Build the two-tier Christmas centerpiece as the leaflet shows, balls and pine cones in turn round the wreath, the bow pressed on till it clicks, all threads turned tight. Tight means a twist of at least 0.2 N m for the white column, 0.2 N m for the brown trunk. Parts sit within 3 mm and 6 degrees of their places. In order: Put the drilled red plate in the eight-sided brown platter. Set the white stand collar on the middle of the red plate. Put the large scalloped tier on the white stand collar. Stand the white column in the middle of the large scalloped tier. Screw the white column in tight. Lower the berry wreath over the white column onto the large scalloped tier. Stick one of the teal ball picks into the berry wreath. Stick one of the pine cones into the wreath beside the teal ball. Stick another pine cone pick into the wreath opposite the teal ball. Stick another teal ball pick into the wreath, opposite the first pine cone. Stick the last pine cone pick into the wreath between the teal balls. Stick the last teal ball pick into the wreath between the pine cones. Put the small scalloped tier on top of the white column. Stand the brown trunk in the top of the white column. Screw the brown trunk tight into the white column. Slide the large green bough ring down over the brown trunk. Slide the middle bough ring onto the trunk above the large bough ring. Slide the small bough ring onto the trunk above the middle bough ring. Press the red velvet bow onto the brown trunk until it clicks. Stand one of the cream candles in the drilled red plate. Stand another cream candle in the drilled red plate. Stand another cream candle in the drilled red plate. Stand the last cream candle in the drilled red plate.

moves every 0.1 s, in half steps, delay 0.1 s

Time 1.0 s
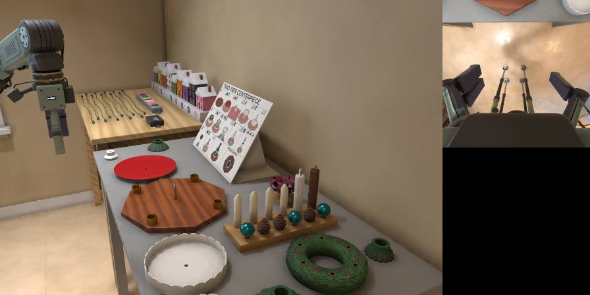C521 R404575445500600500541500409120e337542499

hold
R500494500
R500482500e500482500
R500464500e500464500
R500452500e500454500
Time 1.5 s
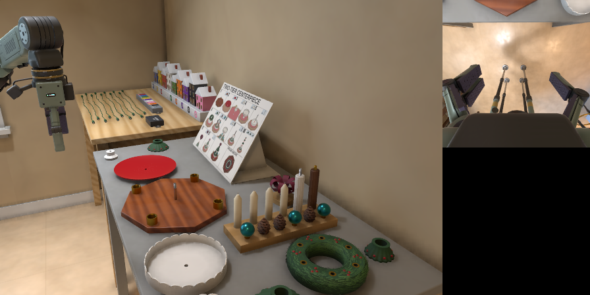C521 R404573445500600500541500409120e337541498

R500448500e502454499
R500450500e502454499
R500456500e500454500
R500468500e498458501
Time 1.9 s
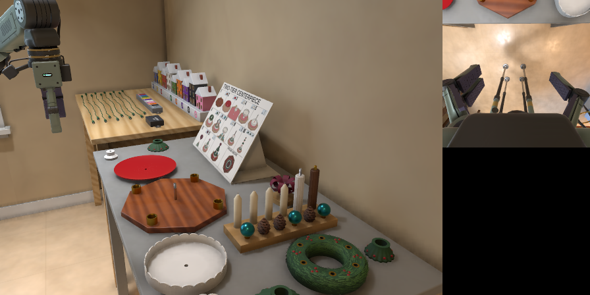C521 R404562445500600500541500409120e337531498

R500482500e499474503
hold
hold
hold
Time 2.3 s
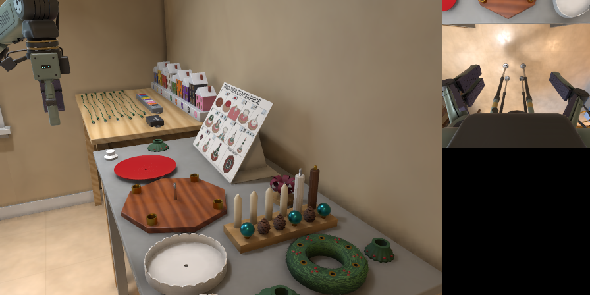C521 R404559445500600500541500409120e337526499

hold
R499482514497496499500
R498466533494492497500
R495462562487484493500
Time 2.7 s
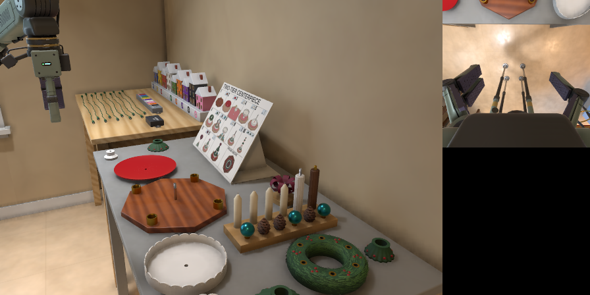C521 R404555448501600498543498410120e335526499

R493472586483478489460e437538518
R492492598480474488460e427552522
R492510598480474488460e420542512
R495526594482474487460e416536505
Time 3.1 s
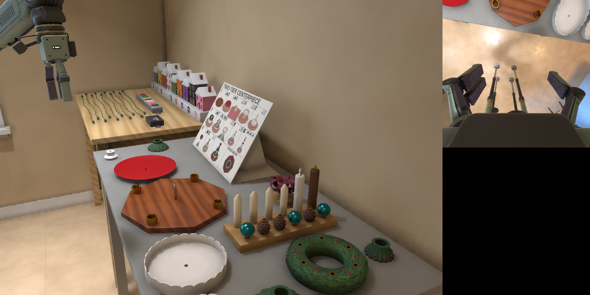C521 R402552464509599486556484418112e325533502

R493534586483476486460e424544503
R494532567489480488460
R496526550492486490460
R499512523497494495460
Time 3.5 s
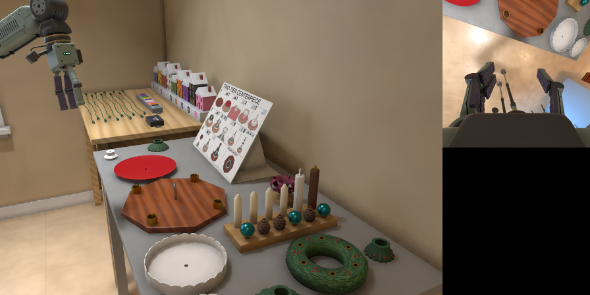C521 R401559481521595478565470431076e310542503

R499504507500498500460
R500500500501500502460
R500500500500500500461
hold
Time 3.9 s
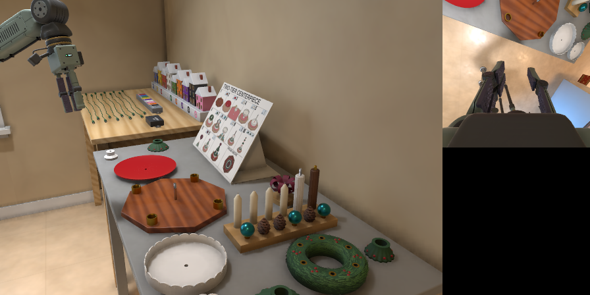C521 R401560483522595477566468432035e308545504

hold
B501501500
B507504501
B517510503
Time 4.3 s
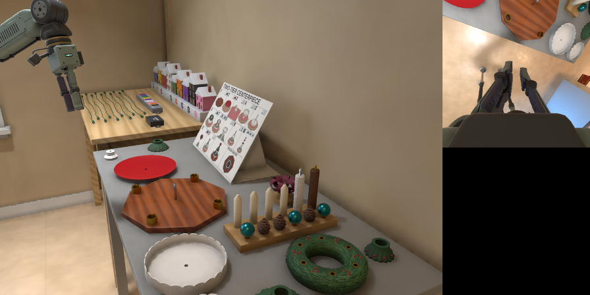C521 R401559483522595477566468432014e309545505

B523513504
B519511503
R499500498
hold
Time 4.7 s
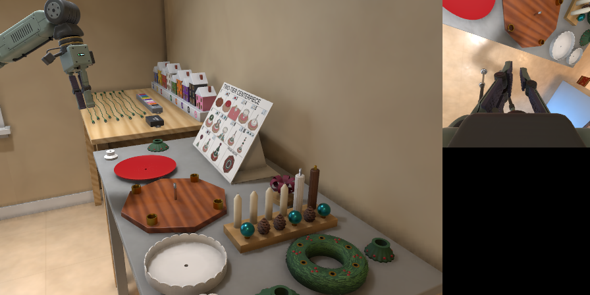C521 R406560492522595477567468433014e312545511

hold
hold
hold
hold
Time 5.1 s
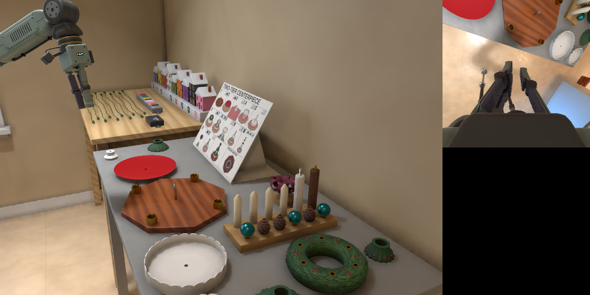C521 R405560491523595477567468433014e312545511

R498516513496494497500
R498534529493488492500
R496554548488482486500
R494564560486476483500
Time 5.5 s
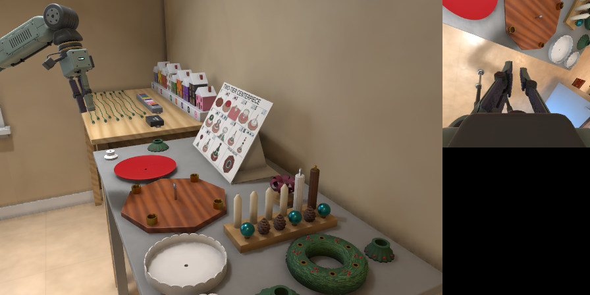C521 R405564495527593476569464437014e310549511

R492574568485472481500
R492576573486472478500
R493574575487472477500e449588478
R492572577489472476500e450586471
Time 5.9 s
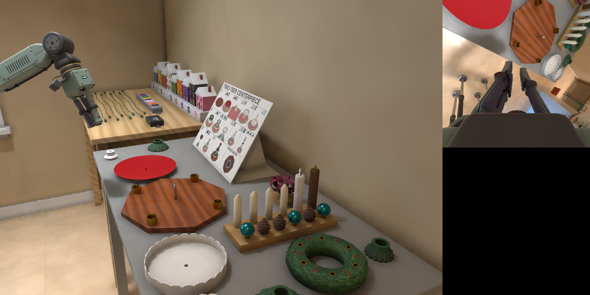C521 R404580509545585472573447456014e299567510

R490572581490472478500
R488570582490472478500
R487568585492472477500
R486564587494472476500
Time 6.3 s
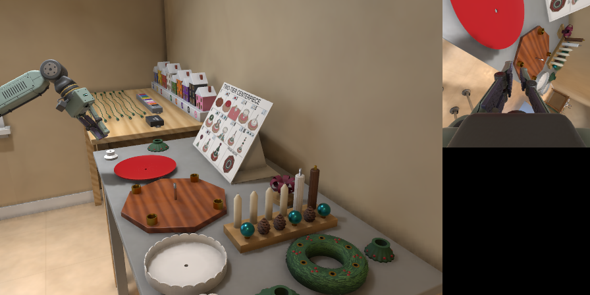C521 R401595526564574477570432476014e290585503

R485562588496472477500
R484562587497474479500
R487564571498478483500
R491568558499482485500
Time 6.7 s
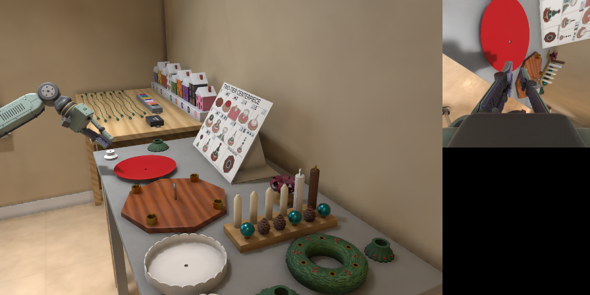C521 R398608544578561488561421491014e287601496

R495558532
R499542510
R500522500
hold
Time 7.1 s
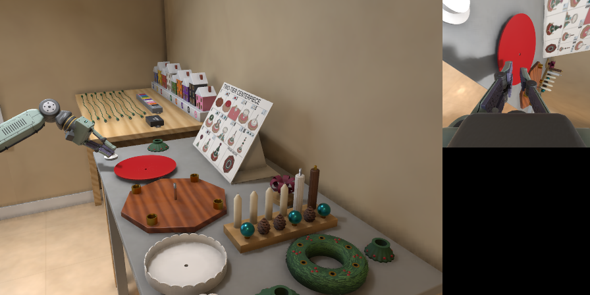C521 R397619550582557492557418494014e288611491

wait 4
R500500500
hold
hold
R498514501
R498528501
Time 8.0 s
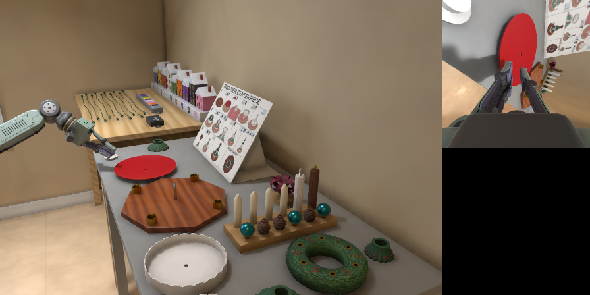C521 R397619550582557492557418494014e288611491

R498536501
R498536501
R499536503
R503536501
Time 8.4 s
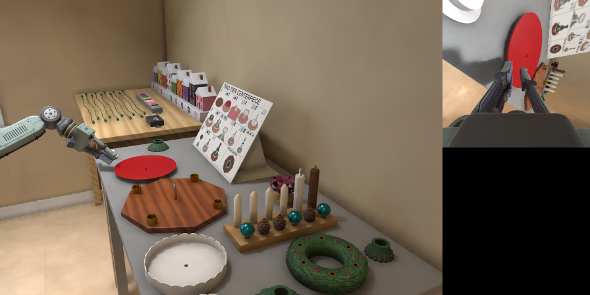C521 R397626550582557492557418494014e289614489

R513528499
R521518497
R521508497
R513502499
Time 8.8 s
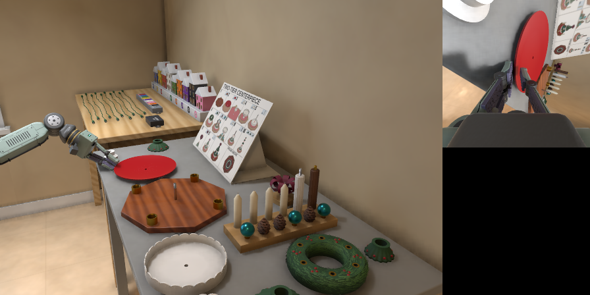C521 R400632550582557492557418494014e291616489

R509494500
R508486498
R511476499
R513468499
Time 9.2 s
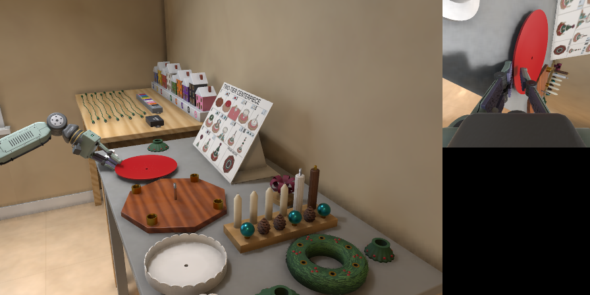C521 R402630549581558492557418494015e292615490

R515466499
R515466499
R513472499
R513476499
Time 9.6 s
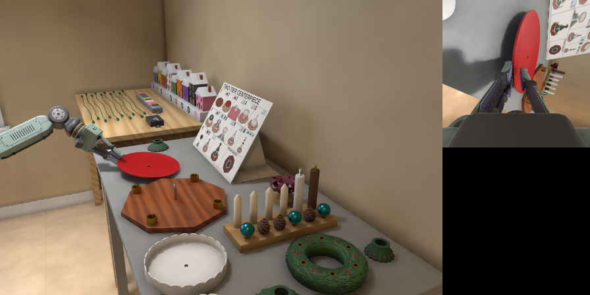C521 R405624549581558492557418494015e292612493

R508486498
hold
hold
R500500500500500500486
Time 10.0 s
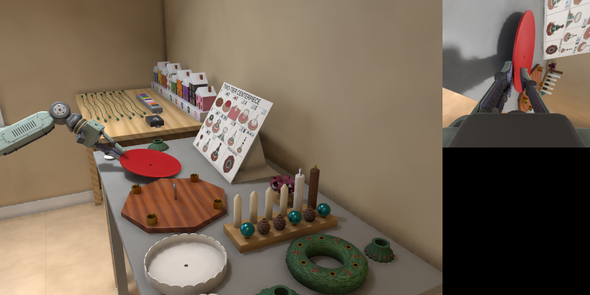C521 R406621549581558492557418494015e293611494

hold
R500500500
hold
hold
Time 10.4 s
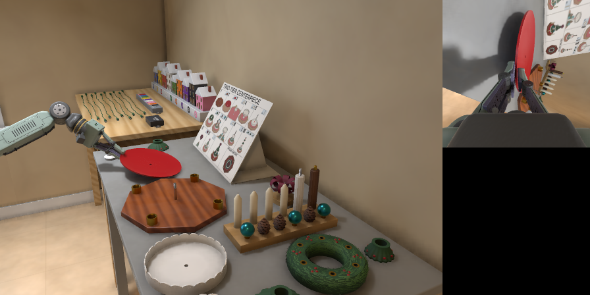C521 R406621549581558492557418494004e293611494

hold
hold
hold
R503480501499500507500
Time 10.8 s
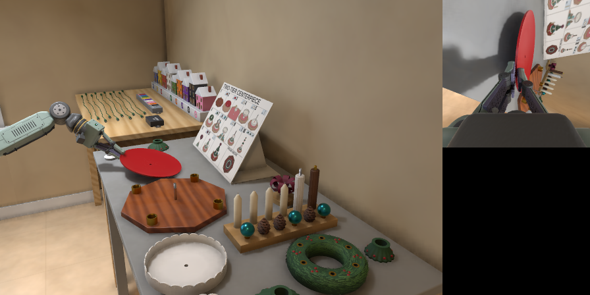C521 R406621549581558492557418494004e293611494

R507458501501500515500
R513440499503500526500
R519436497504500532500
R524434498503500535500
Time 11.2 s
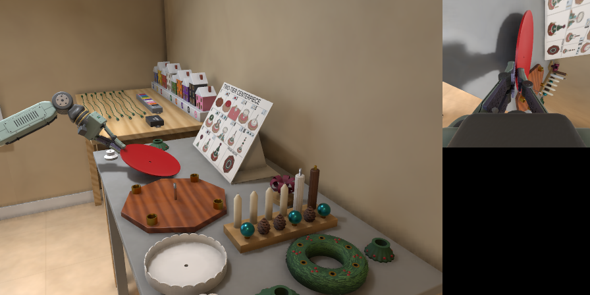C521 R408612549573568493568427493004e296596503

R527434499504500537500
R533438498505498538500
R537440496503498539500
R541446496503500539500
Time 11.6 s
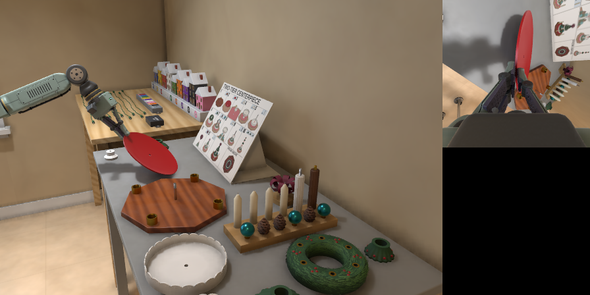C521 R413600549554584495583445492004e305578511

R545448496505500538500
R550452495505500538500
R553456496505500538500
R554462495505500538500
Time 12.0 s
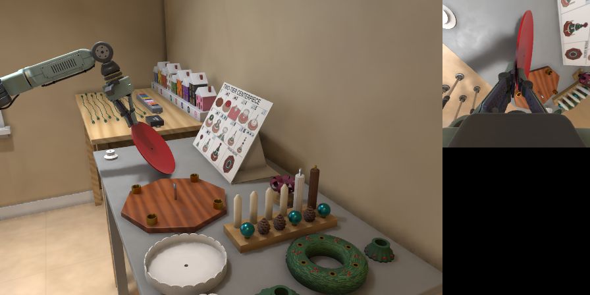C521 R424588548525597497596475491004e332553516

R556468494505500538500
R559474495505500538500
R555480497505500534500
R545486496504500528500
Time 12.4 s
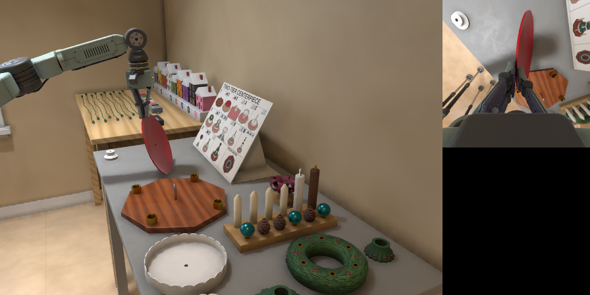C521 R436582547498600499600502490003e361543509

R532492496504500520500
R518496499504500511500
R509500500501500506510
R503502501499500503508
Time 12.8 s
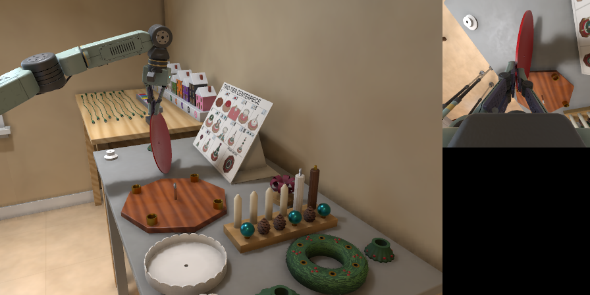C521 R442580546485599502598515491003e374542504

hold
hold
hold
R498510501
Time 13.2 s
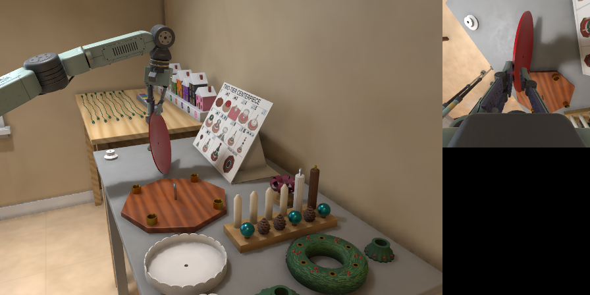C521 R442580546484599501598516491014e375542503

R497520499
R496522500
R498518501
R500510500
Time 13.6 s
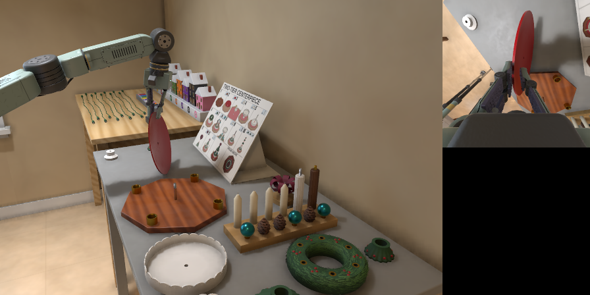C521 R441584546484599501598516491014e374543504

hold
hold
R500500500500500500486
hold
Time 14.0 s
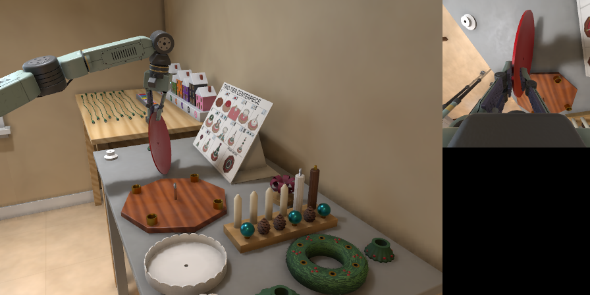C521 R441585546484599501598516491014e373544505

hold
hold
hold
hold
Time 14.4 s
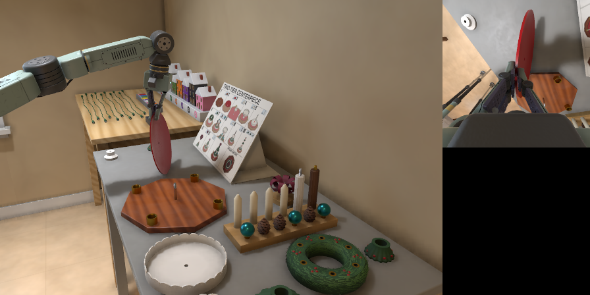C521 R441585546484599501598516491004e373544505

hold
hold
R499476498
R500454496500500496500
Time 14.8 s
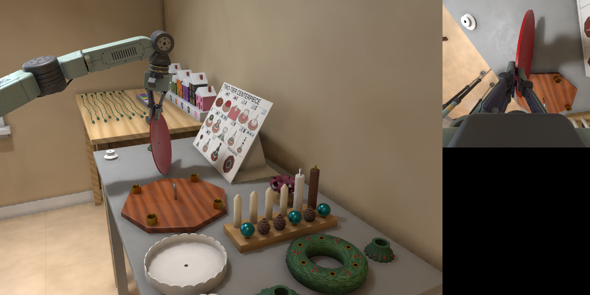C521 R441585546484599501598516491003e373544505

R502440478499498482500
R502442462500496470500
R501452452498496462500
R501462443497496461500
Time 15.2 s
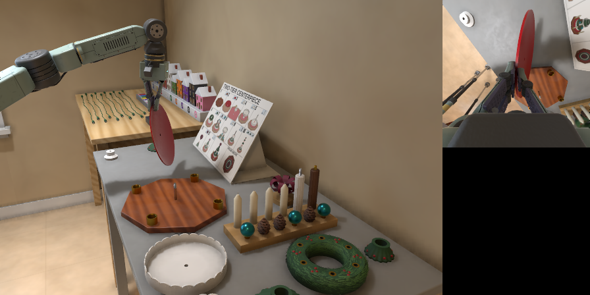C521 R442575542494600501600506492003e366540506

R500478434494494460500
R498490426494494460500
R496502418496496459500
R495512412497496461500
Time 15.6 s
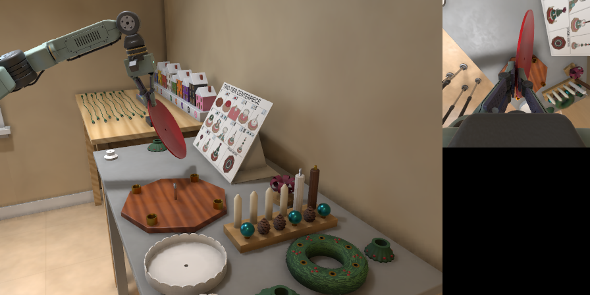C521 R442570527526597500596474496003e340544514

R495522403497496461500
R494530401497496461500
R495540403498496458500
R495546412498496458500
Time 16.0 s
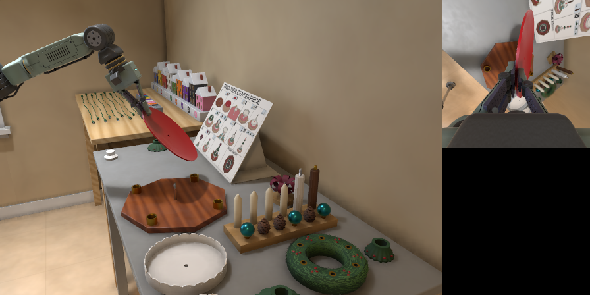C521 R441574510549587501587451499003e326553515

R495552425498498460500
R495558432498498460500
R496564443498498460500
R496568452501496461500
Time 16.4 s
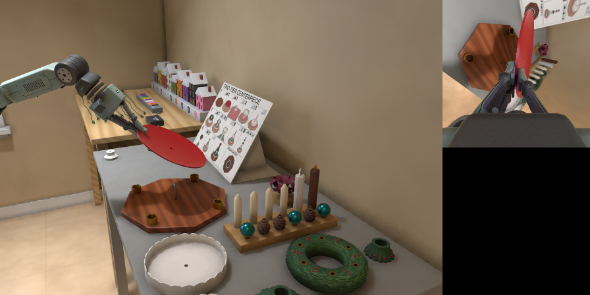C521 R440585494572569503569428501003e313570514

R498572462501496461500e451648452
R496576468501496461500
R496576472502496462500
R497574474503496464500
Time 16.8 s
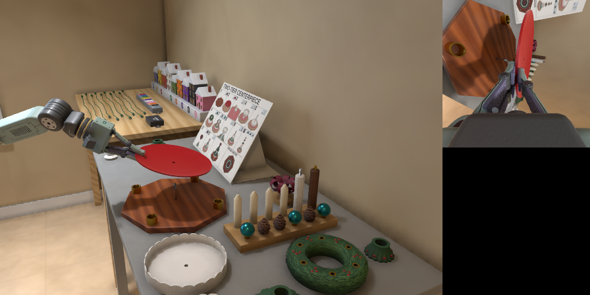C521 R439602484590543506542410503003e299609499

R498560480503498476500
R498548488501500486500
R500526496
R500510500
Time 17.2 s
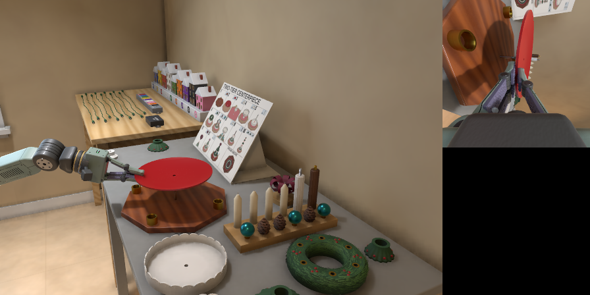C521 R439614481596528508528404502003e294622486

hold
hold
hold
R500498500501500497500
hold
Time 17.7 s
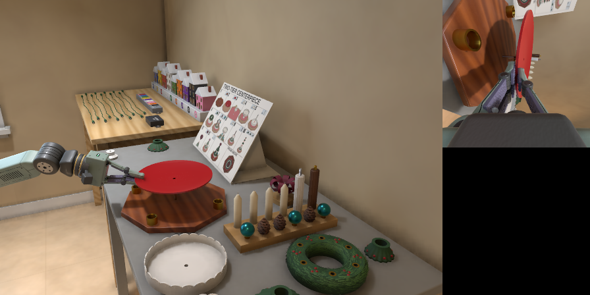C521 R439614481596528508528404502003e294622486

hold
hold
R501500502
R504502503498500501500
R505506504
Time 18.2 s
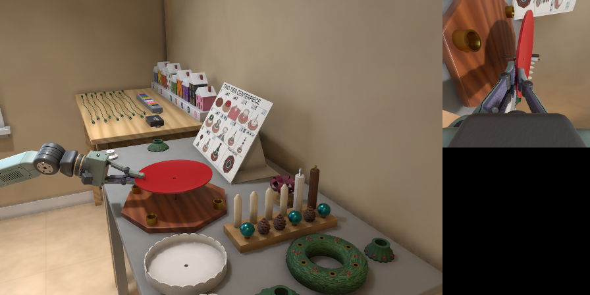C521 R439614481596528508528404502003e294622486

R504508503
R503508501500500500500
R500508500
R500510500
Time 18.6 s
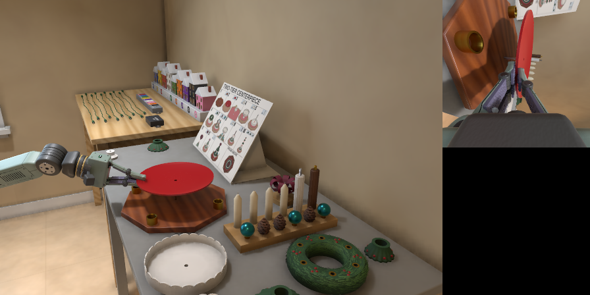C521 R440616481595529507529404503003e294622486

R500510500
R500510500
R500512500
R500512500
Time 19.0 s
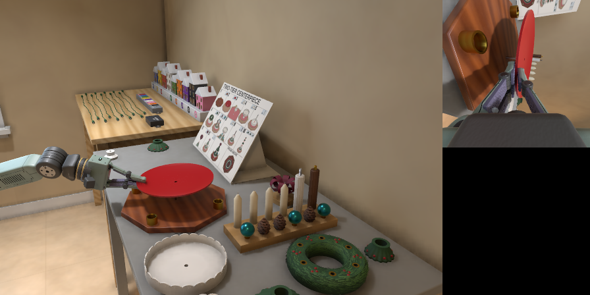C521 R440618481596528507528404502003e294623485

R500498500500500500500
hold
hold
hold
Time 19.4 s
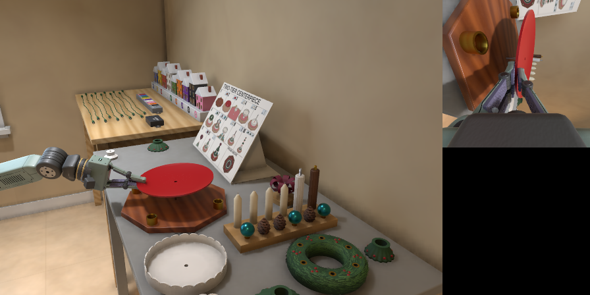C521 R440618481596528508528404502003e294623485

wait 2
R500500500498500501500
hold
R500502500
hold
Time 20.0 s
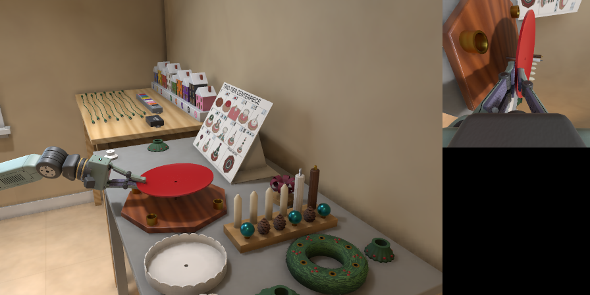C521 R440618481596528507528404503003e294623485

R502500499501500502500
R500500500
hold
R498500501
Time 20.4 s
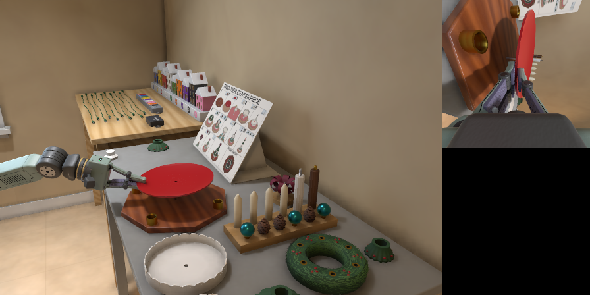C521 R440618481596529508529404503003e294623485

hold
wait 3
R497500499
R498500501
R499500503
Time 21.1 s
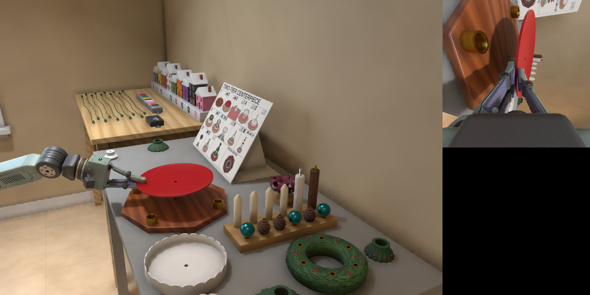C521 R439618481595529508529404503003e294623485

R503500505
R505500504
R505500502500500500500
R504500498500502500500
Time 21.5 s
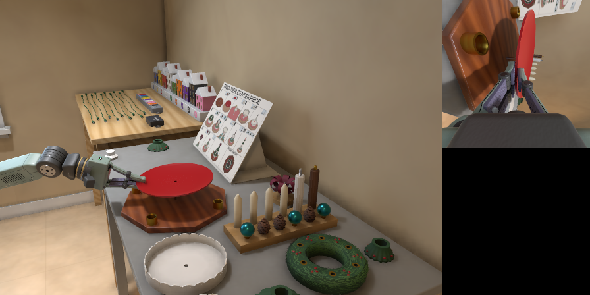C521 R440618482595529507529404503003e294622486

hold
R500500500500502500500
hold
hold
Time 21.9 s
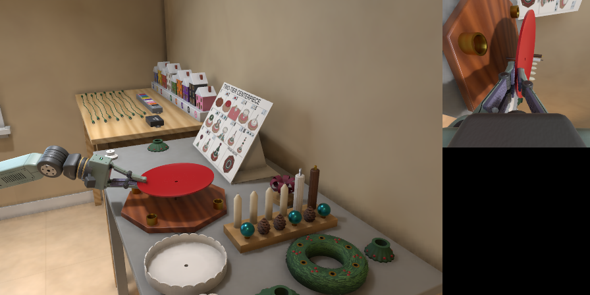C521 R440618482596529506529404502003e294622486

hold
R503500496
hold
R502500495
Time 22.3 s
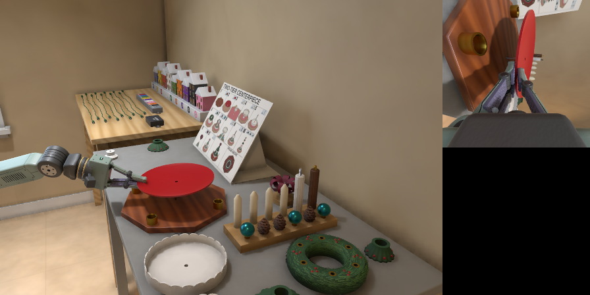C521 R440618481596529506529404502003e294622487

hold
R499500498
R497500499
hold
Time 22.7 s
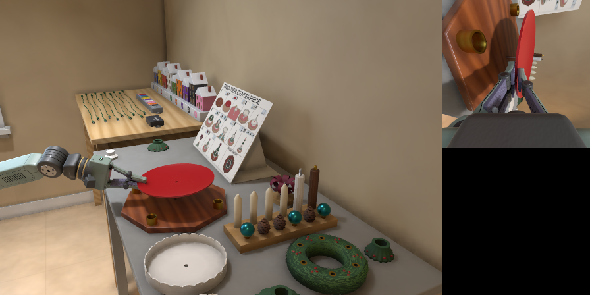C521 R440618481596529506529404502003e294622486

R496500500
hold
R496500502
R497500504
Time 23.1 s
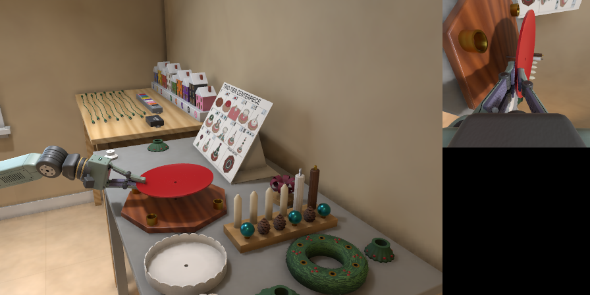C521 R439618481596529506529404502003e293622486

hold
R500500504
hold
R500498500
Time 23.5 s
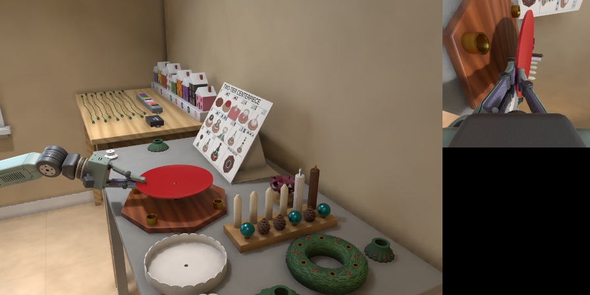C521 R439618482595530506529404502004e293621487

R499498498501502497500
R499500498
R500502500499502498500
R500502500500502500500
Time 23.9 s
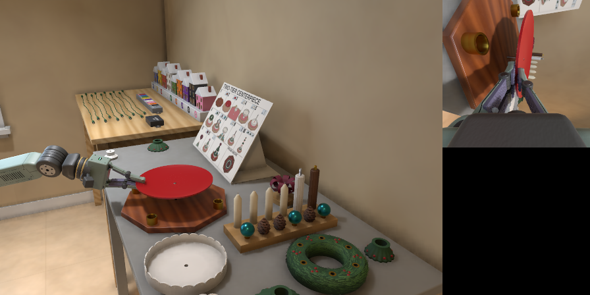C521 R439618482596529505529404502003e293620487

R502502499
R501502497
R499502498
R500502500500502500500
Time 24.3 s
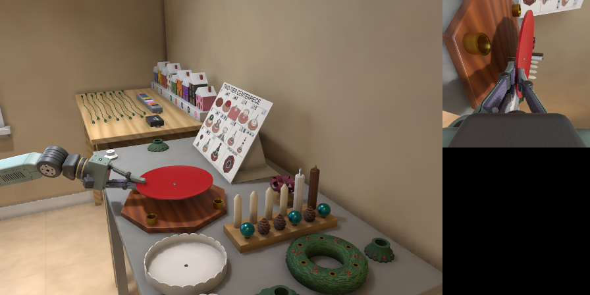C521 R439619482595530505529404502003e293620487

R500502500
R502502499500500500500
R499502498
R500502500500500500500
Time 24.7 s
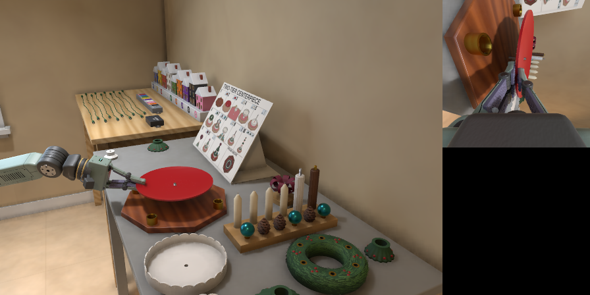C521 R439619482595530505530405502003e293620487

R500502500
R500502500501498502500
R500502500
R500502500500500500500
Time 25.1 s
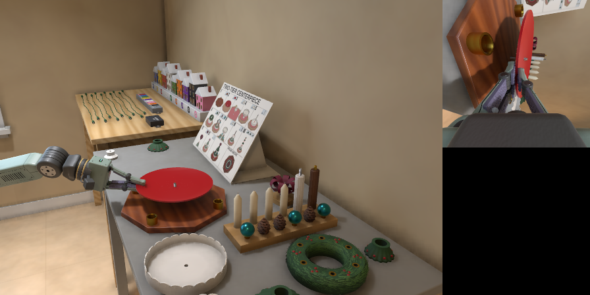C521 R439620482595532506532405502003e293620487

hold
R500502500500500500500
R500502500
R500502500500500500500
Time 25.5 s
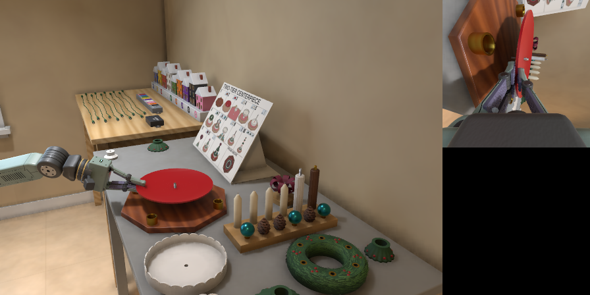C521 R439620482594532506532405502003e293620488

R500502500
R500502500499500503500
R500502500
R500502500
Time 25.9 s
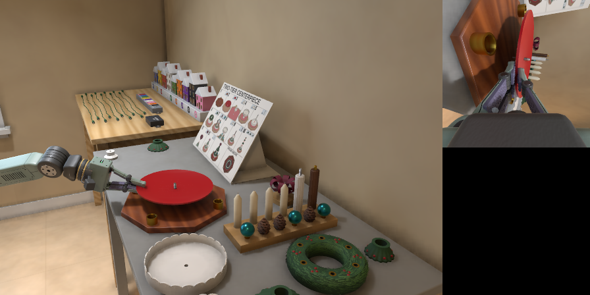C521 R439621482594534505534406502003e293619488

R500502500500502500500
R500502500
R500502500
R500502500500500500500
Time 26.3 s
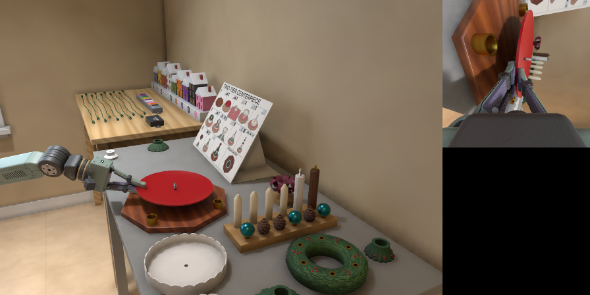C521 R439622482594535505535406502003e294618489

R498502501
R500502500
R499502498500500500500
R500502500
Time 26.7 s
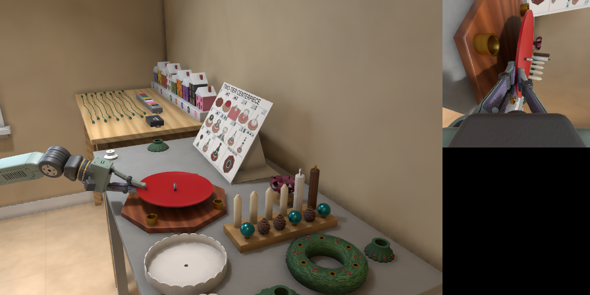C521 R439622482593536505535407502003e294618489

R500502500500500500500
hold
R500502500500500500500
R500502500
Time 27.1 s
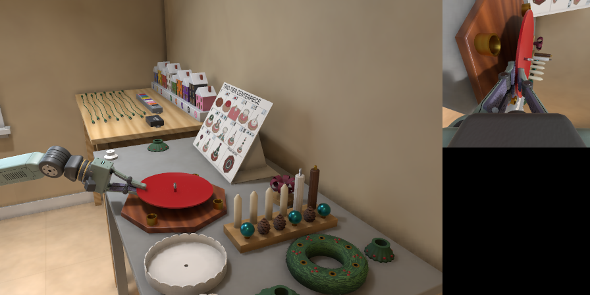C521 R439623482593537505536407502003e294618489

R500502500500500500500
R498502501501500502500
hold
R499502498
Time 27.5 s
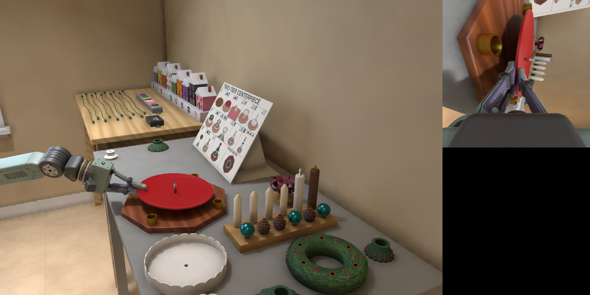C521 R439624482592538505538407501003e294618490

R499504498498500501500
hold
R500502500500502500500
hold
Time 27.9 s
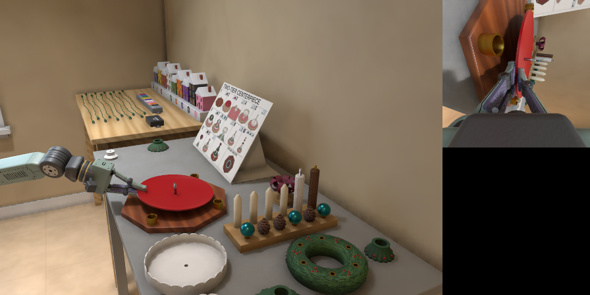C521 R439624482592538505538408502003e295618490

R500502500
R499502498500500500500
hold
R500502500500500500500
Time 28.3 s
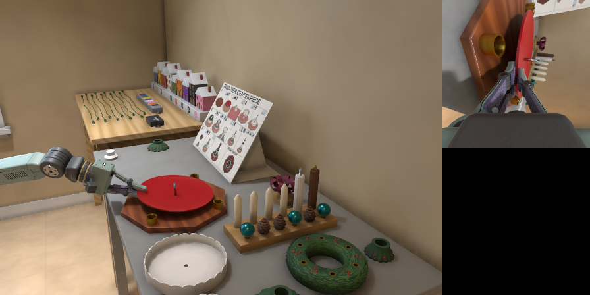C521 R439625482592539505539408502003e294618490

hold
R500502500500500500500
R500502500500500500500
hold
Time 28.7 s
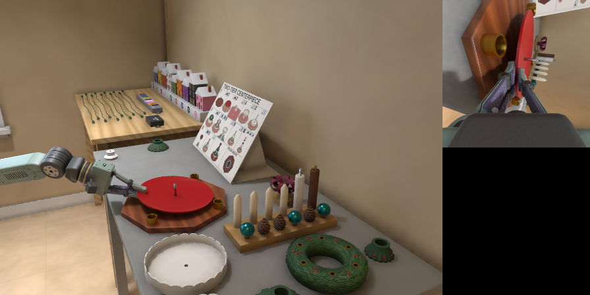C521 R439625482592540505539408502003e295618490

R500502500500500500500
hold
R500504500
hold
R500504500
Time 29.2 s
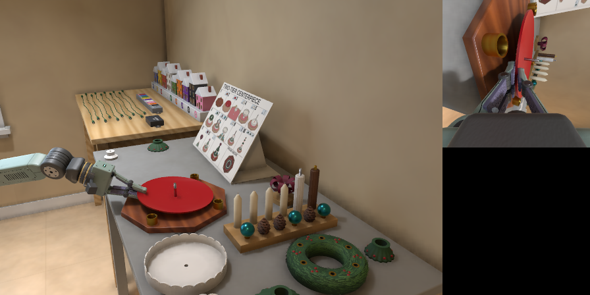C521 R439626482592539505539408502003e295618490

hold
R500500500
R500500500500502500500
hold
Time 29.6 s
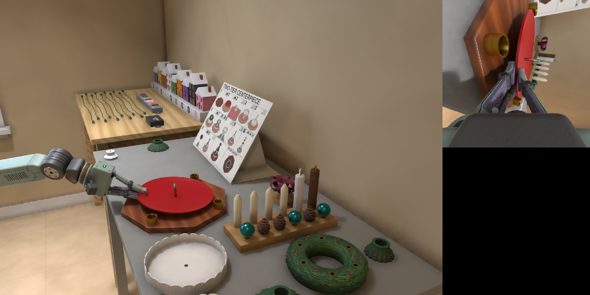C521 R439626482592539504539408502003e294618490

R500500500499500498500
hold
R500498500
hold
hold
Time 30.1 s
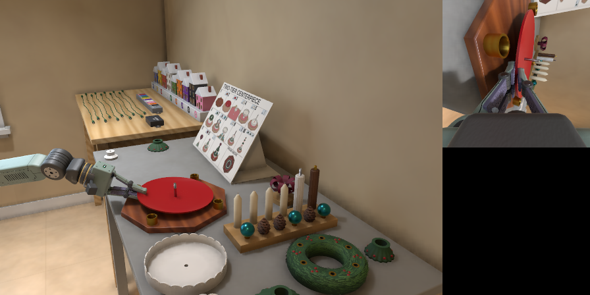C521 R439626482592539504539408502003e294618490

R500494500500500504500
R502488499500500509500
R503484501501500513500
R503484501501500513500
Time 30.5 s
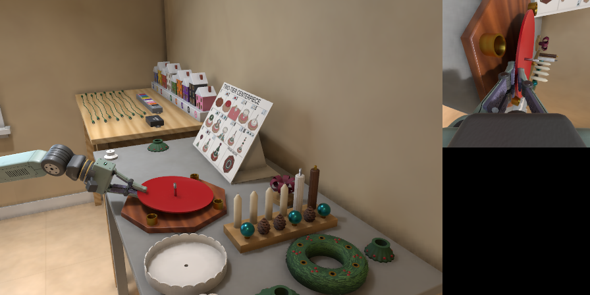C521 R439625482590543505543410502003e296616492

R503486501500500512500
R502490499499500510510
R502494499498500505508
R502498499501500502500
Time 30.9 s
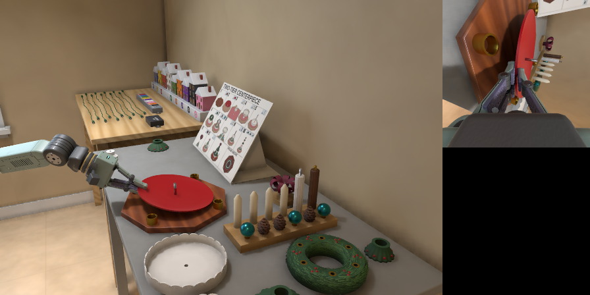C521 R440622482586550504550413502006e300611498

hold
R500502500
R493506499499500503500
R487512501499500507500
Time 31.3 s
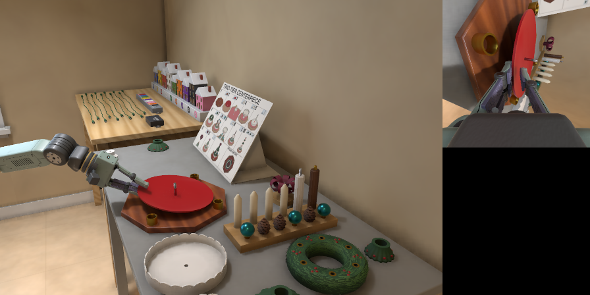C521 R440622482586550504550414502014e301611498

R484516500500500509500
R484516500500500509500
R486516499500500509500
R487512498499500507500
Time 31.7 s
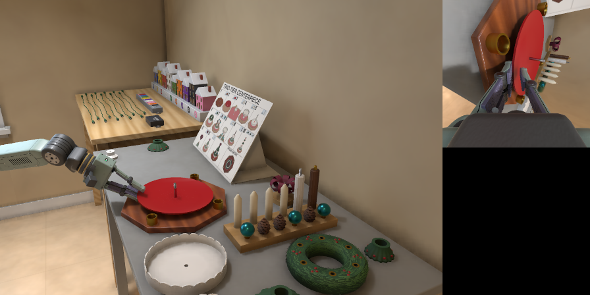C521 R436626482583556504556417502014e299608499

R492508498
hold
hold
hold
R481488499
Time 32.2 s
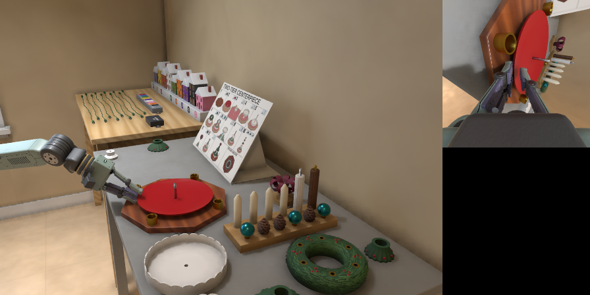C521 R435627481582557504557418502014e298608499

R465474503499498503500
R454458525500492509500
R454450550498484517500
R454444573497478524500
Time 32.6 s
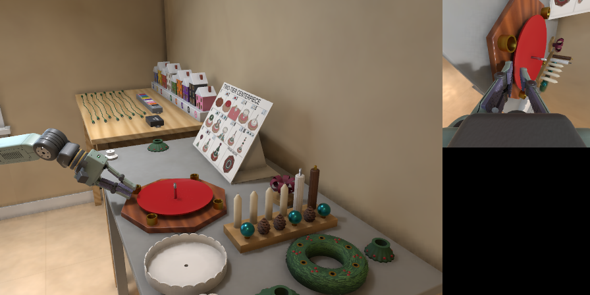C521 R429622483580559506559420504014e294603499

R456444581495474528534e503414530
R458442589495472528500
R459446588493472529500
R460452593490472528500
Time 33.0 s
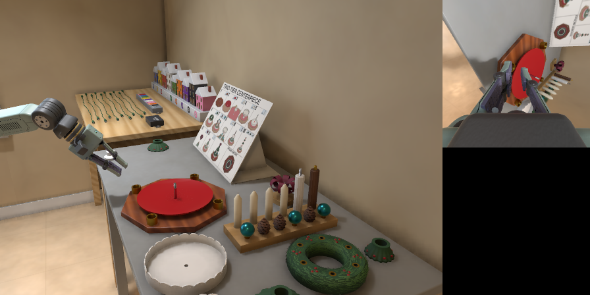C521 R419609501564575518572434520024e293581506

R460458593490472528500
R462472596489474526500
R460484602489474526500
R461496604488474525500
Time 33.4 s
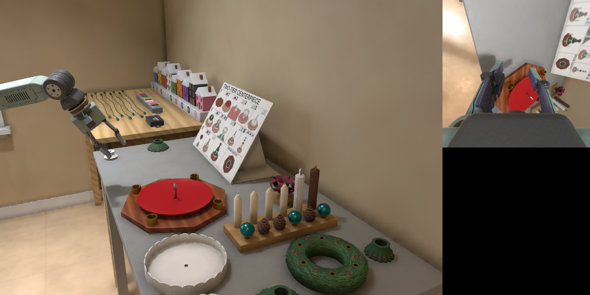C521 R411602519546586522578449537048e295569508

R462502605486472524500
R459506609484472525500
R459504609483472523500
R459504604484474520500e547480515
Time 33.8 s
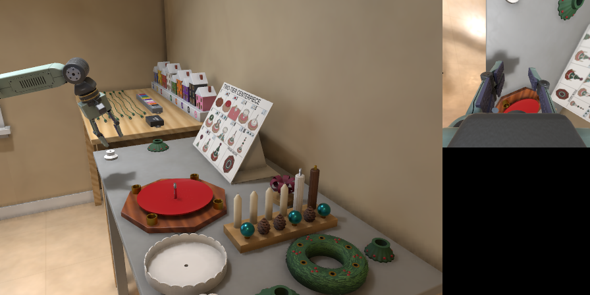C521 R403602541526595519576468556048e301561510

R457504605484474520500e552486515
R457508605482472521500
R458516603481472520500
R465536585485478515500
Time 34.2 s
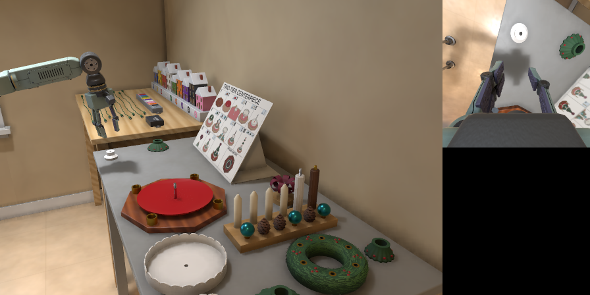C521 R393603566506600507565491575048e316557514

R475556562491484512500
R488558532495492507500
R497550511
R501528502
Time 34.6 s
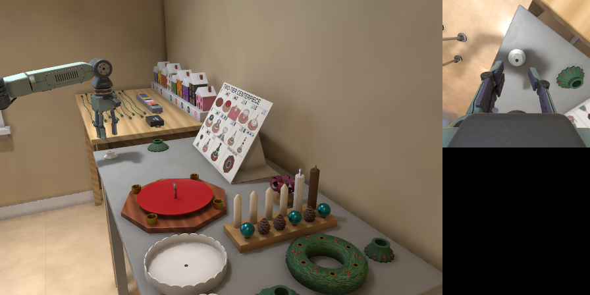C521 R389612576499600499558501581048e323560516

hold
R500502500
hold
hold
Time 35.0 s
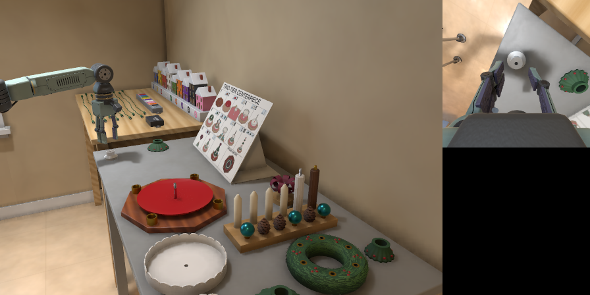C521 R389615577499600500558501581048e323562516

hold
hold
R500520500
R500542500
R499554498
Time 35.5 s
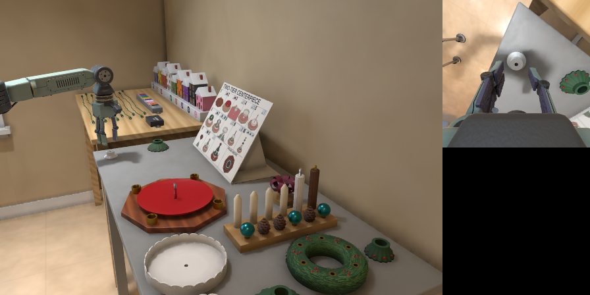C521 R389619577499600500558501581048e323564516

R500552500
R498540501
R500530500
R500516500
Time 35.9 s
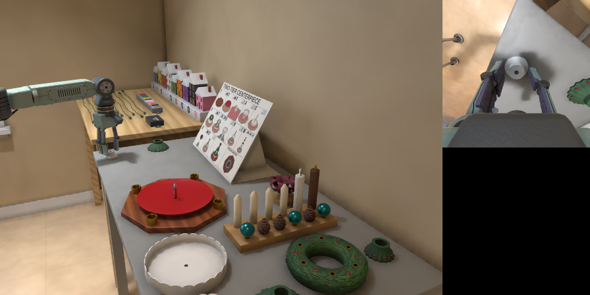C521 R389628577499600500558501581048e322568516

R500508500
hold
R500500500500500500478
hold
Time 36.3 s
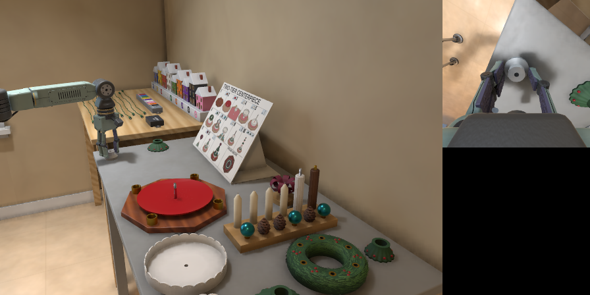C521 R389629577499600500558501581048e322568516

hold
hold
hold
hold
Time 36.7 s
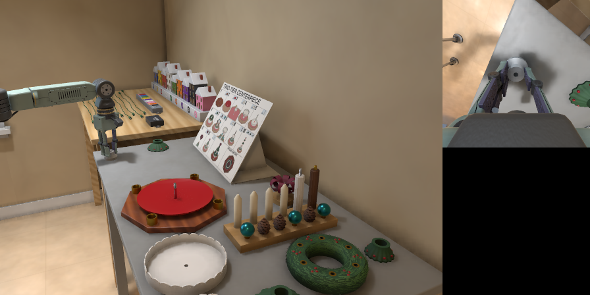C521 R389629577499600500558501581031e322568516

hold
R500500500500500500493
R500500500500500500504
hold
hold
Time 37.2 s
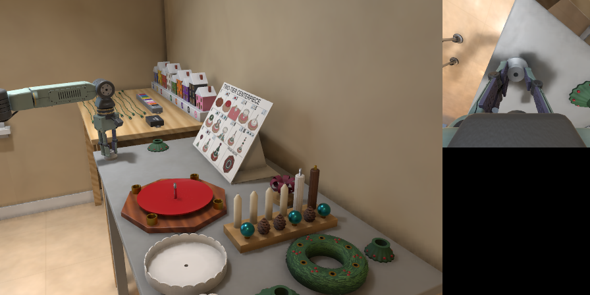C521 R389629577499600500558501581030e322568516

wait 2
R499478494
R497456481
R493444454
R489446426
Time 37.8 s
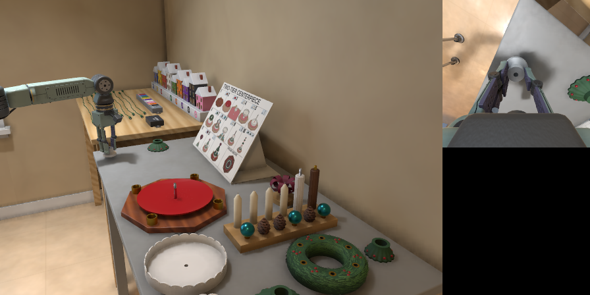C521 R388623574499600500558500581030e321566516

R488446408
R486450400e444484485
R486452396
R486456396
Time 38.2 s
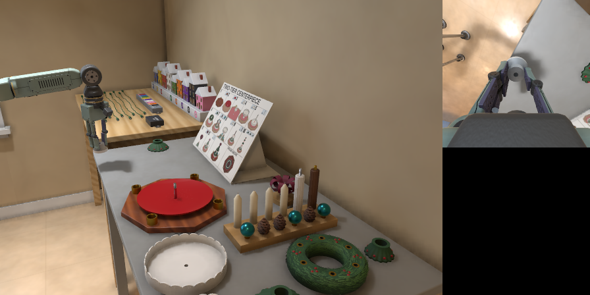C521 R386612555499600501558500581030e308561513

R486456396
R487456398
R487458398e461448476
R488464404e469444476
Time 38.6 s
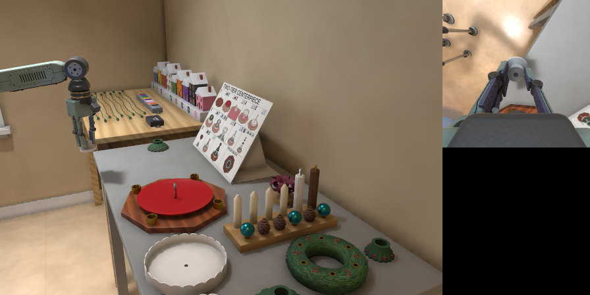C521 R383603534499600501558500581030e299557509

R491472425
R493480447
R496490472
hold
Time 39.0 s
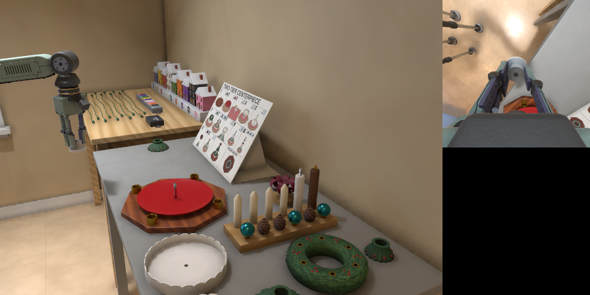C521 R381598519499600500558500581030e293549505

hold
hold
B501499500
B505495500
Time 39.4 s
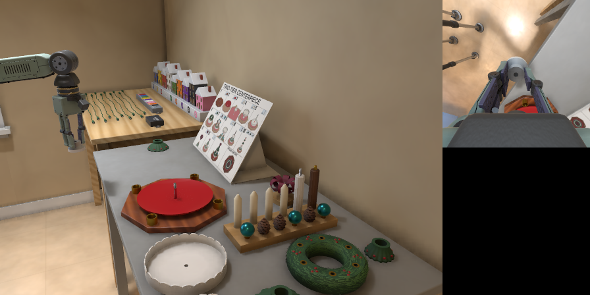C521 R381598519499600500558501581030e293549505

B511488500
B518482500
B524476500
B529471500
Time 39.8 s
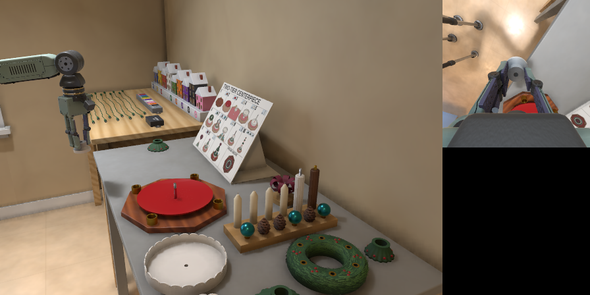C521 R388598516499600500558501581030e298549503

B533466500
B536463500
B540459500
B542458501
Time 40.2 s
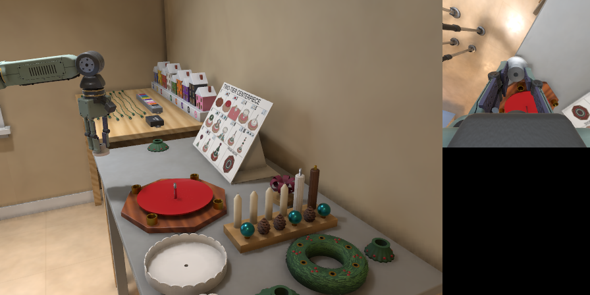C521 R410598508499600500558501581030e322549494

B542457501
B541457500
B541458500
B540459500
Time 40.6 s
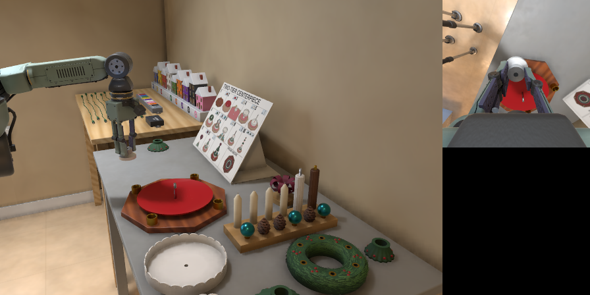C521 R433598499499600500558501581030e345549485

B537463500
B534465500
B528471500
B524475500
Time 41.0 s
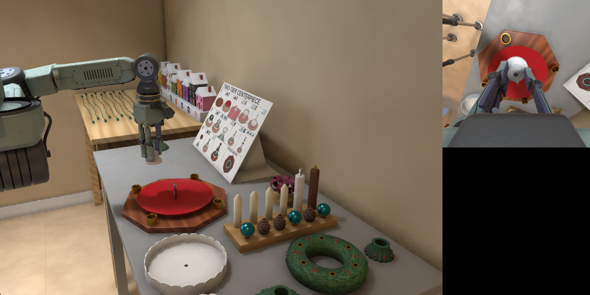C521 R452598492499600500558501581030e364549478

B519481500
B513488500
B506494500
hold
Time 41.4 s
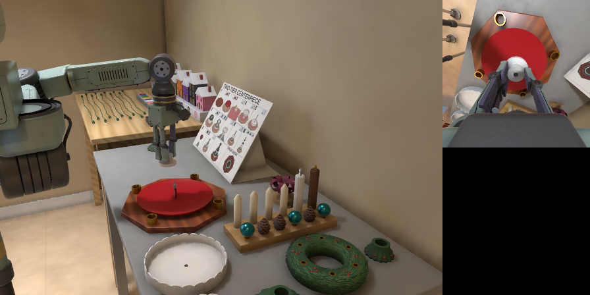C521 R460598489499600500558501581030e372549475

hold
hold
hold
hold
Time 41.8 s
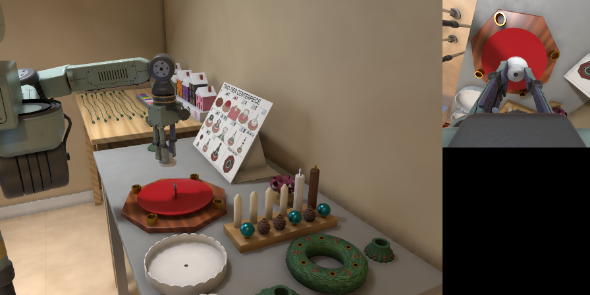C521 R460598489499600500558501581030e372549475

R499504498
R502524492
R504544486501500497500
R505550488
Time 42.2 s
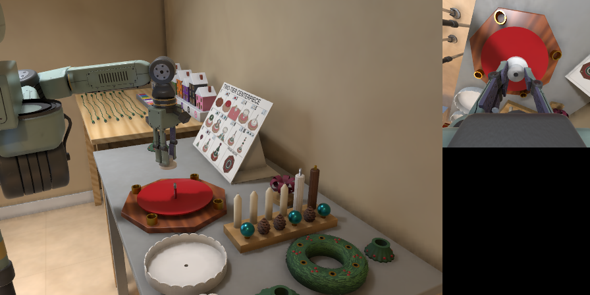C521 R460601488499600500558501581030e372550475

R502542495
R500524500
R500508500
hold
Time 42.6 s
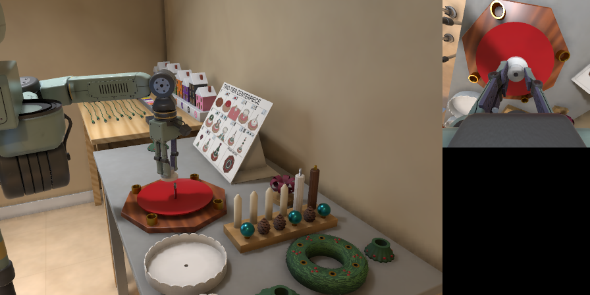C521 R461608487500600500558500581030e371554475

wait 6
R502500499
R504500495
R508500493
R510502492
R510502492
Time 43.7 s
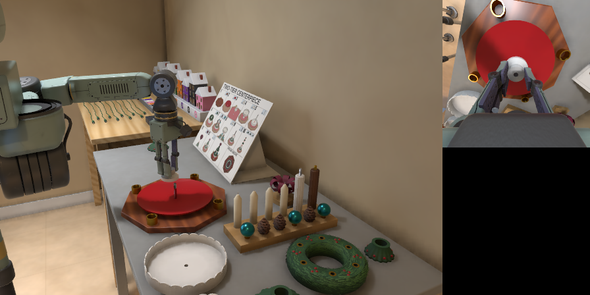C521 R461608486500600500558500581030e372554476

R509502491
R509502491
R508502493
R508502493
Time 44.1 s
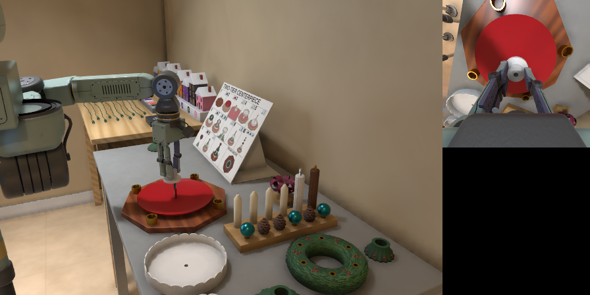C521 R463609484500600500558500581030e373554477

R508504493
R506506494
R504508498
R502510499
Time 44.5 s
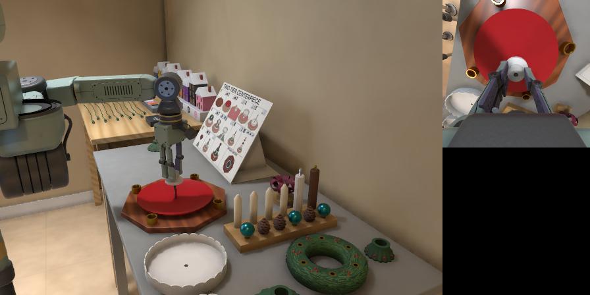C521 R465610483500600500558500581030e375554477

R500512500
R500512500
R500510500
R500508500
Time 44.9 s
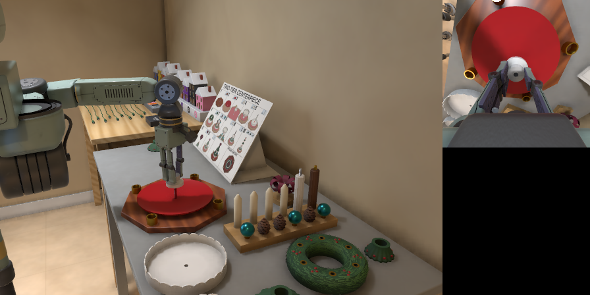C521 R465612483500600500558500581030e374555477

hold
hold
hold
R500516500
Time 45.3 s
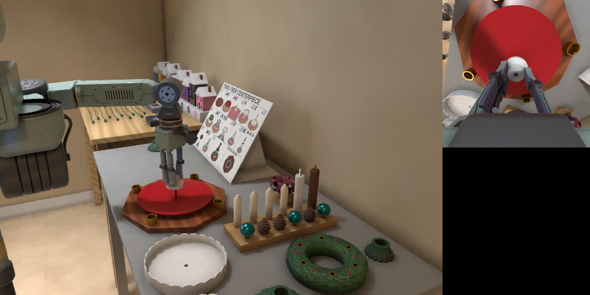C521 R465613483500600500558500581030e374556477

R500532500
R500542500
R500542500
R499530498
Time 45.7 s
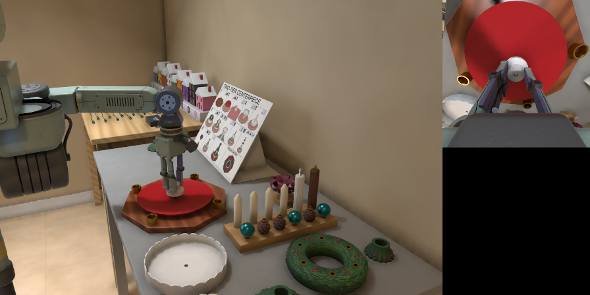C521 R465620483500600500558500581030e374558478

R500520500
R500508500
hold
R500500500
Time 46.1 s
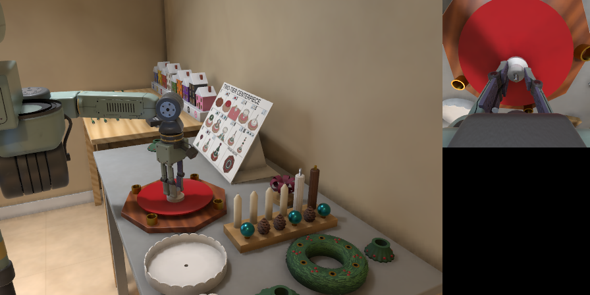C521 R465623483500600500558500581030e374561478

hold
R500500500500500500512
hold
hold
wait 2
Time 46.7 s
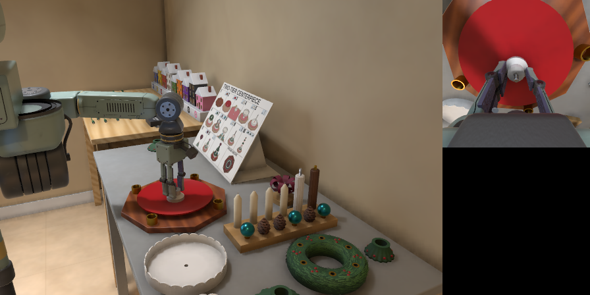C521 R465623483500600500558500581041e374561478

hold
R500478500
R501456497
R507438485500498500500
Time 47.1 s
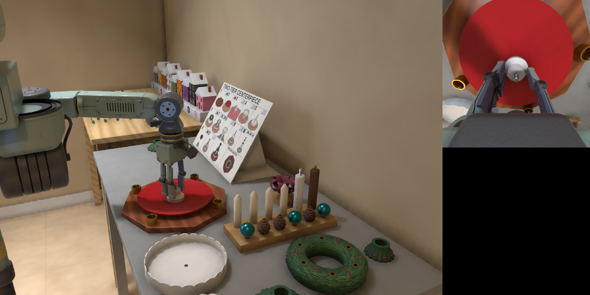C521 R465622483500600500558500581042e374560478

R515432469500496500500
R528438443500494500500
R538450420498492501484
R547460403498492501500
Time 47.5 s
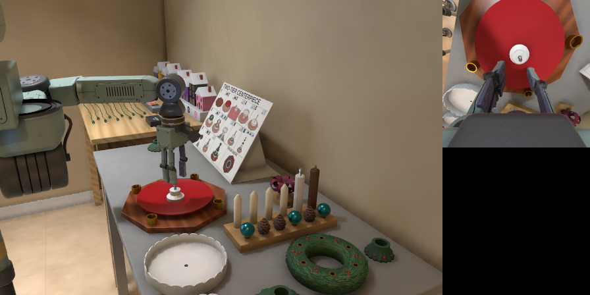C521 R469607474501600500555499583042e380550479

R548472401500488500500
R549484398500486500500
R548496396498482501500
R548510396498480501500
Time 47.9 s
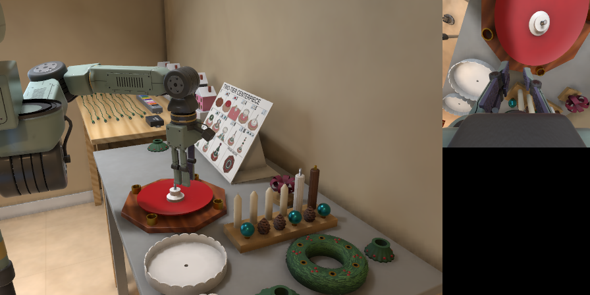C521 R478602456500600501549499587026e391545481

R541526404499480498500
R528548423499484498500
R518568445497488499500
R510564472
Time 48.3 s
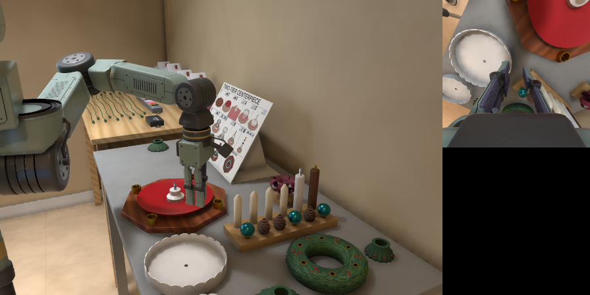C521 R486608437500600501537499593026e409540483

R503548489
R500524500
hold
hold
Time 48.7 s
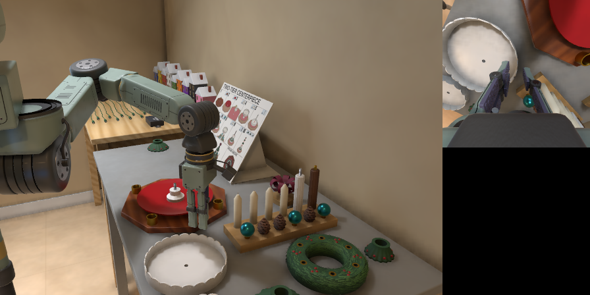C521 R487618433500600500535500594026e413544484

hold
hold
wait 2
R500522500
R498542501
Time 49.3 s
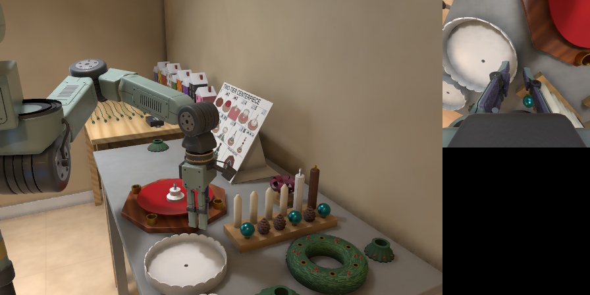C521 R487618433500600500535500594026e413544484

R498552501e508532507
R500550500
R500544500
R500532500
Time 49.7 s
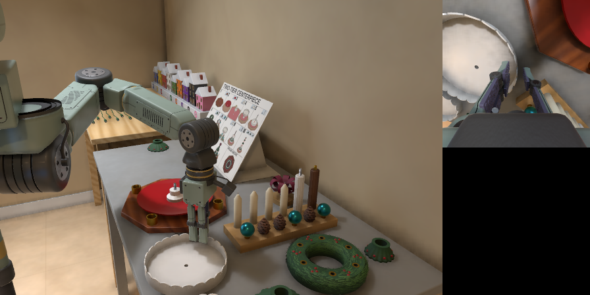C521 R487630433500600500535501594026e415551485

R500516500
hold
hold
R500498500502500499474
hold
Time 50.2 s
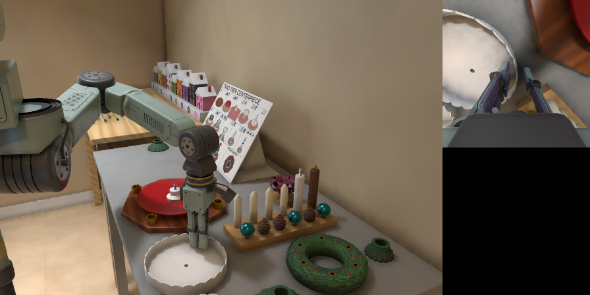C521 R487632433500600500535500594026e415552485

R500500500500500500500
hold
hold
hold
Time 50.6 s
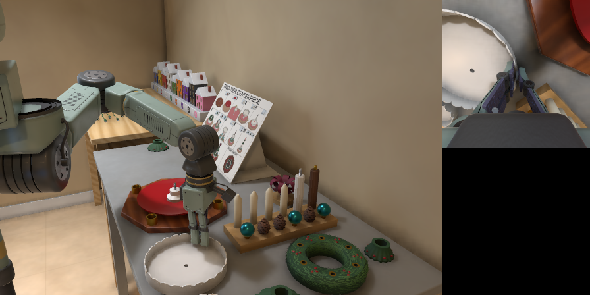C521 R487632433500600500535500594006e415552485

hold
hold
hold
hold
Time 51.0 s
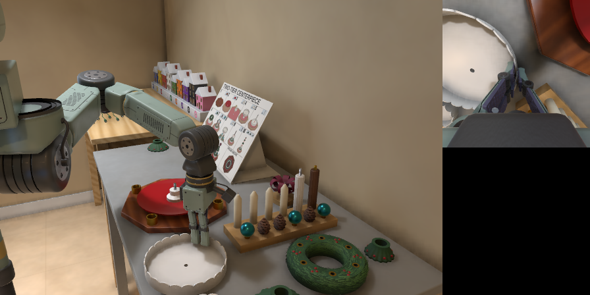C521 R487632433500600500535500594005e415552485

R499476503
R498450508
R491430530500498500500
R484424559498496501500
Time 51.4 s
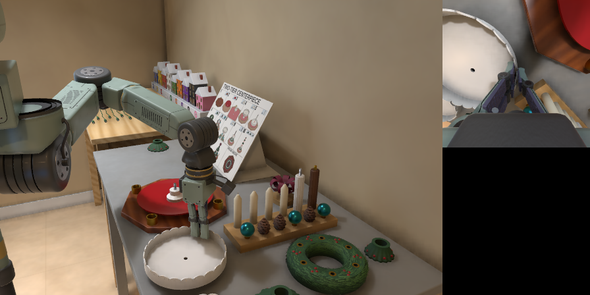C521 R487625434500600500535499594005e414549485

R478430580498494501500
R473440592500492500500
R472448600500490500500
R472454602498490501500
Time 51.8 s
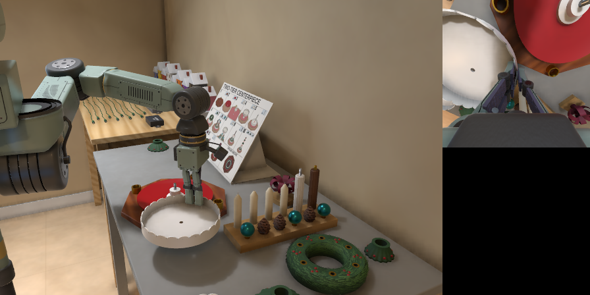C521 R481610454501600500529500596005e395543482

R473460604501488502500
R471466605501486502500
R469472606501486502500
R470478608500486500500
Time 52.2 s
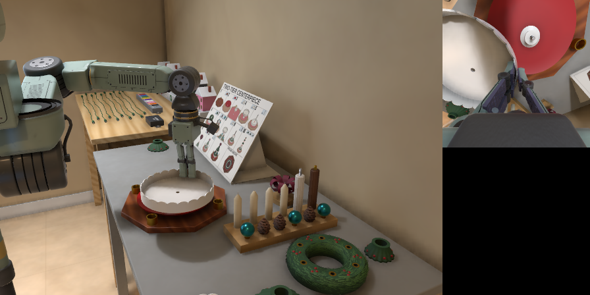C521 R476603473500600500522500598005e387542479

R470486608500486500500
R470496608500486500500
R473520597500488500500
R477540583500492500500
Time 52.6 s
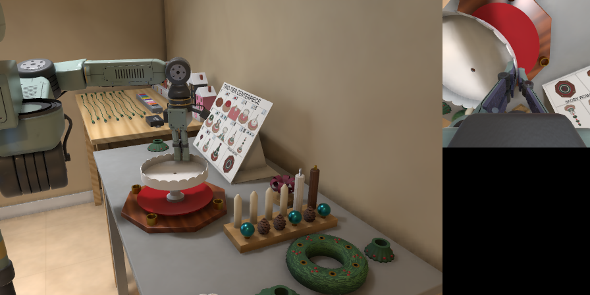C521 R469602498500600500511500599005e381545478

R487548551500496500500
R494542522
R500528504
R502510499500500500500
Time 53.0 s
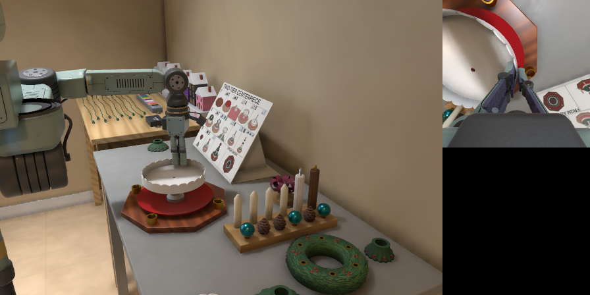C521 R467611505500600500509500600005e380549479

hold
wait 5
R500498500498500501500
hold
hold
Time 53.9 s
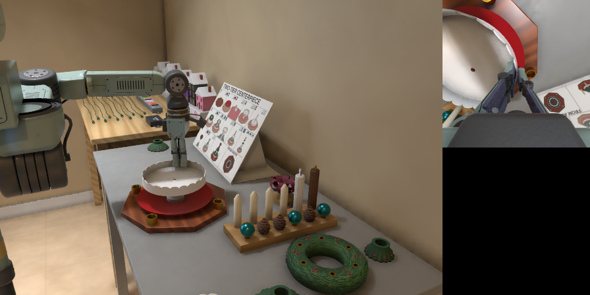C521 R467611505500600500509500600005e380549479

hold
R500500500497500499500
R500504500496500500500
R500508500496500500500
R500510500
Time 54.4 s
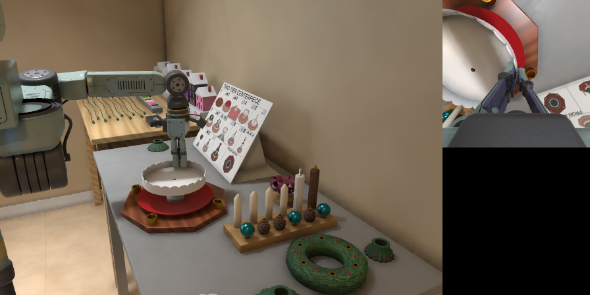C521 R467612505500600499509501600005e381550479

R500510500
R500510500
R500510500
R499508498
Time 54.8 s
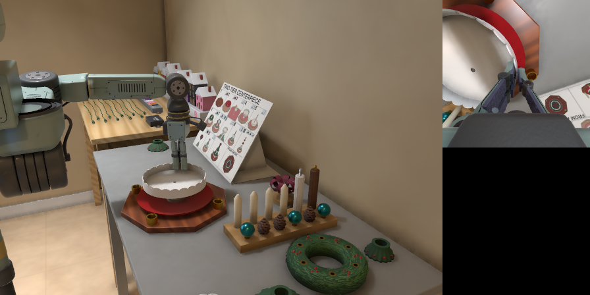C521 R467614505500600498509502600005e381551479

R499508498
R500508500
R500510500
R500510500
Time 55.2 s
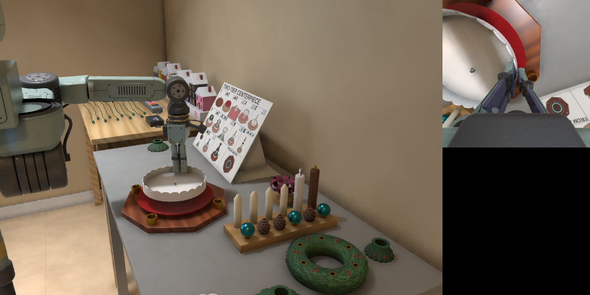C521 R467617505500600498509502600005e381552480

R500508500
R500508500
R500508500
R500498500
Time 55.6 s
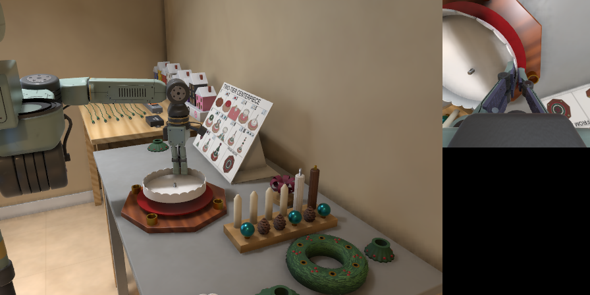C521 R467618505500600498509502600005e381553480

hold
hold
hold
hold
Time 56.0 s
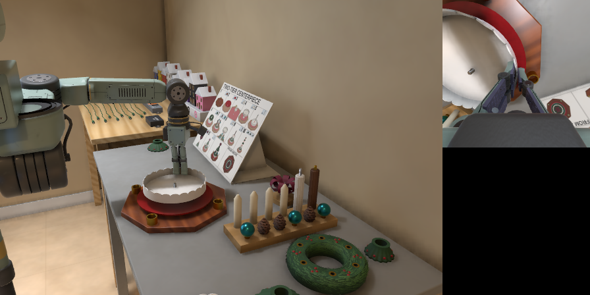C521 R467618505500600498509502600005e381553480

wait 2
R500500500
R500502500
R500504500
R500504500
hold
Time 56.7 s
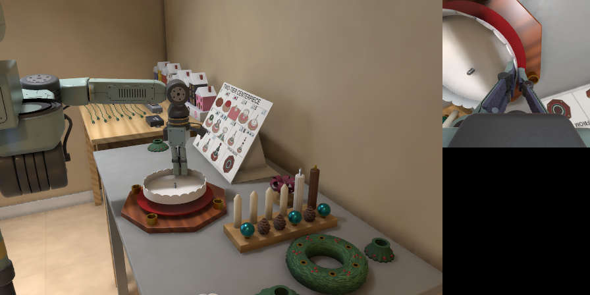C521 R467618505500600498509502600005e381553480

hold
R499500498500500500511
hold
R500500500
hold
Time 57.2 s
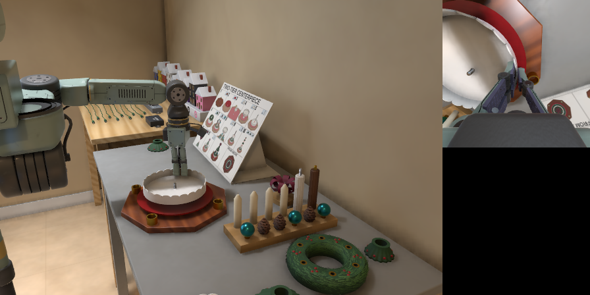C521 R467619505500600498509502600005e381553480

hold
hold
hold
hold
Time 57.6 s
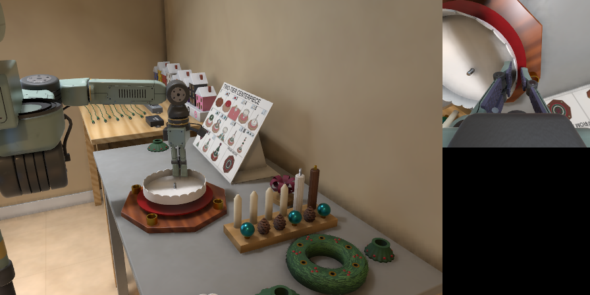C521 R467619505500600498509502600017e381553480

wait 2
R500480500
R502458499
R511438494500496500500
R526432488500490500500
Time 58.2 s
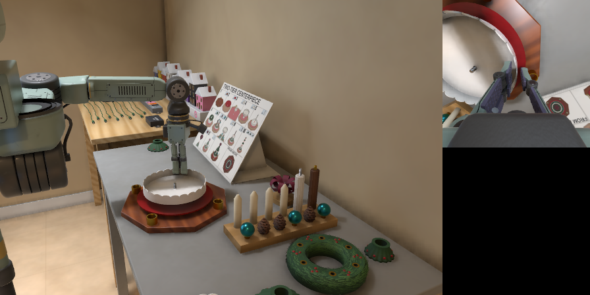C521 R467615505500600498509502600017e381551479

R550434475500482500500
R572438465500476500523
R586448457500472500500
R590454455500470500500
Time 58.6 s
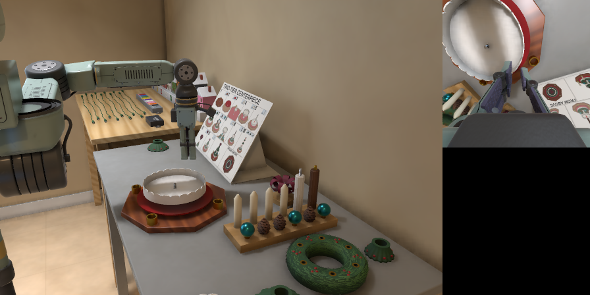C521 R479600500501600498495502600020e392541481

R590460453501470502500
R592462452503468501500
R590466453502470499500
R590466453499470498500
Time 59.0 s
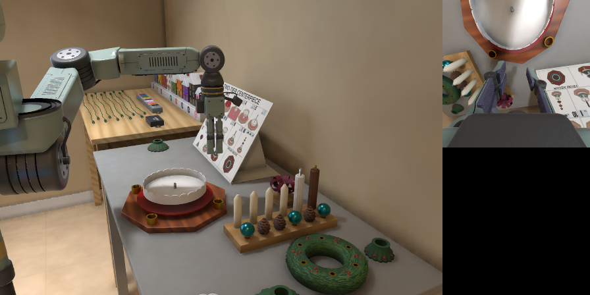C521 R498591490500600500473500596040e410535481

R592468452500470500500e590494494
R592470452502470499500e593508495
R596474450502472499500
R593476454500474500500
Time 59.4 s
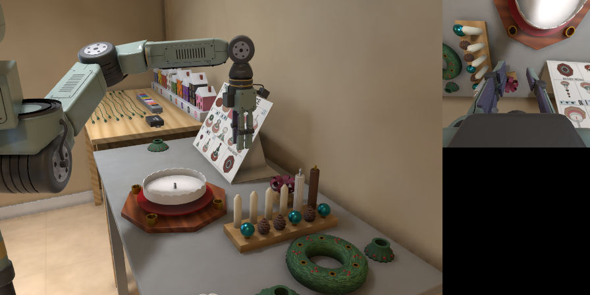C521 R515585481500600499455500589040e425534480

R597480452500476500500
R596488454502478499500
R599502455502484499500
R594516460502492499500
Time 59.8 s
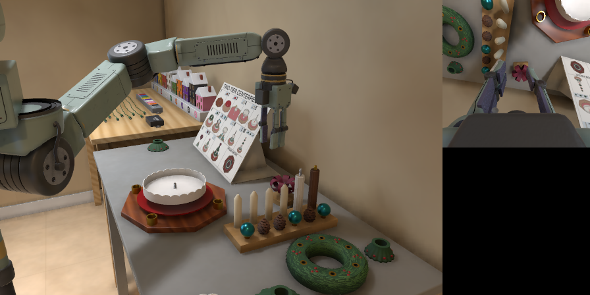C521 R537581470499600500439500579040e451533471

R575542470
R552560478
R525560491
R508546498
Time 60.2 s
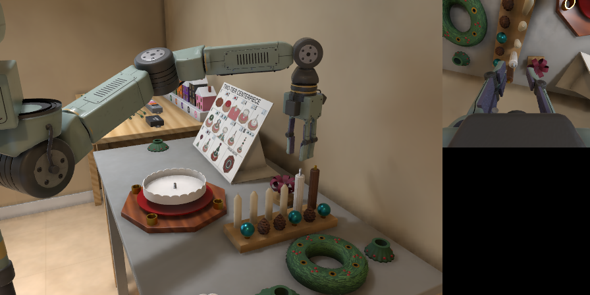C521 R551590464499600500437499578040e462539467

R501524502
R498508501499500498500
hold
hold
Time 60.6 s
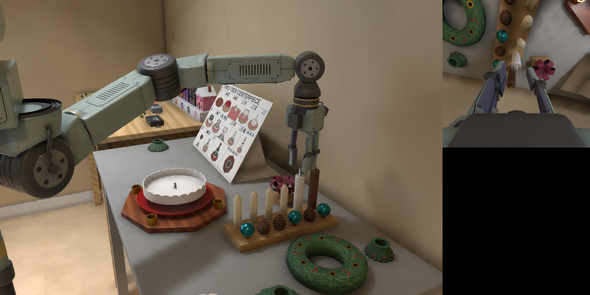C521 R552594463500600500437500578040e461540468

hold
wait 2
R503522501
R503542501
R502554499
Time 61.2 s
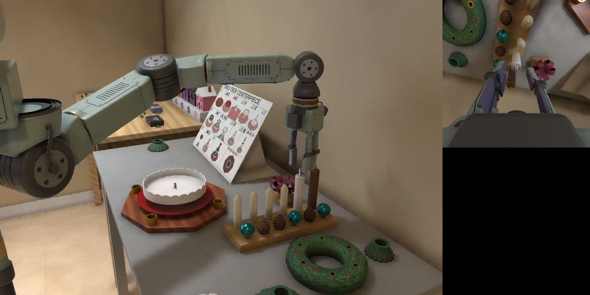C521 R552597464500600500437500578040e462542468

R500550500
R500542500
R500532500
R500518500
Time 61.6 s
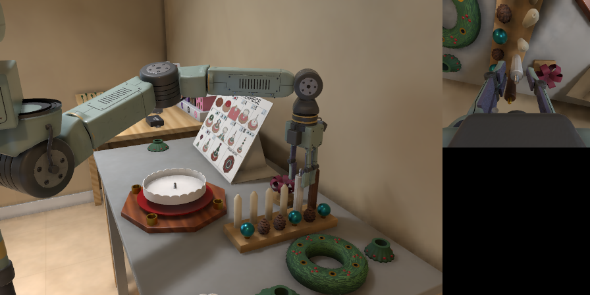C521 R552607464500600500437500578040e462546470

hold
hold
R500498500500500500480
hold
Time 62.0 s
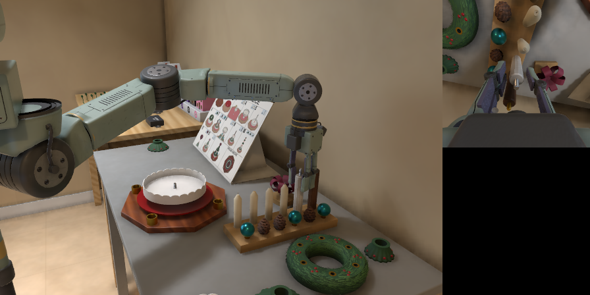C521 R552608464500600500437500578040e462546470

hold
hold
hold
hold
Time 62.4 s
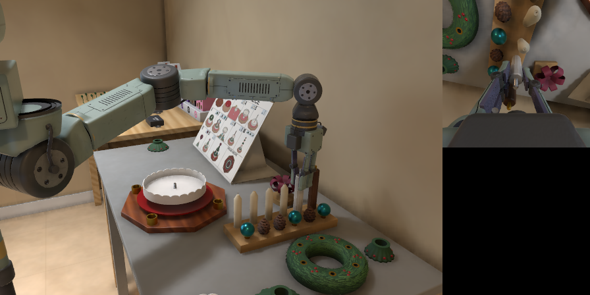C521 R552608464500600500437500578024e462546470

hold
R500500500500500500494
hold
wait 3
R500480500
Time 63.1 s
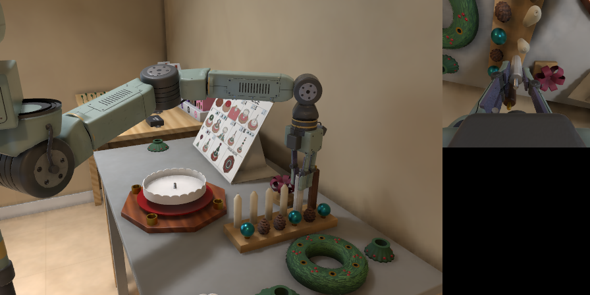C521 R552608464500600500437500578023e462546470

R500456500
R498436501
R495428503
R486412508
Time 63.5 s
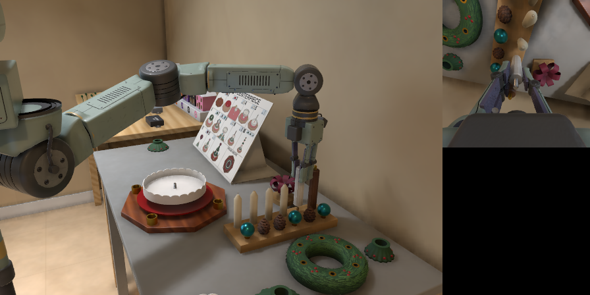C521 R552601464500600500437500578023e461543469

R472406515
R451412531500498500500
R430430543
R415458549500498500500
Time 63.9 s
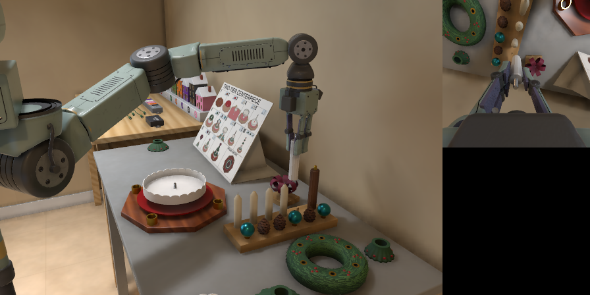C521 R546582467501600500437500577023e456534469

R406476549499496503500
R398488542499494503500
R391492535499490503500
R388498520500488500500e392496523
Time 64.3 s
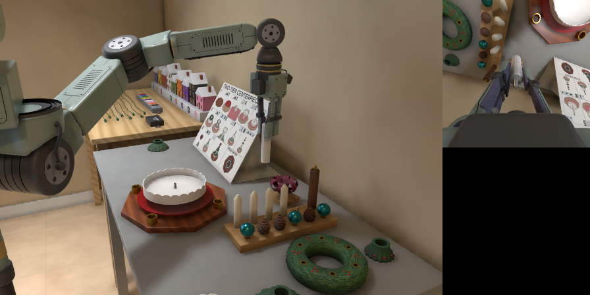C521 R524575478500600500434500575023e431528476

R389502510498486501500e395520525
R387506502498484501500e394524519
R388508500499484503500e394514506
R389514497499486503500
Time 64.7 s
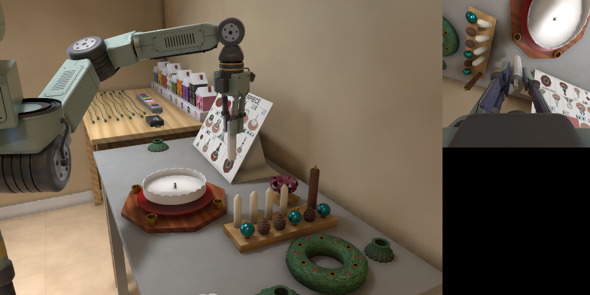C521 R501576480501600500426500568023e408531479

R390520499498488501500
R390532499498488501500
R395540500498490501500
R406548499498492501500
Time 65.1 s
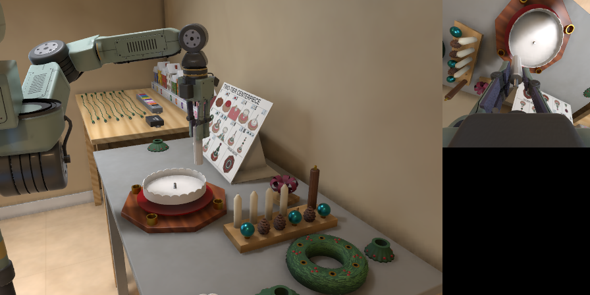C521 R478581480501600501421500561023e385535476

R416554501498494501500
R445550500
R475542500
R493524499
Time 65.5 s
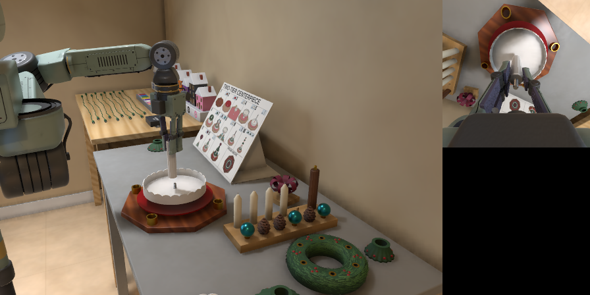C521 R463591480501600500419500558023e373541473

hold
R500500500500498500500
hold
hold
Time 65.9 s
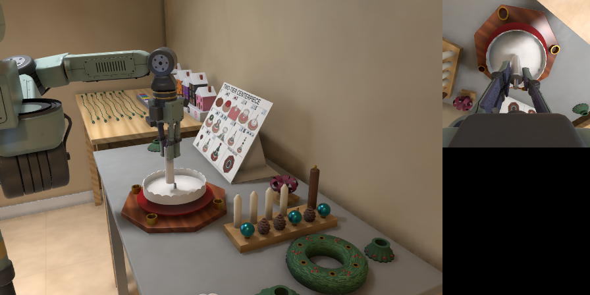C521 R462593480500600500419500558023e372541473

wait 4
R501500502
R503500505
R507500508
R507502508
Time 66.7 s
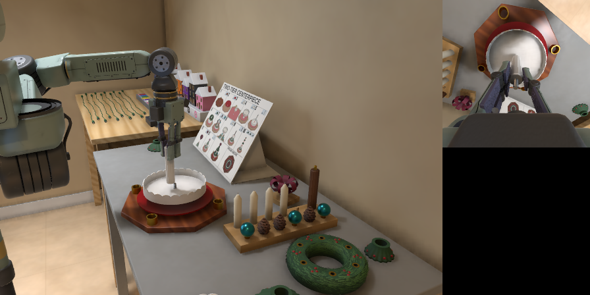C521 R463593480500600500418500558023e373541473

R507502508
R507502508
R505502509
R505504509
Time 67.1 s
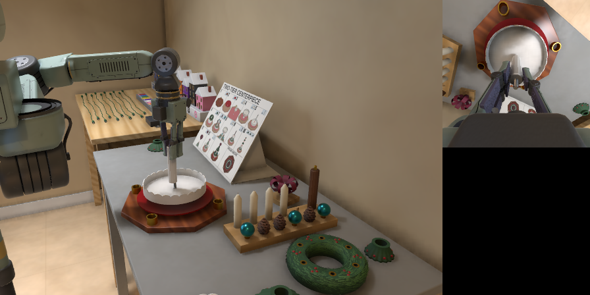C521 R464594482500600500418500558023e374541474

R504506507
R504508503
R500508500
R499510498
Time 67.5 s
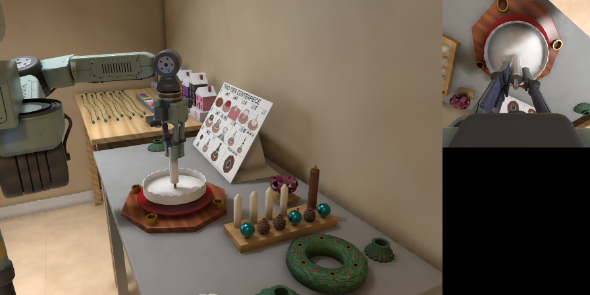C521 R465595483500600500418500558023e375542475

R500510500
R500510500
R500510500
R500510500
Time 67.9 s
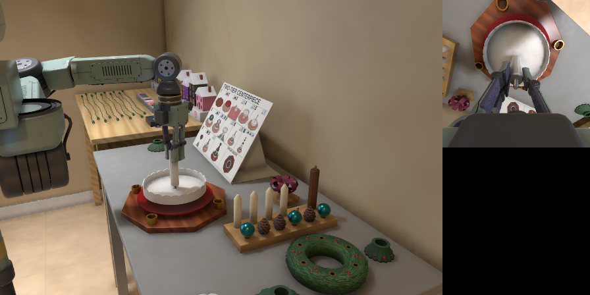C521 R465597483500600500418500558023e375543475

R500508500
hold
R500500500
hold
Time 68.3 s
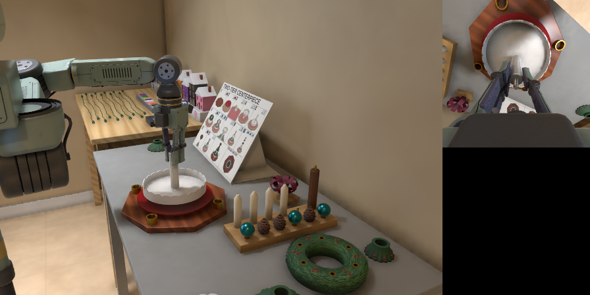C521 R465598483500600500418500558023e375543475

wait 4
R500500500500544500500
R500500500500586500500
R500500500500606500500
R500500500500608500500
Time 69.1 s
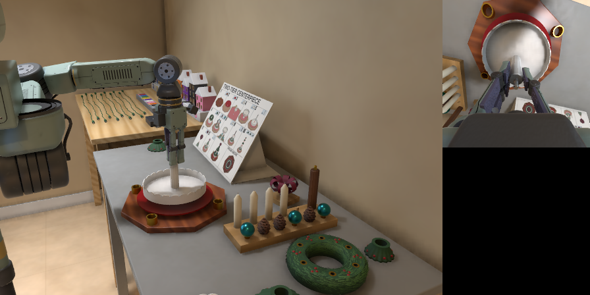C521 R465598483500600500455500589023e375548476

R500500500500608500500
R500500500500606500500
R500500500500608500500e500500500
R500500500500606500500
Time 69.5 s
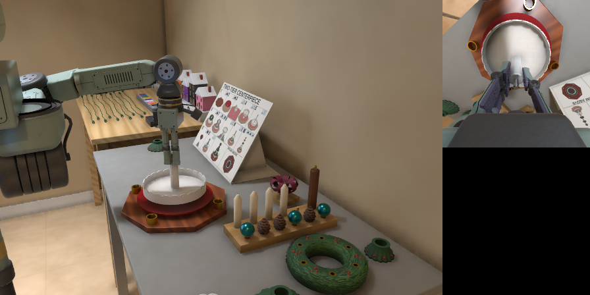C521 R465598483500600500521500598023e376552478

R500500500500606500500e500500500
R500500500500608500500e498488496
R500500500500608500500
R500500500500606500500
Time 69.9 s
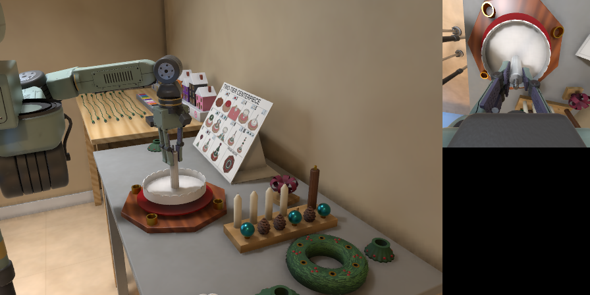C521 R465598483500600500583500555023e376551477

R500500500500608500500e499494498
R498500501500606500500e498486496
R498500501500606500500
R500500500500608500500e501506502
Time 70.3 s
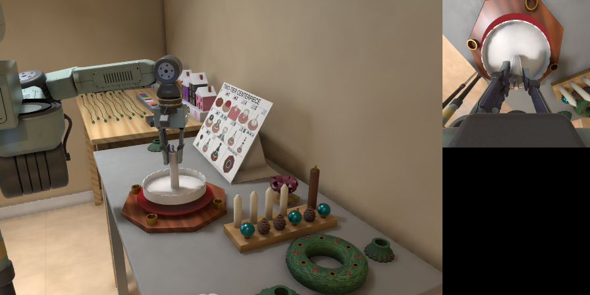C521 R465599483500600500598500482023e376551477

R500500500500608500500e501488497
R500500500500606500500
R500500500500606500500
R500500500500600500500
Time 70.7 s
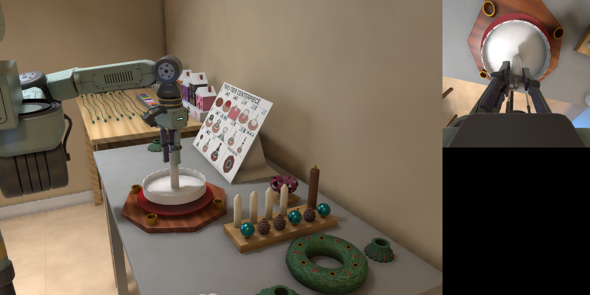C521 R465599483500600500549500413023e376553478

R500500500500564500500
hold
R500500500500504500500
hold
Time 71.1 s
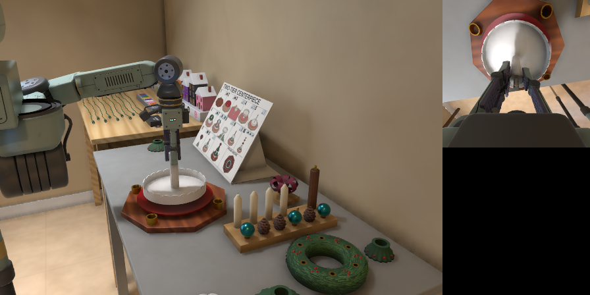C521 R465599483500600500522500403023e377555478

hold
R500500500500456500511
R500500500500410500500
R498500501500388500500
R500500500500390500500
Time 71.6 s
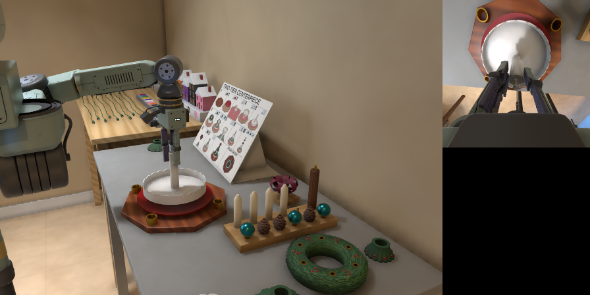C521 R465599483500600500559500419033e376553478

R500500500500386500500
R500500500500386500500e493460488
R500498500502386499500
R500500500502386499500
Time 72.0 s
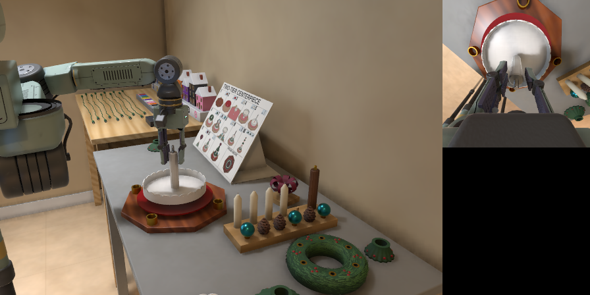C521 R465599483500600500599500486034e375546476

R500500500500386500500
R498500501500386500500
R500500500499388498500e501482493
R500500500499388498500e499496498
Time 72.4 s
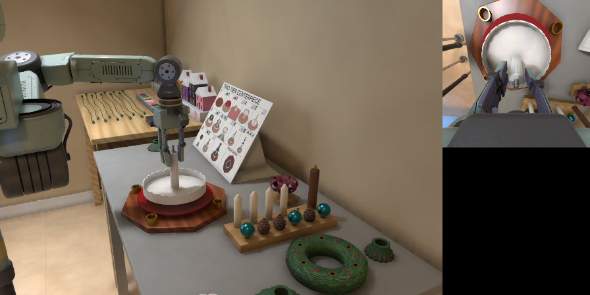C521 R465599483500600500572500570034e375537473

R500500500500386500500e499496498
R500500500500386500500e501504502
R500500500500386500500
R500500500500386500500e500498500
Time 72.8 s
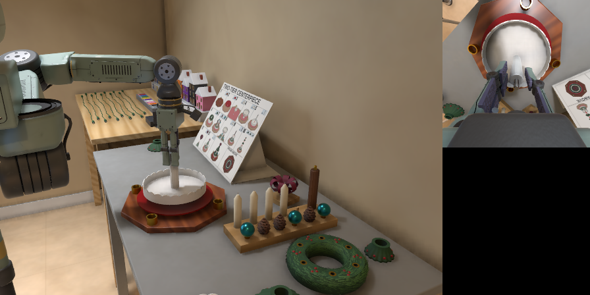C521 R465599483500600500508500600034e375538473

R500500500500386500500e500500500
R500500500500388500500e502498499
R500500500500388500500e500502500
R500500500500388500500e499496498
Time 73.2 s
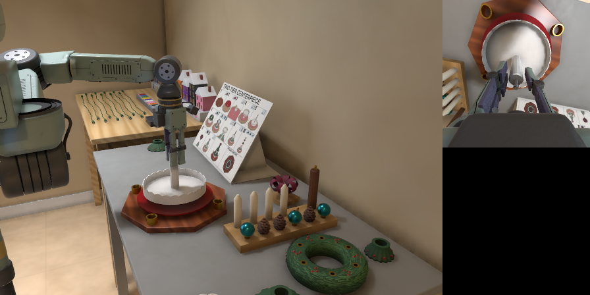C521 R465599483500600500433500575034e375537473

R500500500500386500500e501504502
R500500500500386500500e500498500
R500500500500388500500e501504502
R500500500500388500500e500502500
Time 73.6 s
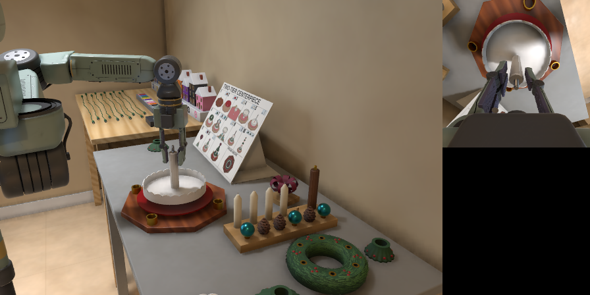C521 R465599483500600500400500493034e375537473

R500500500500388500500e502496499
R500500500500386500500e501502502
R500500500500388500500
R500500500500394500500e502480492
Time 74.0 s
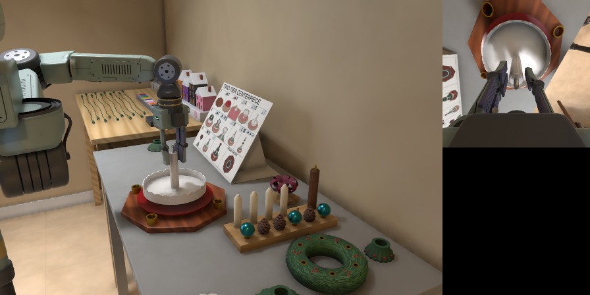C521 R465599483500600500429500430034e375537473

R500498500500430500500
hold
hold
R500500500500500500486
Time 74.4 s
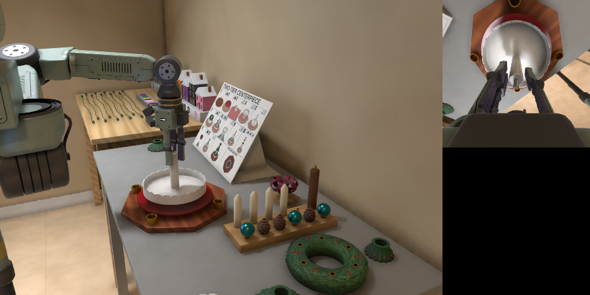C521 R465599483500600500462500407034e375534472

hold
hold
hold
R500500500500508500494
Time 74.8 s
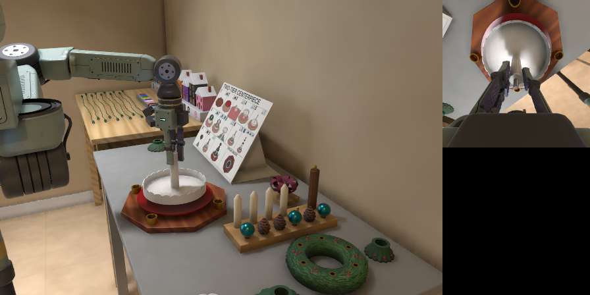C521 R465598483500600500463500407024e375534472

R500500500500546500500
R500500500500588500500
R500500500500610500500
R500500500500612500500
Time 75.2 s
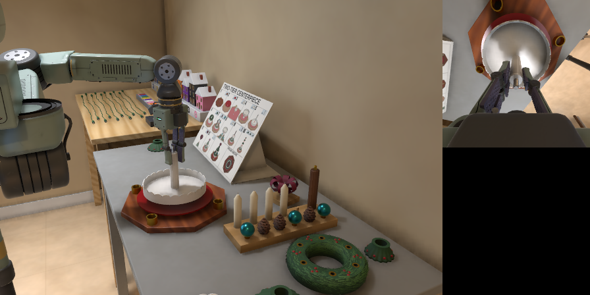C521 R465599483500600500421500438023e375539473

R500500500500612500500
R500500500500612500500e501542513
R500500500500616500500
R500500500498612501500
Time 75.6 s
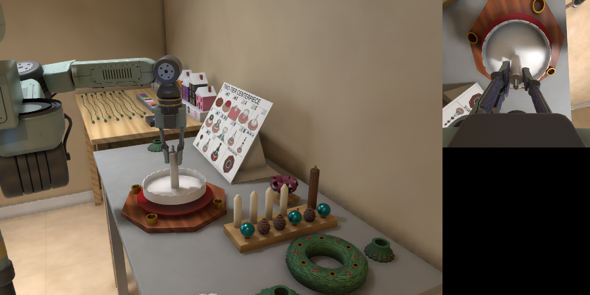C521 R465599483500600501401500515023e375547476

R500500500498612501500
R500500500500612500500
R500500500500616500500e501508502
R500500500500612500500e497500499
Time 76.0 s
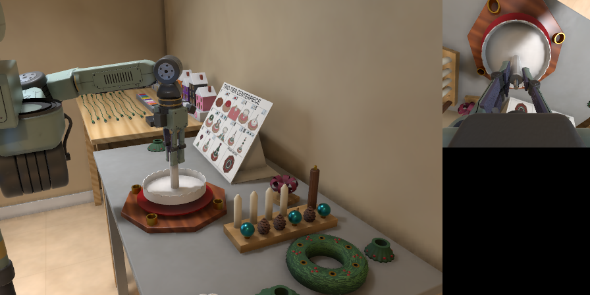C521 R465599483500600500435500576023e376551477

R500500500500612500500
R500500500500614500500e499494498
R500500500500614500500e498488496
R500500500500614500500
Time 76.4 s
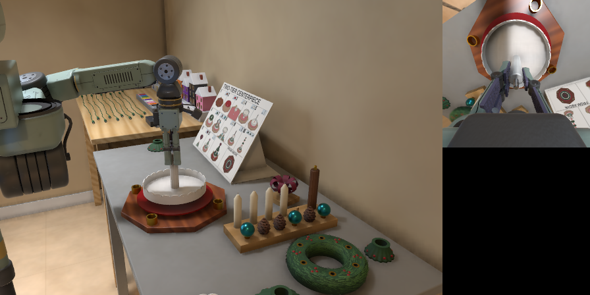C521 R465599483500600500511500599023e376552477

R500500500500612500500e500500500
R500500500500614500500e499494498
R500500500500614500500
R500500500500614500500e501506502
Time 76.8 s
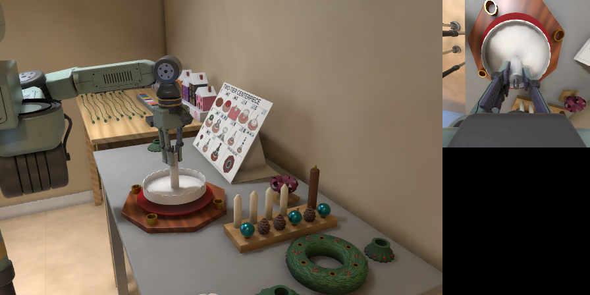C521 R465599483500600500586500552023e376552477

R500500500500614500500e499492498
R500500500500612500500
R500500500500614500500e500500500
R500500500500614500500e499492498
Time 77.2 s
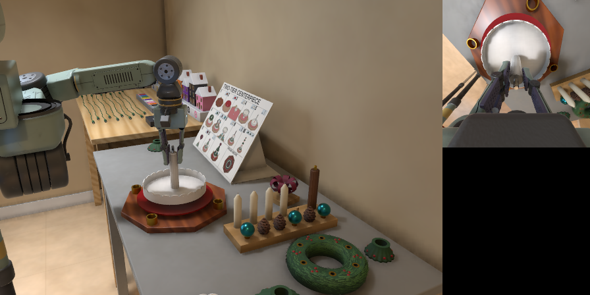C521 R465599483500600500596500474023e376552478

R498500501500614500500
R500500500500612500500
R500500500500614500500
R500500500500606500500
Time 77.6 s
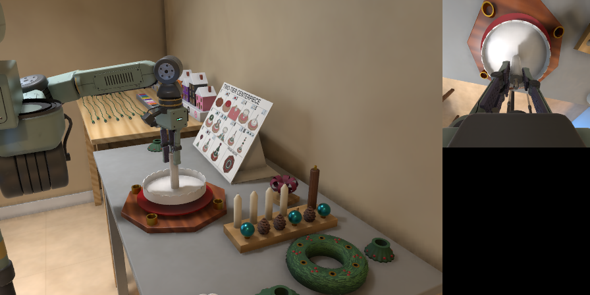C521 R465599483500600500556500417023e376554478

R500500500500570500500
hold
R500500500500504500500
hold
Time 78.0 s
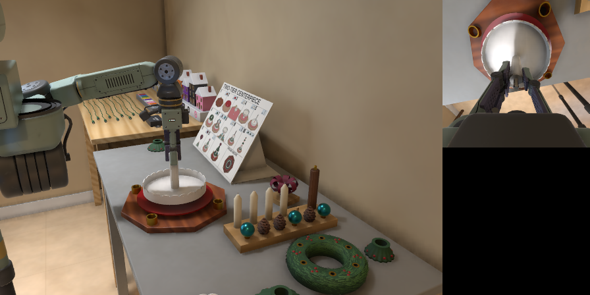C521 R465599483500600500518500402023e377557479

hold
R500500500500454500511
R500500500500410500500
R500500500500388500500e491466491
R498500501500386500500
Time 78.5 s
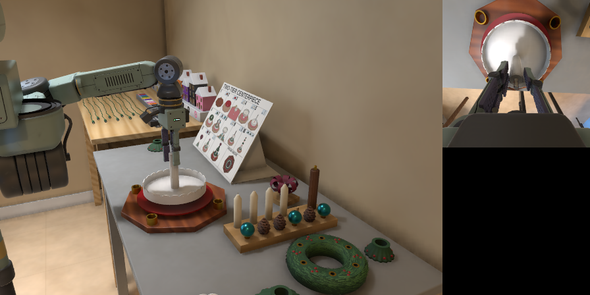C521 R465599483500600500555500417034e377555478

R500500500502388499500
R500500500500386500500
R500500500500386500500
R500500500500384500500
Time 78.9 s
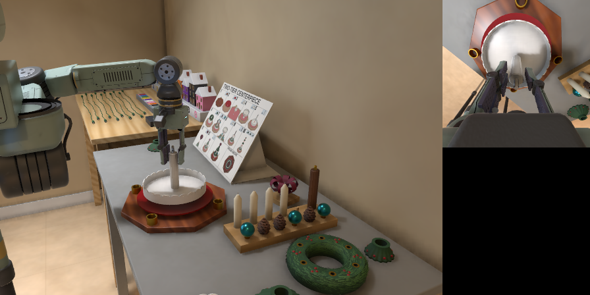C521 R465599483500600500599500483034e375548477

R500500500500388500500
R500500500499388498500
R500500500502386499500
R500500500500388500500
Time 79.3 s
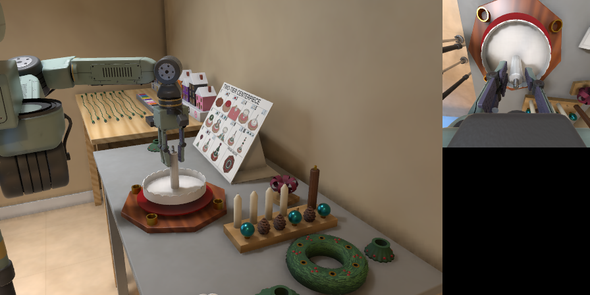C521 R465599483500600500580500560034e375541474

R500498500500386500500e500488496
R498500501500388500500
R500500500500388500500e499508503
R500500500500384500500e500500500
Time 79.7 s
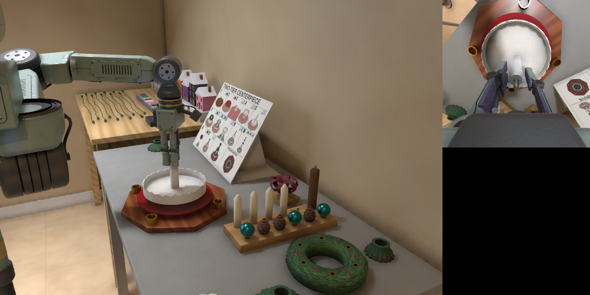C521 R465599483500600500500500600035e375537473

R500500500500388500500e499506503
R498500501500388500500e498504501
R500500500500386500500e499498498
R500500500500386500500e500502500
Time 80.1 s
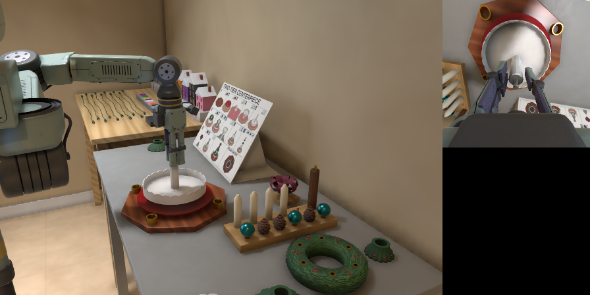C521 R465599483500600500428500569034e375537473

R500500500500386500500
R500500500500386500500e501504502
R500500500500386500500e501504502
R502500499500388500500e502508504
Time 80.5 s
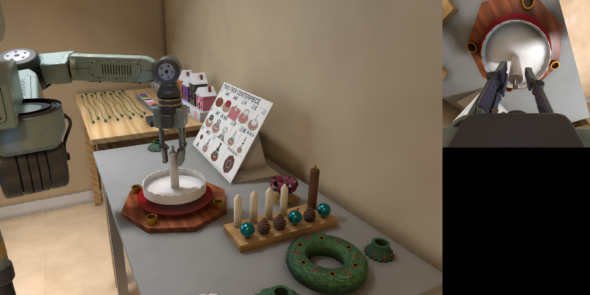C521 R465599483500600500400500504035e375537473

R500500500500386500500e503500501
R500500500500386500500
R500500500500386500500e502476492
R500500500500392500500e502498499
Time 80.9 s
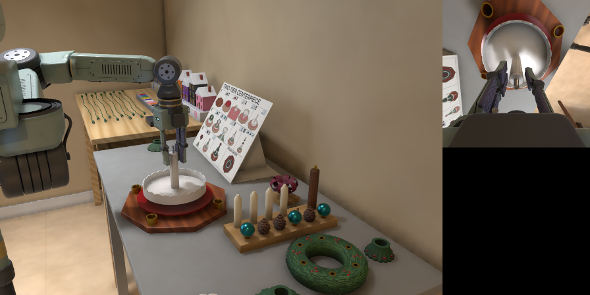C521 R465599483500600500428500430034e375537473

R500500500500432500500
R500500500500472500500
hold
R500500500500500500486
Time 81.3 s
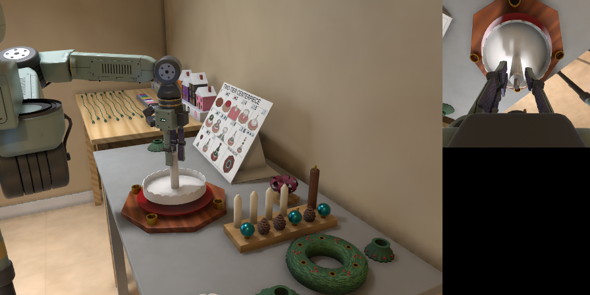C521 R465599483500600500462500407035e375536472

hold
R500500500
hold
R500500500500508500494
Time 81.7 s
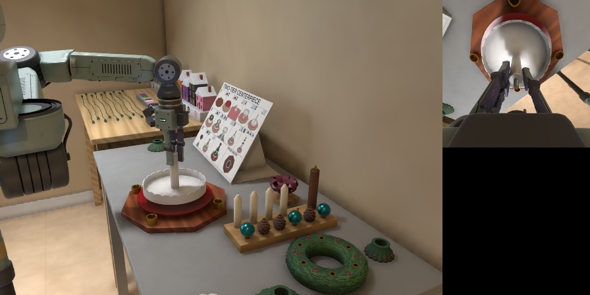C521 R465599483500600500462500407024e375536472

R500500500500546500500
R500500500500586500500e499538514
R500500500500608500500
R500500500500612500500
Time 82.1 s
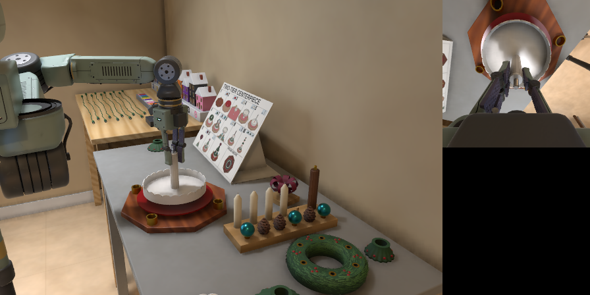C521 R465599483500600500429500430023e375539474

R500500500500616500500
R500500500500614500500
R500500500500614500500
R500500500500612500500
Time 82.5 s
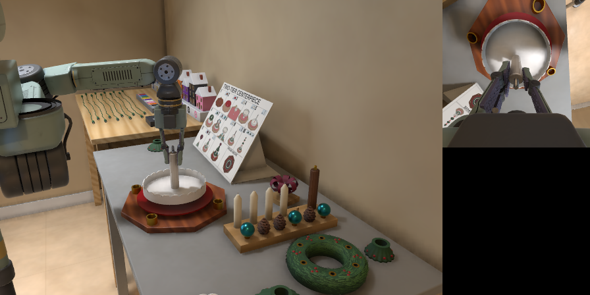C521 R465599483500600501400500504023e375547476

R500500500498614501500
R500500500498616501500e504506503
R499500498500614500500
R499500498500614500500
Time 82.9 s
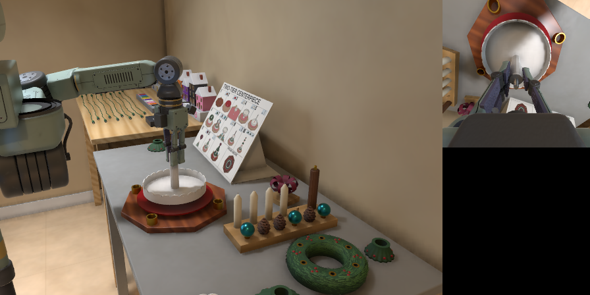C521 R465599483500600500435500576023e376551477

R499500498500614500500e499494498
R500500500498614501500
R500500500500612500500e501508502
R500500500500612500500e500502500
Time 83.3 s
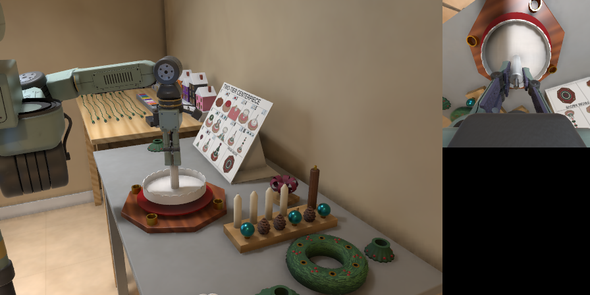C521 R465599483500600500521500598023e376553478

R498500501500614500500e498488496
R498500501500612500500
R498500501500614500500e502496499
R500500500500616500500e502494499
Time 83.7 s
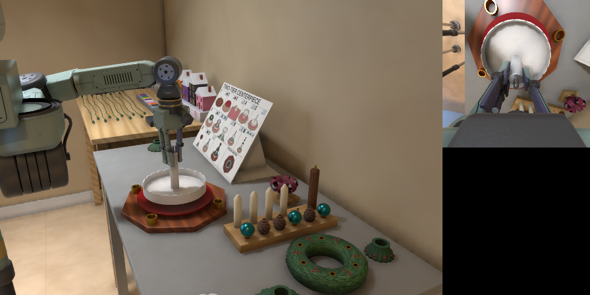C521 R465599483500600500586500551023e376552477

R498500501501612502500
R498500501501612502500e500498500
R498500501500614500500e498488496
R498500501500614500500
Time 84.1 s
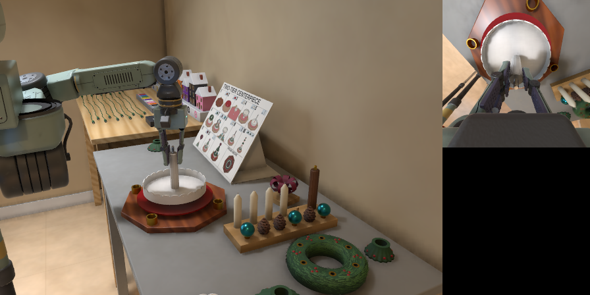C521 R465599483500600500598500483023e376552477

R500500500500614500500
R500500500500612500500
R500500500500614500500
R500500500500606500500
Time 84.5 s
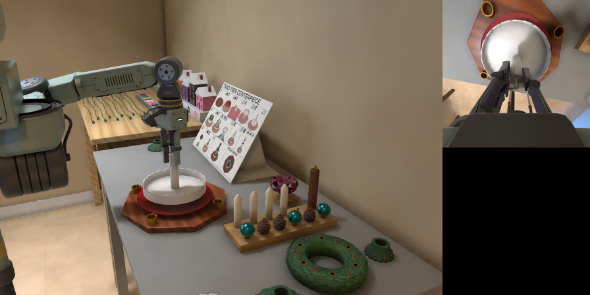C521 R465599483500600500555500416023e376555478

R500500500500568500500
R500500500500528500500
hold
hold
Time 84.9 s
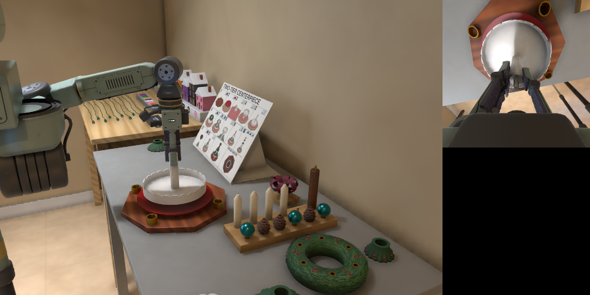C521 R465599483500600500517500401023e377559479

R500500500500454500511e493478495
R500500500500408500500e488440486
R500500500500386500500
R500498500502388499500e492450486
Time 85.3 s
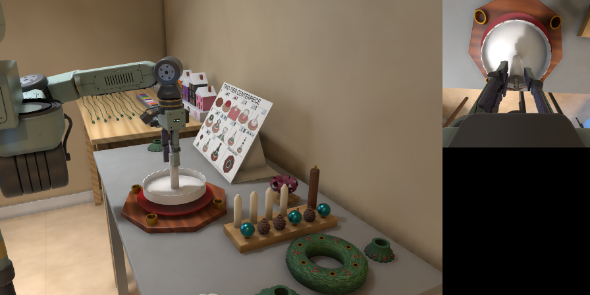C521 R465599483499600500555500416034e376553478

R501500502500384500500
R500500500500386500500
R500500500499386498500e496482493
R500500500500386500500
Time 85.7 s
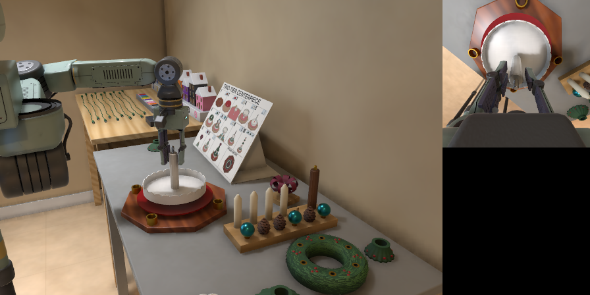C521 R465599483499600500599501483034e375544475

R500500500500386500500
R500500500500384500500
R500498500502388499500e496472489
R498500501500386500500e499488494
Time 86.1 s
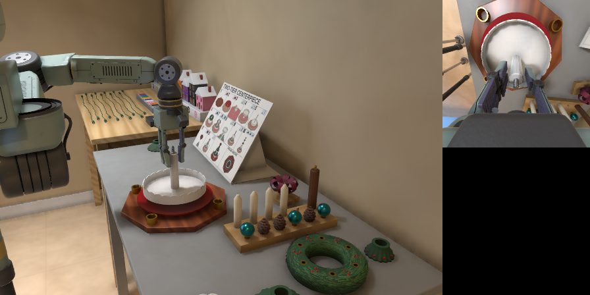C521 R465599483500600500580500560034e375538473

R500500500500384500500e499510503
R500500500500388500500
R500500500500386500500e499506503
R498500501500386500500e498502501
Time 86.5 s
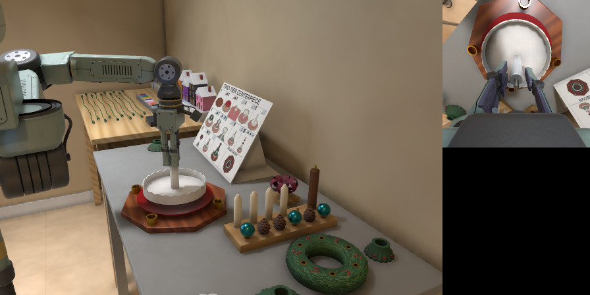C521 R465599483500600500511500599034e375537473

R500500500500386500500e499494498
R500500500500386500500e500500500
R500500500500386500500
R500500500500386500500e501504502
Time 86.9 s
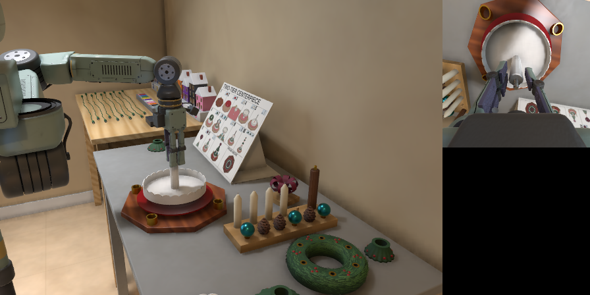C521 R465599483500600500435500576034e375537473

R500500500500386500500e500500500
R502500499500386500500e501506502
R500500500500386500500e500500500
R500500500500386500500e502496499
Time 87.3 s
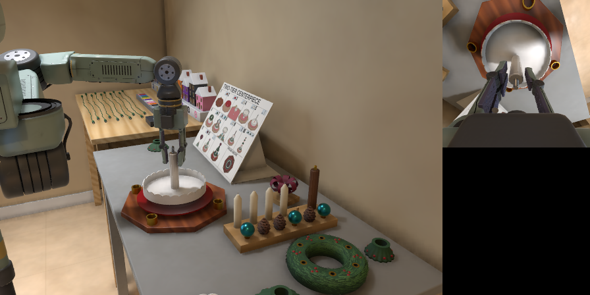C521 R465599483500600500400500494034e375537473

R500500500500386500500e501502502
R500500500500386500500
R500500500500388500500e504476491
R500500500500394500500e501494497
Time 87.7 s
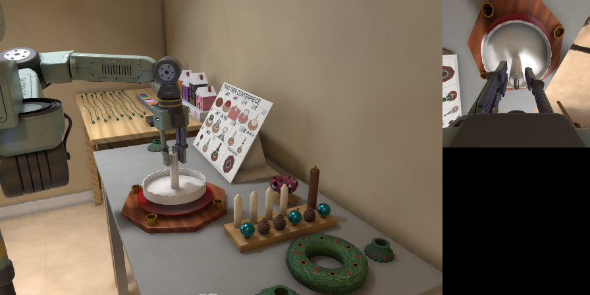C521 R465599483500600500436500423034e375534472

R500500500500432500500e498516505
R500500500500474500500
hold
R500500500500500500486
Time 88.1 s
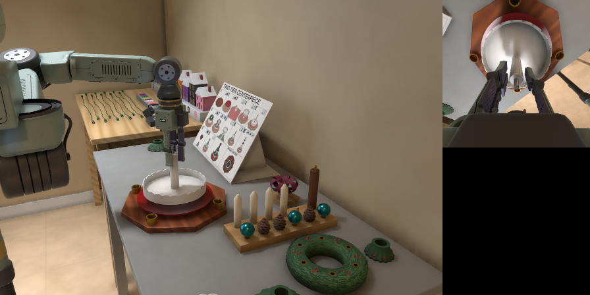C521 R465599483500600500463500407034e375536473

R500500500
hold
hold
hold
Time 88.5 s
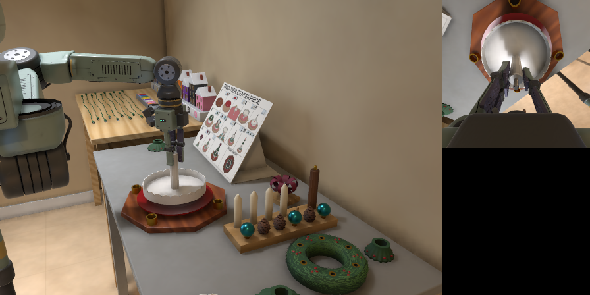C521 R465599483500600500463500407024e375536473

R500500500500500500494
R500500500500508500500
R500500500500546500500
R500500500500586500500
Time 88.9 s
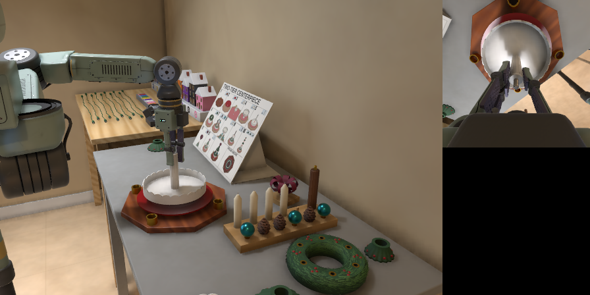C521 R465599483500600500451500413023e375537473

R500500500500610500500
R500500500500614500500
R500500500500612500500e501542513
R500500500500612500500
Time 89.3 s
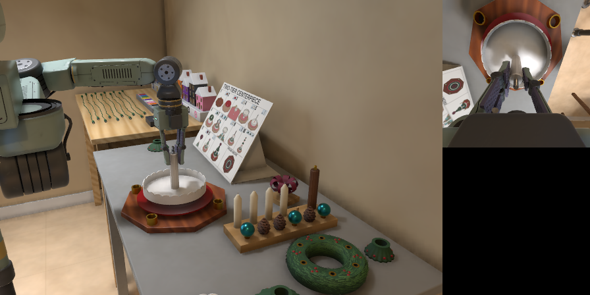C521 R465599483500600500407500464023e375543475

R500500500500614500500
R500500500500612500500
R500500500498614501500
R500500500498614501500e501504502
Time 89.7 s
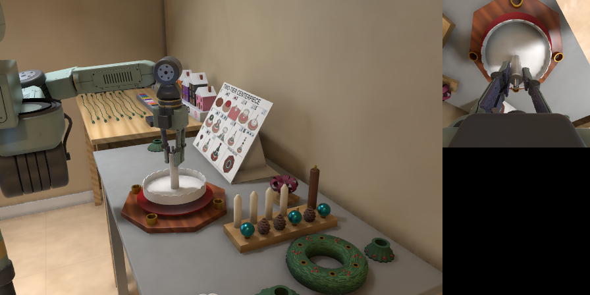C521 R465599483500600500410500543023e375550477

R500500500500614500500
R500500500500614500500
R500500500500616500500e500502500
R500500500500614500500e498486496
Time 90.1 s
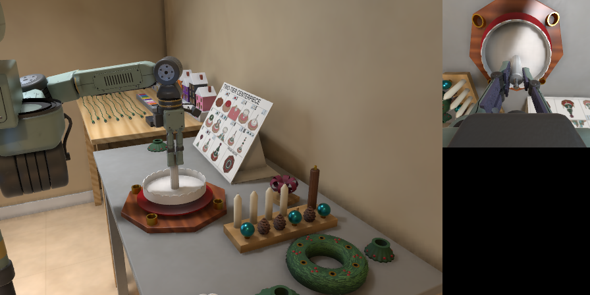C521 R465599483500600500470500595023e376553478

R500500500500616500500
R500500500500616500500e497500499
R500500500500614500500e499494498
R500500500500614500500
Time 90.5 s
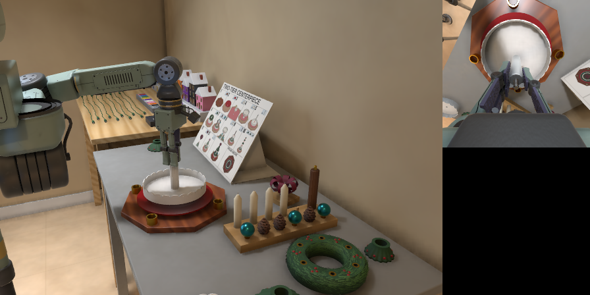C521 R465599483500600500550500587023e376552478

R500500500500612500500e499512503
R500500500500616500500e499492498
R498500501500616500500
R498500501500614500500e500502500
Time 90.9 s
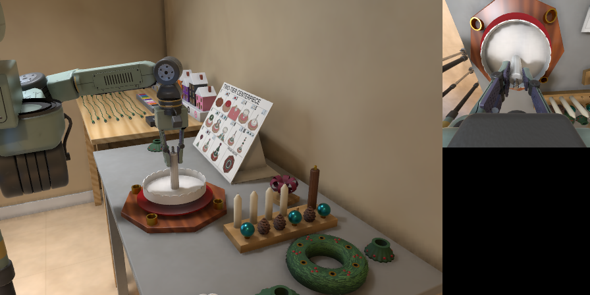C521 R465599483500600500597500524023e376552478

R498500501500614500500e498490496
R500500500500612500500
R500500500500614500500
R500500500500616500500
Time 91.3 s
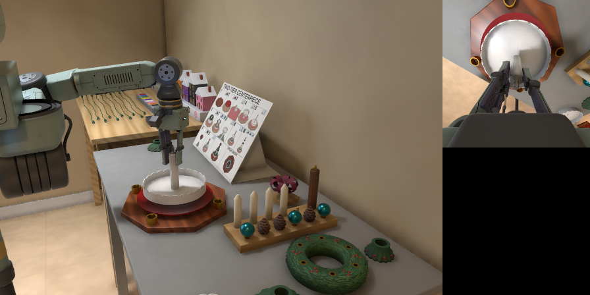C521 R465599483500600500584500446023e376552477

R500500500500616500500
R500500500500604500500
R500500500500568500500
R500500500500526500500
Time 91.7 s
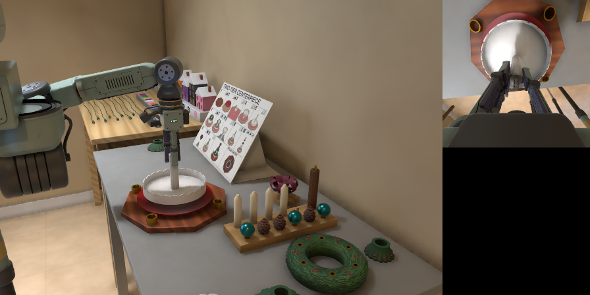C521 R465599483500600500520500402023e377559479

hold
hold
R500500500500454500511e495480496
R500500500500410500500
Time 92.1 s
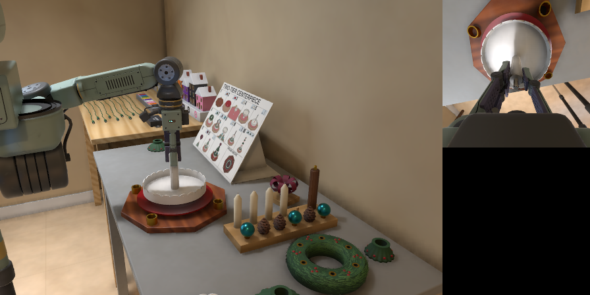C521 R465599483500600500528500404025e377557479

R500500500502388499500
R500500500500386500500
R500500500500388500500
R498500501500388500500
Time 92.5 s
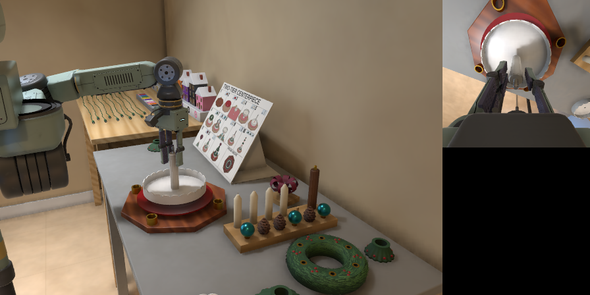C521 R465599483500600500584500445035e376553478

R498500501500386500500
R500498500499386498500
R500500500500384500500
R500500500500388500500
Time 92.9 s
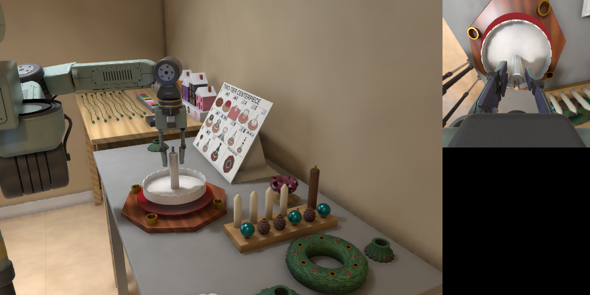C521 R465599483500600500594500534035e375545475

R500500500500386500500
R500500500500384500500
R500500500500388500500
R500498500502388499500e501492497
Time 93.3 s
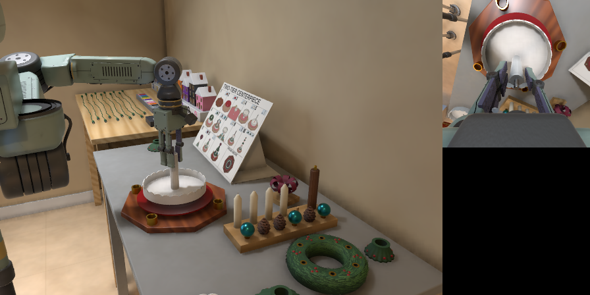C521 R465599483500600500549500587035e375539473

R500498500500388500500
R502500499500386500500e500510504
R500500500500386500500
R500500500500388500500e498506501
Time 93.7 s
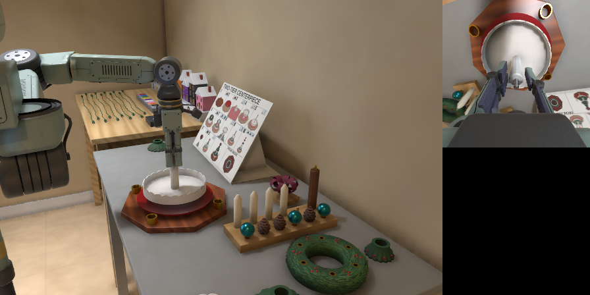C521 R465599483500600500471500596035e375537473

R498500501500384500500e498504501
R500502500500388500500e500500500
R500500500500388500500e501502502
R500500500500386500500
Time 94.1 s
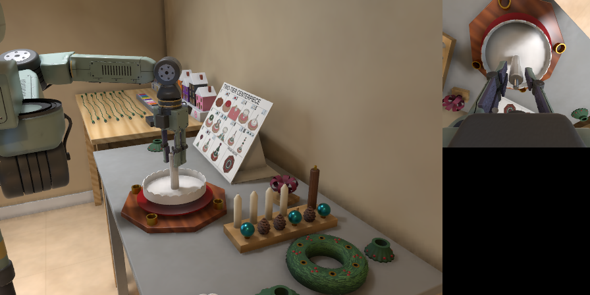C521 R465600483500600500410500544035e375537473

R500500500500384500500e501506502
R500500500500384500500e503502501
R502500499500386500500e502508504
R500500500500386500500e503500501
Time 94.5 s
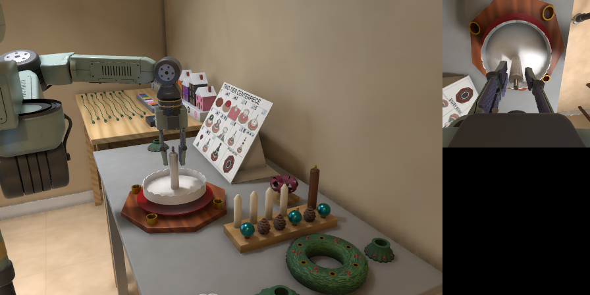C521 R465599483500600500411500455035e375537473

R500500500500386500500
R498500501500396500500
R500500500500434500500e501480493
R500500500500472500500
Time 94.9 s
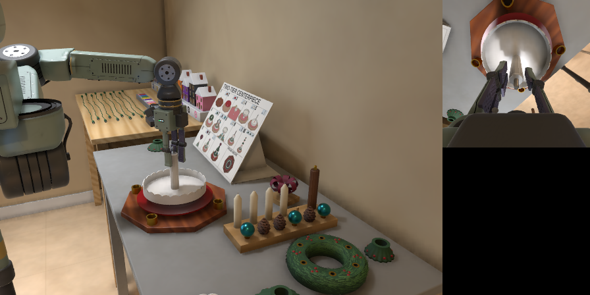C521 R465599483500600500457500410035e375534472

hold
R500500500500500500486
hold
hold
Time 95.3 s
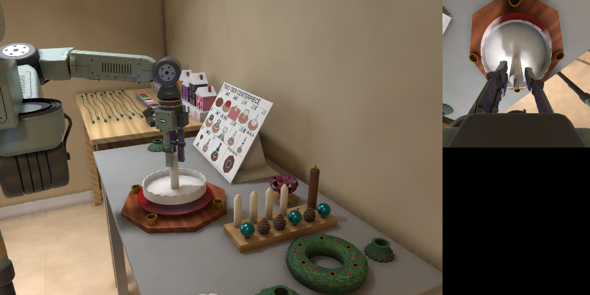C521 R465599483500600500462500407028e375534472

hold
R500500500500508500494
R500500500500544500500
R500500500500584500500
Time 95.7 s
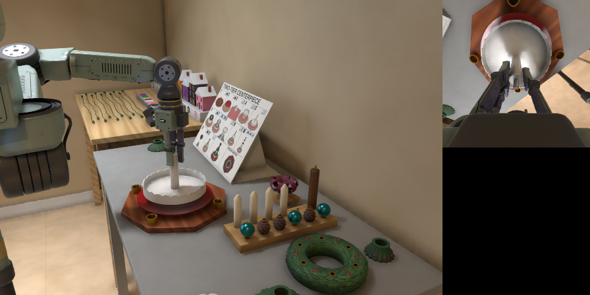C521 R465599483500600500458500409023e375534472

R500500500500606500500
R500500500500610500500
R500500500500610500500
R500500500500610500500e501542513
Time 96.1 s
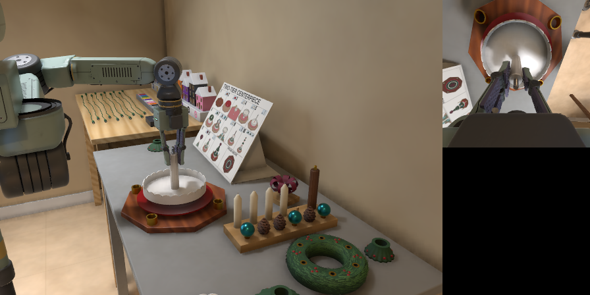C521 R465599483500600500407500462023e375540474

R500500500500608500500
R500500500500610500500
R500500500500610500500
R500500500498610501500
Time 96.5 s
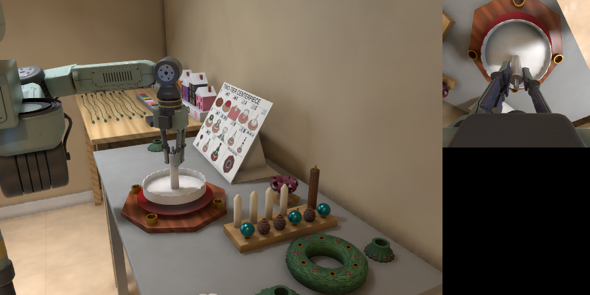C521 R465600483500600501408500540023e375548476

R500500500498610501500
R500500500500610500500e500502500
R500500500500610500500
R500500500500610500500
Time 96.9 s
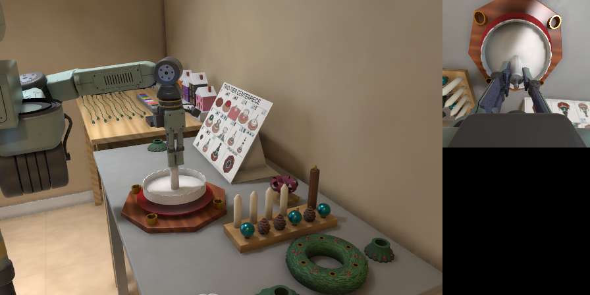C521 R465600483500600500463500593023e376552477

R500500500500612500500e500500500
R500500500500610500500e498486496
R500500500500610500500
R500500500500610500500e501510502
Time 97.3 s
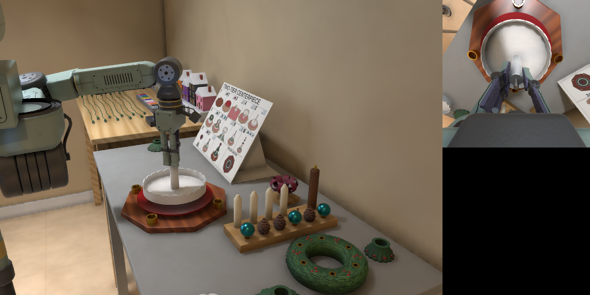C521 R465600483500600500541500591023e376552477

R500500500500608500500e499492498
R500500500500608500500
R498500501500610500500
R498500501500610500500e501490497
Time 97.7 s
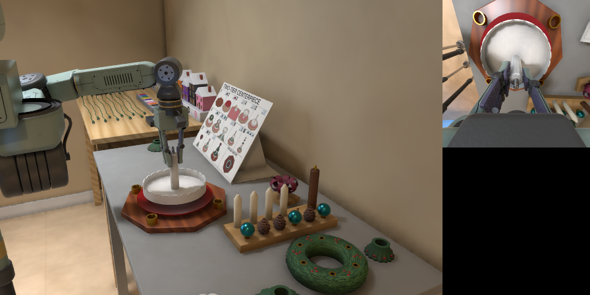C521 R465600483500600500593500536023e376552478

R500500500500610500500
R500500500500612500500
R500500500500612500500e500500500
R500500500500604500500e498484496
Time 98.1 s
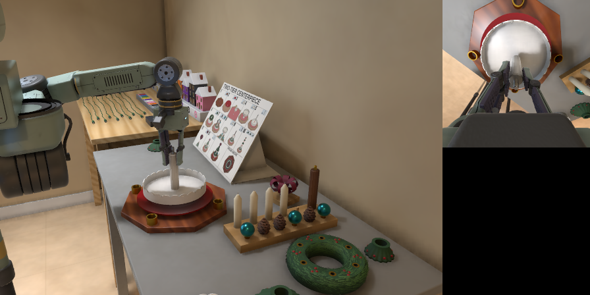C521 R465600483500600499591500459024e376554478

R498500501502566499500
R498500501501530502500
hold
hold
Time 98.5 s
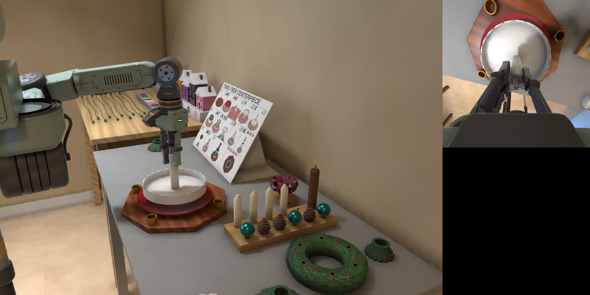C521 R465600483500600500568500427023e376552477

R500500500500500500490
hold
hold
R498500501500510500500
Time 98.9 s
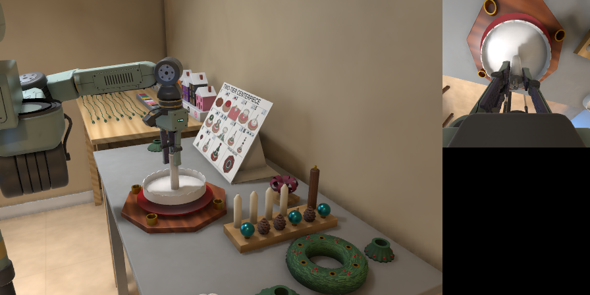C521 R465600483500600500568500426023e376552478

R498500501500520500500
R498500501500528500500
R500500500500530500500
R500500500500530500500
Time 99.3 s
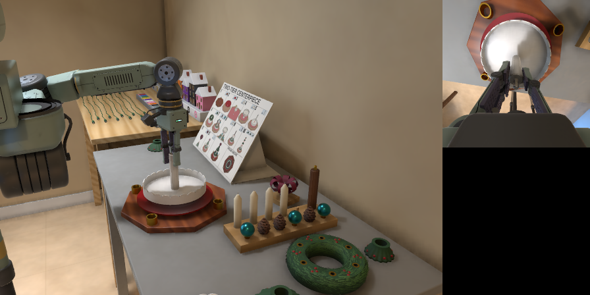C521 R465600483500600500558500418023e376553478

R500500500500528500500
R501500502500520500500
hold
hold
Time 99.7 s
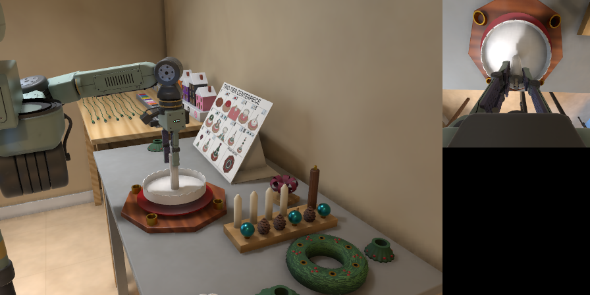C521 R465600483500600500544500410023e376554478

R498500501502510499500
R498500501502518499500
R498500501500522500500
R500500500500524500500
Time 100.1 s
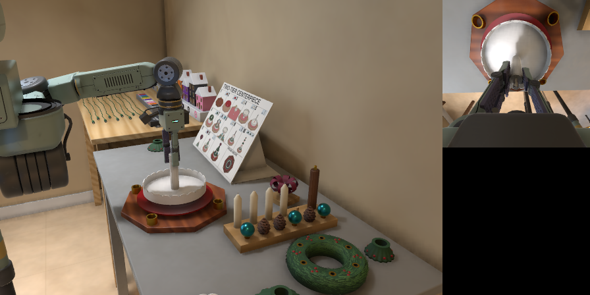C521 R465600483500600500537500407023e376555478

R500500500500524500500
R500500500500522500500
R498500501500516500500
hold
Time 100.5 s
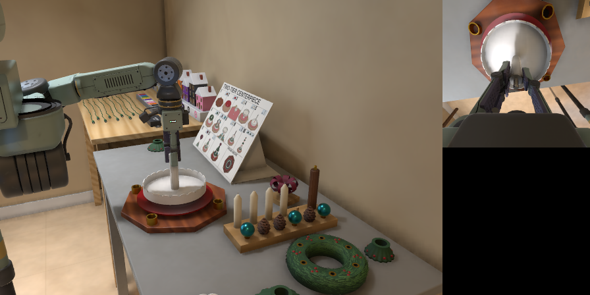C521 R465600483500600500522500402023e376556478

hold
R500500500500502500513
hold
hold
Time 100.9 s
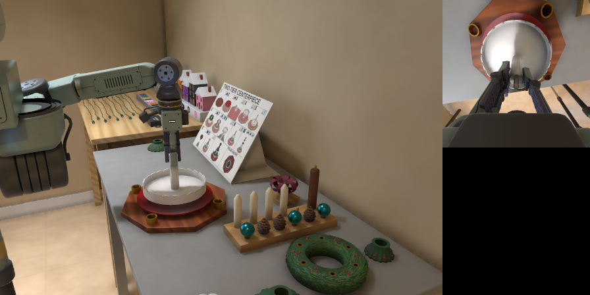C521 R465600483500600500521500402027e376556478

hold
hold
hold
R500478500
R500456500
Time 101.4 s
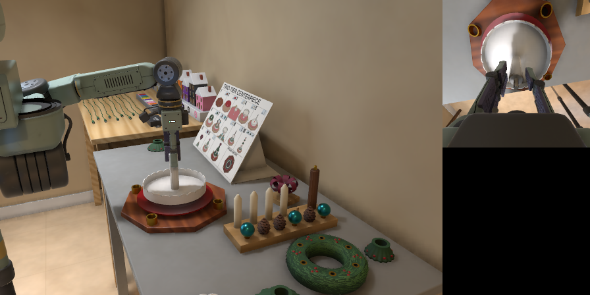C521 R465600483500600500521500402036e376556478

R500442500
R504440495500498500500
R515434478500492500500
R530430459500484500526e533438498
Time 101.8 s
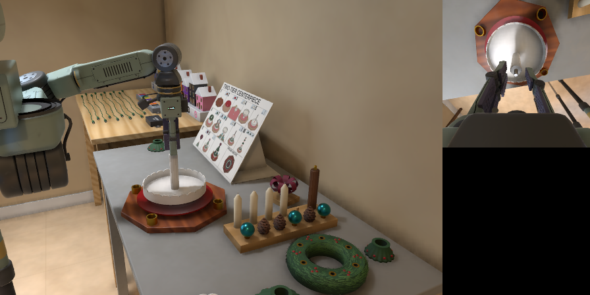C521 R465587482500600500522500402036e379548478

R547442436500474500500e547434499
R563460420498468501500
R574484414498462501500
R577500417500460500500
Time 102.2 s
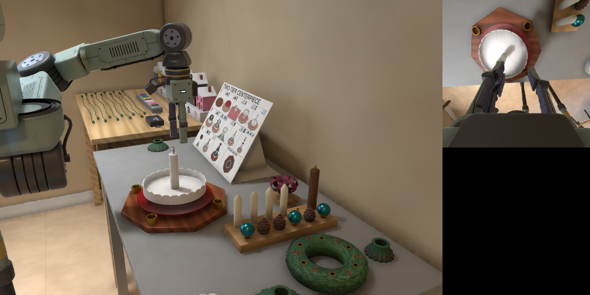C521 R474577470500600500537500407050e387538478

R580512417500460500500
R583520418499460498500e593476504
R583526423499460498500e600496507
R584530424499460498500e610516508
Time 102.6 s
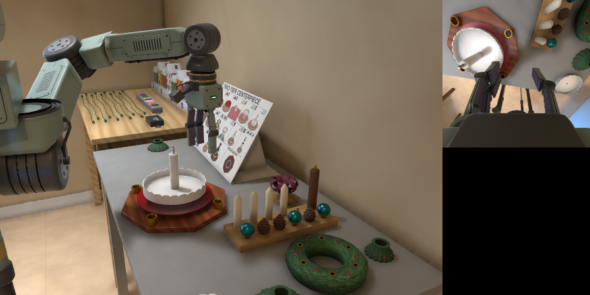C521 R493579451499600500565501424062e411530479

R585534426499460498500e611522503
R586540428499460498500e608518493
R585544431499460498500e611530490
R585546435499462498500e607530483
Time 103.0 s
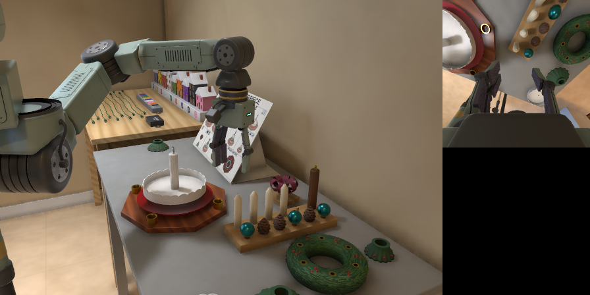C521 R510587436499600500583501445062e434534478

R585550435499462498500e602522474
R583552439501462497500
R582554441501464497500
R583560443501464497500
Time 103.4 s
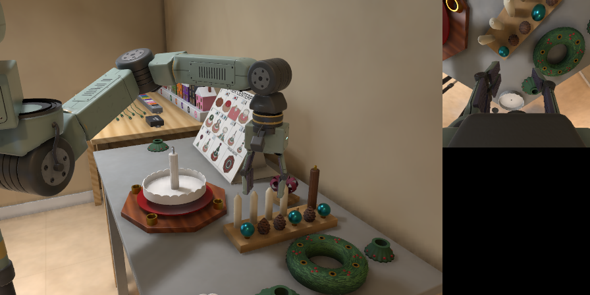C521 R527597422499600500595501470062e455538471

R573566451499468498500
R557566462499476498500
R532558480499486498500
R513546495
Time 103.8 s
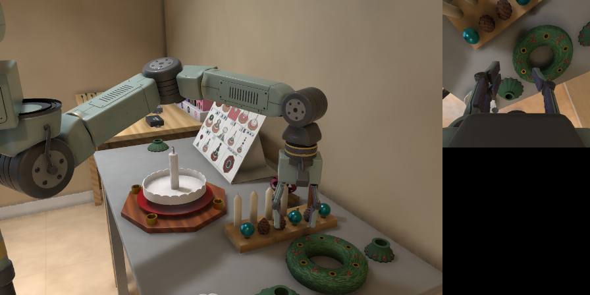C521 R541610412499600500599501489062e468544464

R502526504
R499510503
hold
hold
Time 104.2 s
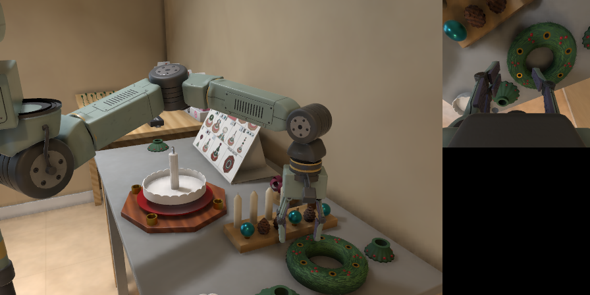C521 R542615412500600500600500491062e468545465

hold
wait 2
R502520499
R503542501
R503554501
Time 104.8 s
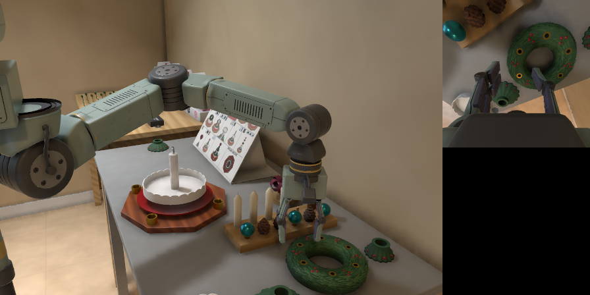C521 R542617412500600500600500491062e469548465

R501550502
R499542498
R500530500
R500516500
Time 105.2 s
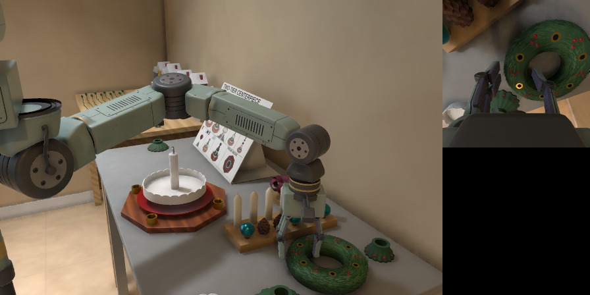C521 R542627413500600500600500491062e470552465

hold
hold
R500500500500500500480
hold
hold
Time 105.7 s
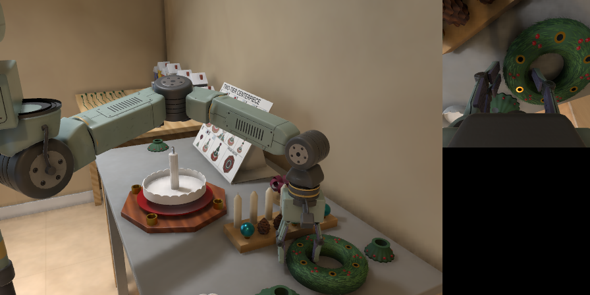C521 R542628413500600500600500491060e470552465

hold
hold
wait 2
R500500500500500500496
hold
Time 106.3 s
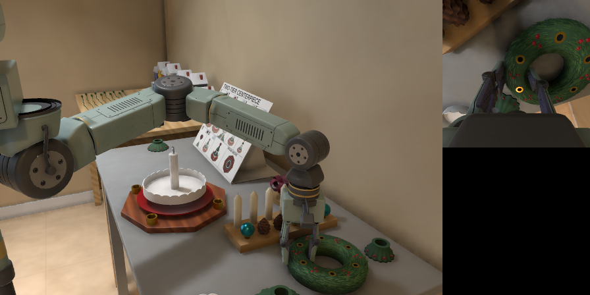C521 R542628413500600500600500491045e470552465

hold
hold
hold
R500476500
R498450501
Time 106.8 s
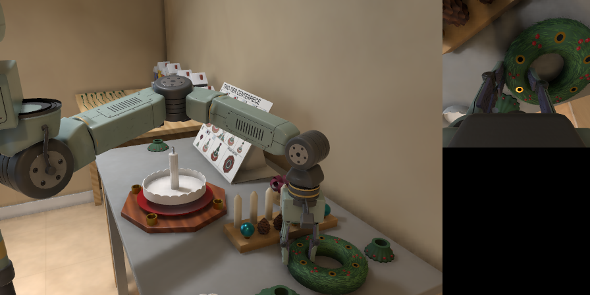C521 R542627413500600500600500491045e470552465

R488424507500496500500
R474414514500494500500
R458410523500492500500
R444414531500488500500
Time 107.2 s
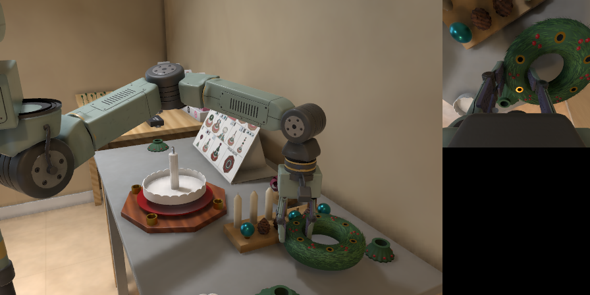C521 R539612415500600500600500493045e466545466

R432422538500486500500
R425432541501484502500e423478535
R420438546501480502500e420496537
R419442547499478503500e414494534
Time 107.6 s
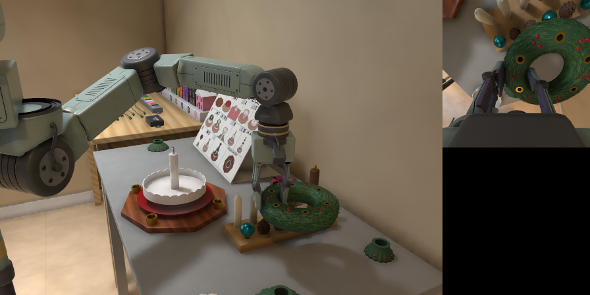C521 R524597422501600500600499504045e451537472

R416446551499476503500
R417448552499474503500
R417452552500472500500
R416452555500470500500
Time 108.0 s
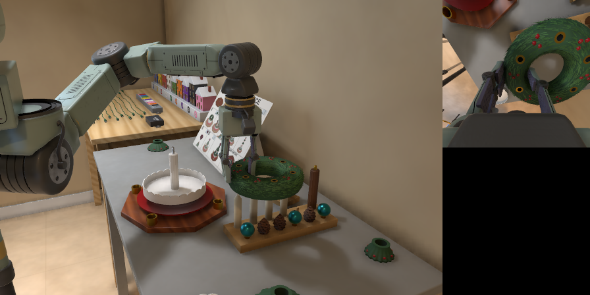C521 R507585433500600500598500522045e432534478

R416454555501468502500
R417456557499466503500
R414458559499466503500
R415462561498464501500
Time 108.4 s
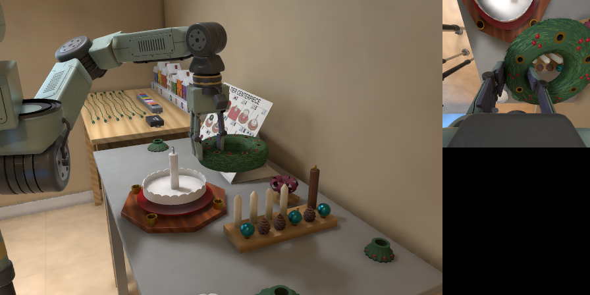C521 R490576444501600500590500543045e410531479

R413468561500464500500
R414474563501464502500
R415486565501464502500e401502470
R416502567501464502500e404500462
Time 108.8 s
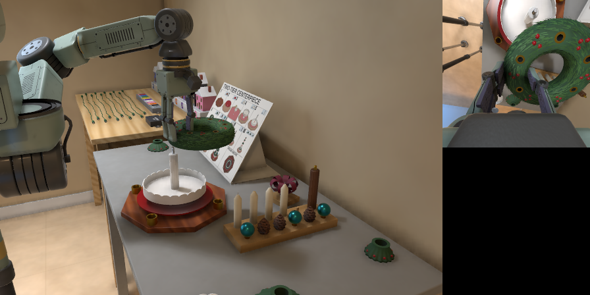C521 R472570457500600500576500565045e388531476

R424522565500466500500e412510464
R435540556500472500500
R459546538500482500500
R482540517501492502500
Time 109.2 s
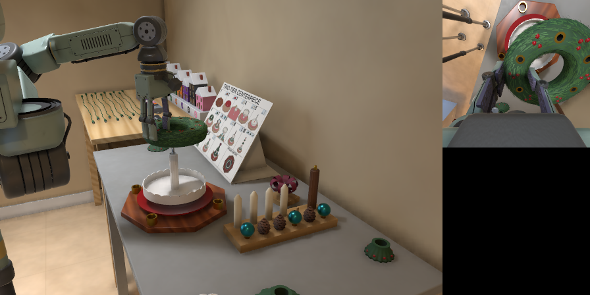C521 R457575469500600500560500580045e370534469

R496524505
hold
hold
hold
hold
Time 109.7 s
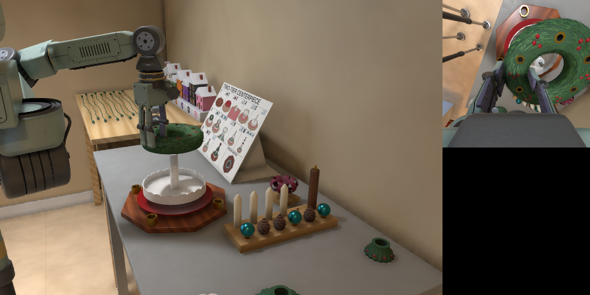C521 R456579470500600500559500581045e368537469

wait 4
R500522500499500498500
R498546501
R498562501501498497500
R500564500
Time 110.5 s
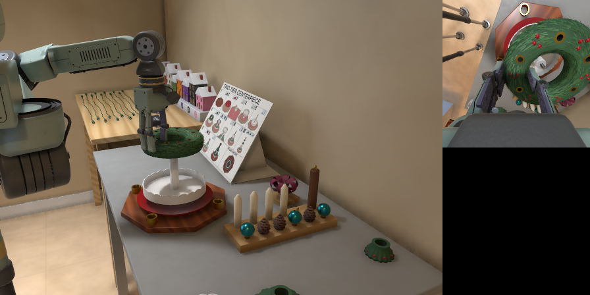C521 R456584471500600499559500581045e367539469

R500566500
R500564500
R500564500
R500562500
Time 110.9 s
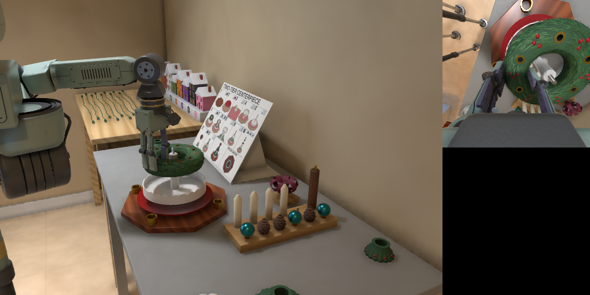C521 R456598471501600500558499581045e365546470

R500552500
R500540500
R500530500
R499526498
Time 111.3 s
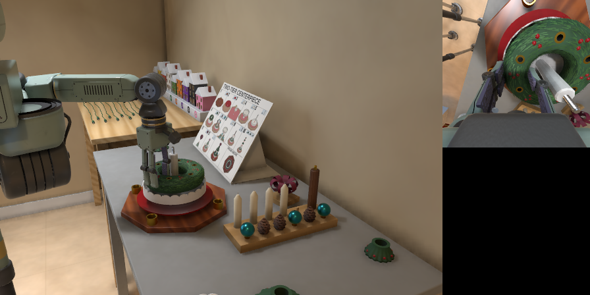C521 R456609471501600500558499581045e365551471

R500518500
R500510500
R500504500
hold
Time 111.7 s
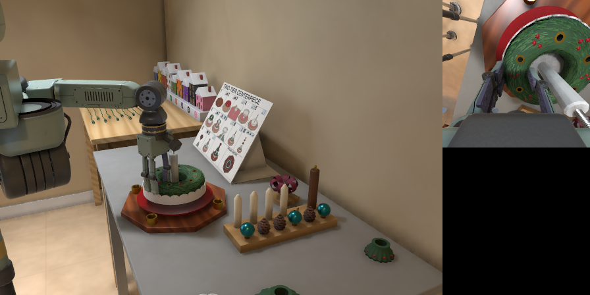C521 R456613471501600500558499581045e365553472

hold
R500500500500500500510
R500500500500500500508
hold
hold
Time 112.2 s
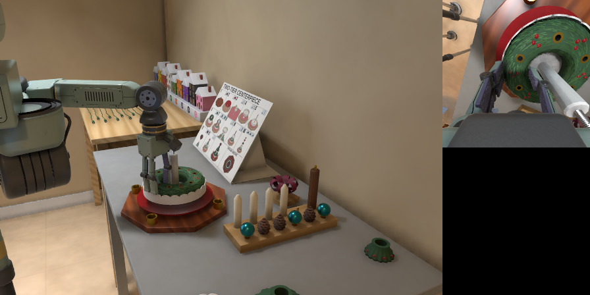C521 R456613471501600500558500581053e365553472

hold
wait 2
R500480500
R502458499
R508444489500496500500
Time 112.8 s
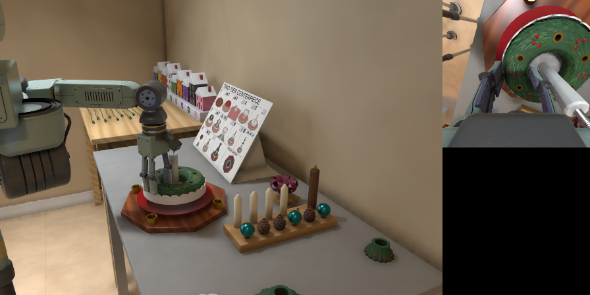C521 R456612471501600500558499581053e365552471

R519444476498492501492
R541446459498488501500
R561452446500486500500
R577460437500486500500
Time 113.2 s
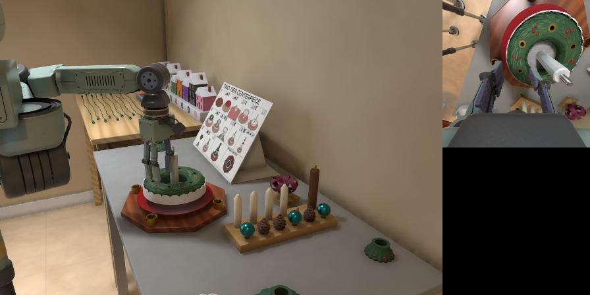C521 R462599464501600500553500585045e373542474

R584468438500486500500
R586476441500488500500e608474527
R589480442500488500500e616492528
R590488444498490501500
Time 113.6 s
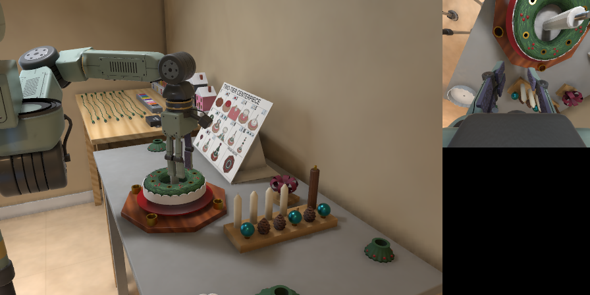C521 R477593453500600501545499589045e390536478

R592496447500492500500e614488508
R594504451499494498500e617516509
R597514452499494498500e617528506
R591528457
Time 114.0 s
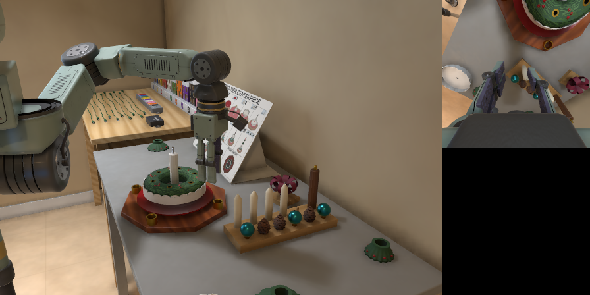C521 R496592442500600500539500592045e415536481

R583542459502496499500
R560562472
R537574484
R515566494499500498500
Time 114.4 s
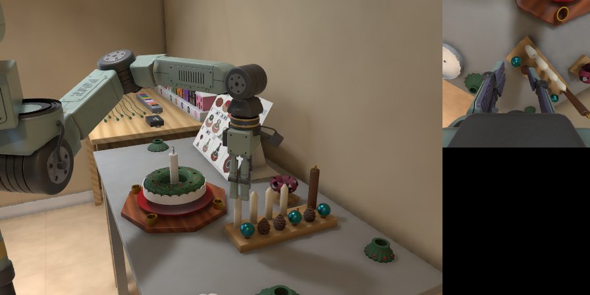C521 R513600433499600501536500593045e436539479

R504546498
R498524501
hold
hold
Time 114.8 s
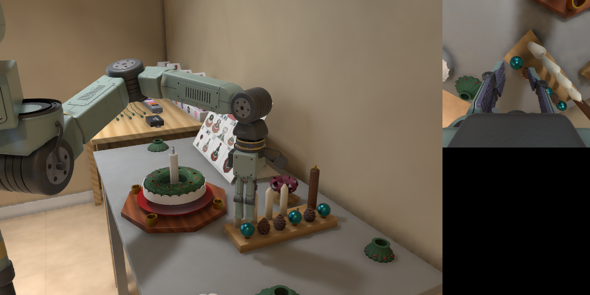C521 R515610432499600500536500593045e439544480

hold
hold
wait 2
R500520500
R500542500
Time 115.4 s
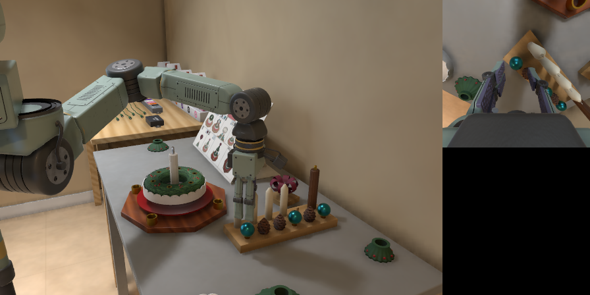C521 R515612433500600500536500593045e438545480

R500554500
R500550500
R499542498
R499530498
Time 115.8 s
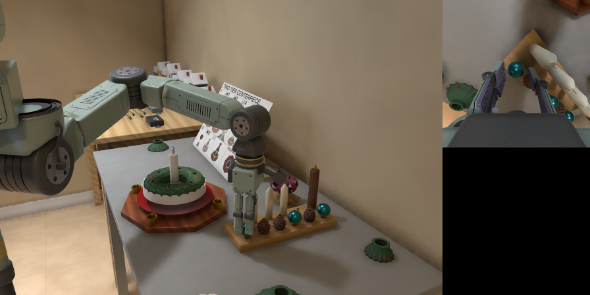C521 R515622432500600500536500593045e440549481

R500516500
hold
hold
R500500500500500500487
hold
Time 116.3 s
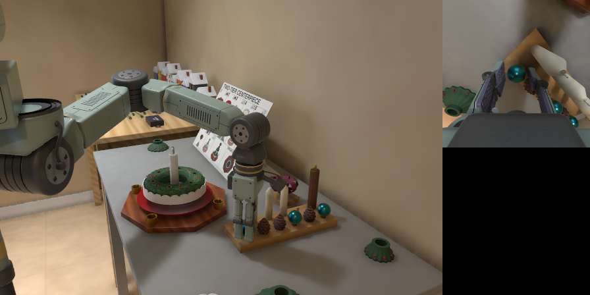C521 R515624432500600500536500593045e440550481

hold
hold
hold
R500500500500500500496
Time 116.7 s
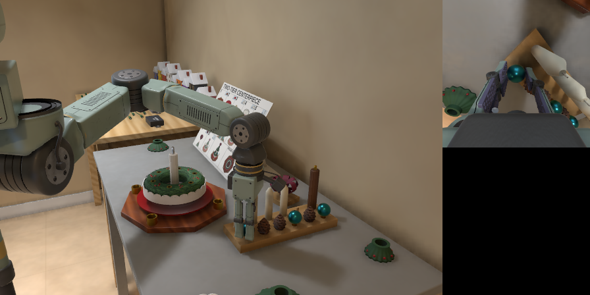C521 R515624432500600500536500593034e440550481

hold
hold
R500480500
R500458500
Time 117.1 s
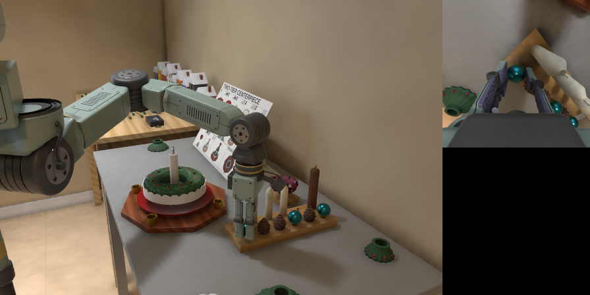C521 R515624432500600500536500593034e440550481

R498442501
R498436501
R496422505
R490406508500498500500
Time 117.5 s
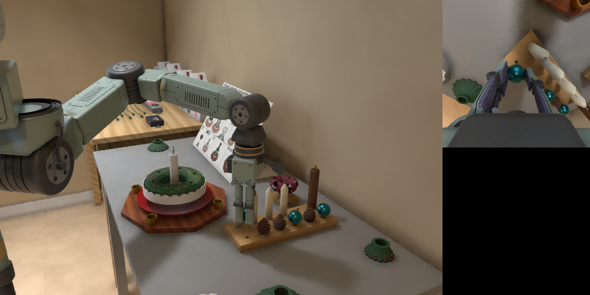C521 R514609433500600500537500593034e438543480

R479402516500496500500
R468408524500494500500
R449426540498490501500
R431448554498488501500
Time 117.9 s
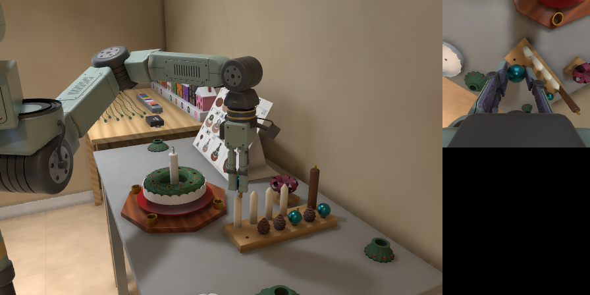C521 R508590438501600500532500595034e427535480

R422470566501488502500
R426484573501490502500
R430494580499492503500
R433504582499494503500
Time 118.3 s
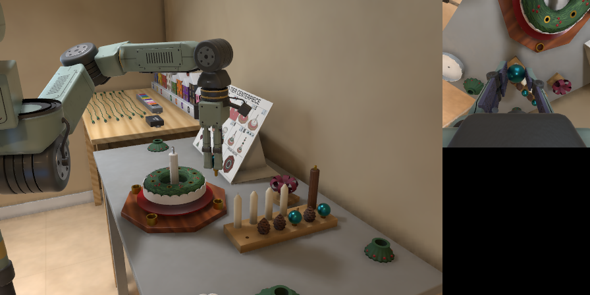C521 R494586450501600500526500597034e412535481

R437516585500490500500
R440528581500486500500
R445544571503482501500
R454554557503480501500
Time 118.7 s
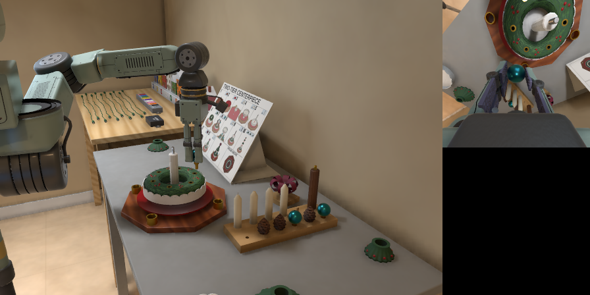C521 R481590467501600499518501598034e394540481

R469552535501486502500
R486540517500494500500e485526501
R496522505e495518503
R500508500500498500500
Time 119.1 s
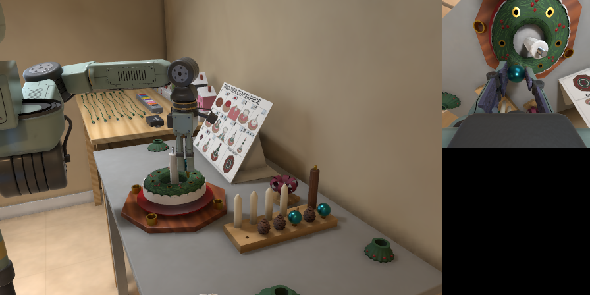C521 R476600474500600500510500600034e386546480

R500500500
hold
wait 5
R502500499
R506502499
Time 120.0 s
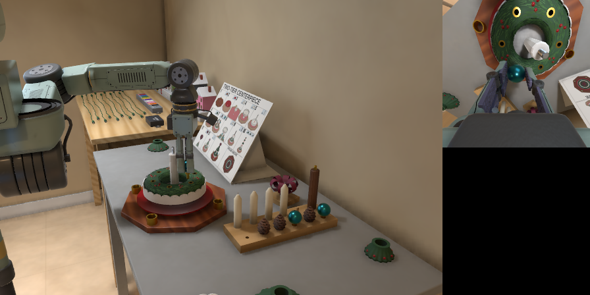C521 R476600474500600500509500600034e386547480

R508506498
R508508498
R506508499
R503508501
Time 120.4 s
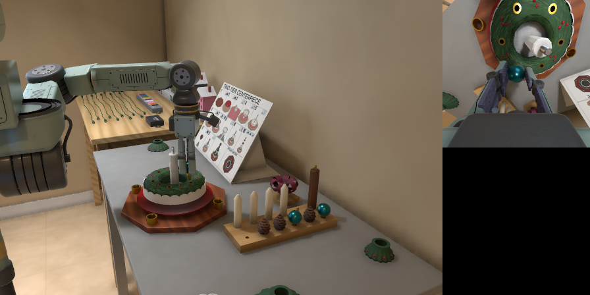C521 R477601474500600500509500600034e387547481

R500510500
R500512500
R500510500
R500510500
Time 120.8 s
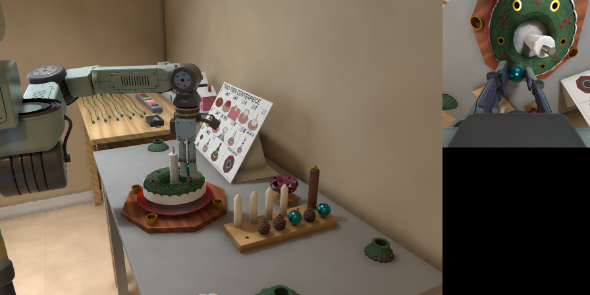C521 R477603474500600500509500600034e387548481

R500510500
R500512500
R501510502
R501510502
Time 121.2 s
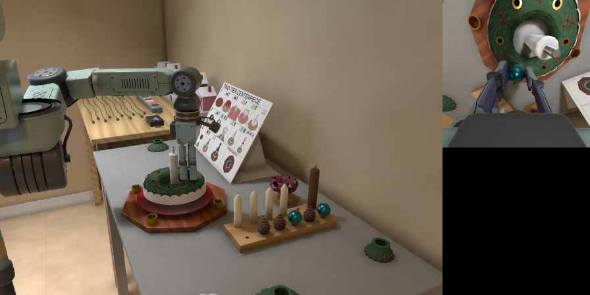C521 R477605474500600500509500600034e387549481

R500508500
hold
hold
hold
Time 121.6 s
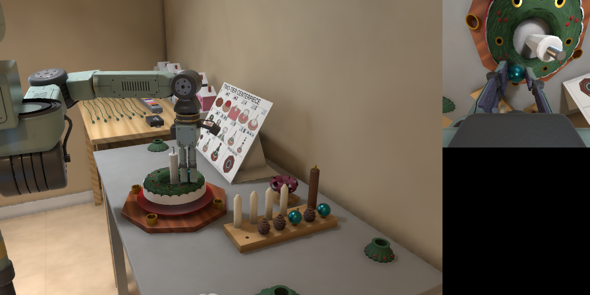C521 R477607474500600500509500600034e387550481

R500500500500500500510
R500500500500500500509
hold
hold
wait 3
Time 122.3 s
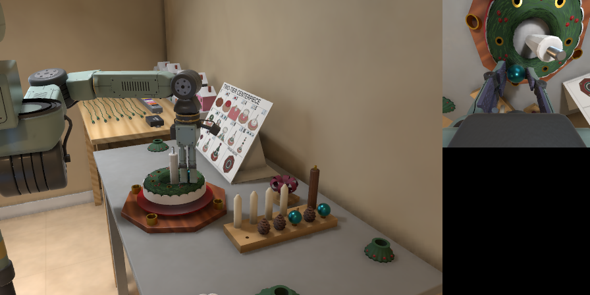C521 R477607474500600500509500600043e387550481

hold
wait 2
R500480500
R504458498
R514442492
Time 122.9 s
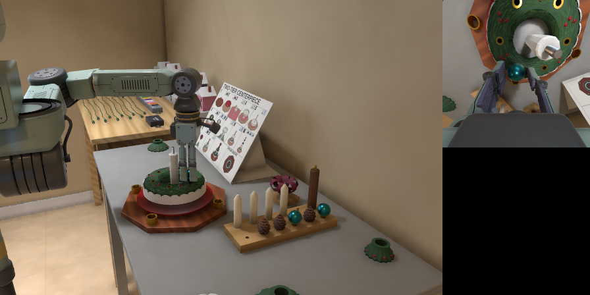C521 R477604474500600500509500600043e387549481

R532442483500502500497
R555446467500502500497
R574458452
R586470441
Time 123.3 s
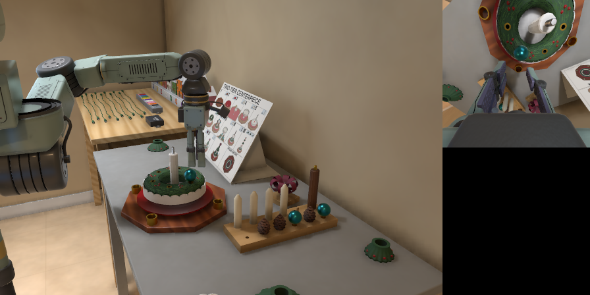C521 R486593469500600500510500600040e394543481

R586484437
R583496434
R582502432
R582512432500502500500
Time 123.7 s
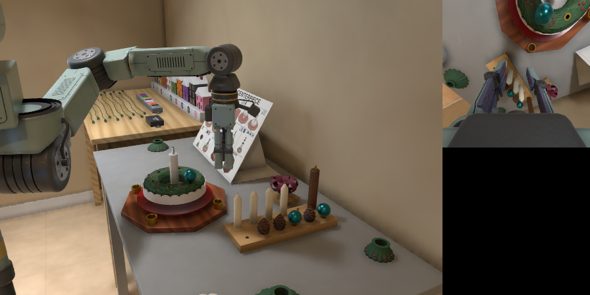C521 R504590455500600500510500600040e415537482

R580524433
R577542437
R568554445
R547568461
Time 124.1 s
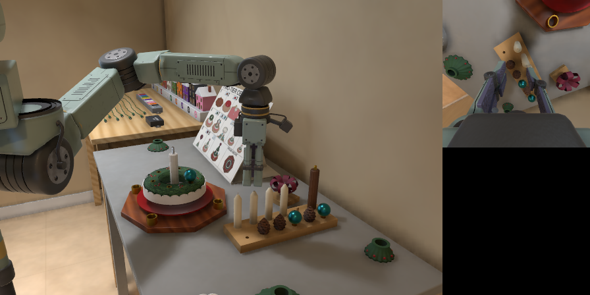C521 R520596442499600500511500599040e436537479

R529578475
R513568491
R504546498
R498522501
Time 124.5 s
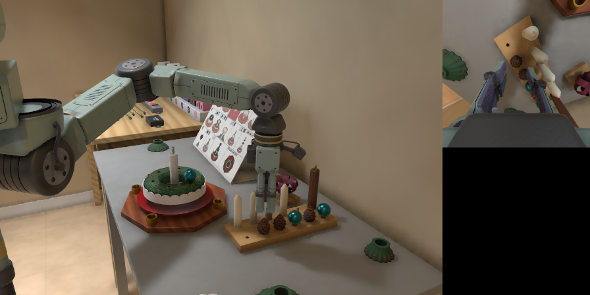C521 R526610437499600500510500599040e445543477

R498508501
hold
hold
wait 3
R500522500
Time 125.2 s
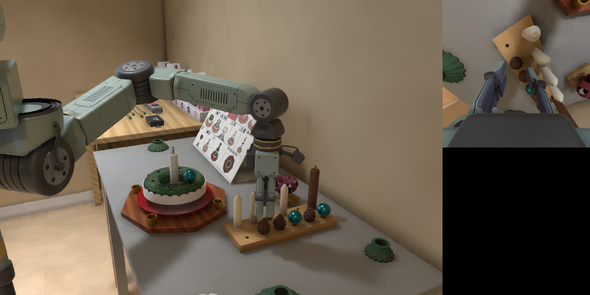C521 R525612437500600500511500599040e445545478

R500542500
R500554500
R500550500
R499542498
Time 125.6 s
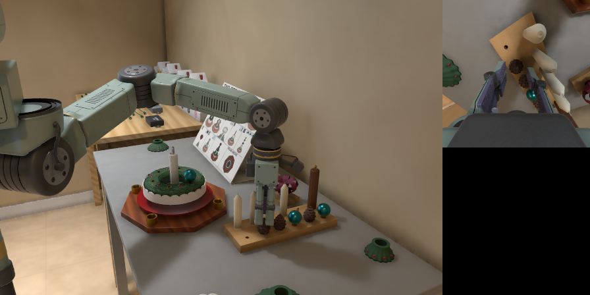C521 R525620437500600500511500599040e446549479

R500530500
R500516500
hold
R500500500
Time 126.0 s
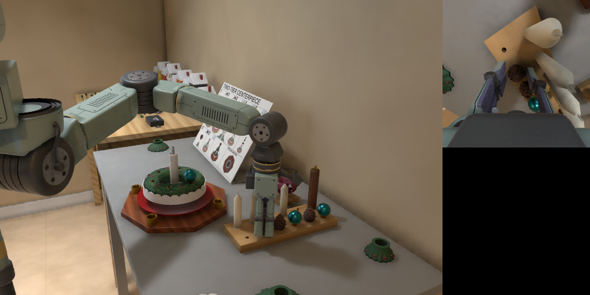C521 R525625437500600500511500599040e446551479

R500500500500500500486
hold
R500500500
hold
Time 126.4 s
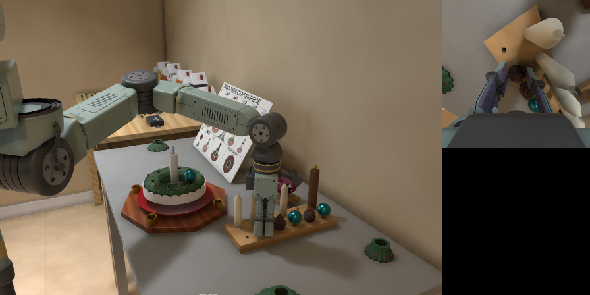C521 R525625437500600500511500599032e446551479

R500500500500500500495
hold
hold
R500480500
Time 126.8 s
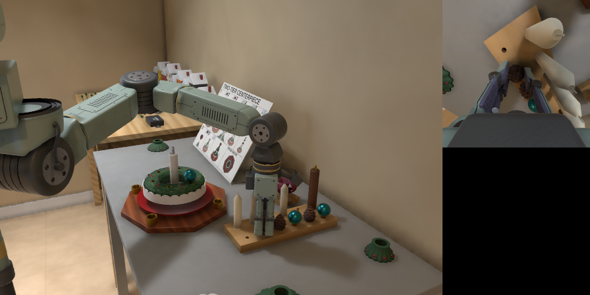C521 R525625437500600500511500599029e446551479

R500458500
R497444495
R492438489
R482428476
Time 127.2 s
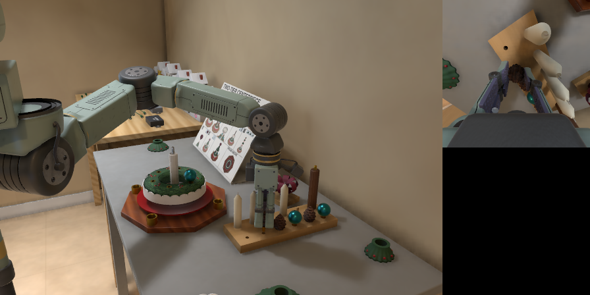C521 R525617437500600500511500599029e445546478

R469418464e484462495
R452416471
R439422488
R425430509
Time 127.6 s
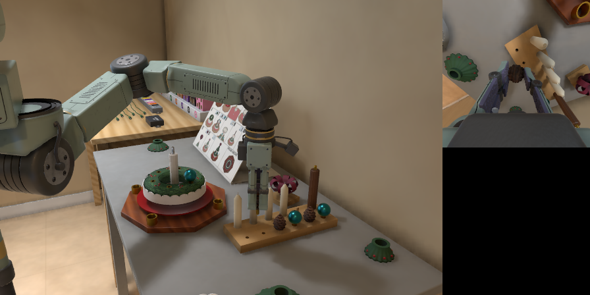C521 R519602431500600500511500599029e441540478

R415442528
R413456545
R411468554499498503500
R412482560
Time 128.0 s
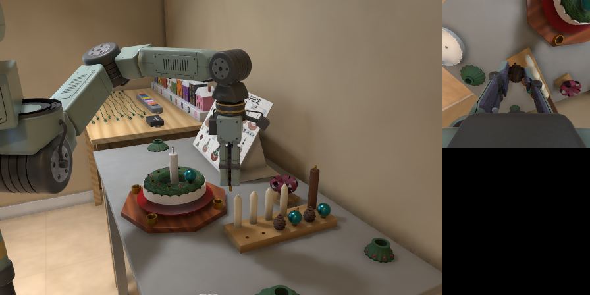C521 R502589436501600500511500599029e423534480

R413492561
R413506566
R415518565500498500500
R418530568
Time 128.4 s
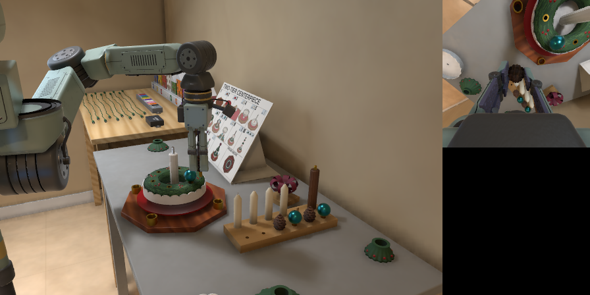C521 R482588450500600500510500600029e395540481

R422536566
R428540560
R435542556
R455540538
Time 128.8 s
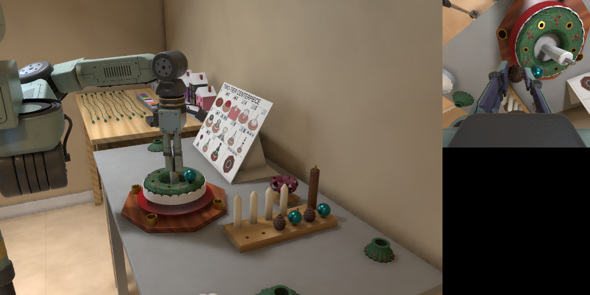C521 R468594462501600500509500600029e379547478

R478532519
R492522507
hold
R500500500
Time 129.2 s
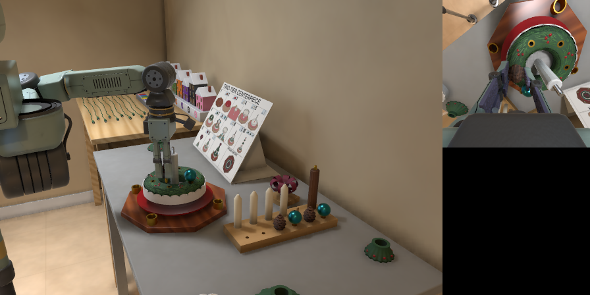C521 R461601467500600500509500600029e372552476

hold
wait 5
R503502501
R504504500
R508506498
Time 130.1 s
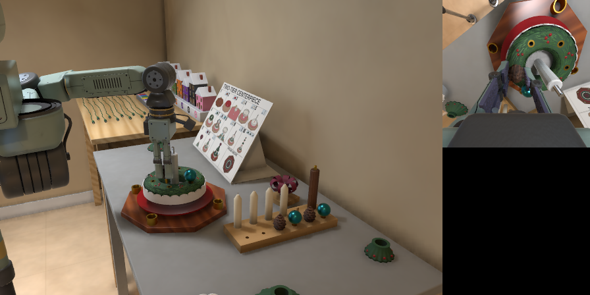C521 R462601467500600500509500600029e372552476

R508506498
R506508499
R503508501
R500510500
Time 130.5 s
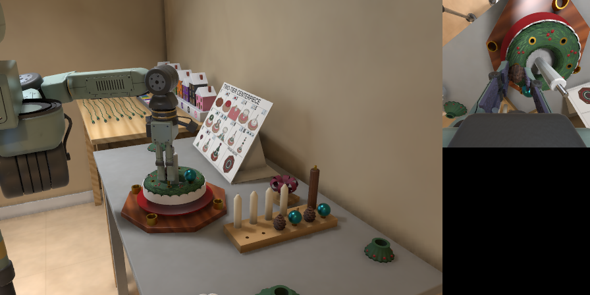C521 R463603467500600500509500600029e374552477

R500510500
R500510500
R500510500
R500512500
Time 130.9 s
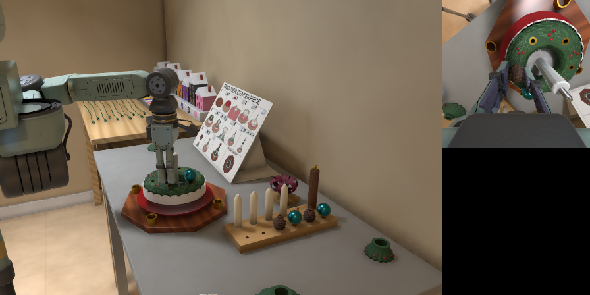C521 R463605467500600500509500600029e374553477

R500512500
R500510500
R500510500
R500508500
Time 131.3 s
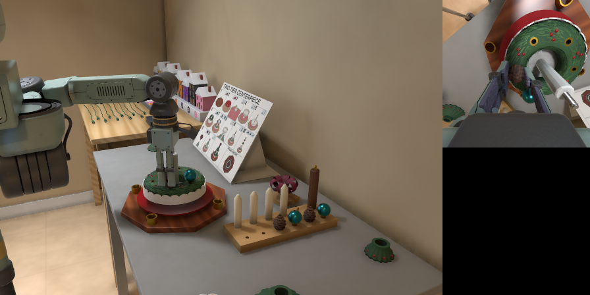C521 R463607467500600500509500600029e374554477

hold
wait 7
R500500500500500500510
hold
hold
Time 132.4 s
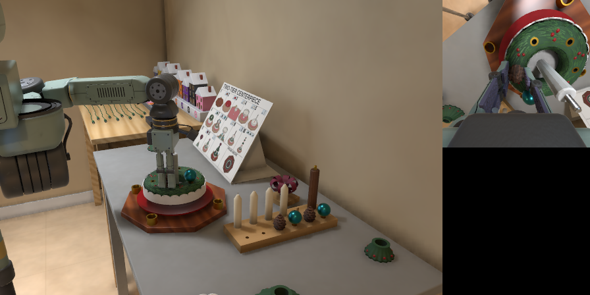C521 R463608467500600500509500600030e373555477

hold
hold
hold
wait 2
R500478500
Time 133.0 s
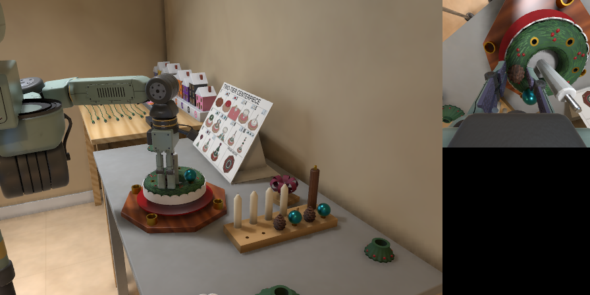C521 R463608467500600500509500600039e373555477

R504456500
R517440493
R535434485500502500503
R563436473
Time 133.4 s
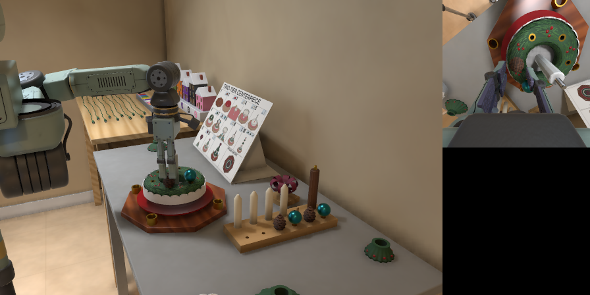C521 R465598466500600500509500600039e375551477

R584448465
R597466461
R606482460
R607496462500500500500
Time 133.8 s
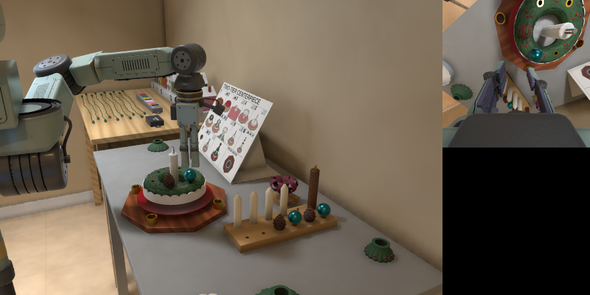C521 R486589458500600500510500600042e399540482

R609504461
R605512463
R606516465
R609522465
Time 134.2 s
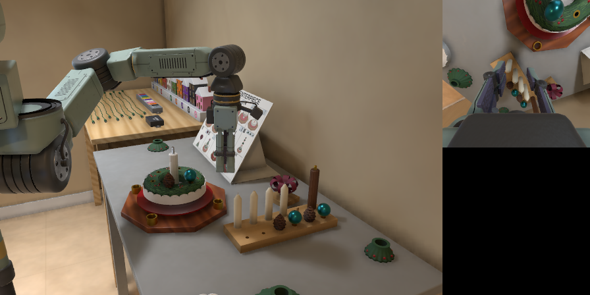C521 R508590450499600500510500600042e424538481

R607526466
R604534468501502497500
R597546472
R576566481
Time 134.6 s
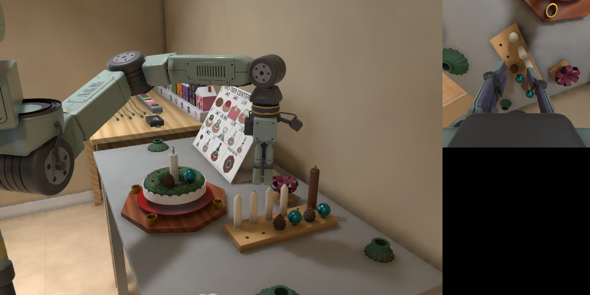C521 R527595444499600500511500599042e441539478

R552580490
R523570496
R506552499500502500500
R498526501
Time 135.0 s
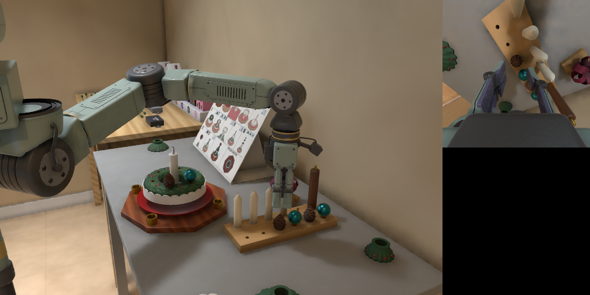C521 R536610442499600500511500599042e453547475

R499512503
hold
hold
hold
hold
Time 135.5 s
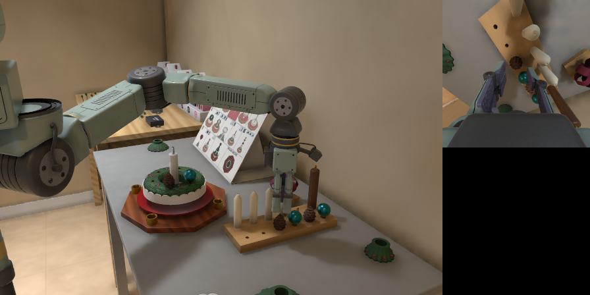C521 R536612442499600500512500599042e453548475

hold
R500520500
R499542498
R499554498
R498550501
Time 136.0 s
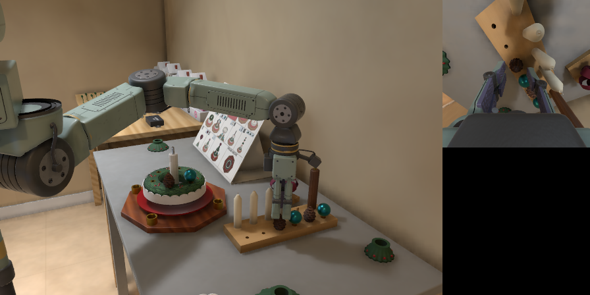C521 R536619442499600500512500599042e453551476

R500542500
R500532500
R500516500
hold
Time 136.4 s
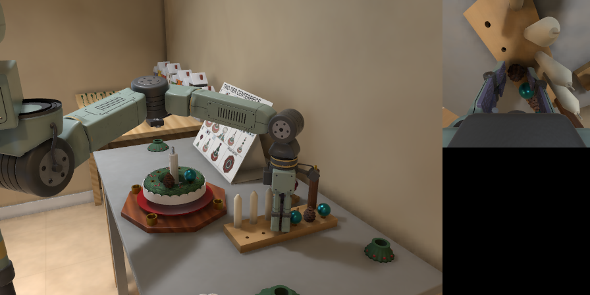C521 R536625442499600500512500599042e453554476

hold
R500500500500500500484
hold
hold
hold
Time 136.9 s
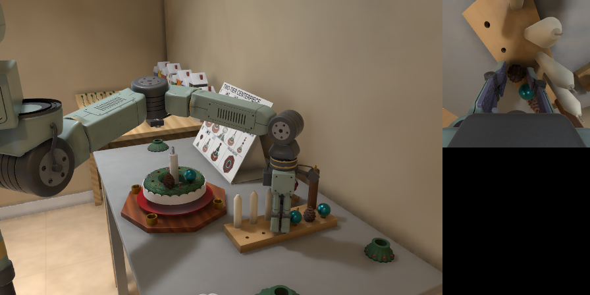C521 R536625442499600500512500599037e453554476

hold
hold
R500500500500500500496
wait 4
R500478500
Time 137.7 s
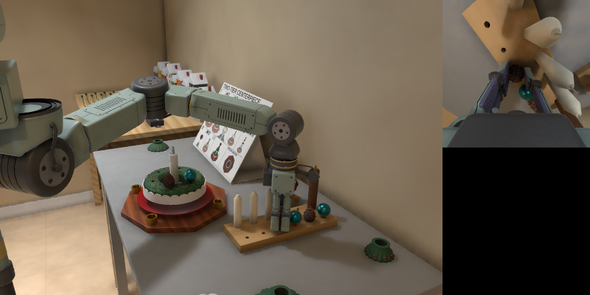C521 R536625442499600500512500599029e453554476

R499456498
R495440491
R489434483
R475428466
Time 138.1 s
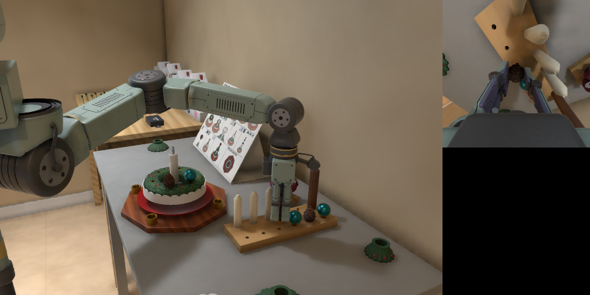C521 R535615440500600500512500599029e452549476

R461418453500500500500e479460500
R441418459
R425428480498502501500
R409438504498506501500
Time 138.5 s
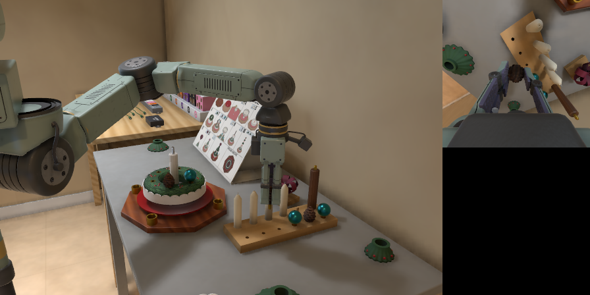C521 R524598433501600500512499599029e444540477

R400448525499508503500
R400458539499506503500
R400466546499506503500
R400470550499508503500
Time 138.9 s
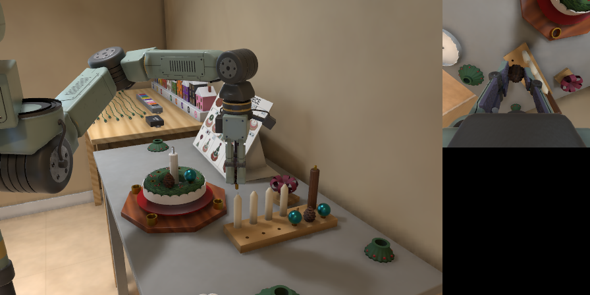C521 R503589440501600500517500599029e423537481

R401474552499508503500
R401476557501508502500
R402478558501508502500
R402480563498508501500e383512482
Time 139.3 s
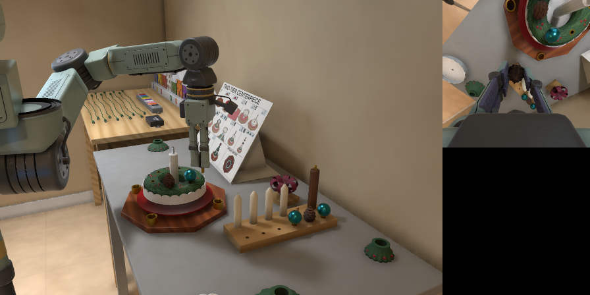C521 R485584449500600501522499598029e405538482

R403482565498508501500e381502470
R404486566501508502500e389502463
R409492571501508502500e395496455
R416502576501508502500e406498453
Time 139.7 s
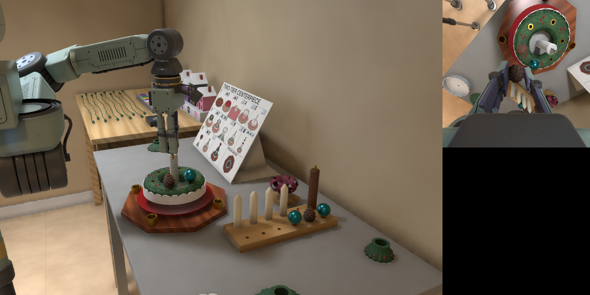C521 R465581462501600500528500596029e381540477

R423514581501508502500e421494452
R444536585501506502500e447508470
R467554589500506500500
R486570583
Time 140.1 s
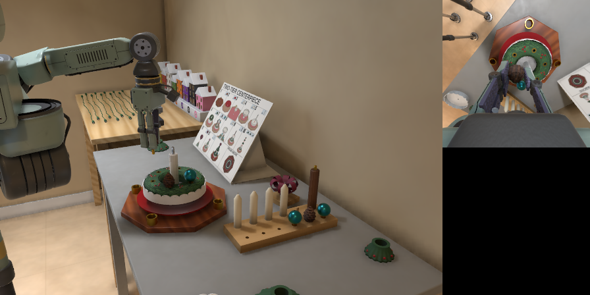C521 R451587482500600500533500594029e363542468

R495576574503504501500
R501564547503502501500
R503550526
R502528508
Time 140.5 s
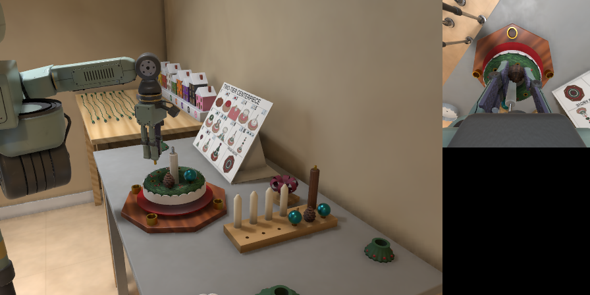C521 R450599492500600500535500594029e363549470

hold
hold
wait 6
R502502499
R505502497
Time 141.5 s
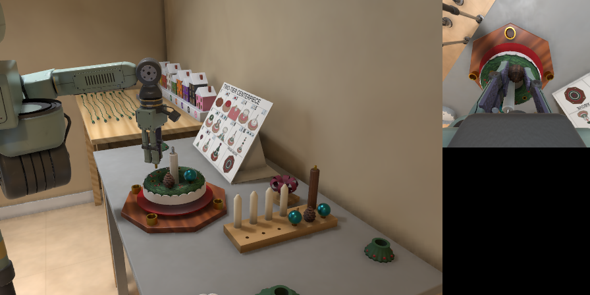C521 R450601493500600500535500594029e363551470

R507504496
R507506496
R505508497
R504510498
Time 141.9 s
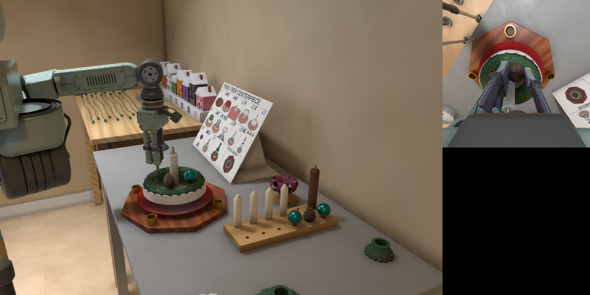C521 R451602492500600500535500594029e364551471

R502510499
R500510500
R501510502
R501512502
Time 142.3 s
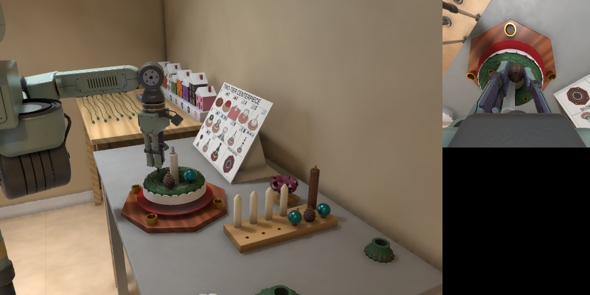C521 R452604492500600500535500594029e364552471

R500512500
R500510500
R500510500
R500510500
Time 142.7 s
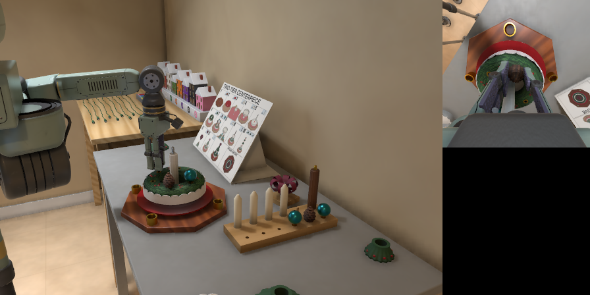C521 R452607492500600500535500594029e364553471

R500508500
hold
hold
hold
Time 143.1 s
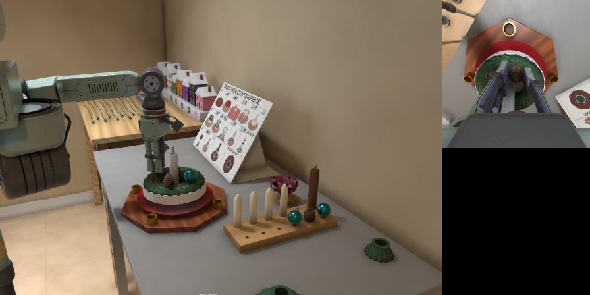C521 R452608492500600500535500594029e364554471

R500500500500500500510
hold
hold
hold
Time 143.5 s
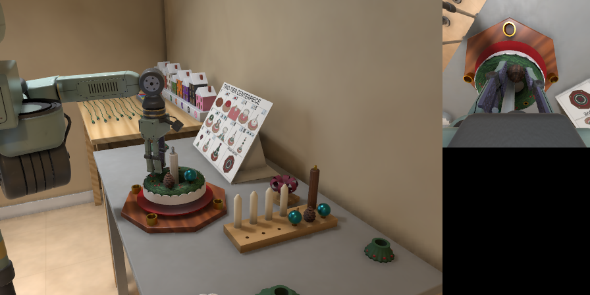C521 R452608492500600500535500594038e364554471

hold
hold
R500478500
R502454499
R507432496
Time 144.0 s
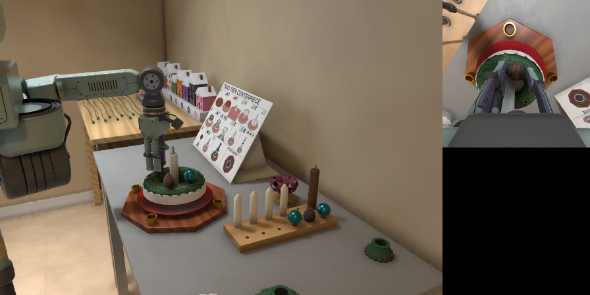C521 R452603492500600500535500594039e364551471

R513420491
R530410476
R548410462500502500506
R567428452
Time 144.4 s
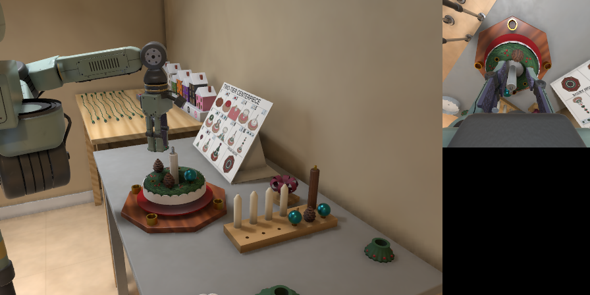C521 R458586487500600501535499594039e370542472

R581448449
R595472448
R602488449
R606504451
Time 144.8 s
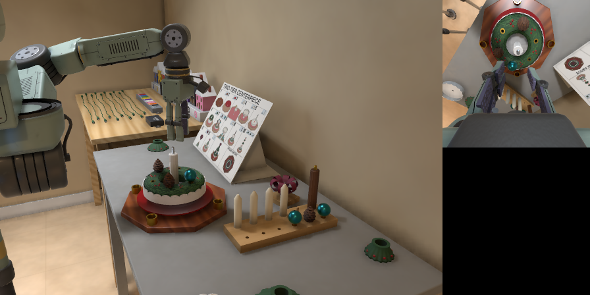C521 R474578478500600501535500593045e383535475

R605512454
R606518456
R605522458499502498500
R607526457
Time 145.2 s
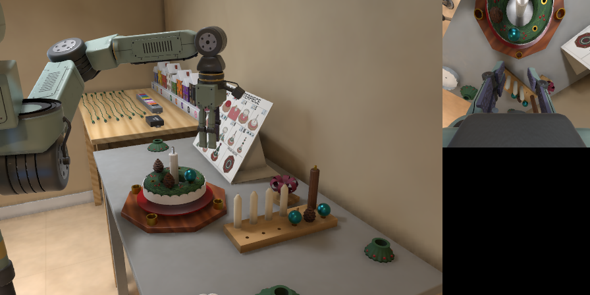C521 R499581467499600500536500593045e411532480

R603526459
R603526459
R605530458
R602532458
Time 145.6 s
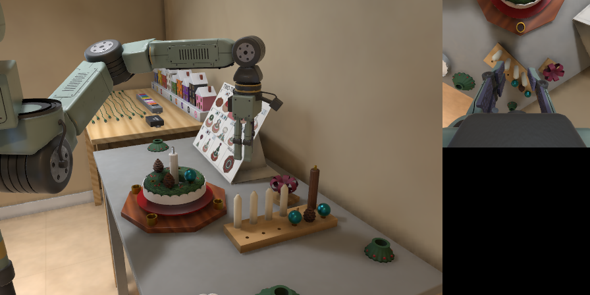C521 R521587458499600500536500593045e433533478

R601534456
R596542459
R590552460
R568570470
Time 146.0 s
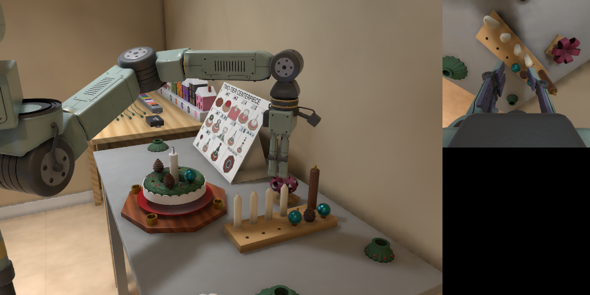C521 R541595449499600500536501593045e454538472

R543582483
R520574496
R506552499
R500528500
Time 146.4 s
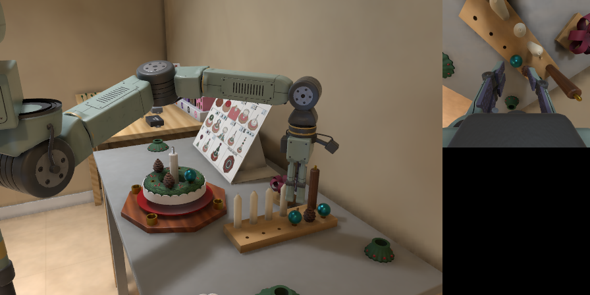C521 R547608447500600500536500593045e460544470

hold
hold
hold
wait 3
R498520501
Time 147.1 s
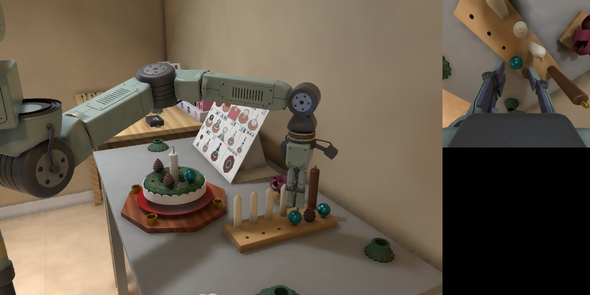C521 R547610446500600500536500593045e460546471

R498542501
R498554501
R500550500
R500542500
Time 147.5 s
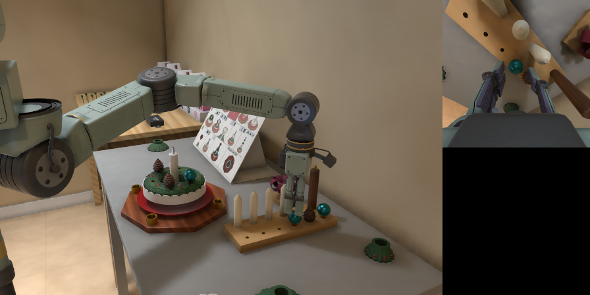C521 R547617447500600500536500593045e460549472

R502530499
R499518498
hold
hold
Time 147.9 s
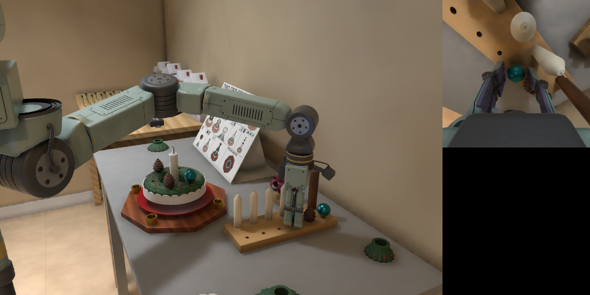C521 R547624446500600500536500593045e460552472

R501498502500500500487
hold
hold
hold
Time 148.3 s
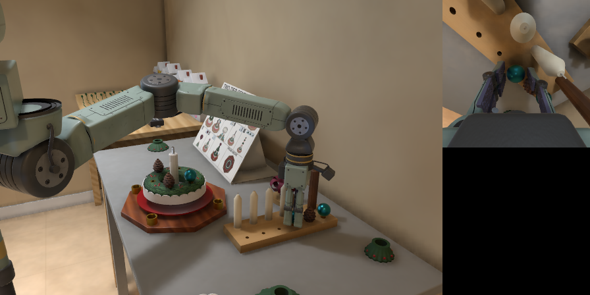C521 R546624447500600500536500593040e460552472

R500500500500500500495
hold
hold
hold
R500480500
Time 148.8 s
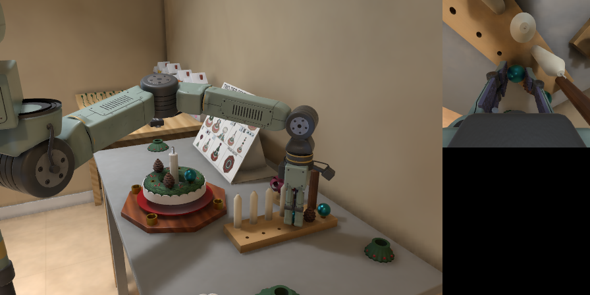C521 R547624447500600500536500593034e460552472

R500458500
R500438500
R498430501500502500500
R493414504
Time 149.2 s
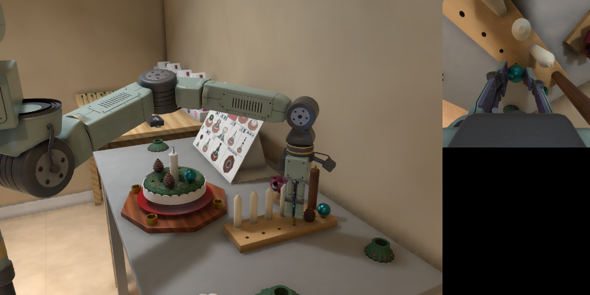C521 R546617447500600500536500593034e460549471

R485400510500504500500
R472396520501510502500
R459408529501516502500
R439430543500522500500
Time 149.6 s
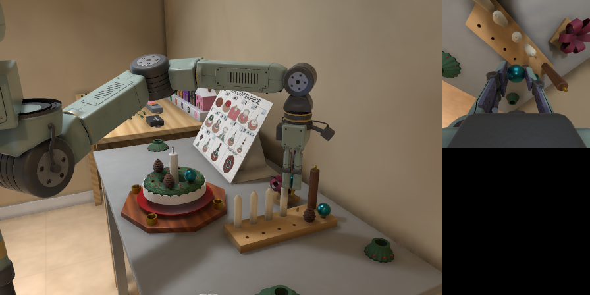C521 R543597449500600500540499592034e456539471

R422450557498528501500
R414470563498530501500
R413482566499532503500
R412488569501532502500
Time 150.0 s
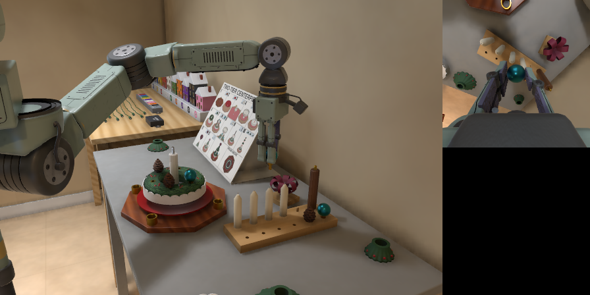C521 R528585460501600500557499583034e440535476

R411490571501532502500
R413492570499530503500
R411496571499530503500
R411500571500532500500
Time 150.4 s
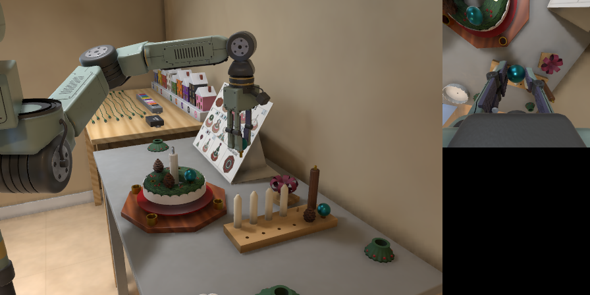C521 R510583474500600500574500567034e421536481

R410502570500534500500
R408510564501534502500
R406516558501534502500
R407526551500536500500
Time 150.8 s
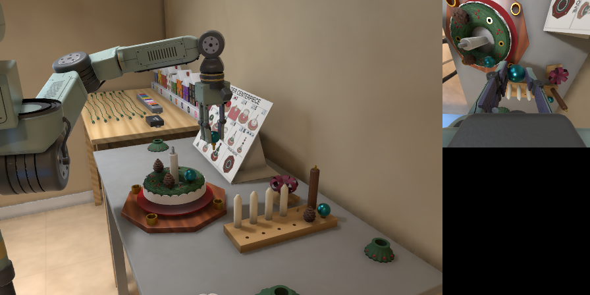C521 R491583488501600500588499548034e403541482

R408534544500536500500e414506481
R412548539501534502500e420506478
R428556530501528502500e437524484
R458556519498518501500e462530493
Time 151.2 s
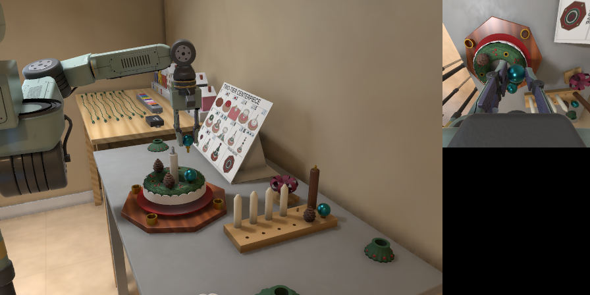C521 R472590498501600500597499525034e384544479

R482546508e481526499
R496524500501502502500e496510500
hold
hold
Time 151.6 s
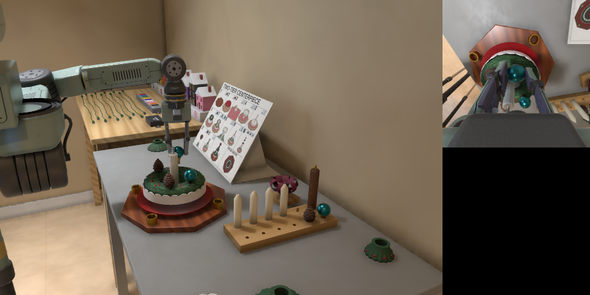C521 R466600500500600500599500516034e379550478

hold
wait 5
R502502499
R502504495
R500504491
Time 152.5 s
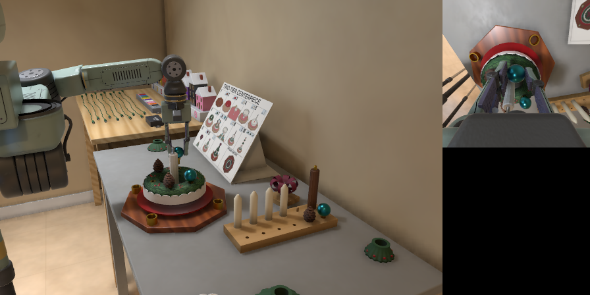C521 R466600500500600500599500516034e379549478

R500506491
R501506493
R500510496
R499510498
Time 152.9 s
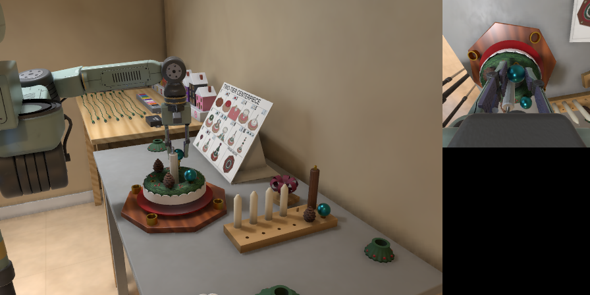C521 R466601499500600500599500516034e379550478

R500510500
R500510500
R500512500
R500512500
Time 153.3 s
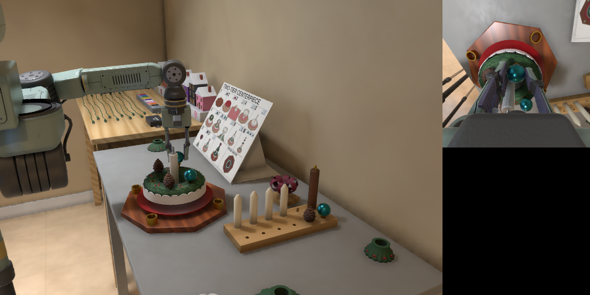C521 R466603498500600500599500516034e379551478

R500510500
R502510499
R501512502
R501510502
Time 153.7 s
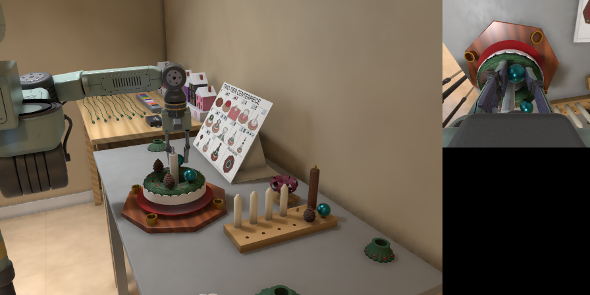C521 R466606498500600500599500516034e379552479

R500504500
R500500500
hold
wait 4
R500500500500500500510
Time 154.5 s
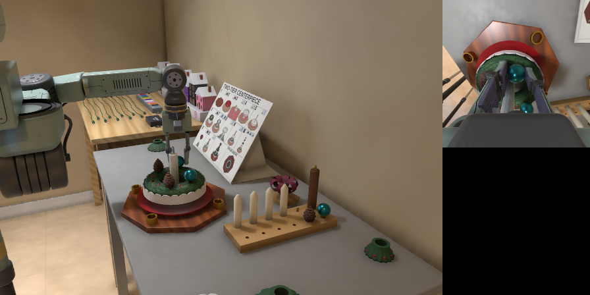C521 R466607499500600500599500516034e379552479

R500500500500500500509
hold
hold
hold
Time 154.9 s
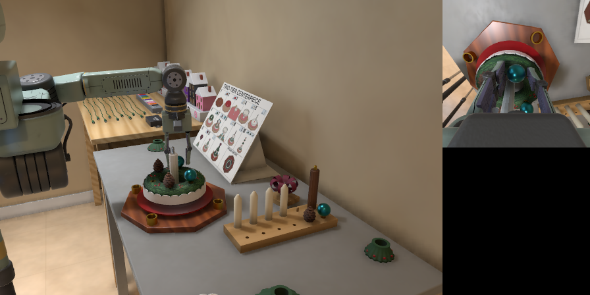C521 R466607499500600500599500516043e379552479

hold
R500478500
R504456498
R521438497500508500500
R545436496500516500497
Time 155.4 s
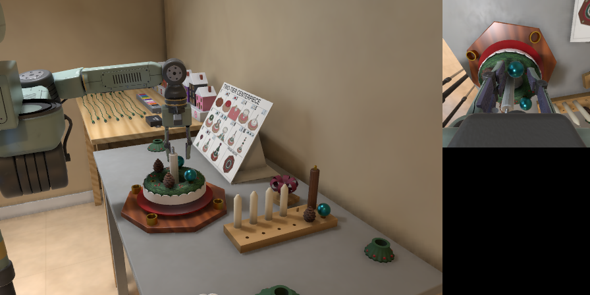C521 R467601498500600500599500516043e379550478

R577442490500526500497
R594456480500530500500
R603470464500528500500
R601480451500522500500
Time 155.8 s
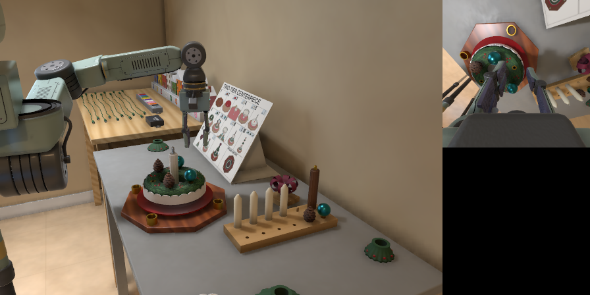C521 R483590495500600500600500497040e393545482

R601488442500518500500
R599494439501514497500
R598498433501512497500
R593498433500512500500
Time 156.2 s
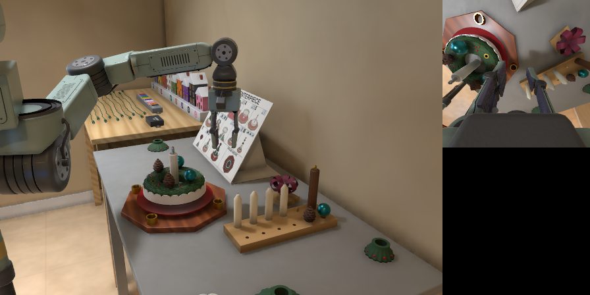C521 R504588483500600500599500485040e413542483

R594500435500514500500
R598504433499516498500
R595508436501516497500
R596512438501520497500
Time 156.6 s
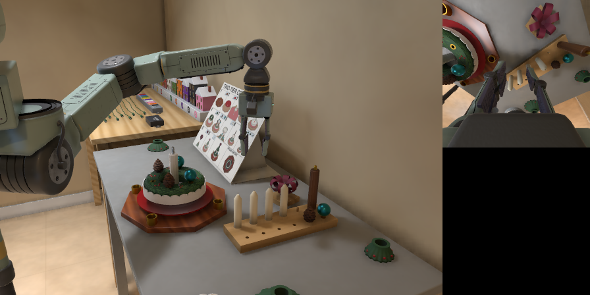C521 R524588469500600500597500475040e433541481

R596520443499526498500
R597528444499532498500
R594538451502534499500
R590550455502534499500
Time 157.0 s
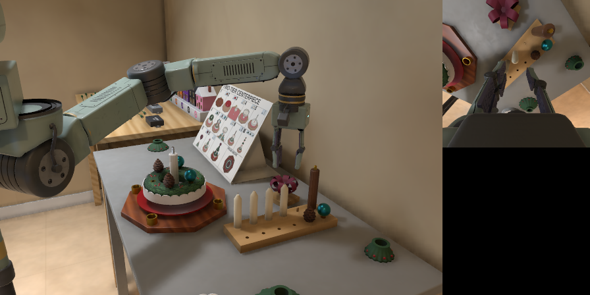C521 R547593456500600500589500454040e459545471

R569570467501528497500
R542582481499518498500
R519572494499510498500
R506552499
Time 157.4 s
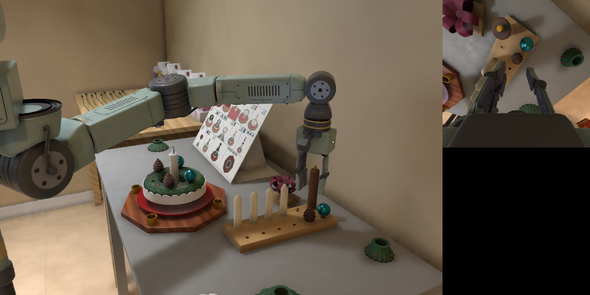C521 R557607451499600499581500441040e468551466

R498528501
hold
hold
hold
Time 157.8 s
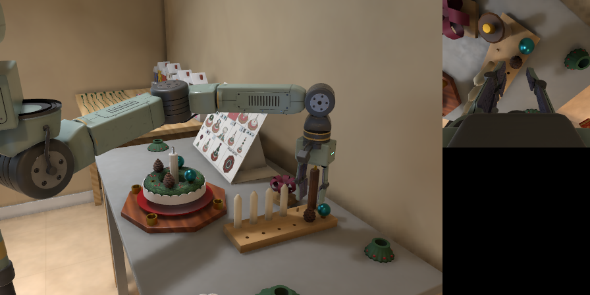C521 R557612451500600500580500441040e468555467

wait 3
R503522501
R503542501
R501554502
R500550500
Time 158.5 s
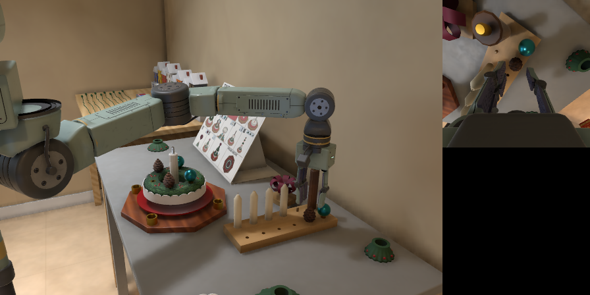C521 R557616451500600499580500441040e468557467

R500540500
R500532500
R500516500
hold
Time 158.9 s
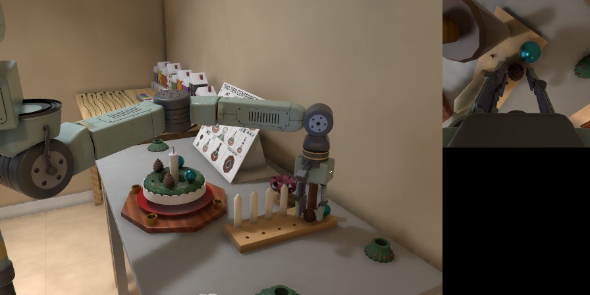C521 R557625451500600499580500441040e468561468

hold
R500500500500500500486
hold
hold
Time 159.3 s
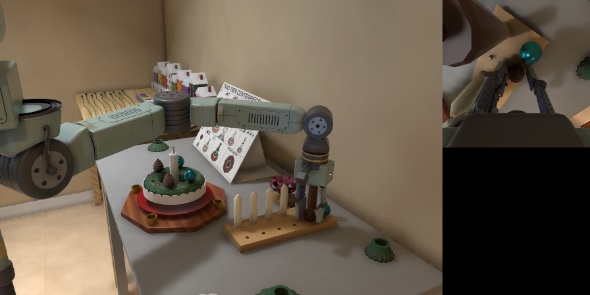C521 R557625451500600500580500441038e468562468

hold
hold
hold
R500500500500500500496
hold
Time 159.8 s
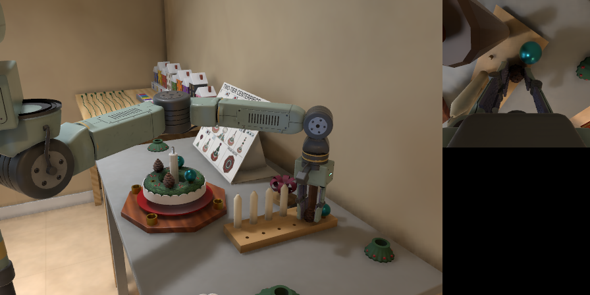C521 R557625451500600500580500441029e468562468

hold
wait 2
R500478500
R500456500
R498436501
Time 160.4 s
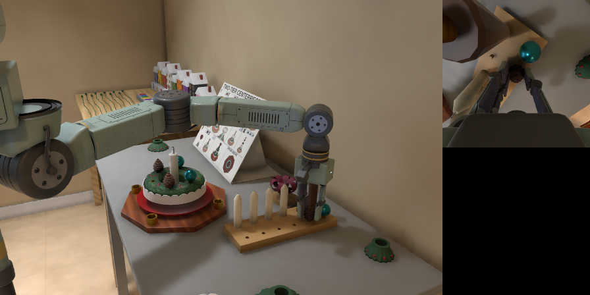C521 R557623451500600500580500441029e468561468

R496430502500498500500
R490414503500496500500
R480400509500492500500
R463396516500486500500
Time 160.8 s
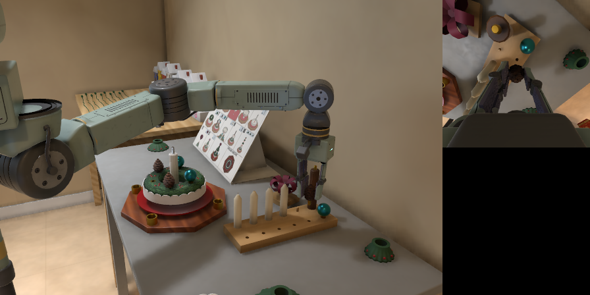C521 R556607451501600500582499442029e467554467

R445408524501478502500
R426432531501470502500
R410448540498464501500
R402466547498462501500
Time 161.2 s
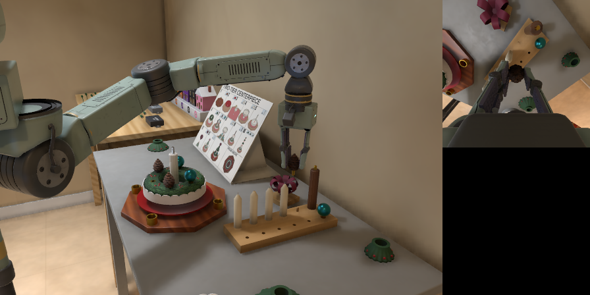C521 R543589457501600501590500457029e457543472

R400476550498462501500
R401488552499462503500
R401494557499460503500
R400500559498460501500
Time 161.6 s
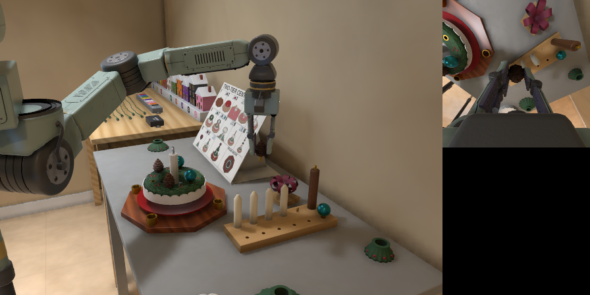C521 R520584469501600500599499487029e431539480

R401504561498460501500
R400512559498462501500
R405516555501462502500
R404524553501462502500
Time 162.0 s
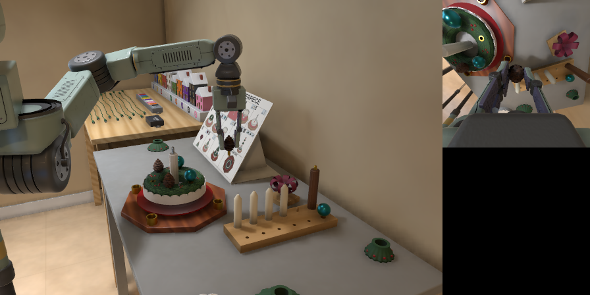C521 R499586481501600500599499516029e410539482

R406532549499464503500
R412546544498468501500
R423556535500472500500
R452552521500482500500
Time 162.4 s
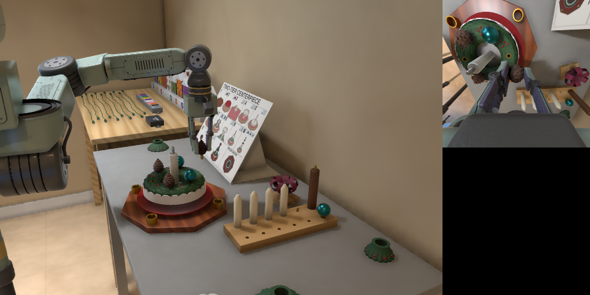C521 R481595490501600500592499538029e391544481

R478544510
R495526503501498502500
hold
hold
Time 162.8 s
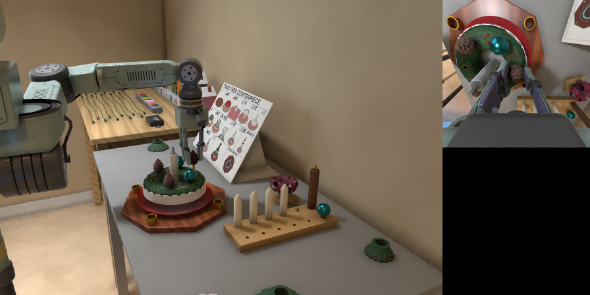C521 R478601491500600500591500542029e389546481

R502498499
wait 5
R501502497
R502502495
R502504492
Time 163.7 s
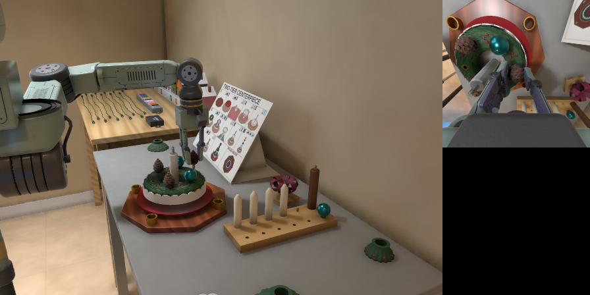C521 R479601491500600500591500542029e389546481

R504506491
R503508494
R503510496
R499510498
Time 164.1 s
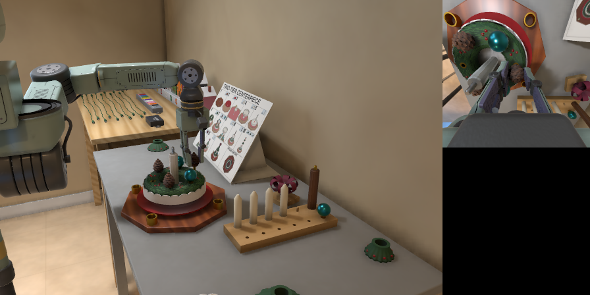C521 R479602490500600500591500542029e389547481

R499512498
R498512501
R500510500
R500510500
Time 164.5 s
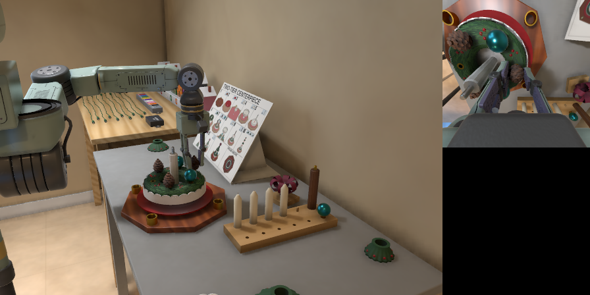C521 R479605489500600500591500542029e389548481

R500510500
R501510502
R501510502
R500508500
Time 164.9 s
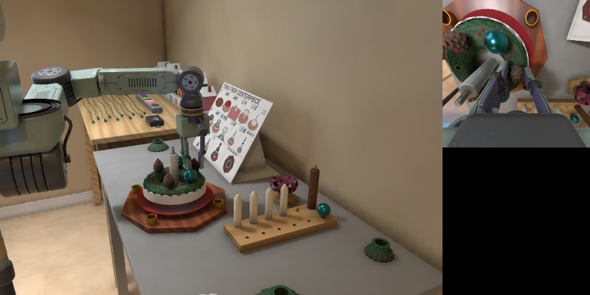C521 R479607489500600500591500542029e389549482

hold
R500502500
hold
hold
R500500500500500500510
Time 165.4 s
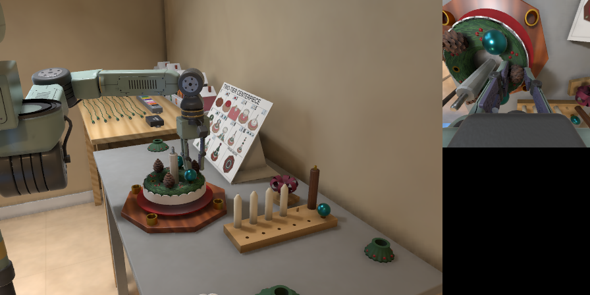C521 R479608489500600500591500542029e389549482

hold
hold
hold
hold
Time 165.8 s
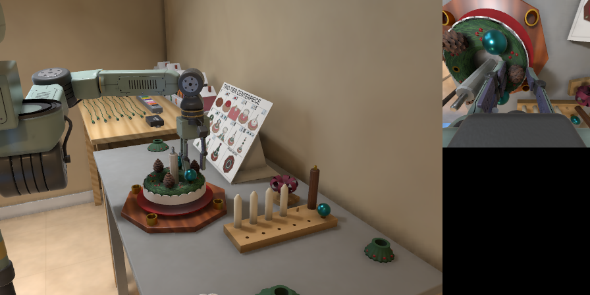C521 R479608489500600500591500542039e389549482

hold
R500478500
R502456499
R513440491
R528436480500500500506
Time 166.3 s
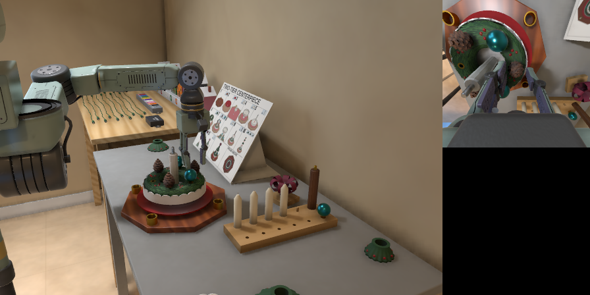C521 R480602489500600500591500542039e389547481

R553436468
R572446456
R588460449
R596474450
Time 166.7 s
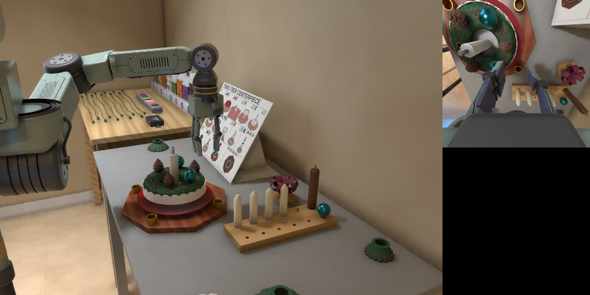C521 R491590482500600500591500542045e399540482

R598486451500502500500
R598492451
R599496452
R600498454
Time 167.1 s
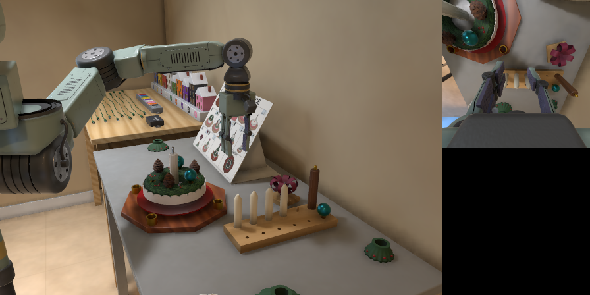C521 R512587471499600500591500541045e420537481

R602502453
R600504454
R602506458
R604510461
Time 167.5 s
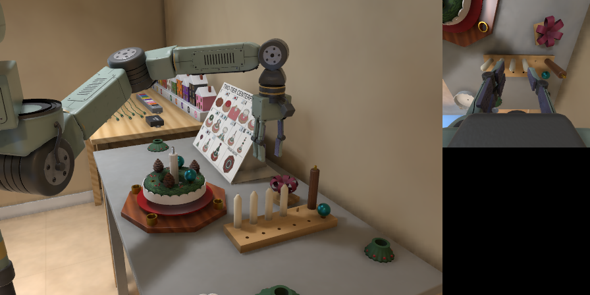C521 R536587461499600500591501541045e448537474

R603518467501502497500
R604528473
R600544486
R590558498
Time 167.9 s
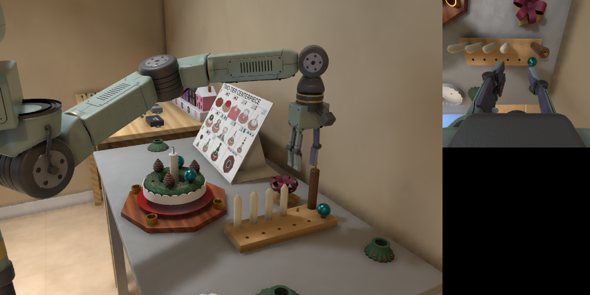C521 R557593455500600500592500540045e468542464

R569572505
R547578506
R523568505
R507550505
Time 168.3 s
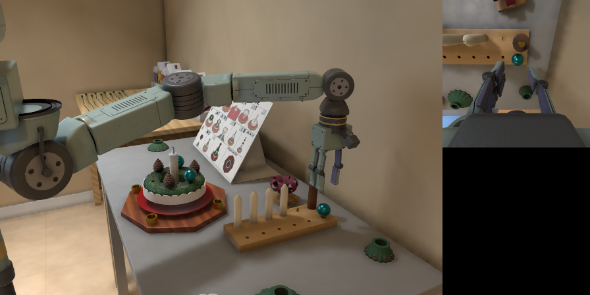C521 R568606455500600500592500540045e477549458

R499524503
hold
hold
hold
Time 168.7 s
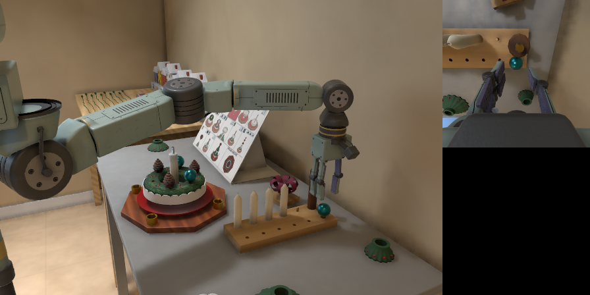C521 R568610456500600500592499540045e477552458

hold
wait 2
R500522500
R500542500
R500554500
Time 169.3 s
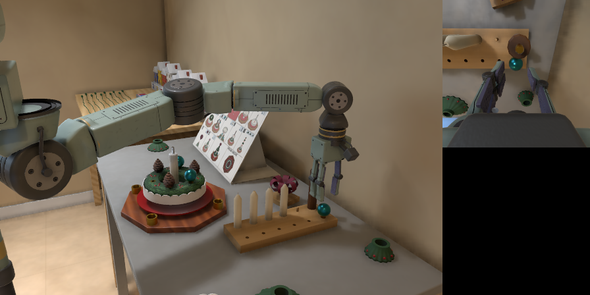C521 R568613456501600501592499540045e477553458

R500550500
R500542500
R498530501
R500516500
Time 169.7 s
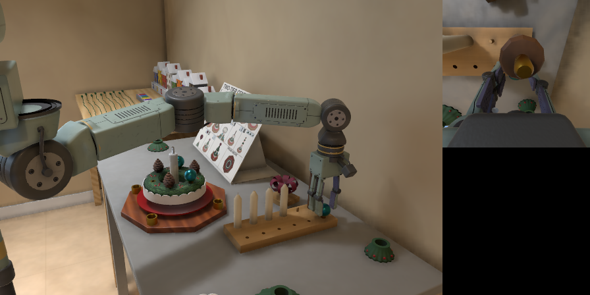C521 R568623456500600500592500540045e477558459

R500506500
hold
R500500500500500500487
hold
hold
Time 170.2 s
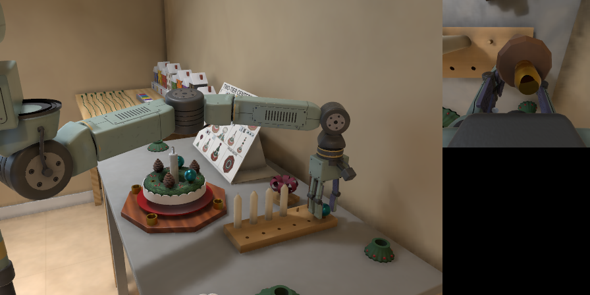C521 R568624456501600500592499540045e477559459

hold
hold
R500500500500500500496
hold
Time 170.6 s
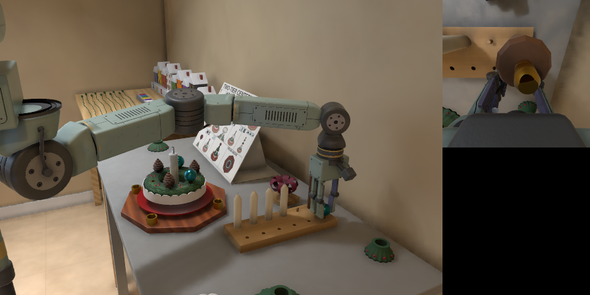C521 R568624456501600500592499540034e477559459

hold
R498478501
R497456499
R490442494500498500500
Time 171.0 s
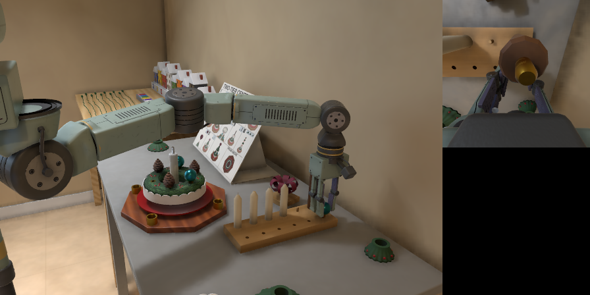C521 R567620456501600501592499540034e477557460

R481440486498494501500
R461432476498488501500
R443426467500484500500
R429420462500480500500
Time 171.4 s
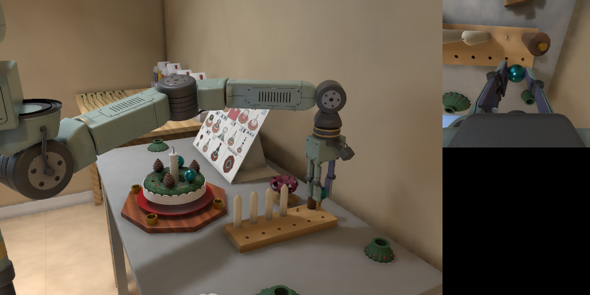C521 R560606451501600501588499547034e470548464

R422424465499478503500
R414436476497480504500
R405446486499480503500
R395456496498480501500
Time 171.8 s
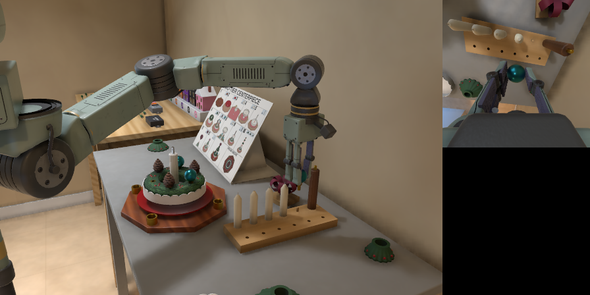C521 R545594446501600501582499558034e460540469

R392462502498480501500
R389470510496480502500e406494536
R390474515499482503500e404502532
R390478519499482503500e398500526
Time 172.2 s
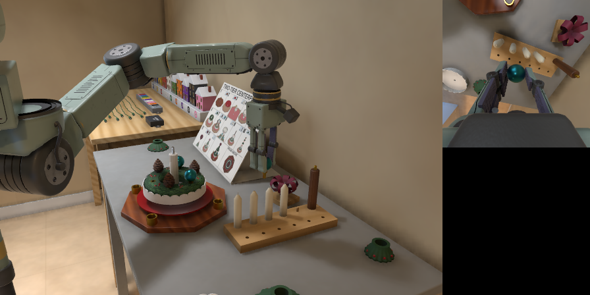C521 R520585447501600501571499570034e435535478

R391480521499482503500
R389484522499482503500
R388488525498484501500
R392488527498484501500
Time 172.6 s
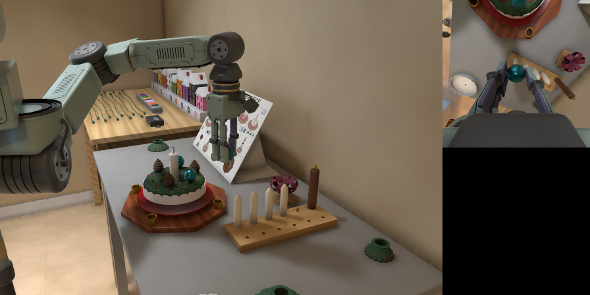C521 R497582452501600501562499578034e412534480

R391490530499482503500
R392494532499482503500
R389498536498482501500e377508472
R393504543498482501500e380508463
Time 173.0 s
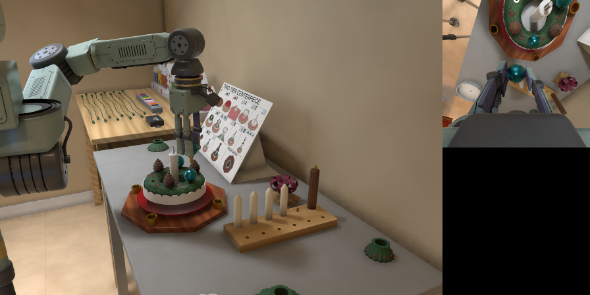C521 R474581459501600501552499586034e387535477

R399514549499482503500
R409530559499482503500
R421544564500482500500
R439560559500484500500
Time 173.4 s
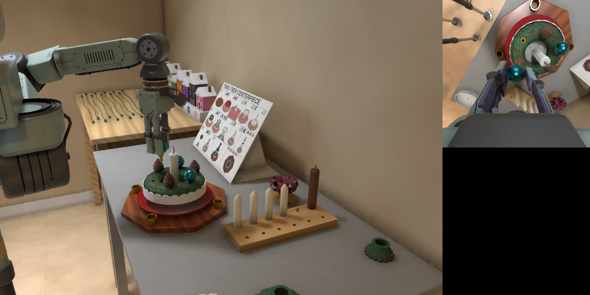C521 R455586470501600500540500592034e366542470

R453568548501488502500
R475564530501494502500
R490550515
R497526504
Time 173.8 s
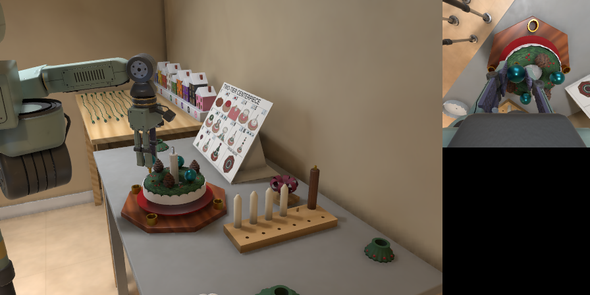C521 R449598477500600500535500594034e360549467

hold
hold
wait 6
R502502499
R505504497
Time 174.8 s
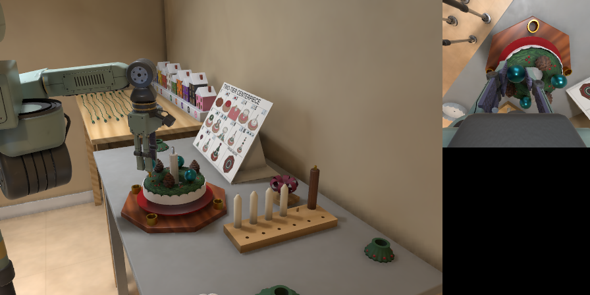C521 R449600477500600500535500594034e360550468

R510504497
R510506497
R507508496
R504510498
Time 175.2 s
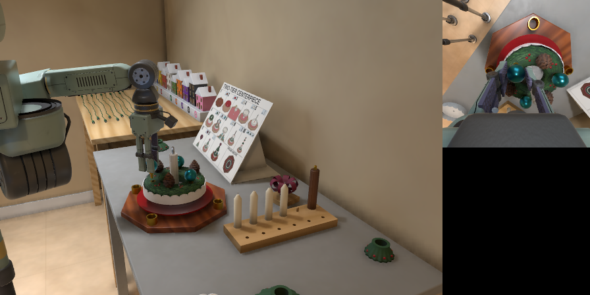C521 R450601477500600500535500594034e361550469

R502510499
R500510500
R500510500
R500510500
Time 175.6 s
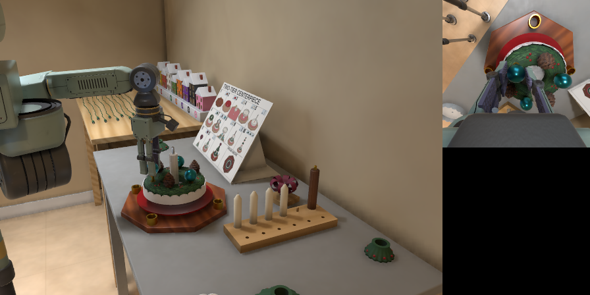C521 R451603476500600500535500594034e361551469

R500510500
R500512500
R500512500
R501510502
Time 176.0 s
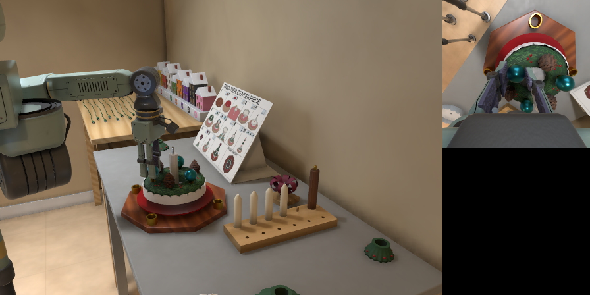C521 R451605476500600500535500594034e361552469

R501508502
R500504500
hold
R500500500
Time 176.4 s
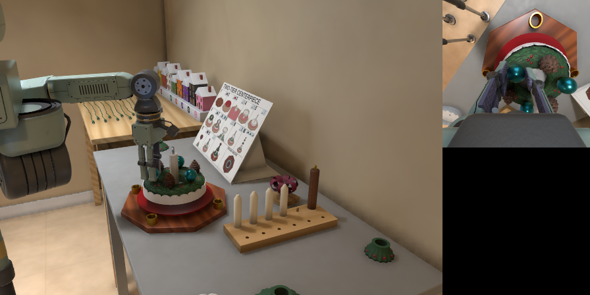C521 R451607476500600500535500594034e361553469

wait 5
R500500500500500500510
R500500500500500500509
hold
hold
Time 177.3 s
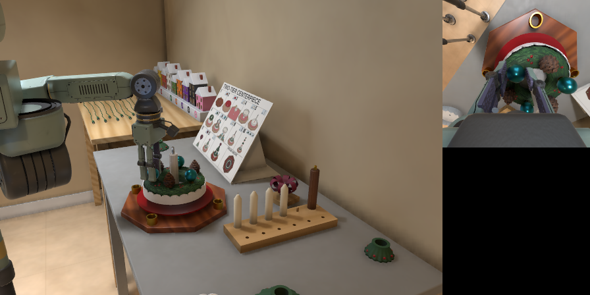C521 R451607476500600500535500594040e361553469

hold
hold
R500478500
R501456497
R507440483500498500500
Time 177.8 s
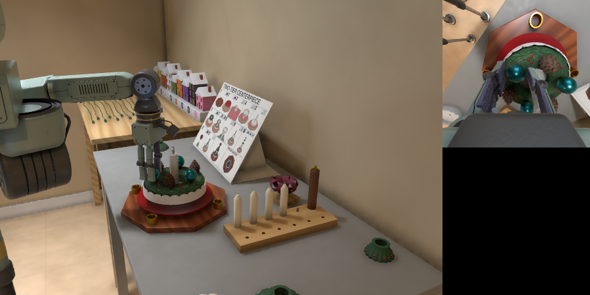C521 R451605476500600500535500594043e361553469

R517436464500496500500
R530440438500494500500
R539454417500494500483
R545466403500492500500
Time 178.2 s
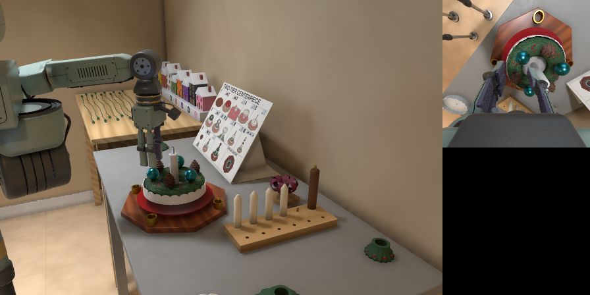C521 R455591467500600501532499595043e367542470

R548474396500490500500
R551484397498490501500
R551494401497488499500e586478528
R553508400497488499500e598490533
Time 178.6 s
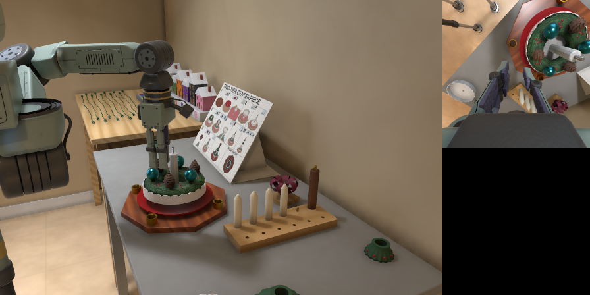C521 R465587446499600501526499597026e382532474

R554522399499488498500e614506538
R550532404499490498500e623518533
R547536403497492499500e630520525
R546540404497494499500e635520513
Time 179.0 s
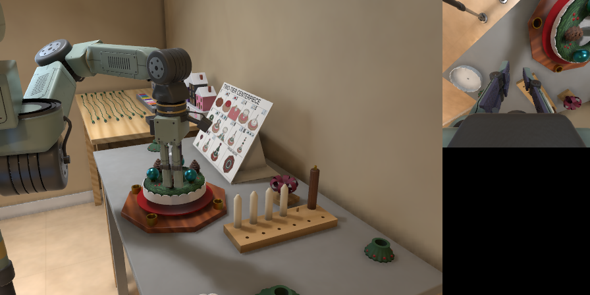C521 R474590428500600501518499598026e401533479

R546542404499494498500e638520502
R547544403499494498500e635504485
R546544404499494498500e636510473
R544544405499494498500e635524467
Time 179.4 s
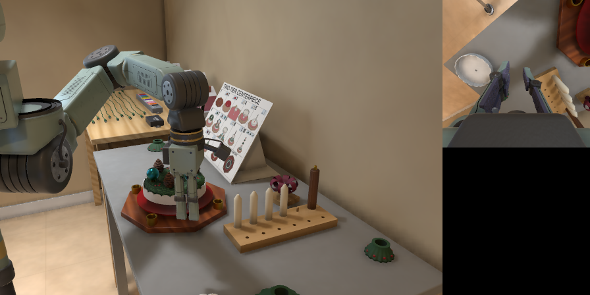C521 R485600405500600501513499599026e437536478

R543548408499494498500e626520456
R540554419e607514453
R531558435499496498500
R518554463
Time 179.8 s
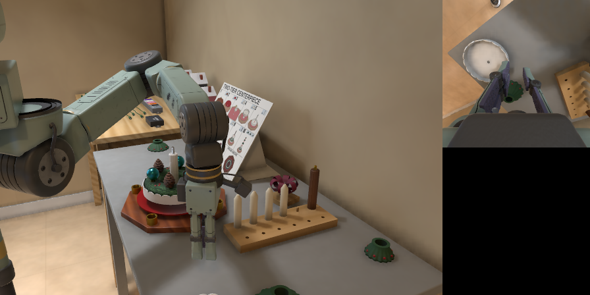C521 R493609389500600501510499599026e456539471

R509542488
R503524501
hold
hold
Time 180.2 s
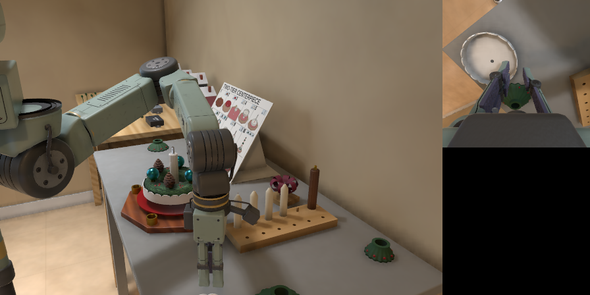C521 R495618384500600501509499600026e463542467

hold
hold
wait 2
R500522500
R500544500
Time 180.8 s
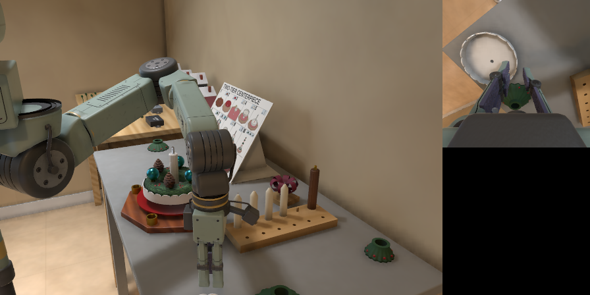C521 R495618384501600500509500600026e463542467

R500554500
R500550500
R500540500
R498530501
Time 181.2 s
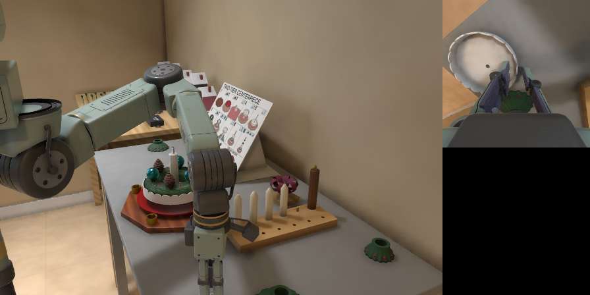C521 R495629384500600500509500600026e466547467

R498516501
R500504500
hold
R500500500500500500474
hold
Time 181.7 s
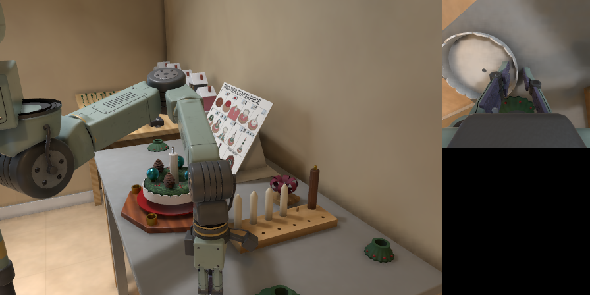C521 R495632384500600500509500600026e466548467

hold
hold
hold
hold
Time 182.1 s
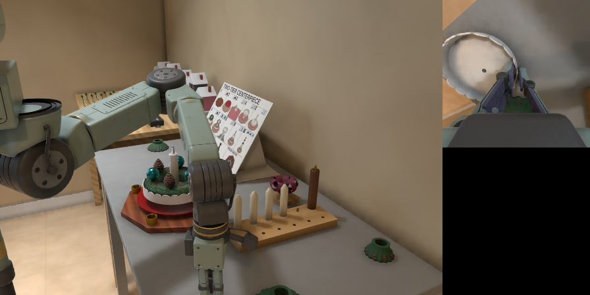C521 R495632384500600500509500600007e466548467

hold
hold
hold
hold
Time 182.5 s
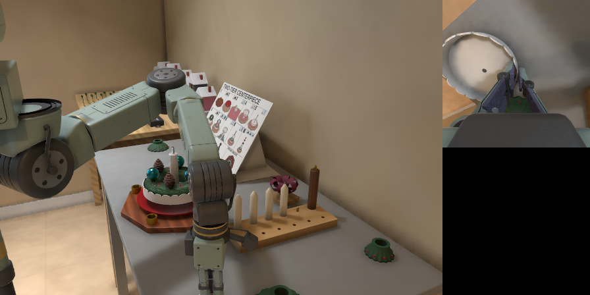C521 R495632384500600500509500600006e466548467

R499476503
R497450511
R489430534500498500500
R482424558500494500500
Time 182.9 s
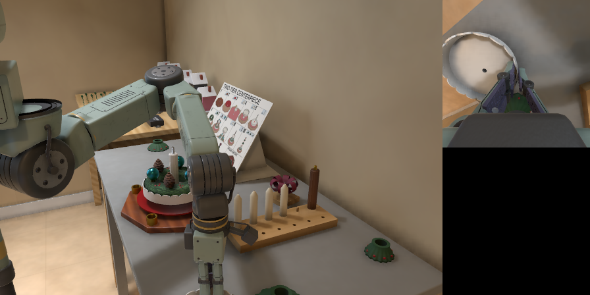C521 R495627385501600501509499600006e464545468

R475426580498492501500e393476550
R470432592499490503500e381486549
R468440595501490502500e375494543
R468442600501490502500e372496533
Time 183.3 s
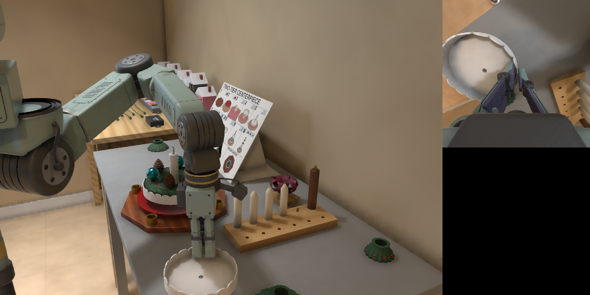C521 R490612400500600500504500600006e444540477

R468444600500490500500
R470446599500490500500
R469446601501488502500
R469444601501486502500
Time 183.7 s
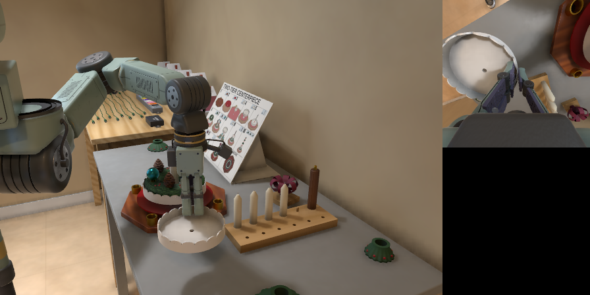C521 R483600420501600500497500600006e417540483

R471446600501486502500
R472444602500484500500
R472444602500482500500
R472446602501482502500
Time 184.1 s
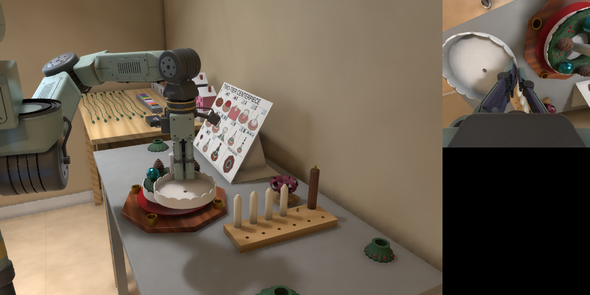C521 R477589441500600500487500599006e397541481

R470450603501482502500e442482477
R470456603502482499500e443472472
R466462608502482499500e449478473
R464472609500482500500
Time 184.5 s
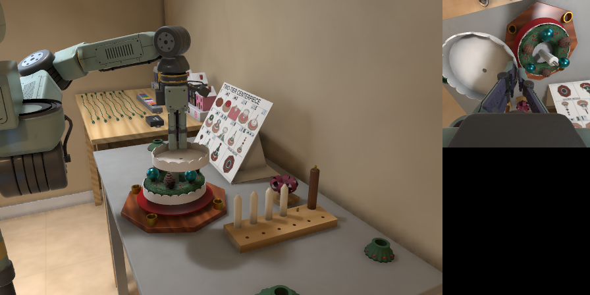C521 R470577465500600500473500596006e381537476

R464482609500484500500
R463494607501486502500e473492485
R463512603503486501500e474484482
R467530589503488501500e478500489
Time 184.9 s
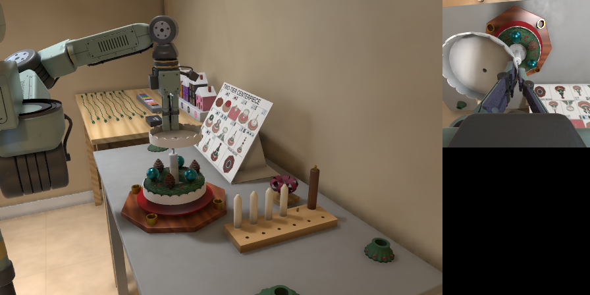C521 R462574488500600499462500593006e375536473

R479542557e487518501
R492544527e491524505
R501528506e495512503
hold
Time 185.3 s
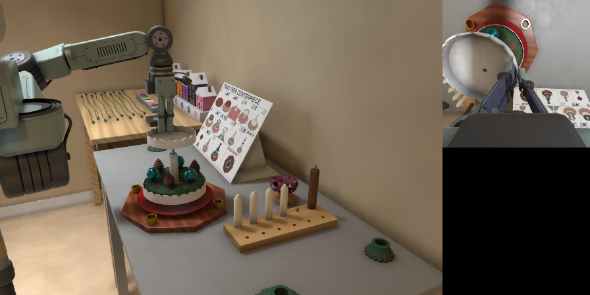C521 R458582498499600501458499591006e373540473

hold
R500500500499498498500
hold
hold
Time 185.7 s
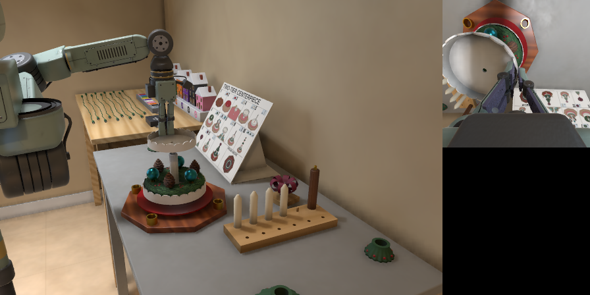C521 R458583498500600501458499591006e373540473

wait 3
R500500500
R500504500
R500508500
R500510500
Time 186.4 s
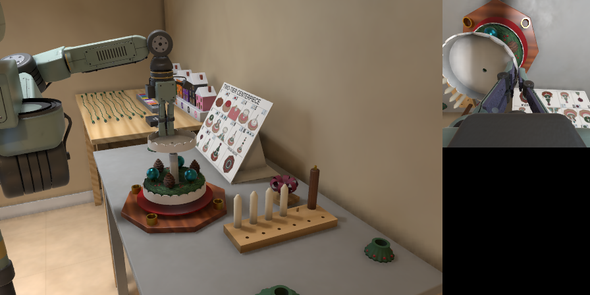C521 R458583498500600501458500591006e373540473

R500510500
R500510500
R500510500
R500510500
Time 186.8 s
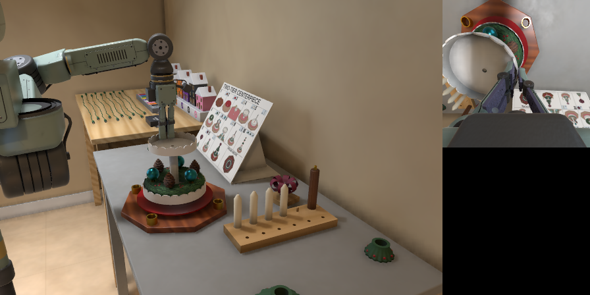C521 R458586498500600501458500591006e373541473

R500508500
R499508498
R499510498
R500510500
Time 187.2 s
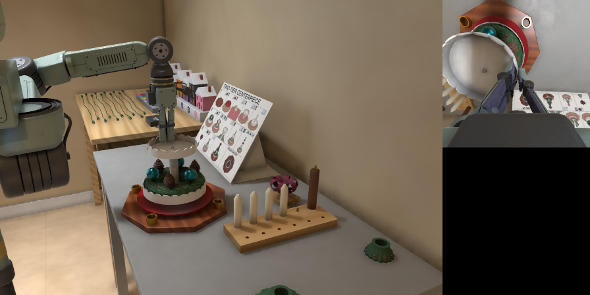C521 R458588498500600501458500591006e372542473

R500510500
R500510500
R500508500
hold
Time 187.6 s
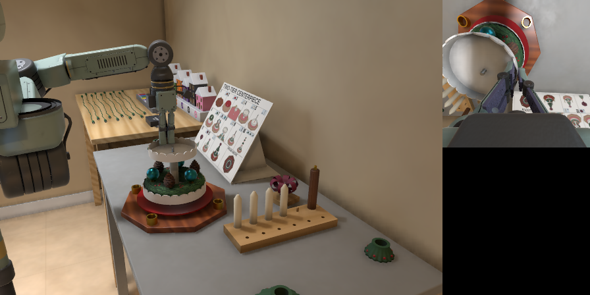C521 R458590498500600501458500591006e372543473

hold
R500500500500500500512
hold
hold
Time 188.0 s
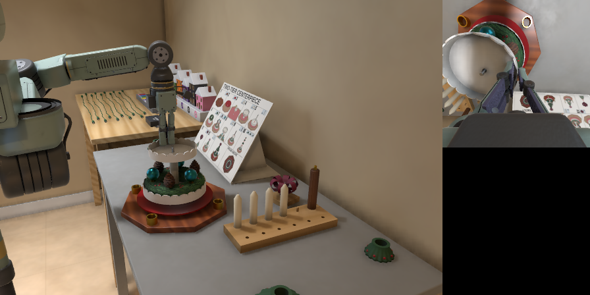C521 R458590498500600500458500591011e372543474

hold
hold
hold
R500480500
R502458499
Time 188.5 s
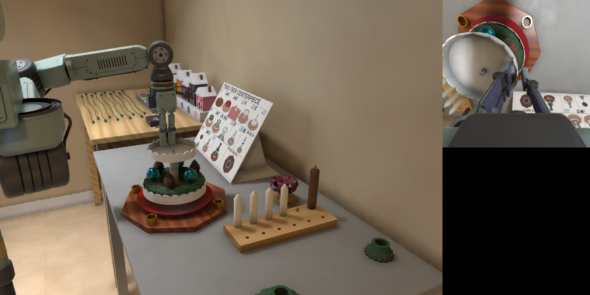C521 R458590498500600500458500591019e372543473

R516442496500496500500
R534436491500488500500
R563444482501478502500
R584458474501470502522
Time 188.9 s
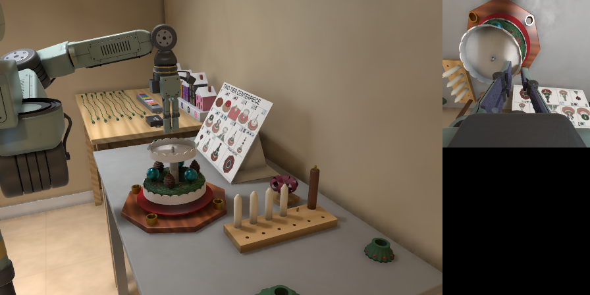C521 R465576496500600501450500587018e379535474

R597472469500466500500
R604480468499464498500e593494524
R605486467500462500500e599502523
R605490467500464500500
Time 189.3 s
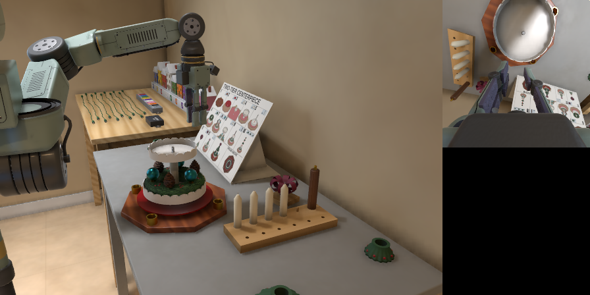C521 R486572489499600500430500571039e399531478

R604490468502464499500
R604490468501464497500
R604494470501464497500
R606498469500464500500
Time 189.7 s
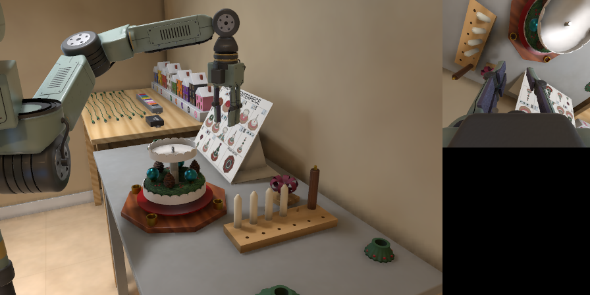C521 R508570482499600500414500550041e420527477

R604500470500464500500
R604504473502466499500
R606512474501464497500
R606520474501462497500
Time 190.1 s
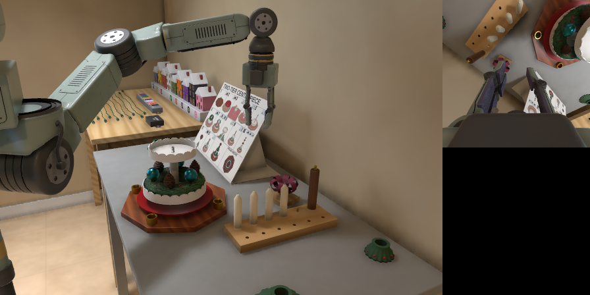C521 R527570477499600500405499530041e436526473

R603526476502462499500
R601530476502464499500
R599538477502464499500
R593548479501466497500
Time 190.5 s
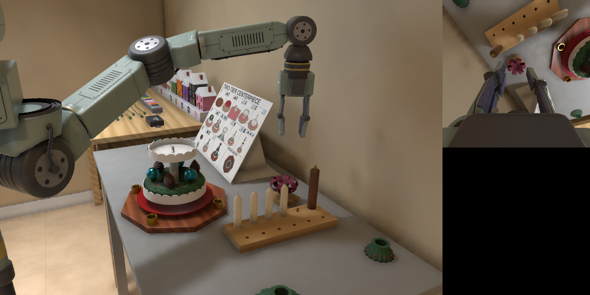C521 R549575471499600500400499503041e458530465

R574562485501472497500
R552572490502480499500
R527564499502490499500
R508544502
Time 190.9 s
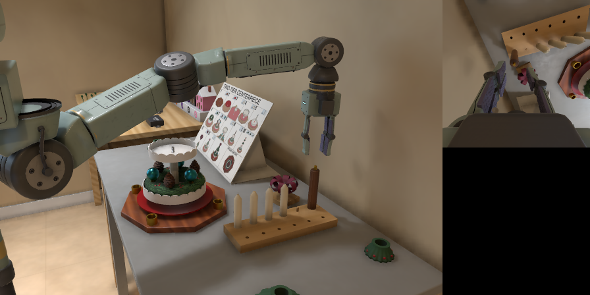C521 R563589468499600500401499485041e475539456

R499524503
hold
hold
hold
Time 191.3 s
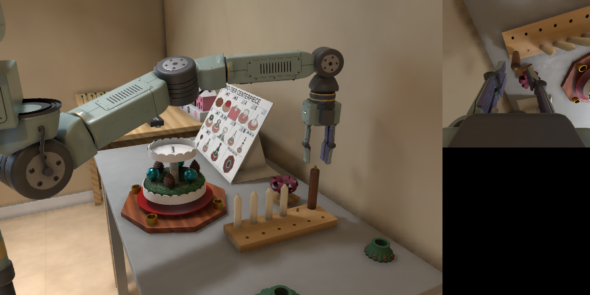C521 R563592468500600500401500485041e474540458

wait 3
R500522500
R500542500
R501554502
R501550502
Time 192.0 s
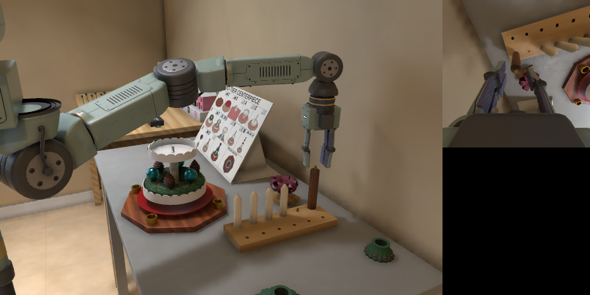C521 R563597468499600500401499485040e473542459

R500544500
R500530500
R500516500
hold
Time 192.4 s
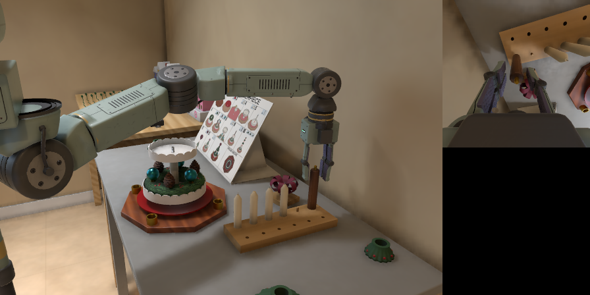C521 R563606468500600500401500485041e473546460

hold
R500500500500500500480
hold
hold
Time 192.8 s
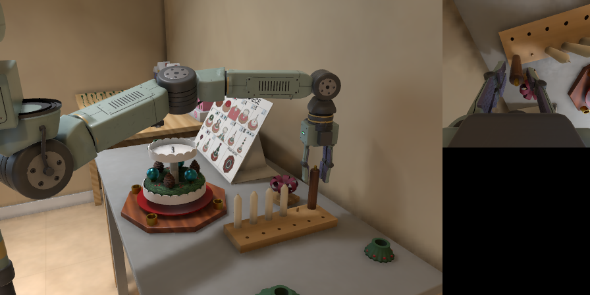C521 R563606468500600500401500485037e473546461

hold
hold
R500498500500500500494
hold
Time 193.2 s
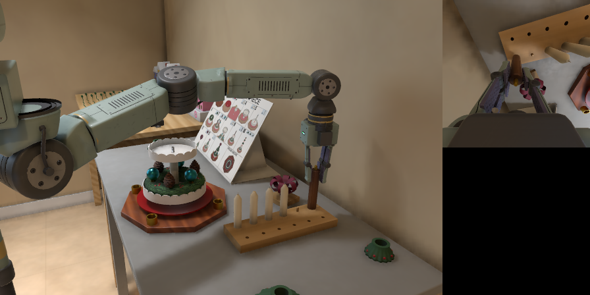C521 R563606468500600500401500485023e473546461

hold
hold
hold
R500478500
R497456499
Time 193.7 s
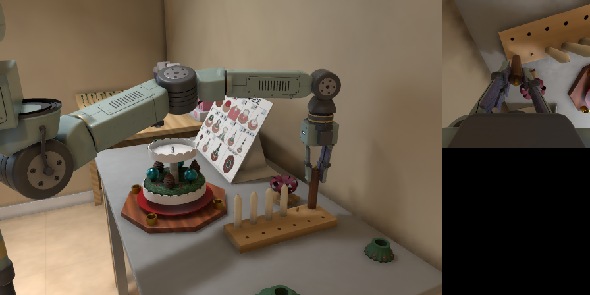C521 R563606468500600500401500485023e473546461

R491438500
R480430504
R454422512500502500500
R431422515
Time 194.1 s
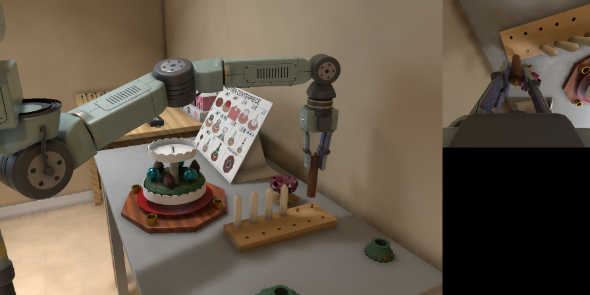C521 R561595469500600500401500485023e471541460

R413424520498502501500
R406428520498504501500
R402434517498506501500e411470537
R401438515e410484536
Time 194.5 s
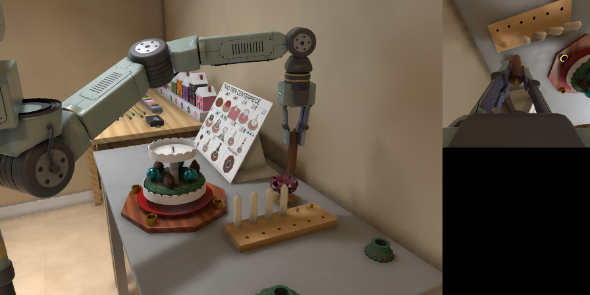C521 R545579472500600500401500487023e455530467

R399444515499504503500e411484528
R395446512499506503500
R392448507499508503500
R391450505498508501500
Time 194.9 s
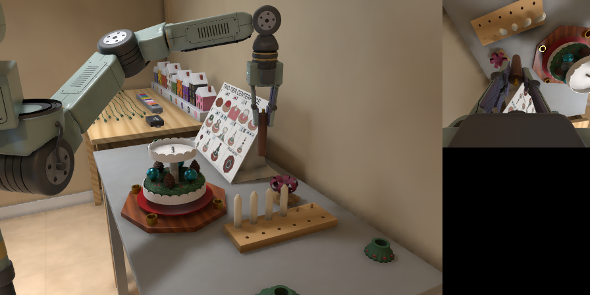C521 R524567475500600501400500490023e436525473

R390454503498508501500
R389458502498508501500e403490503
R389464502499508503500e410516511
R387470502499508503500e416538517
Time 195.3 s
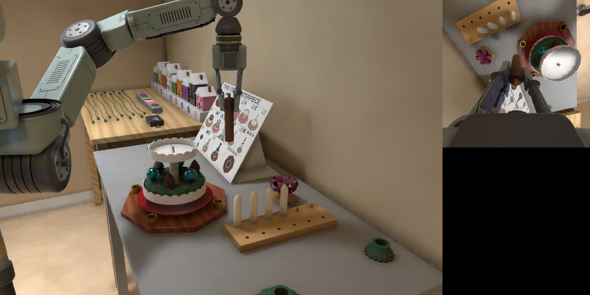C521 R501557476501600501400501496023e414521474

R386482508499510503500e413540511
R385494511498512501500
R390516512498512501500e398520485
R406538512499512503500e402514476
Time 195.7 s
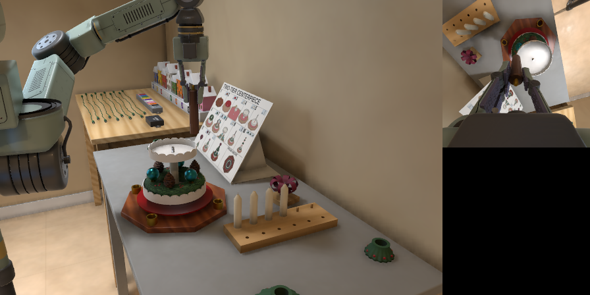C521 R475553477501600501400501504023e389529475

R441548509e434516484
R473544505498504501500
R494526501
hold
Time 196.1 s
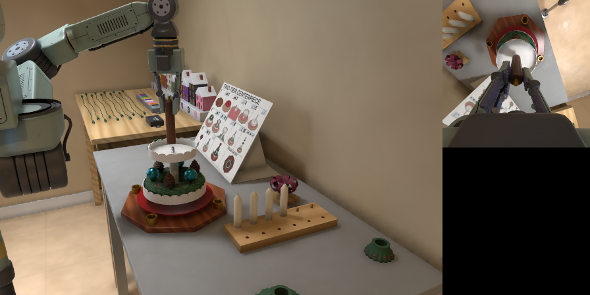C521 R465562479500600500400500509023e380533473

hold
hold
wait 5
R501500502
R502502508
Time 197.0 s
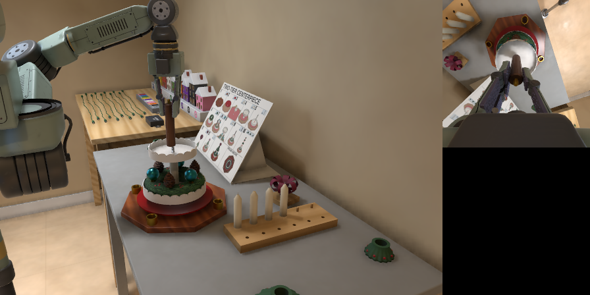C521 R464563479500600500400500509023e380533473

R501502511
R500502512
R500502512
R502502512
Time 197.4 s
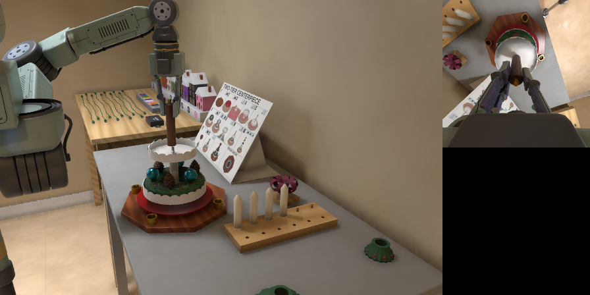C521 R465563481500600500400500509023e380533474

R501504511
R501506506
R500510504
R501510502
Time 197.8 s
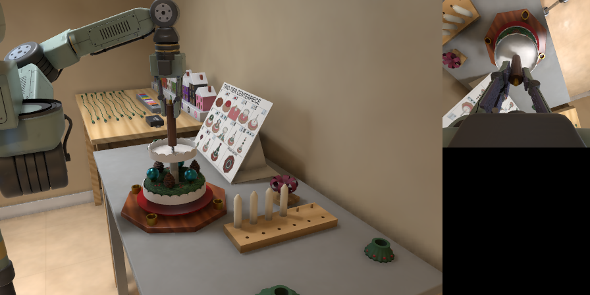C521 R465564483500600500400500509023e381534474

R500512500
R500512500
R500510500
R500510500
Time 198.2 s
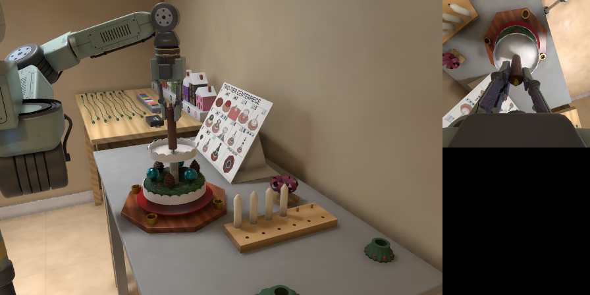C521 R465567483500600500400500509023e380535474

R500508500
hold
hold
R500500500
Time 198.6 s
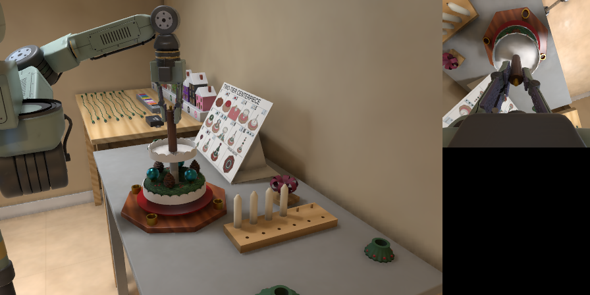C521 R465568483500600500400500509023e380536475

hold
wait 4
R502500499500544500500e499488494
R502500499500588500500e499496498
R500500500500608500500e500500500
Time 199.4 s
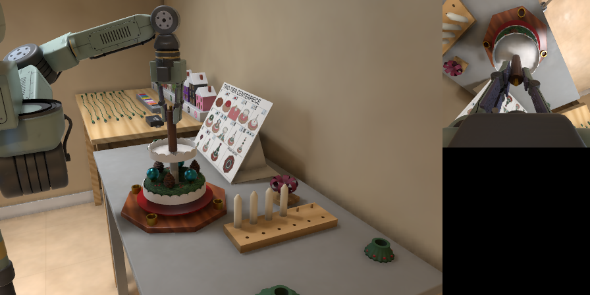C521 R465568483500600500408500539023e379535474

R500500500500610500500e500498500
R500500500500610500500e500502500
R502500499500612500500e499496498
R500500500500610500500e500500500
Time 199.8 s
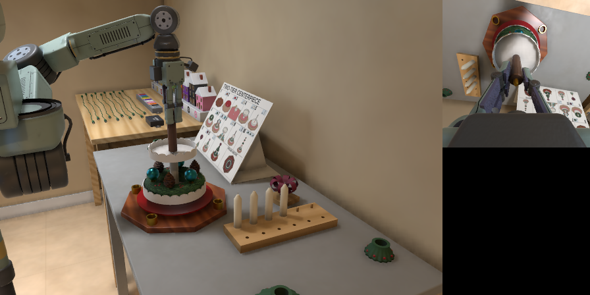C521 R465568483500600500453500588023e379535474

R500500500500612500500e499498498
R500500500500612500500e499498498
R500500500500610500500e501502502
R500500500500612500500e501502502
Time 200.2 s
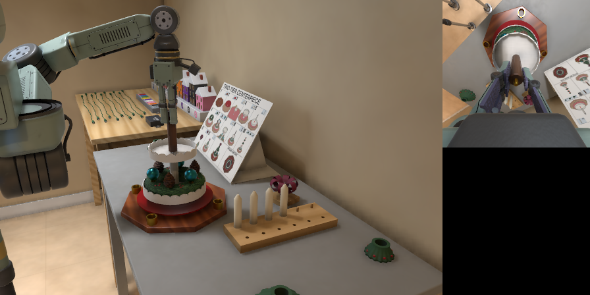C521 R465568483500600500540500591023e379535474

R500500500500610500500e502506504
R500500500500612500500e499498498
R500500500500612500500e500500500
R500500500500612500500e499498498
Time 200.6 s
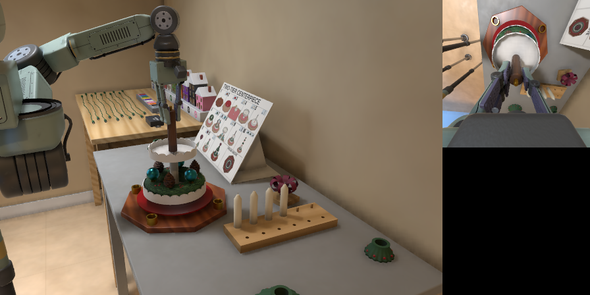C521 R465568483500600500590500544023e379535474

R500500500500610500500e499496498
R500500500500612500500e500500500
R500500500500610500500e499496498
R500500500500610500500e502506504
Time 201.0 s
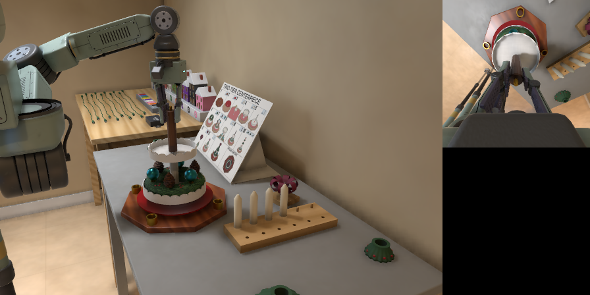C521 R465568483500600500594500467023e379535474

R500500500500612500500e501502502
R500500500500612500500e504512507
R500500500500604500500
R500500500500568500500
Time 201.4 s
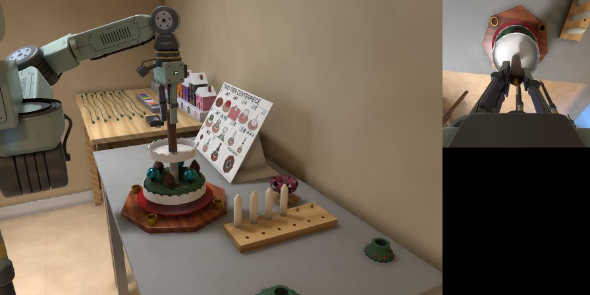C521 R465568483500600500542500409023e380536475

hold
hold
hold
R500500500500456500511e492478489
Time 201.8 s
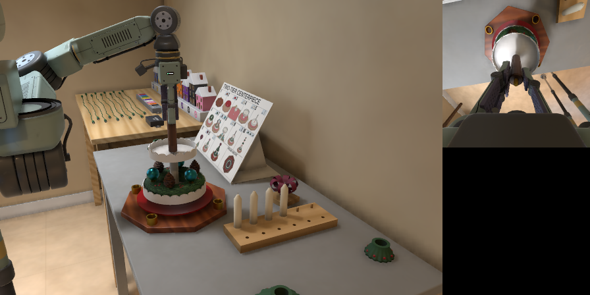C521 R465568483500600500524500403023e381539476

R500500500500412500500
R500500500500390500500
R500500500499392498500
R501500502500388500500e492478486
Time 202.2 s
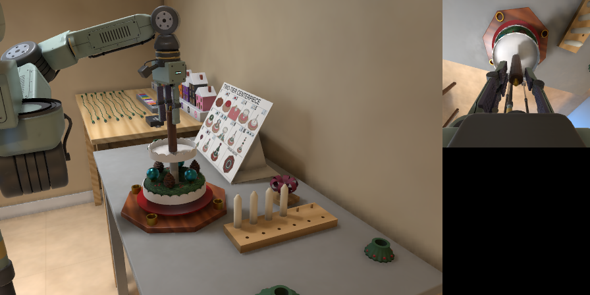C521 R465568483500600499580500441034e378531472

R500498500500390500500e499498498
R500500500500388500500e501504502
R500500500500390500500e498504501
R500500500500388500500e500500500
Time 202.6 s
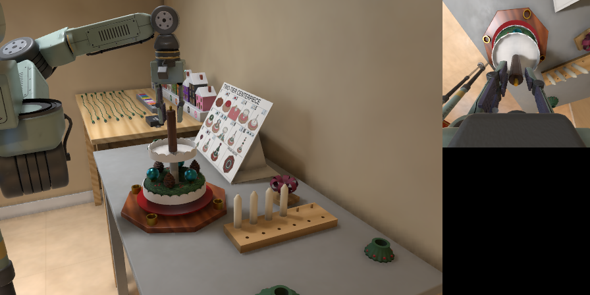C521 R465568483500600500600500505034e378531472

R500500500500388500500e500500500
R500500500500388500500e500500500
R500500500500390500500e500502500
R500500500500392500500e501502502
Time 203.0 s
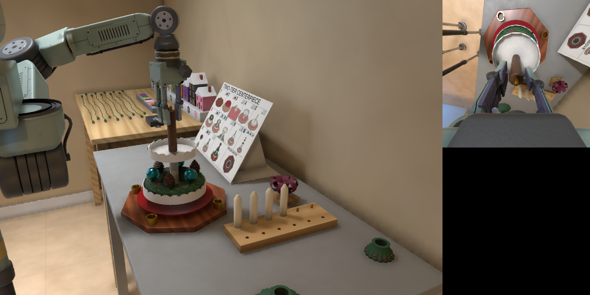C521 R465568483500600500559500581034e378531472

R500500500500388500500e500498500
R500500500500388500500e499496498
R500500500500388500500e499498498
R500500500500388500500e501504502
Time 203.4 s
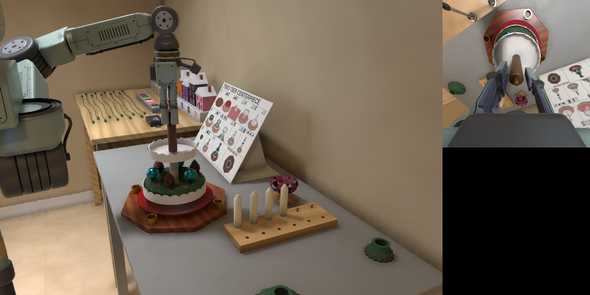C521 R465568483500600500483500599034e378530472

R500500500500388500500e500500500
R500500500500390500500e500500500
R500500500500388500500e502498499
R500500500500390500500e503500501
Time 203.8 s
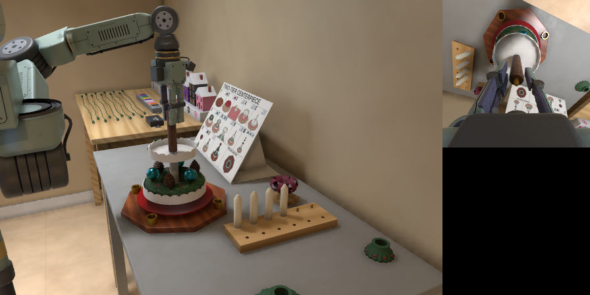C521 R465568483500600500417500556034e378531472

R500500500500392500500e501502502
R500500500500392500500e501502502
R500500500500388500500e502496499
R500500500500388500500e502498499
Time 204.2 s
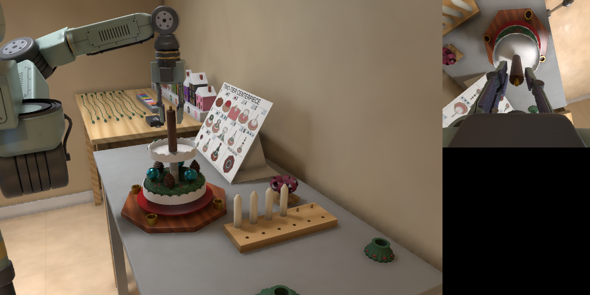C521 R465568483500600500400500491034e378531472

R500500500500388500500e500500500
R500500500500388500500e500500500
R500500500500394500500e499496498
R500500500500434500500
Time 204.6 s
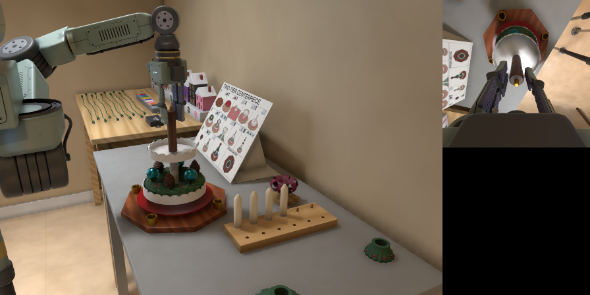C521 R465568483500600500443500418034e379530471

hold
R500500500
R500500500500500500486
hold
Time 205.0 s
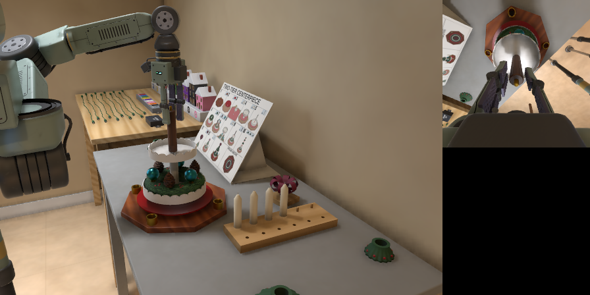C521 R465568483500600500454500411034e378529471

hold
hold
hold
R500500500500500500494
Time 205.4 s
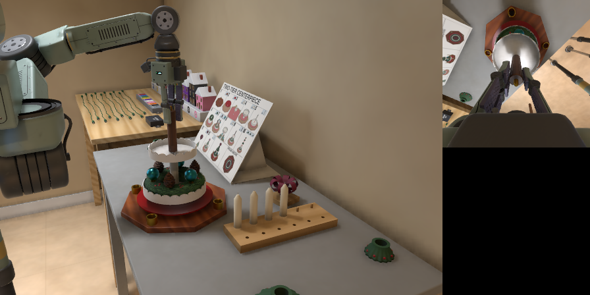C521 R465568483500600500454500411024e378529471

R500500500500508500500
R500500500500544500500
R500500500500586500500
R500500500500608500500e506528515
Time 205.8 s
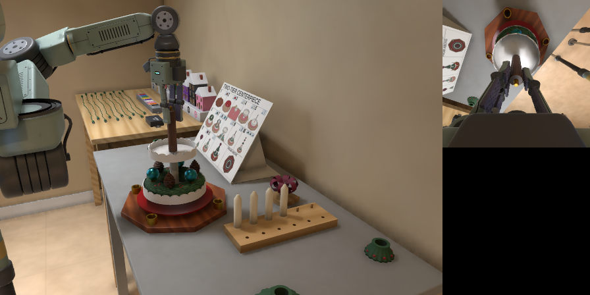C521 R465568483500600500429500430023e379533473

R500500500500610500500e504514507
R500500500500610500500e501502502
R501500502500610500500e499496498
R500500500500610500500e503500501
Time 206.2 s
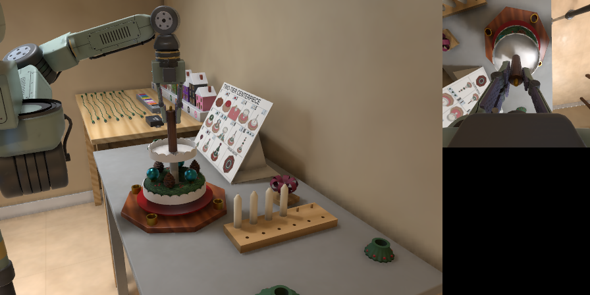C521 R465568483500600500400500491023e379535474

R500500500500610500500e503502501
R501500502500612500500e502506504
R500500500500612500500e502496499
R502500499500612500500e500500500
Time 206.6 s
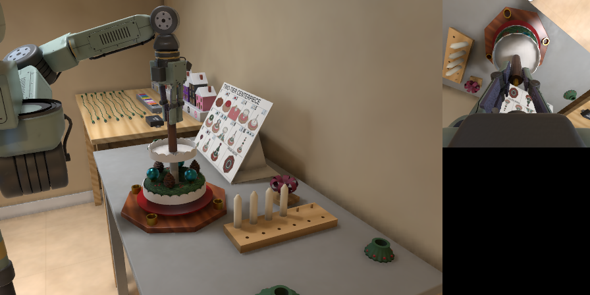C521 R465568483500600500424500565023e379535474

R502500499500612500500e499498498
R502500499500612500500e499496498
R502500499500614500500e501502502
R502500499500614500500e501504502
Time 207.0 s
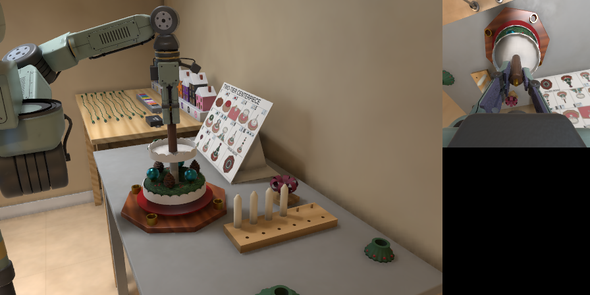C521 R465568483500600500494500600023e379535474

R502500499500612500500e502508504
R502500499500608500500e499496498
R502500499500610500500e500500500
R500500500500610500500e497500499
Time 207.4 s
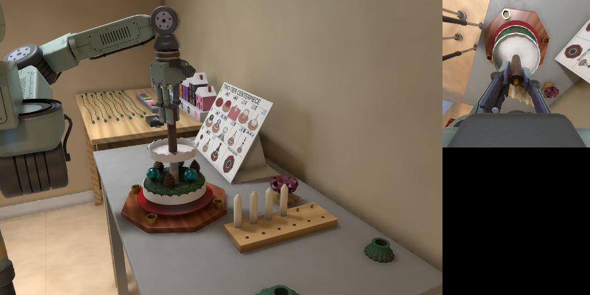C521 R465568483500600500568500574023e379535474

R502500499500610500500e496496497
R502500499500610500500e498502501
R500500500500614500500e499498498
R500500500500612500500e500500500
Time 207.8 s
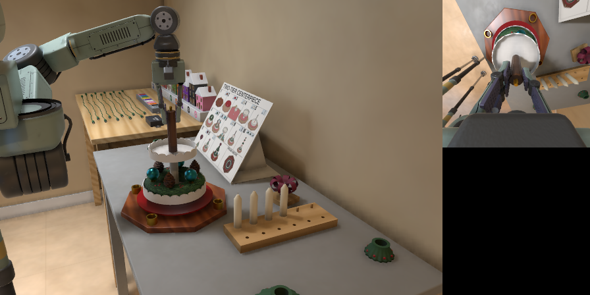C521 R465568483500600500600500503023e379535474

R500500500500610500500e497498499
R500500500500612500500e502506504
R500500500500612500500e501504502
R500500500500610500500e505518509
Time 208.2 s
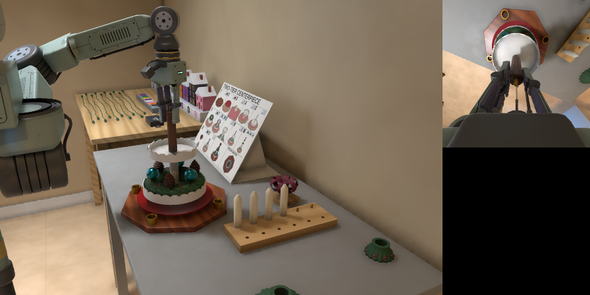C521 R465568483500600500572500431023e379535474

R500500500500604500500
R500500500500566500500
R500500500500528500500
hold
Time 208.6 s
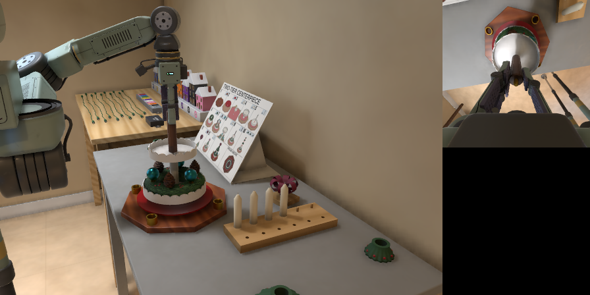C521 R465568483500600500520500402023e381540477

hold
R500500500500454500511e492478489
R500500500500410500500
R500500500500390500500e486450474
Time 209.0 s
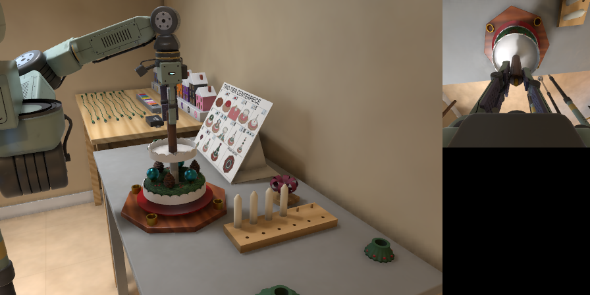C521 R465569483500600500541500409026e381539476

R500500500500392500500
R500500500500390500500e492476486
R500500500499390498500e496498497
R500500500499388498500e498504501
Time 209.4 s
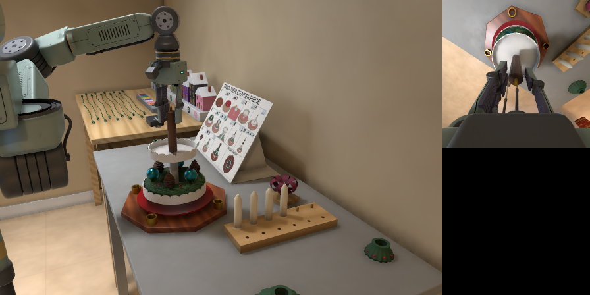C521 R465568483500600500593500464034e378530471

R500500500500388500500e498502501
R500500500500388500500e500500500
R500500500500390500500e500502500
R498500501500388500500e500500500
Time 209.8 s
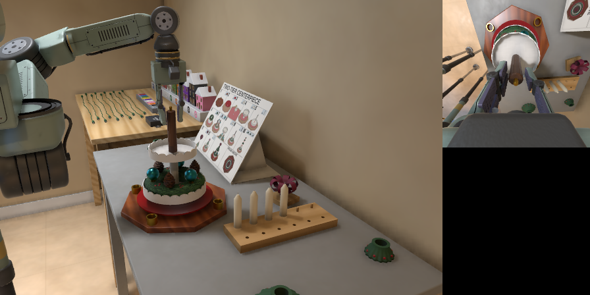C521 R465569483501600500591500542034e378531472

R500500500500388500500e500498500
R500500500500390500500e501502502
R500500500500388500500e500502500
R500500500500388500500e501502502
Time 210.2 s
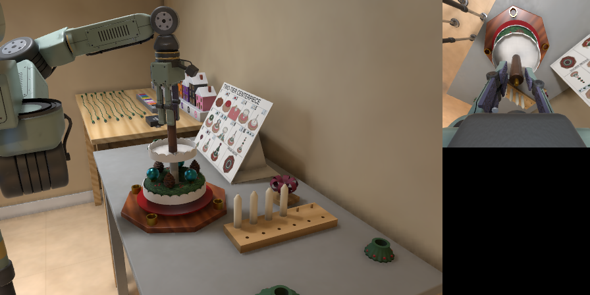C521 R465569483500600500533500594034e378531472

R500500500500388500500e500498500
R500500500500388500500e502498499
R500500500500390500500e503502501
R500500500500390500500e501502502
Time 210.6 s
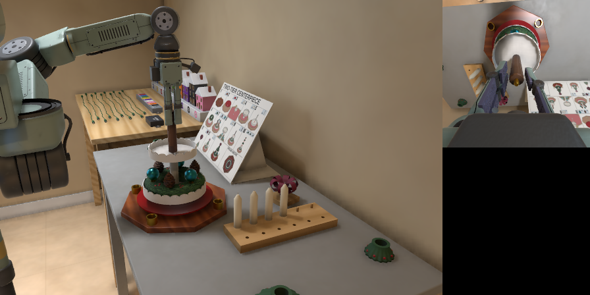C521 R465569483500600500455500590034e378531472

R500500500500388500500e501500502
R500500500500388500500e500498500
R500500500500390500500e500500500
R500500500500388500500e501496497
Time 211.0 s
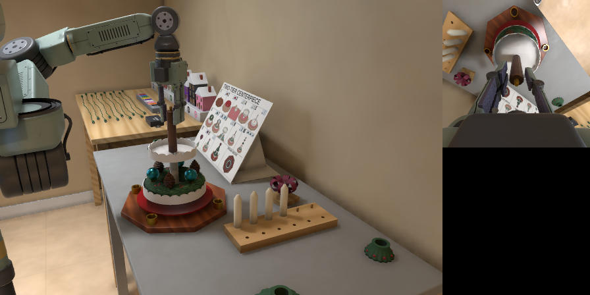C521 R465569483500600500405500531034e378531472

R500500500500388500500e500500500
R500500500500388500500e500500500
R500500500500390500500e501502502
R500500500500390500500e500500500
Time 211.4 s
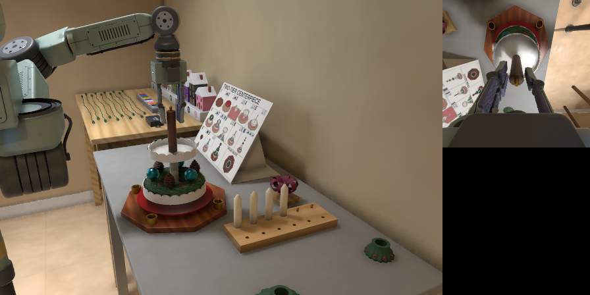C521 R465569483500600500417500445034e379530472

R500500500500394500500e500502500
R500500500500434500500
R500500500500474500500
hold
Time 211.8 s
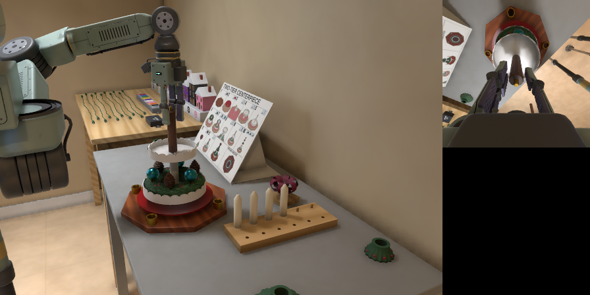C521 R465568483500600500454500411034e378530471

R500500500500500500486
hold
hold
hold
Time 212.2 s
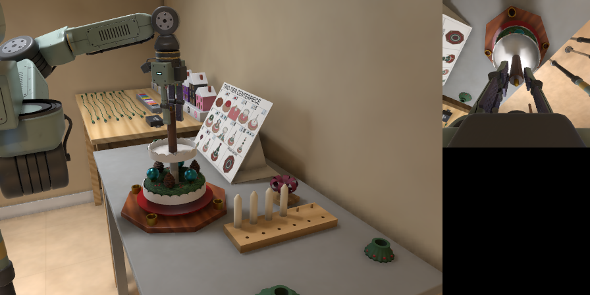C521 R465569483500600500454500411026e378530471

hold
R500500500500500500494
R500500500500508500500
R500500500500544500500
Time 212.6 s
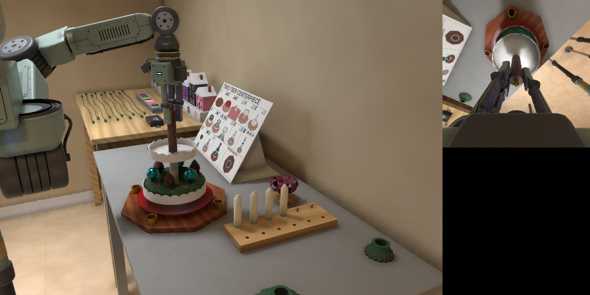C521 R465569483500600500452500412023e378530471

R500500500500584500500
R500500500500606500500e506526515
R500500500500610500500e504512507
R500500500500612500500e500500500
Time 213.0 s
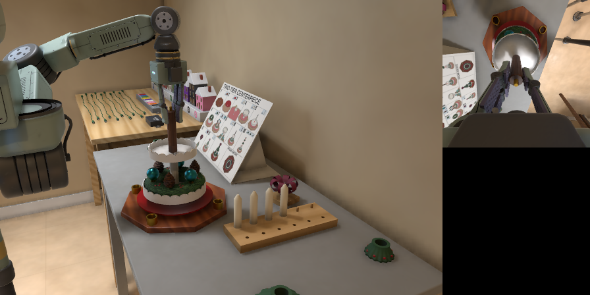C521 R465569483500600500407500462023e380535474

R501500502500610500500e499496498
R501500502500612500500e500500500
R500500500500612500500e499496498
R500500500500612500500e500500500
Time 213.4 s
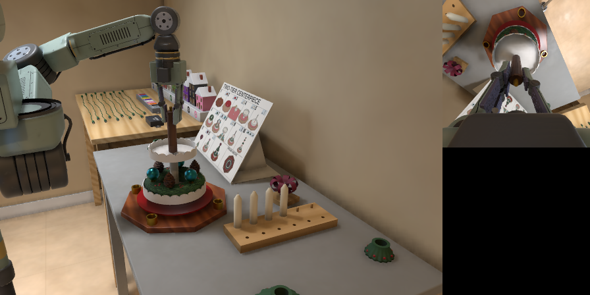C521 R465569483500600500408500540023e379535474

R500500500500612500500e499498498
R503500501500612500500e502506504
R503500501500614500500e501502502
R502500499500612500500e499498498
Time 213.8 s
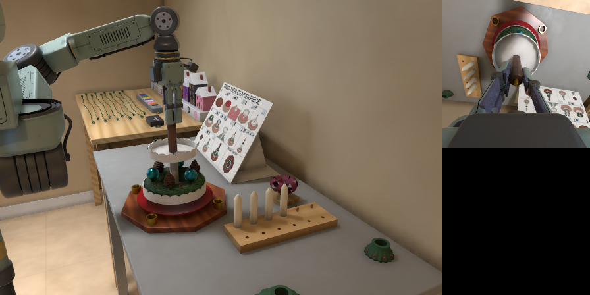C521 R465569483500600500455500589023e379535474

R502500499500612500500e500502500
R502500499500612500500e499498498
R502500499500610500500e498500501
R502500499500610500500e497498499
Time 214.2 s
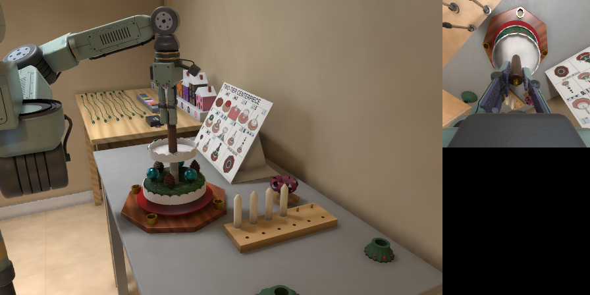C521 R465569483500600500533500594023e379535474

R502500499500612500500e502506504
R502500499499612498500e500502500
R502500499499612498500e499498498
R500500500500612500500e500502500
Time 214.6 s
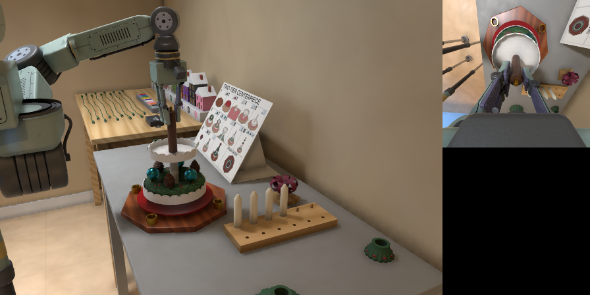C521 R465569483500600500590500543023e379535474

R502500499500612500500e500498500
R502500499500612500500e500500500
R499500498500612500500e499498498
R500500500500610500500e502508504
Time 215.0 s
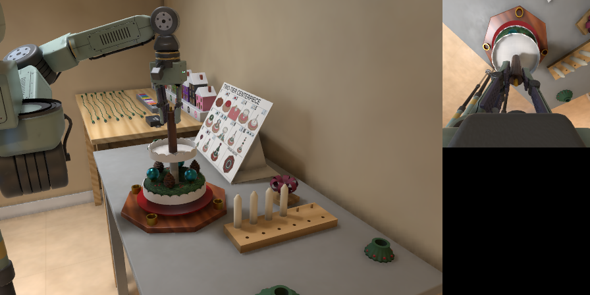C521 R465569483500600500593500464023e379535474

R500500500500610500500e501502502
R500500500500610500500
R500500500500604500500e510528515
R500500500500566500500
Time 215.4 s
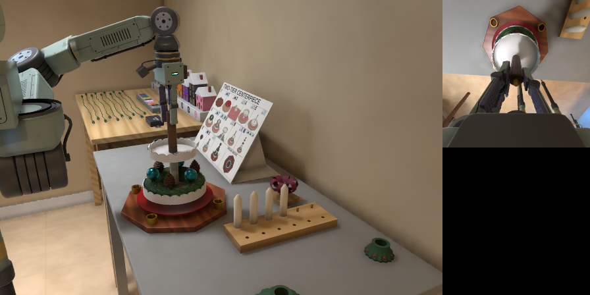C521 R465569483500600500540500408023e380537475

R500500500500526500500
hold
hold
R500500500500456500511
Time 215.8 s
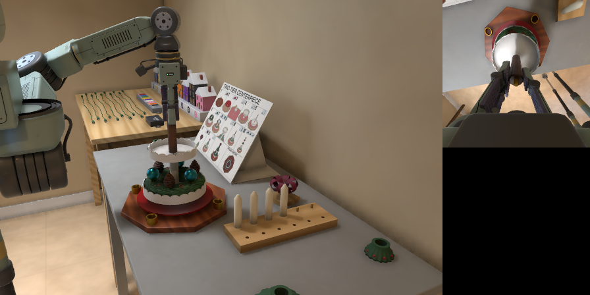C521 R465569483500600500520500402023e381540477

R500500500500410500500
R500500500500390500500
R500500500500388500500
R500500500500388500500e491474484
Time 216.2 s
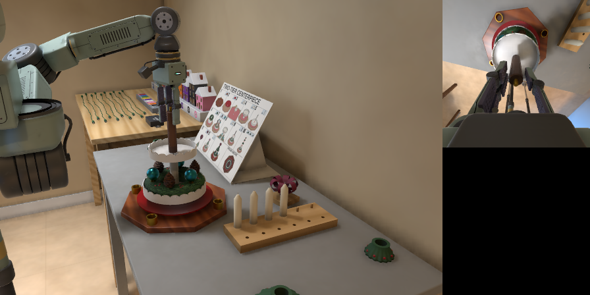C521 R465569483500600500572500431034e379535474

R500500500500388500500e496490493
R498500501500390500500e497500499
R498500501500388500500e498502501
R500500500500390500500e498502501
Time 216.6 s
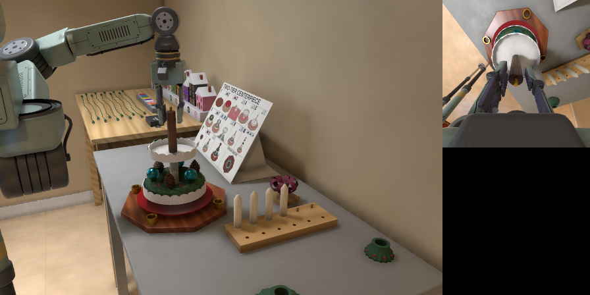C521 R465569483500600500599500513034e378531472

R500500500500388500500e498502501
R500500500500390500500e498496496
R500500500500390500500e499498498
R500500500500388500500e498496496
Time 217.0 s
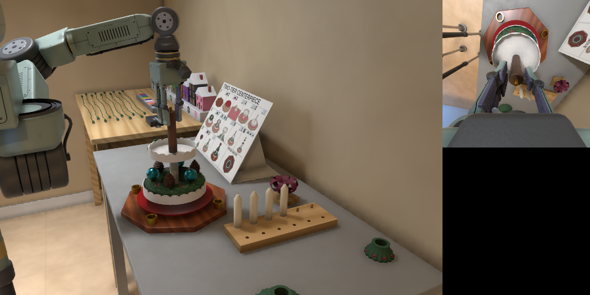C521 R465569483500600500559500581034e378531471

R500500500502390499500e501502502
R500500500500388500500e501502502
R502500499500388500500e501502502
R500500500500388500500e500500500
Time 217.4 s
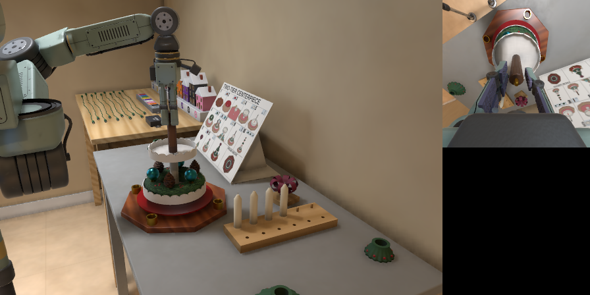C521 R465569483500600500484500599034e378531472

R500500500500388500500e500500500
R500500500500390500500e499496498
R500500500500392500500e500498500
R500500500500390500500e500500500
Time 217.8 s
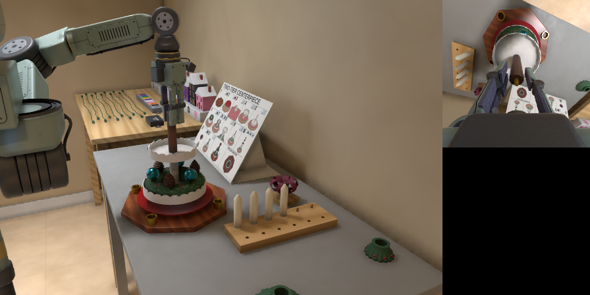C521 R465569483500600500418500557034e378530471

R500500500500388500500e500502500
R500500500500386500500e500500500
R500500500500390500500e500498500
R500500500500388500500e501502502
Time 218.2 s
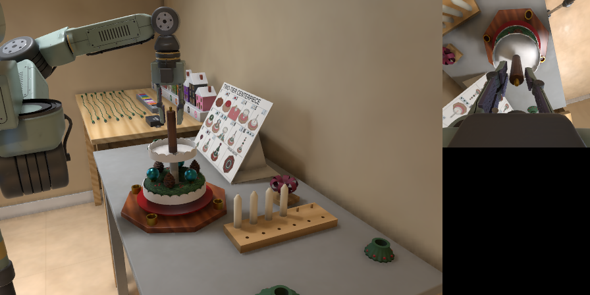C521 R465569483500600500400500491034e378530471

R500500500500388500500e500502500
R500500500500390500500e501504502
R500500500500398500500e501502502
R500500500500432500500
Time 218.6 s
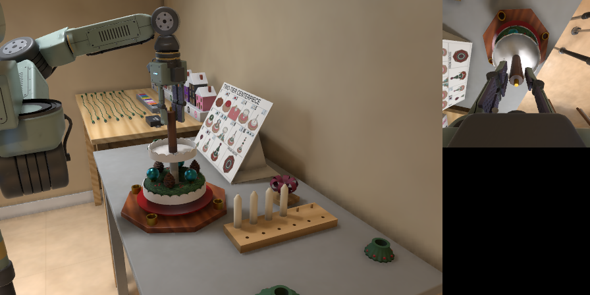C521 R465569483500600500436500423034e378531472

hold
hold
R500500500500500500486
hold
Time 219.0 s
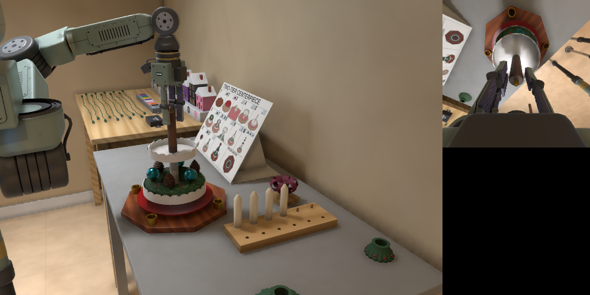C521 R465569483500600500454500411034e378530471

hold
hold
hold
R500500500500500500494
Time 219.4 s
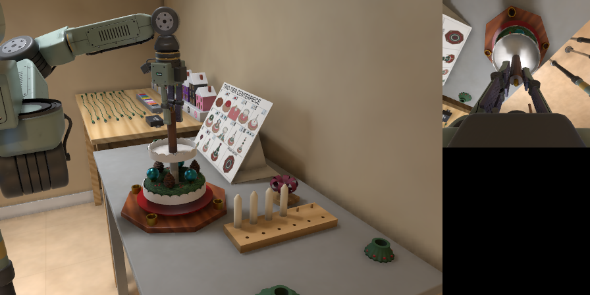C521 R465569483500600500454500411023e378530471

R500500500500508500500e503510505
R500500500500544500500e506528515
R500500500500586500500e508534518
R500500500500608500500e503518510
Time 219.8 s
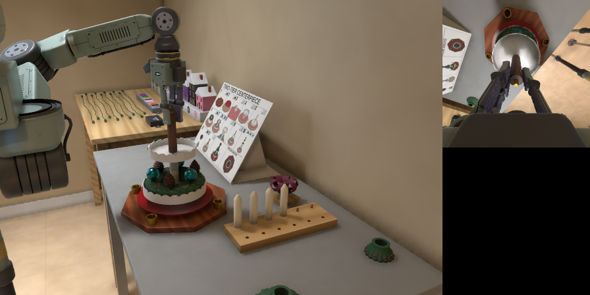C521 R465569483500600500437500423023e379532473

R500500500500610500500e500500500
R500500500500612500500e501502502
R501500502500610500500e501502502
R501500502500610500500e502506504
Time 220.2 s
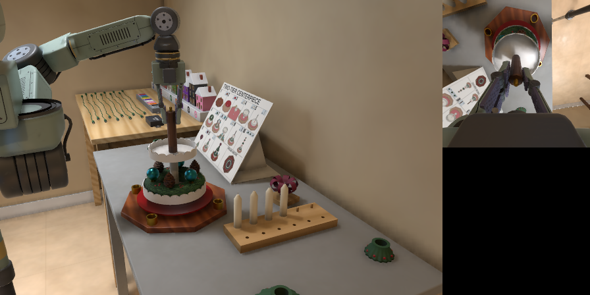C521 R465569483500600500400500501023e379535474

R500500500500610500500e499498498
R500500500500610500500e499498498
R500500500500612500500e499496498
R503500501500614500500e501494497
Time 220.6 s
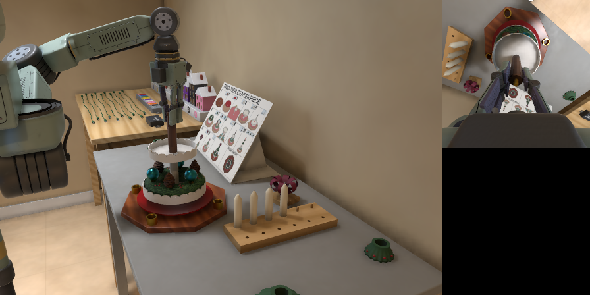C521 R465569483500600500423500564023e379535474

R502500499500614500500e503500501
R502500499500612500500e501504502
R502500499500610500500e502506504
R502500499500612500500e499498498
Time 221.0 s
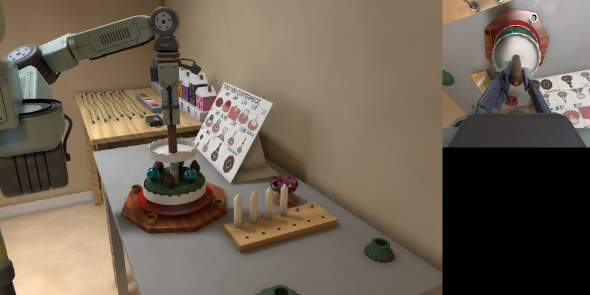C521 R465569483500600500503500600023e379535474

R502500499500612500500e500500500
R502500499500612500500e499496498
R502500499500614500500e499496498
R502500499500612500500e501504502
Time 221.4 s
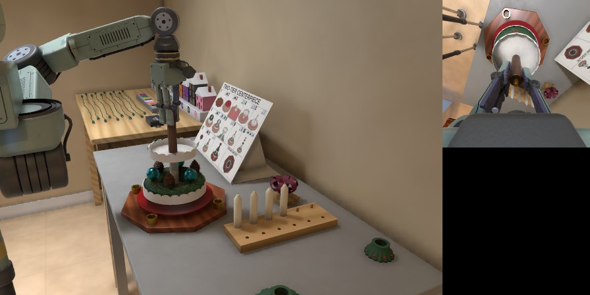C521 R465569483500600500574500567023e379535474

R502500499500610500500e501504502
R502500499500612500500e502506504
R500500500500612500500e497498499
R500500500500612500500e500500500
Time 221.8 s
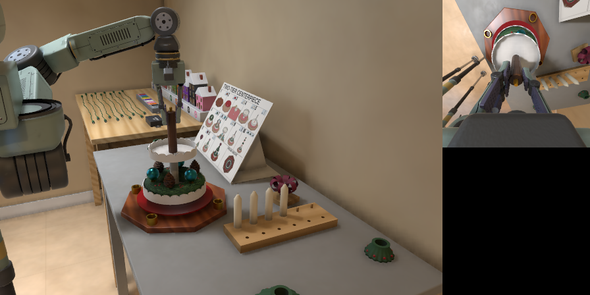C521 R465569483500600500600500494023e379536474

R499500498500612500500e499498498
R500500500500612500500e499496498
R500500500500612500500e501502502
R500500500500612500500e507522512
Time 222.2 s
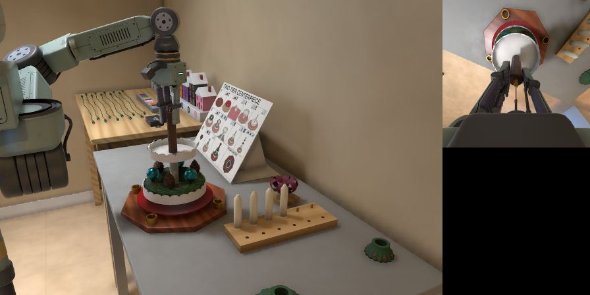C521 R465569483500600500573500431023e379535474

R500500500500604500500
R500500500500568500500
hold
hold
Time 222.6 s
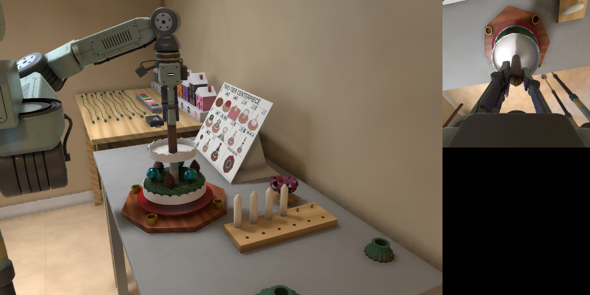C521 R465569483500600500521500402023e381541477

hold
R500500500500456500511
R500500500500412500500e487460480
R500500500500392500500
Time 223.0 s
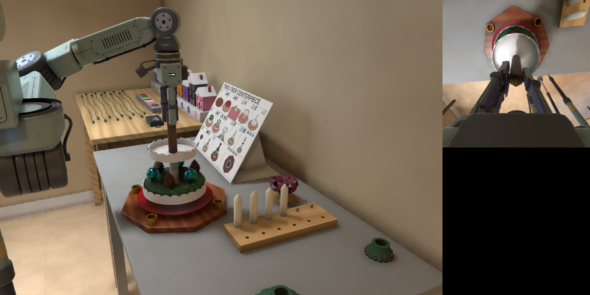C521 R465569483500600500541500409028e381540476

R500500500500390500500
R500500500499388498500e492476486
R500500500499390498500e495488491
R500500500500390500500e498496496
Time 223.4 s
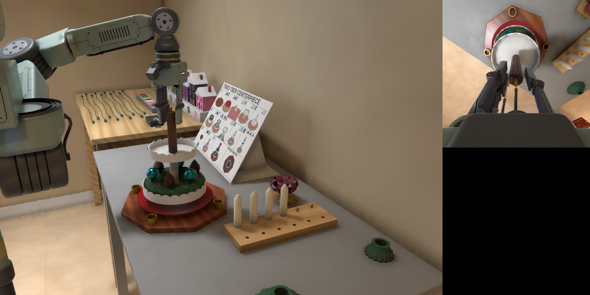C521 R465569483500600500594500465034e378531472

R500500500500390500500e499498498
R500500500500390500500e497500499
R498500501500388500500e498502501
R500500500500390500500e500500500
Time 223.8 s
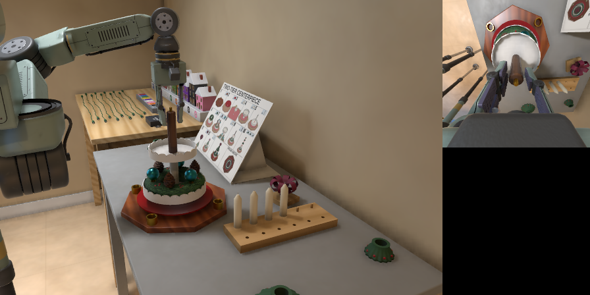C521 R465569483500600500591500542034e378530471

R502500499500388500500e501502502
R500500500500388500500e500500500
R500500500500388500500e500500500
R500500500500390500500e501502502
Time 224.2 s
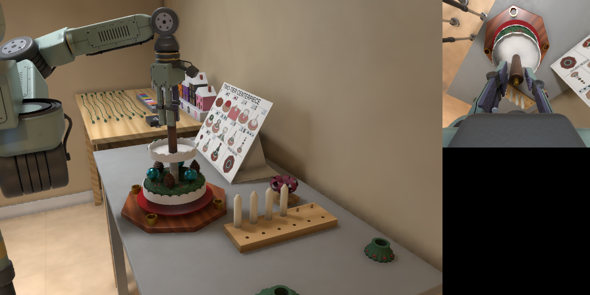C521 R465569483500600500534500594034e378530471

R500500500500388500500e501502502
R500500500500390500500e501502502
R500500500500390500500e500500500
R500500500500390500500e502498499
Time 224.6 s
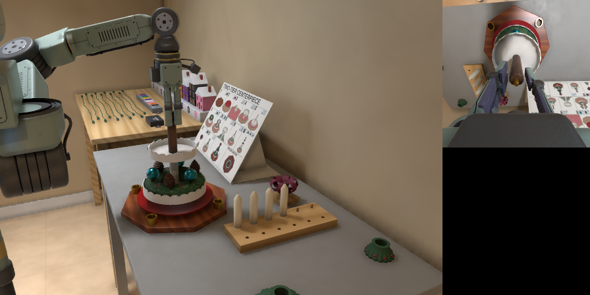C521 R465569483500600500456500590034e378531472

R500500500500388500500e503502501
R500500500500388500500e500500500
R500500500500388500500e501502502
R498500501500388500500e500500500
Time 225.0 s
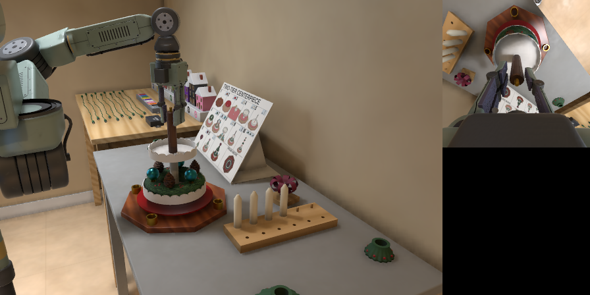C521 R465569483500600500405500531034e378531472

R500500500500390500500e500500500
R500500500500388500500e501502502
R500500500500388500500e503500501
R500500500500390500500e502498499
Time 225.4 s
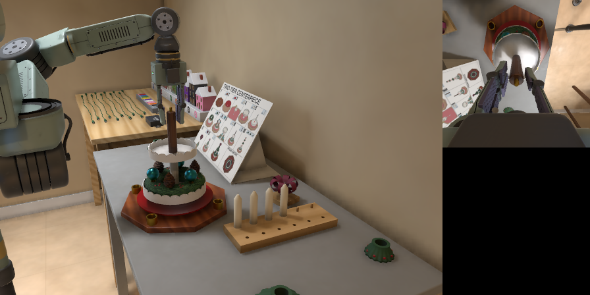C521 R465569483500600500412500453034e378531472

R500500500500396500500e501502502
R500500500500434500500
Re501504502
R500500500500496500500
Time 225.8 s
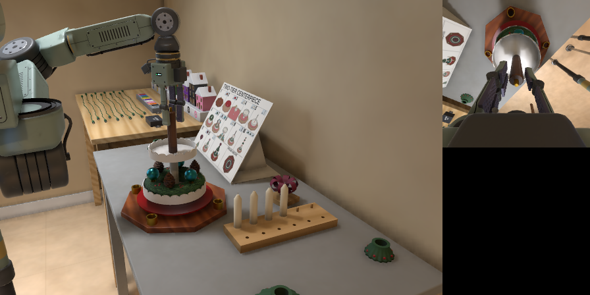C521 R465569483500600500453500412034e378531472

R500500500500500500486
hold
hold
hold
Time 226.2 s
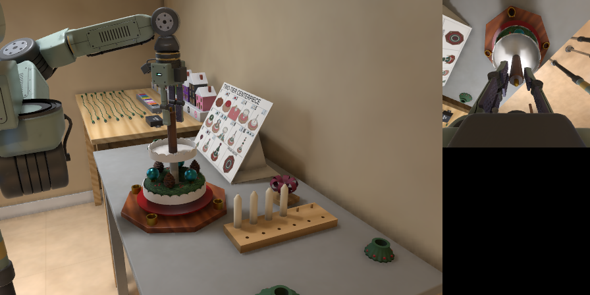C521 R465569483500600500453500412024e378531472

hold
R500500500500500500494
R500500500500508500500
R500500500500542500500
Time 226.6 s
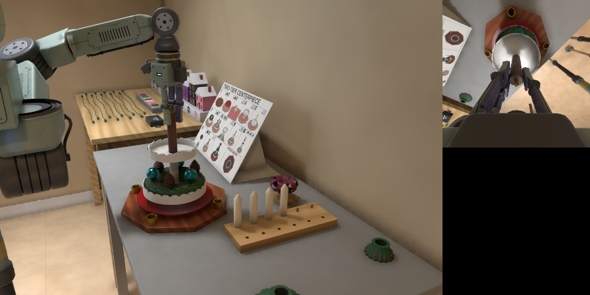C521 R465569483500600500451500413023e378531472

R500500500500582500500
R500500500500604500500e506518511
R500500500500606500500e500498500
R500500500500606500500e500500500
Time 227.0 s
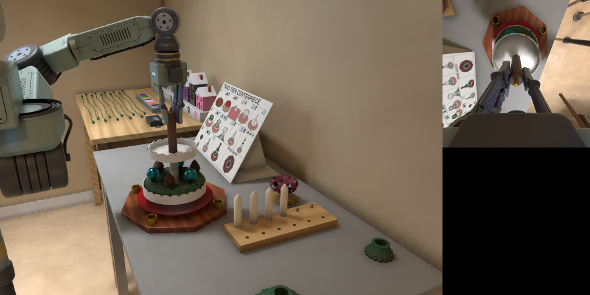C521 R465569483500600500408500461023e379535474

R501500502500606500500e503500501
R501500502500606500500e503502501
R500500500500608500500e498494496
R500500500500606500500e504504503
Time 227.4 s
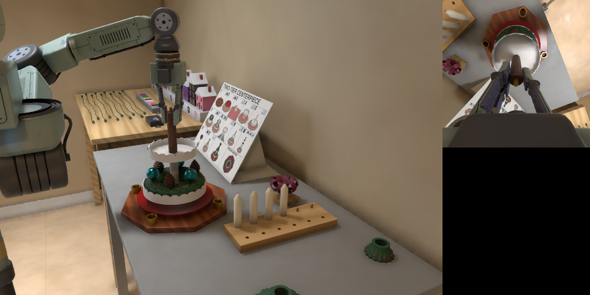C521 R465569483500600500404500527023e379535474

R502500499500608500500e500498500
R503500501500610500500e503500501
R502500499500606500500e499496498
R502500499500606500500e502506504
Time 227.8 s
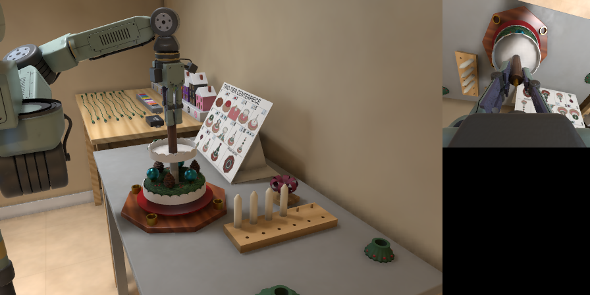C521 R465569483500600500450500586023e379535474

R502500499500608500500e501502502
R502500499500608500500e499496498
R502500499500608500500e499498498
R502500499500606500500e500502500
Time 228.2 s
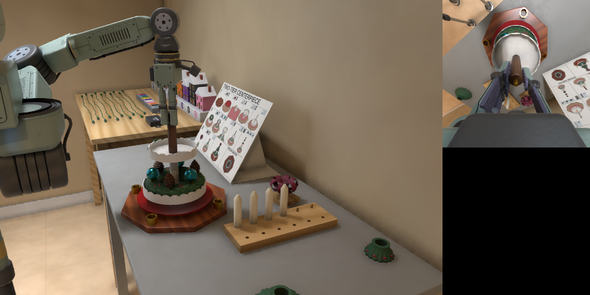C521 R465569483500600500533500595023e379535474

R502500499500608500500e501504502
R502500499500608500500e499496498
R502500499500608500500e499496498
R500500500500610500500e499496498
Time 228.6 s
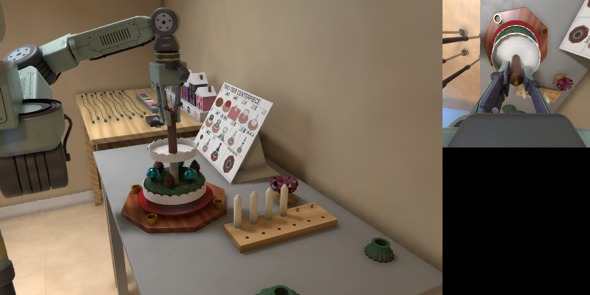C521 R465569483500600500584500554023e379535474

R500500500500608500500e502506504
R500500500500608500500e501504502
R500500500500606500500e499496498
R500500500500606500500e500500500
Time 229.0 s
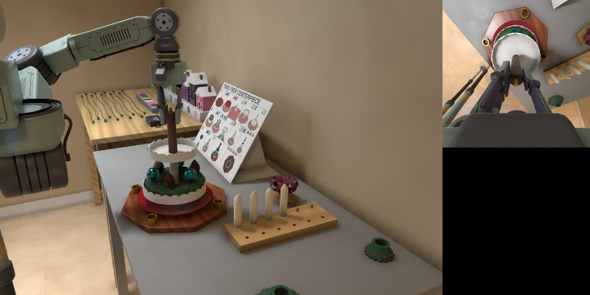C521 R465569483500600500598500479024e379536474

R500500500500602500500e502506504
R500500500500566500500
R500500500500526500500
Re499496498
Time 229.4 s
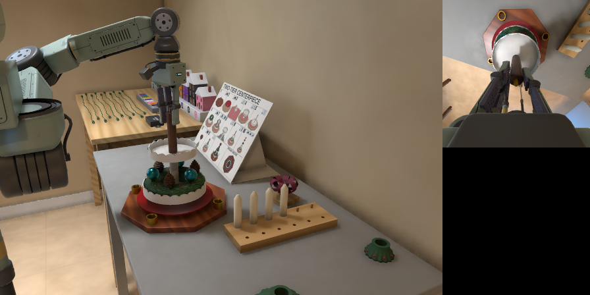C521 R465569483500600500571500430024e379536475

hold
hold
hold
R500500500500500500490
hold
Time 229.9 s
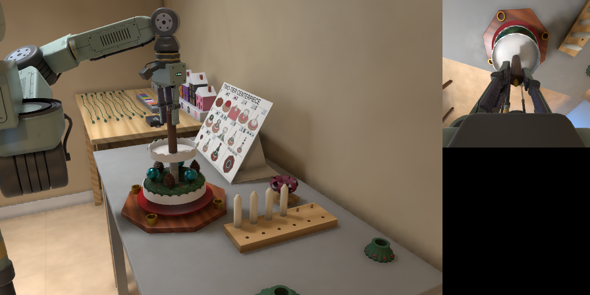C521 R465569483500600500570500429023e379536474

hold
hold
R500500500500506500500
R500500500500516500500
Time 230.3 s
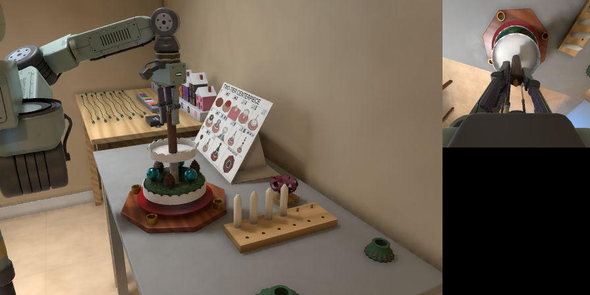C521 R465569483500600500570500429023e379536474

R500500500500526500500
R500500500500528500500
R500500500500528500500
R500500500500530500500e500502500
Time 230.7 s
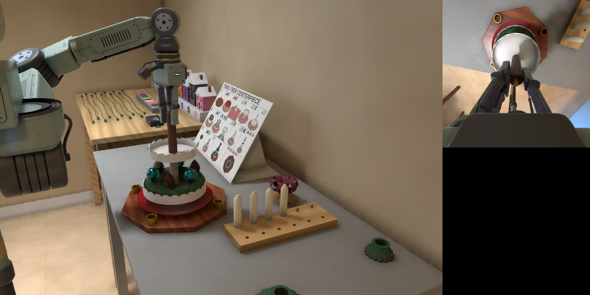C521 R465569483500600500560500420023e380538475

R500500500500524500500e497492495
hold
R500500500500504500500
hold
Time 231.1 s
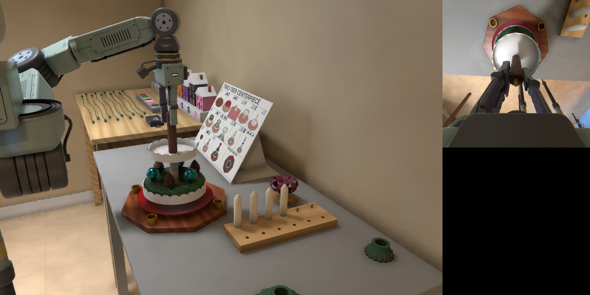C521 R465569483500600500547500412023e380537475

hold
R500500500500510500500
R500500500500518500500
R500500500500522500500
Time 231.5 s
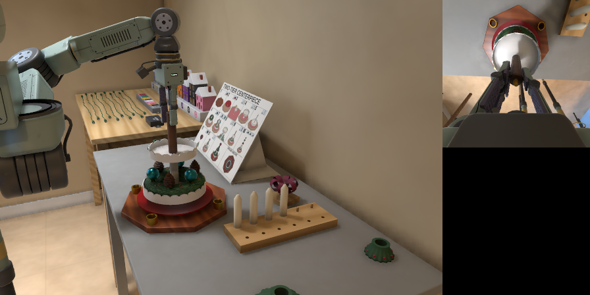C521 R465569483500600500544500410024e380538475

R500500500500524500500
R500500500500524500500
R500500500500524500500
hold
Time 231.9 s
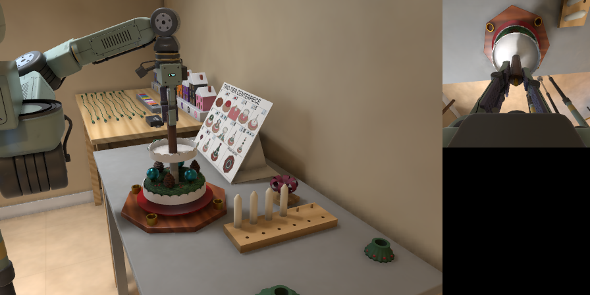C521 R465569483500600500529500404023e381540476

hold
hold
R501500502500502500513
hold
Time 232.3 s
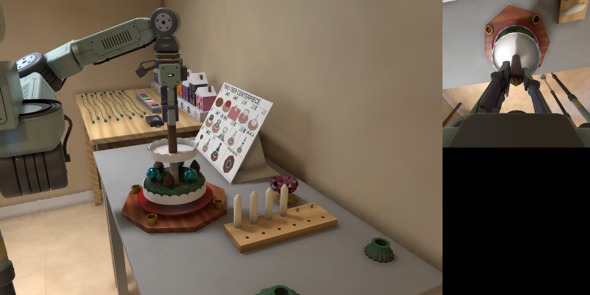C521 R465569483500600500525500403023e381540477

R500500500
hold
hold
hold
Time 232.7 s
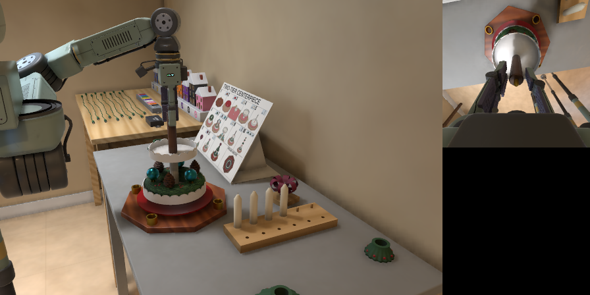C521 R465569483500600500524500403036e381540477

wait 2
R500480500
R502458499
R503440496e512466493
R508438489e516460491
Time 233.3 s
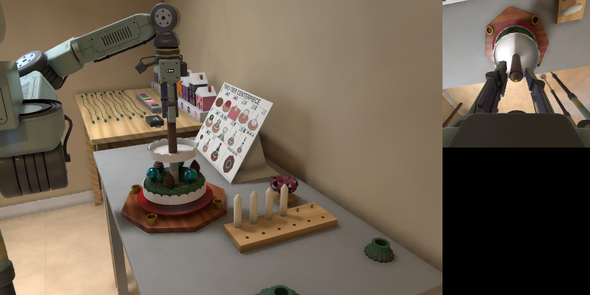C521 R465564483500600500524500403036e383537476

R525444466e530456493
R544456439500498500518e543456495
R560478422e557474505
R564500413500496500500
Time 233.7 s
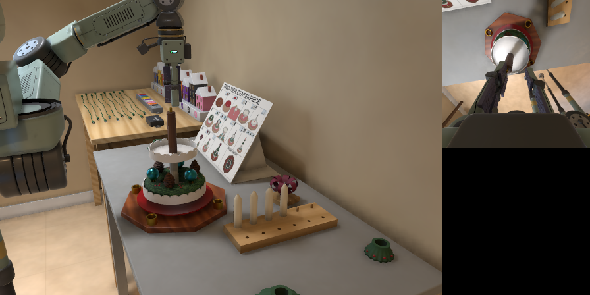C521 R470554476500600500524500403037e388530475

R564520413e567498514
R564528413499496498500
R564532413497494499500
R561532416497492499500
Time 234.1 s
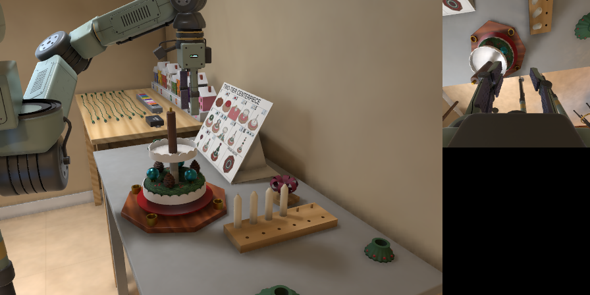C521 R485557456500600500527500404054e405527477

R560536417499492498500
R560540417499490498500e577498499
R560546414500488500500e587510500
R559548415499486498500e589512497
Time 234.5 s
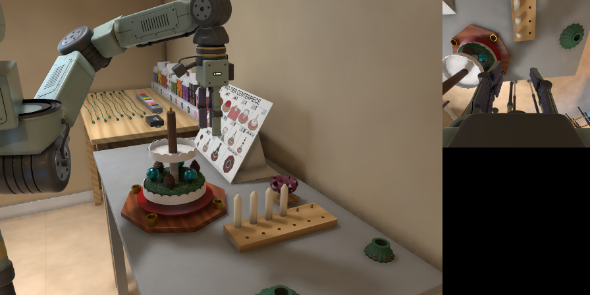C521 R496564440500600500533500405054e416525476

R555550417499484498500e591524496
R554550416499484498500e593522490
R552554417499484498500e588516481
R551554418499484498500e591530480
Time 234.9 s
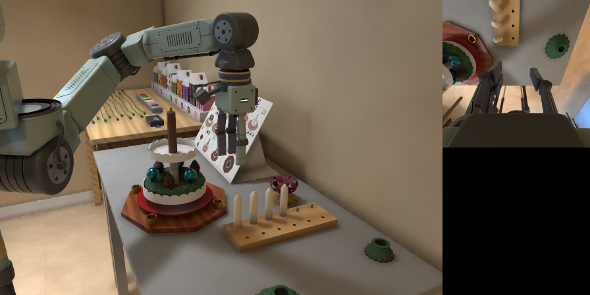C521 R507574423499600500543500410054e436529475

R546552418499484498500e589534476
R544554414499484498500e584518465
R541556412499486498500
R537554414499486498500
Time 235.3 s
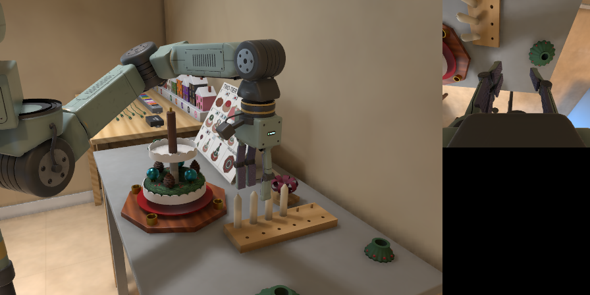C521 R517585405500600500553500415054e455533469

R538556415499486498500
R536562421499486498500
R528570434499490498500
R520572453499492498500
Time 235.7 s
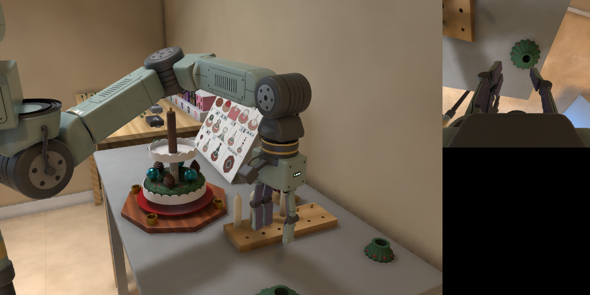C521 R525598387500600500561500421054e470536459

R512562475
R505546493
R501524502
hold
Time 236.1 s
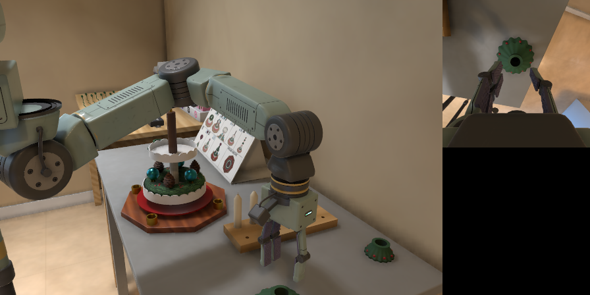C521 R528611380500600500564500423054e477542455

R500500500500500500500
hold
hold
hold
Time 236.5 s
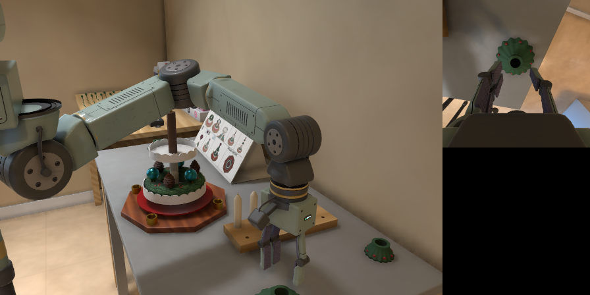C521 R528611380500600500564500423054e477542455

hold
R498520501
R499542503
R499554503
R498552501
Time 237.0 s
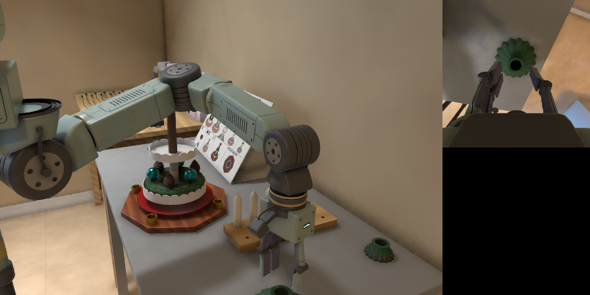C521 R528617381500600500564500423054e477543455

R500540500
R500530500
R500516500
hold
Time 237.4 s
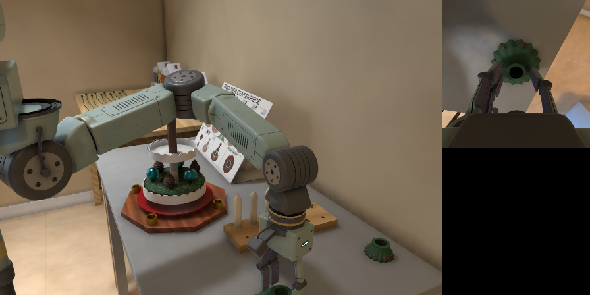C521 R528625381500600500564500423054e479548455

hold
R500500500500500500481
hold
hold
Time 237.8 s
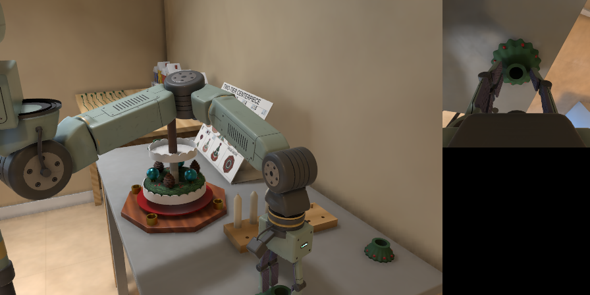C521 R528625381500600500564500423048e479548455

hold
hold
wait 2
R500500500500500500495
hold
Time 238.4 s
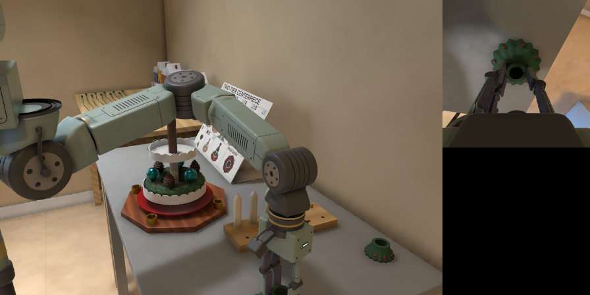C521 R528625381500600500564500423038e479548455

hold
hold
hold
R500478500
R500452504
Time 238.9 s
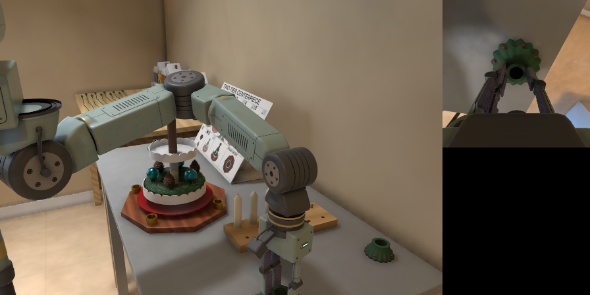C521 R528625381500600500564500423038e479548455

R496426514
R491412525
R488406536
R486402544
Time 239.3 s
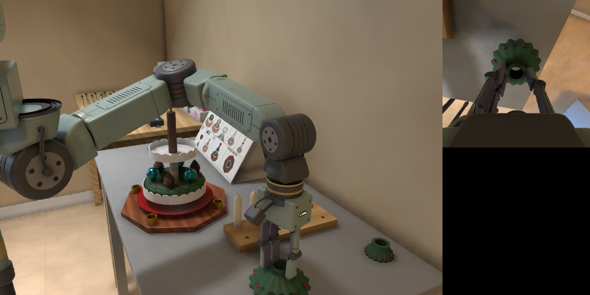C521 R526607385501600500564499423038e472539459

R480402547e459486529
R475406550e458494532
R469412551
R464412551
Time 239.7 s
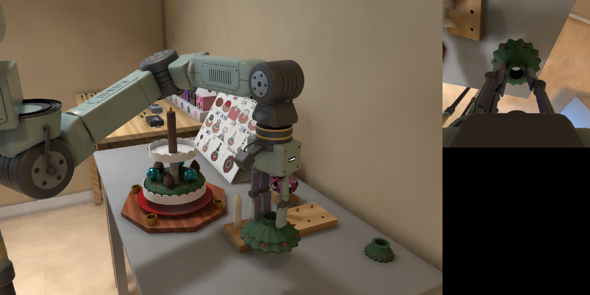C521 R522589394501600499564499423038e465537463

R462414551
R462414551
R462418551
R463426545
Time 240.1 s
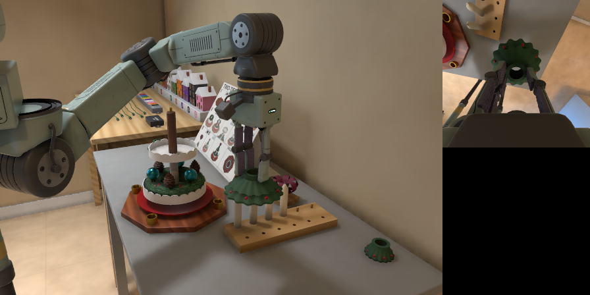C521 R513568406501600499564499423038e451530469

R472444536
R479460525
R491480512
R497494504
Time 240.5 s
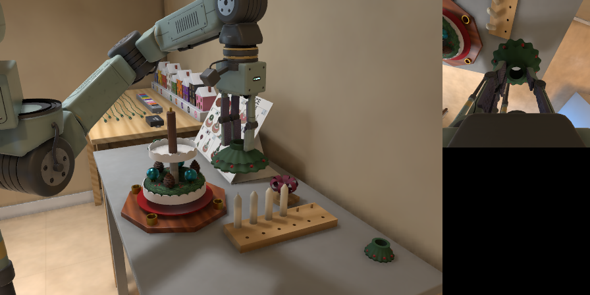C521 R508560412501600500564499423038e446527471

hold
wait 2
B500504500
B500510500
B500518500
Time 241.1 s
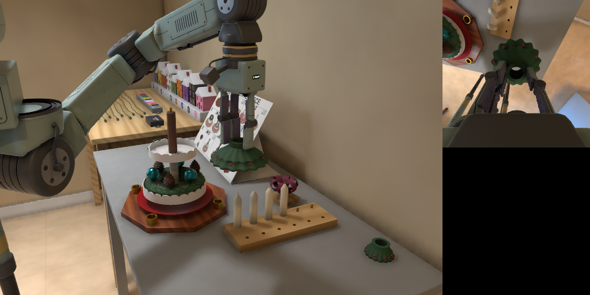C521 R508560412500600500564500423038e445527472

B501525500
B501531500
B501536499
B501540499
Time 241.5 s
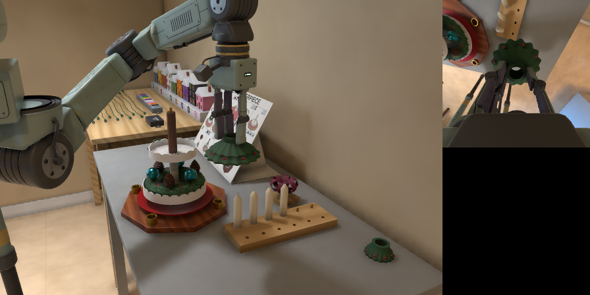C521 R504560421500600500564500423038e442527480

B501541500
B500541500
B500539500
B501537499
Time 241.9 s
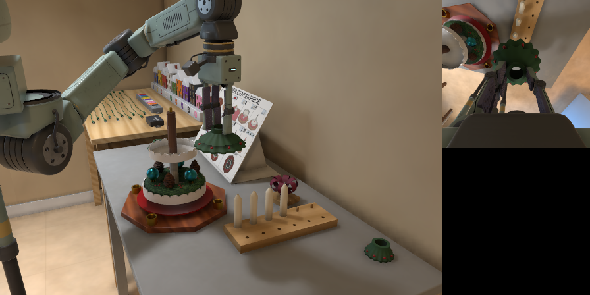C521 R498560436500600500564500423038e435527495

B501534500
B501528500
B500521500
B500514499
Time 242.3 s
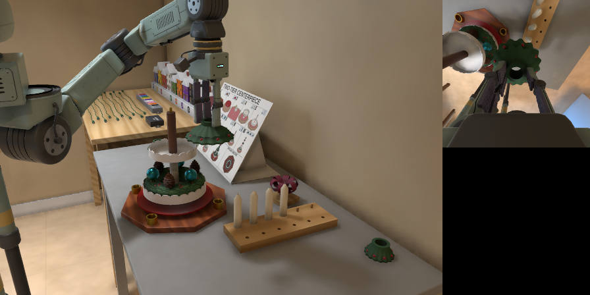C521 R492560450500600499564499423038e429527508

hold
hold
hold
hold
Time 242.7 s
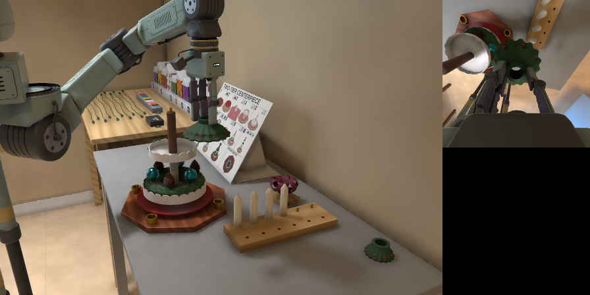C521 R490560452500600500564499423038e428527511

hold
hold
hold
R489482508500494500500
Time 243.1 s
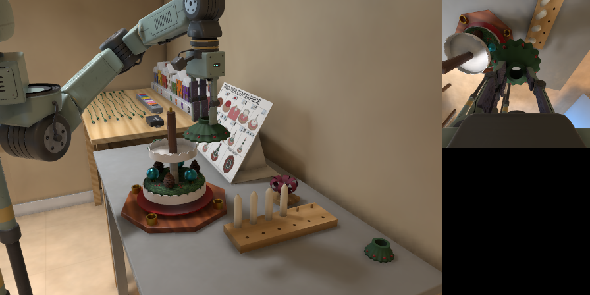C521 R491560452500600500564500423038e428527511

R477462517500488500500
R464442529500480500500
R453432539500474500500
R445430549501470502500
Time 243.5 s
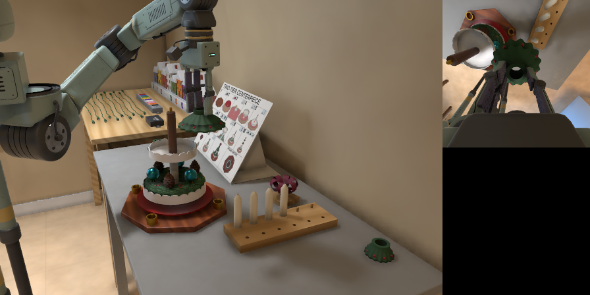C521 R486553456501600500570499429038e423524512

R439438559501468502500
R442464568501466502500
R443490579501464502500e414506518
R448516581501468502500e416520521
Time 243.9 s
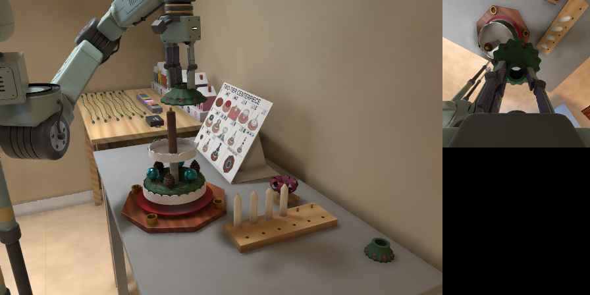C521 R473541469501600500586500449038e404521515

R457532571500472500500e428528519
R472538549500482500500
R485534527501490502500
R496520509
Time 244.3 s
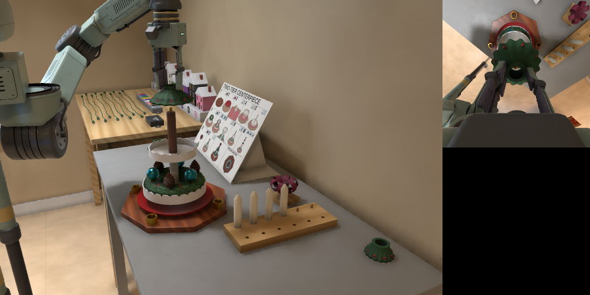C521 R465547482501600500593499464038e393527518

hold
hold
hold
hold
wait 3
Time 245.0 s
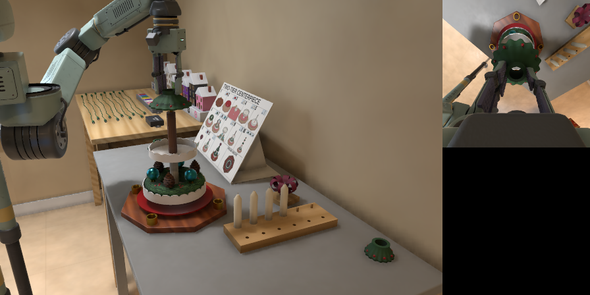C521 R465549483500600500594500465038e392528518

hold
R500502500
R499506498
R499510498
R500510500
R500510500
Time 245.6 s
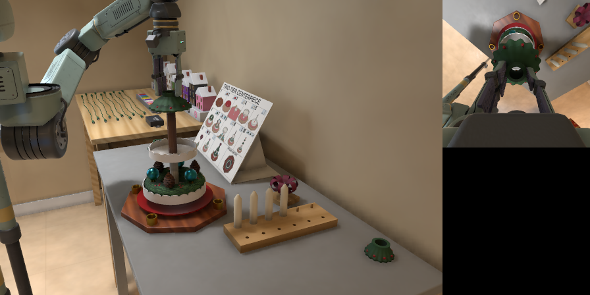C521 R465550483500600500594500465038e392528519

R500510500
R500510500
R500510500
R500510500
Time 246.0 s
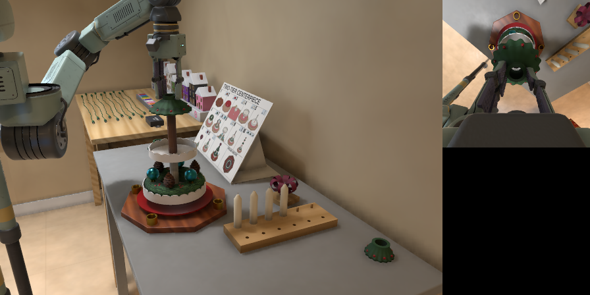C521 R465552483500600500594500465038e392530519

R500510500
R500510500
R500510500
R500510500
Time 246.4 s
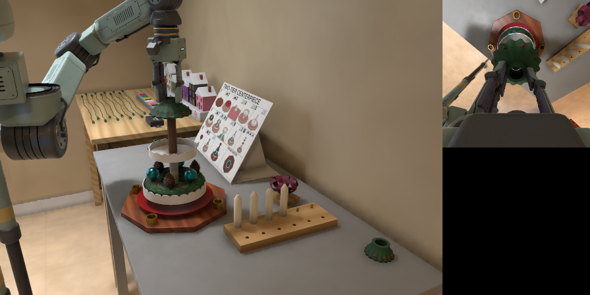C521 R465555483500600500594500465038e392531520

R500510500
R500510500
R500510500
R500510500
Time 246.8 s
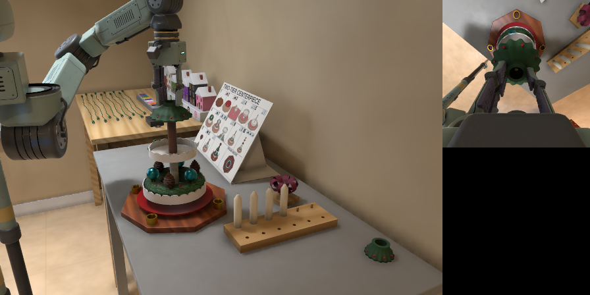C521 R465557483500600500594500465038e392532520

R500510500
R500508500
hold
hold
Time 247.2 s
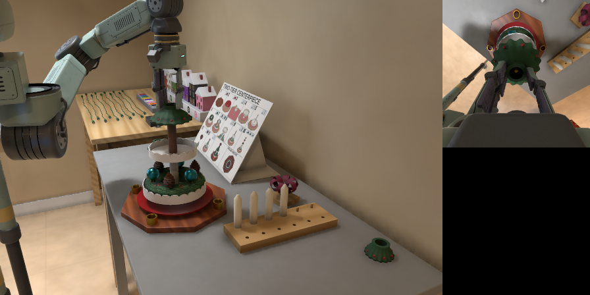C521 R465559483500600500594500465038e391533521

hold
R500520500e482492496
R500542500e471486493
R498554501e474500498
R499556498e485516506
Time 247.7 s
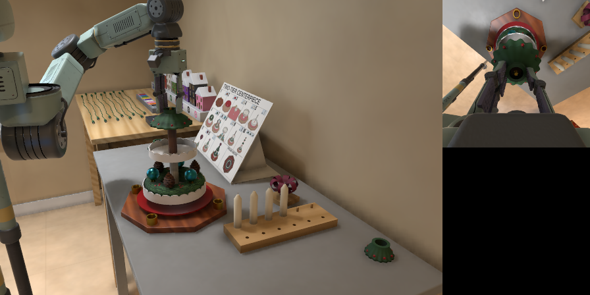C521 R465564483500600500594501465038e388532520

R500558500
R500556500
R500554500
R500548500
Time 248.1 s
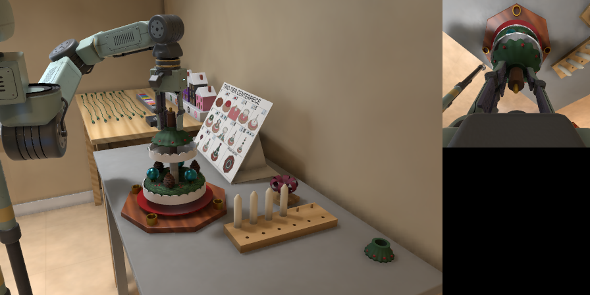C521 R465576483500600500594501465038e386537522

R500534500
R500518500
hold
R500502500
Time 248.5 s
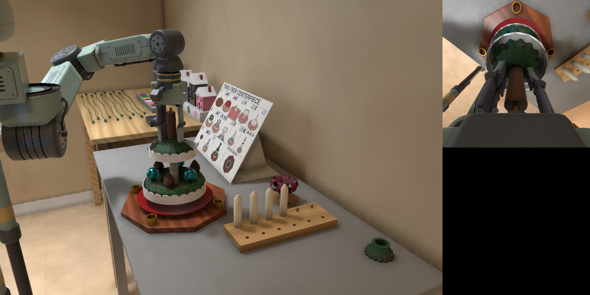C521 R465582483500600500594500465038e386539523

hold
hold
R500500500500500500512
hold
hold
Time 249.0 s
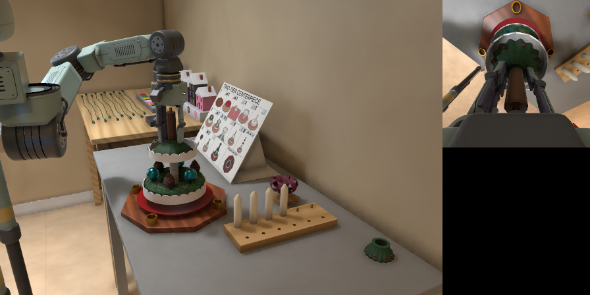C521 R465582483500600500594500465039e386540523

hold
hold
hold
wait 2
R508494518
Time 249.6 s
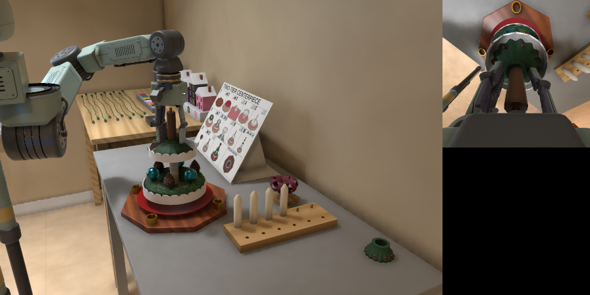C521 R465582483500600500594500465050e386540523

R514488538
R518484549
R517484552
R518484558
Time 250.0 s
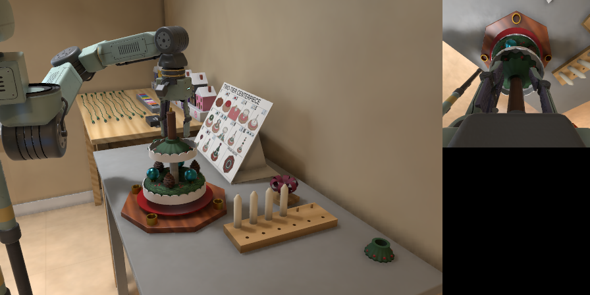C521 R468580490500600500594500465050e386540523

R519482567500498500500e498490496
R508486585500494500500e477470487
R492490602502490499504e465476487
R474500610502488499500e458500494
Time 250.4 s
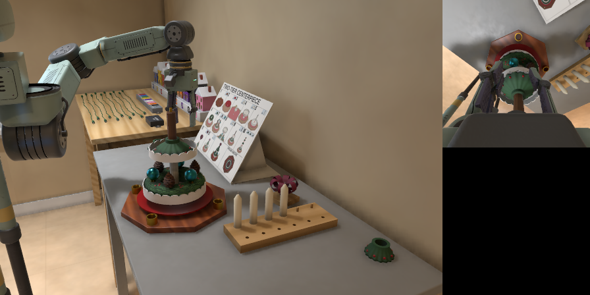C521 R470577506499600499595500468050e385538522

R463510607502486499500
R457516605502484499500
R458520603502484499500
R457524605501486502500e469514497
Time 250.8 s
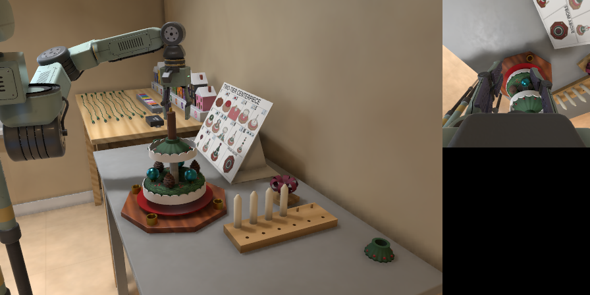C521 R463579529500600500597500478054e376540521

R457526605501486502500e474490489
R457526601502486499500e479490491
R456528604502484499500e485504497
R456532604502484499500
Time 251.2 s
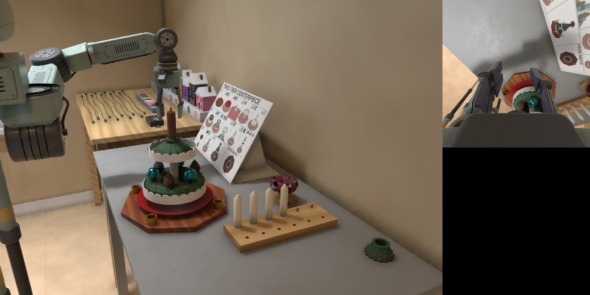C521 R452585553500600499599500489054e370541520

R459534600503484501500
R458538603503484501500
R461538599502486499500
R461540599502484499500
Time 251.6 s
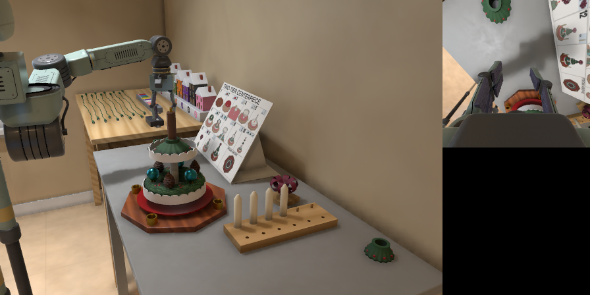C521 R445591572500600499600500499054e371544521

R459540600503484501500
R461542599503484501500
R463546598503484501500
R468552584503488501500
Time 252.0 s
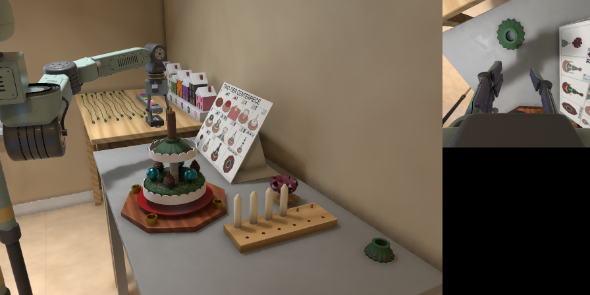C521 R436600592500600499599500511054e377550524

R474556569502490499500
R487552539502494499500
R499542514
R504524503
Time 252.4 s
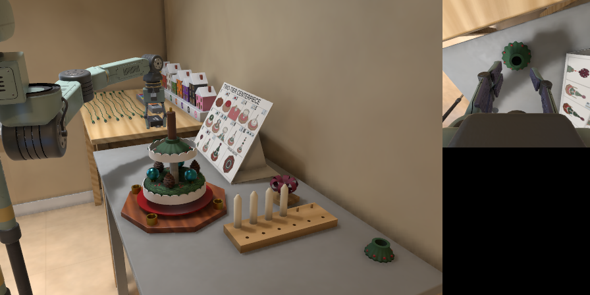C521 R431612604500600499599500517054e386557526

hold
hold
hold
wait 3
R500522500
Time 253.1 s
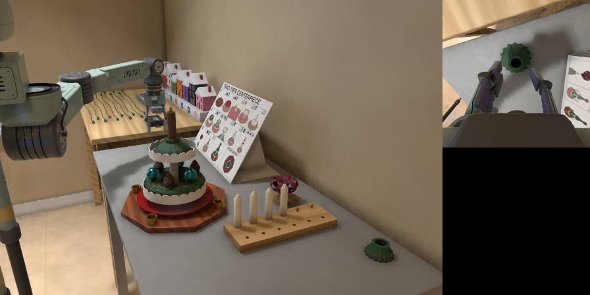C521 R431613604500600500599500517054e385558526

R500544500
R500554500
R500552500
R499542498
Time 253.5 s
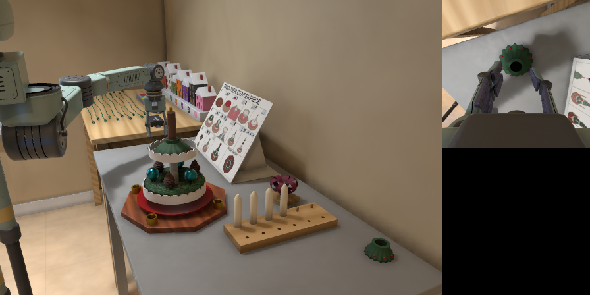C521 R431621604500600500599500517054e385562527

R500532500
R500516500
hold
hold
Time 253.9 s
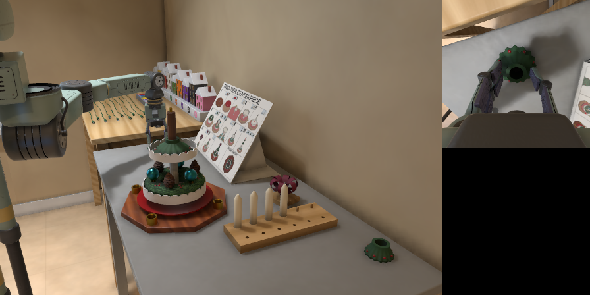C521 R431627604500600500599500517054e384564527

R500500500500500500481
hold
hold
hold
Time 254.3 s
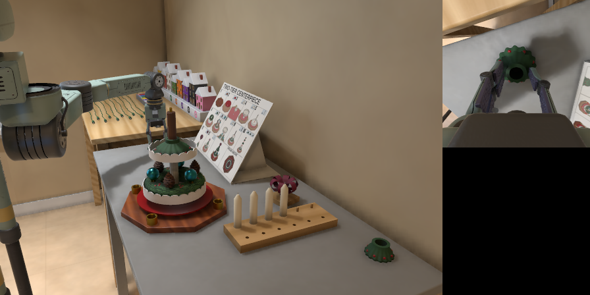C521 R431627604500600500599500517046e384564527

hold
R500500500500500500494
hold
hold
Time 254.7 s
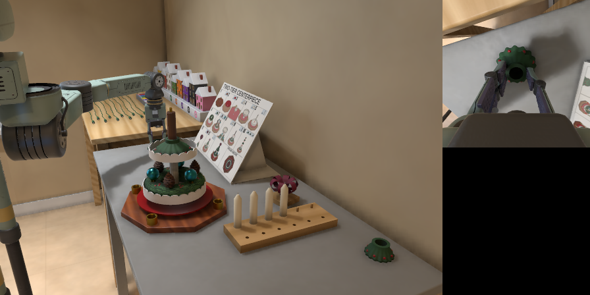C521 R431627604500600500599500517038e384564527

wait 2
R501476497
R504452491
R513428470500504500500
R522422449500506500500
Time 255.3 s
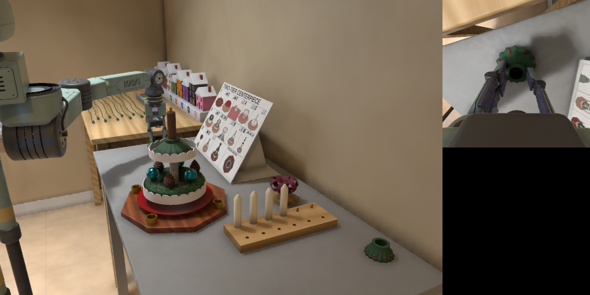C521 R432620603500600500599500516038e382560526

R529420432498508501500
R533422423498508501500
R534428420498510501500
R534426417497510499500
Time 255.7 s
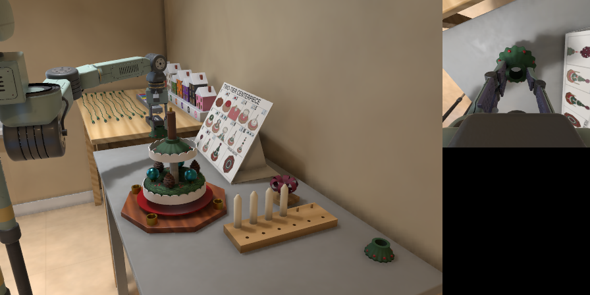C521 R437606591500600501599500512038e376553524

R534428417497510499500
R534430417497512499500
R534430413498516501500
R531432415498520501500
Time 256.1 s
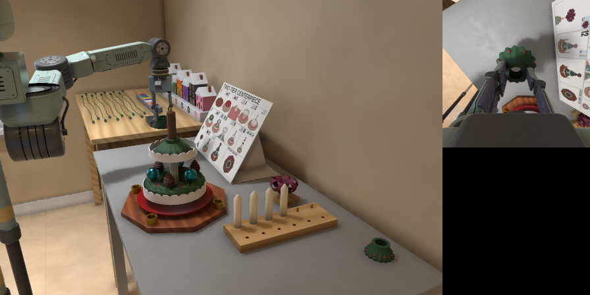C521 R444591573500600501600500504038e372545522

R530432413497522499500
R530430413497524499500
R528430414498526501500
R527430412500530500500
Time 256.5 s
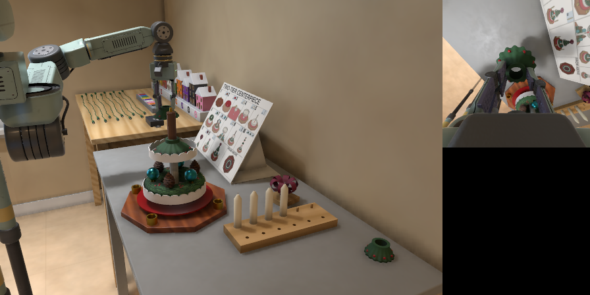C521 R450577556500600501599500489038e371537519

R526432410499532498500
R523432410497534499500
R523432410498536501500e523480496
R524434407498538501500e530488502
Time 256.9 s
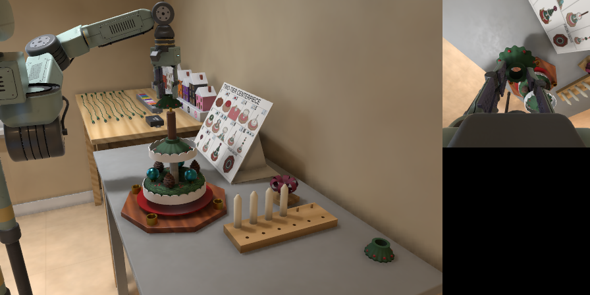C521 R456561535500600501593500464038e373529516

R521436406498538501500e537492505
R521438404498538501500
R520444400498536501500
R519454401498532501500
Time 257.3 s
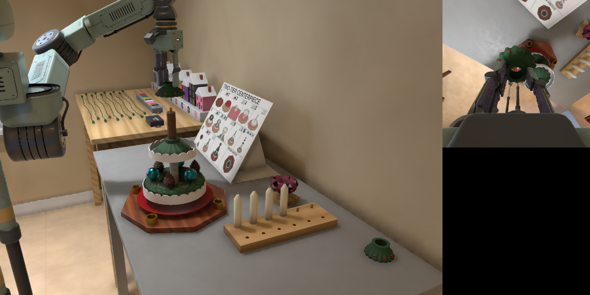C521 R461548515500600501580501440038e381526516

R518468396497528499500
R516482391497524499500
R513506395498518501500
R509528408498514501500
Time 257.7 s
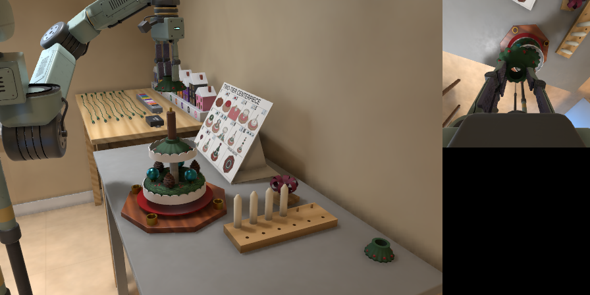C521 R464542493500600501567500426038e387522515

R507542442
R502542471
R501526493
R500510500499500498500
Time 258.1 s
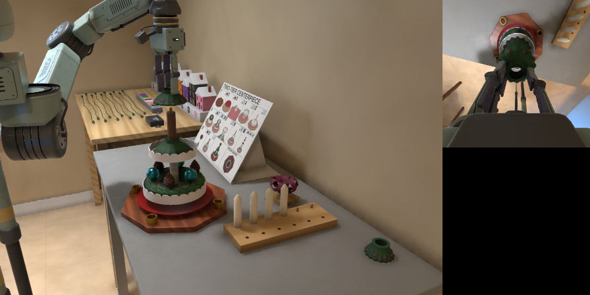C521 R465549483500600500564501423038e389523516

hold
hold
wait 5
R500502500
R500506500
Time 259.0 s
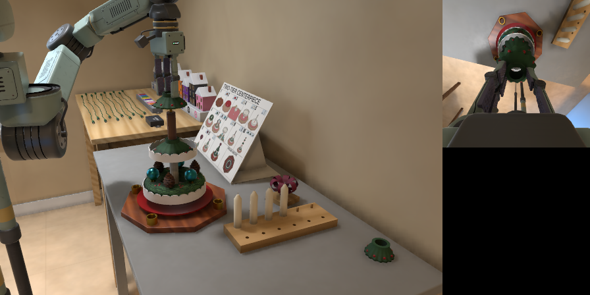C521 R465550483500600500564500423038e389524517

R500510500
R499510498
R499510498
R500510500
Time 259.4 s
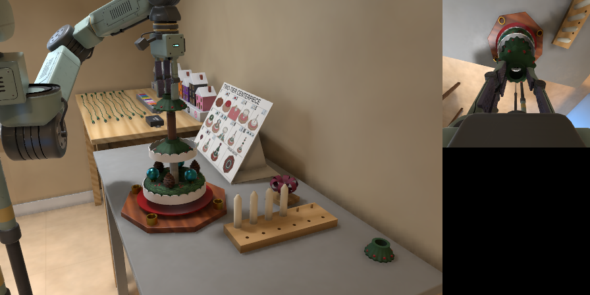C521 R465552483500600500564500423038e388526517

R500510500
R500510500
R500510500
R500510500
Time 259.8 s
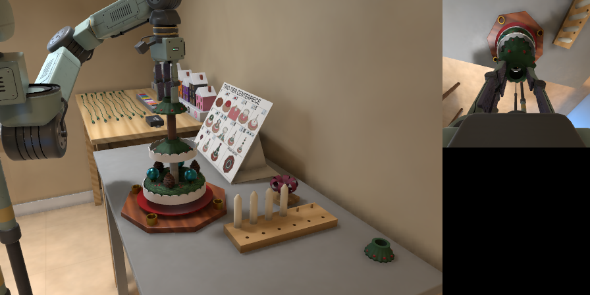C521 R465554483500600500564500423038e388527518

R500512500
R500512500
R500510500e497498499
R500510500
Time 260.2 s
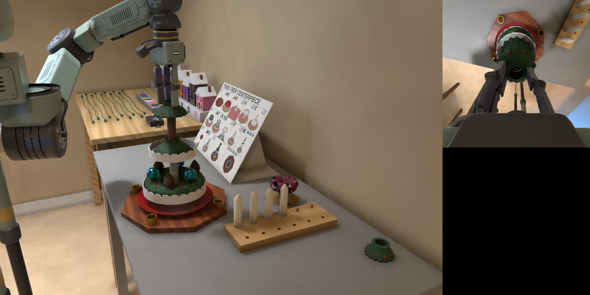C521 R465556483500600500564500423038e388528518

R500510500
R500510500
R500510500
R500510500
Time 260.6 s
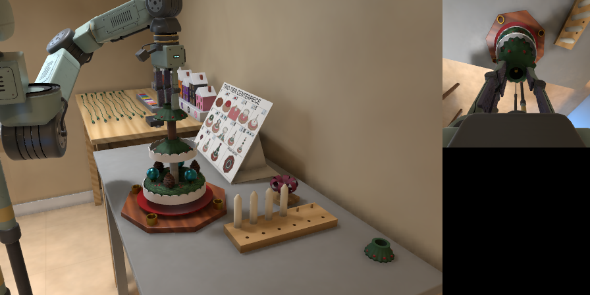C521 R465559483500600500564500423038e387528518

R500508500
hold
hold
hold
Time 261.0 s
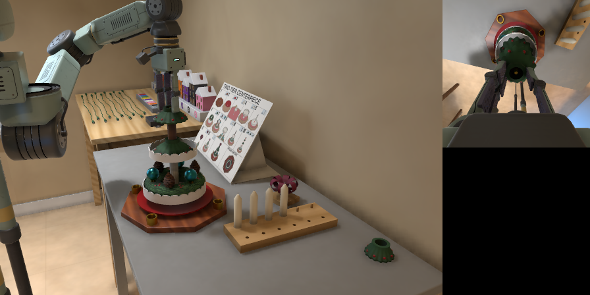C521 R465560483500600500564500423038e387529519

R500520500
R500542500
R500556500
R500552500
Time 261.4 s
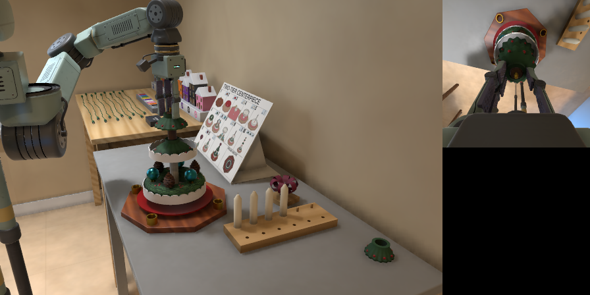C521 R465567483500600500564500423038e387532520

R500542500e491514505
R500526500e496508502
R500510500e498502501
hold
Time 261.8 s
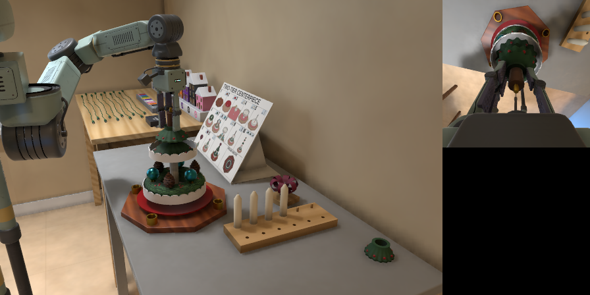C521 R465573483500600500564500423038e386534521

hold
hold
R500500500500500500512
hold
hold
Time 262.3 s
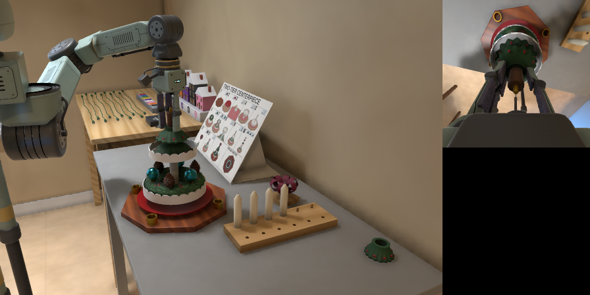C521 R465574483500600500564500423041e386534521

hold
hold
hold
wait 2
R500478500
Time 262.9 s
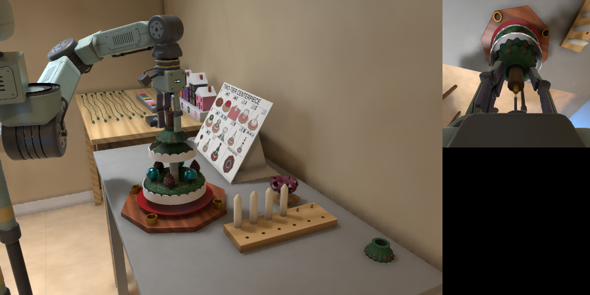C521 R465574483500600500564500423050e386534521

R500454500
R504430498
R508418498
R525406495e535448476
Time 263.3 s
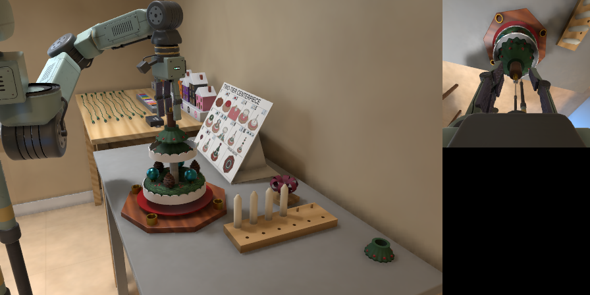C521 R465563483500600500564500423050e387531520

R545410491e553442471
R575436482
R598470478500500500504
R608510477
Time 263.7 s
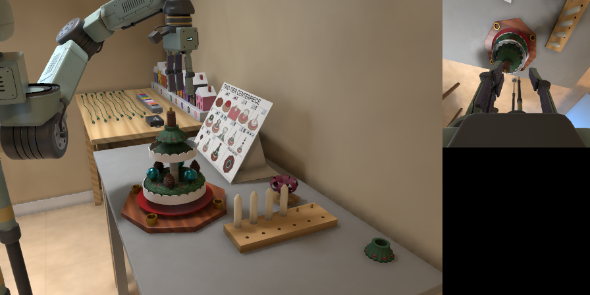C521 R477547480500600500564500423050e397521515

R605534479
R603548476e603530492
R602554474e603538492
R602560469
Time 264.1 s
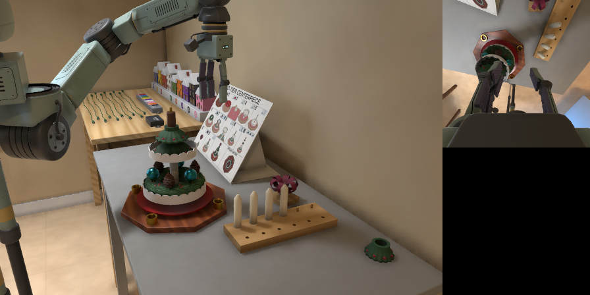C521 R501555474499600500564500423054e424523511

R597558469
R594558467
R593562462
R588562461
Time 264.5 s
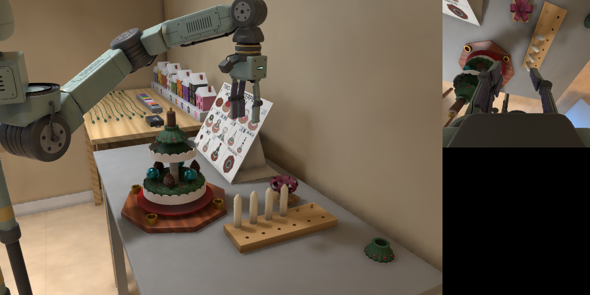C521 R518565468499600500564500423054e437527506

R582556462
R565546469
R547536474
R523520487
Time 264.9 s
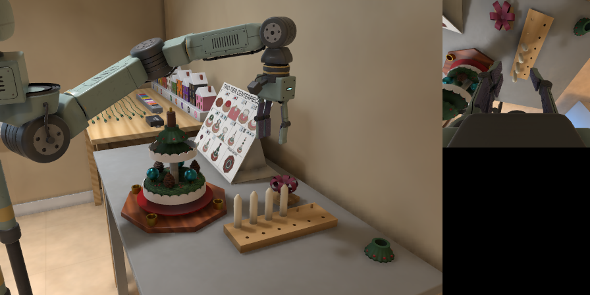C521 R534576461500600500564500423054e453533497

hold
hold
R500500500500502500500
hold
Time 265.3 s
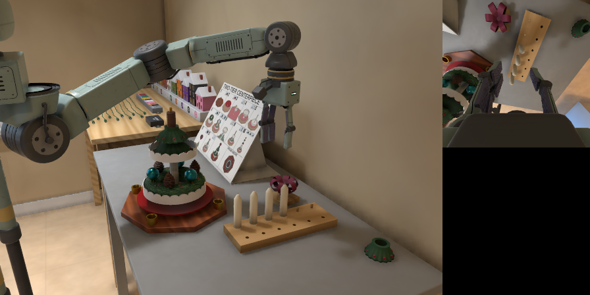C521 R535577460500600500564500423054e454534497

hold
B500499500
B502495500
B506487500
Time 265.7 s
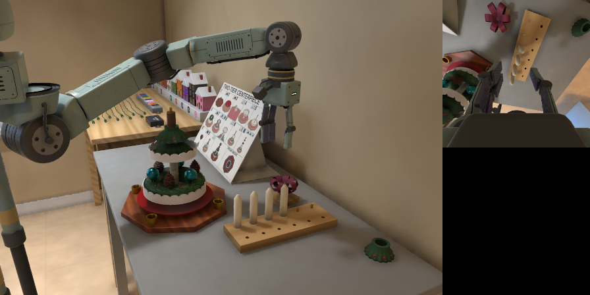C521 R535577460500600500563500423054e454534497

B511478500
B515471499
B518465499
B519462499
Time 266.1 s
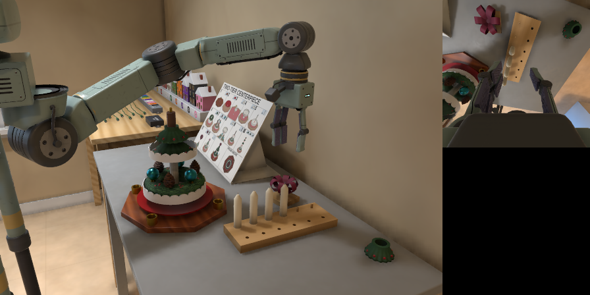C521 R543577453500600500563500423054e461534491

B519463499
B518466499
B515472499
B510480500
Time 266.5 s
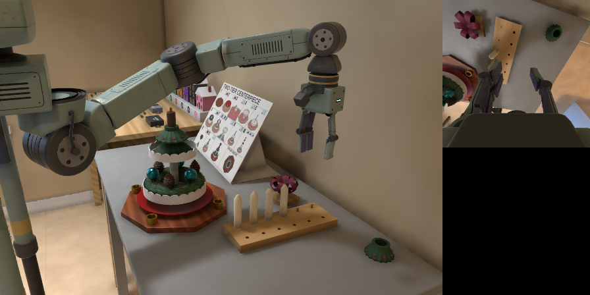C521 R558578441500600500563500422054e477534478

B505489500
hold
hold
hold
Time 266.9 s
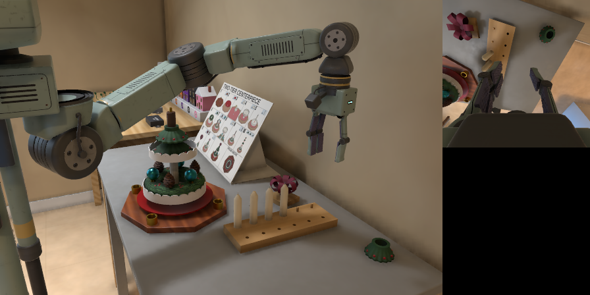C521 R560577439500600500563500422054e480534476

hold
hold
hold
R518514490
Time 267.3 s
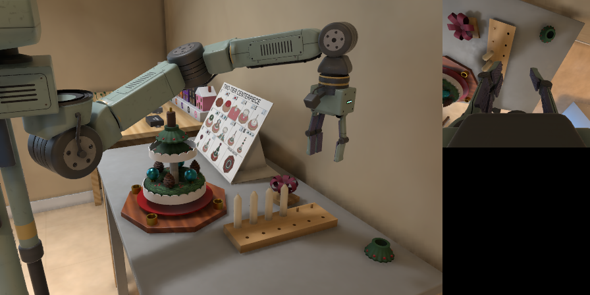C521 R560577439500600500563500422054e480534476

R536530478
R557546467
R568556462
R574562460
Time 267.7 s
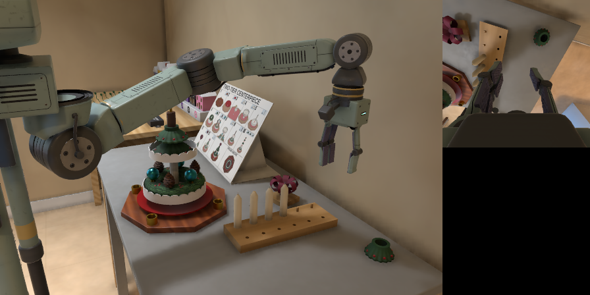C521 R571586433499600500563500422054e489539469

R578568459
R579570461
R574572469501498497500
R563576473
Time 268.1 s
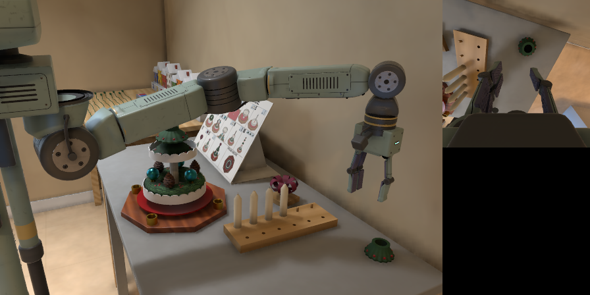C521 R585598426499600500563500422054e498546457

R547574481
R528562489
R511544499
R501522502
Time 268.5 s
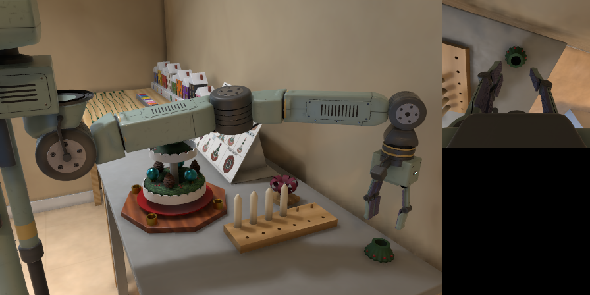C521 R593613423500600500564500423054e505556445

hold
R500500500
hold
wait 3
R501522502
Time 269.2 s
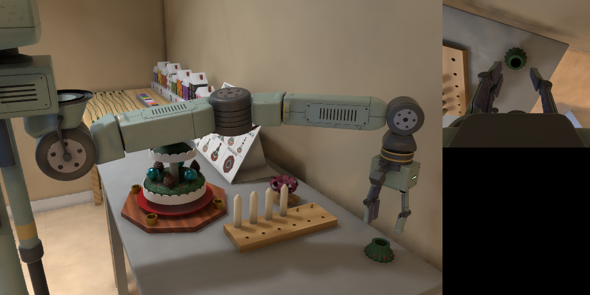C521 R593614423500600500564500423054e505556446

R501542502
R501554502
R501550502
R500542500
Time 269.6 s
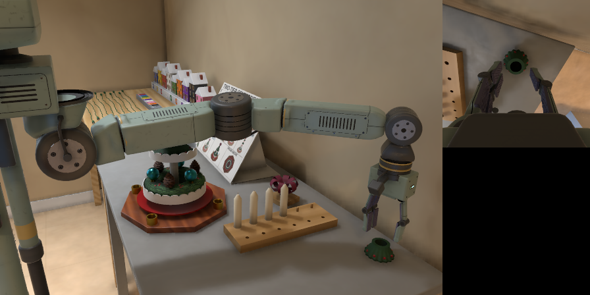C521 R593622423500600500564500423054e505561446

R500532500
R499518498
hold
R500500500
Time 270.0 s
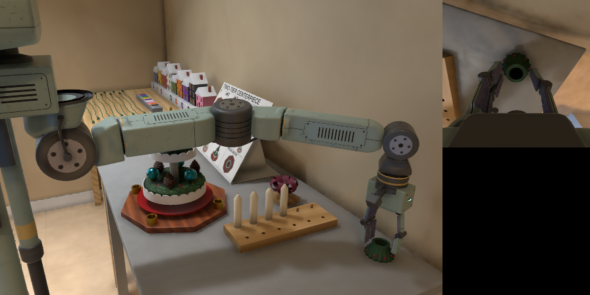C521 R593628423500600500564500423054e505563447

R501498502500500500481
hold
hold
hold
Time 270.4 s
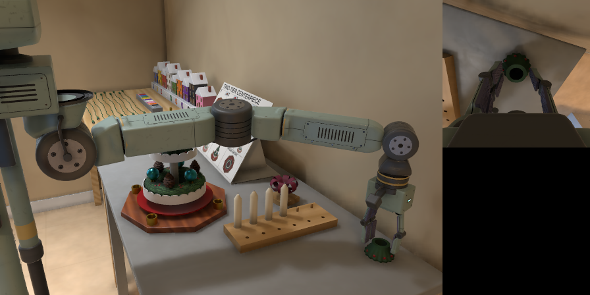C521 R593627424500600500564500423050e505563447

hold
R500500500500500500495
hold
hold
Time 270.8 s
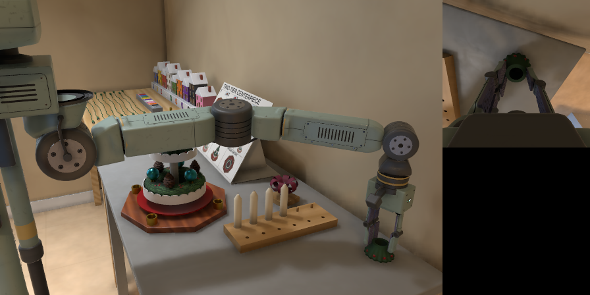C521 R593627423500600500564500423038e505563447

R500478500
R497452499
R491424500
R483408502
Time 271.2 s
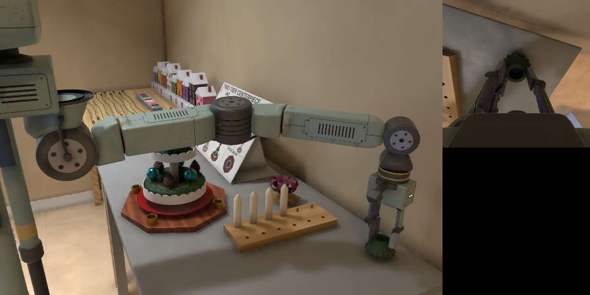C521 R593623423500600500564500423038e505560447

R468400504
R455404506
R442412507
R431418508
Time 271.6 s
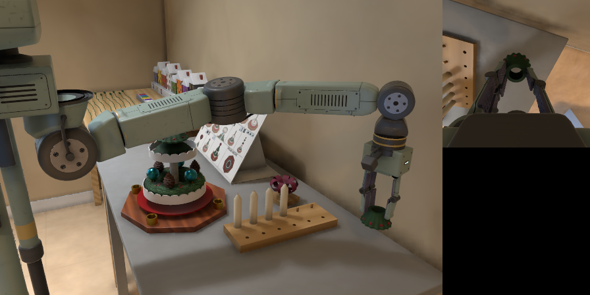C521 R587603424501600500564499423038e501550453

R425422509
R420422512
R417428516
R417432516
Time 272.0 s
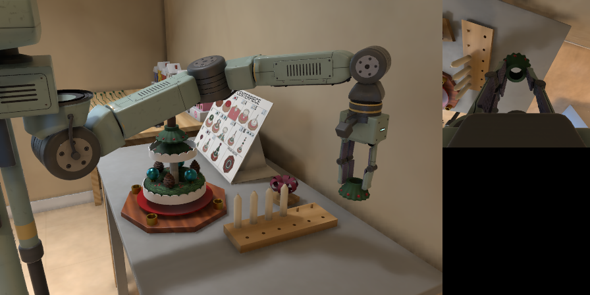C521 R572586426501600500564499423038e491539466

R418434517
R423440517
R437452514
R457468510499502503500
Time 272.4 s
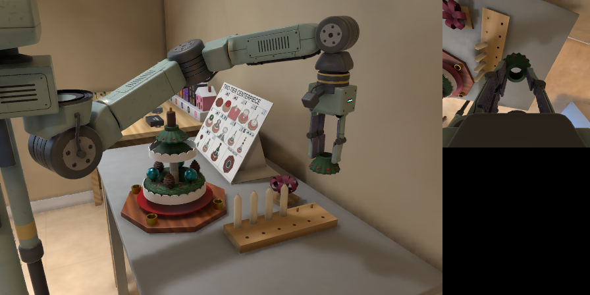C521 R555573429501600500564499423038e479531475

R478484505
R494496501
hold
hold
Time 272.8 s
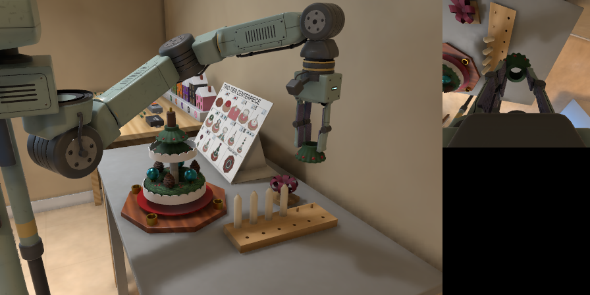C521 R549568431500600500563500422038e475529478

B500503500
B500510501
B501520501
B501528502
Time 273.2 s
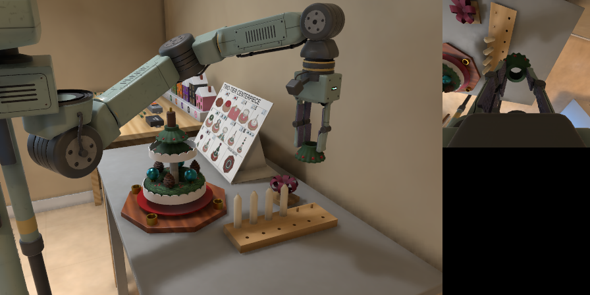C521 R549569432500600500563500422038e475529479

B501531502
B501528502
B501520501
B500510500
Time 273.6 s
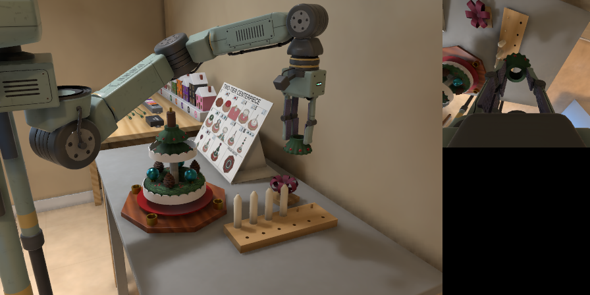C521 R544568444500600500564500423038e470529491

hold
hold
hold
hold
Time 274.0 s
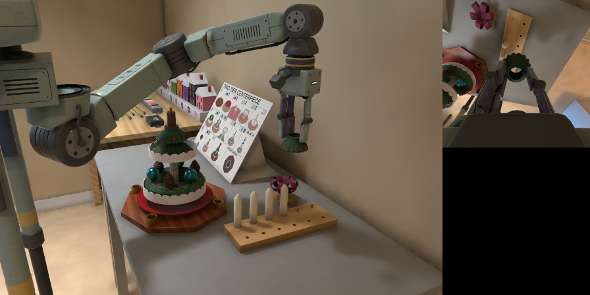C521 R543569446500600500564500423038e469529493

hold
hold
R484490504
R466480512
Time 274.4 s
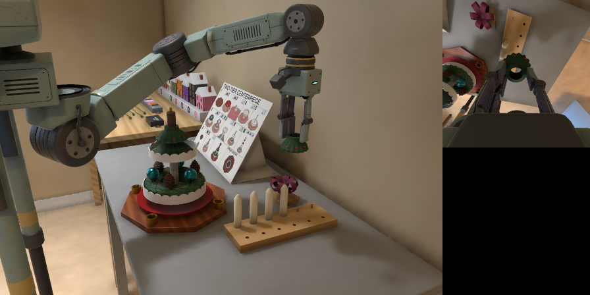C521 R543568446500600500564500423038e468529493

R444464519
R428456523
R417452527
R413452529
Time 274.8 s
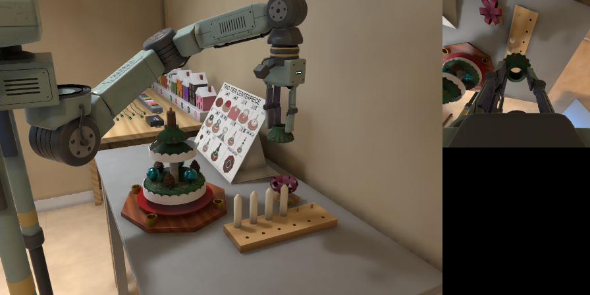C521 R530561450501600500564499423038e456525500

R411452533
R411452533
R407456535
R407458538
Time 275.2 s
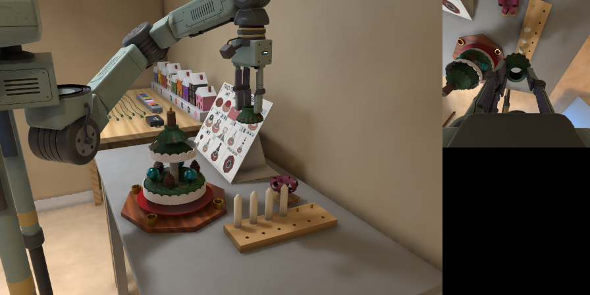C521 R515552456501600500564499423038e444523504

R406464540
R405470543e416504521
R404480546
R408488548e409516518
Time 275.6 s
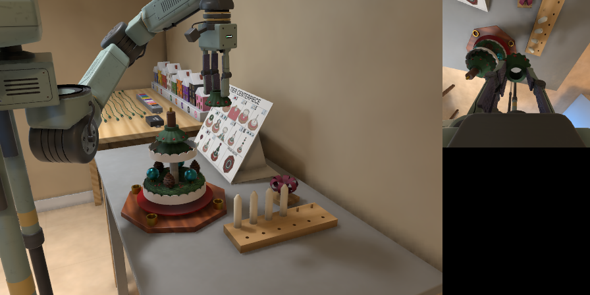C521 R495545464501600500564499423038e427523510

R411502554e399518512
R411514558e388518504
R419522556e393522500
R426526552e399520491
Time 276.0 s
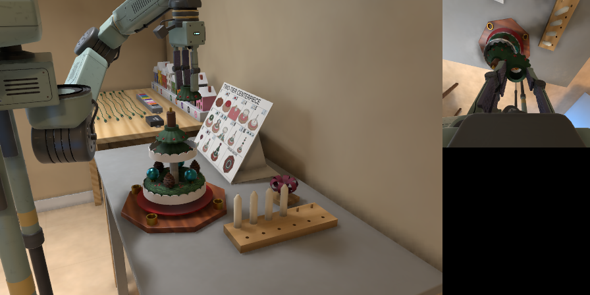C521 R474545476501600500564500423038e401529512

R449528535e419510485
R473526517e446494481
R490516508e473492488
R496506502
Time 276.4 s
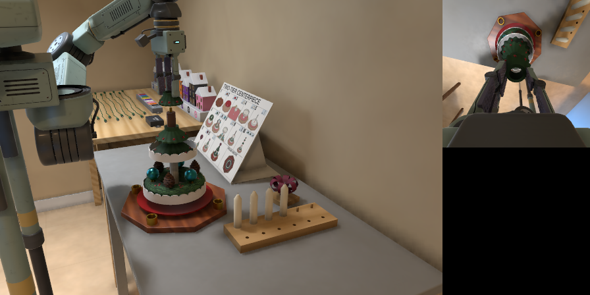C521 R465550483500600500564500423038e389530510

hold
hold
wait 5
R500502500
R500506500
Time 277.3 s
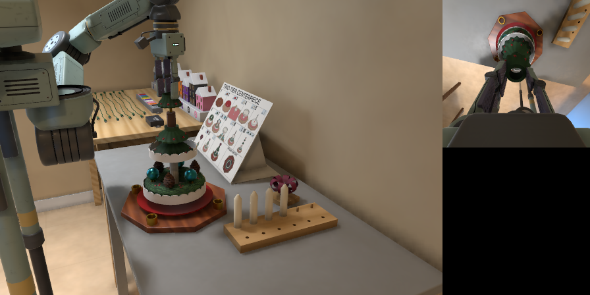C521 R465551483500600500564500423038e388529510

R501510502
R501510502
R502510499
R502510499
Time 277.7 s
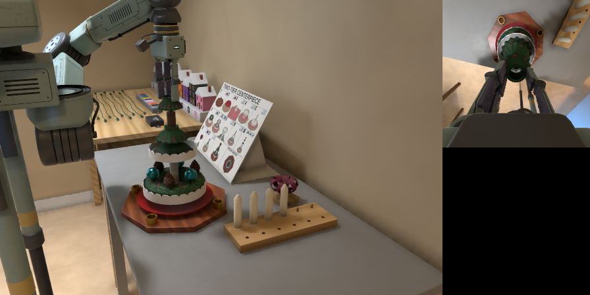C521 R465553483500600500564500423038e388530510

R500512500e495500498
R498512501e487494493
R500510500e485488490
R500508500e486486487
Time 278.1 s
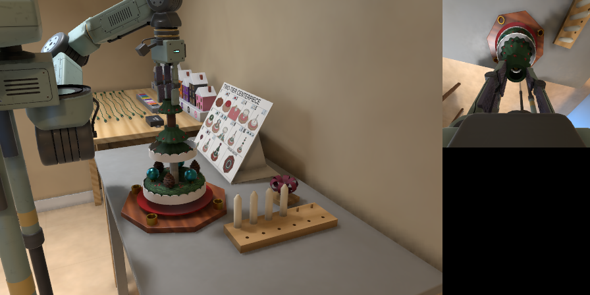C521 R465556483500600500564500423038e386530509

R500510500e487488489
R500510500
R500510500
R500510500
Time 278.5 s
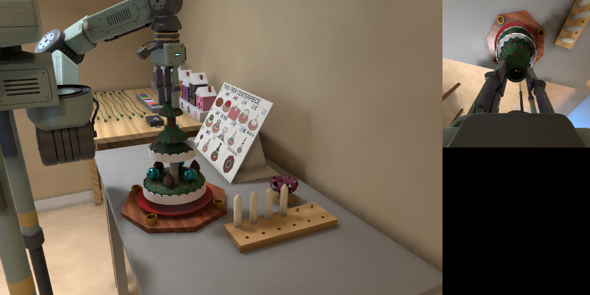C521 R465557483500600500564500423038e384528508

R500510500
R500510500
R500510500
R500510500
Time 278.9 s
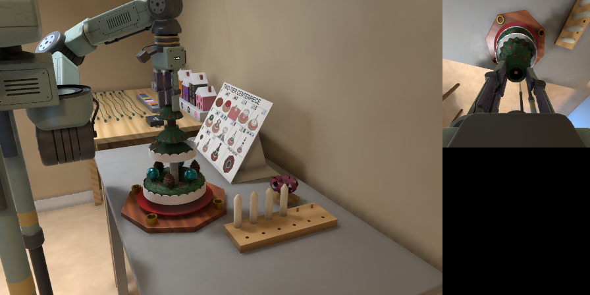C521 R465560483500600500564500423038e384530508

R500508500
hold
R500502500
hold
hold
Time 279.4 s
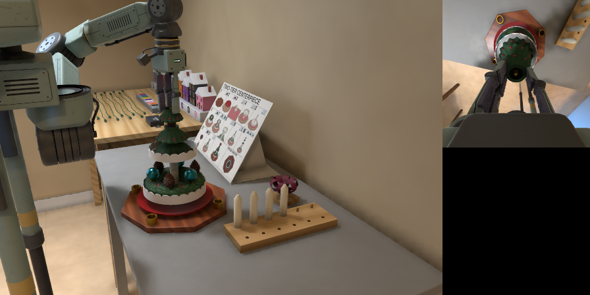C521 R465561483500600500564500423038e384530509

R500510500
R500522500
R500524500
R500516500
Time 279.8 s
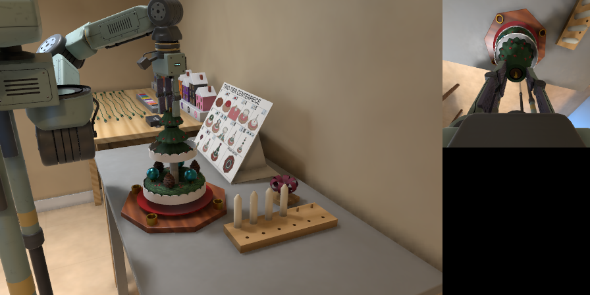C521 R465564483500600500564500423038e384532509

R500508500
hold
hold
hold
R500500500500500500512
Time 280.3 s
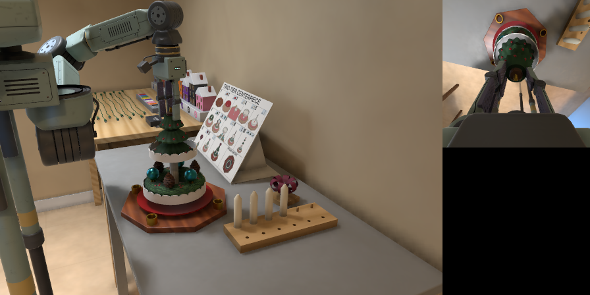C521 R465565483500600500564500423038e383533509

hold
hold
hold
hold
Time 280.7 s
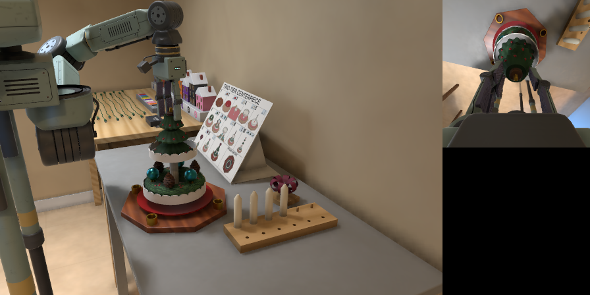C521 R465565483500600500564500423050e383533509

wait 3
R500478500
R504458503500498500500e506474490
R523452513500496500500e529474498
R548460526500490500540e552480508
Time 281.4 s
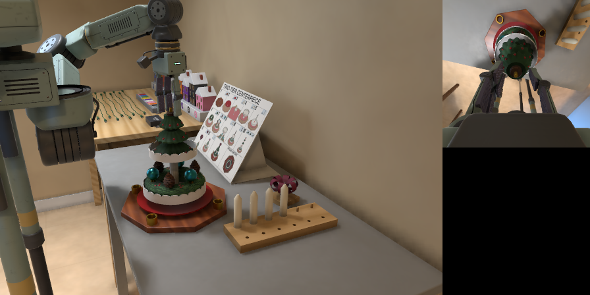C521 R465561483500600500564500423050e384530509

R577486536500484500540e575494520
R593512540500478500540e581496519
R601534534500472500540e582500517
R600548525502466499537e583508514
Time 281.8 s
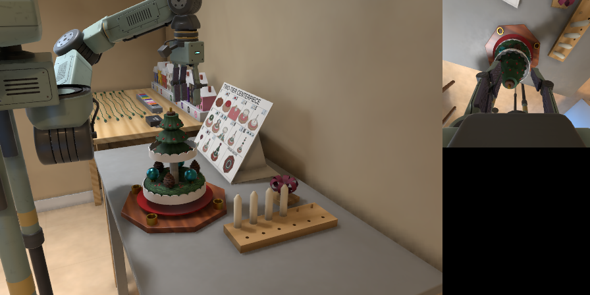C521 R479557490500600499572500430062e398528512

R600560516502464499500
R595564512502464499500
R594564505504464498500
R596568500503462496500
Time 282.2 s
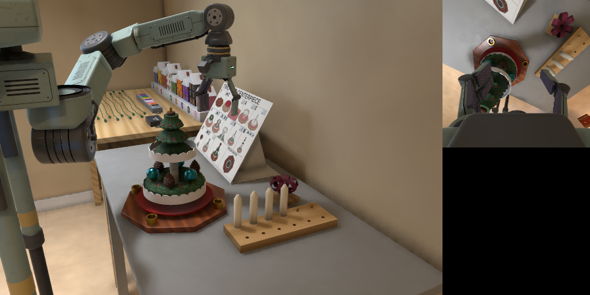C521 R500568494499600499586501450097e415529514

R594568496501462497500
R593570495501462497500
R593570490501462497500
R593570486501462497500
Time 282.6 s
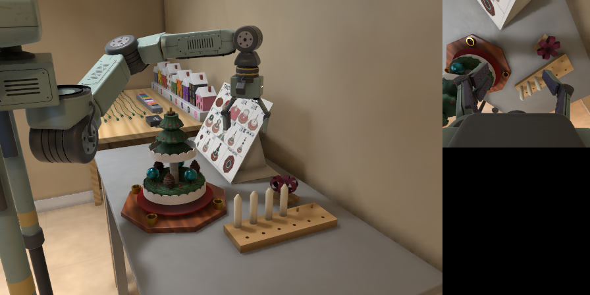C521 R519582493499600500597501475099e432532513

R592570484501462497500
R587572484502464499500
R576576485502468499500
R558576489501474497500
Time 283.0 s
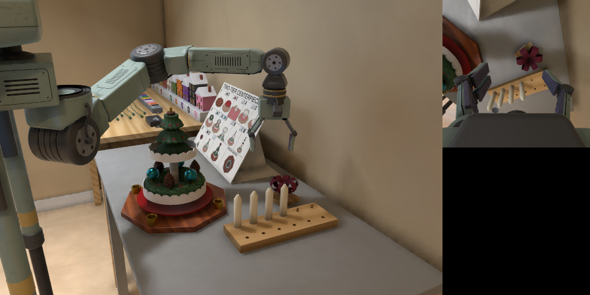C521 R538597491499600500600501502099e450538509

R533566493
R512548498
R502526499
hold
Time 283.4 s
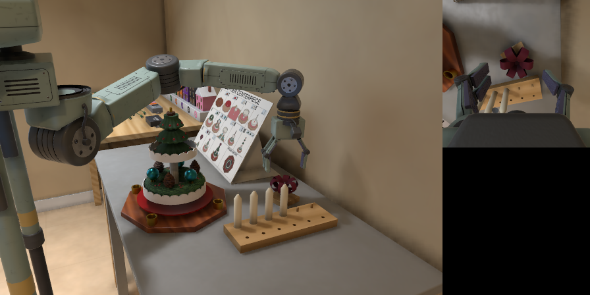C521 R546610489500600500599500513099e458545507

hold
hold
hold
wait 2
R501522502500498500500
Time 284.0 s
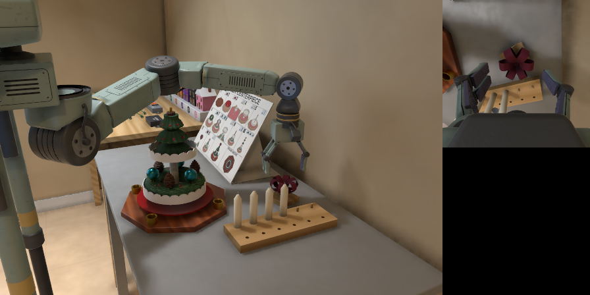C521 R546611489500600500599500513099e458545508

R501544502
R500554500
R500548500
R500540500
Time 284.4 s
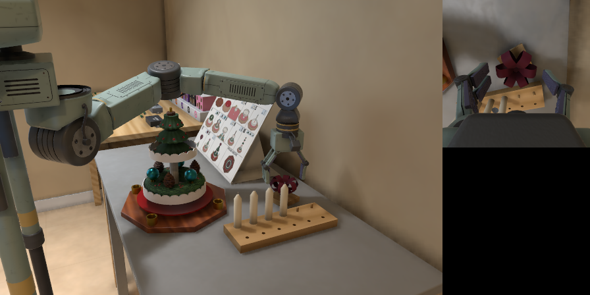C521 R546619489500600500599500514099e458548508

R500530500
R500518500
hold
hold
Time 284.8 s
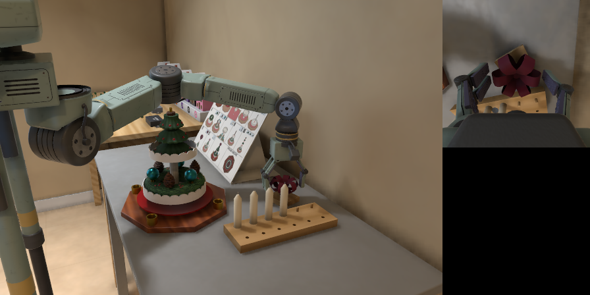C521 R546625489500600500599500514099e459552509

R500498500500500500460
R500498500500500500460
R500500500500500500460
R500500500500500500460
R500500500500500500460
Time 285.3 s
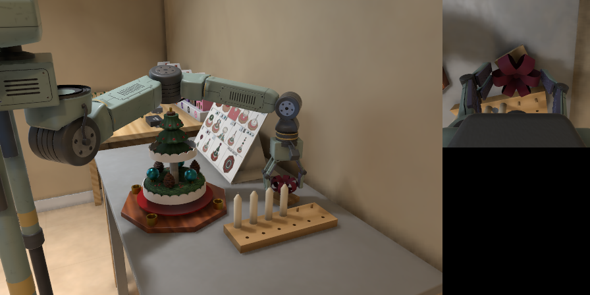C521 R546625489500600500599500514085e459552509

R500500500500500500490
R500502500500500500490
R500502500500500500490
R500504500500500500490
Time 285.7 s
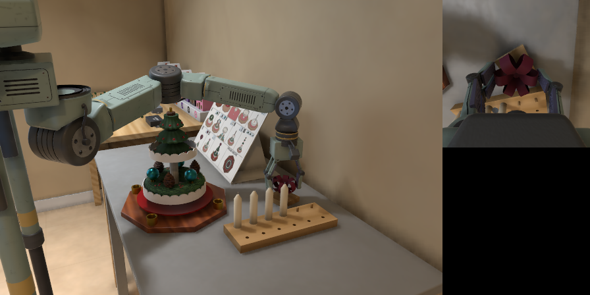C521 R546624489500600500599500514076e458552509

R500504500500500500490
R500504500500500500490
R500504500500500500490
R500504500500500500490
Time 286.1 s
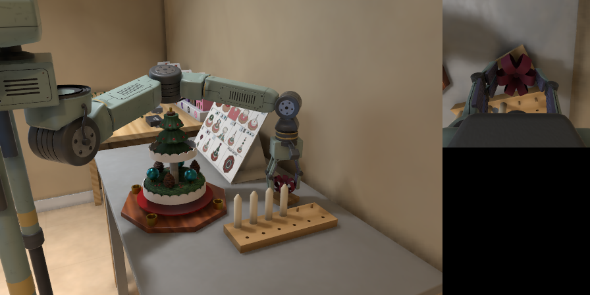C521 R546624489500600500599500514070e458552509

R500504500500500500490
R500502500500500500490
R500502500500500500490
R500500500500500500490
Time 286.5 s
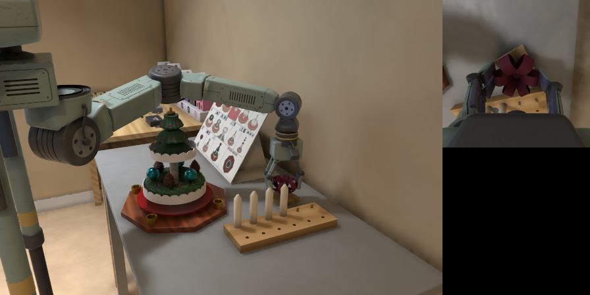C521 R546625489500600500599500514079e458552509

R500500500500500500490
R501500502500500500490
R501500502500500500490
R500500500500500500490
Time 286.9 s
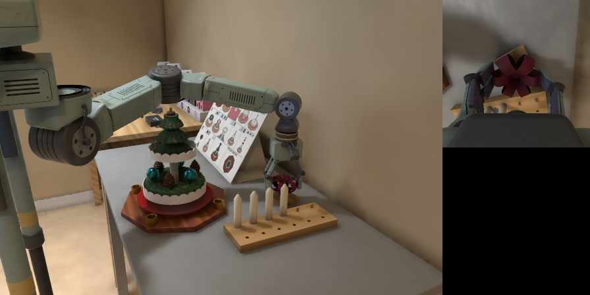C521 R546625489500600500599500514083e458552509

R500488500
R500468500
R500446500
R499430503
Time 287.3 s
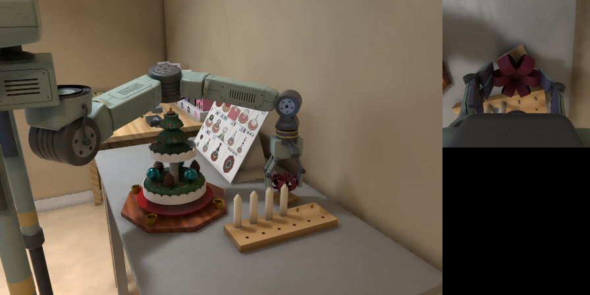C521 R546622489500600500599500514084e458550509

R494416510500502500500
R486402519498504501500
R476398531498506501500
R469400544500508500500
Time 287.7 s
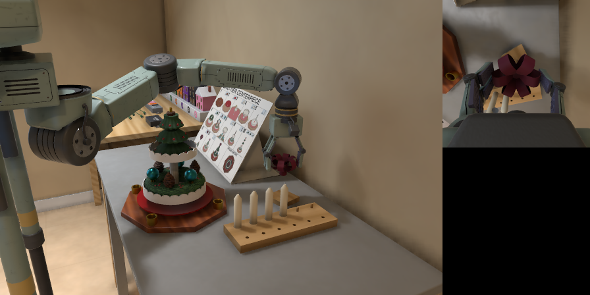C521 R545605491500600500599500512084e455542508

R464404551501510502500
R463410552501512502500
R469422547500512500500
R475440537500510500500
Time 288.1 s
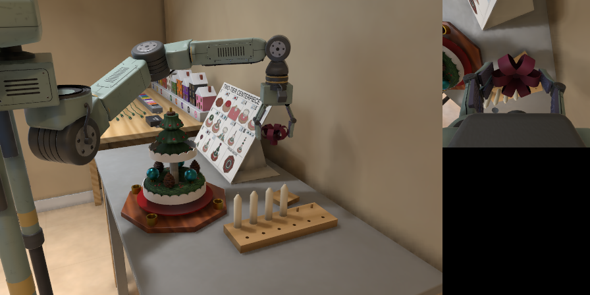C521 R538585501500600500600500505084e448534509

R485464522501506502500
R494484510
hold
R500502500500500500500
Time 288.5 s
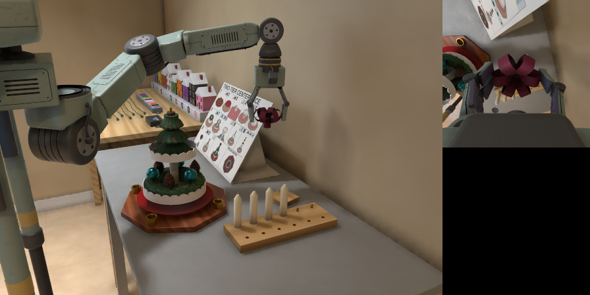C521 R534576507500600500600500500084e445531508

hold
B498498500
B492493500
B483486500
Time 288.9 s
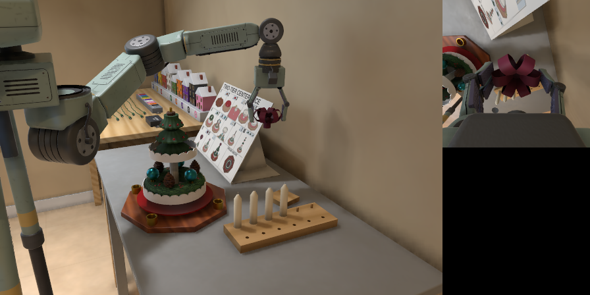C521 R534576506500600500600500500084e445531508

B473479499
B465472499
B458467499
B454463499
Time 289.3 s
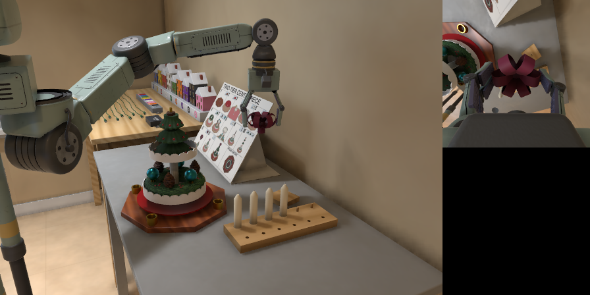C521 R527576492500600500600500500084e439531496

B450461499
B448459499
B449459499
B450460499
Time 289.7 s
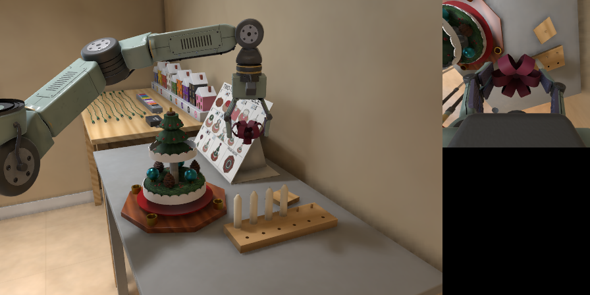C521 R515576468500600500600500500084e428531473

B453462499
B458467499
B466473499
B474480500
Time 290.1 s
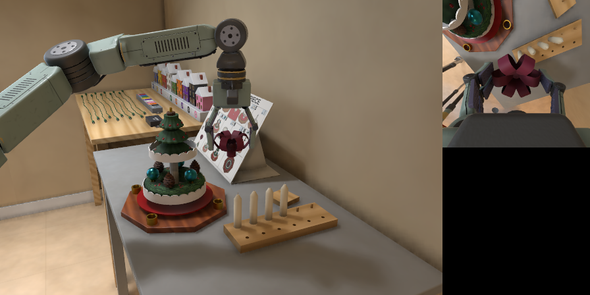C521 R504575445500600500600500499084e417531450

B483486500
B492493500
hold
hold
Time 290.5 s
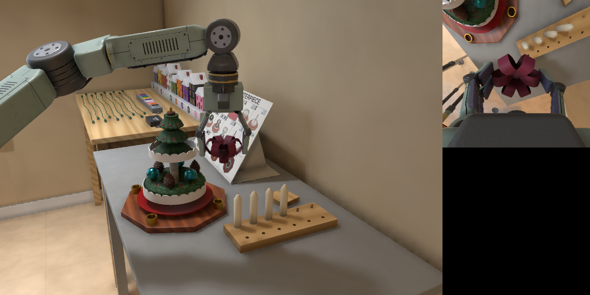C521 R501576438500600500600500499084e412531441

hold
hold
hold
hold
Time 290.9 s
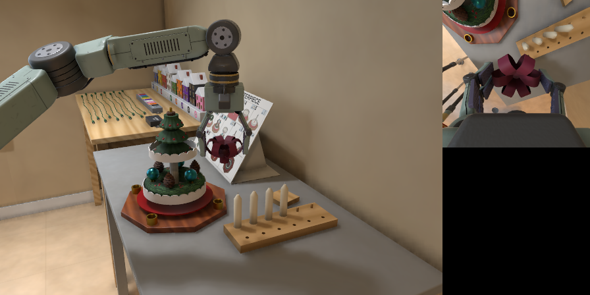C521 R501576439500600500600500499084e412531441

R491484512
R477464524500502500500
R465444540500504500500
R456432554500504500500
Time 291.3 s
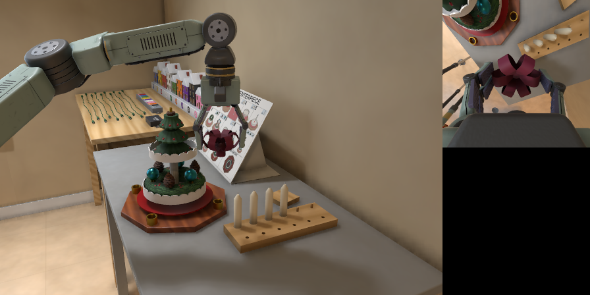C521 R497569443500600500600500498084e409528441

R451428561500504500500
R449432565
R446436568501504502500
R445440574501504502500
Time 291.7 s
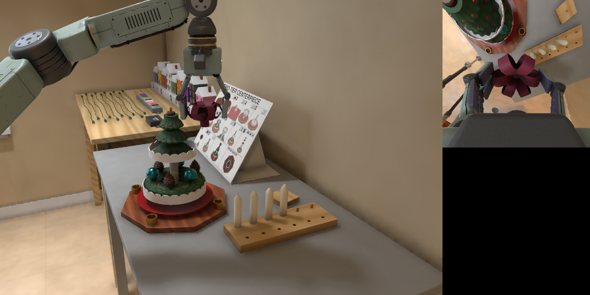C521 R488556455501600500600499496084e404525441

R444448581500504500500
R445456583500504500500
R444470585
R444480590501502502500
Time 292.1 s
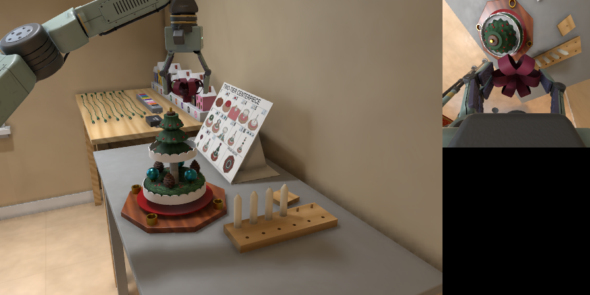C521 R475545474500600499600500492084e400522441

R449502582503502501500
R455520572503504501500
R471536548
R488538520
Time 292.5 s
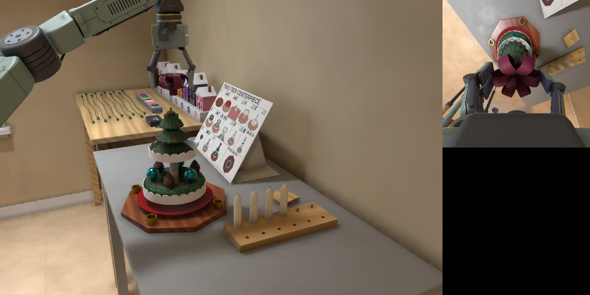C521 R466548488500600500600500490084e397524443

R499526503
hold
R500500500
hold
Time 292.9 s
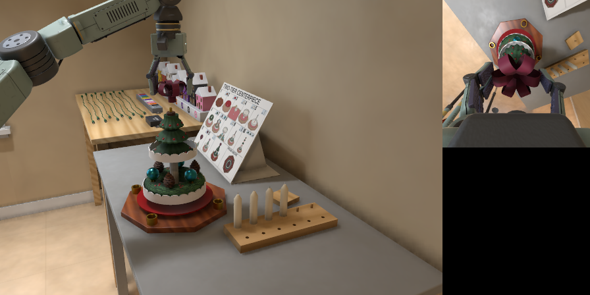C521 R465552489500600500600500490084e396526444

hold
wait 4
R499502485
R498504471
R496506468
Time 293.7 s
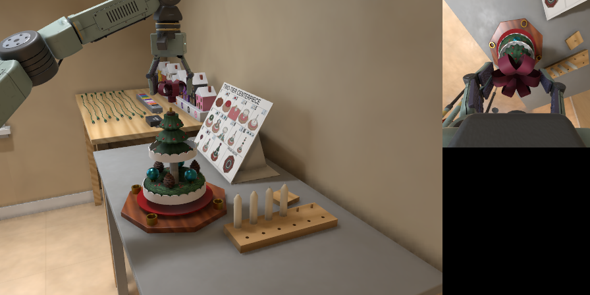C521 R465552488500600500600500491084e395526444

R498506476
R499506485
R500502496
hold
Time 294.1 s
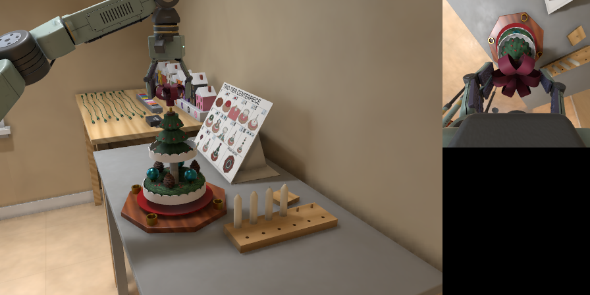C521 R465553483500600501600500490084e390526444

hold
hold
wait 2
R501500502
hold
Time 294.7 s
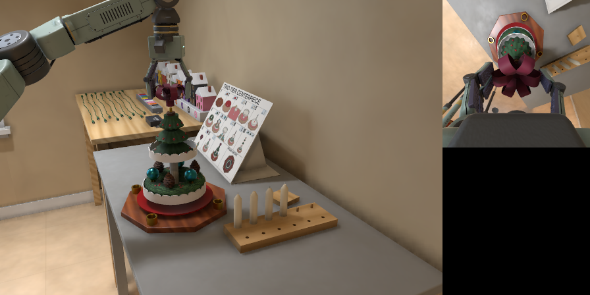C521 R465553483500600500600500490084e390526444

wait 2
R500502500
R500506500
R500510500
R500510500
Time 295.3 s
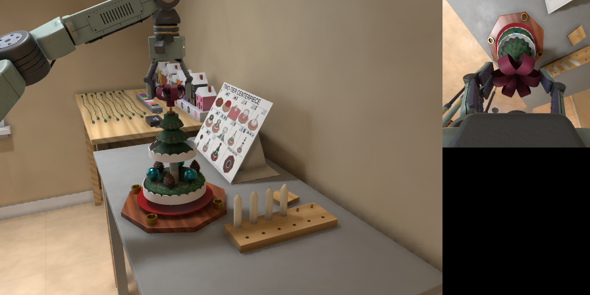C521 R465554483500600500600500490084e390526445

R500510500
R500510500
R500510500
R500510500
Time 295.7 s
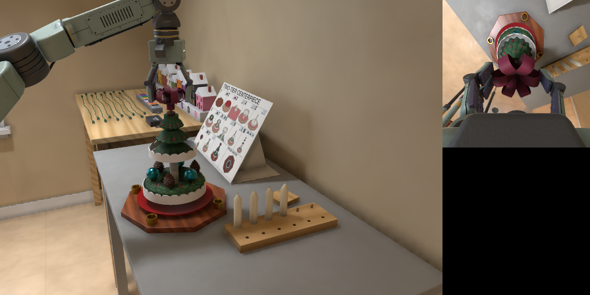C521 R465556483500600500600500491084e389527445

R500508500
R500506500
R500500500
hold
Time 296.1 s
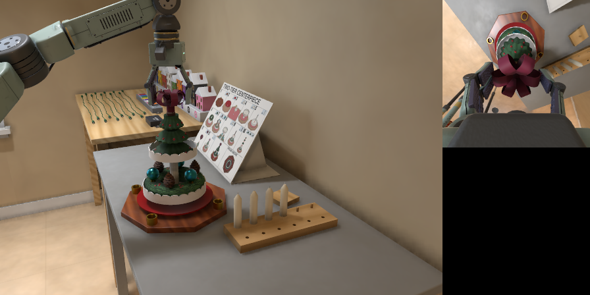C521 R465557483500600500600500490084e389527446

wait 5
R501504502
R501506502
R500508500
R500512500
R500514500
R501516502
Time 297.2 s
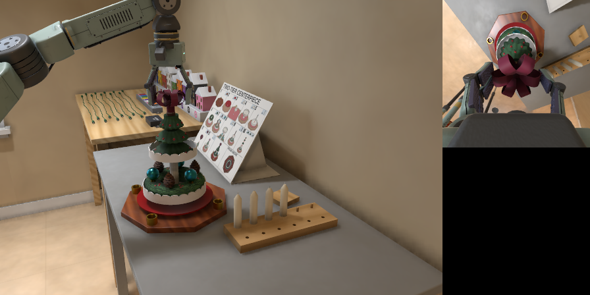C521 R465557483500600500600500490084e389528446

R501502502
hold
hold
hold
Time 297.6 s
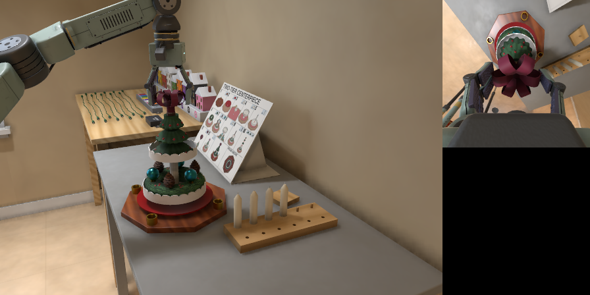C521 R465557483500600500600500490084e389528446

hold
hold
R500500500
R500498500
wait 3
R500498500500500500522
hold
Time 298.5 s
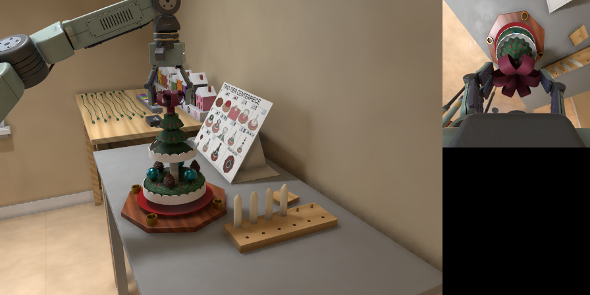C521 R465557483500600500600500490084e389528446

hold
hold
hold
hold
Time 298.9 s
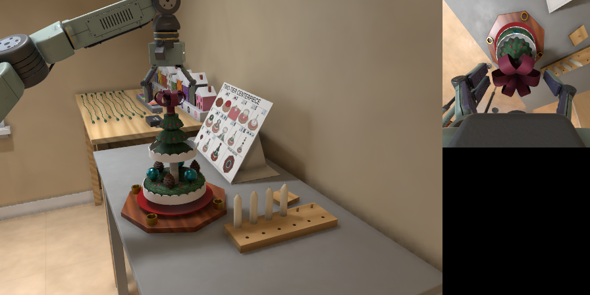C521 R465557483500600500600500490106e389527446

hold
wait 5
R497500479
R495500457
R493498447
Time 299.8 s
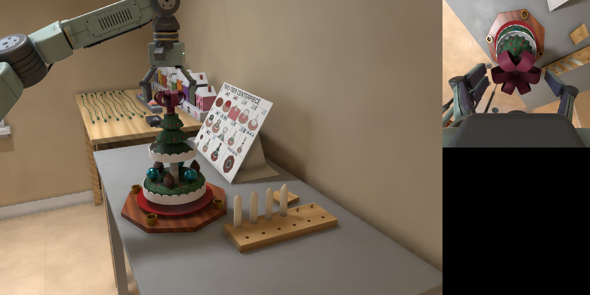C521 R464557479500600500600500490106e386527446

R496500443
R498502442
R504506436500502500500
R522520428506510499500
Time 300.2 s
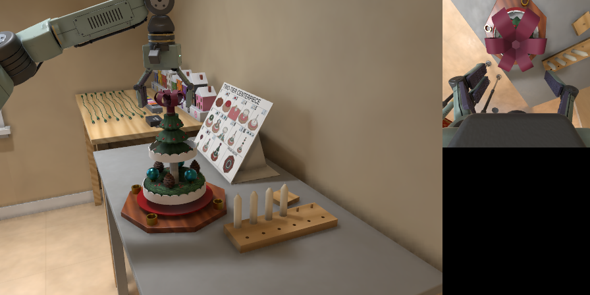C521 R464557468500600501600500490106e382526445

R545536423512516498460
R564550430517522498460
R577556444519526497460
R587560459520528496460
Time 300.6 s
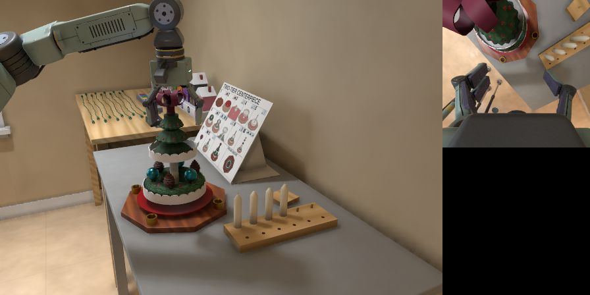C521 R476567452503599512597500476096e386527445

R592560468521528493460e565528506
R592562477520528491460e565546510
R593564483519528489460e561546508
R589572488521528488461e552540503
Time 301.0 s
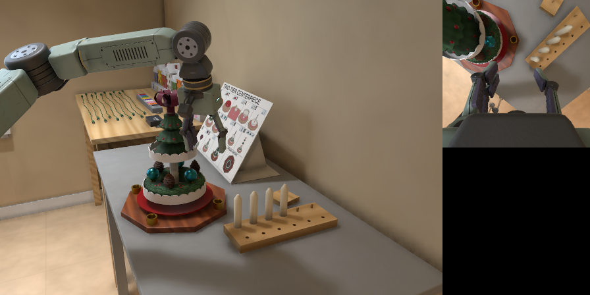C521 R493578447510597524591501459065e397532446

R581578490520528487500
R562586493517524489500
R544584497513518491500
R522570499508510493500
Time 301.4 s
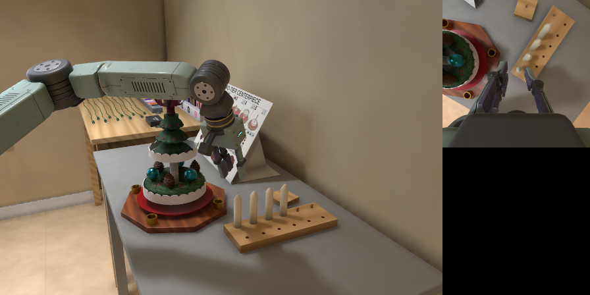C521 R508594445522592533582501443030e406540447

R507548501
R499524503
hold
hold
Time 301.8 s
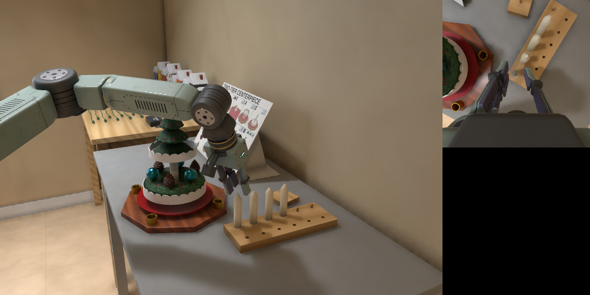C521 R510603445525590534581500441030e407545448

hold
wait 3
R500522500
R501544502
R500556500
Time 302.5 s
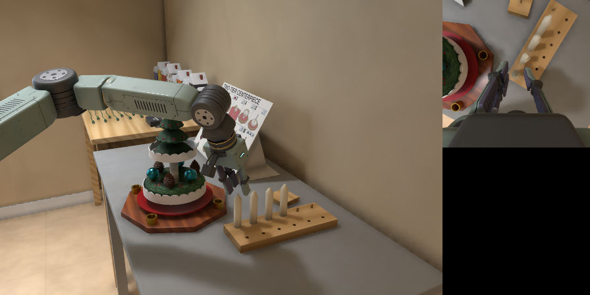C521 R510604445525590534581500441030e407546448

R500550500
R500542500
R500530500
R500516500
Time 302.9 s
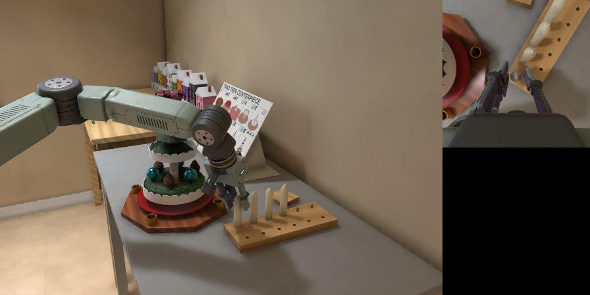C521 R510615445525591534581500441030e408550449

hold
hold
R500500500500500500484
hold
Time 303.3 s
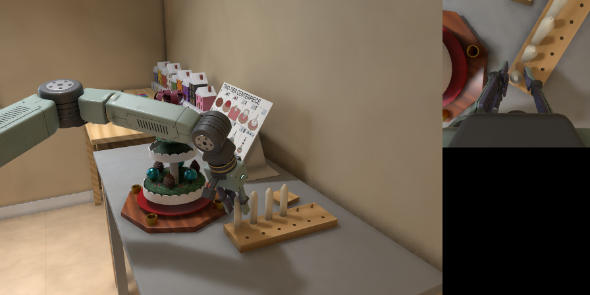C521 R510617445525591534581500441030e408551449

hold
hold
hold
R500500500500500500492
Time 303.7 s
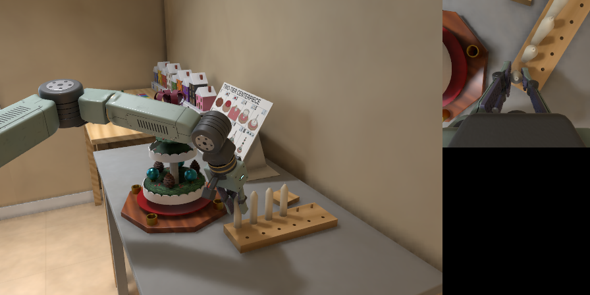C521 R510617445525590534581500441019e408551449

hold
hold
R500478500
R498456501
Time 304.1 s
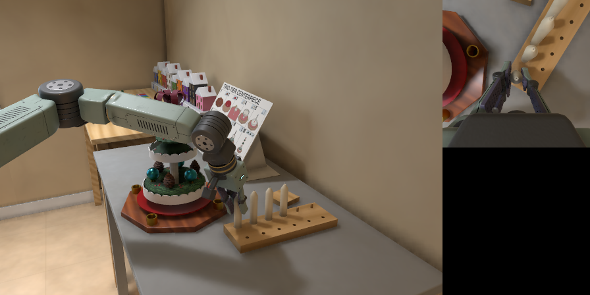C521 R510616445525590534581500441019e408551449

R493440499500502500500
R481438499500504500500
R452438496500508500500e448474508
R421442493500510500500
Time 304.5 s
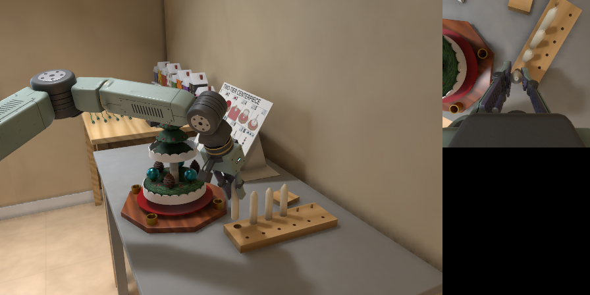C521 R507605445526590534580500439019e405546449

R400454496498512501500
R388464500499512503500
R386476503499510503500
R385486506498510501500
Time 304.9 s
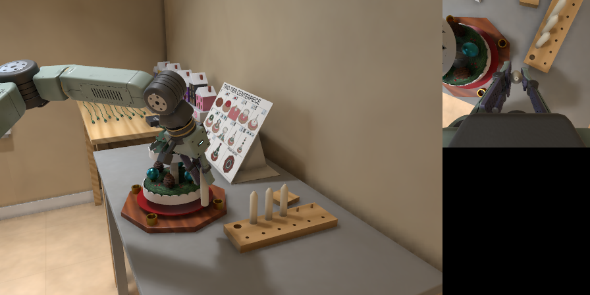C521 R486595444529590532574500433019e385541451

R386498512498510501500
R386510521499512503500
R398532526499514503500
R418550529500514500500
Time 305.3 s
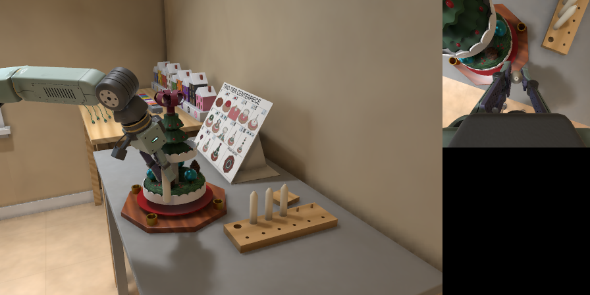C521 R460597448531591529567500426019e352545448

R450554521500510500500e438550486
R476546511
R494528501
hold
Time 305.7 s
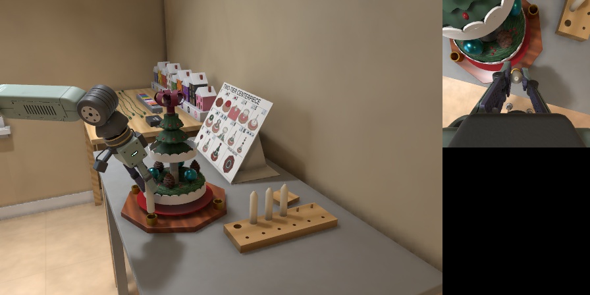C521 R453605451533591527564500423019e344552446

hold
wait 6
R500502500
R501506502
R501510502
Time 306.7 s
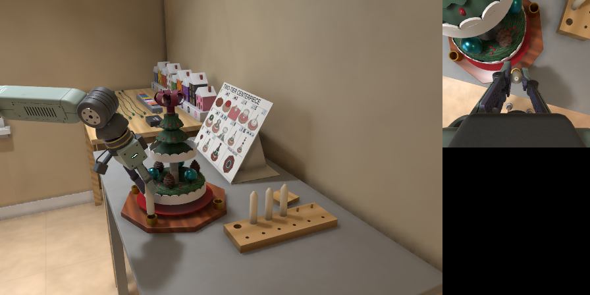C521 R453606451532591527564500423019e344552446

R501512502
R500512500
R500512500
R500510500
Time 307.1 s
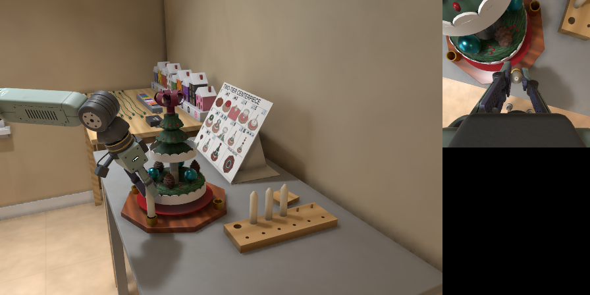C521 R453608451532591527564500423019e344554446

R500510500
R500512500
R500514500
R500514500
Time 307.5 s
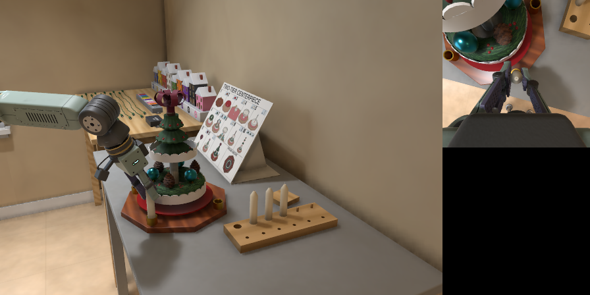C521 R453611451533591527564500423019e344555446

R500514500
R500514500
R500514500
R500510500
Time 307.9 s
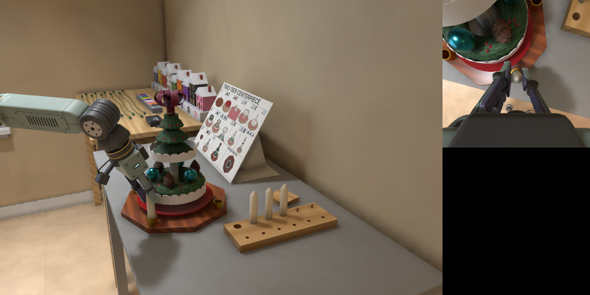C521 R453613451533591527564500423019e344556447

R500506500
hold
hold
R500504500498500501511
R500502500
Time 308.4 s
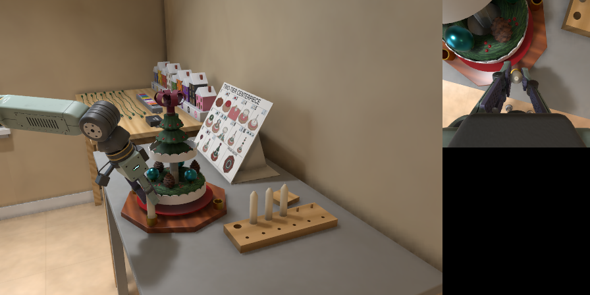C521 R453613451533590527564500423019e344556447

hold
hold
hold
hold
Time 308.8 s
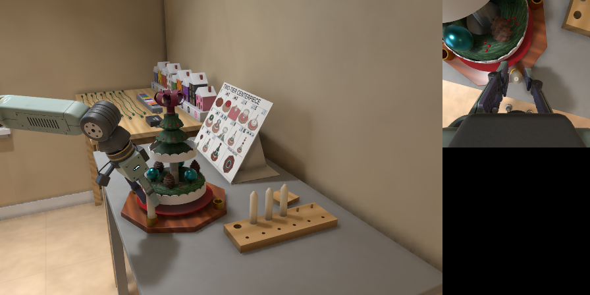C521 R453614451532591527564500423030e344556447

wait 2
R493480495
R487460489
R488446486
R499440485500498500500
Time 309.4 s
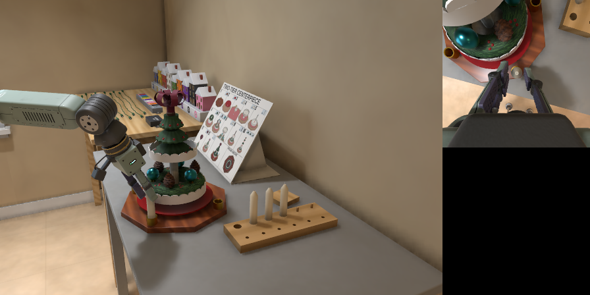C521 R451607449533591527564500423030e342552445

R522428486500492500500
R548418487500486500500
R573428492500486500500
R593442495500486500500
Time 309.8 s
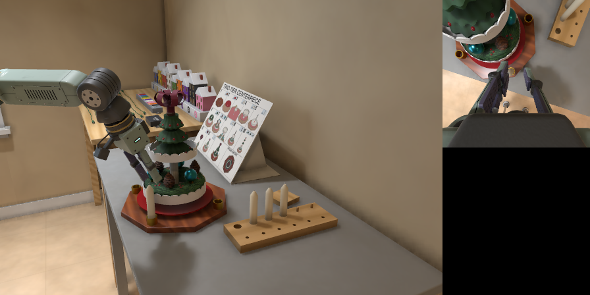C521 R460591447530591529570500429030e353542447

R602468499500488500500
R607486500500490500500
R611502503502492499500
R610512506502492499500
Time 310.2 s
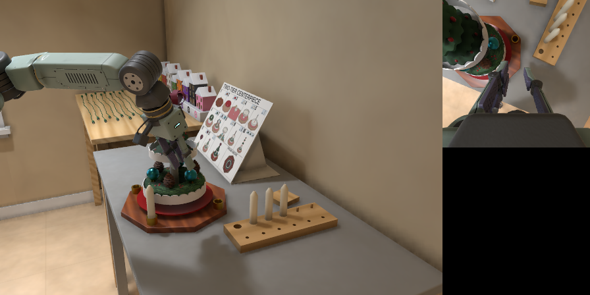C521 R479587447528591531575500434030e372537449

R608520509502492499500
R608524509501494497500
R608526509501494497500e603526489
R604530511502494499500
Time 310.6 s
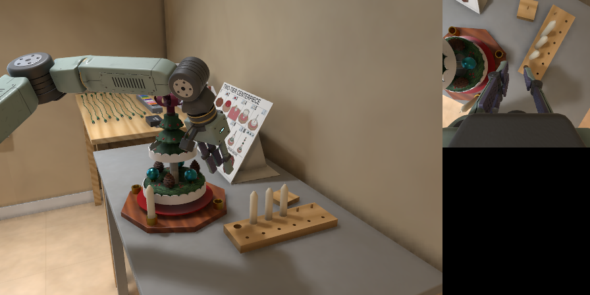C521 R505591448526591533579500438030e401538448

R593540508502494499500
R573548508
R541550505
R514544504
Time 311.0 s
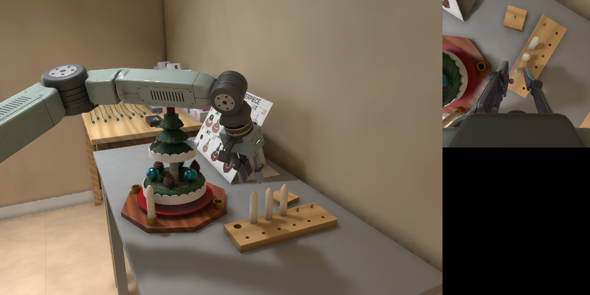C521 R520598449524591534580500441030e414543445

R499526503
hold
hold
R500502500
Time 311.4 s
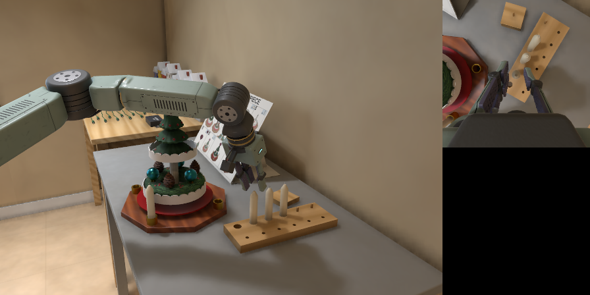C521 R520603450525591534580500440030e416546445

hold
hold
hold
R500522500
R500542500
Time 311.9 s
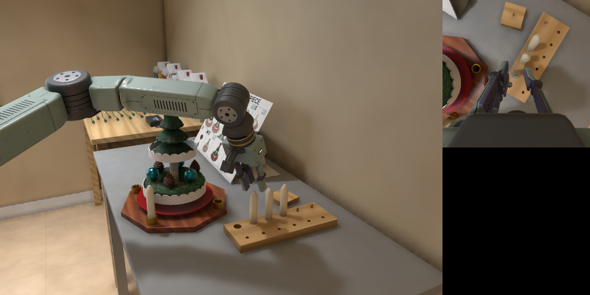C521 R520603450525590534580500440030e416546445

R500554500
R500550500
R499542498
R500532500
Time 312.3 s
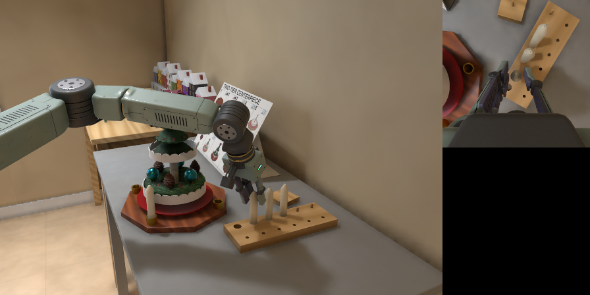C521 R520614450525591534580500440030e416550446

R500516500
hold
hold
R500500500500500500484
hold
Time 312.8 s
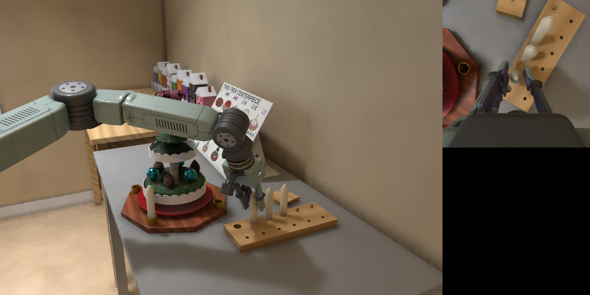C521 R520617450525591534580500440030e416552446

hold
hold
hold
hold
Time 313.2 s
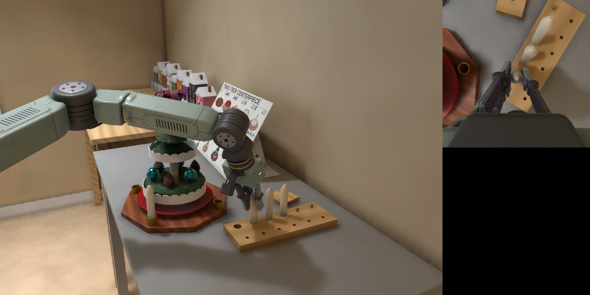C521 R520617450525591534580500440019e416552446

R500500500500500500492
hold
hold
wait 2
R500478500
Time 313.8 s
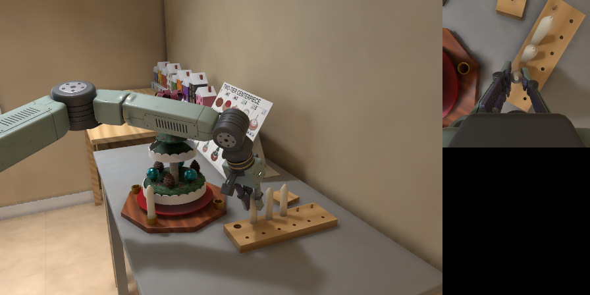C521 R520617450525591534580500440019e416552446

R498456501
R495442503
R488442511500498500500
R467438527
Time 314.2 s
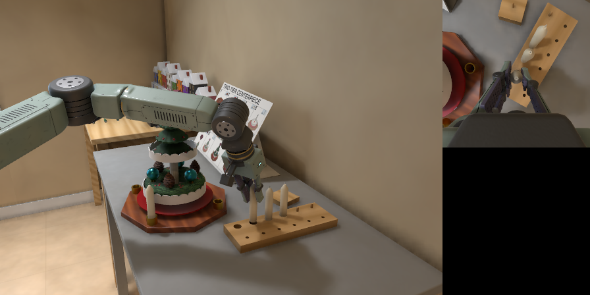C521 R519608450525590534580500440019e415547446

R445438546
R428452560e425484521
R422476570498498501500
R427512570
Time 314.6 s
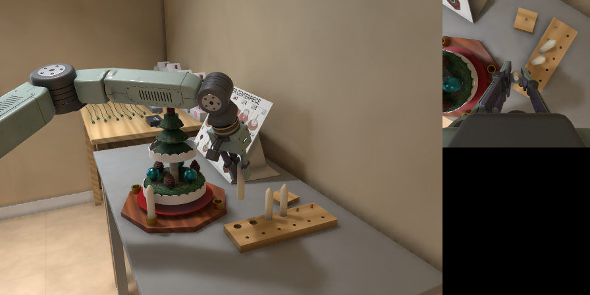C521 R510597458525590535581500441019e405543448

R439534563500498500500
R462544539
R482542521
R497526504
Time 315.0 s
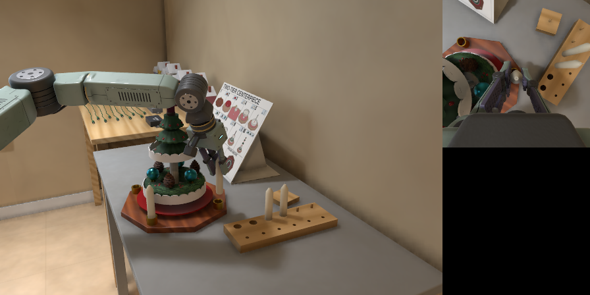C521 R497604471525591534581499442019e391547452

hold
hold
hold
hold
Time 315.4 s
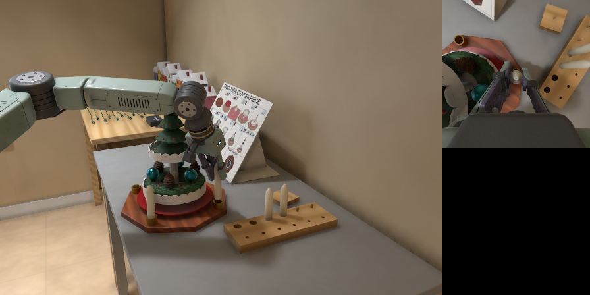C521 R497606471525591534581500442019e391547452

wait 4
R500502500
R499506503
R499510503
R500512500
R500512500
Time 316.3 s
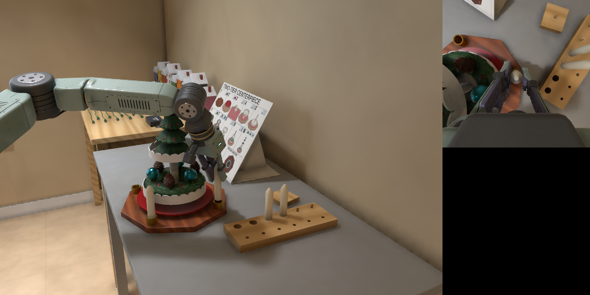C521 R497607471525591534582500442019e391548452

R500512500
R500512500
R500512500
R500510500
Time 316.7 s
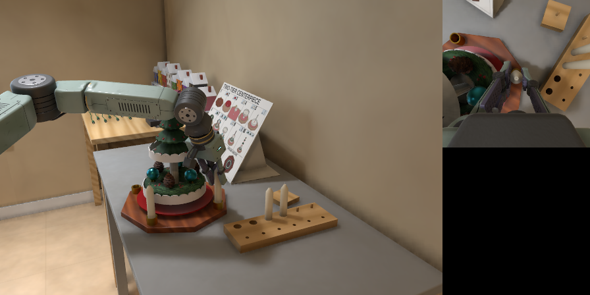C521 R497610471525591534581500442019e391549453

R500512500
R500512500
R500514500
R500514500
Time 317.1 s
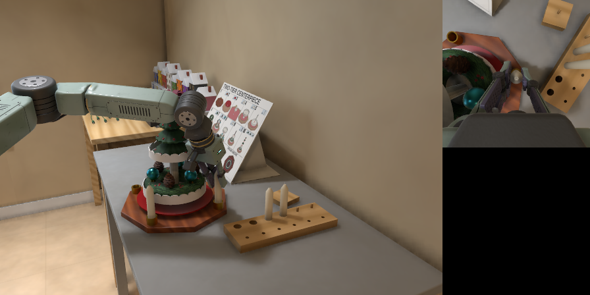C521 R497612471525591534581500442019e391550453

R500514500
R500510500
hold
hold
R500504500501500502511
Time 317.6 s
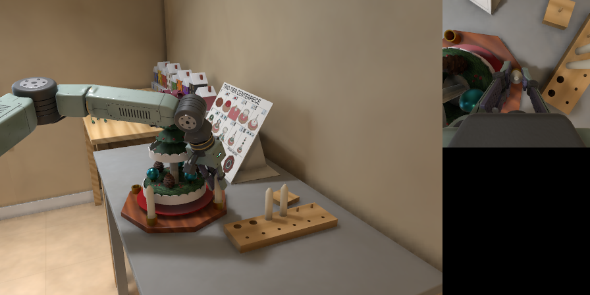C521 R497613471525590535581500442019e391551453

R500502500
hold
hold
hold
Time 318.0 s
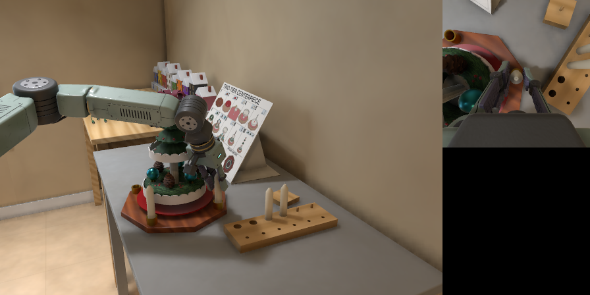C521 R497614471524590535581501442029e392551453

R500498500
hold
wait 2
R494480494
R490460485
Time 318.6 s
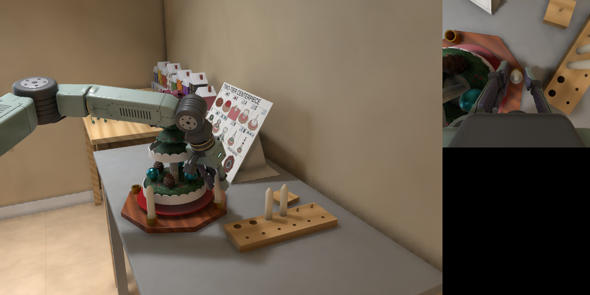C521 R497614471524590535581501442030e392551453

R492442477
R505438472
R531434465498500501500
R557430458
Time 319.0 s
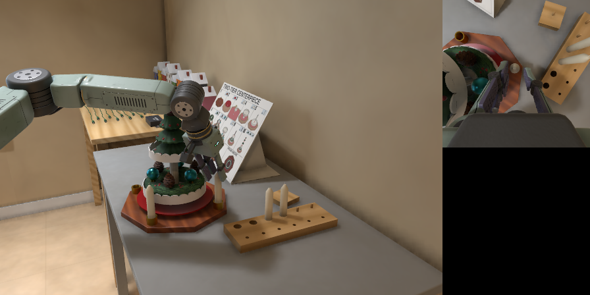C521 R496603467524590535582500442030e391545452

R582438458500502500500
R599456464
R605482472
R605504475
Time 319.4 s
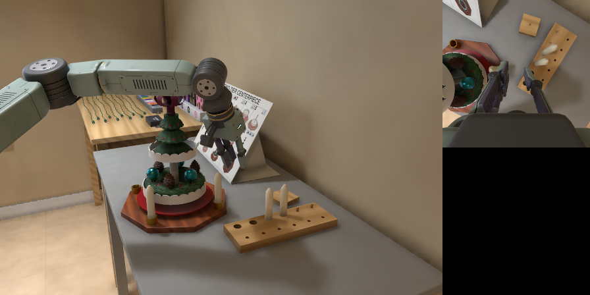C521 R511591459525591534581500441030e406540447

R587536480
R561560487
R532564496
R511550499
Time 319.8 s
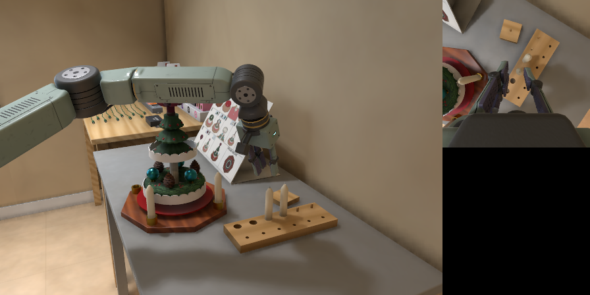C521 R530598454524591534581501441030e426545440

R500528500
R498510501499502498500
hold
hold
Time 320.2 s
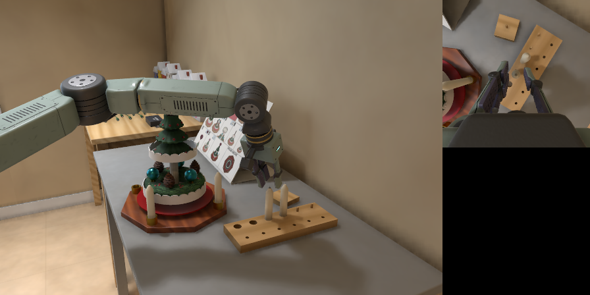C521 R531603454525591534581500441030e425547441

hold
hold
R500500500
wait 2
R500520500
R500542500
R500556500
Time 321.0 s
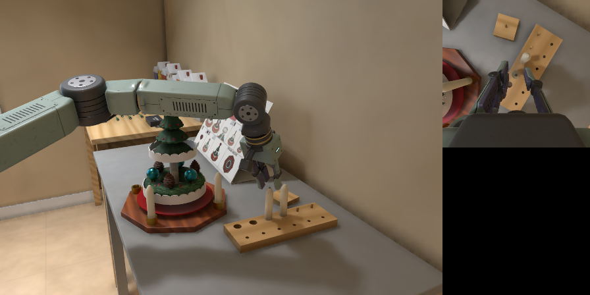C521 R531606454525591534581500441030e425548441

R500550500e503530505
R500542500
R500530500
R500516500
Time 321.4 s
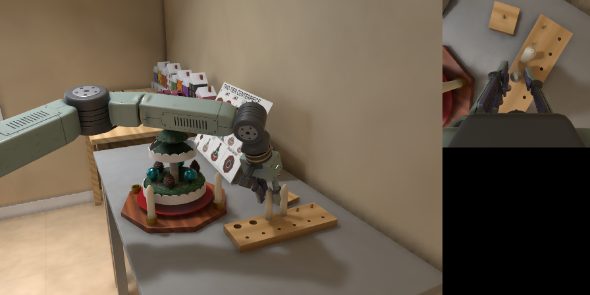C521 R531615454525591534581500441030e425554442

hold
hold
R500500500500500500484
hold
hold
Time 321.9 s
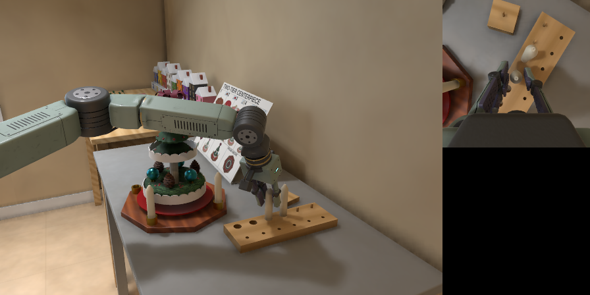C521 R531617454525591534581500441030e425555442

hold
hold
hold
R500500500500500500492
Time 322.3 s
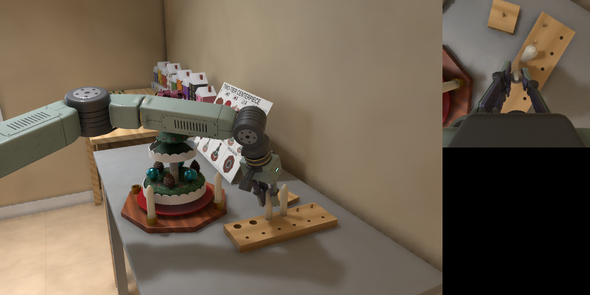C521 R531617454525591534581500441019e425554442

hold
hold
hold
hold
R500478500
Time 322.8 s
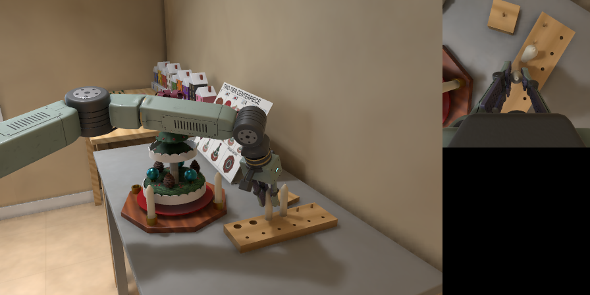C521 R531617454525591534581500441019e425555442

R498456501
R496438500500496500500
R491438496501490502500
R483446489501480502500
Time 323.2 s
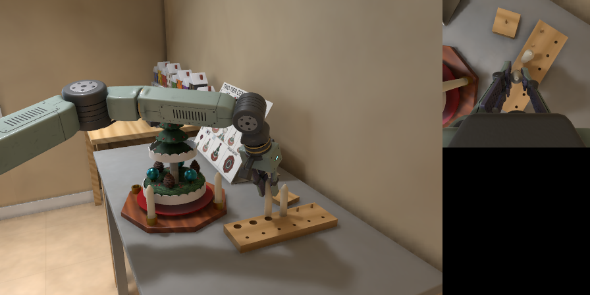C521 R530606454524591535582500443019e425549441

R473458483500468500500
R466470480500462500500
R464480481500460500500
R464488481500460500500
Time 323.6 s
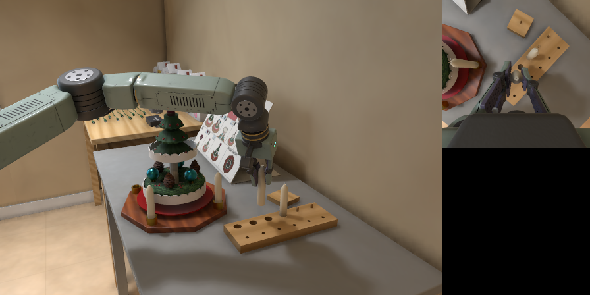C521 R524599451516591539593500462019e425544440

R464492481500460500500
R465494478498460501500
R465496478499460503500
R466498480501460502500
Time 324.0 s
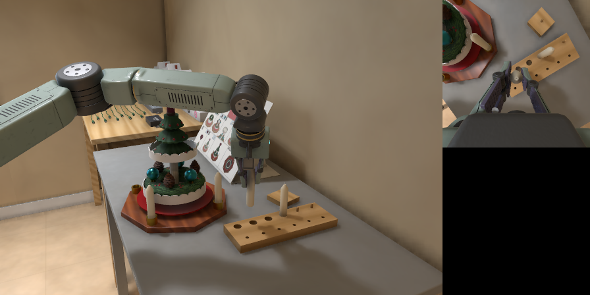C521 R517598447505591542600499490019e425541439

R465500478500460500500
R463500479500460500500
R463500479498460501500
R464502481498460501500
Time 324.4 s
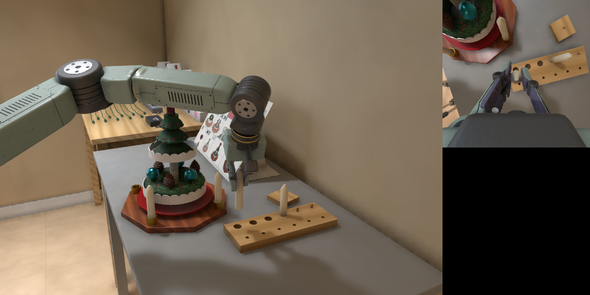C521 R509598442492591542598500519019e426539438

R466504480500462500500e501506502
R465504478501460502500
R465504478499460503500
R463504479498460501500
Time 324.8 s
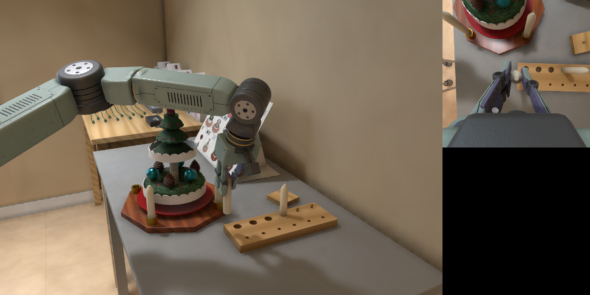C521 R502598438480590538589500546019e426540438

R463504479500460500500e493488499
R465504478500460500500e493476495
R467506477500460500500
R465506478500460500500
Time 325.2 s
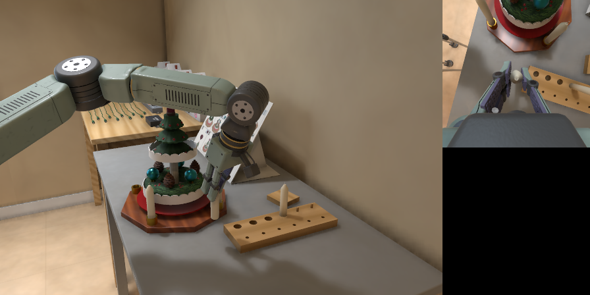C521 R494599433471591531572500570019e425538438

R463508479498460501500
R463506479498460501500
R466506480500460500500
R466506480500460500500
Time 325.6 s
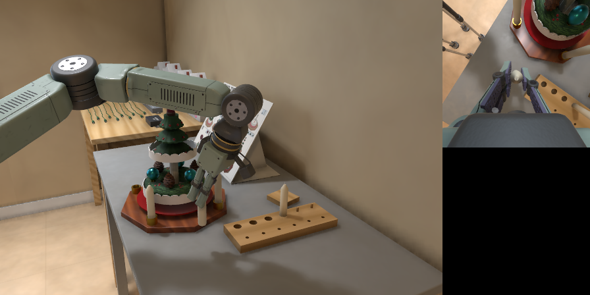C521 R486601428463591520546500589019e422538439

R467506482500462500500
R465506483498462501500
R465504483498460501500
R466504484498460501500
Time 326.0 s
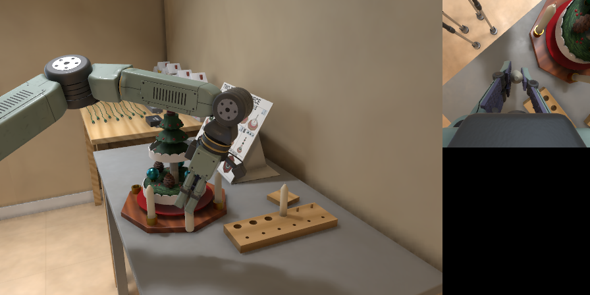C521 R480602425459591510523500597019e418538441

R467502486500460500500
R466502489500460500500
R465502490500460500500
R465502490498460501500
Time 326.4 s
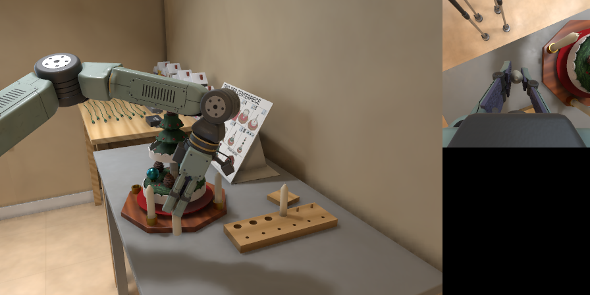C521 R473602422458591497494500600019e412537444

R467500490498460501500
R468498495500460500500e456504515
R469498497500460500500
R467498498500460500500
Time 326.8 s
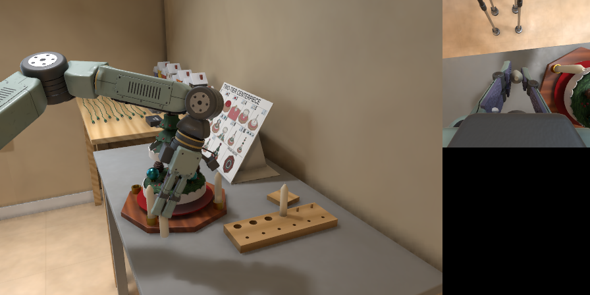C521 R465602420461591484462500592019e400537448

R466498500500460500500
R468496504500462500500
R469494506498462501500
R468494508498462501500
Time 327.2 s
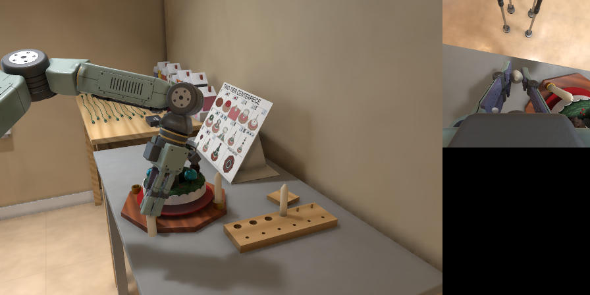C521 R459602421467591475440500580019e392535449

R469492510500462500500
R469490515500460500500e439504501
R469488519500460500500e437510502
R470488524498460501500e437524505
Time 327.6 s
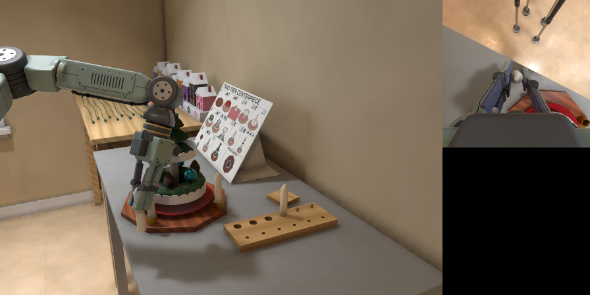C521 R451600424476591465418500557019e376535449

R469486526498460501500e437522502
R470484532500460500500e438510495
R470480537500462500500
R469478544501460502500
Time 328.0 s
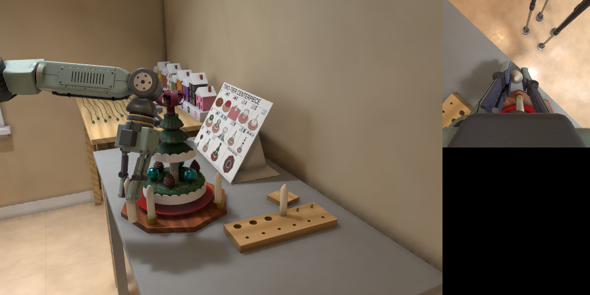C521 R446597429486591460406500534019e366537449

R471474550501462502500
R472470561500462500500
R472466570500460500500
R473462583500460500500
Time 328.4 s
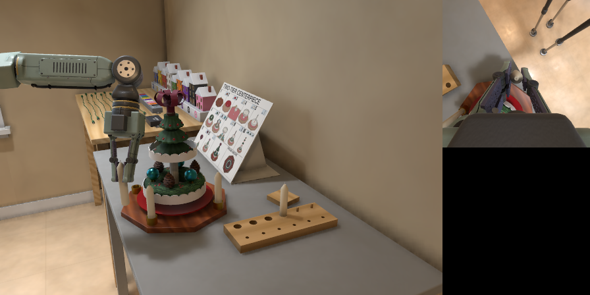C521 R440591440497591458400500507019e355534445

R474456594500460500500
R477456599500462500500
R479458596501464502500e497514504
R488474561501478502500e500524509
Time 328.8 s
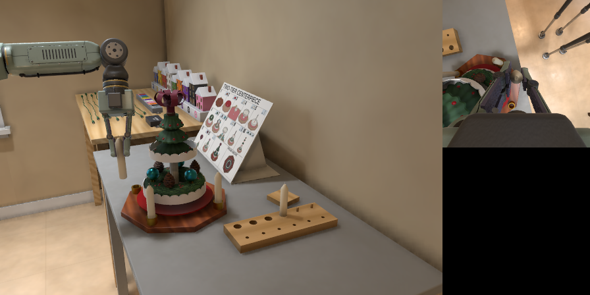C521 R434581462511590459403500475019e349533443

R496492523
R503500501
R502500499500500500500
hold
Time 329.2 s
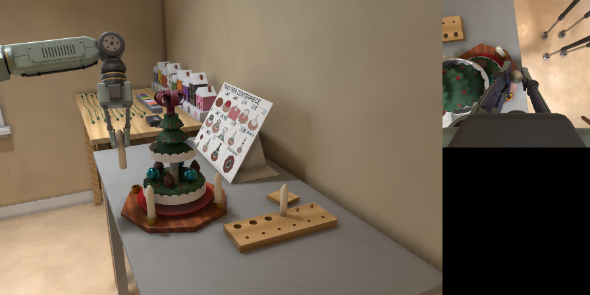C521 R434580465512591459404500472019e350535443

R498498505500496500500
R498486538500484500500
R495472574500470500500
R497468591500462500500
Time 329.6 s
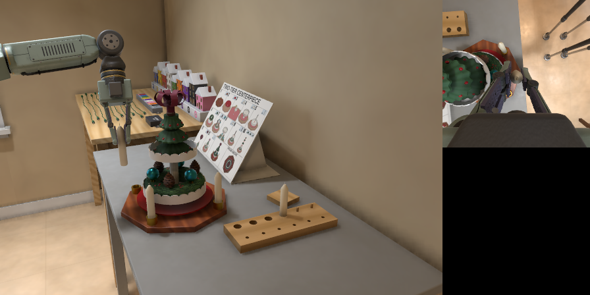C521 R433577473516590460408499461019e351534444

R505470588502460499500
R513476586502460499500
R520480582502460499500
R529488573503460501500
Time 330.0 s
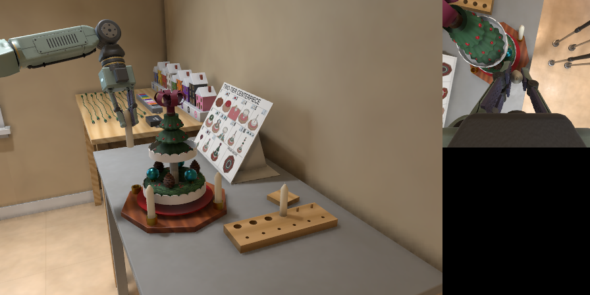C521 R434572489526590466420500440019e356533445

R538496568503458501500
R549504560502458499500
R561512553500460500500
R574522544500460500500
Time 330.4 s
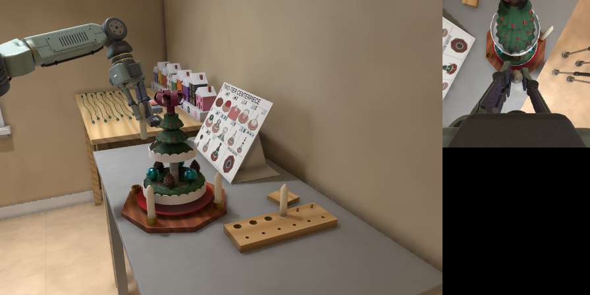C521 R443571502534590475441500419019e366534447

R585534535503460501500
R592544531502458499500
R596554529502460499500
R590568526502462499500
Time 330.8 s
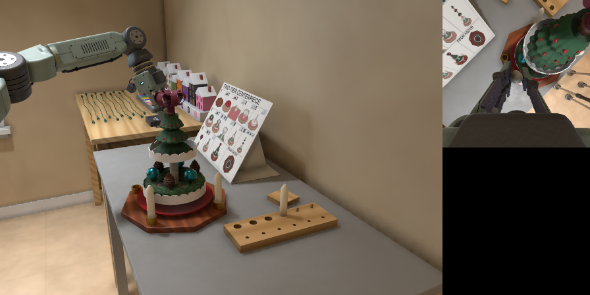C521 R462580511540591487469499405019e380538450

R583580523502466499500
R562590518502474499500
R542594511502482499500
R523582505502488499500
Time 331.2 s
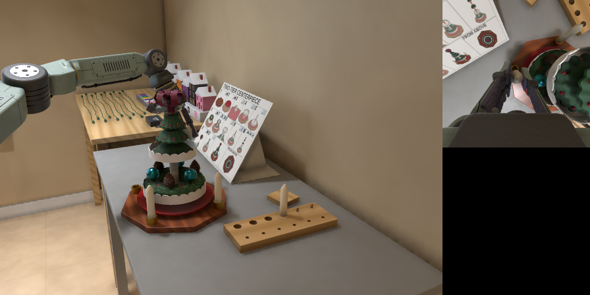C521 R475595515542591494487500401019e387543452

R512558500
R503530501
hold
hold
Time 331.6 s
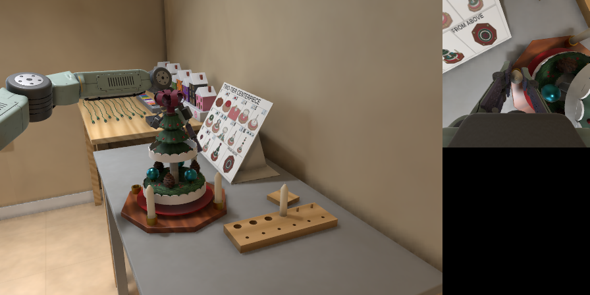C521 R477606515542591497491501400019e387549453

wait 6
R499502498
R499508498
R499510498
R500512500
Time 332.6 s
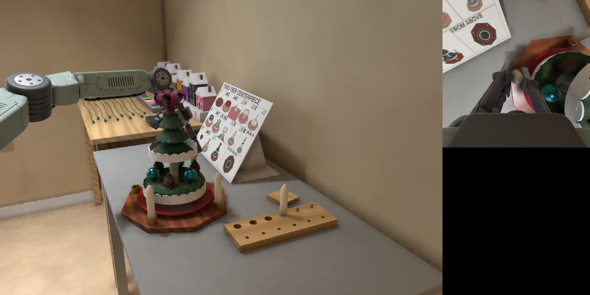C521 R477607515542591497491500400019e387549453

R500512500
R502512499
R502512499
R500510500
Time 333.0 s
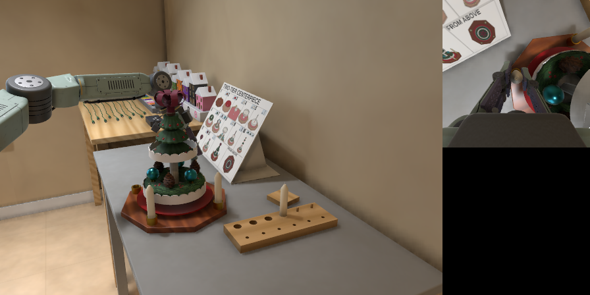C521 R477609515542591497491501400019e387550453

R500512500
R500512500
R500514500
R500514500
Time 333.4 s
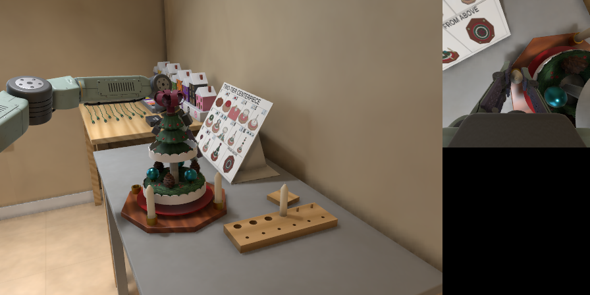C521 R477611515542591496491500400019e387551453

R500514500
R500514500
R500512500
hold
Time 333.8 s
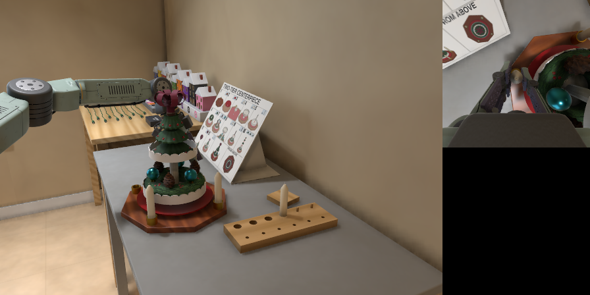C521 R477613515542591497491501400019e386552454

hold
R500504500498500501511
R500502500
R500500500
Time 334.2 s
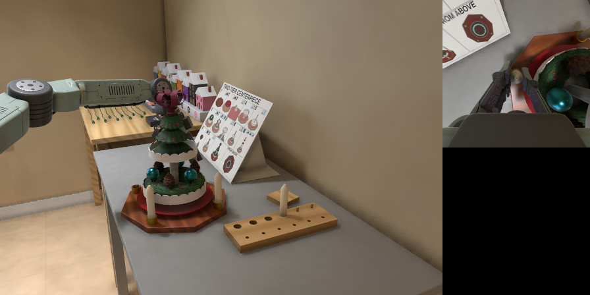C521 R477614515542591496491500400021e387552454

hold
hold
hold
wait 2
R491482500
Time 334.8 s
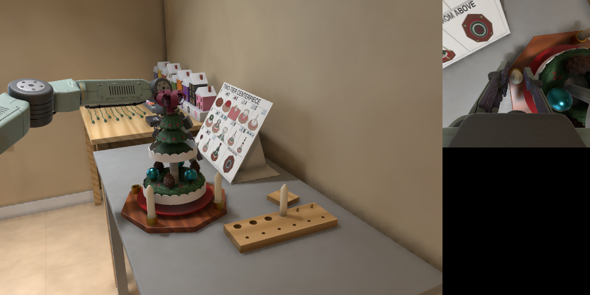C521 R477613515542591496491500400030e387552454

R482462501
R480444502
R488436500500502500500
R514426492500506500500
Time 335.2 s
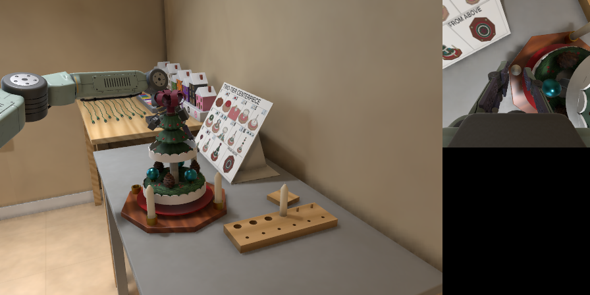C521 R474605515542591496491500400030e385549453

R545422482500510500500
R575430470500512500500
R588444461500512500500
R593458449500510500500
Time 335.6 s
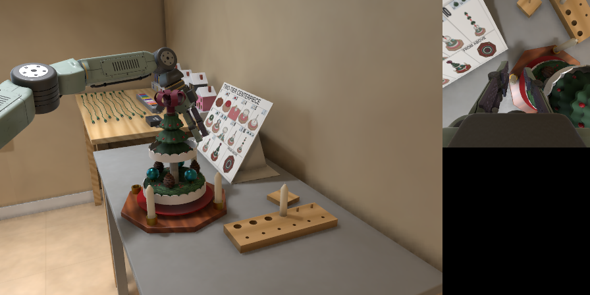C521 R484590510542590493484500401030e393543451

R589470442500508500500
R585478435500506500500
R584484429500504500500
R584490424500504500500
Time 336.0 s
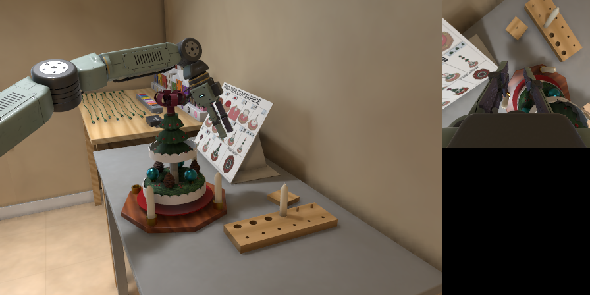C521 R505583496541591491478500402030e409540446

R585492422500504500500
R582496421500504500500
R579500423500504500500
R579506420500508500500
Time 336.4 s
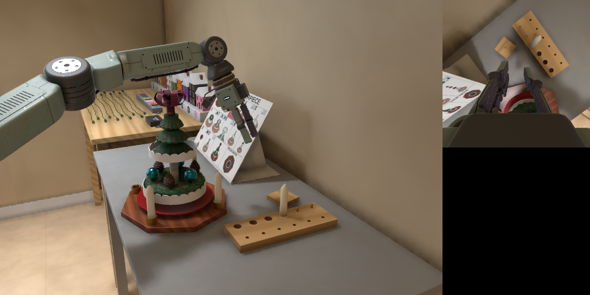C521 R522583480540591489475500403030e419539441

R579514420501510497500
R574532423501512497500
R564548430500514500500
R548566446500512500500
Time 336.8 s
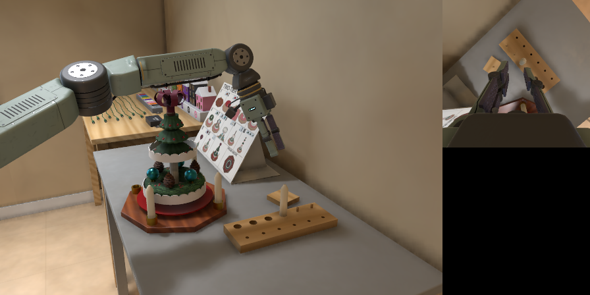C521 R536587465540591487468500405030e427541437

R530576468500506500500
R511568487
R504550495499502498500
R500524500
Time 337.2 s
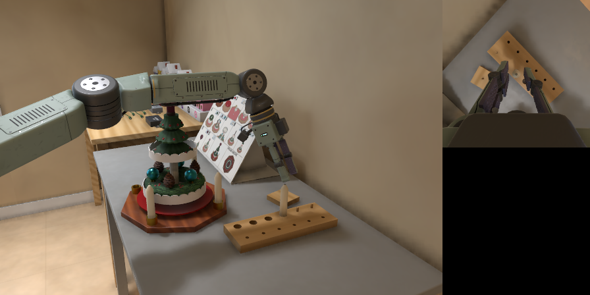C521 R541601459539591485464500407030e433547436

R500506500500500500500
hold
hold
hold
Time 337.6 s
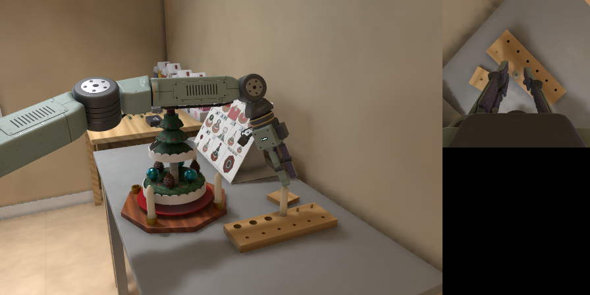C521 R541603459539591485464500407030e433549436

Re500486496
Re502476492
R500500500e503474489
Re505476488
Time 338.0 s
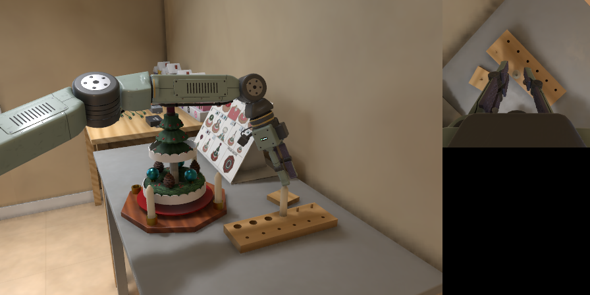C521 R541603459539591485464500407030e433545435

hold
hold
hold
R500522500
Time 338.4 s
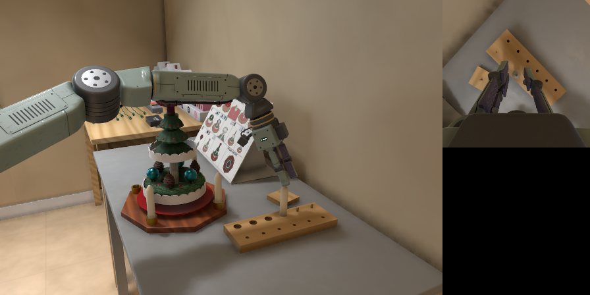C521 R541603459539591485464500407030e434543434

R500542500
R500554500
R500550500
R500542500
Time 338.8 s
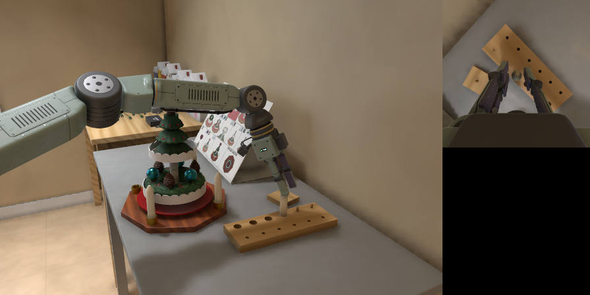C521 R541611459539591485464500407030e434546435

R500532500
R500516500
hold
hold
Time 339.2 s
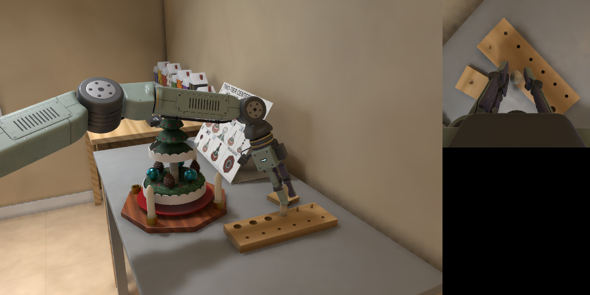C521 R541617459539591485464500407030e434549436

R500500500500500500484
R500500500
hold
hold
hold
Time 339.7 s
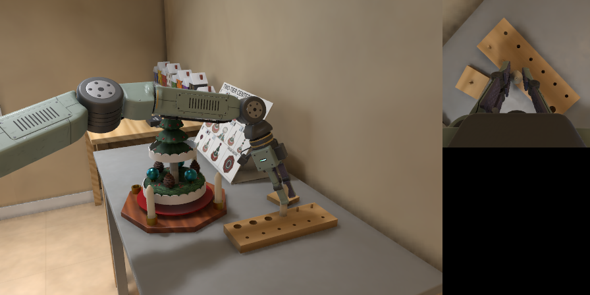C521 R541617459539591485464500407020e434549436

hold
R500500500500500500492
hold
hold
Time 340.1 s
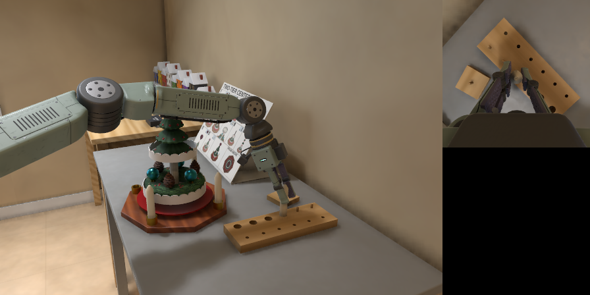C521 R541617459539591485464500407019e434549436

hold
hold
R500478500
R498456501
R496438500
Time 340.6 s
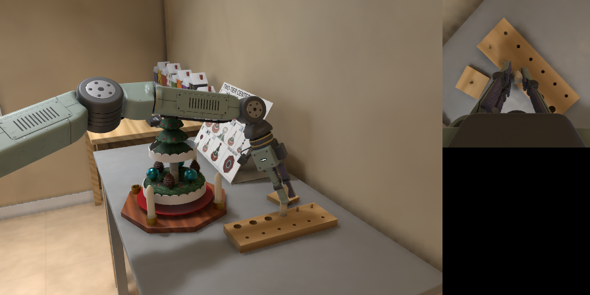C521 R541616459539591484464500407019e434549435

R486436496
R462432489e455436509
R437430480e422426520
R413432475e399430528
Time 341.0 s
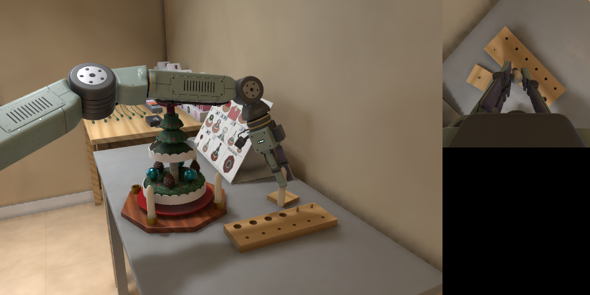C521 R536601457540591485464501407019e424535437

R404442471e390452533
R399452469e384472534
R396456468e383492532
R395458471e387508530
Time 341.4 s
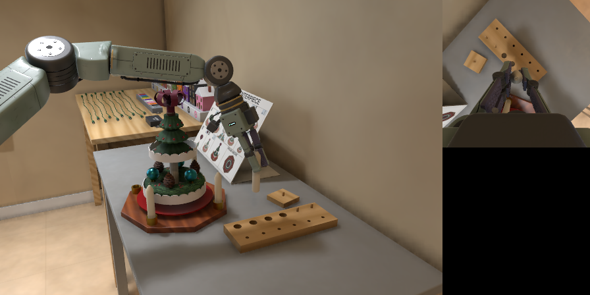C521 R516589451540591486464501407019e400528444

R393460472e386518526
R392464477498500501500e390512515
R391468484e395516508
R389472493e395516500
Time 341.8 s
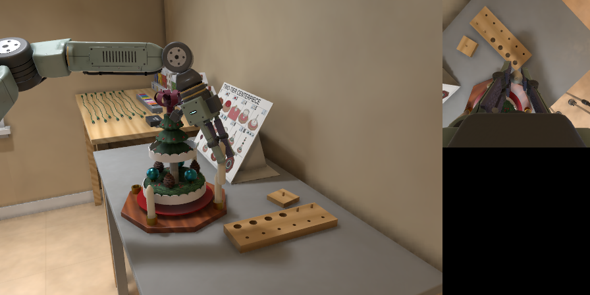C521 R494581446540591486465501407019e377530447

R389476502e395510491
R389480513
R387486523
R389492536
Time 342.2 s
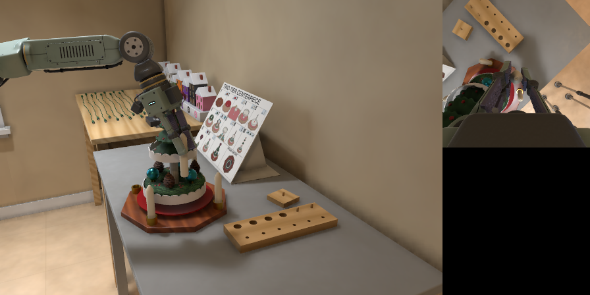C521 R471576447540591486464501407019e355531444

R393498545
R398504556
R403512565
R410518572e446538484
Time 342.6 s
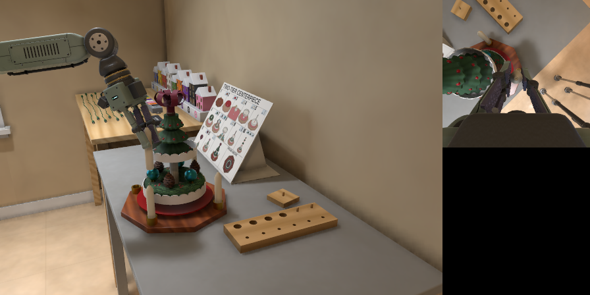C521 R452576455540591485464500407019e341535440

R415526578e458540489
R432538580e476536497
R450550587501498502500e492536507
R473562588
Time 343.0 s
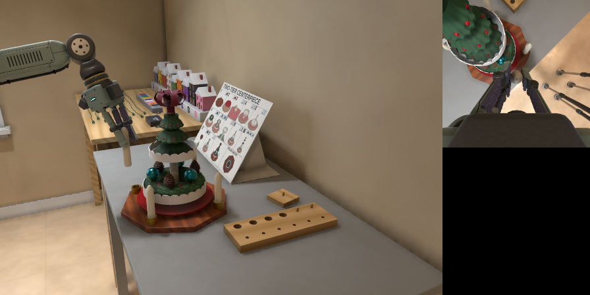C521 R433582473540590484464500407019e332544438

R493572588
R509578579
R514578567
R512568546
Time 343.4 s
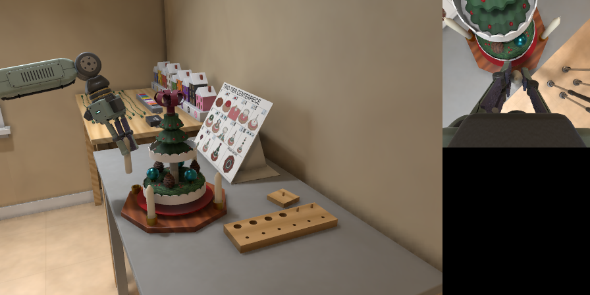C521 R432595489539591484465499407019e337551442

R506550524502498499500
R502526508
R503510501
hold
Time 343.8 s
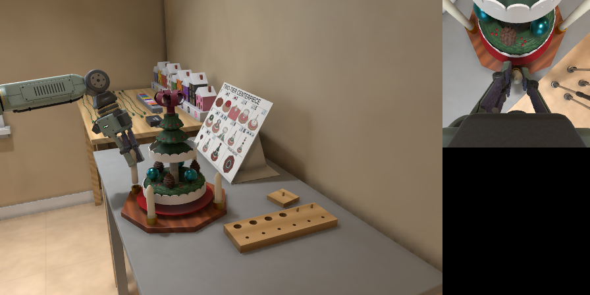C521 R433606495540591485465500406019e340556445

hold
hold
R500498500
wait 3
R500502500
R500506500
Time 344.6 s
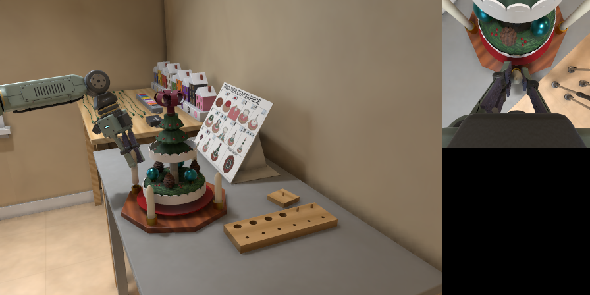C521 R433606495540591485465500406019e340556445

R500510500
R500512500
R499512498
R499512498
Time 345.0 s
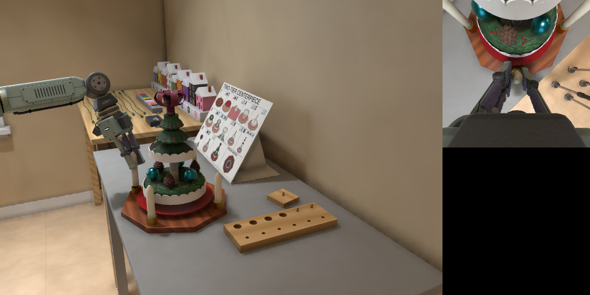C521 R433608495540591485465500406019e340557445

R500510500
R501510502
R500512500
R500512500
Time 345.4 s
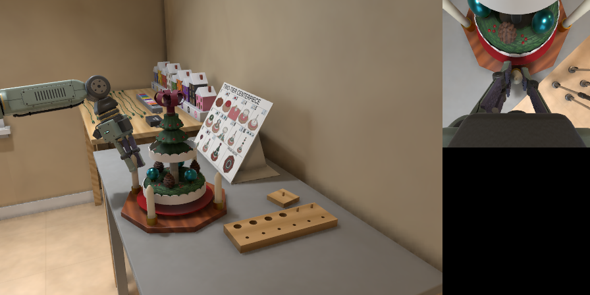C521 R433610495540591485465500406019e340558445

R500514500
R500514500
R500514500
R500512500
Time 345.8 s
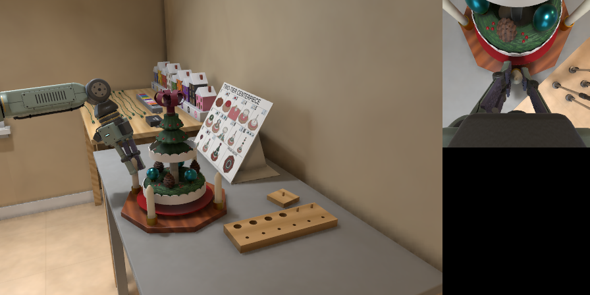C521 R433612495540591485465500406019e340559445

R500510500
hold
hold
R500502500500500500511
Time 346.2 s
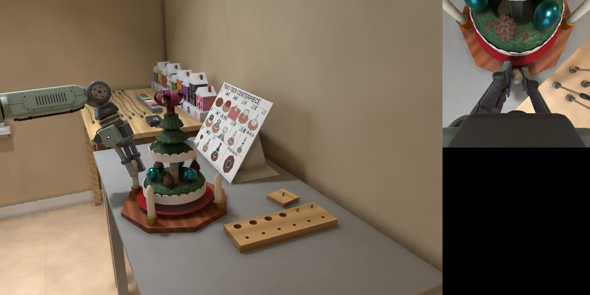C521 R433613495540591485465500406019e340560445

hold
R500500500
hold
hold
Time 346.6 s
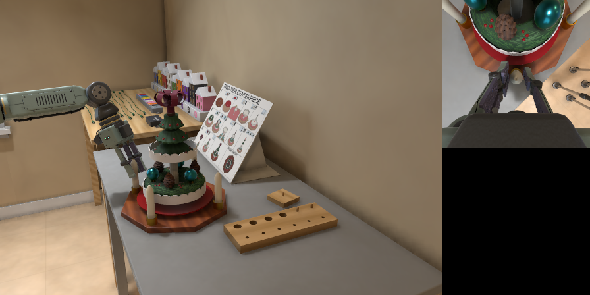C521 R433614495540591485465500406030e340560445

hold
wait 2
R493480504
R483462507
R473452513
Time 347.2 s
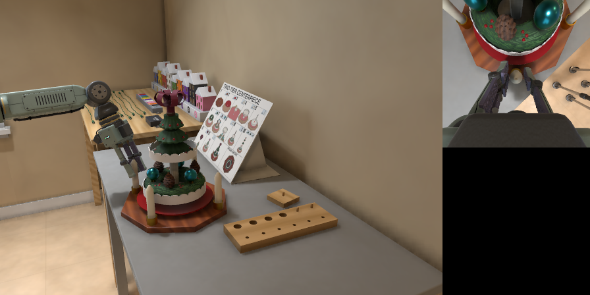C521 R432611495540591486465500406030e339558445

R466456517500500500540
R449464535500500500540
R432474551500500500540
R424482557500500500540
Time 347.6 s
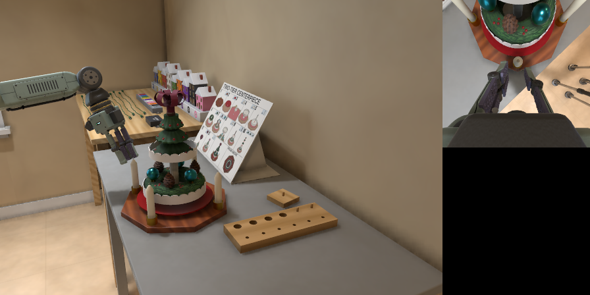C521 R425603499540591486465500406034e338555443

R425486555500500500540
R442490541500500500540
R461492528500500500540
R481494515501500502540
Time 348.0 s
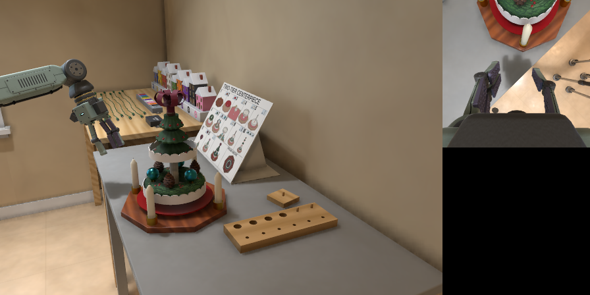C521 R410600510540590485465500406067e337555443

R494498506501500502540
R500500500501500502535
R502502499500500500500
hold
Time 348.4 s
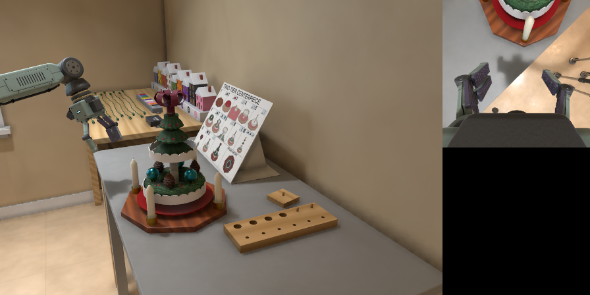C521 R408599512540591486465500406107e338554443

R500500500
hold
hold
hold
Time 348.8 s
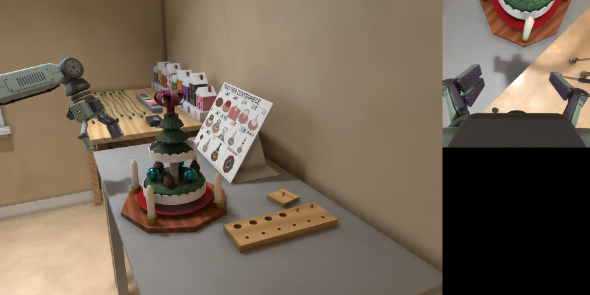C521 R408599512540591486465500406120e338555443

hold
hold
hold
hold
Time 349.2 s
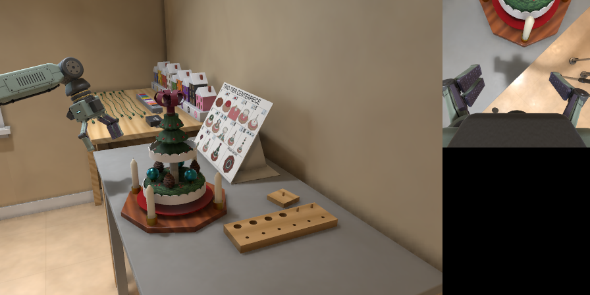C521 R408599512540591486465500406120e338555443

hold
hold
hold
hold
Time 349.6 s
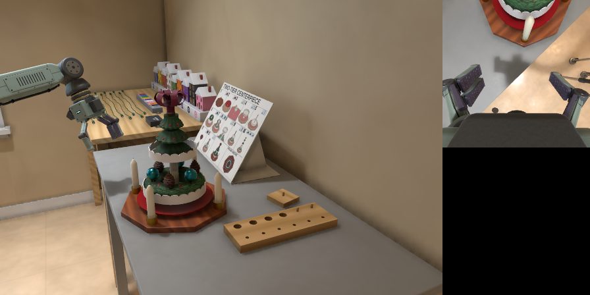C521 R408599512540591486465500406120e338555443

done
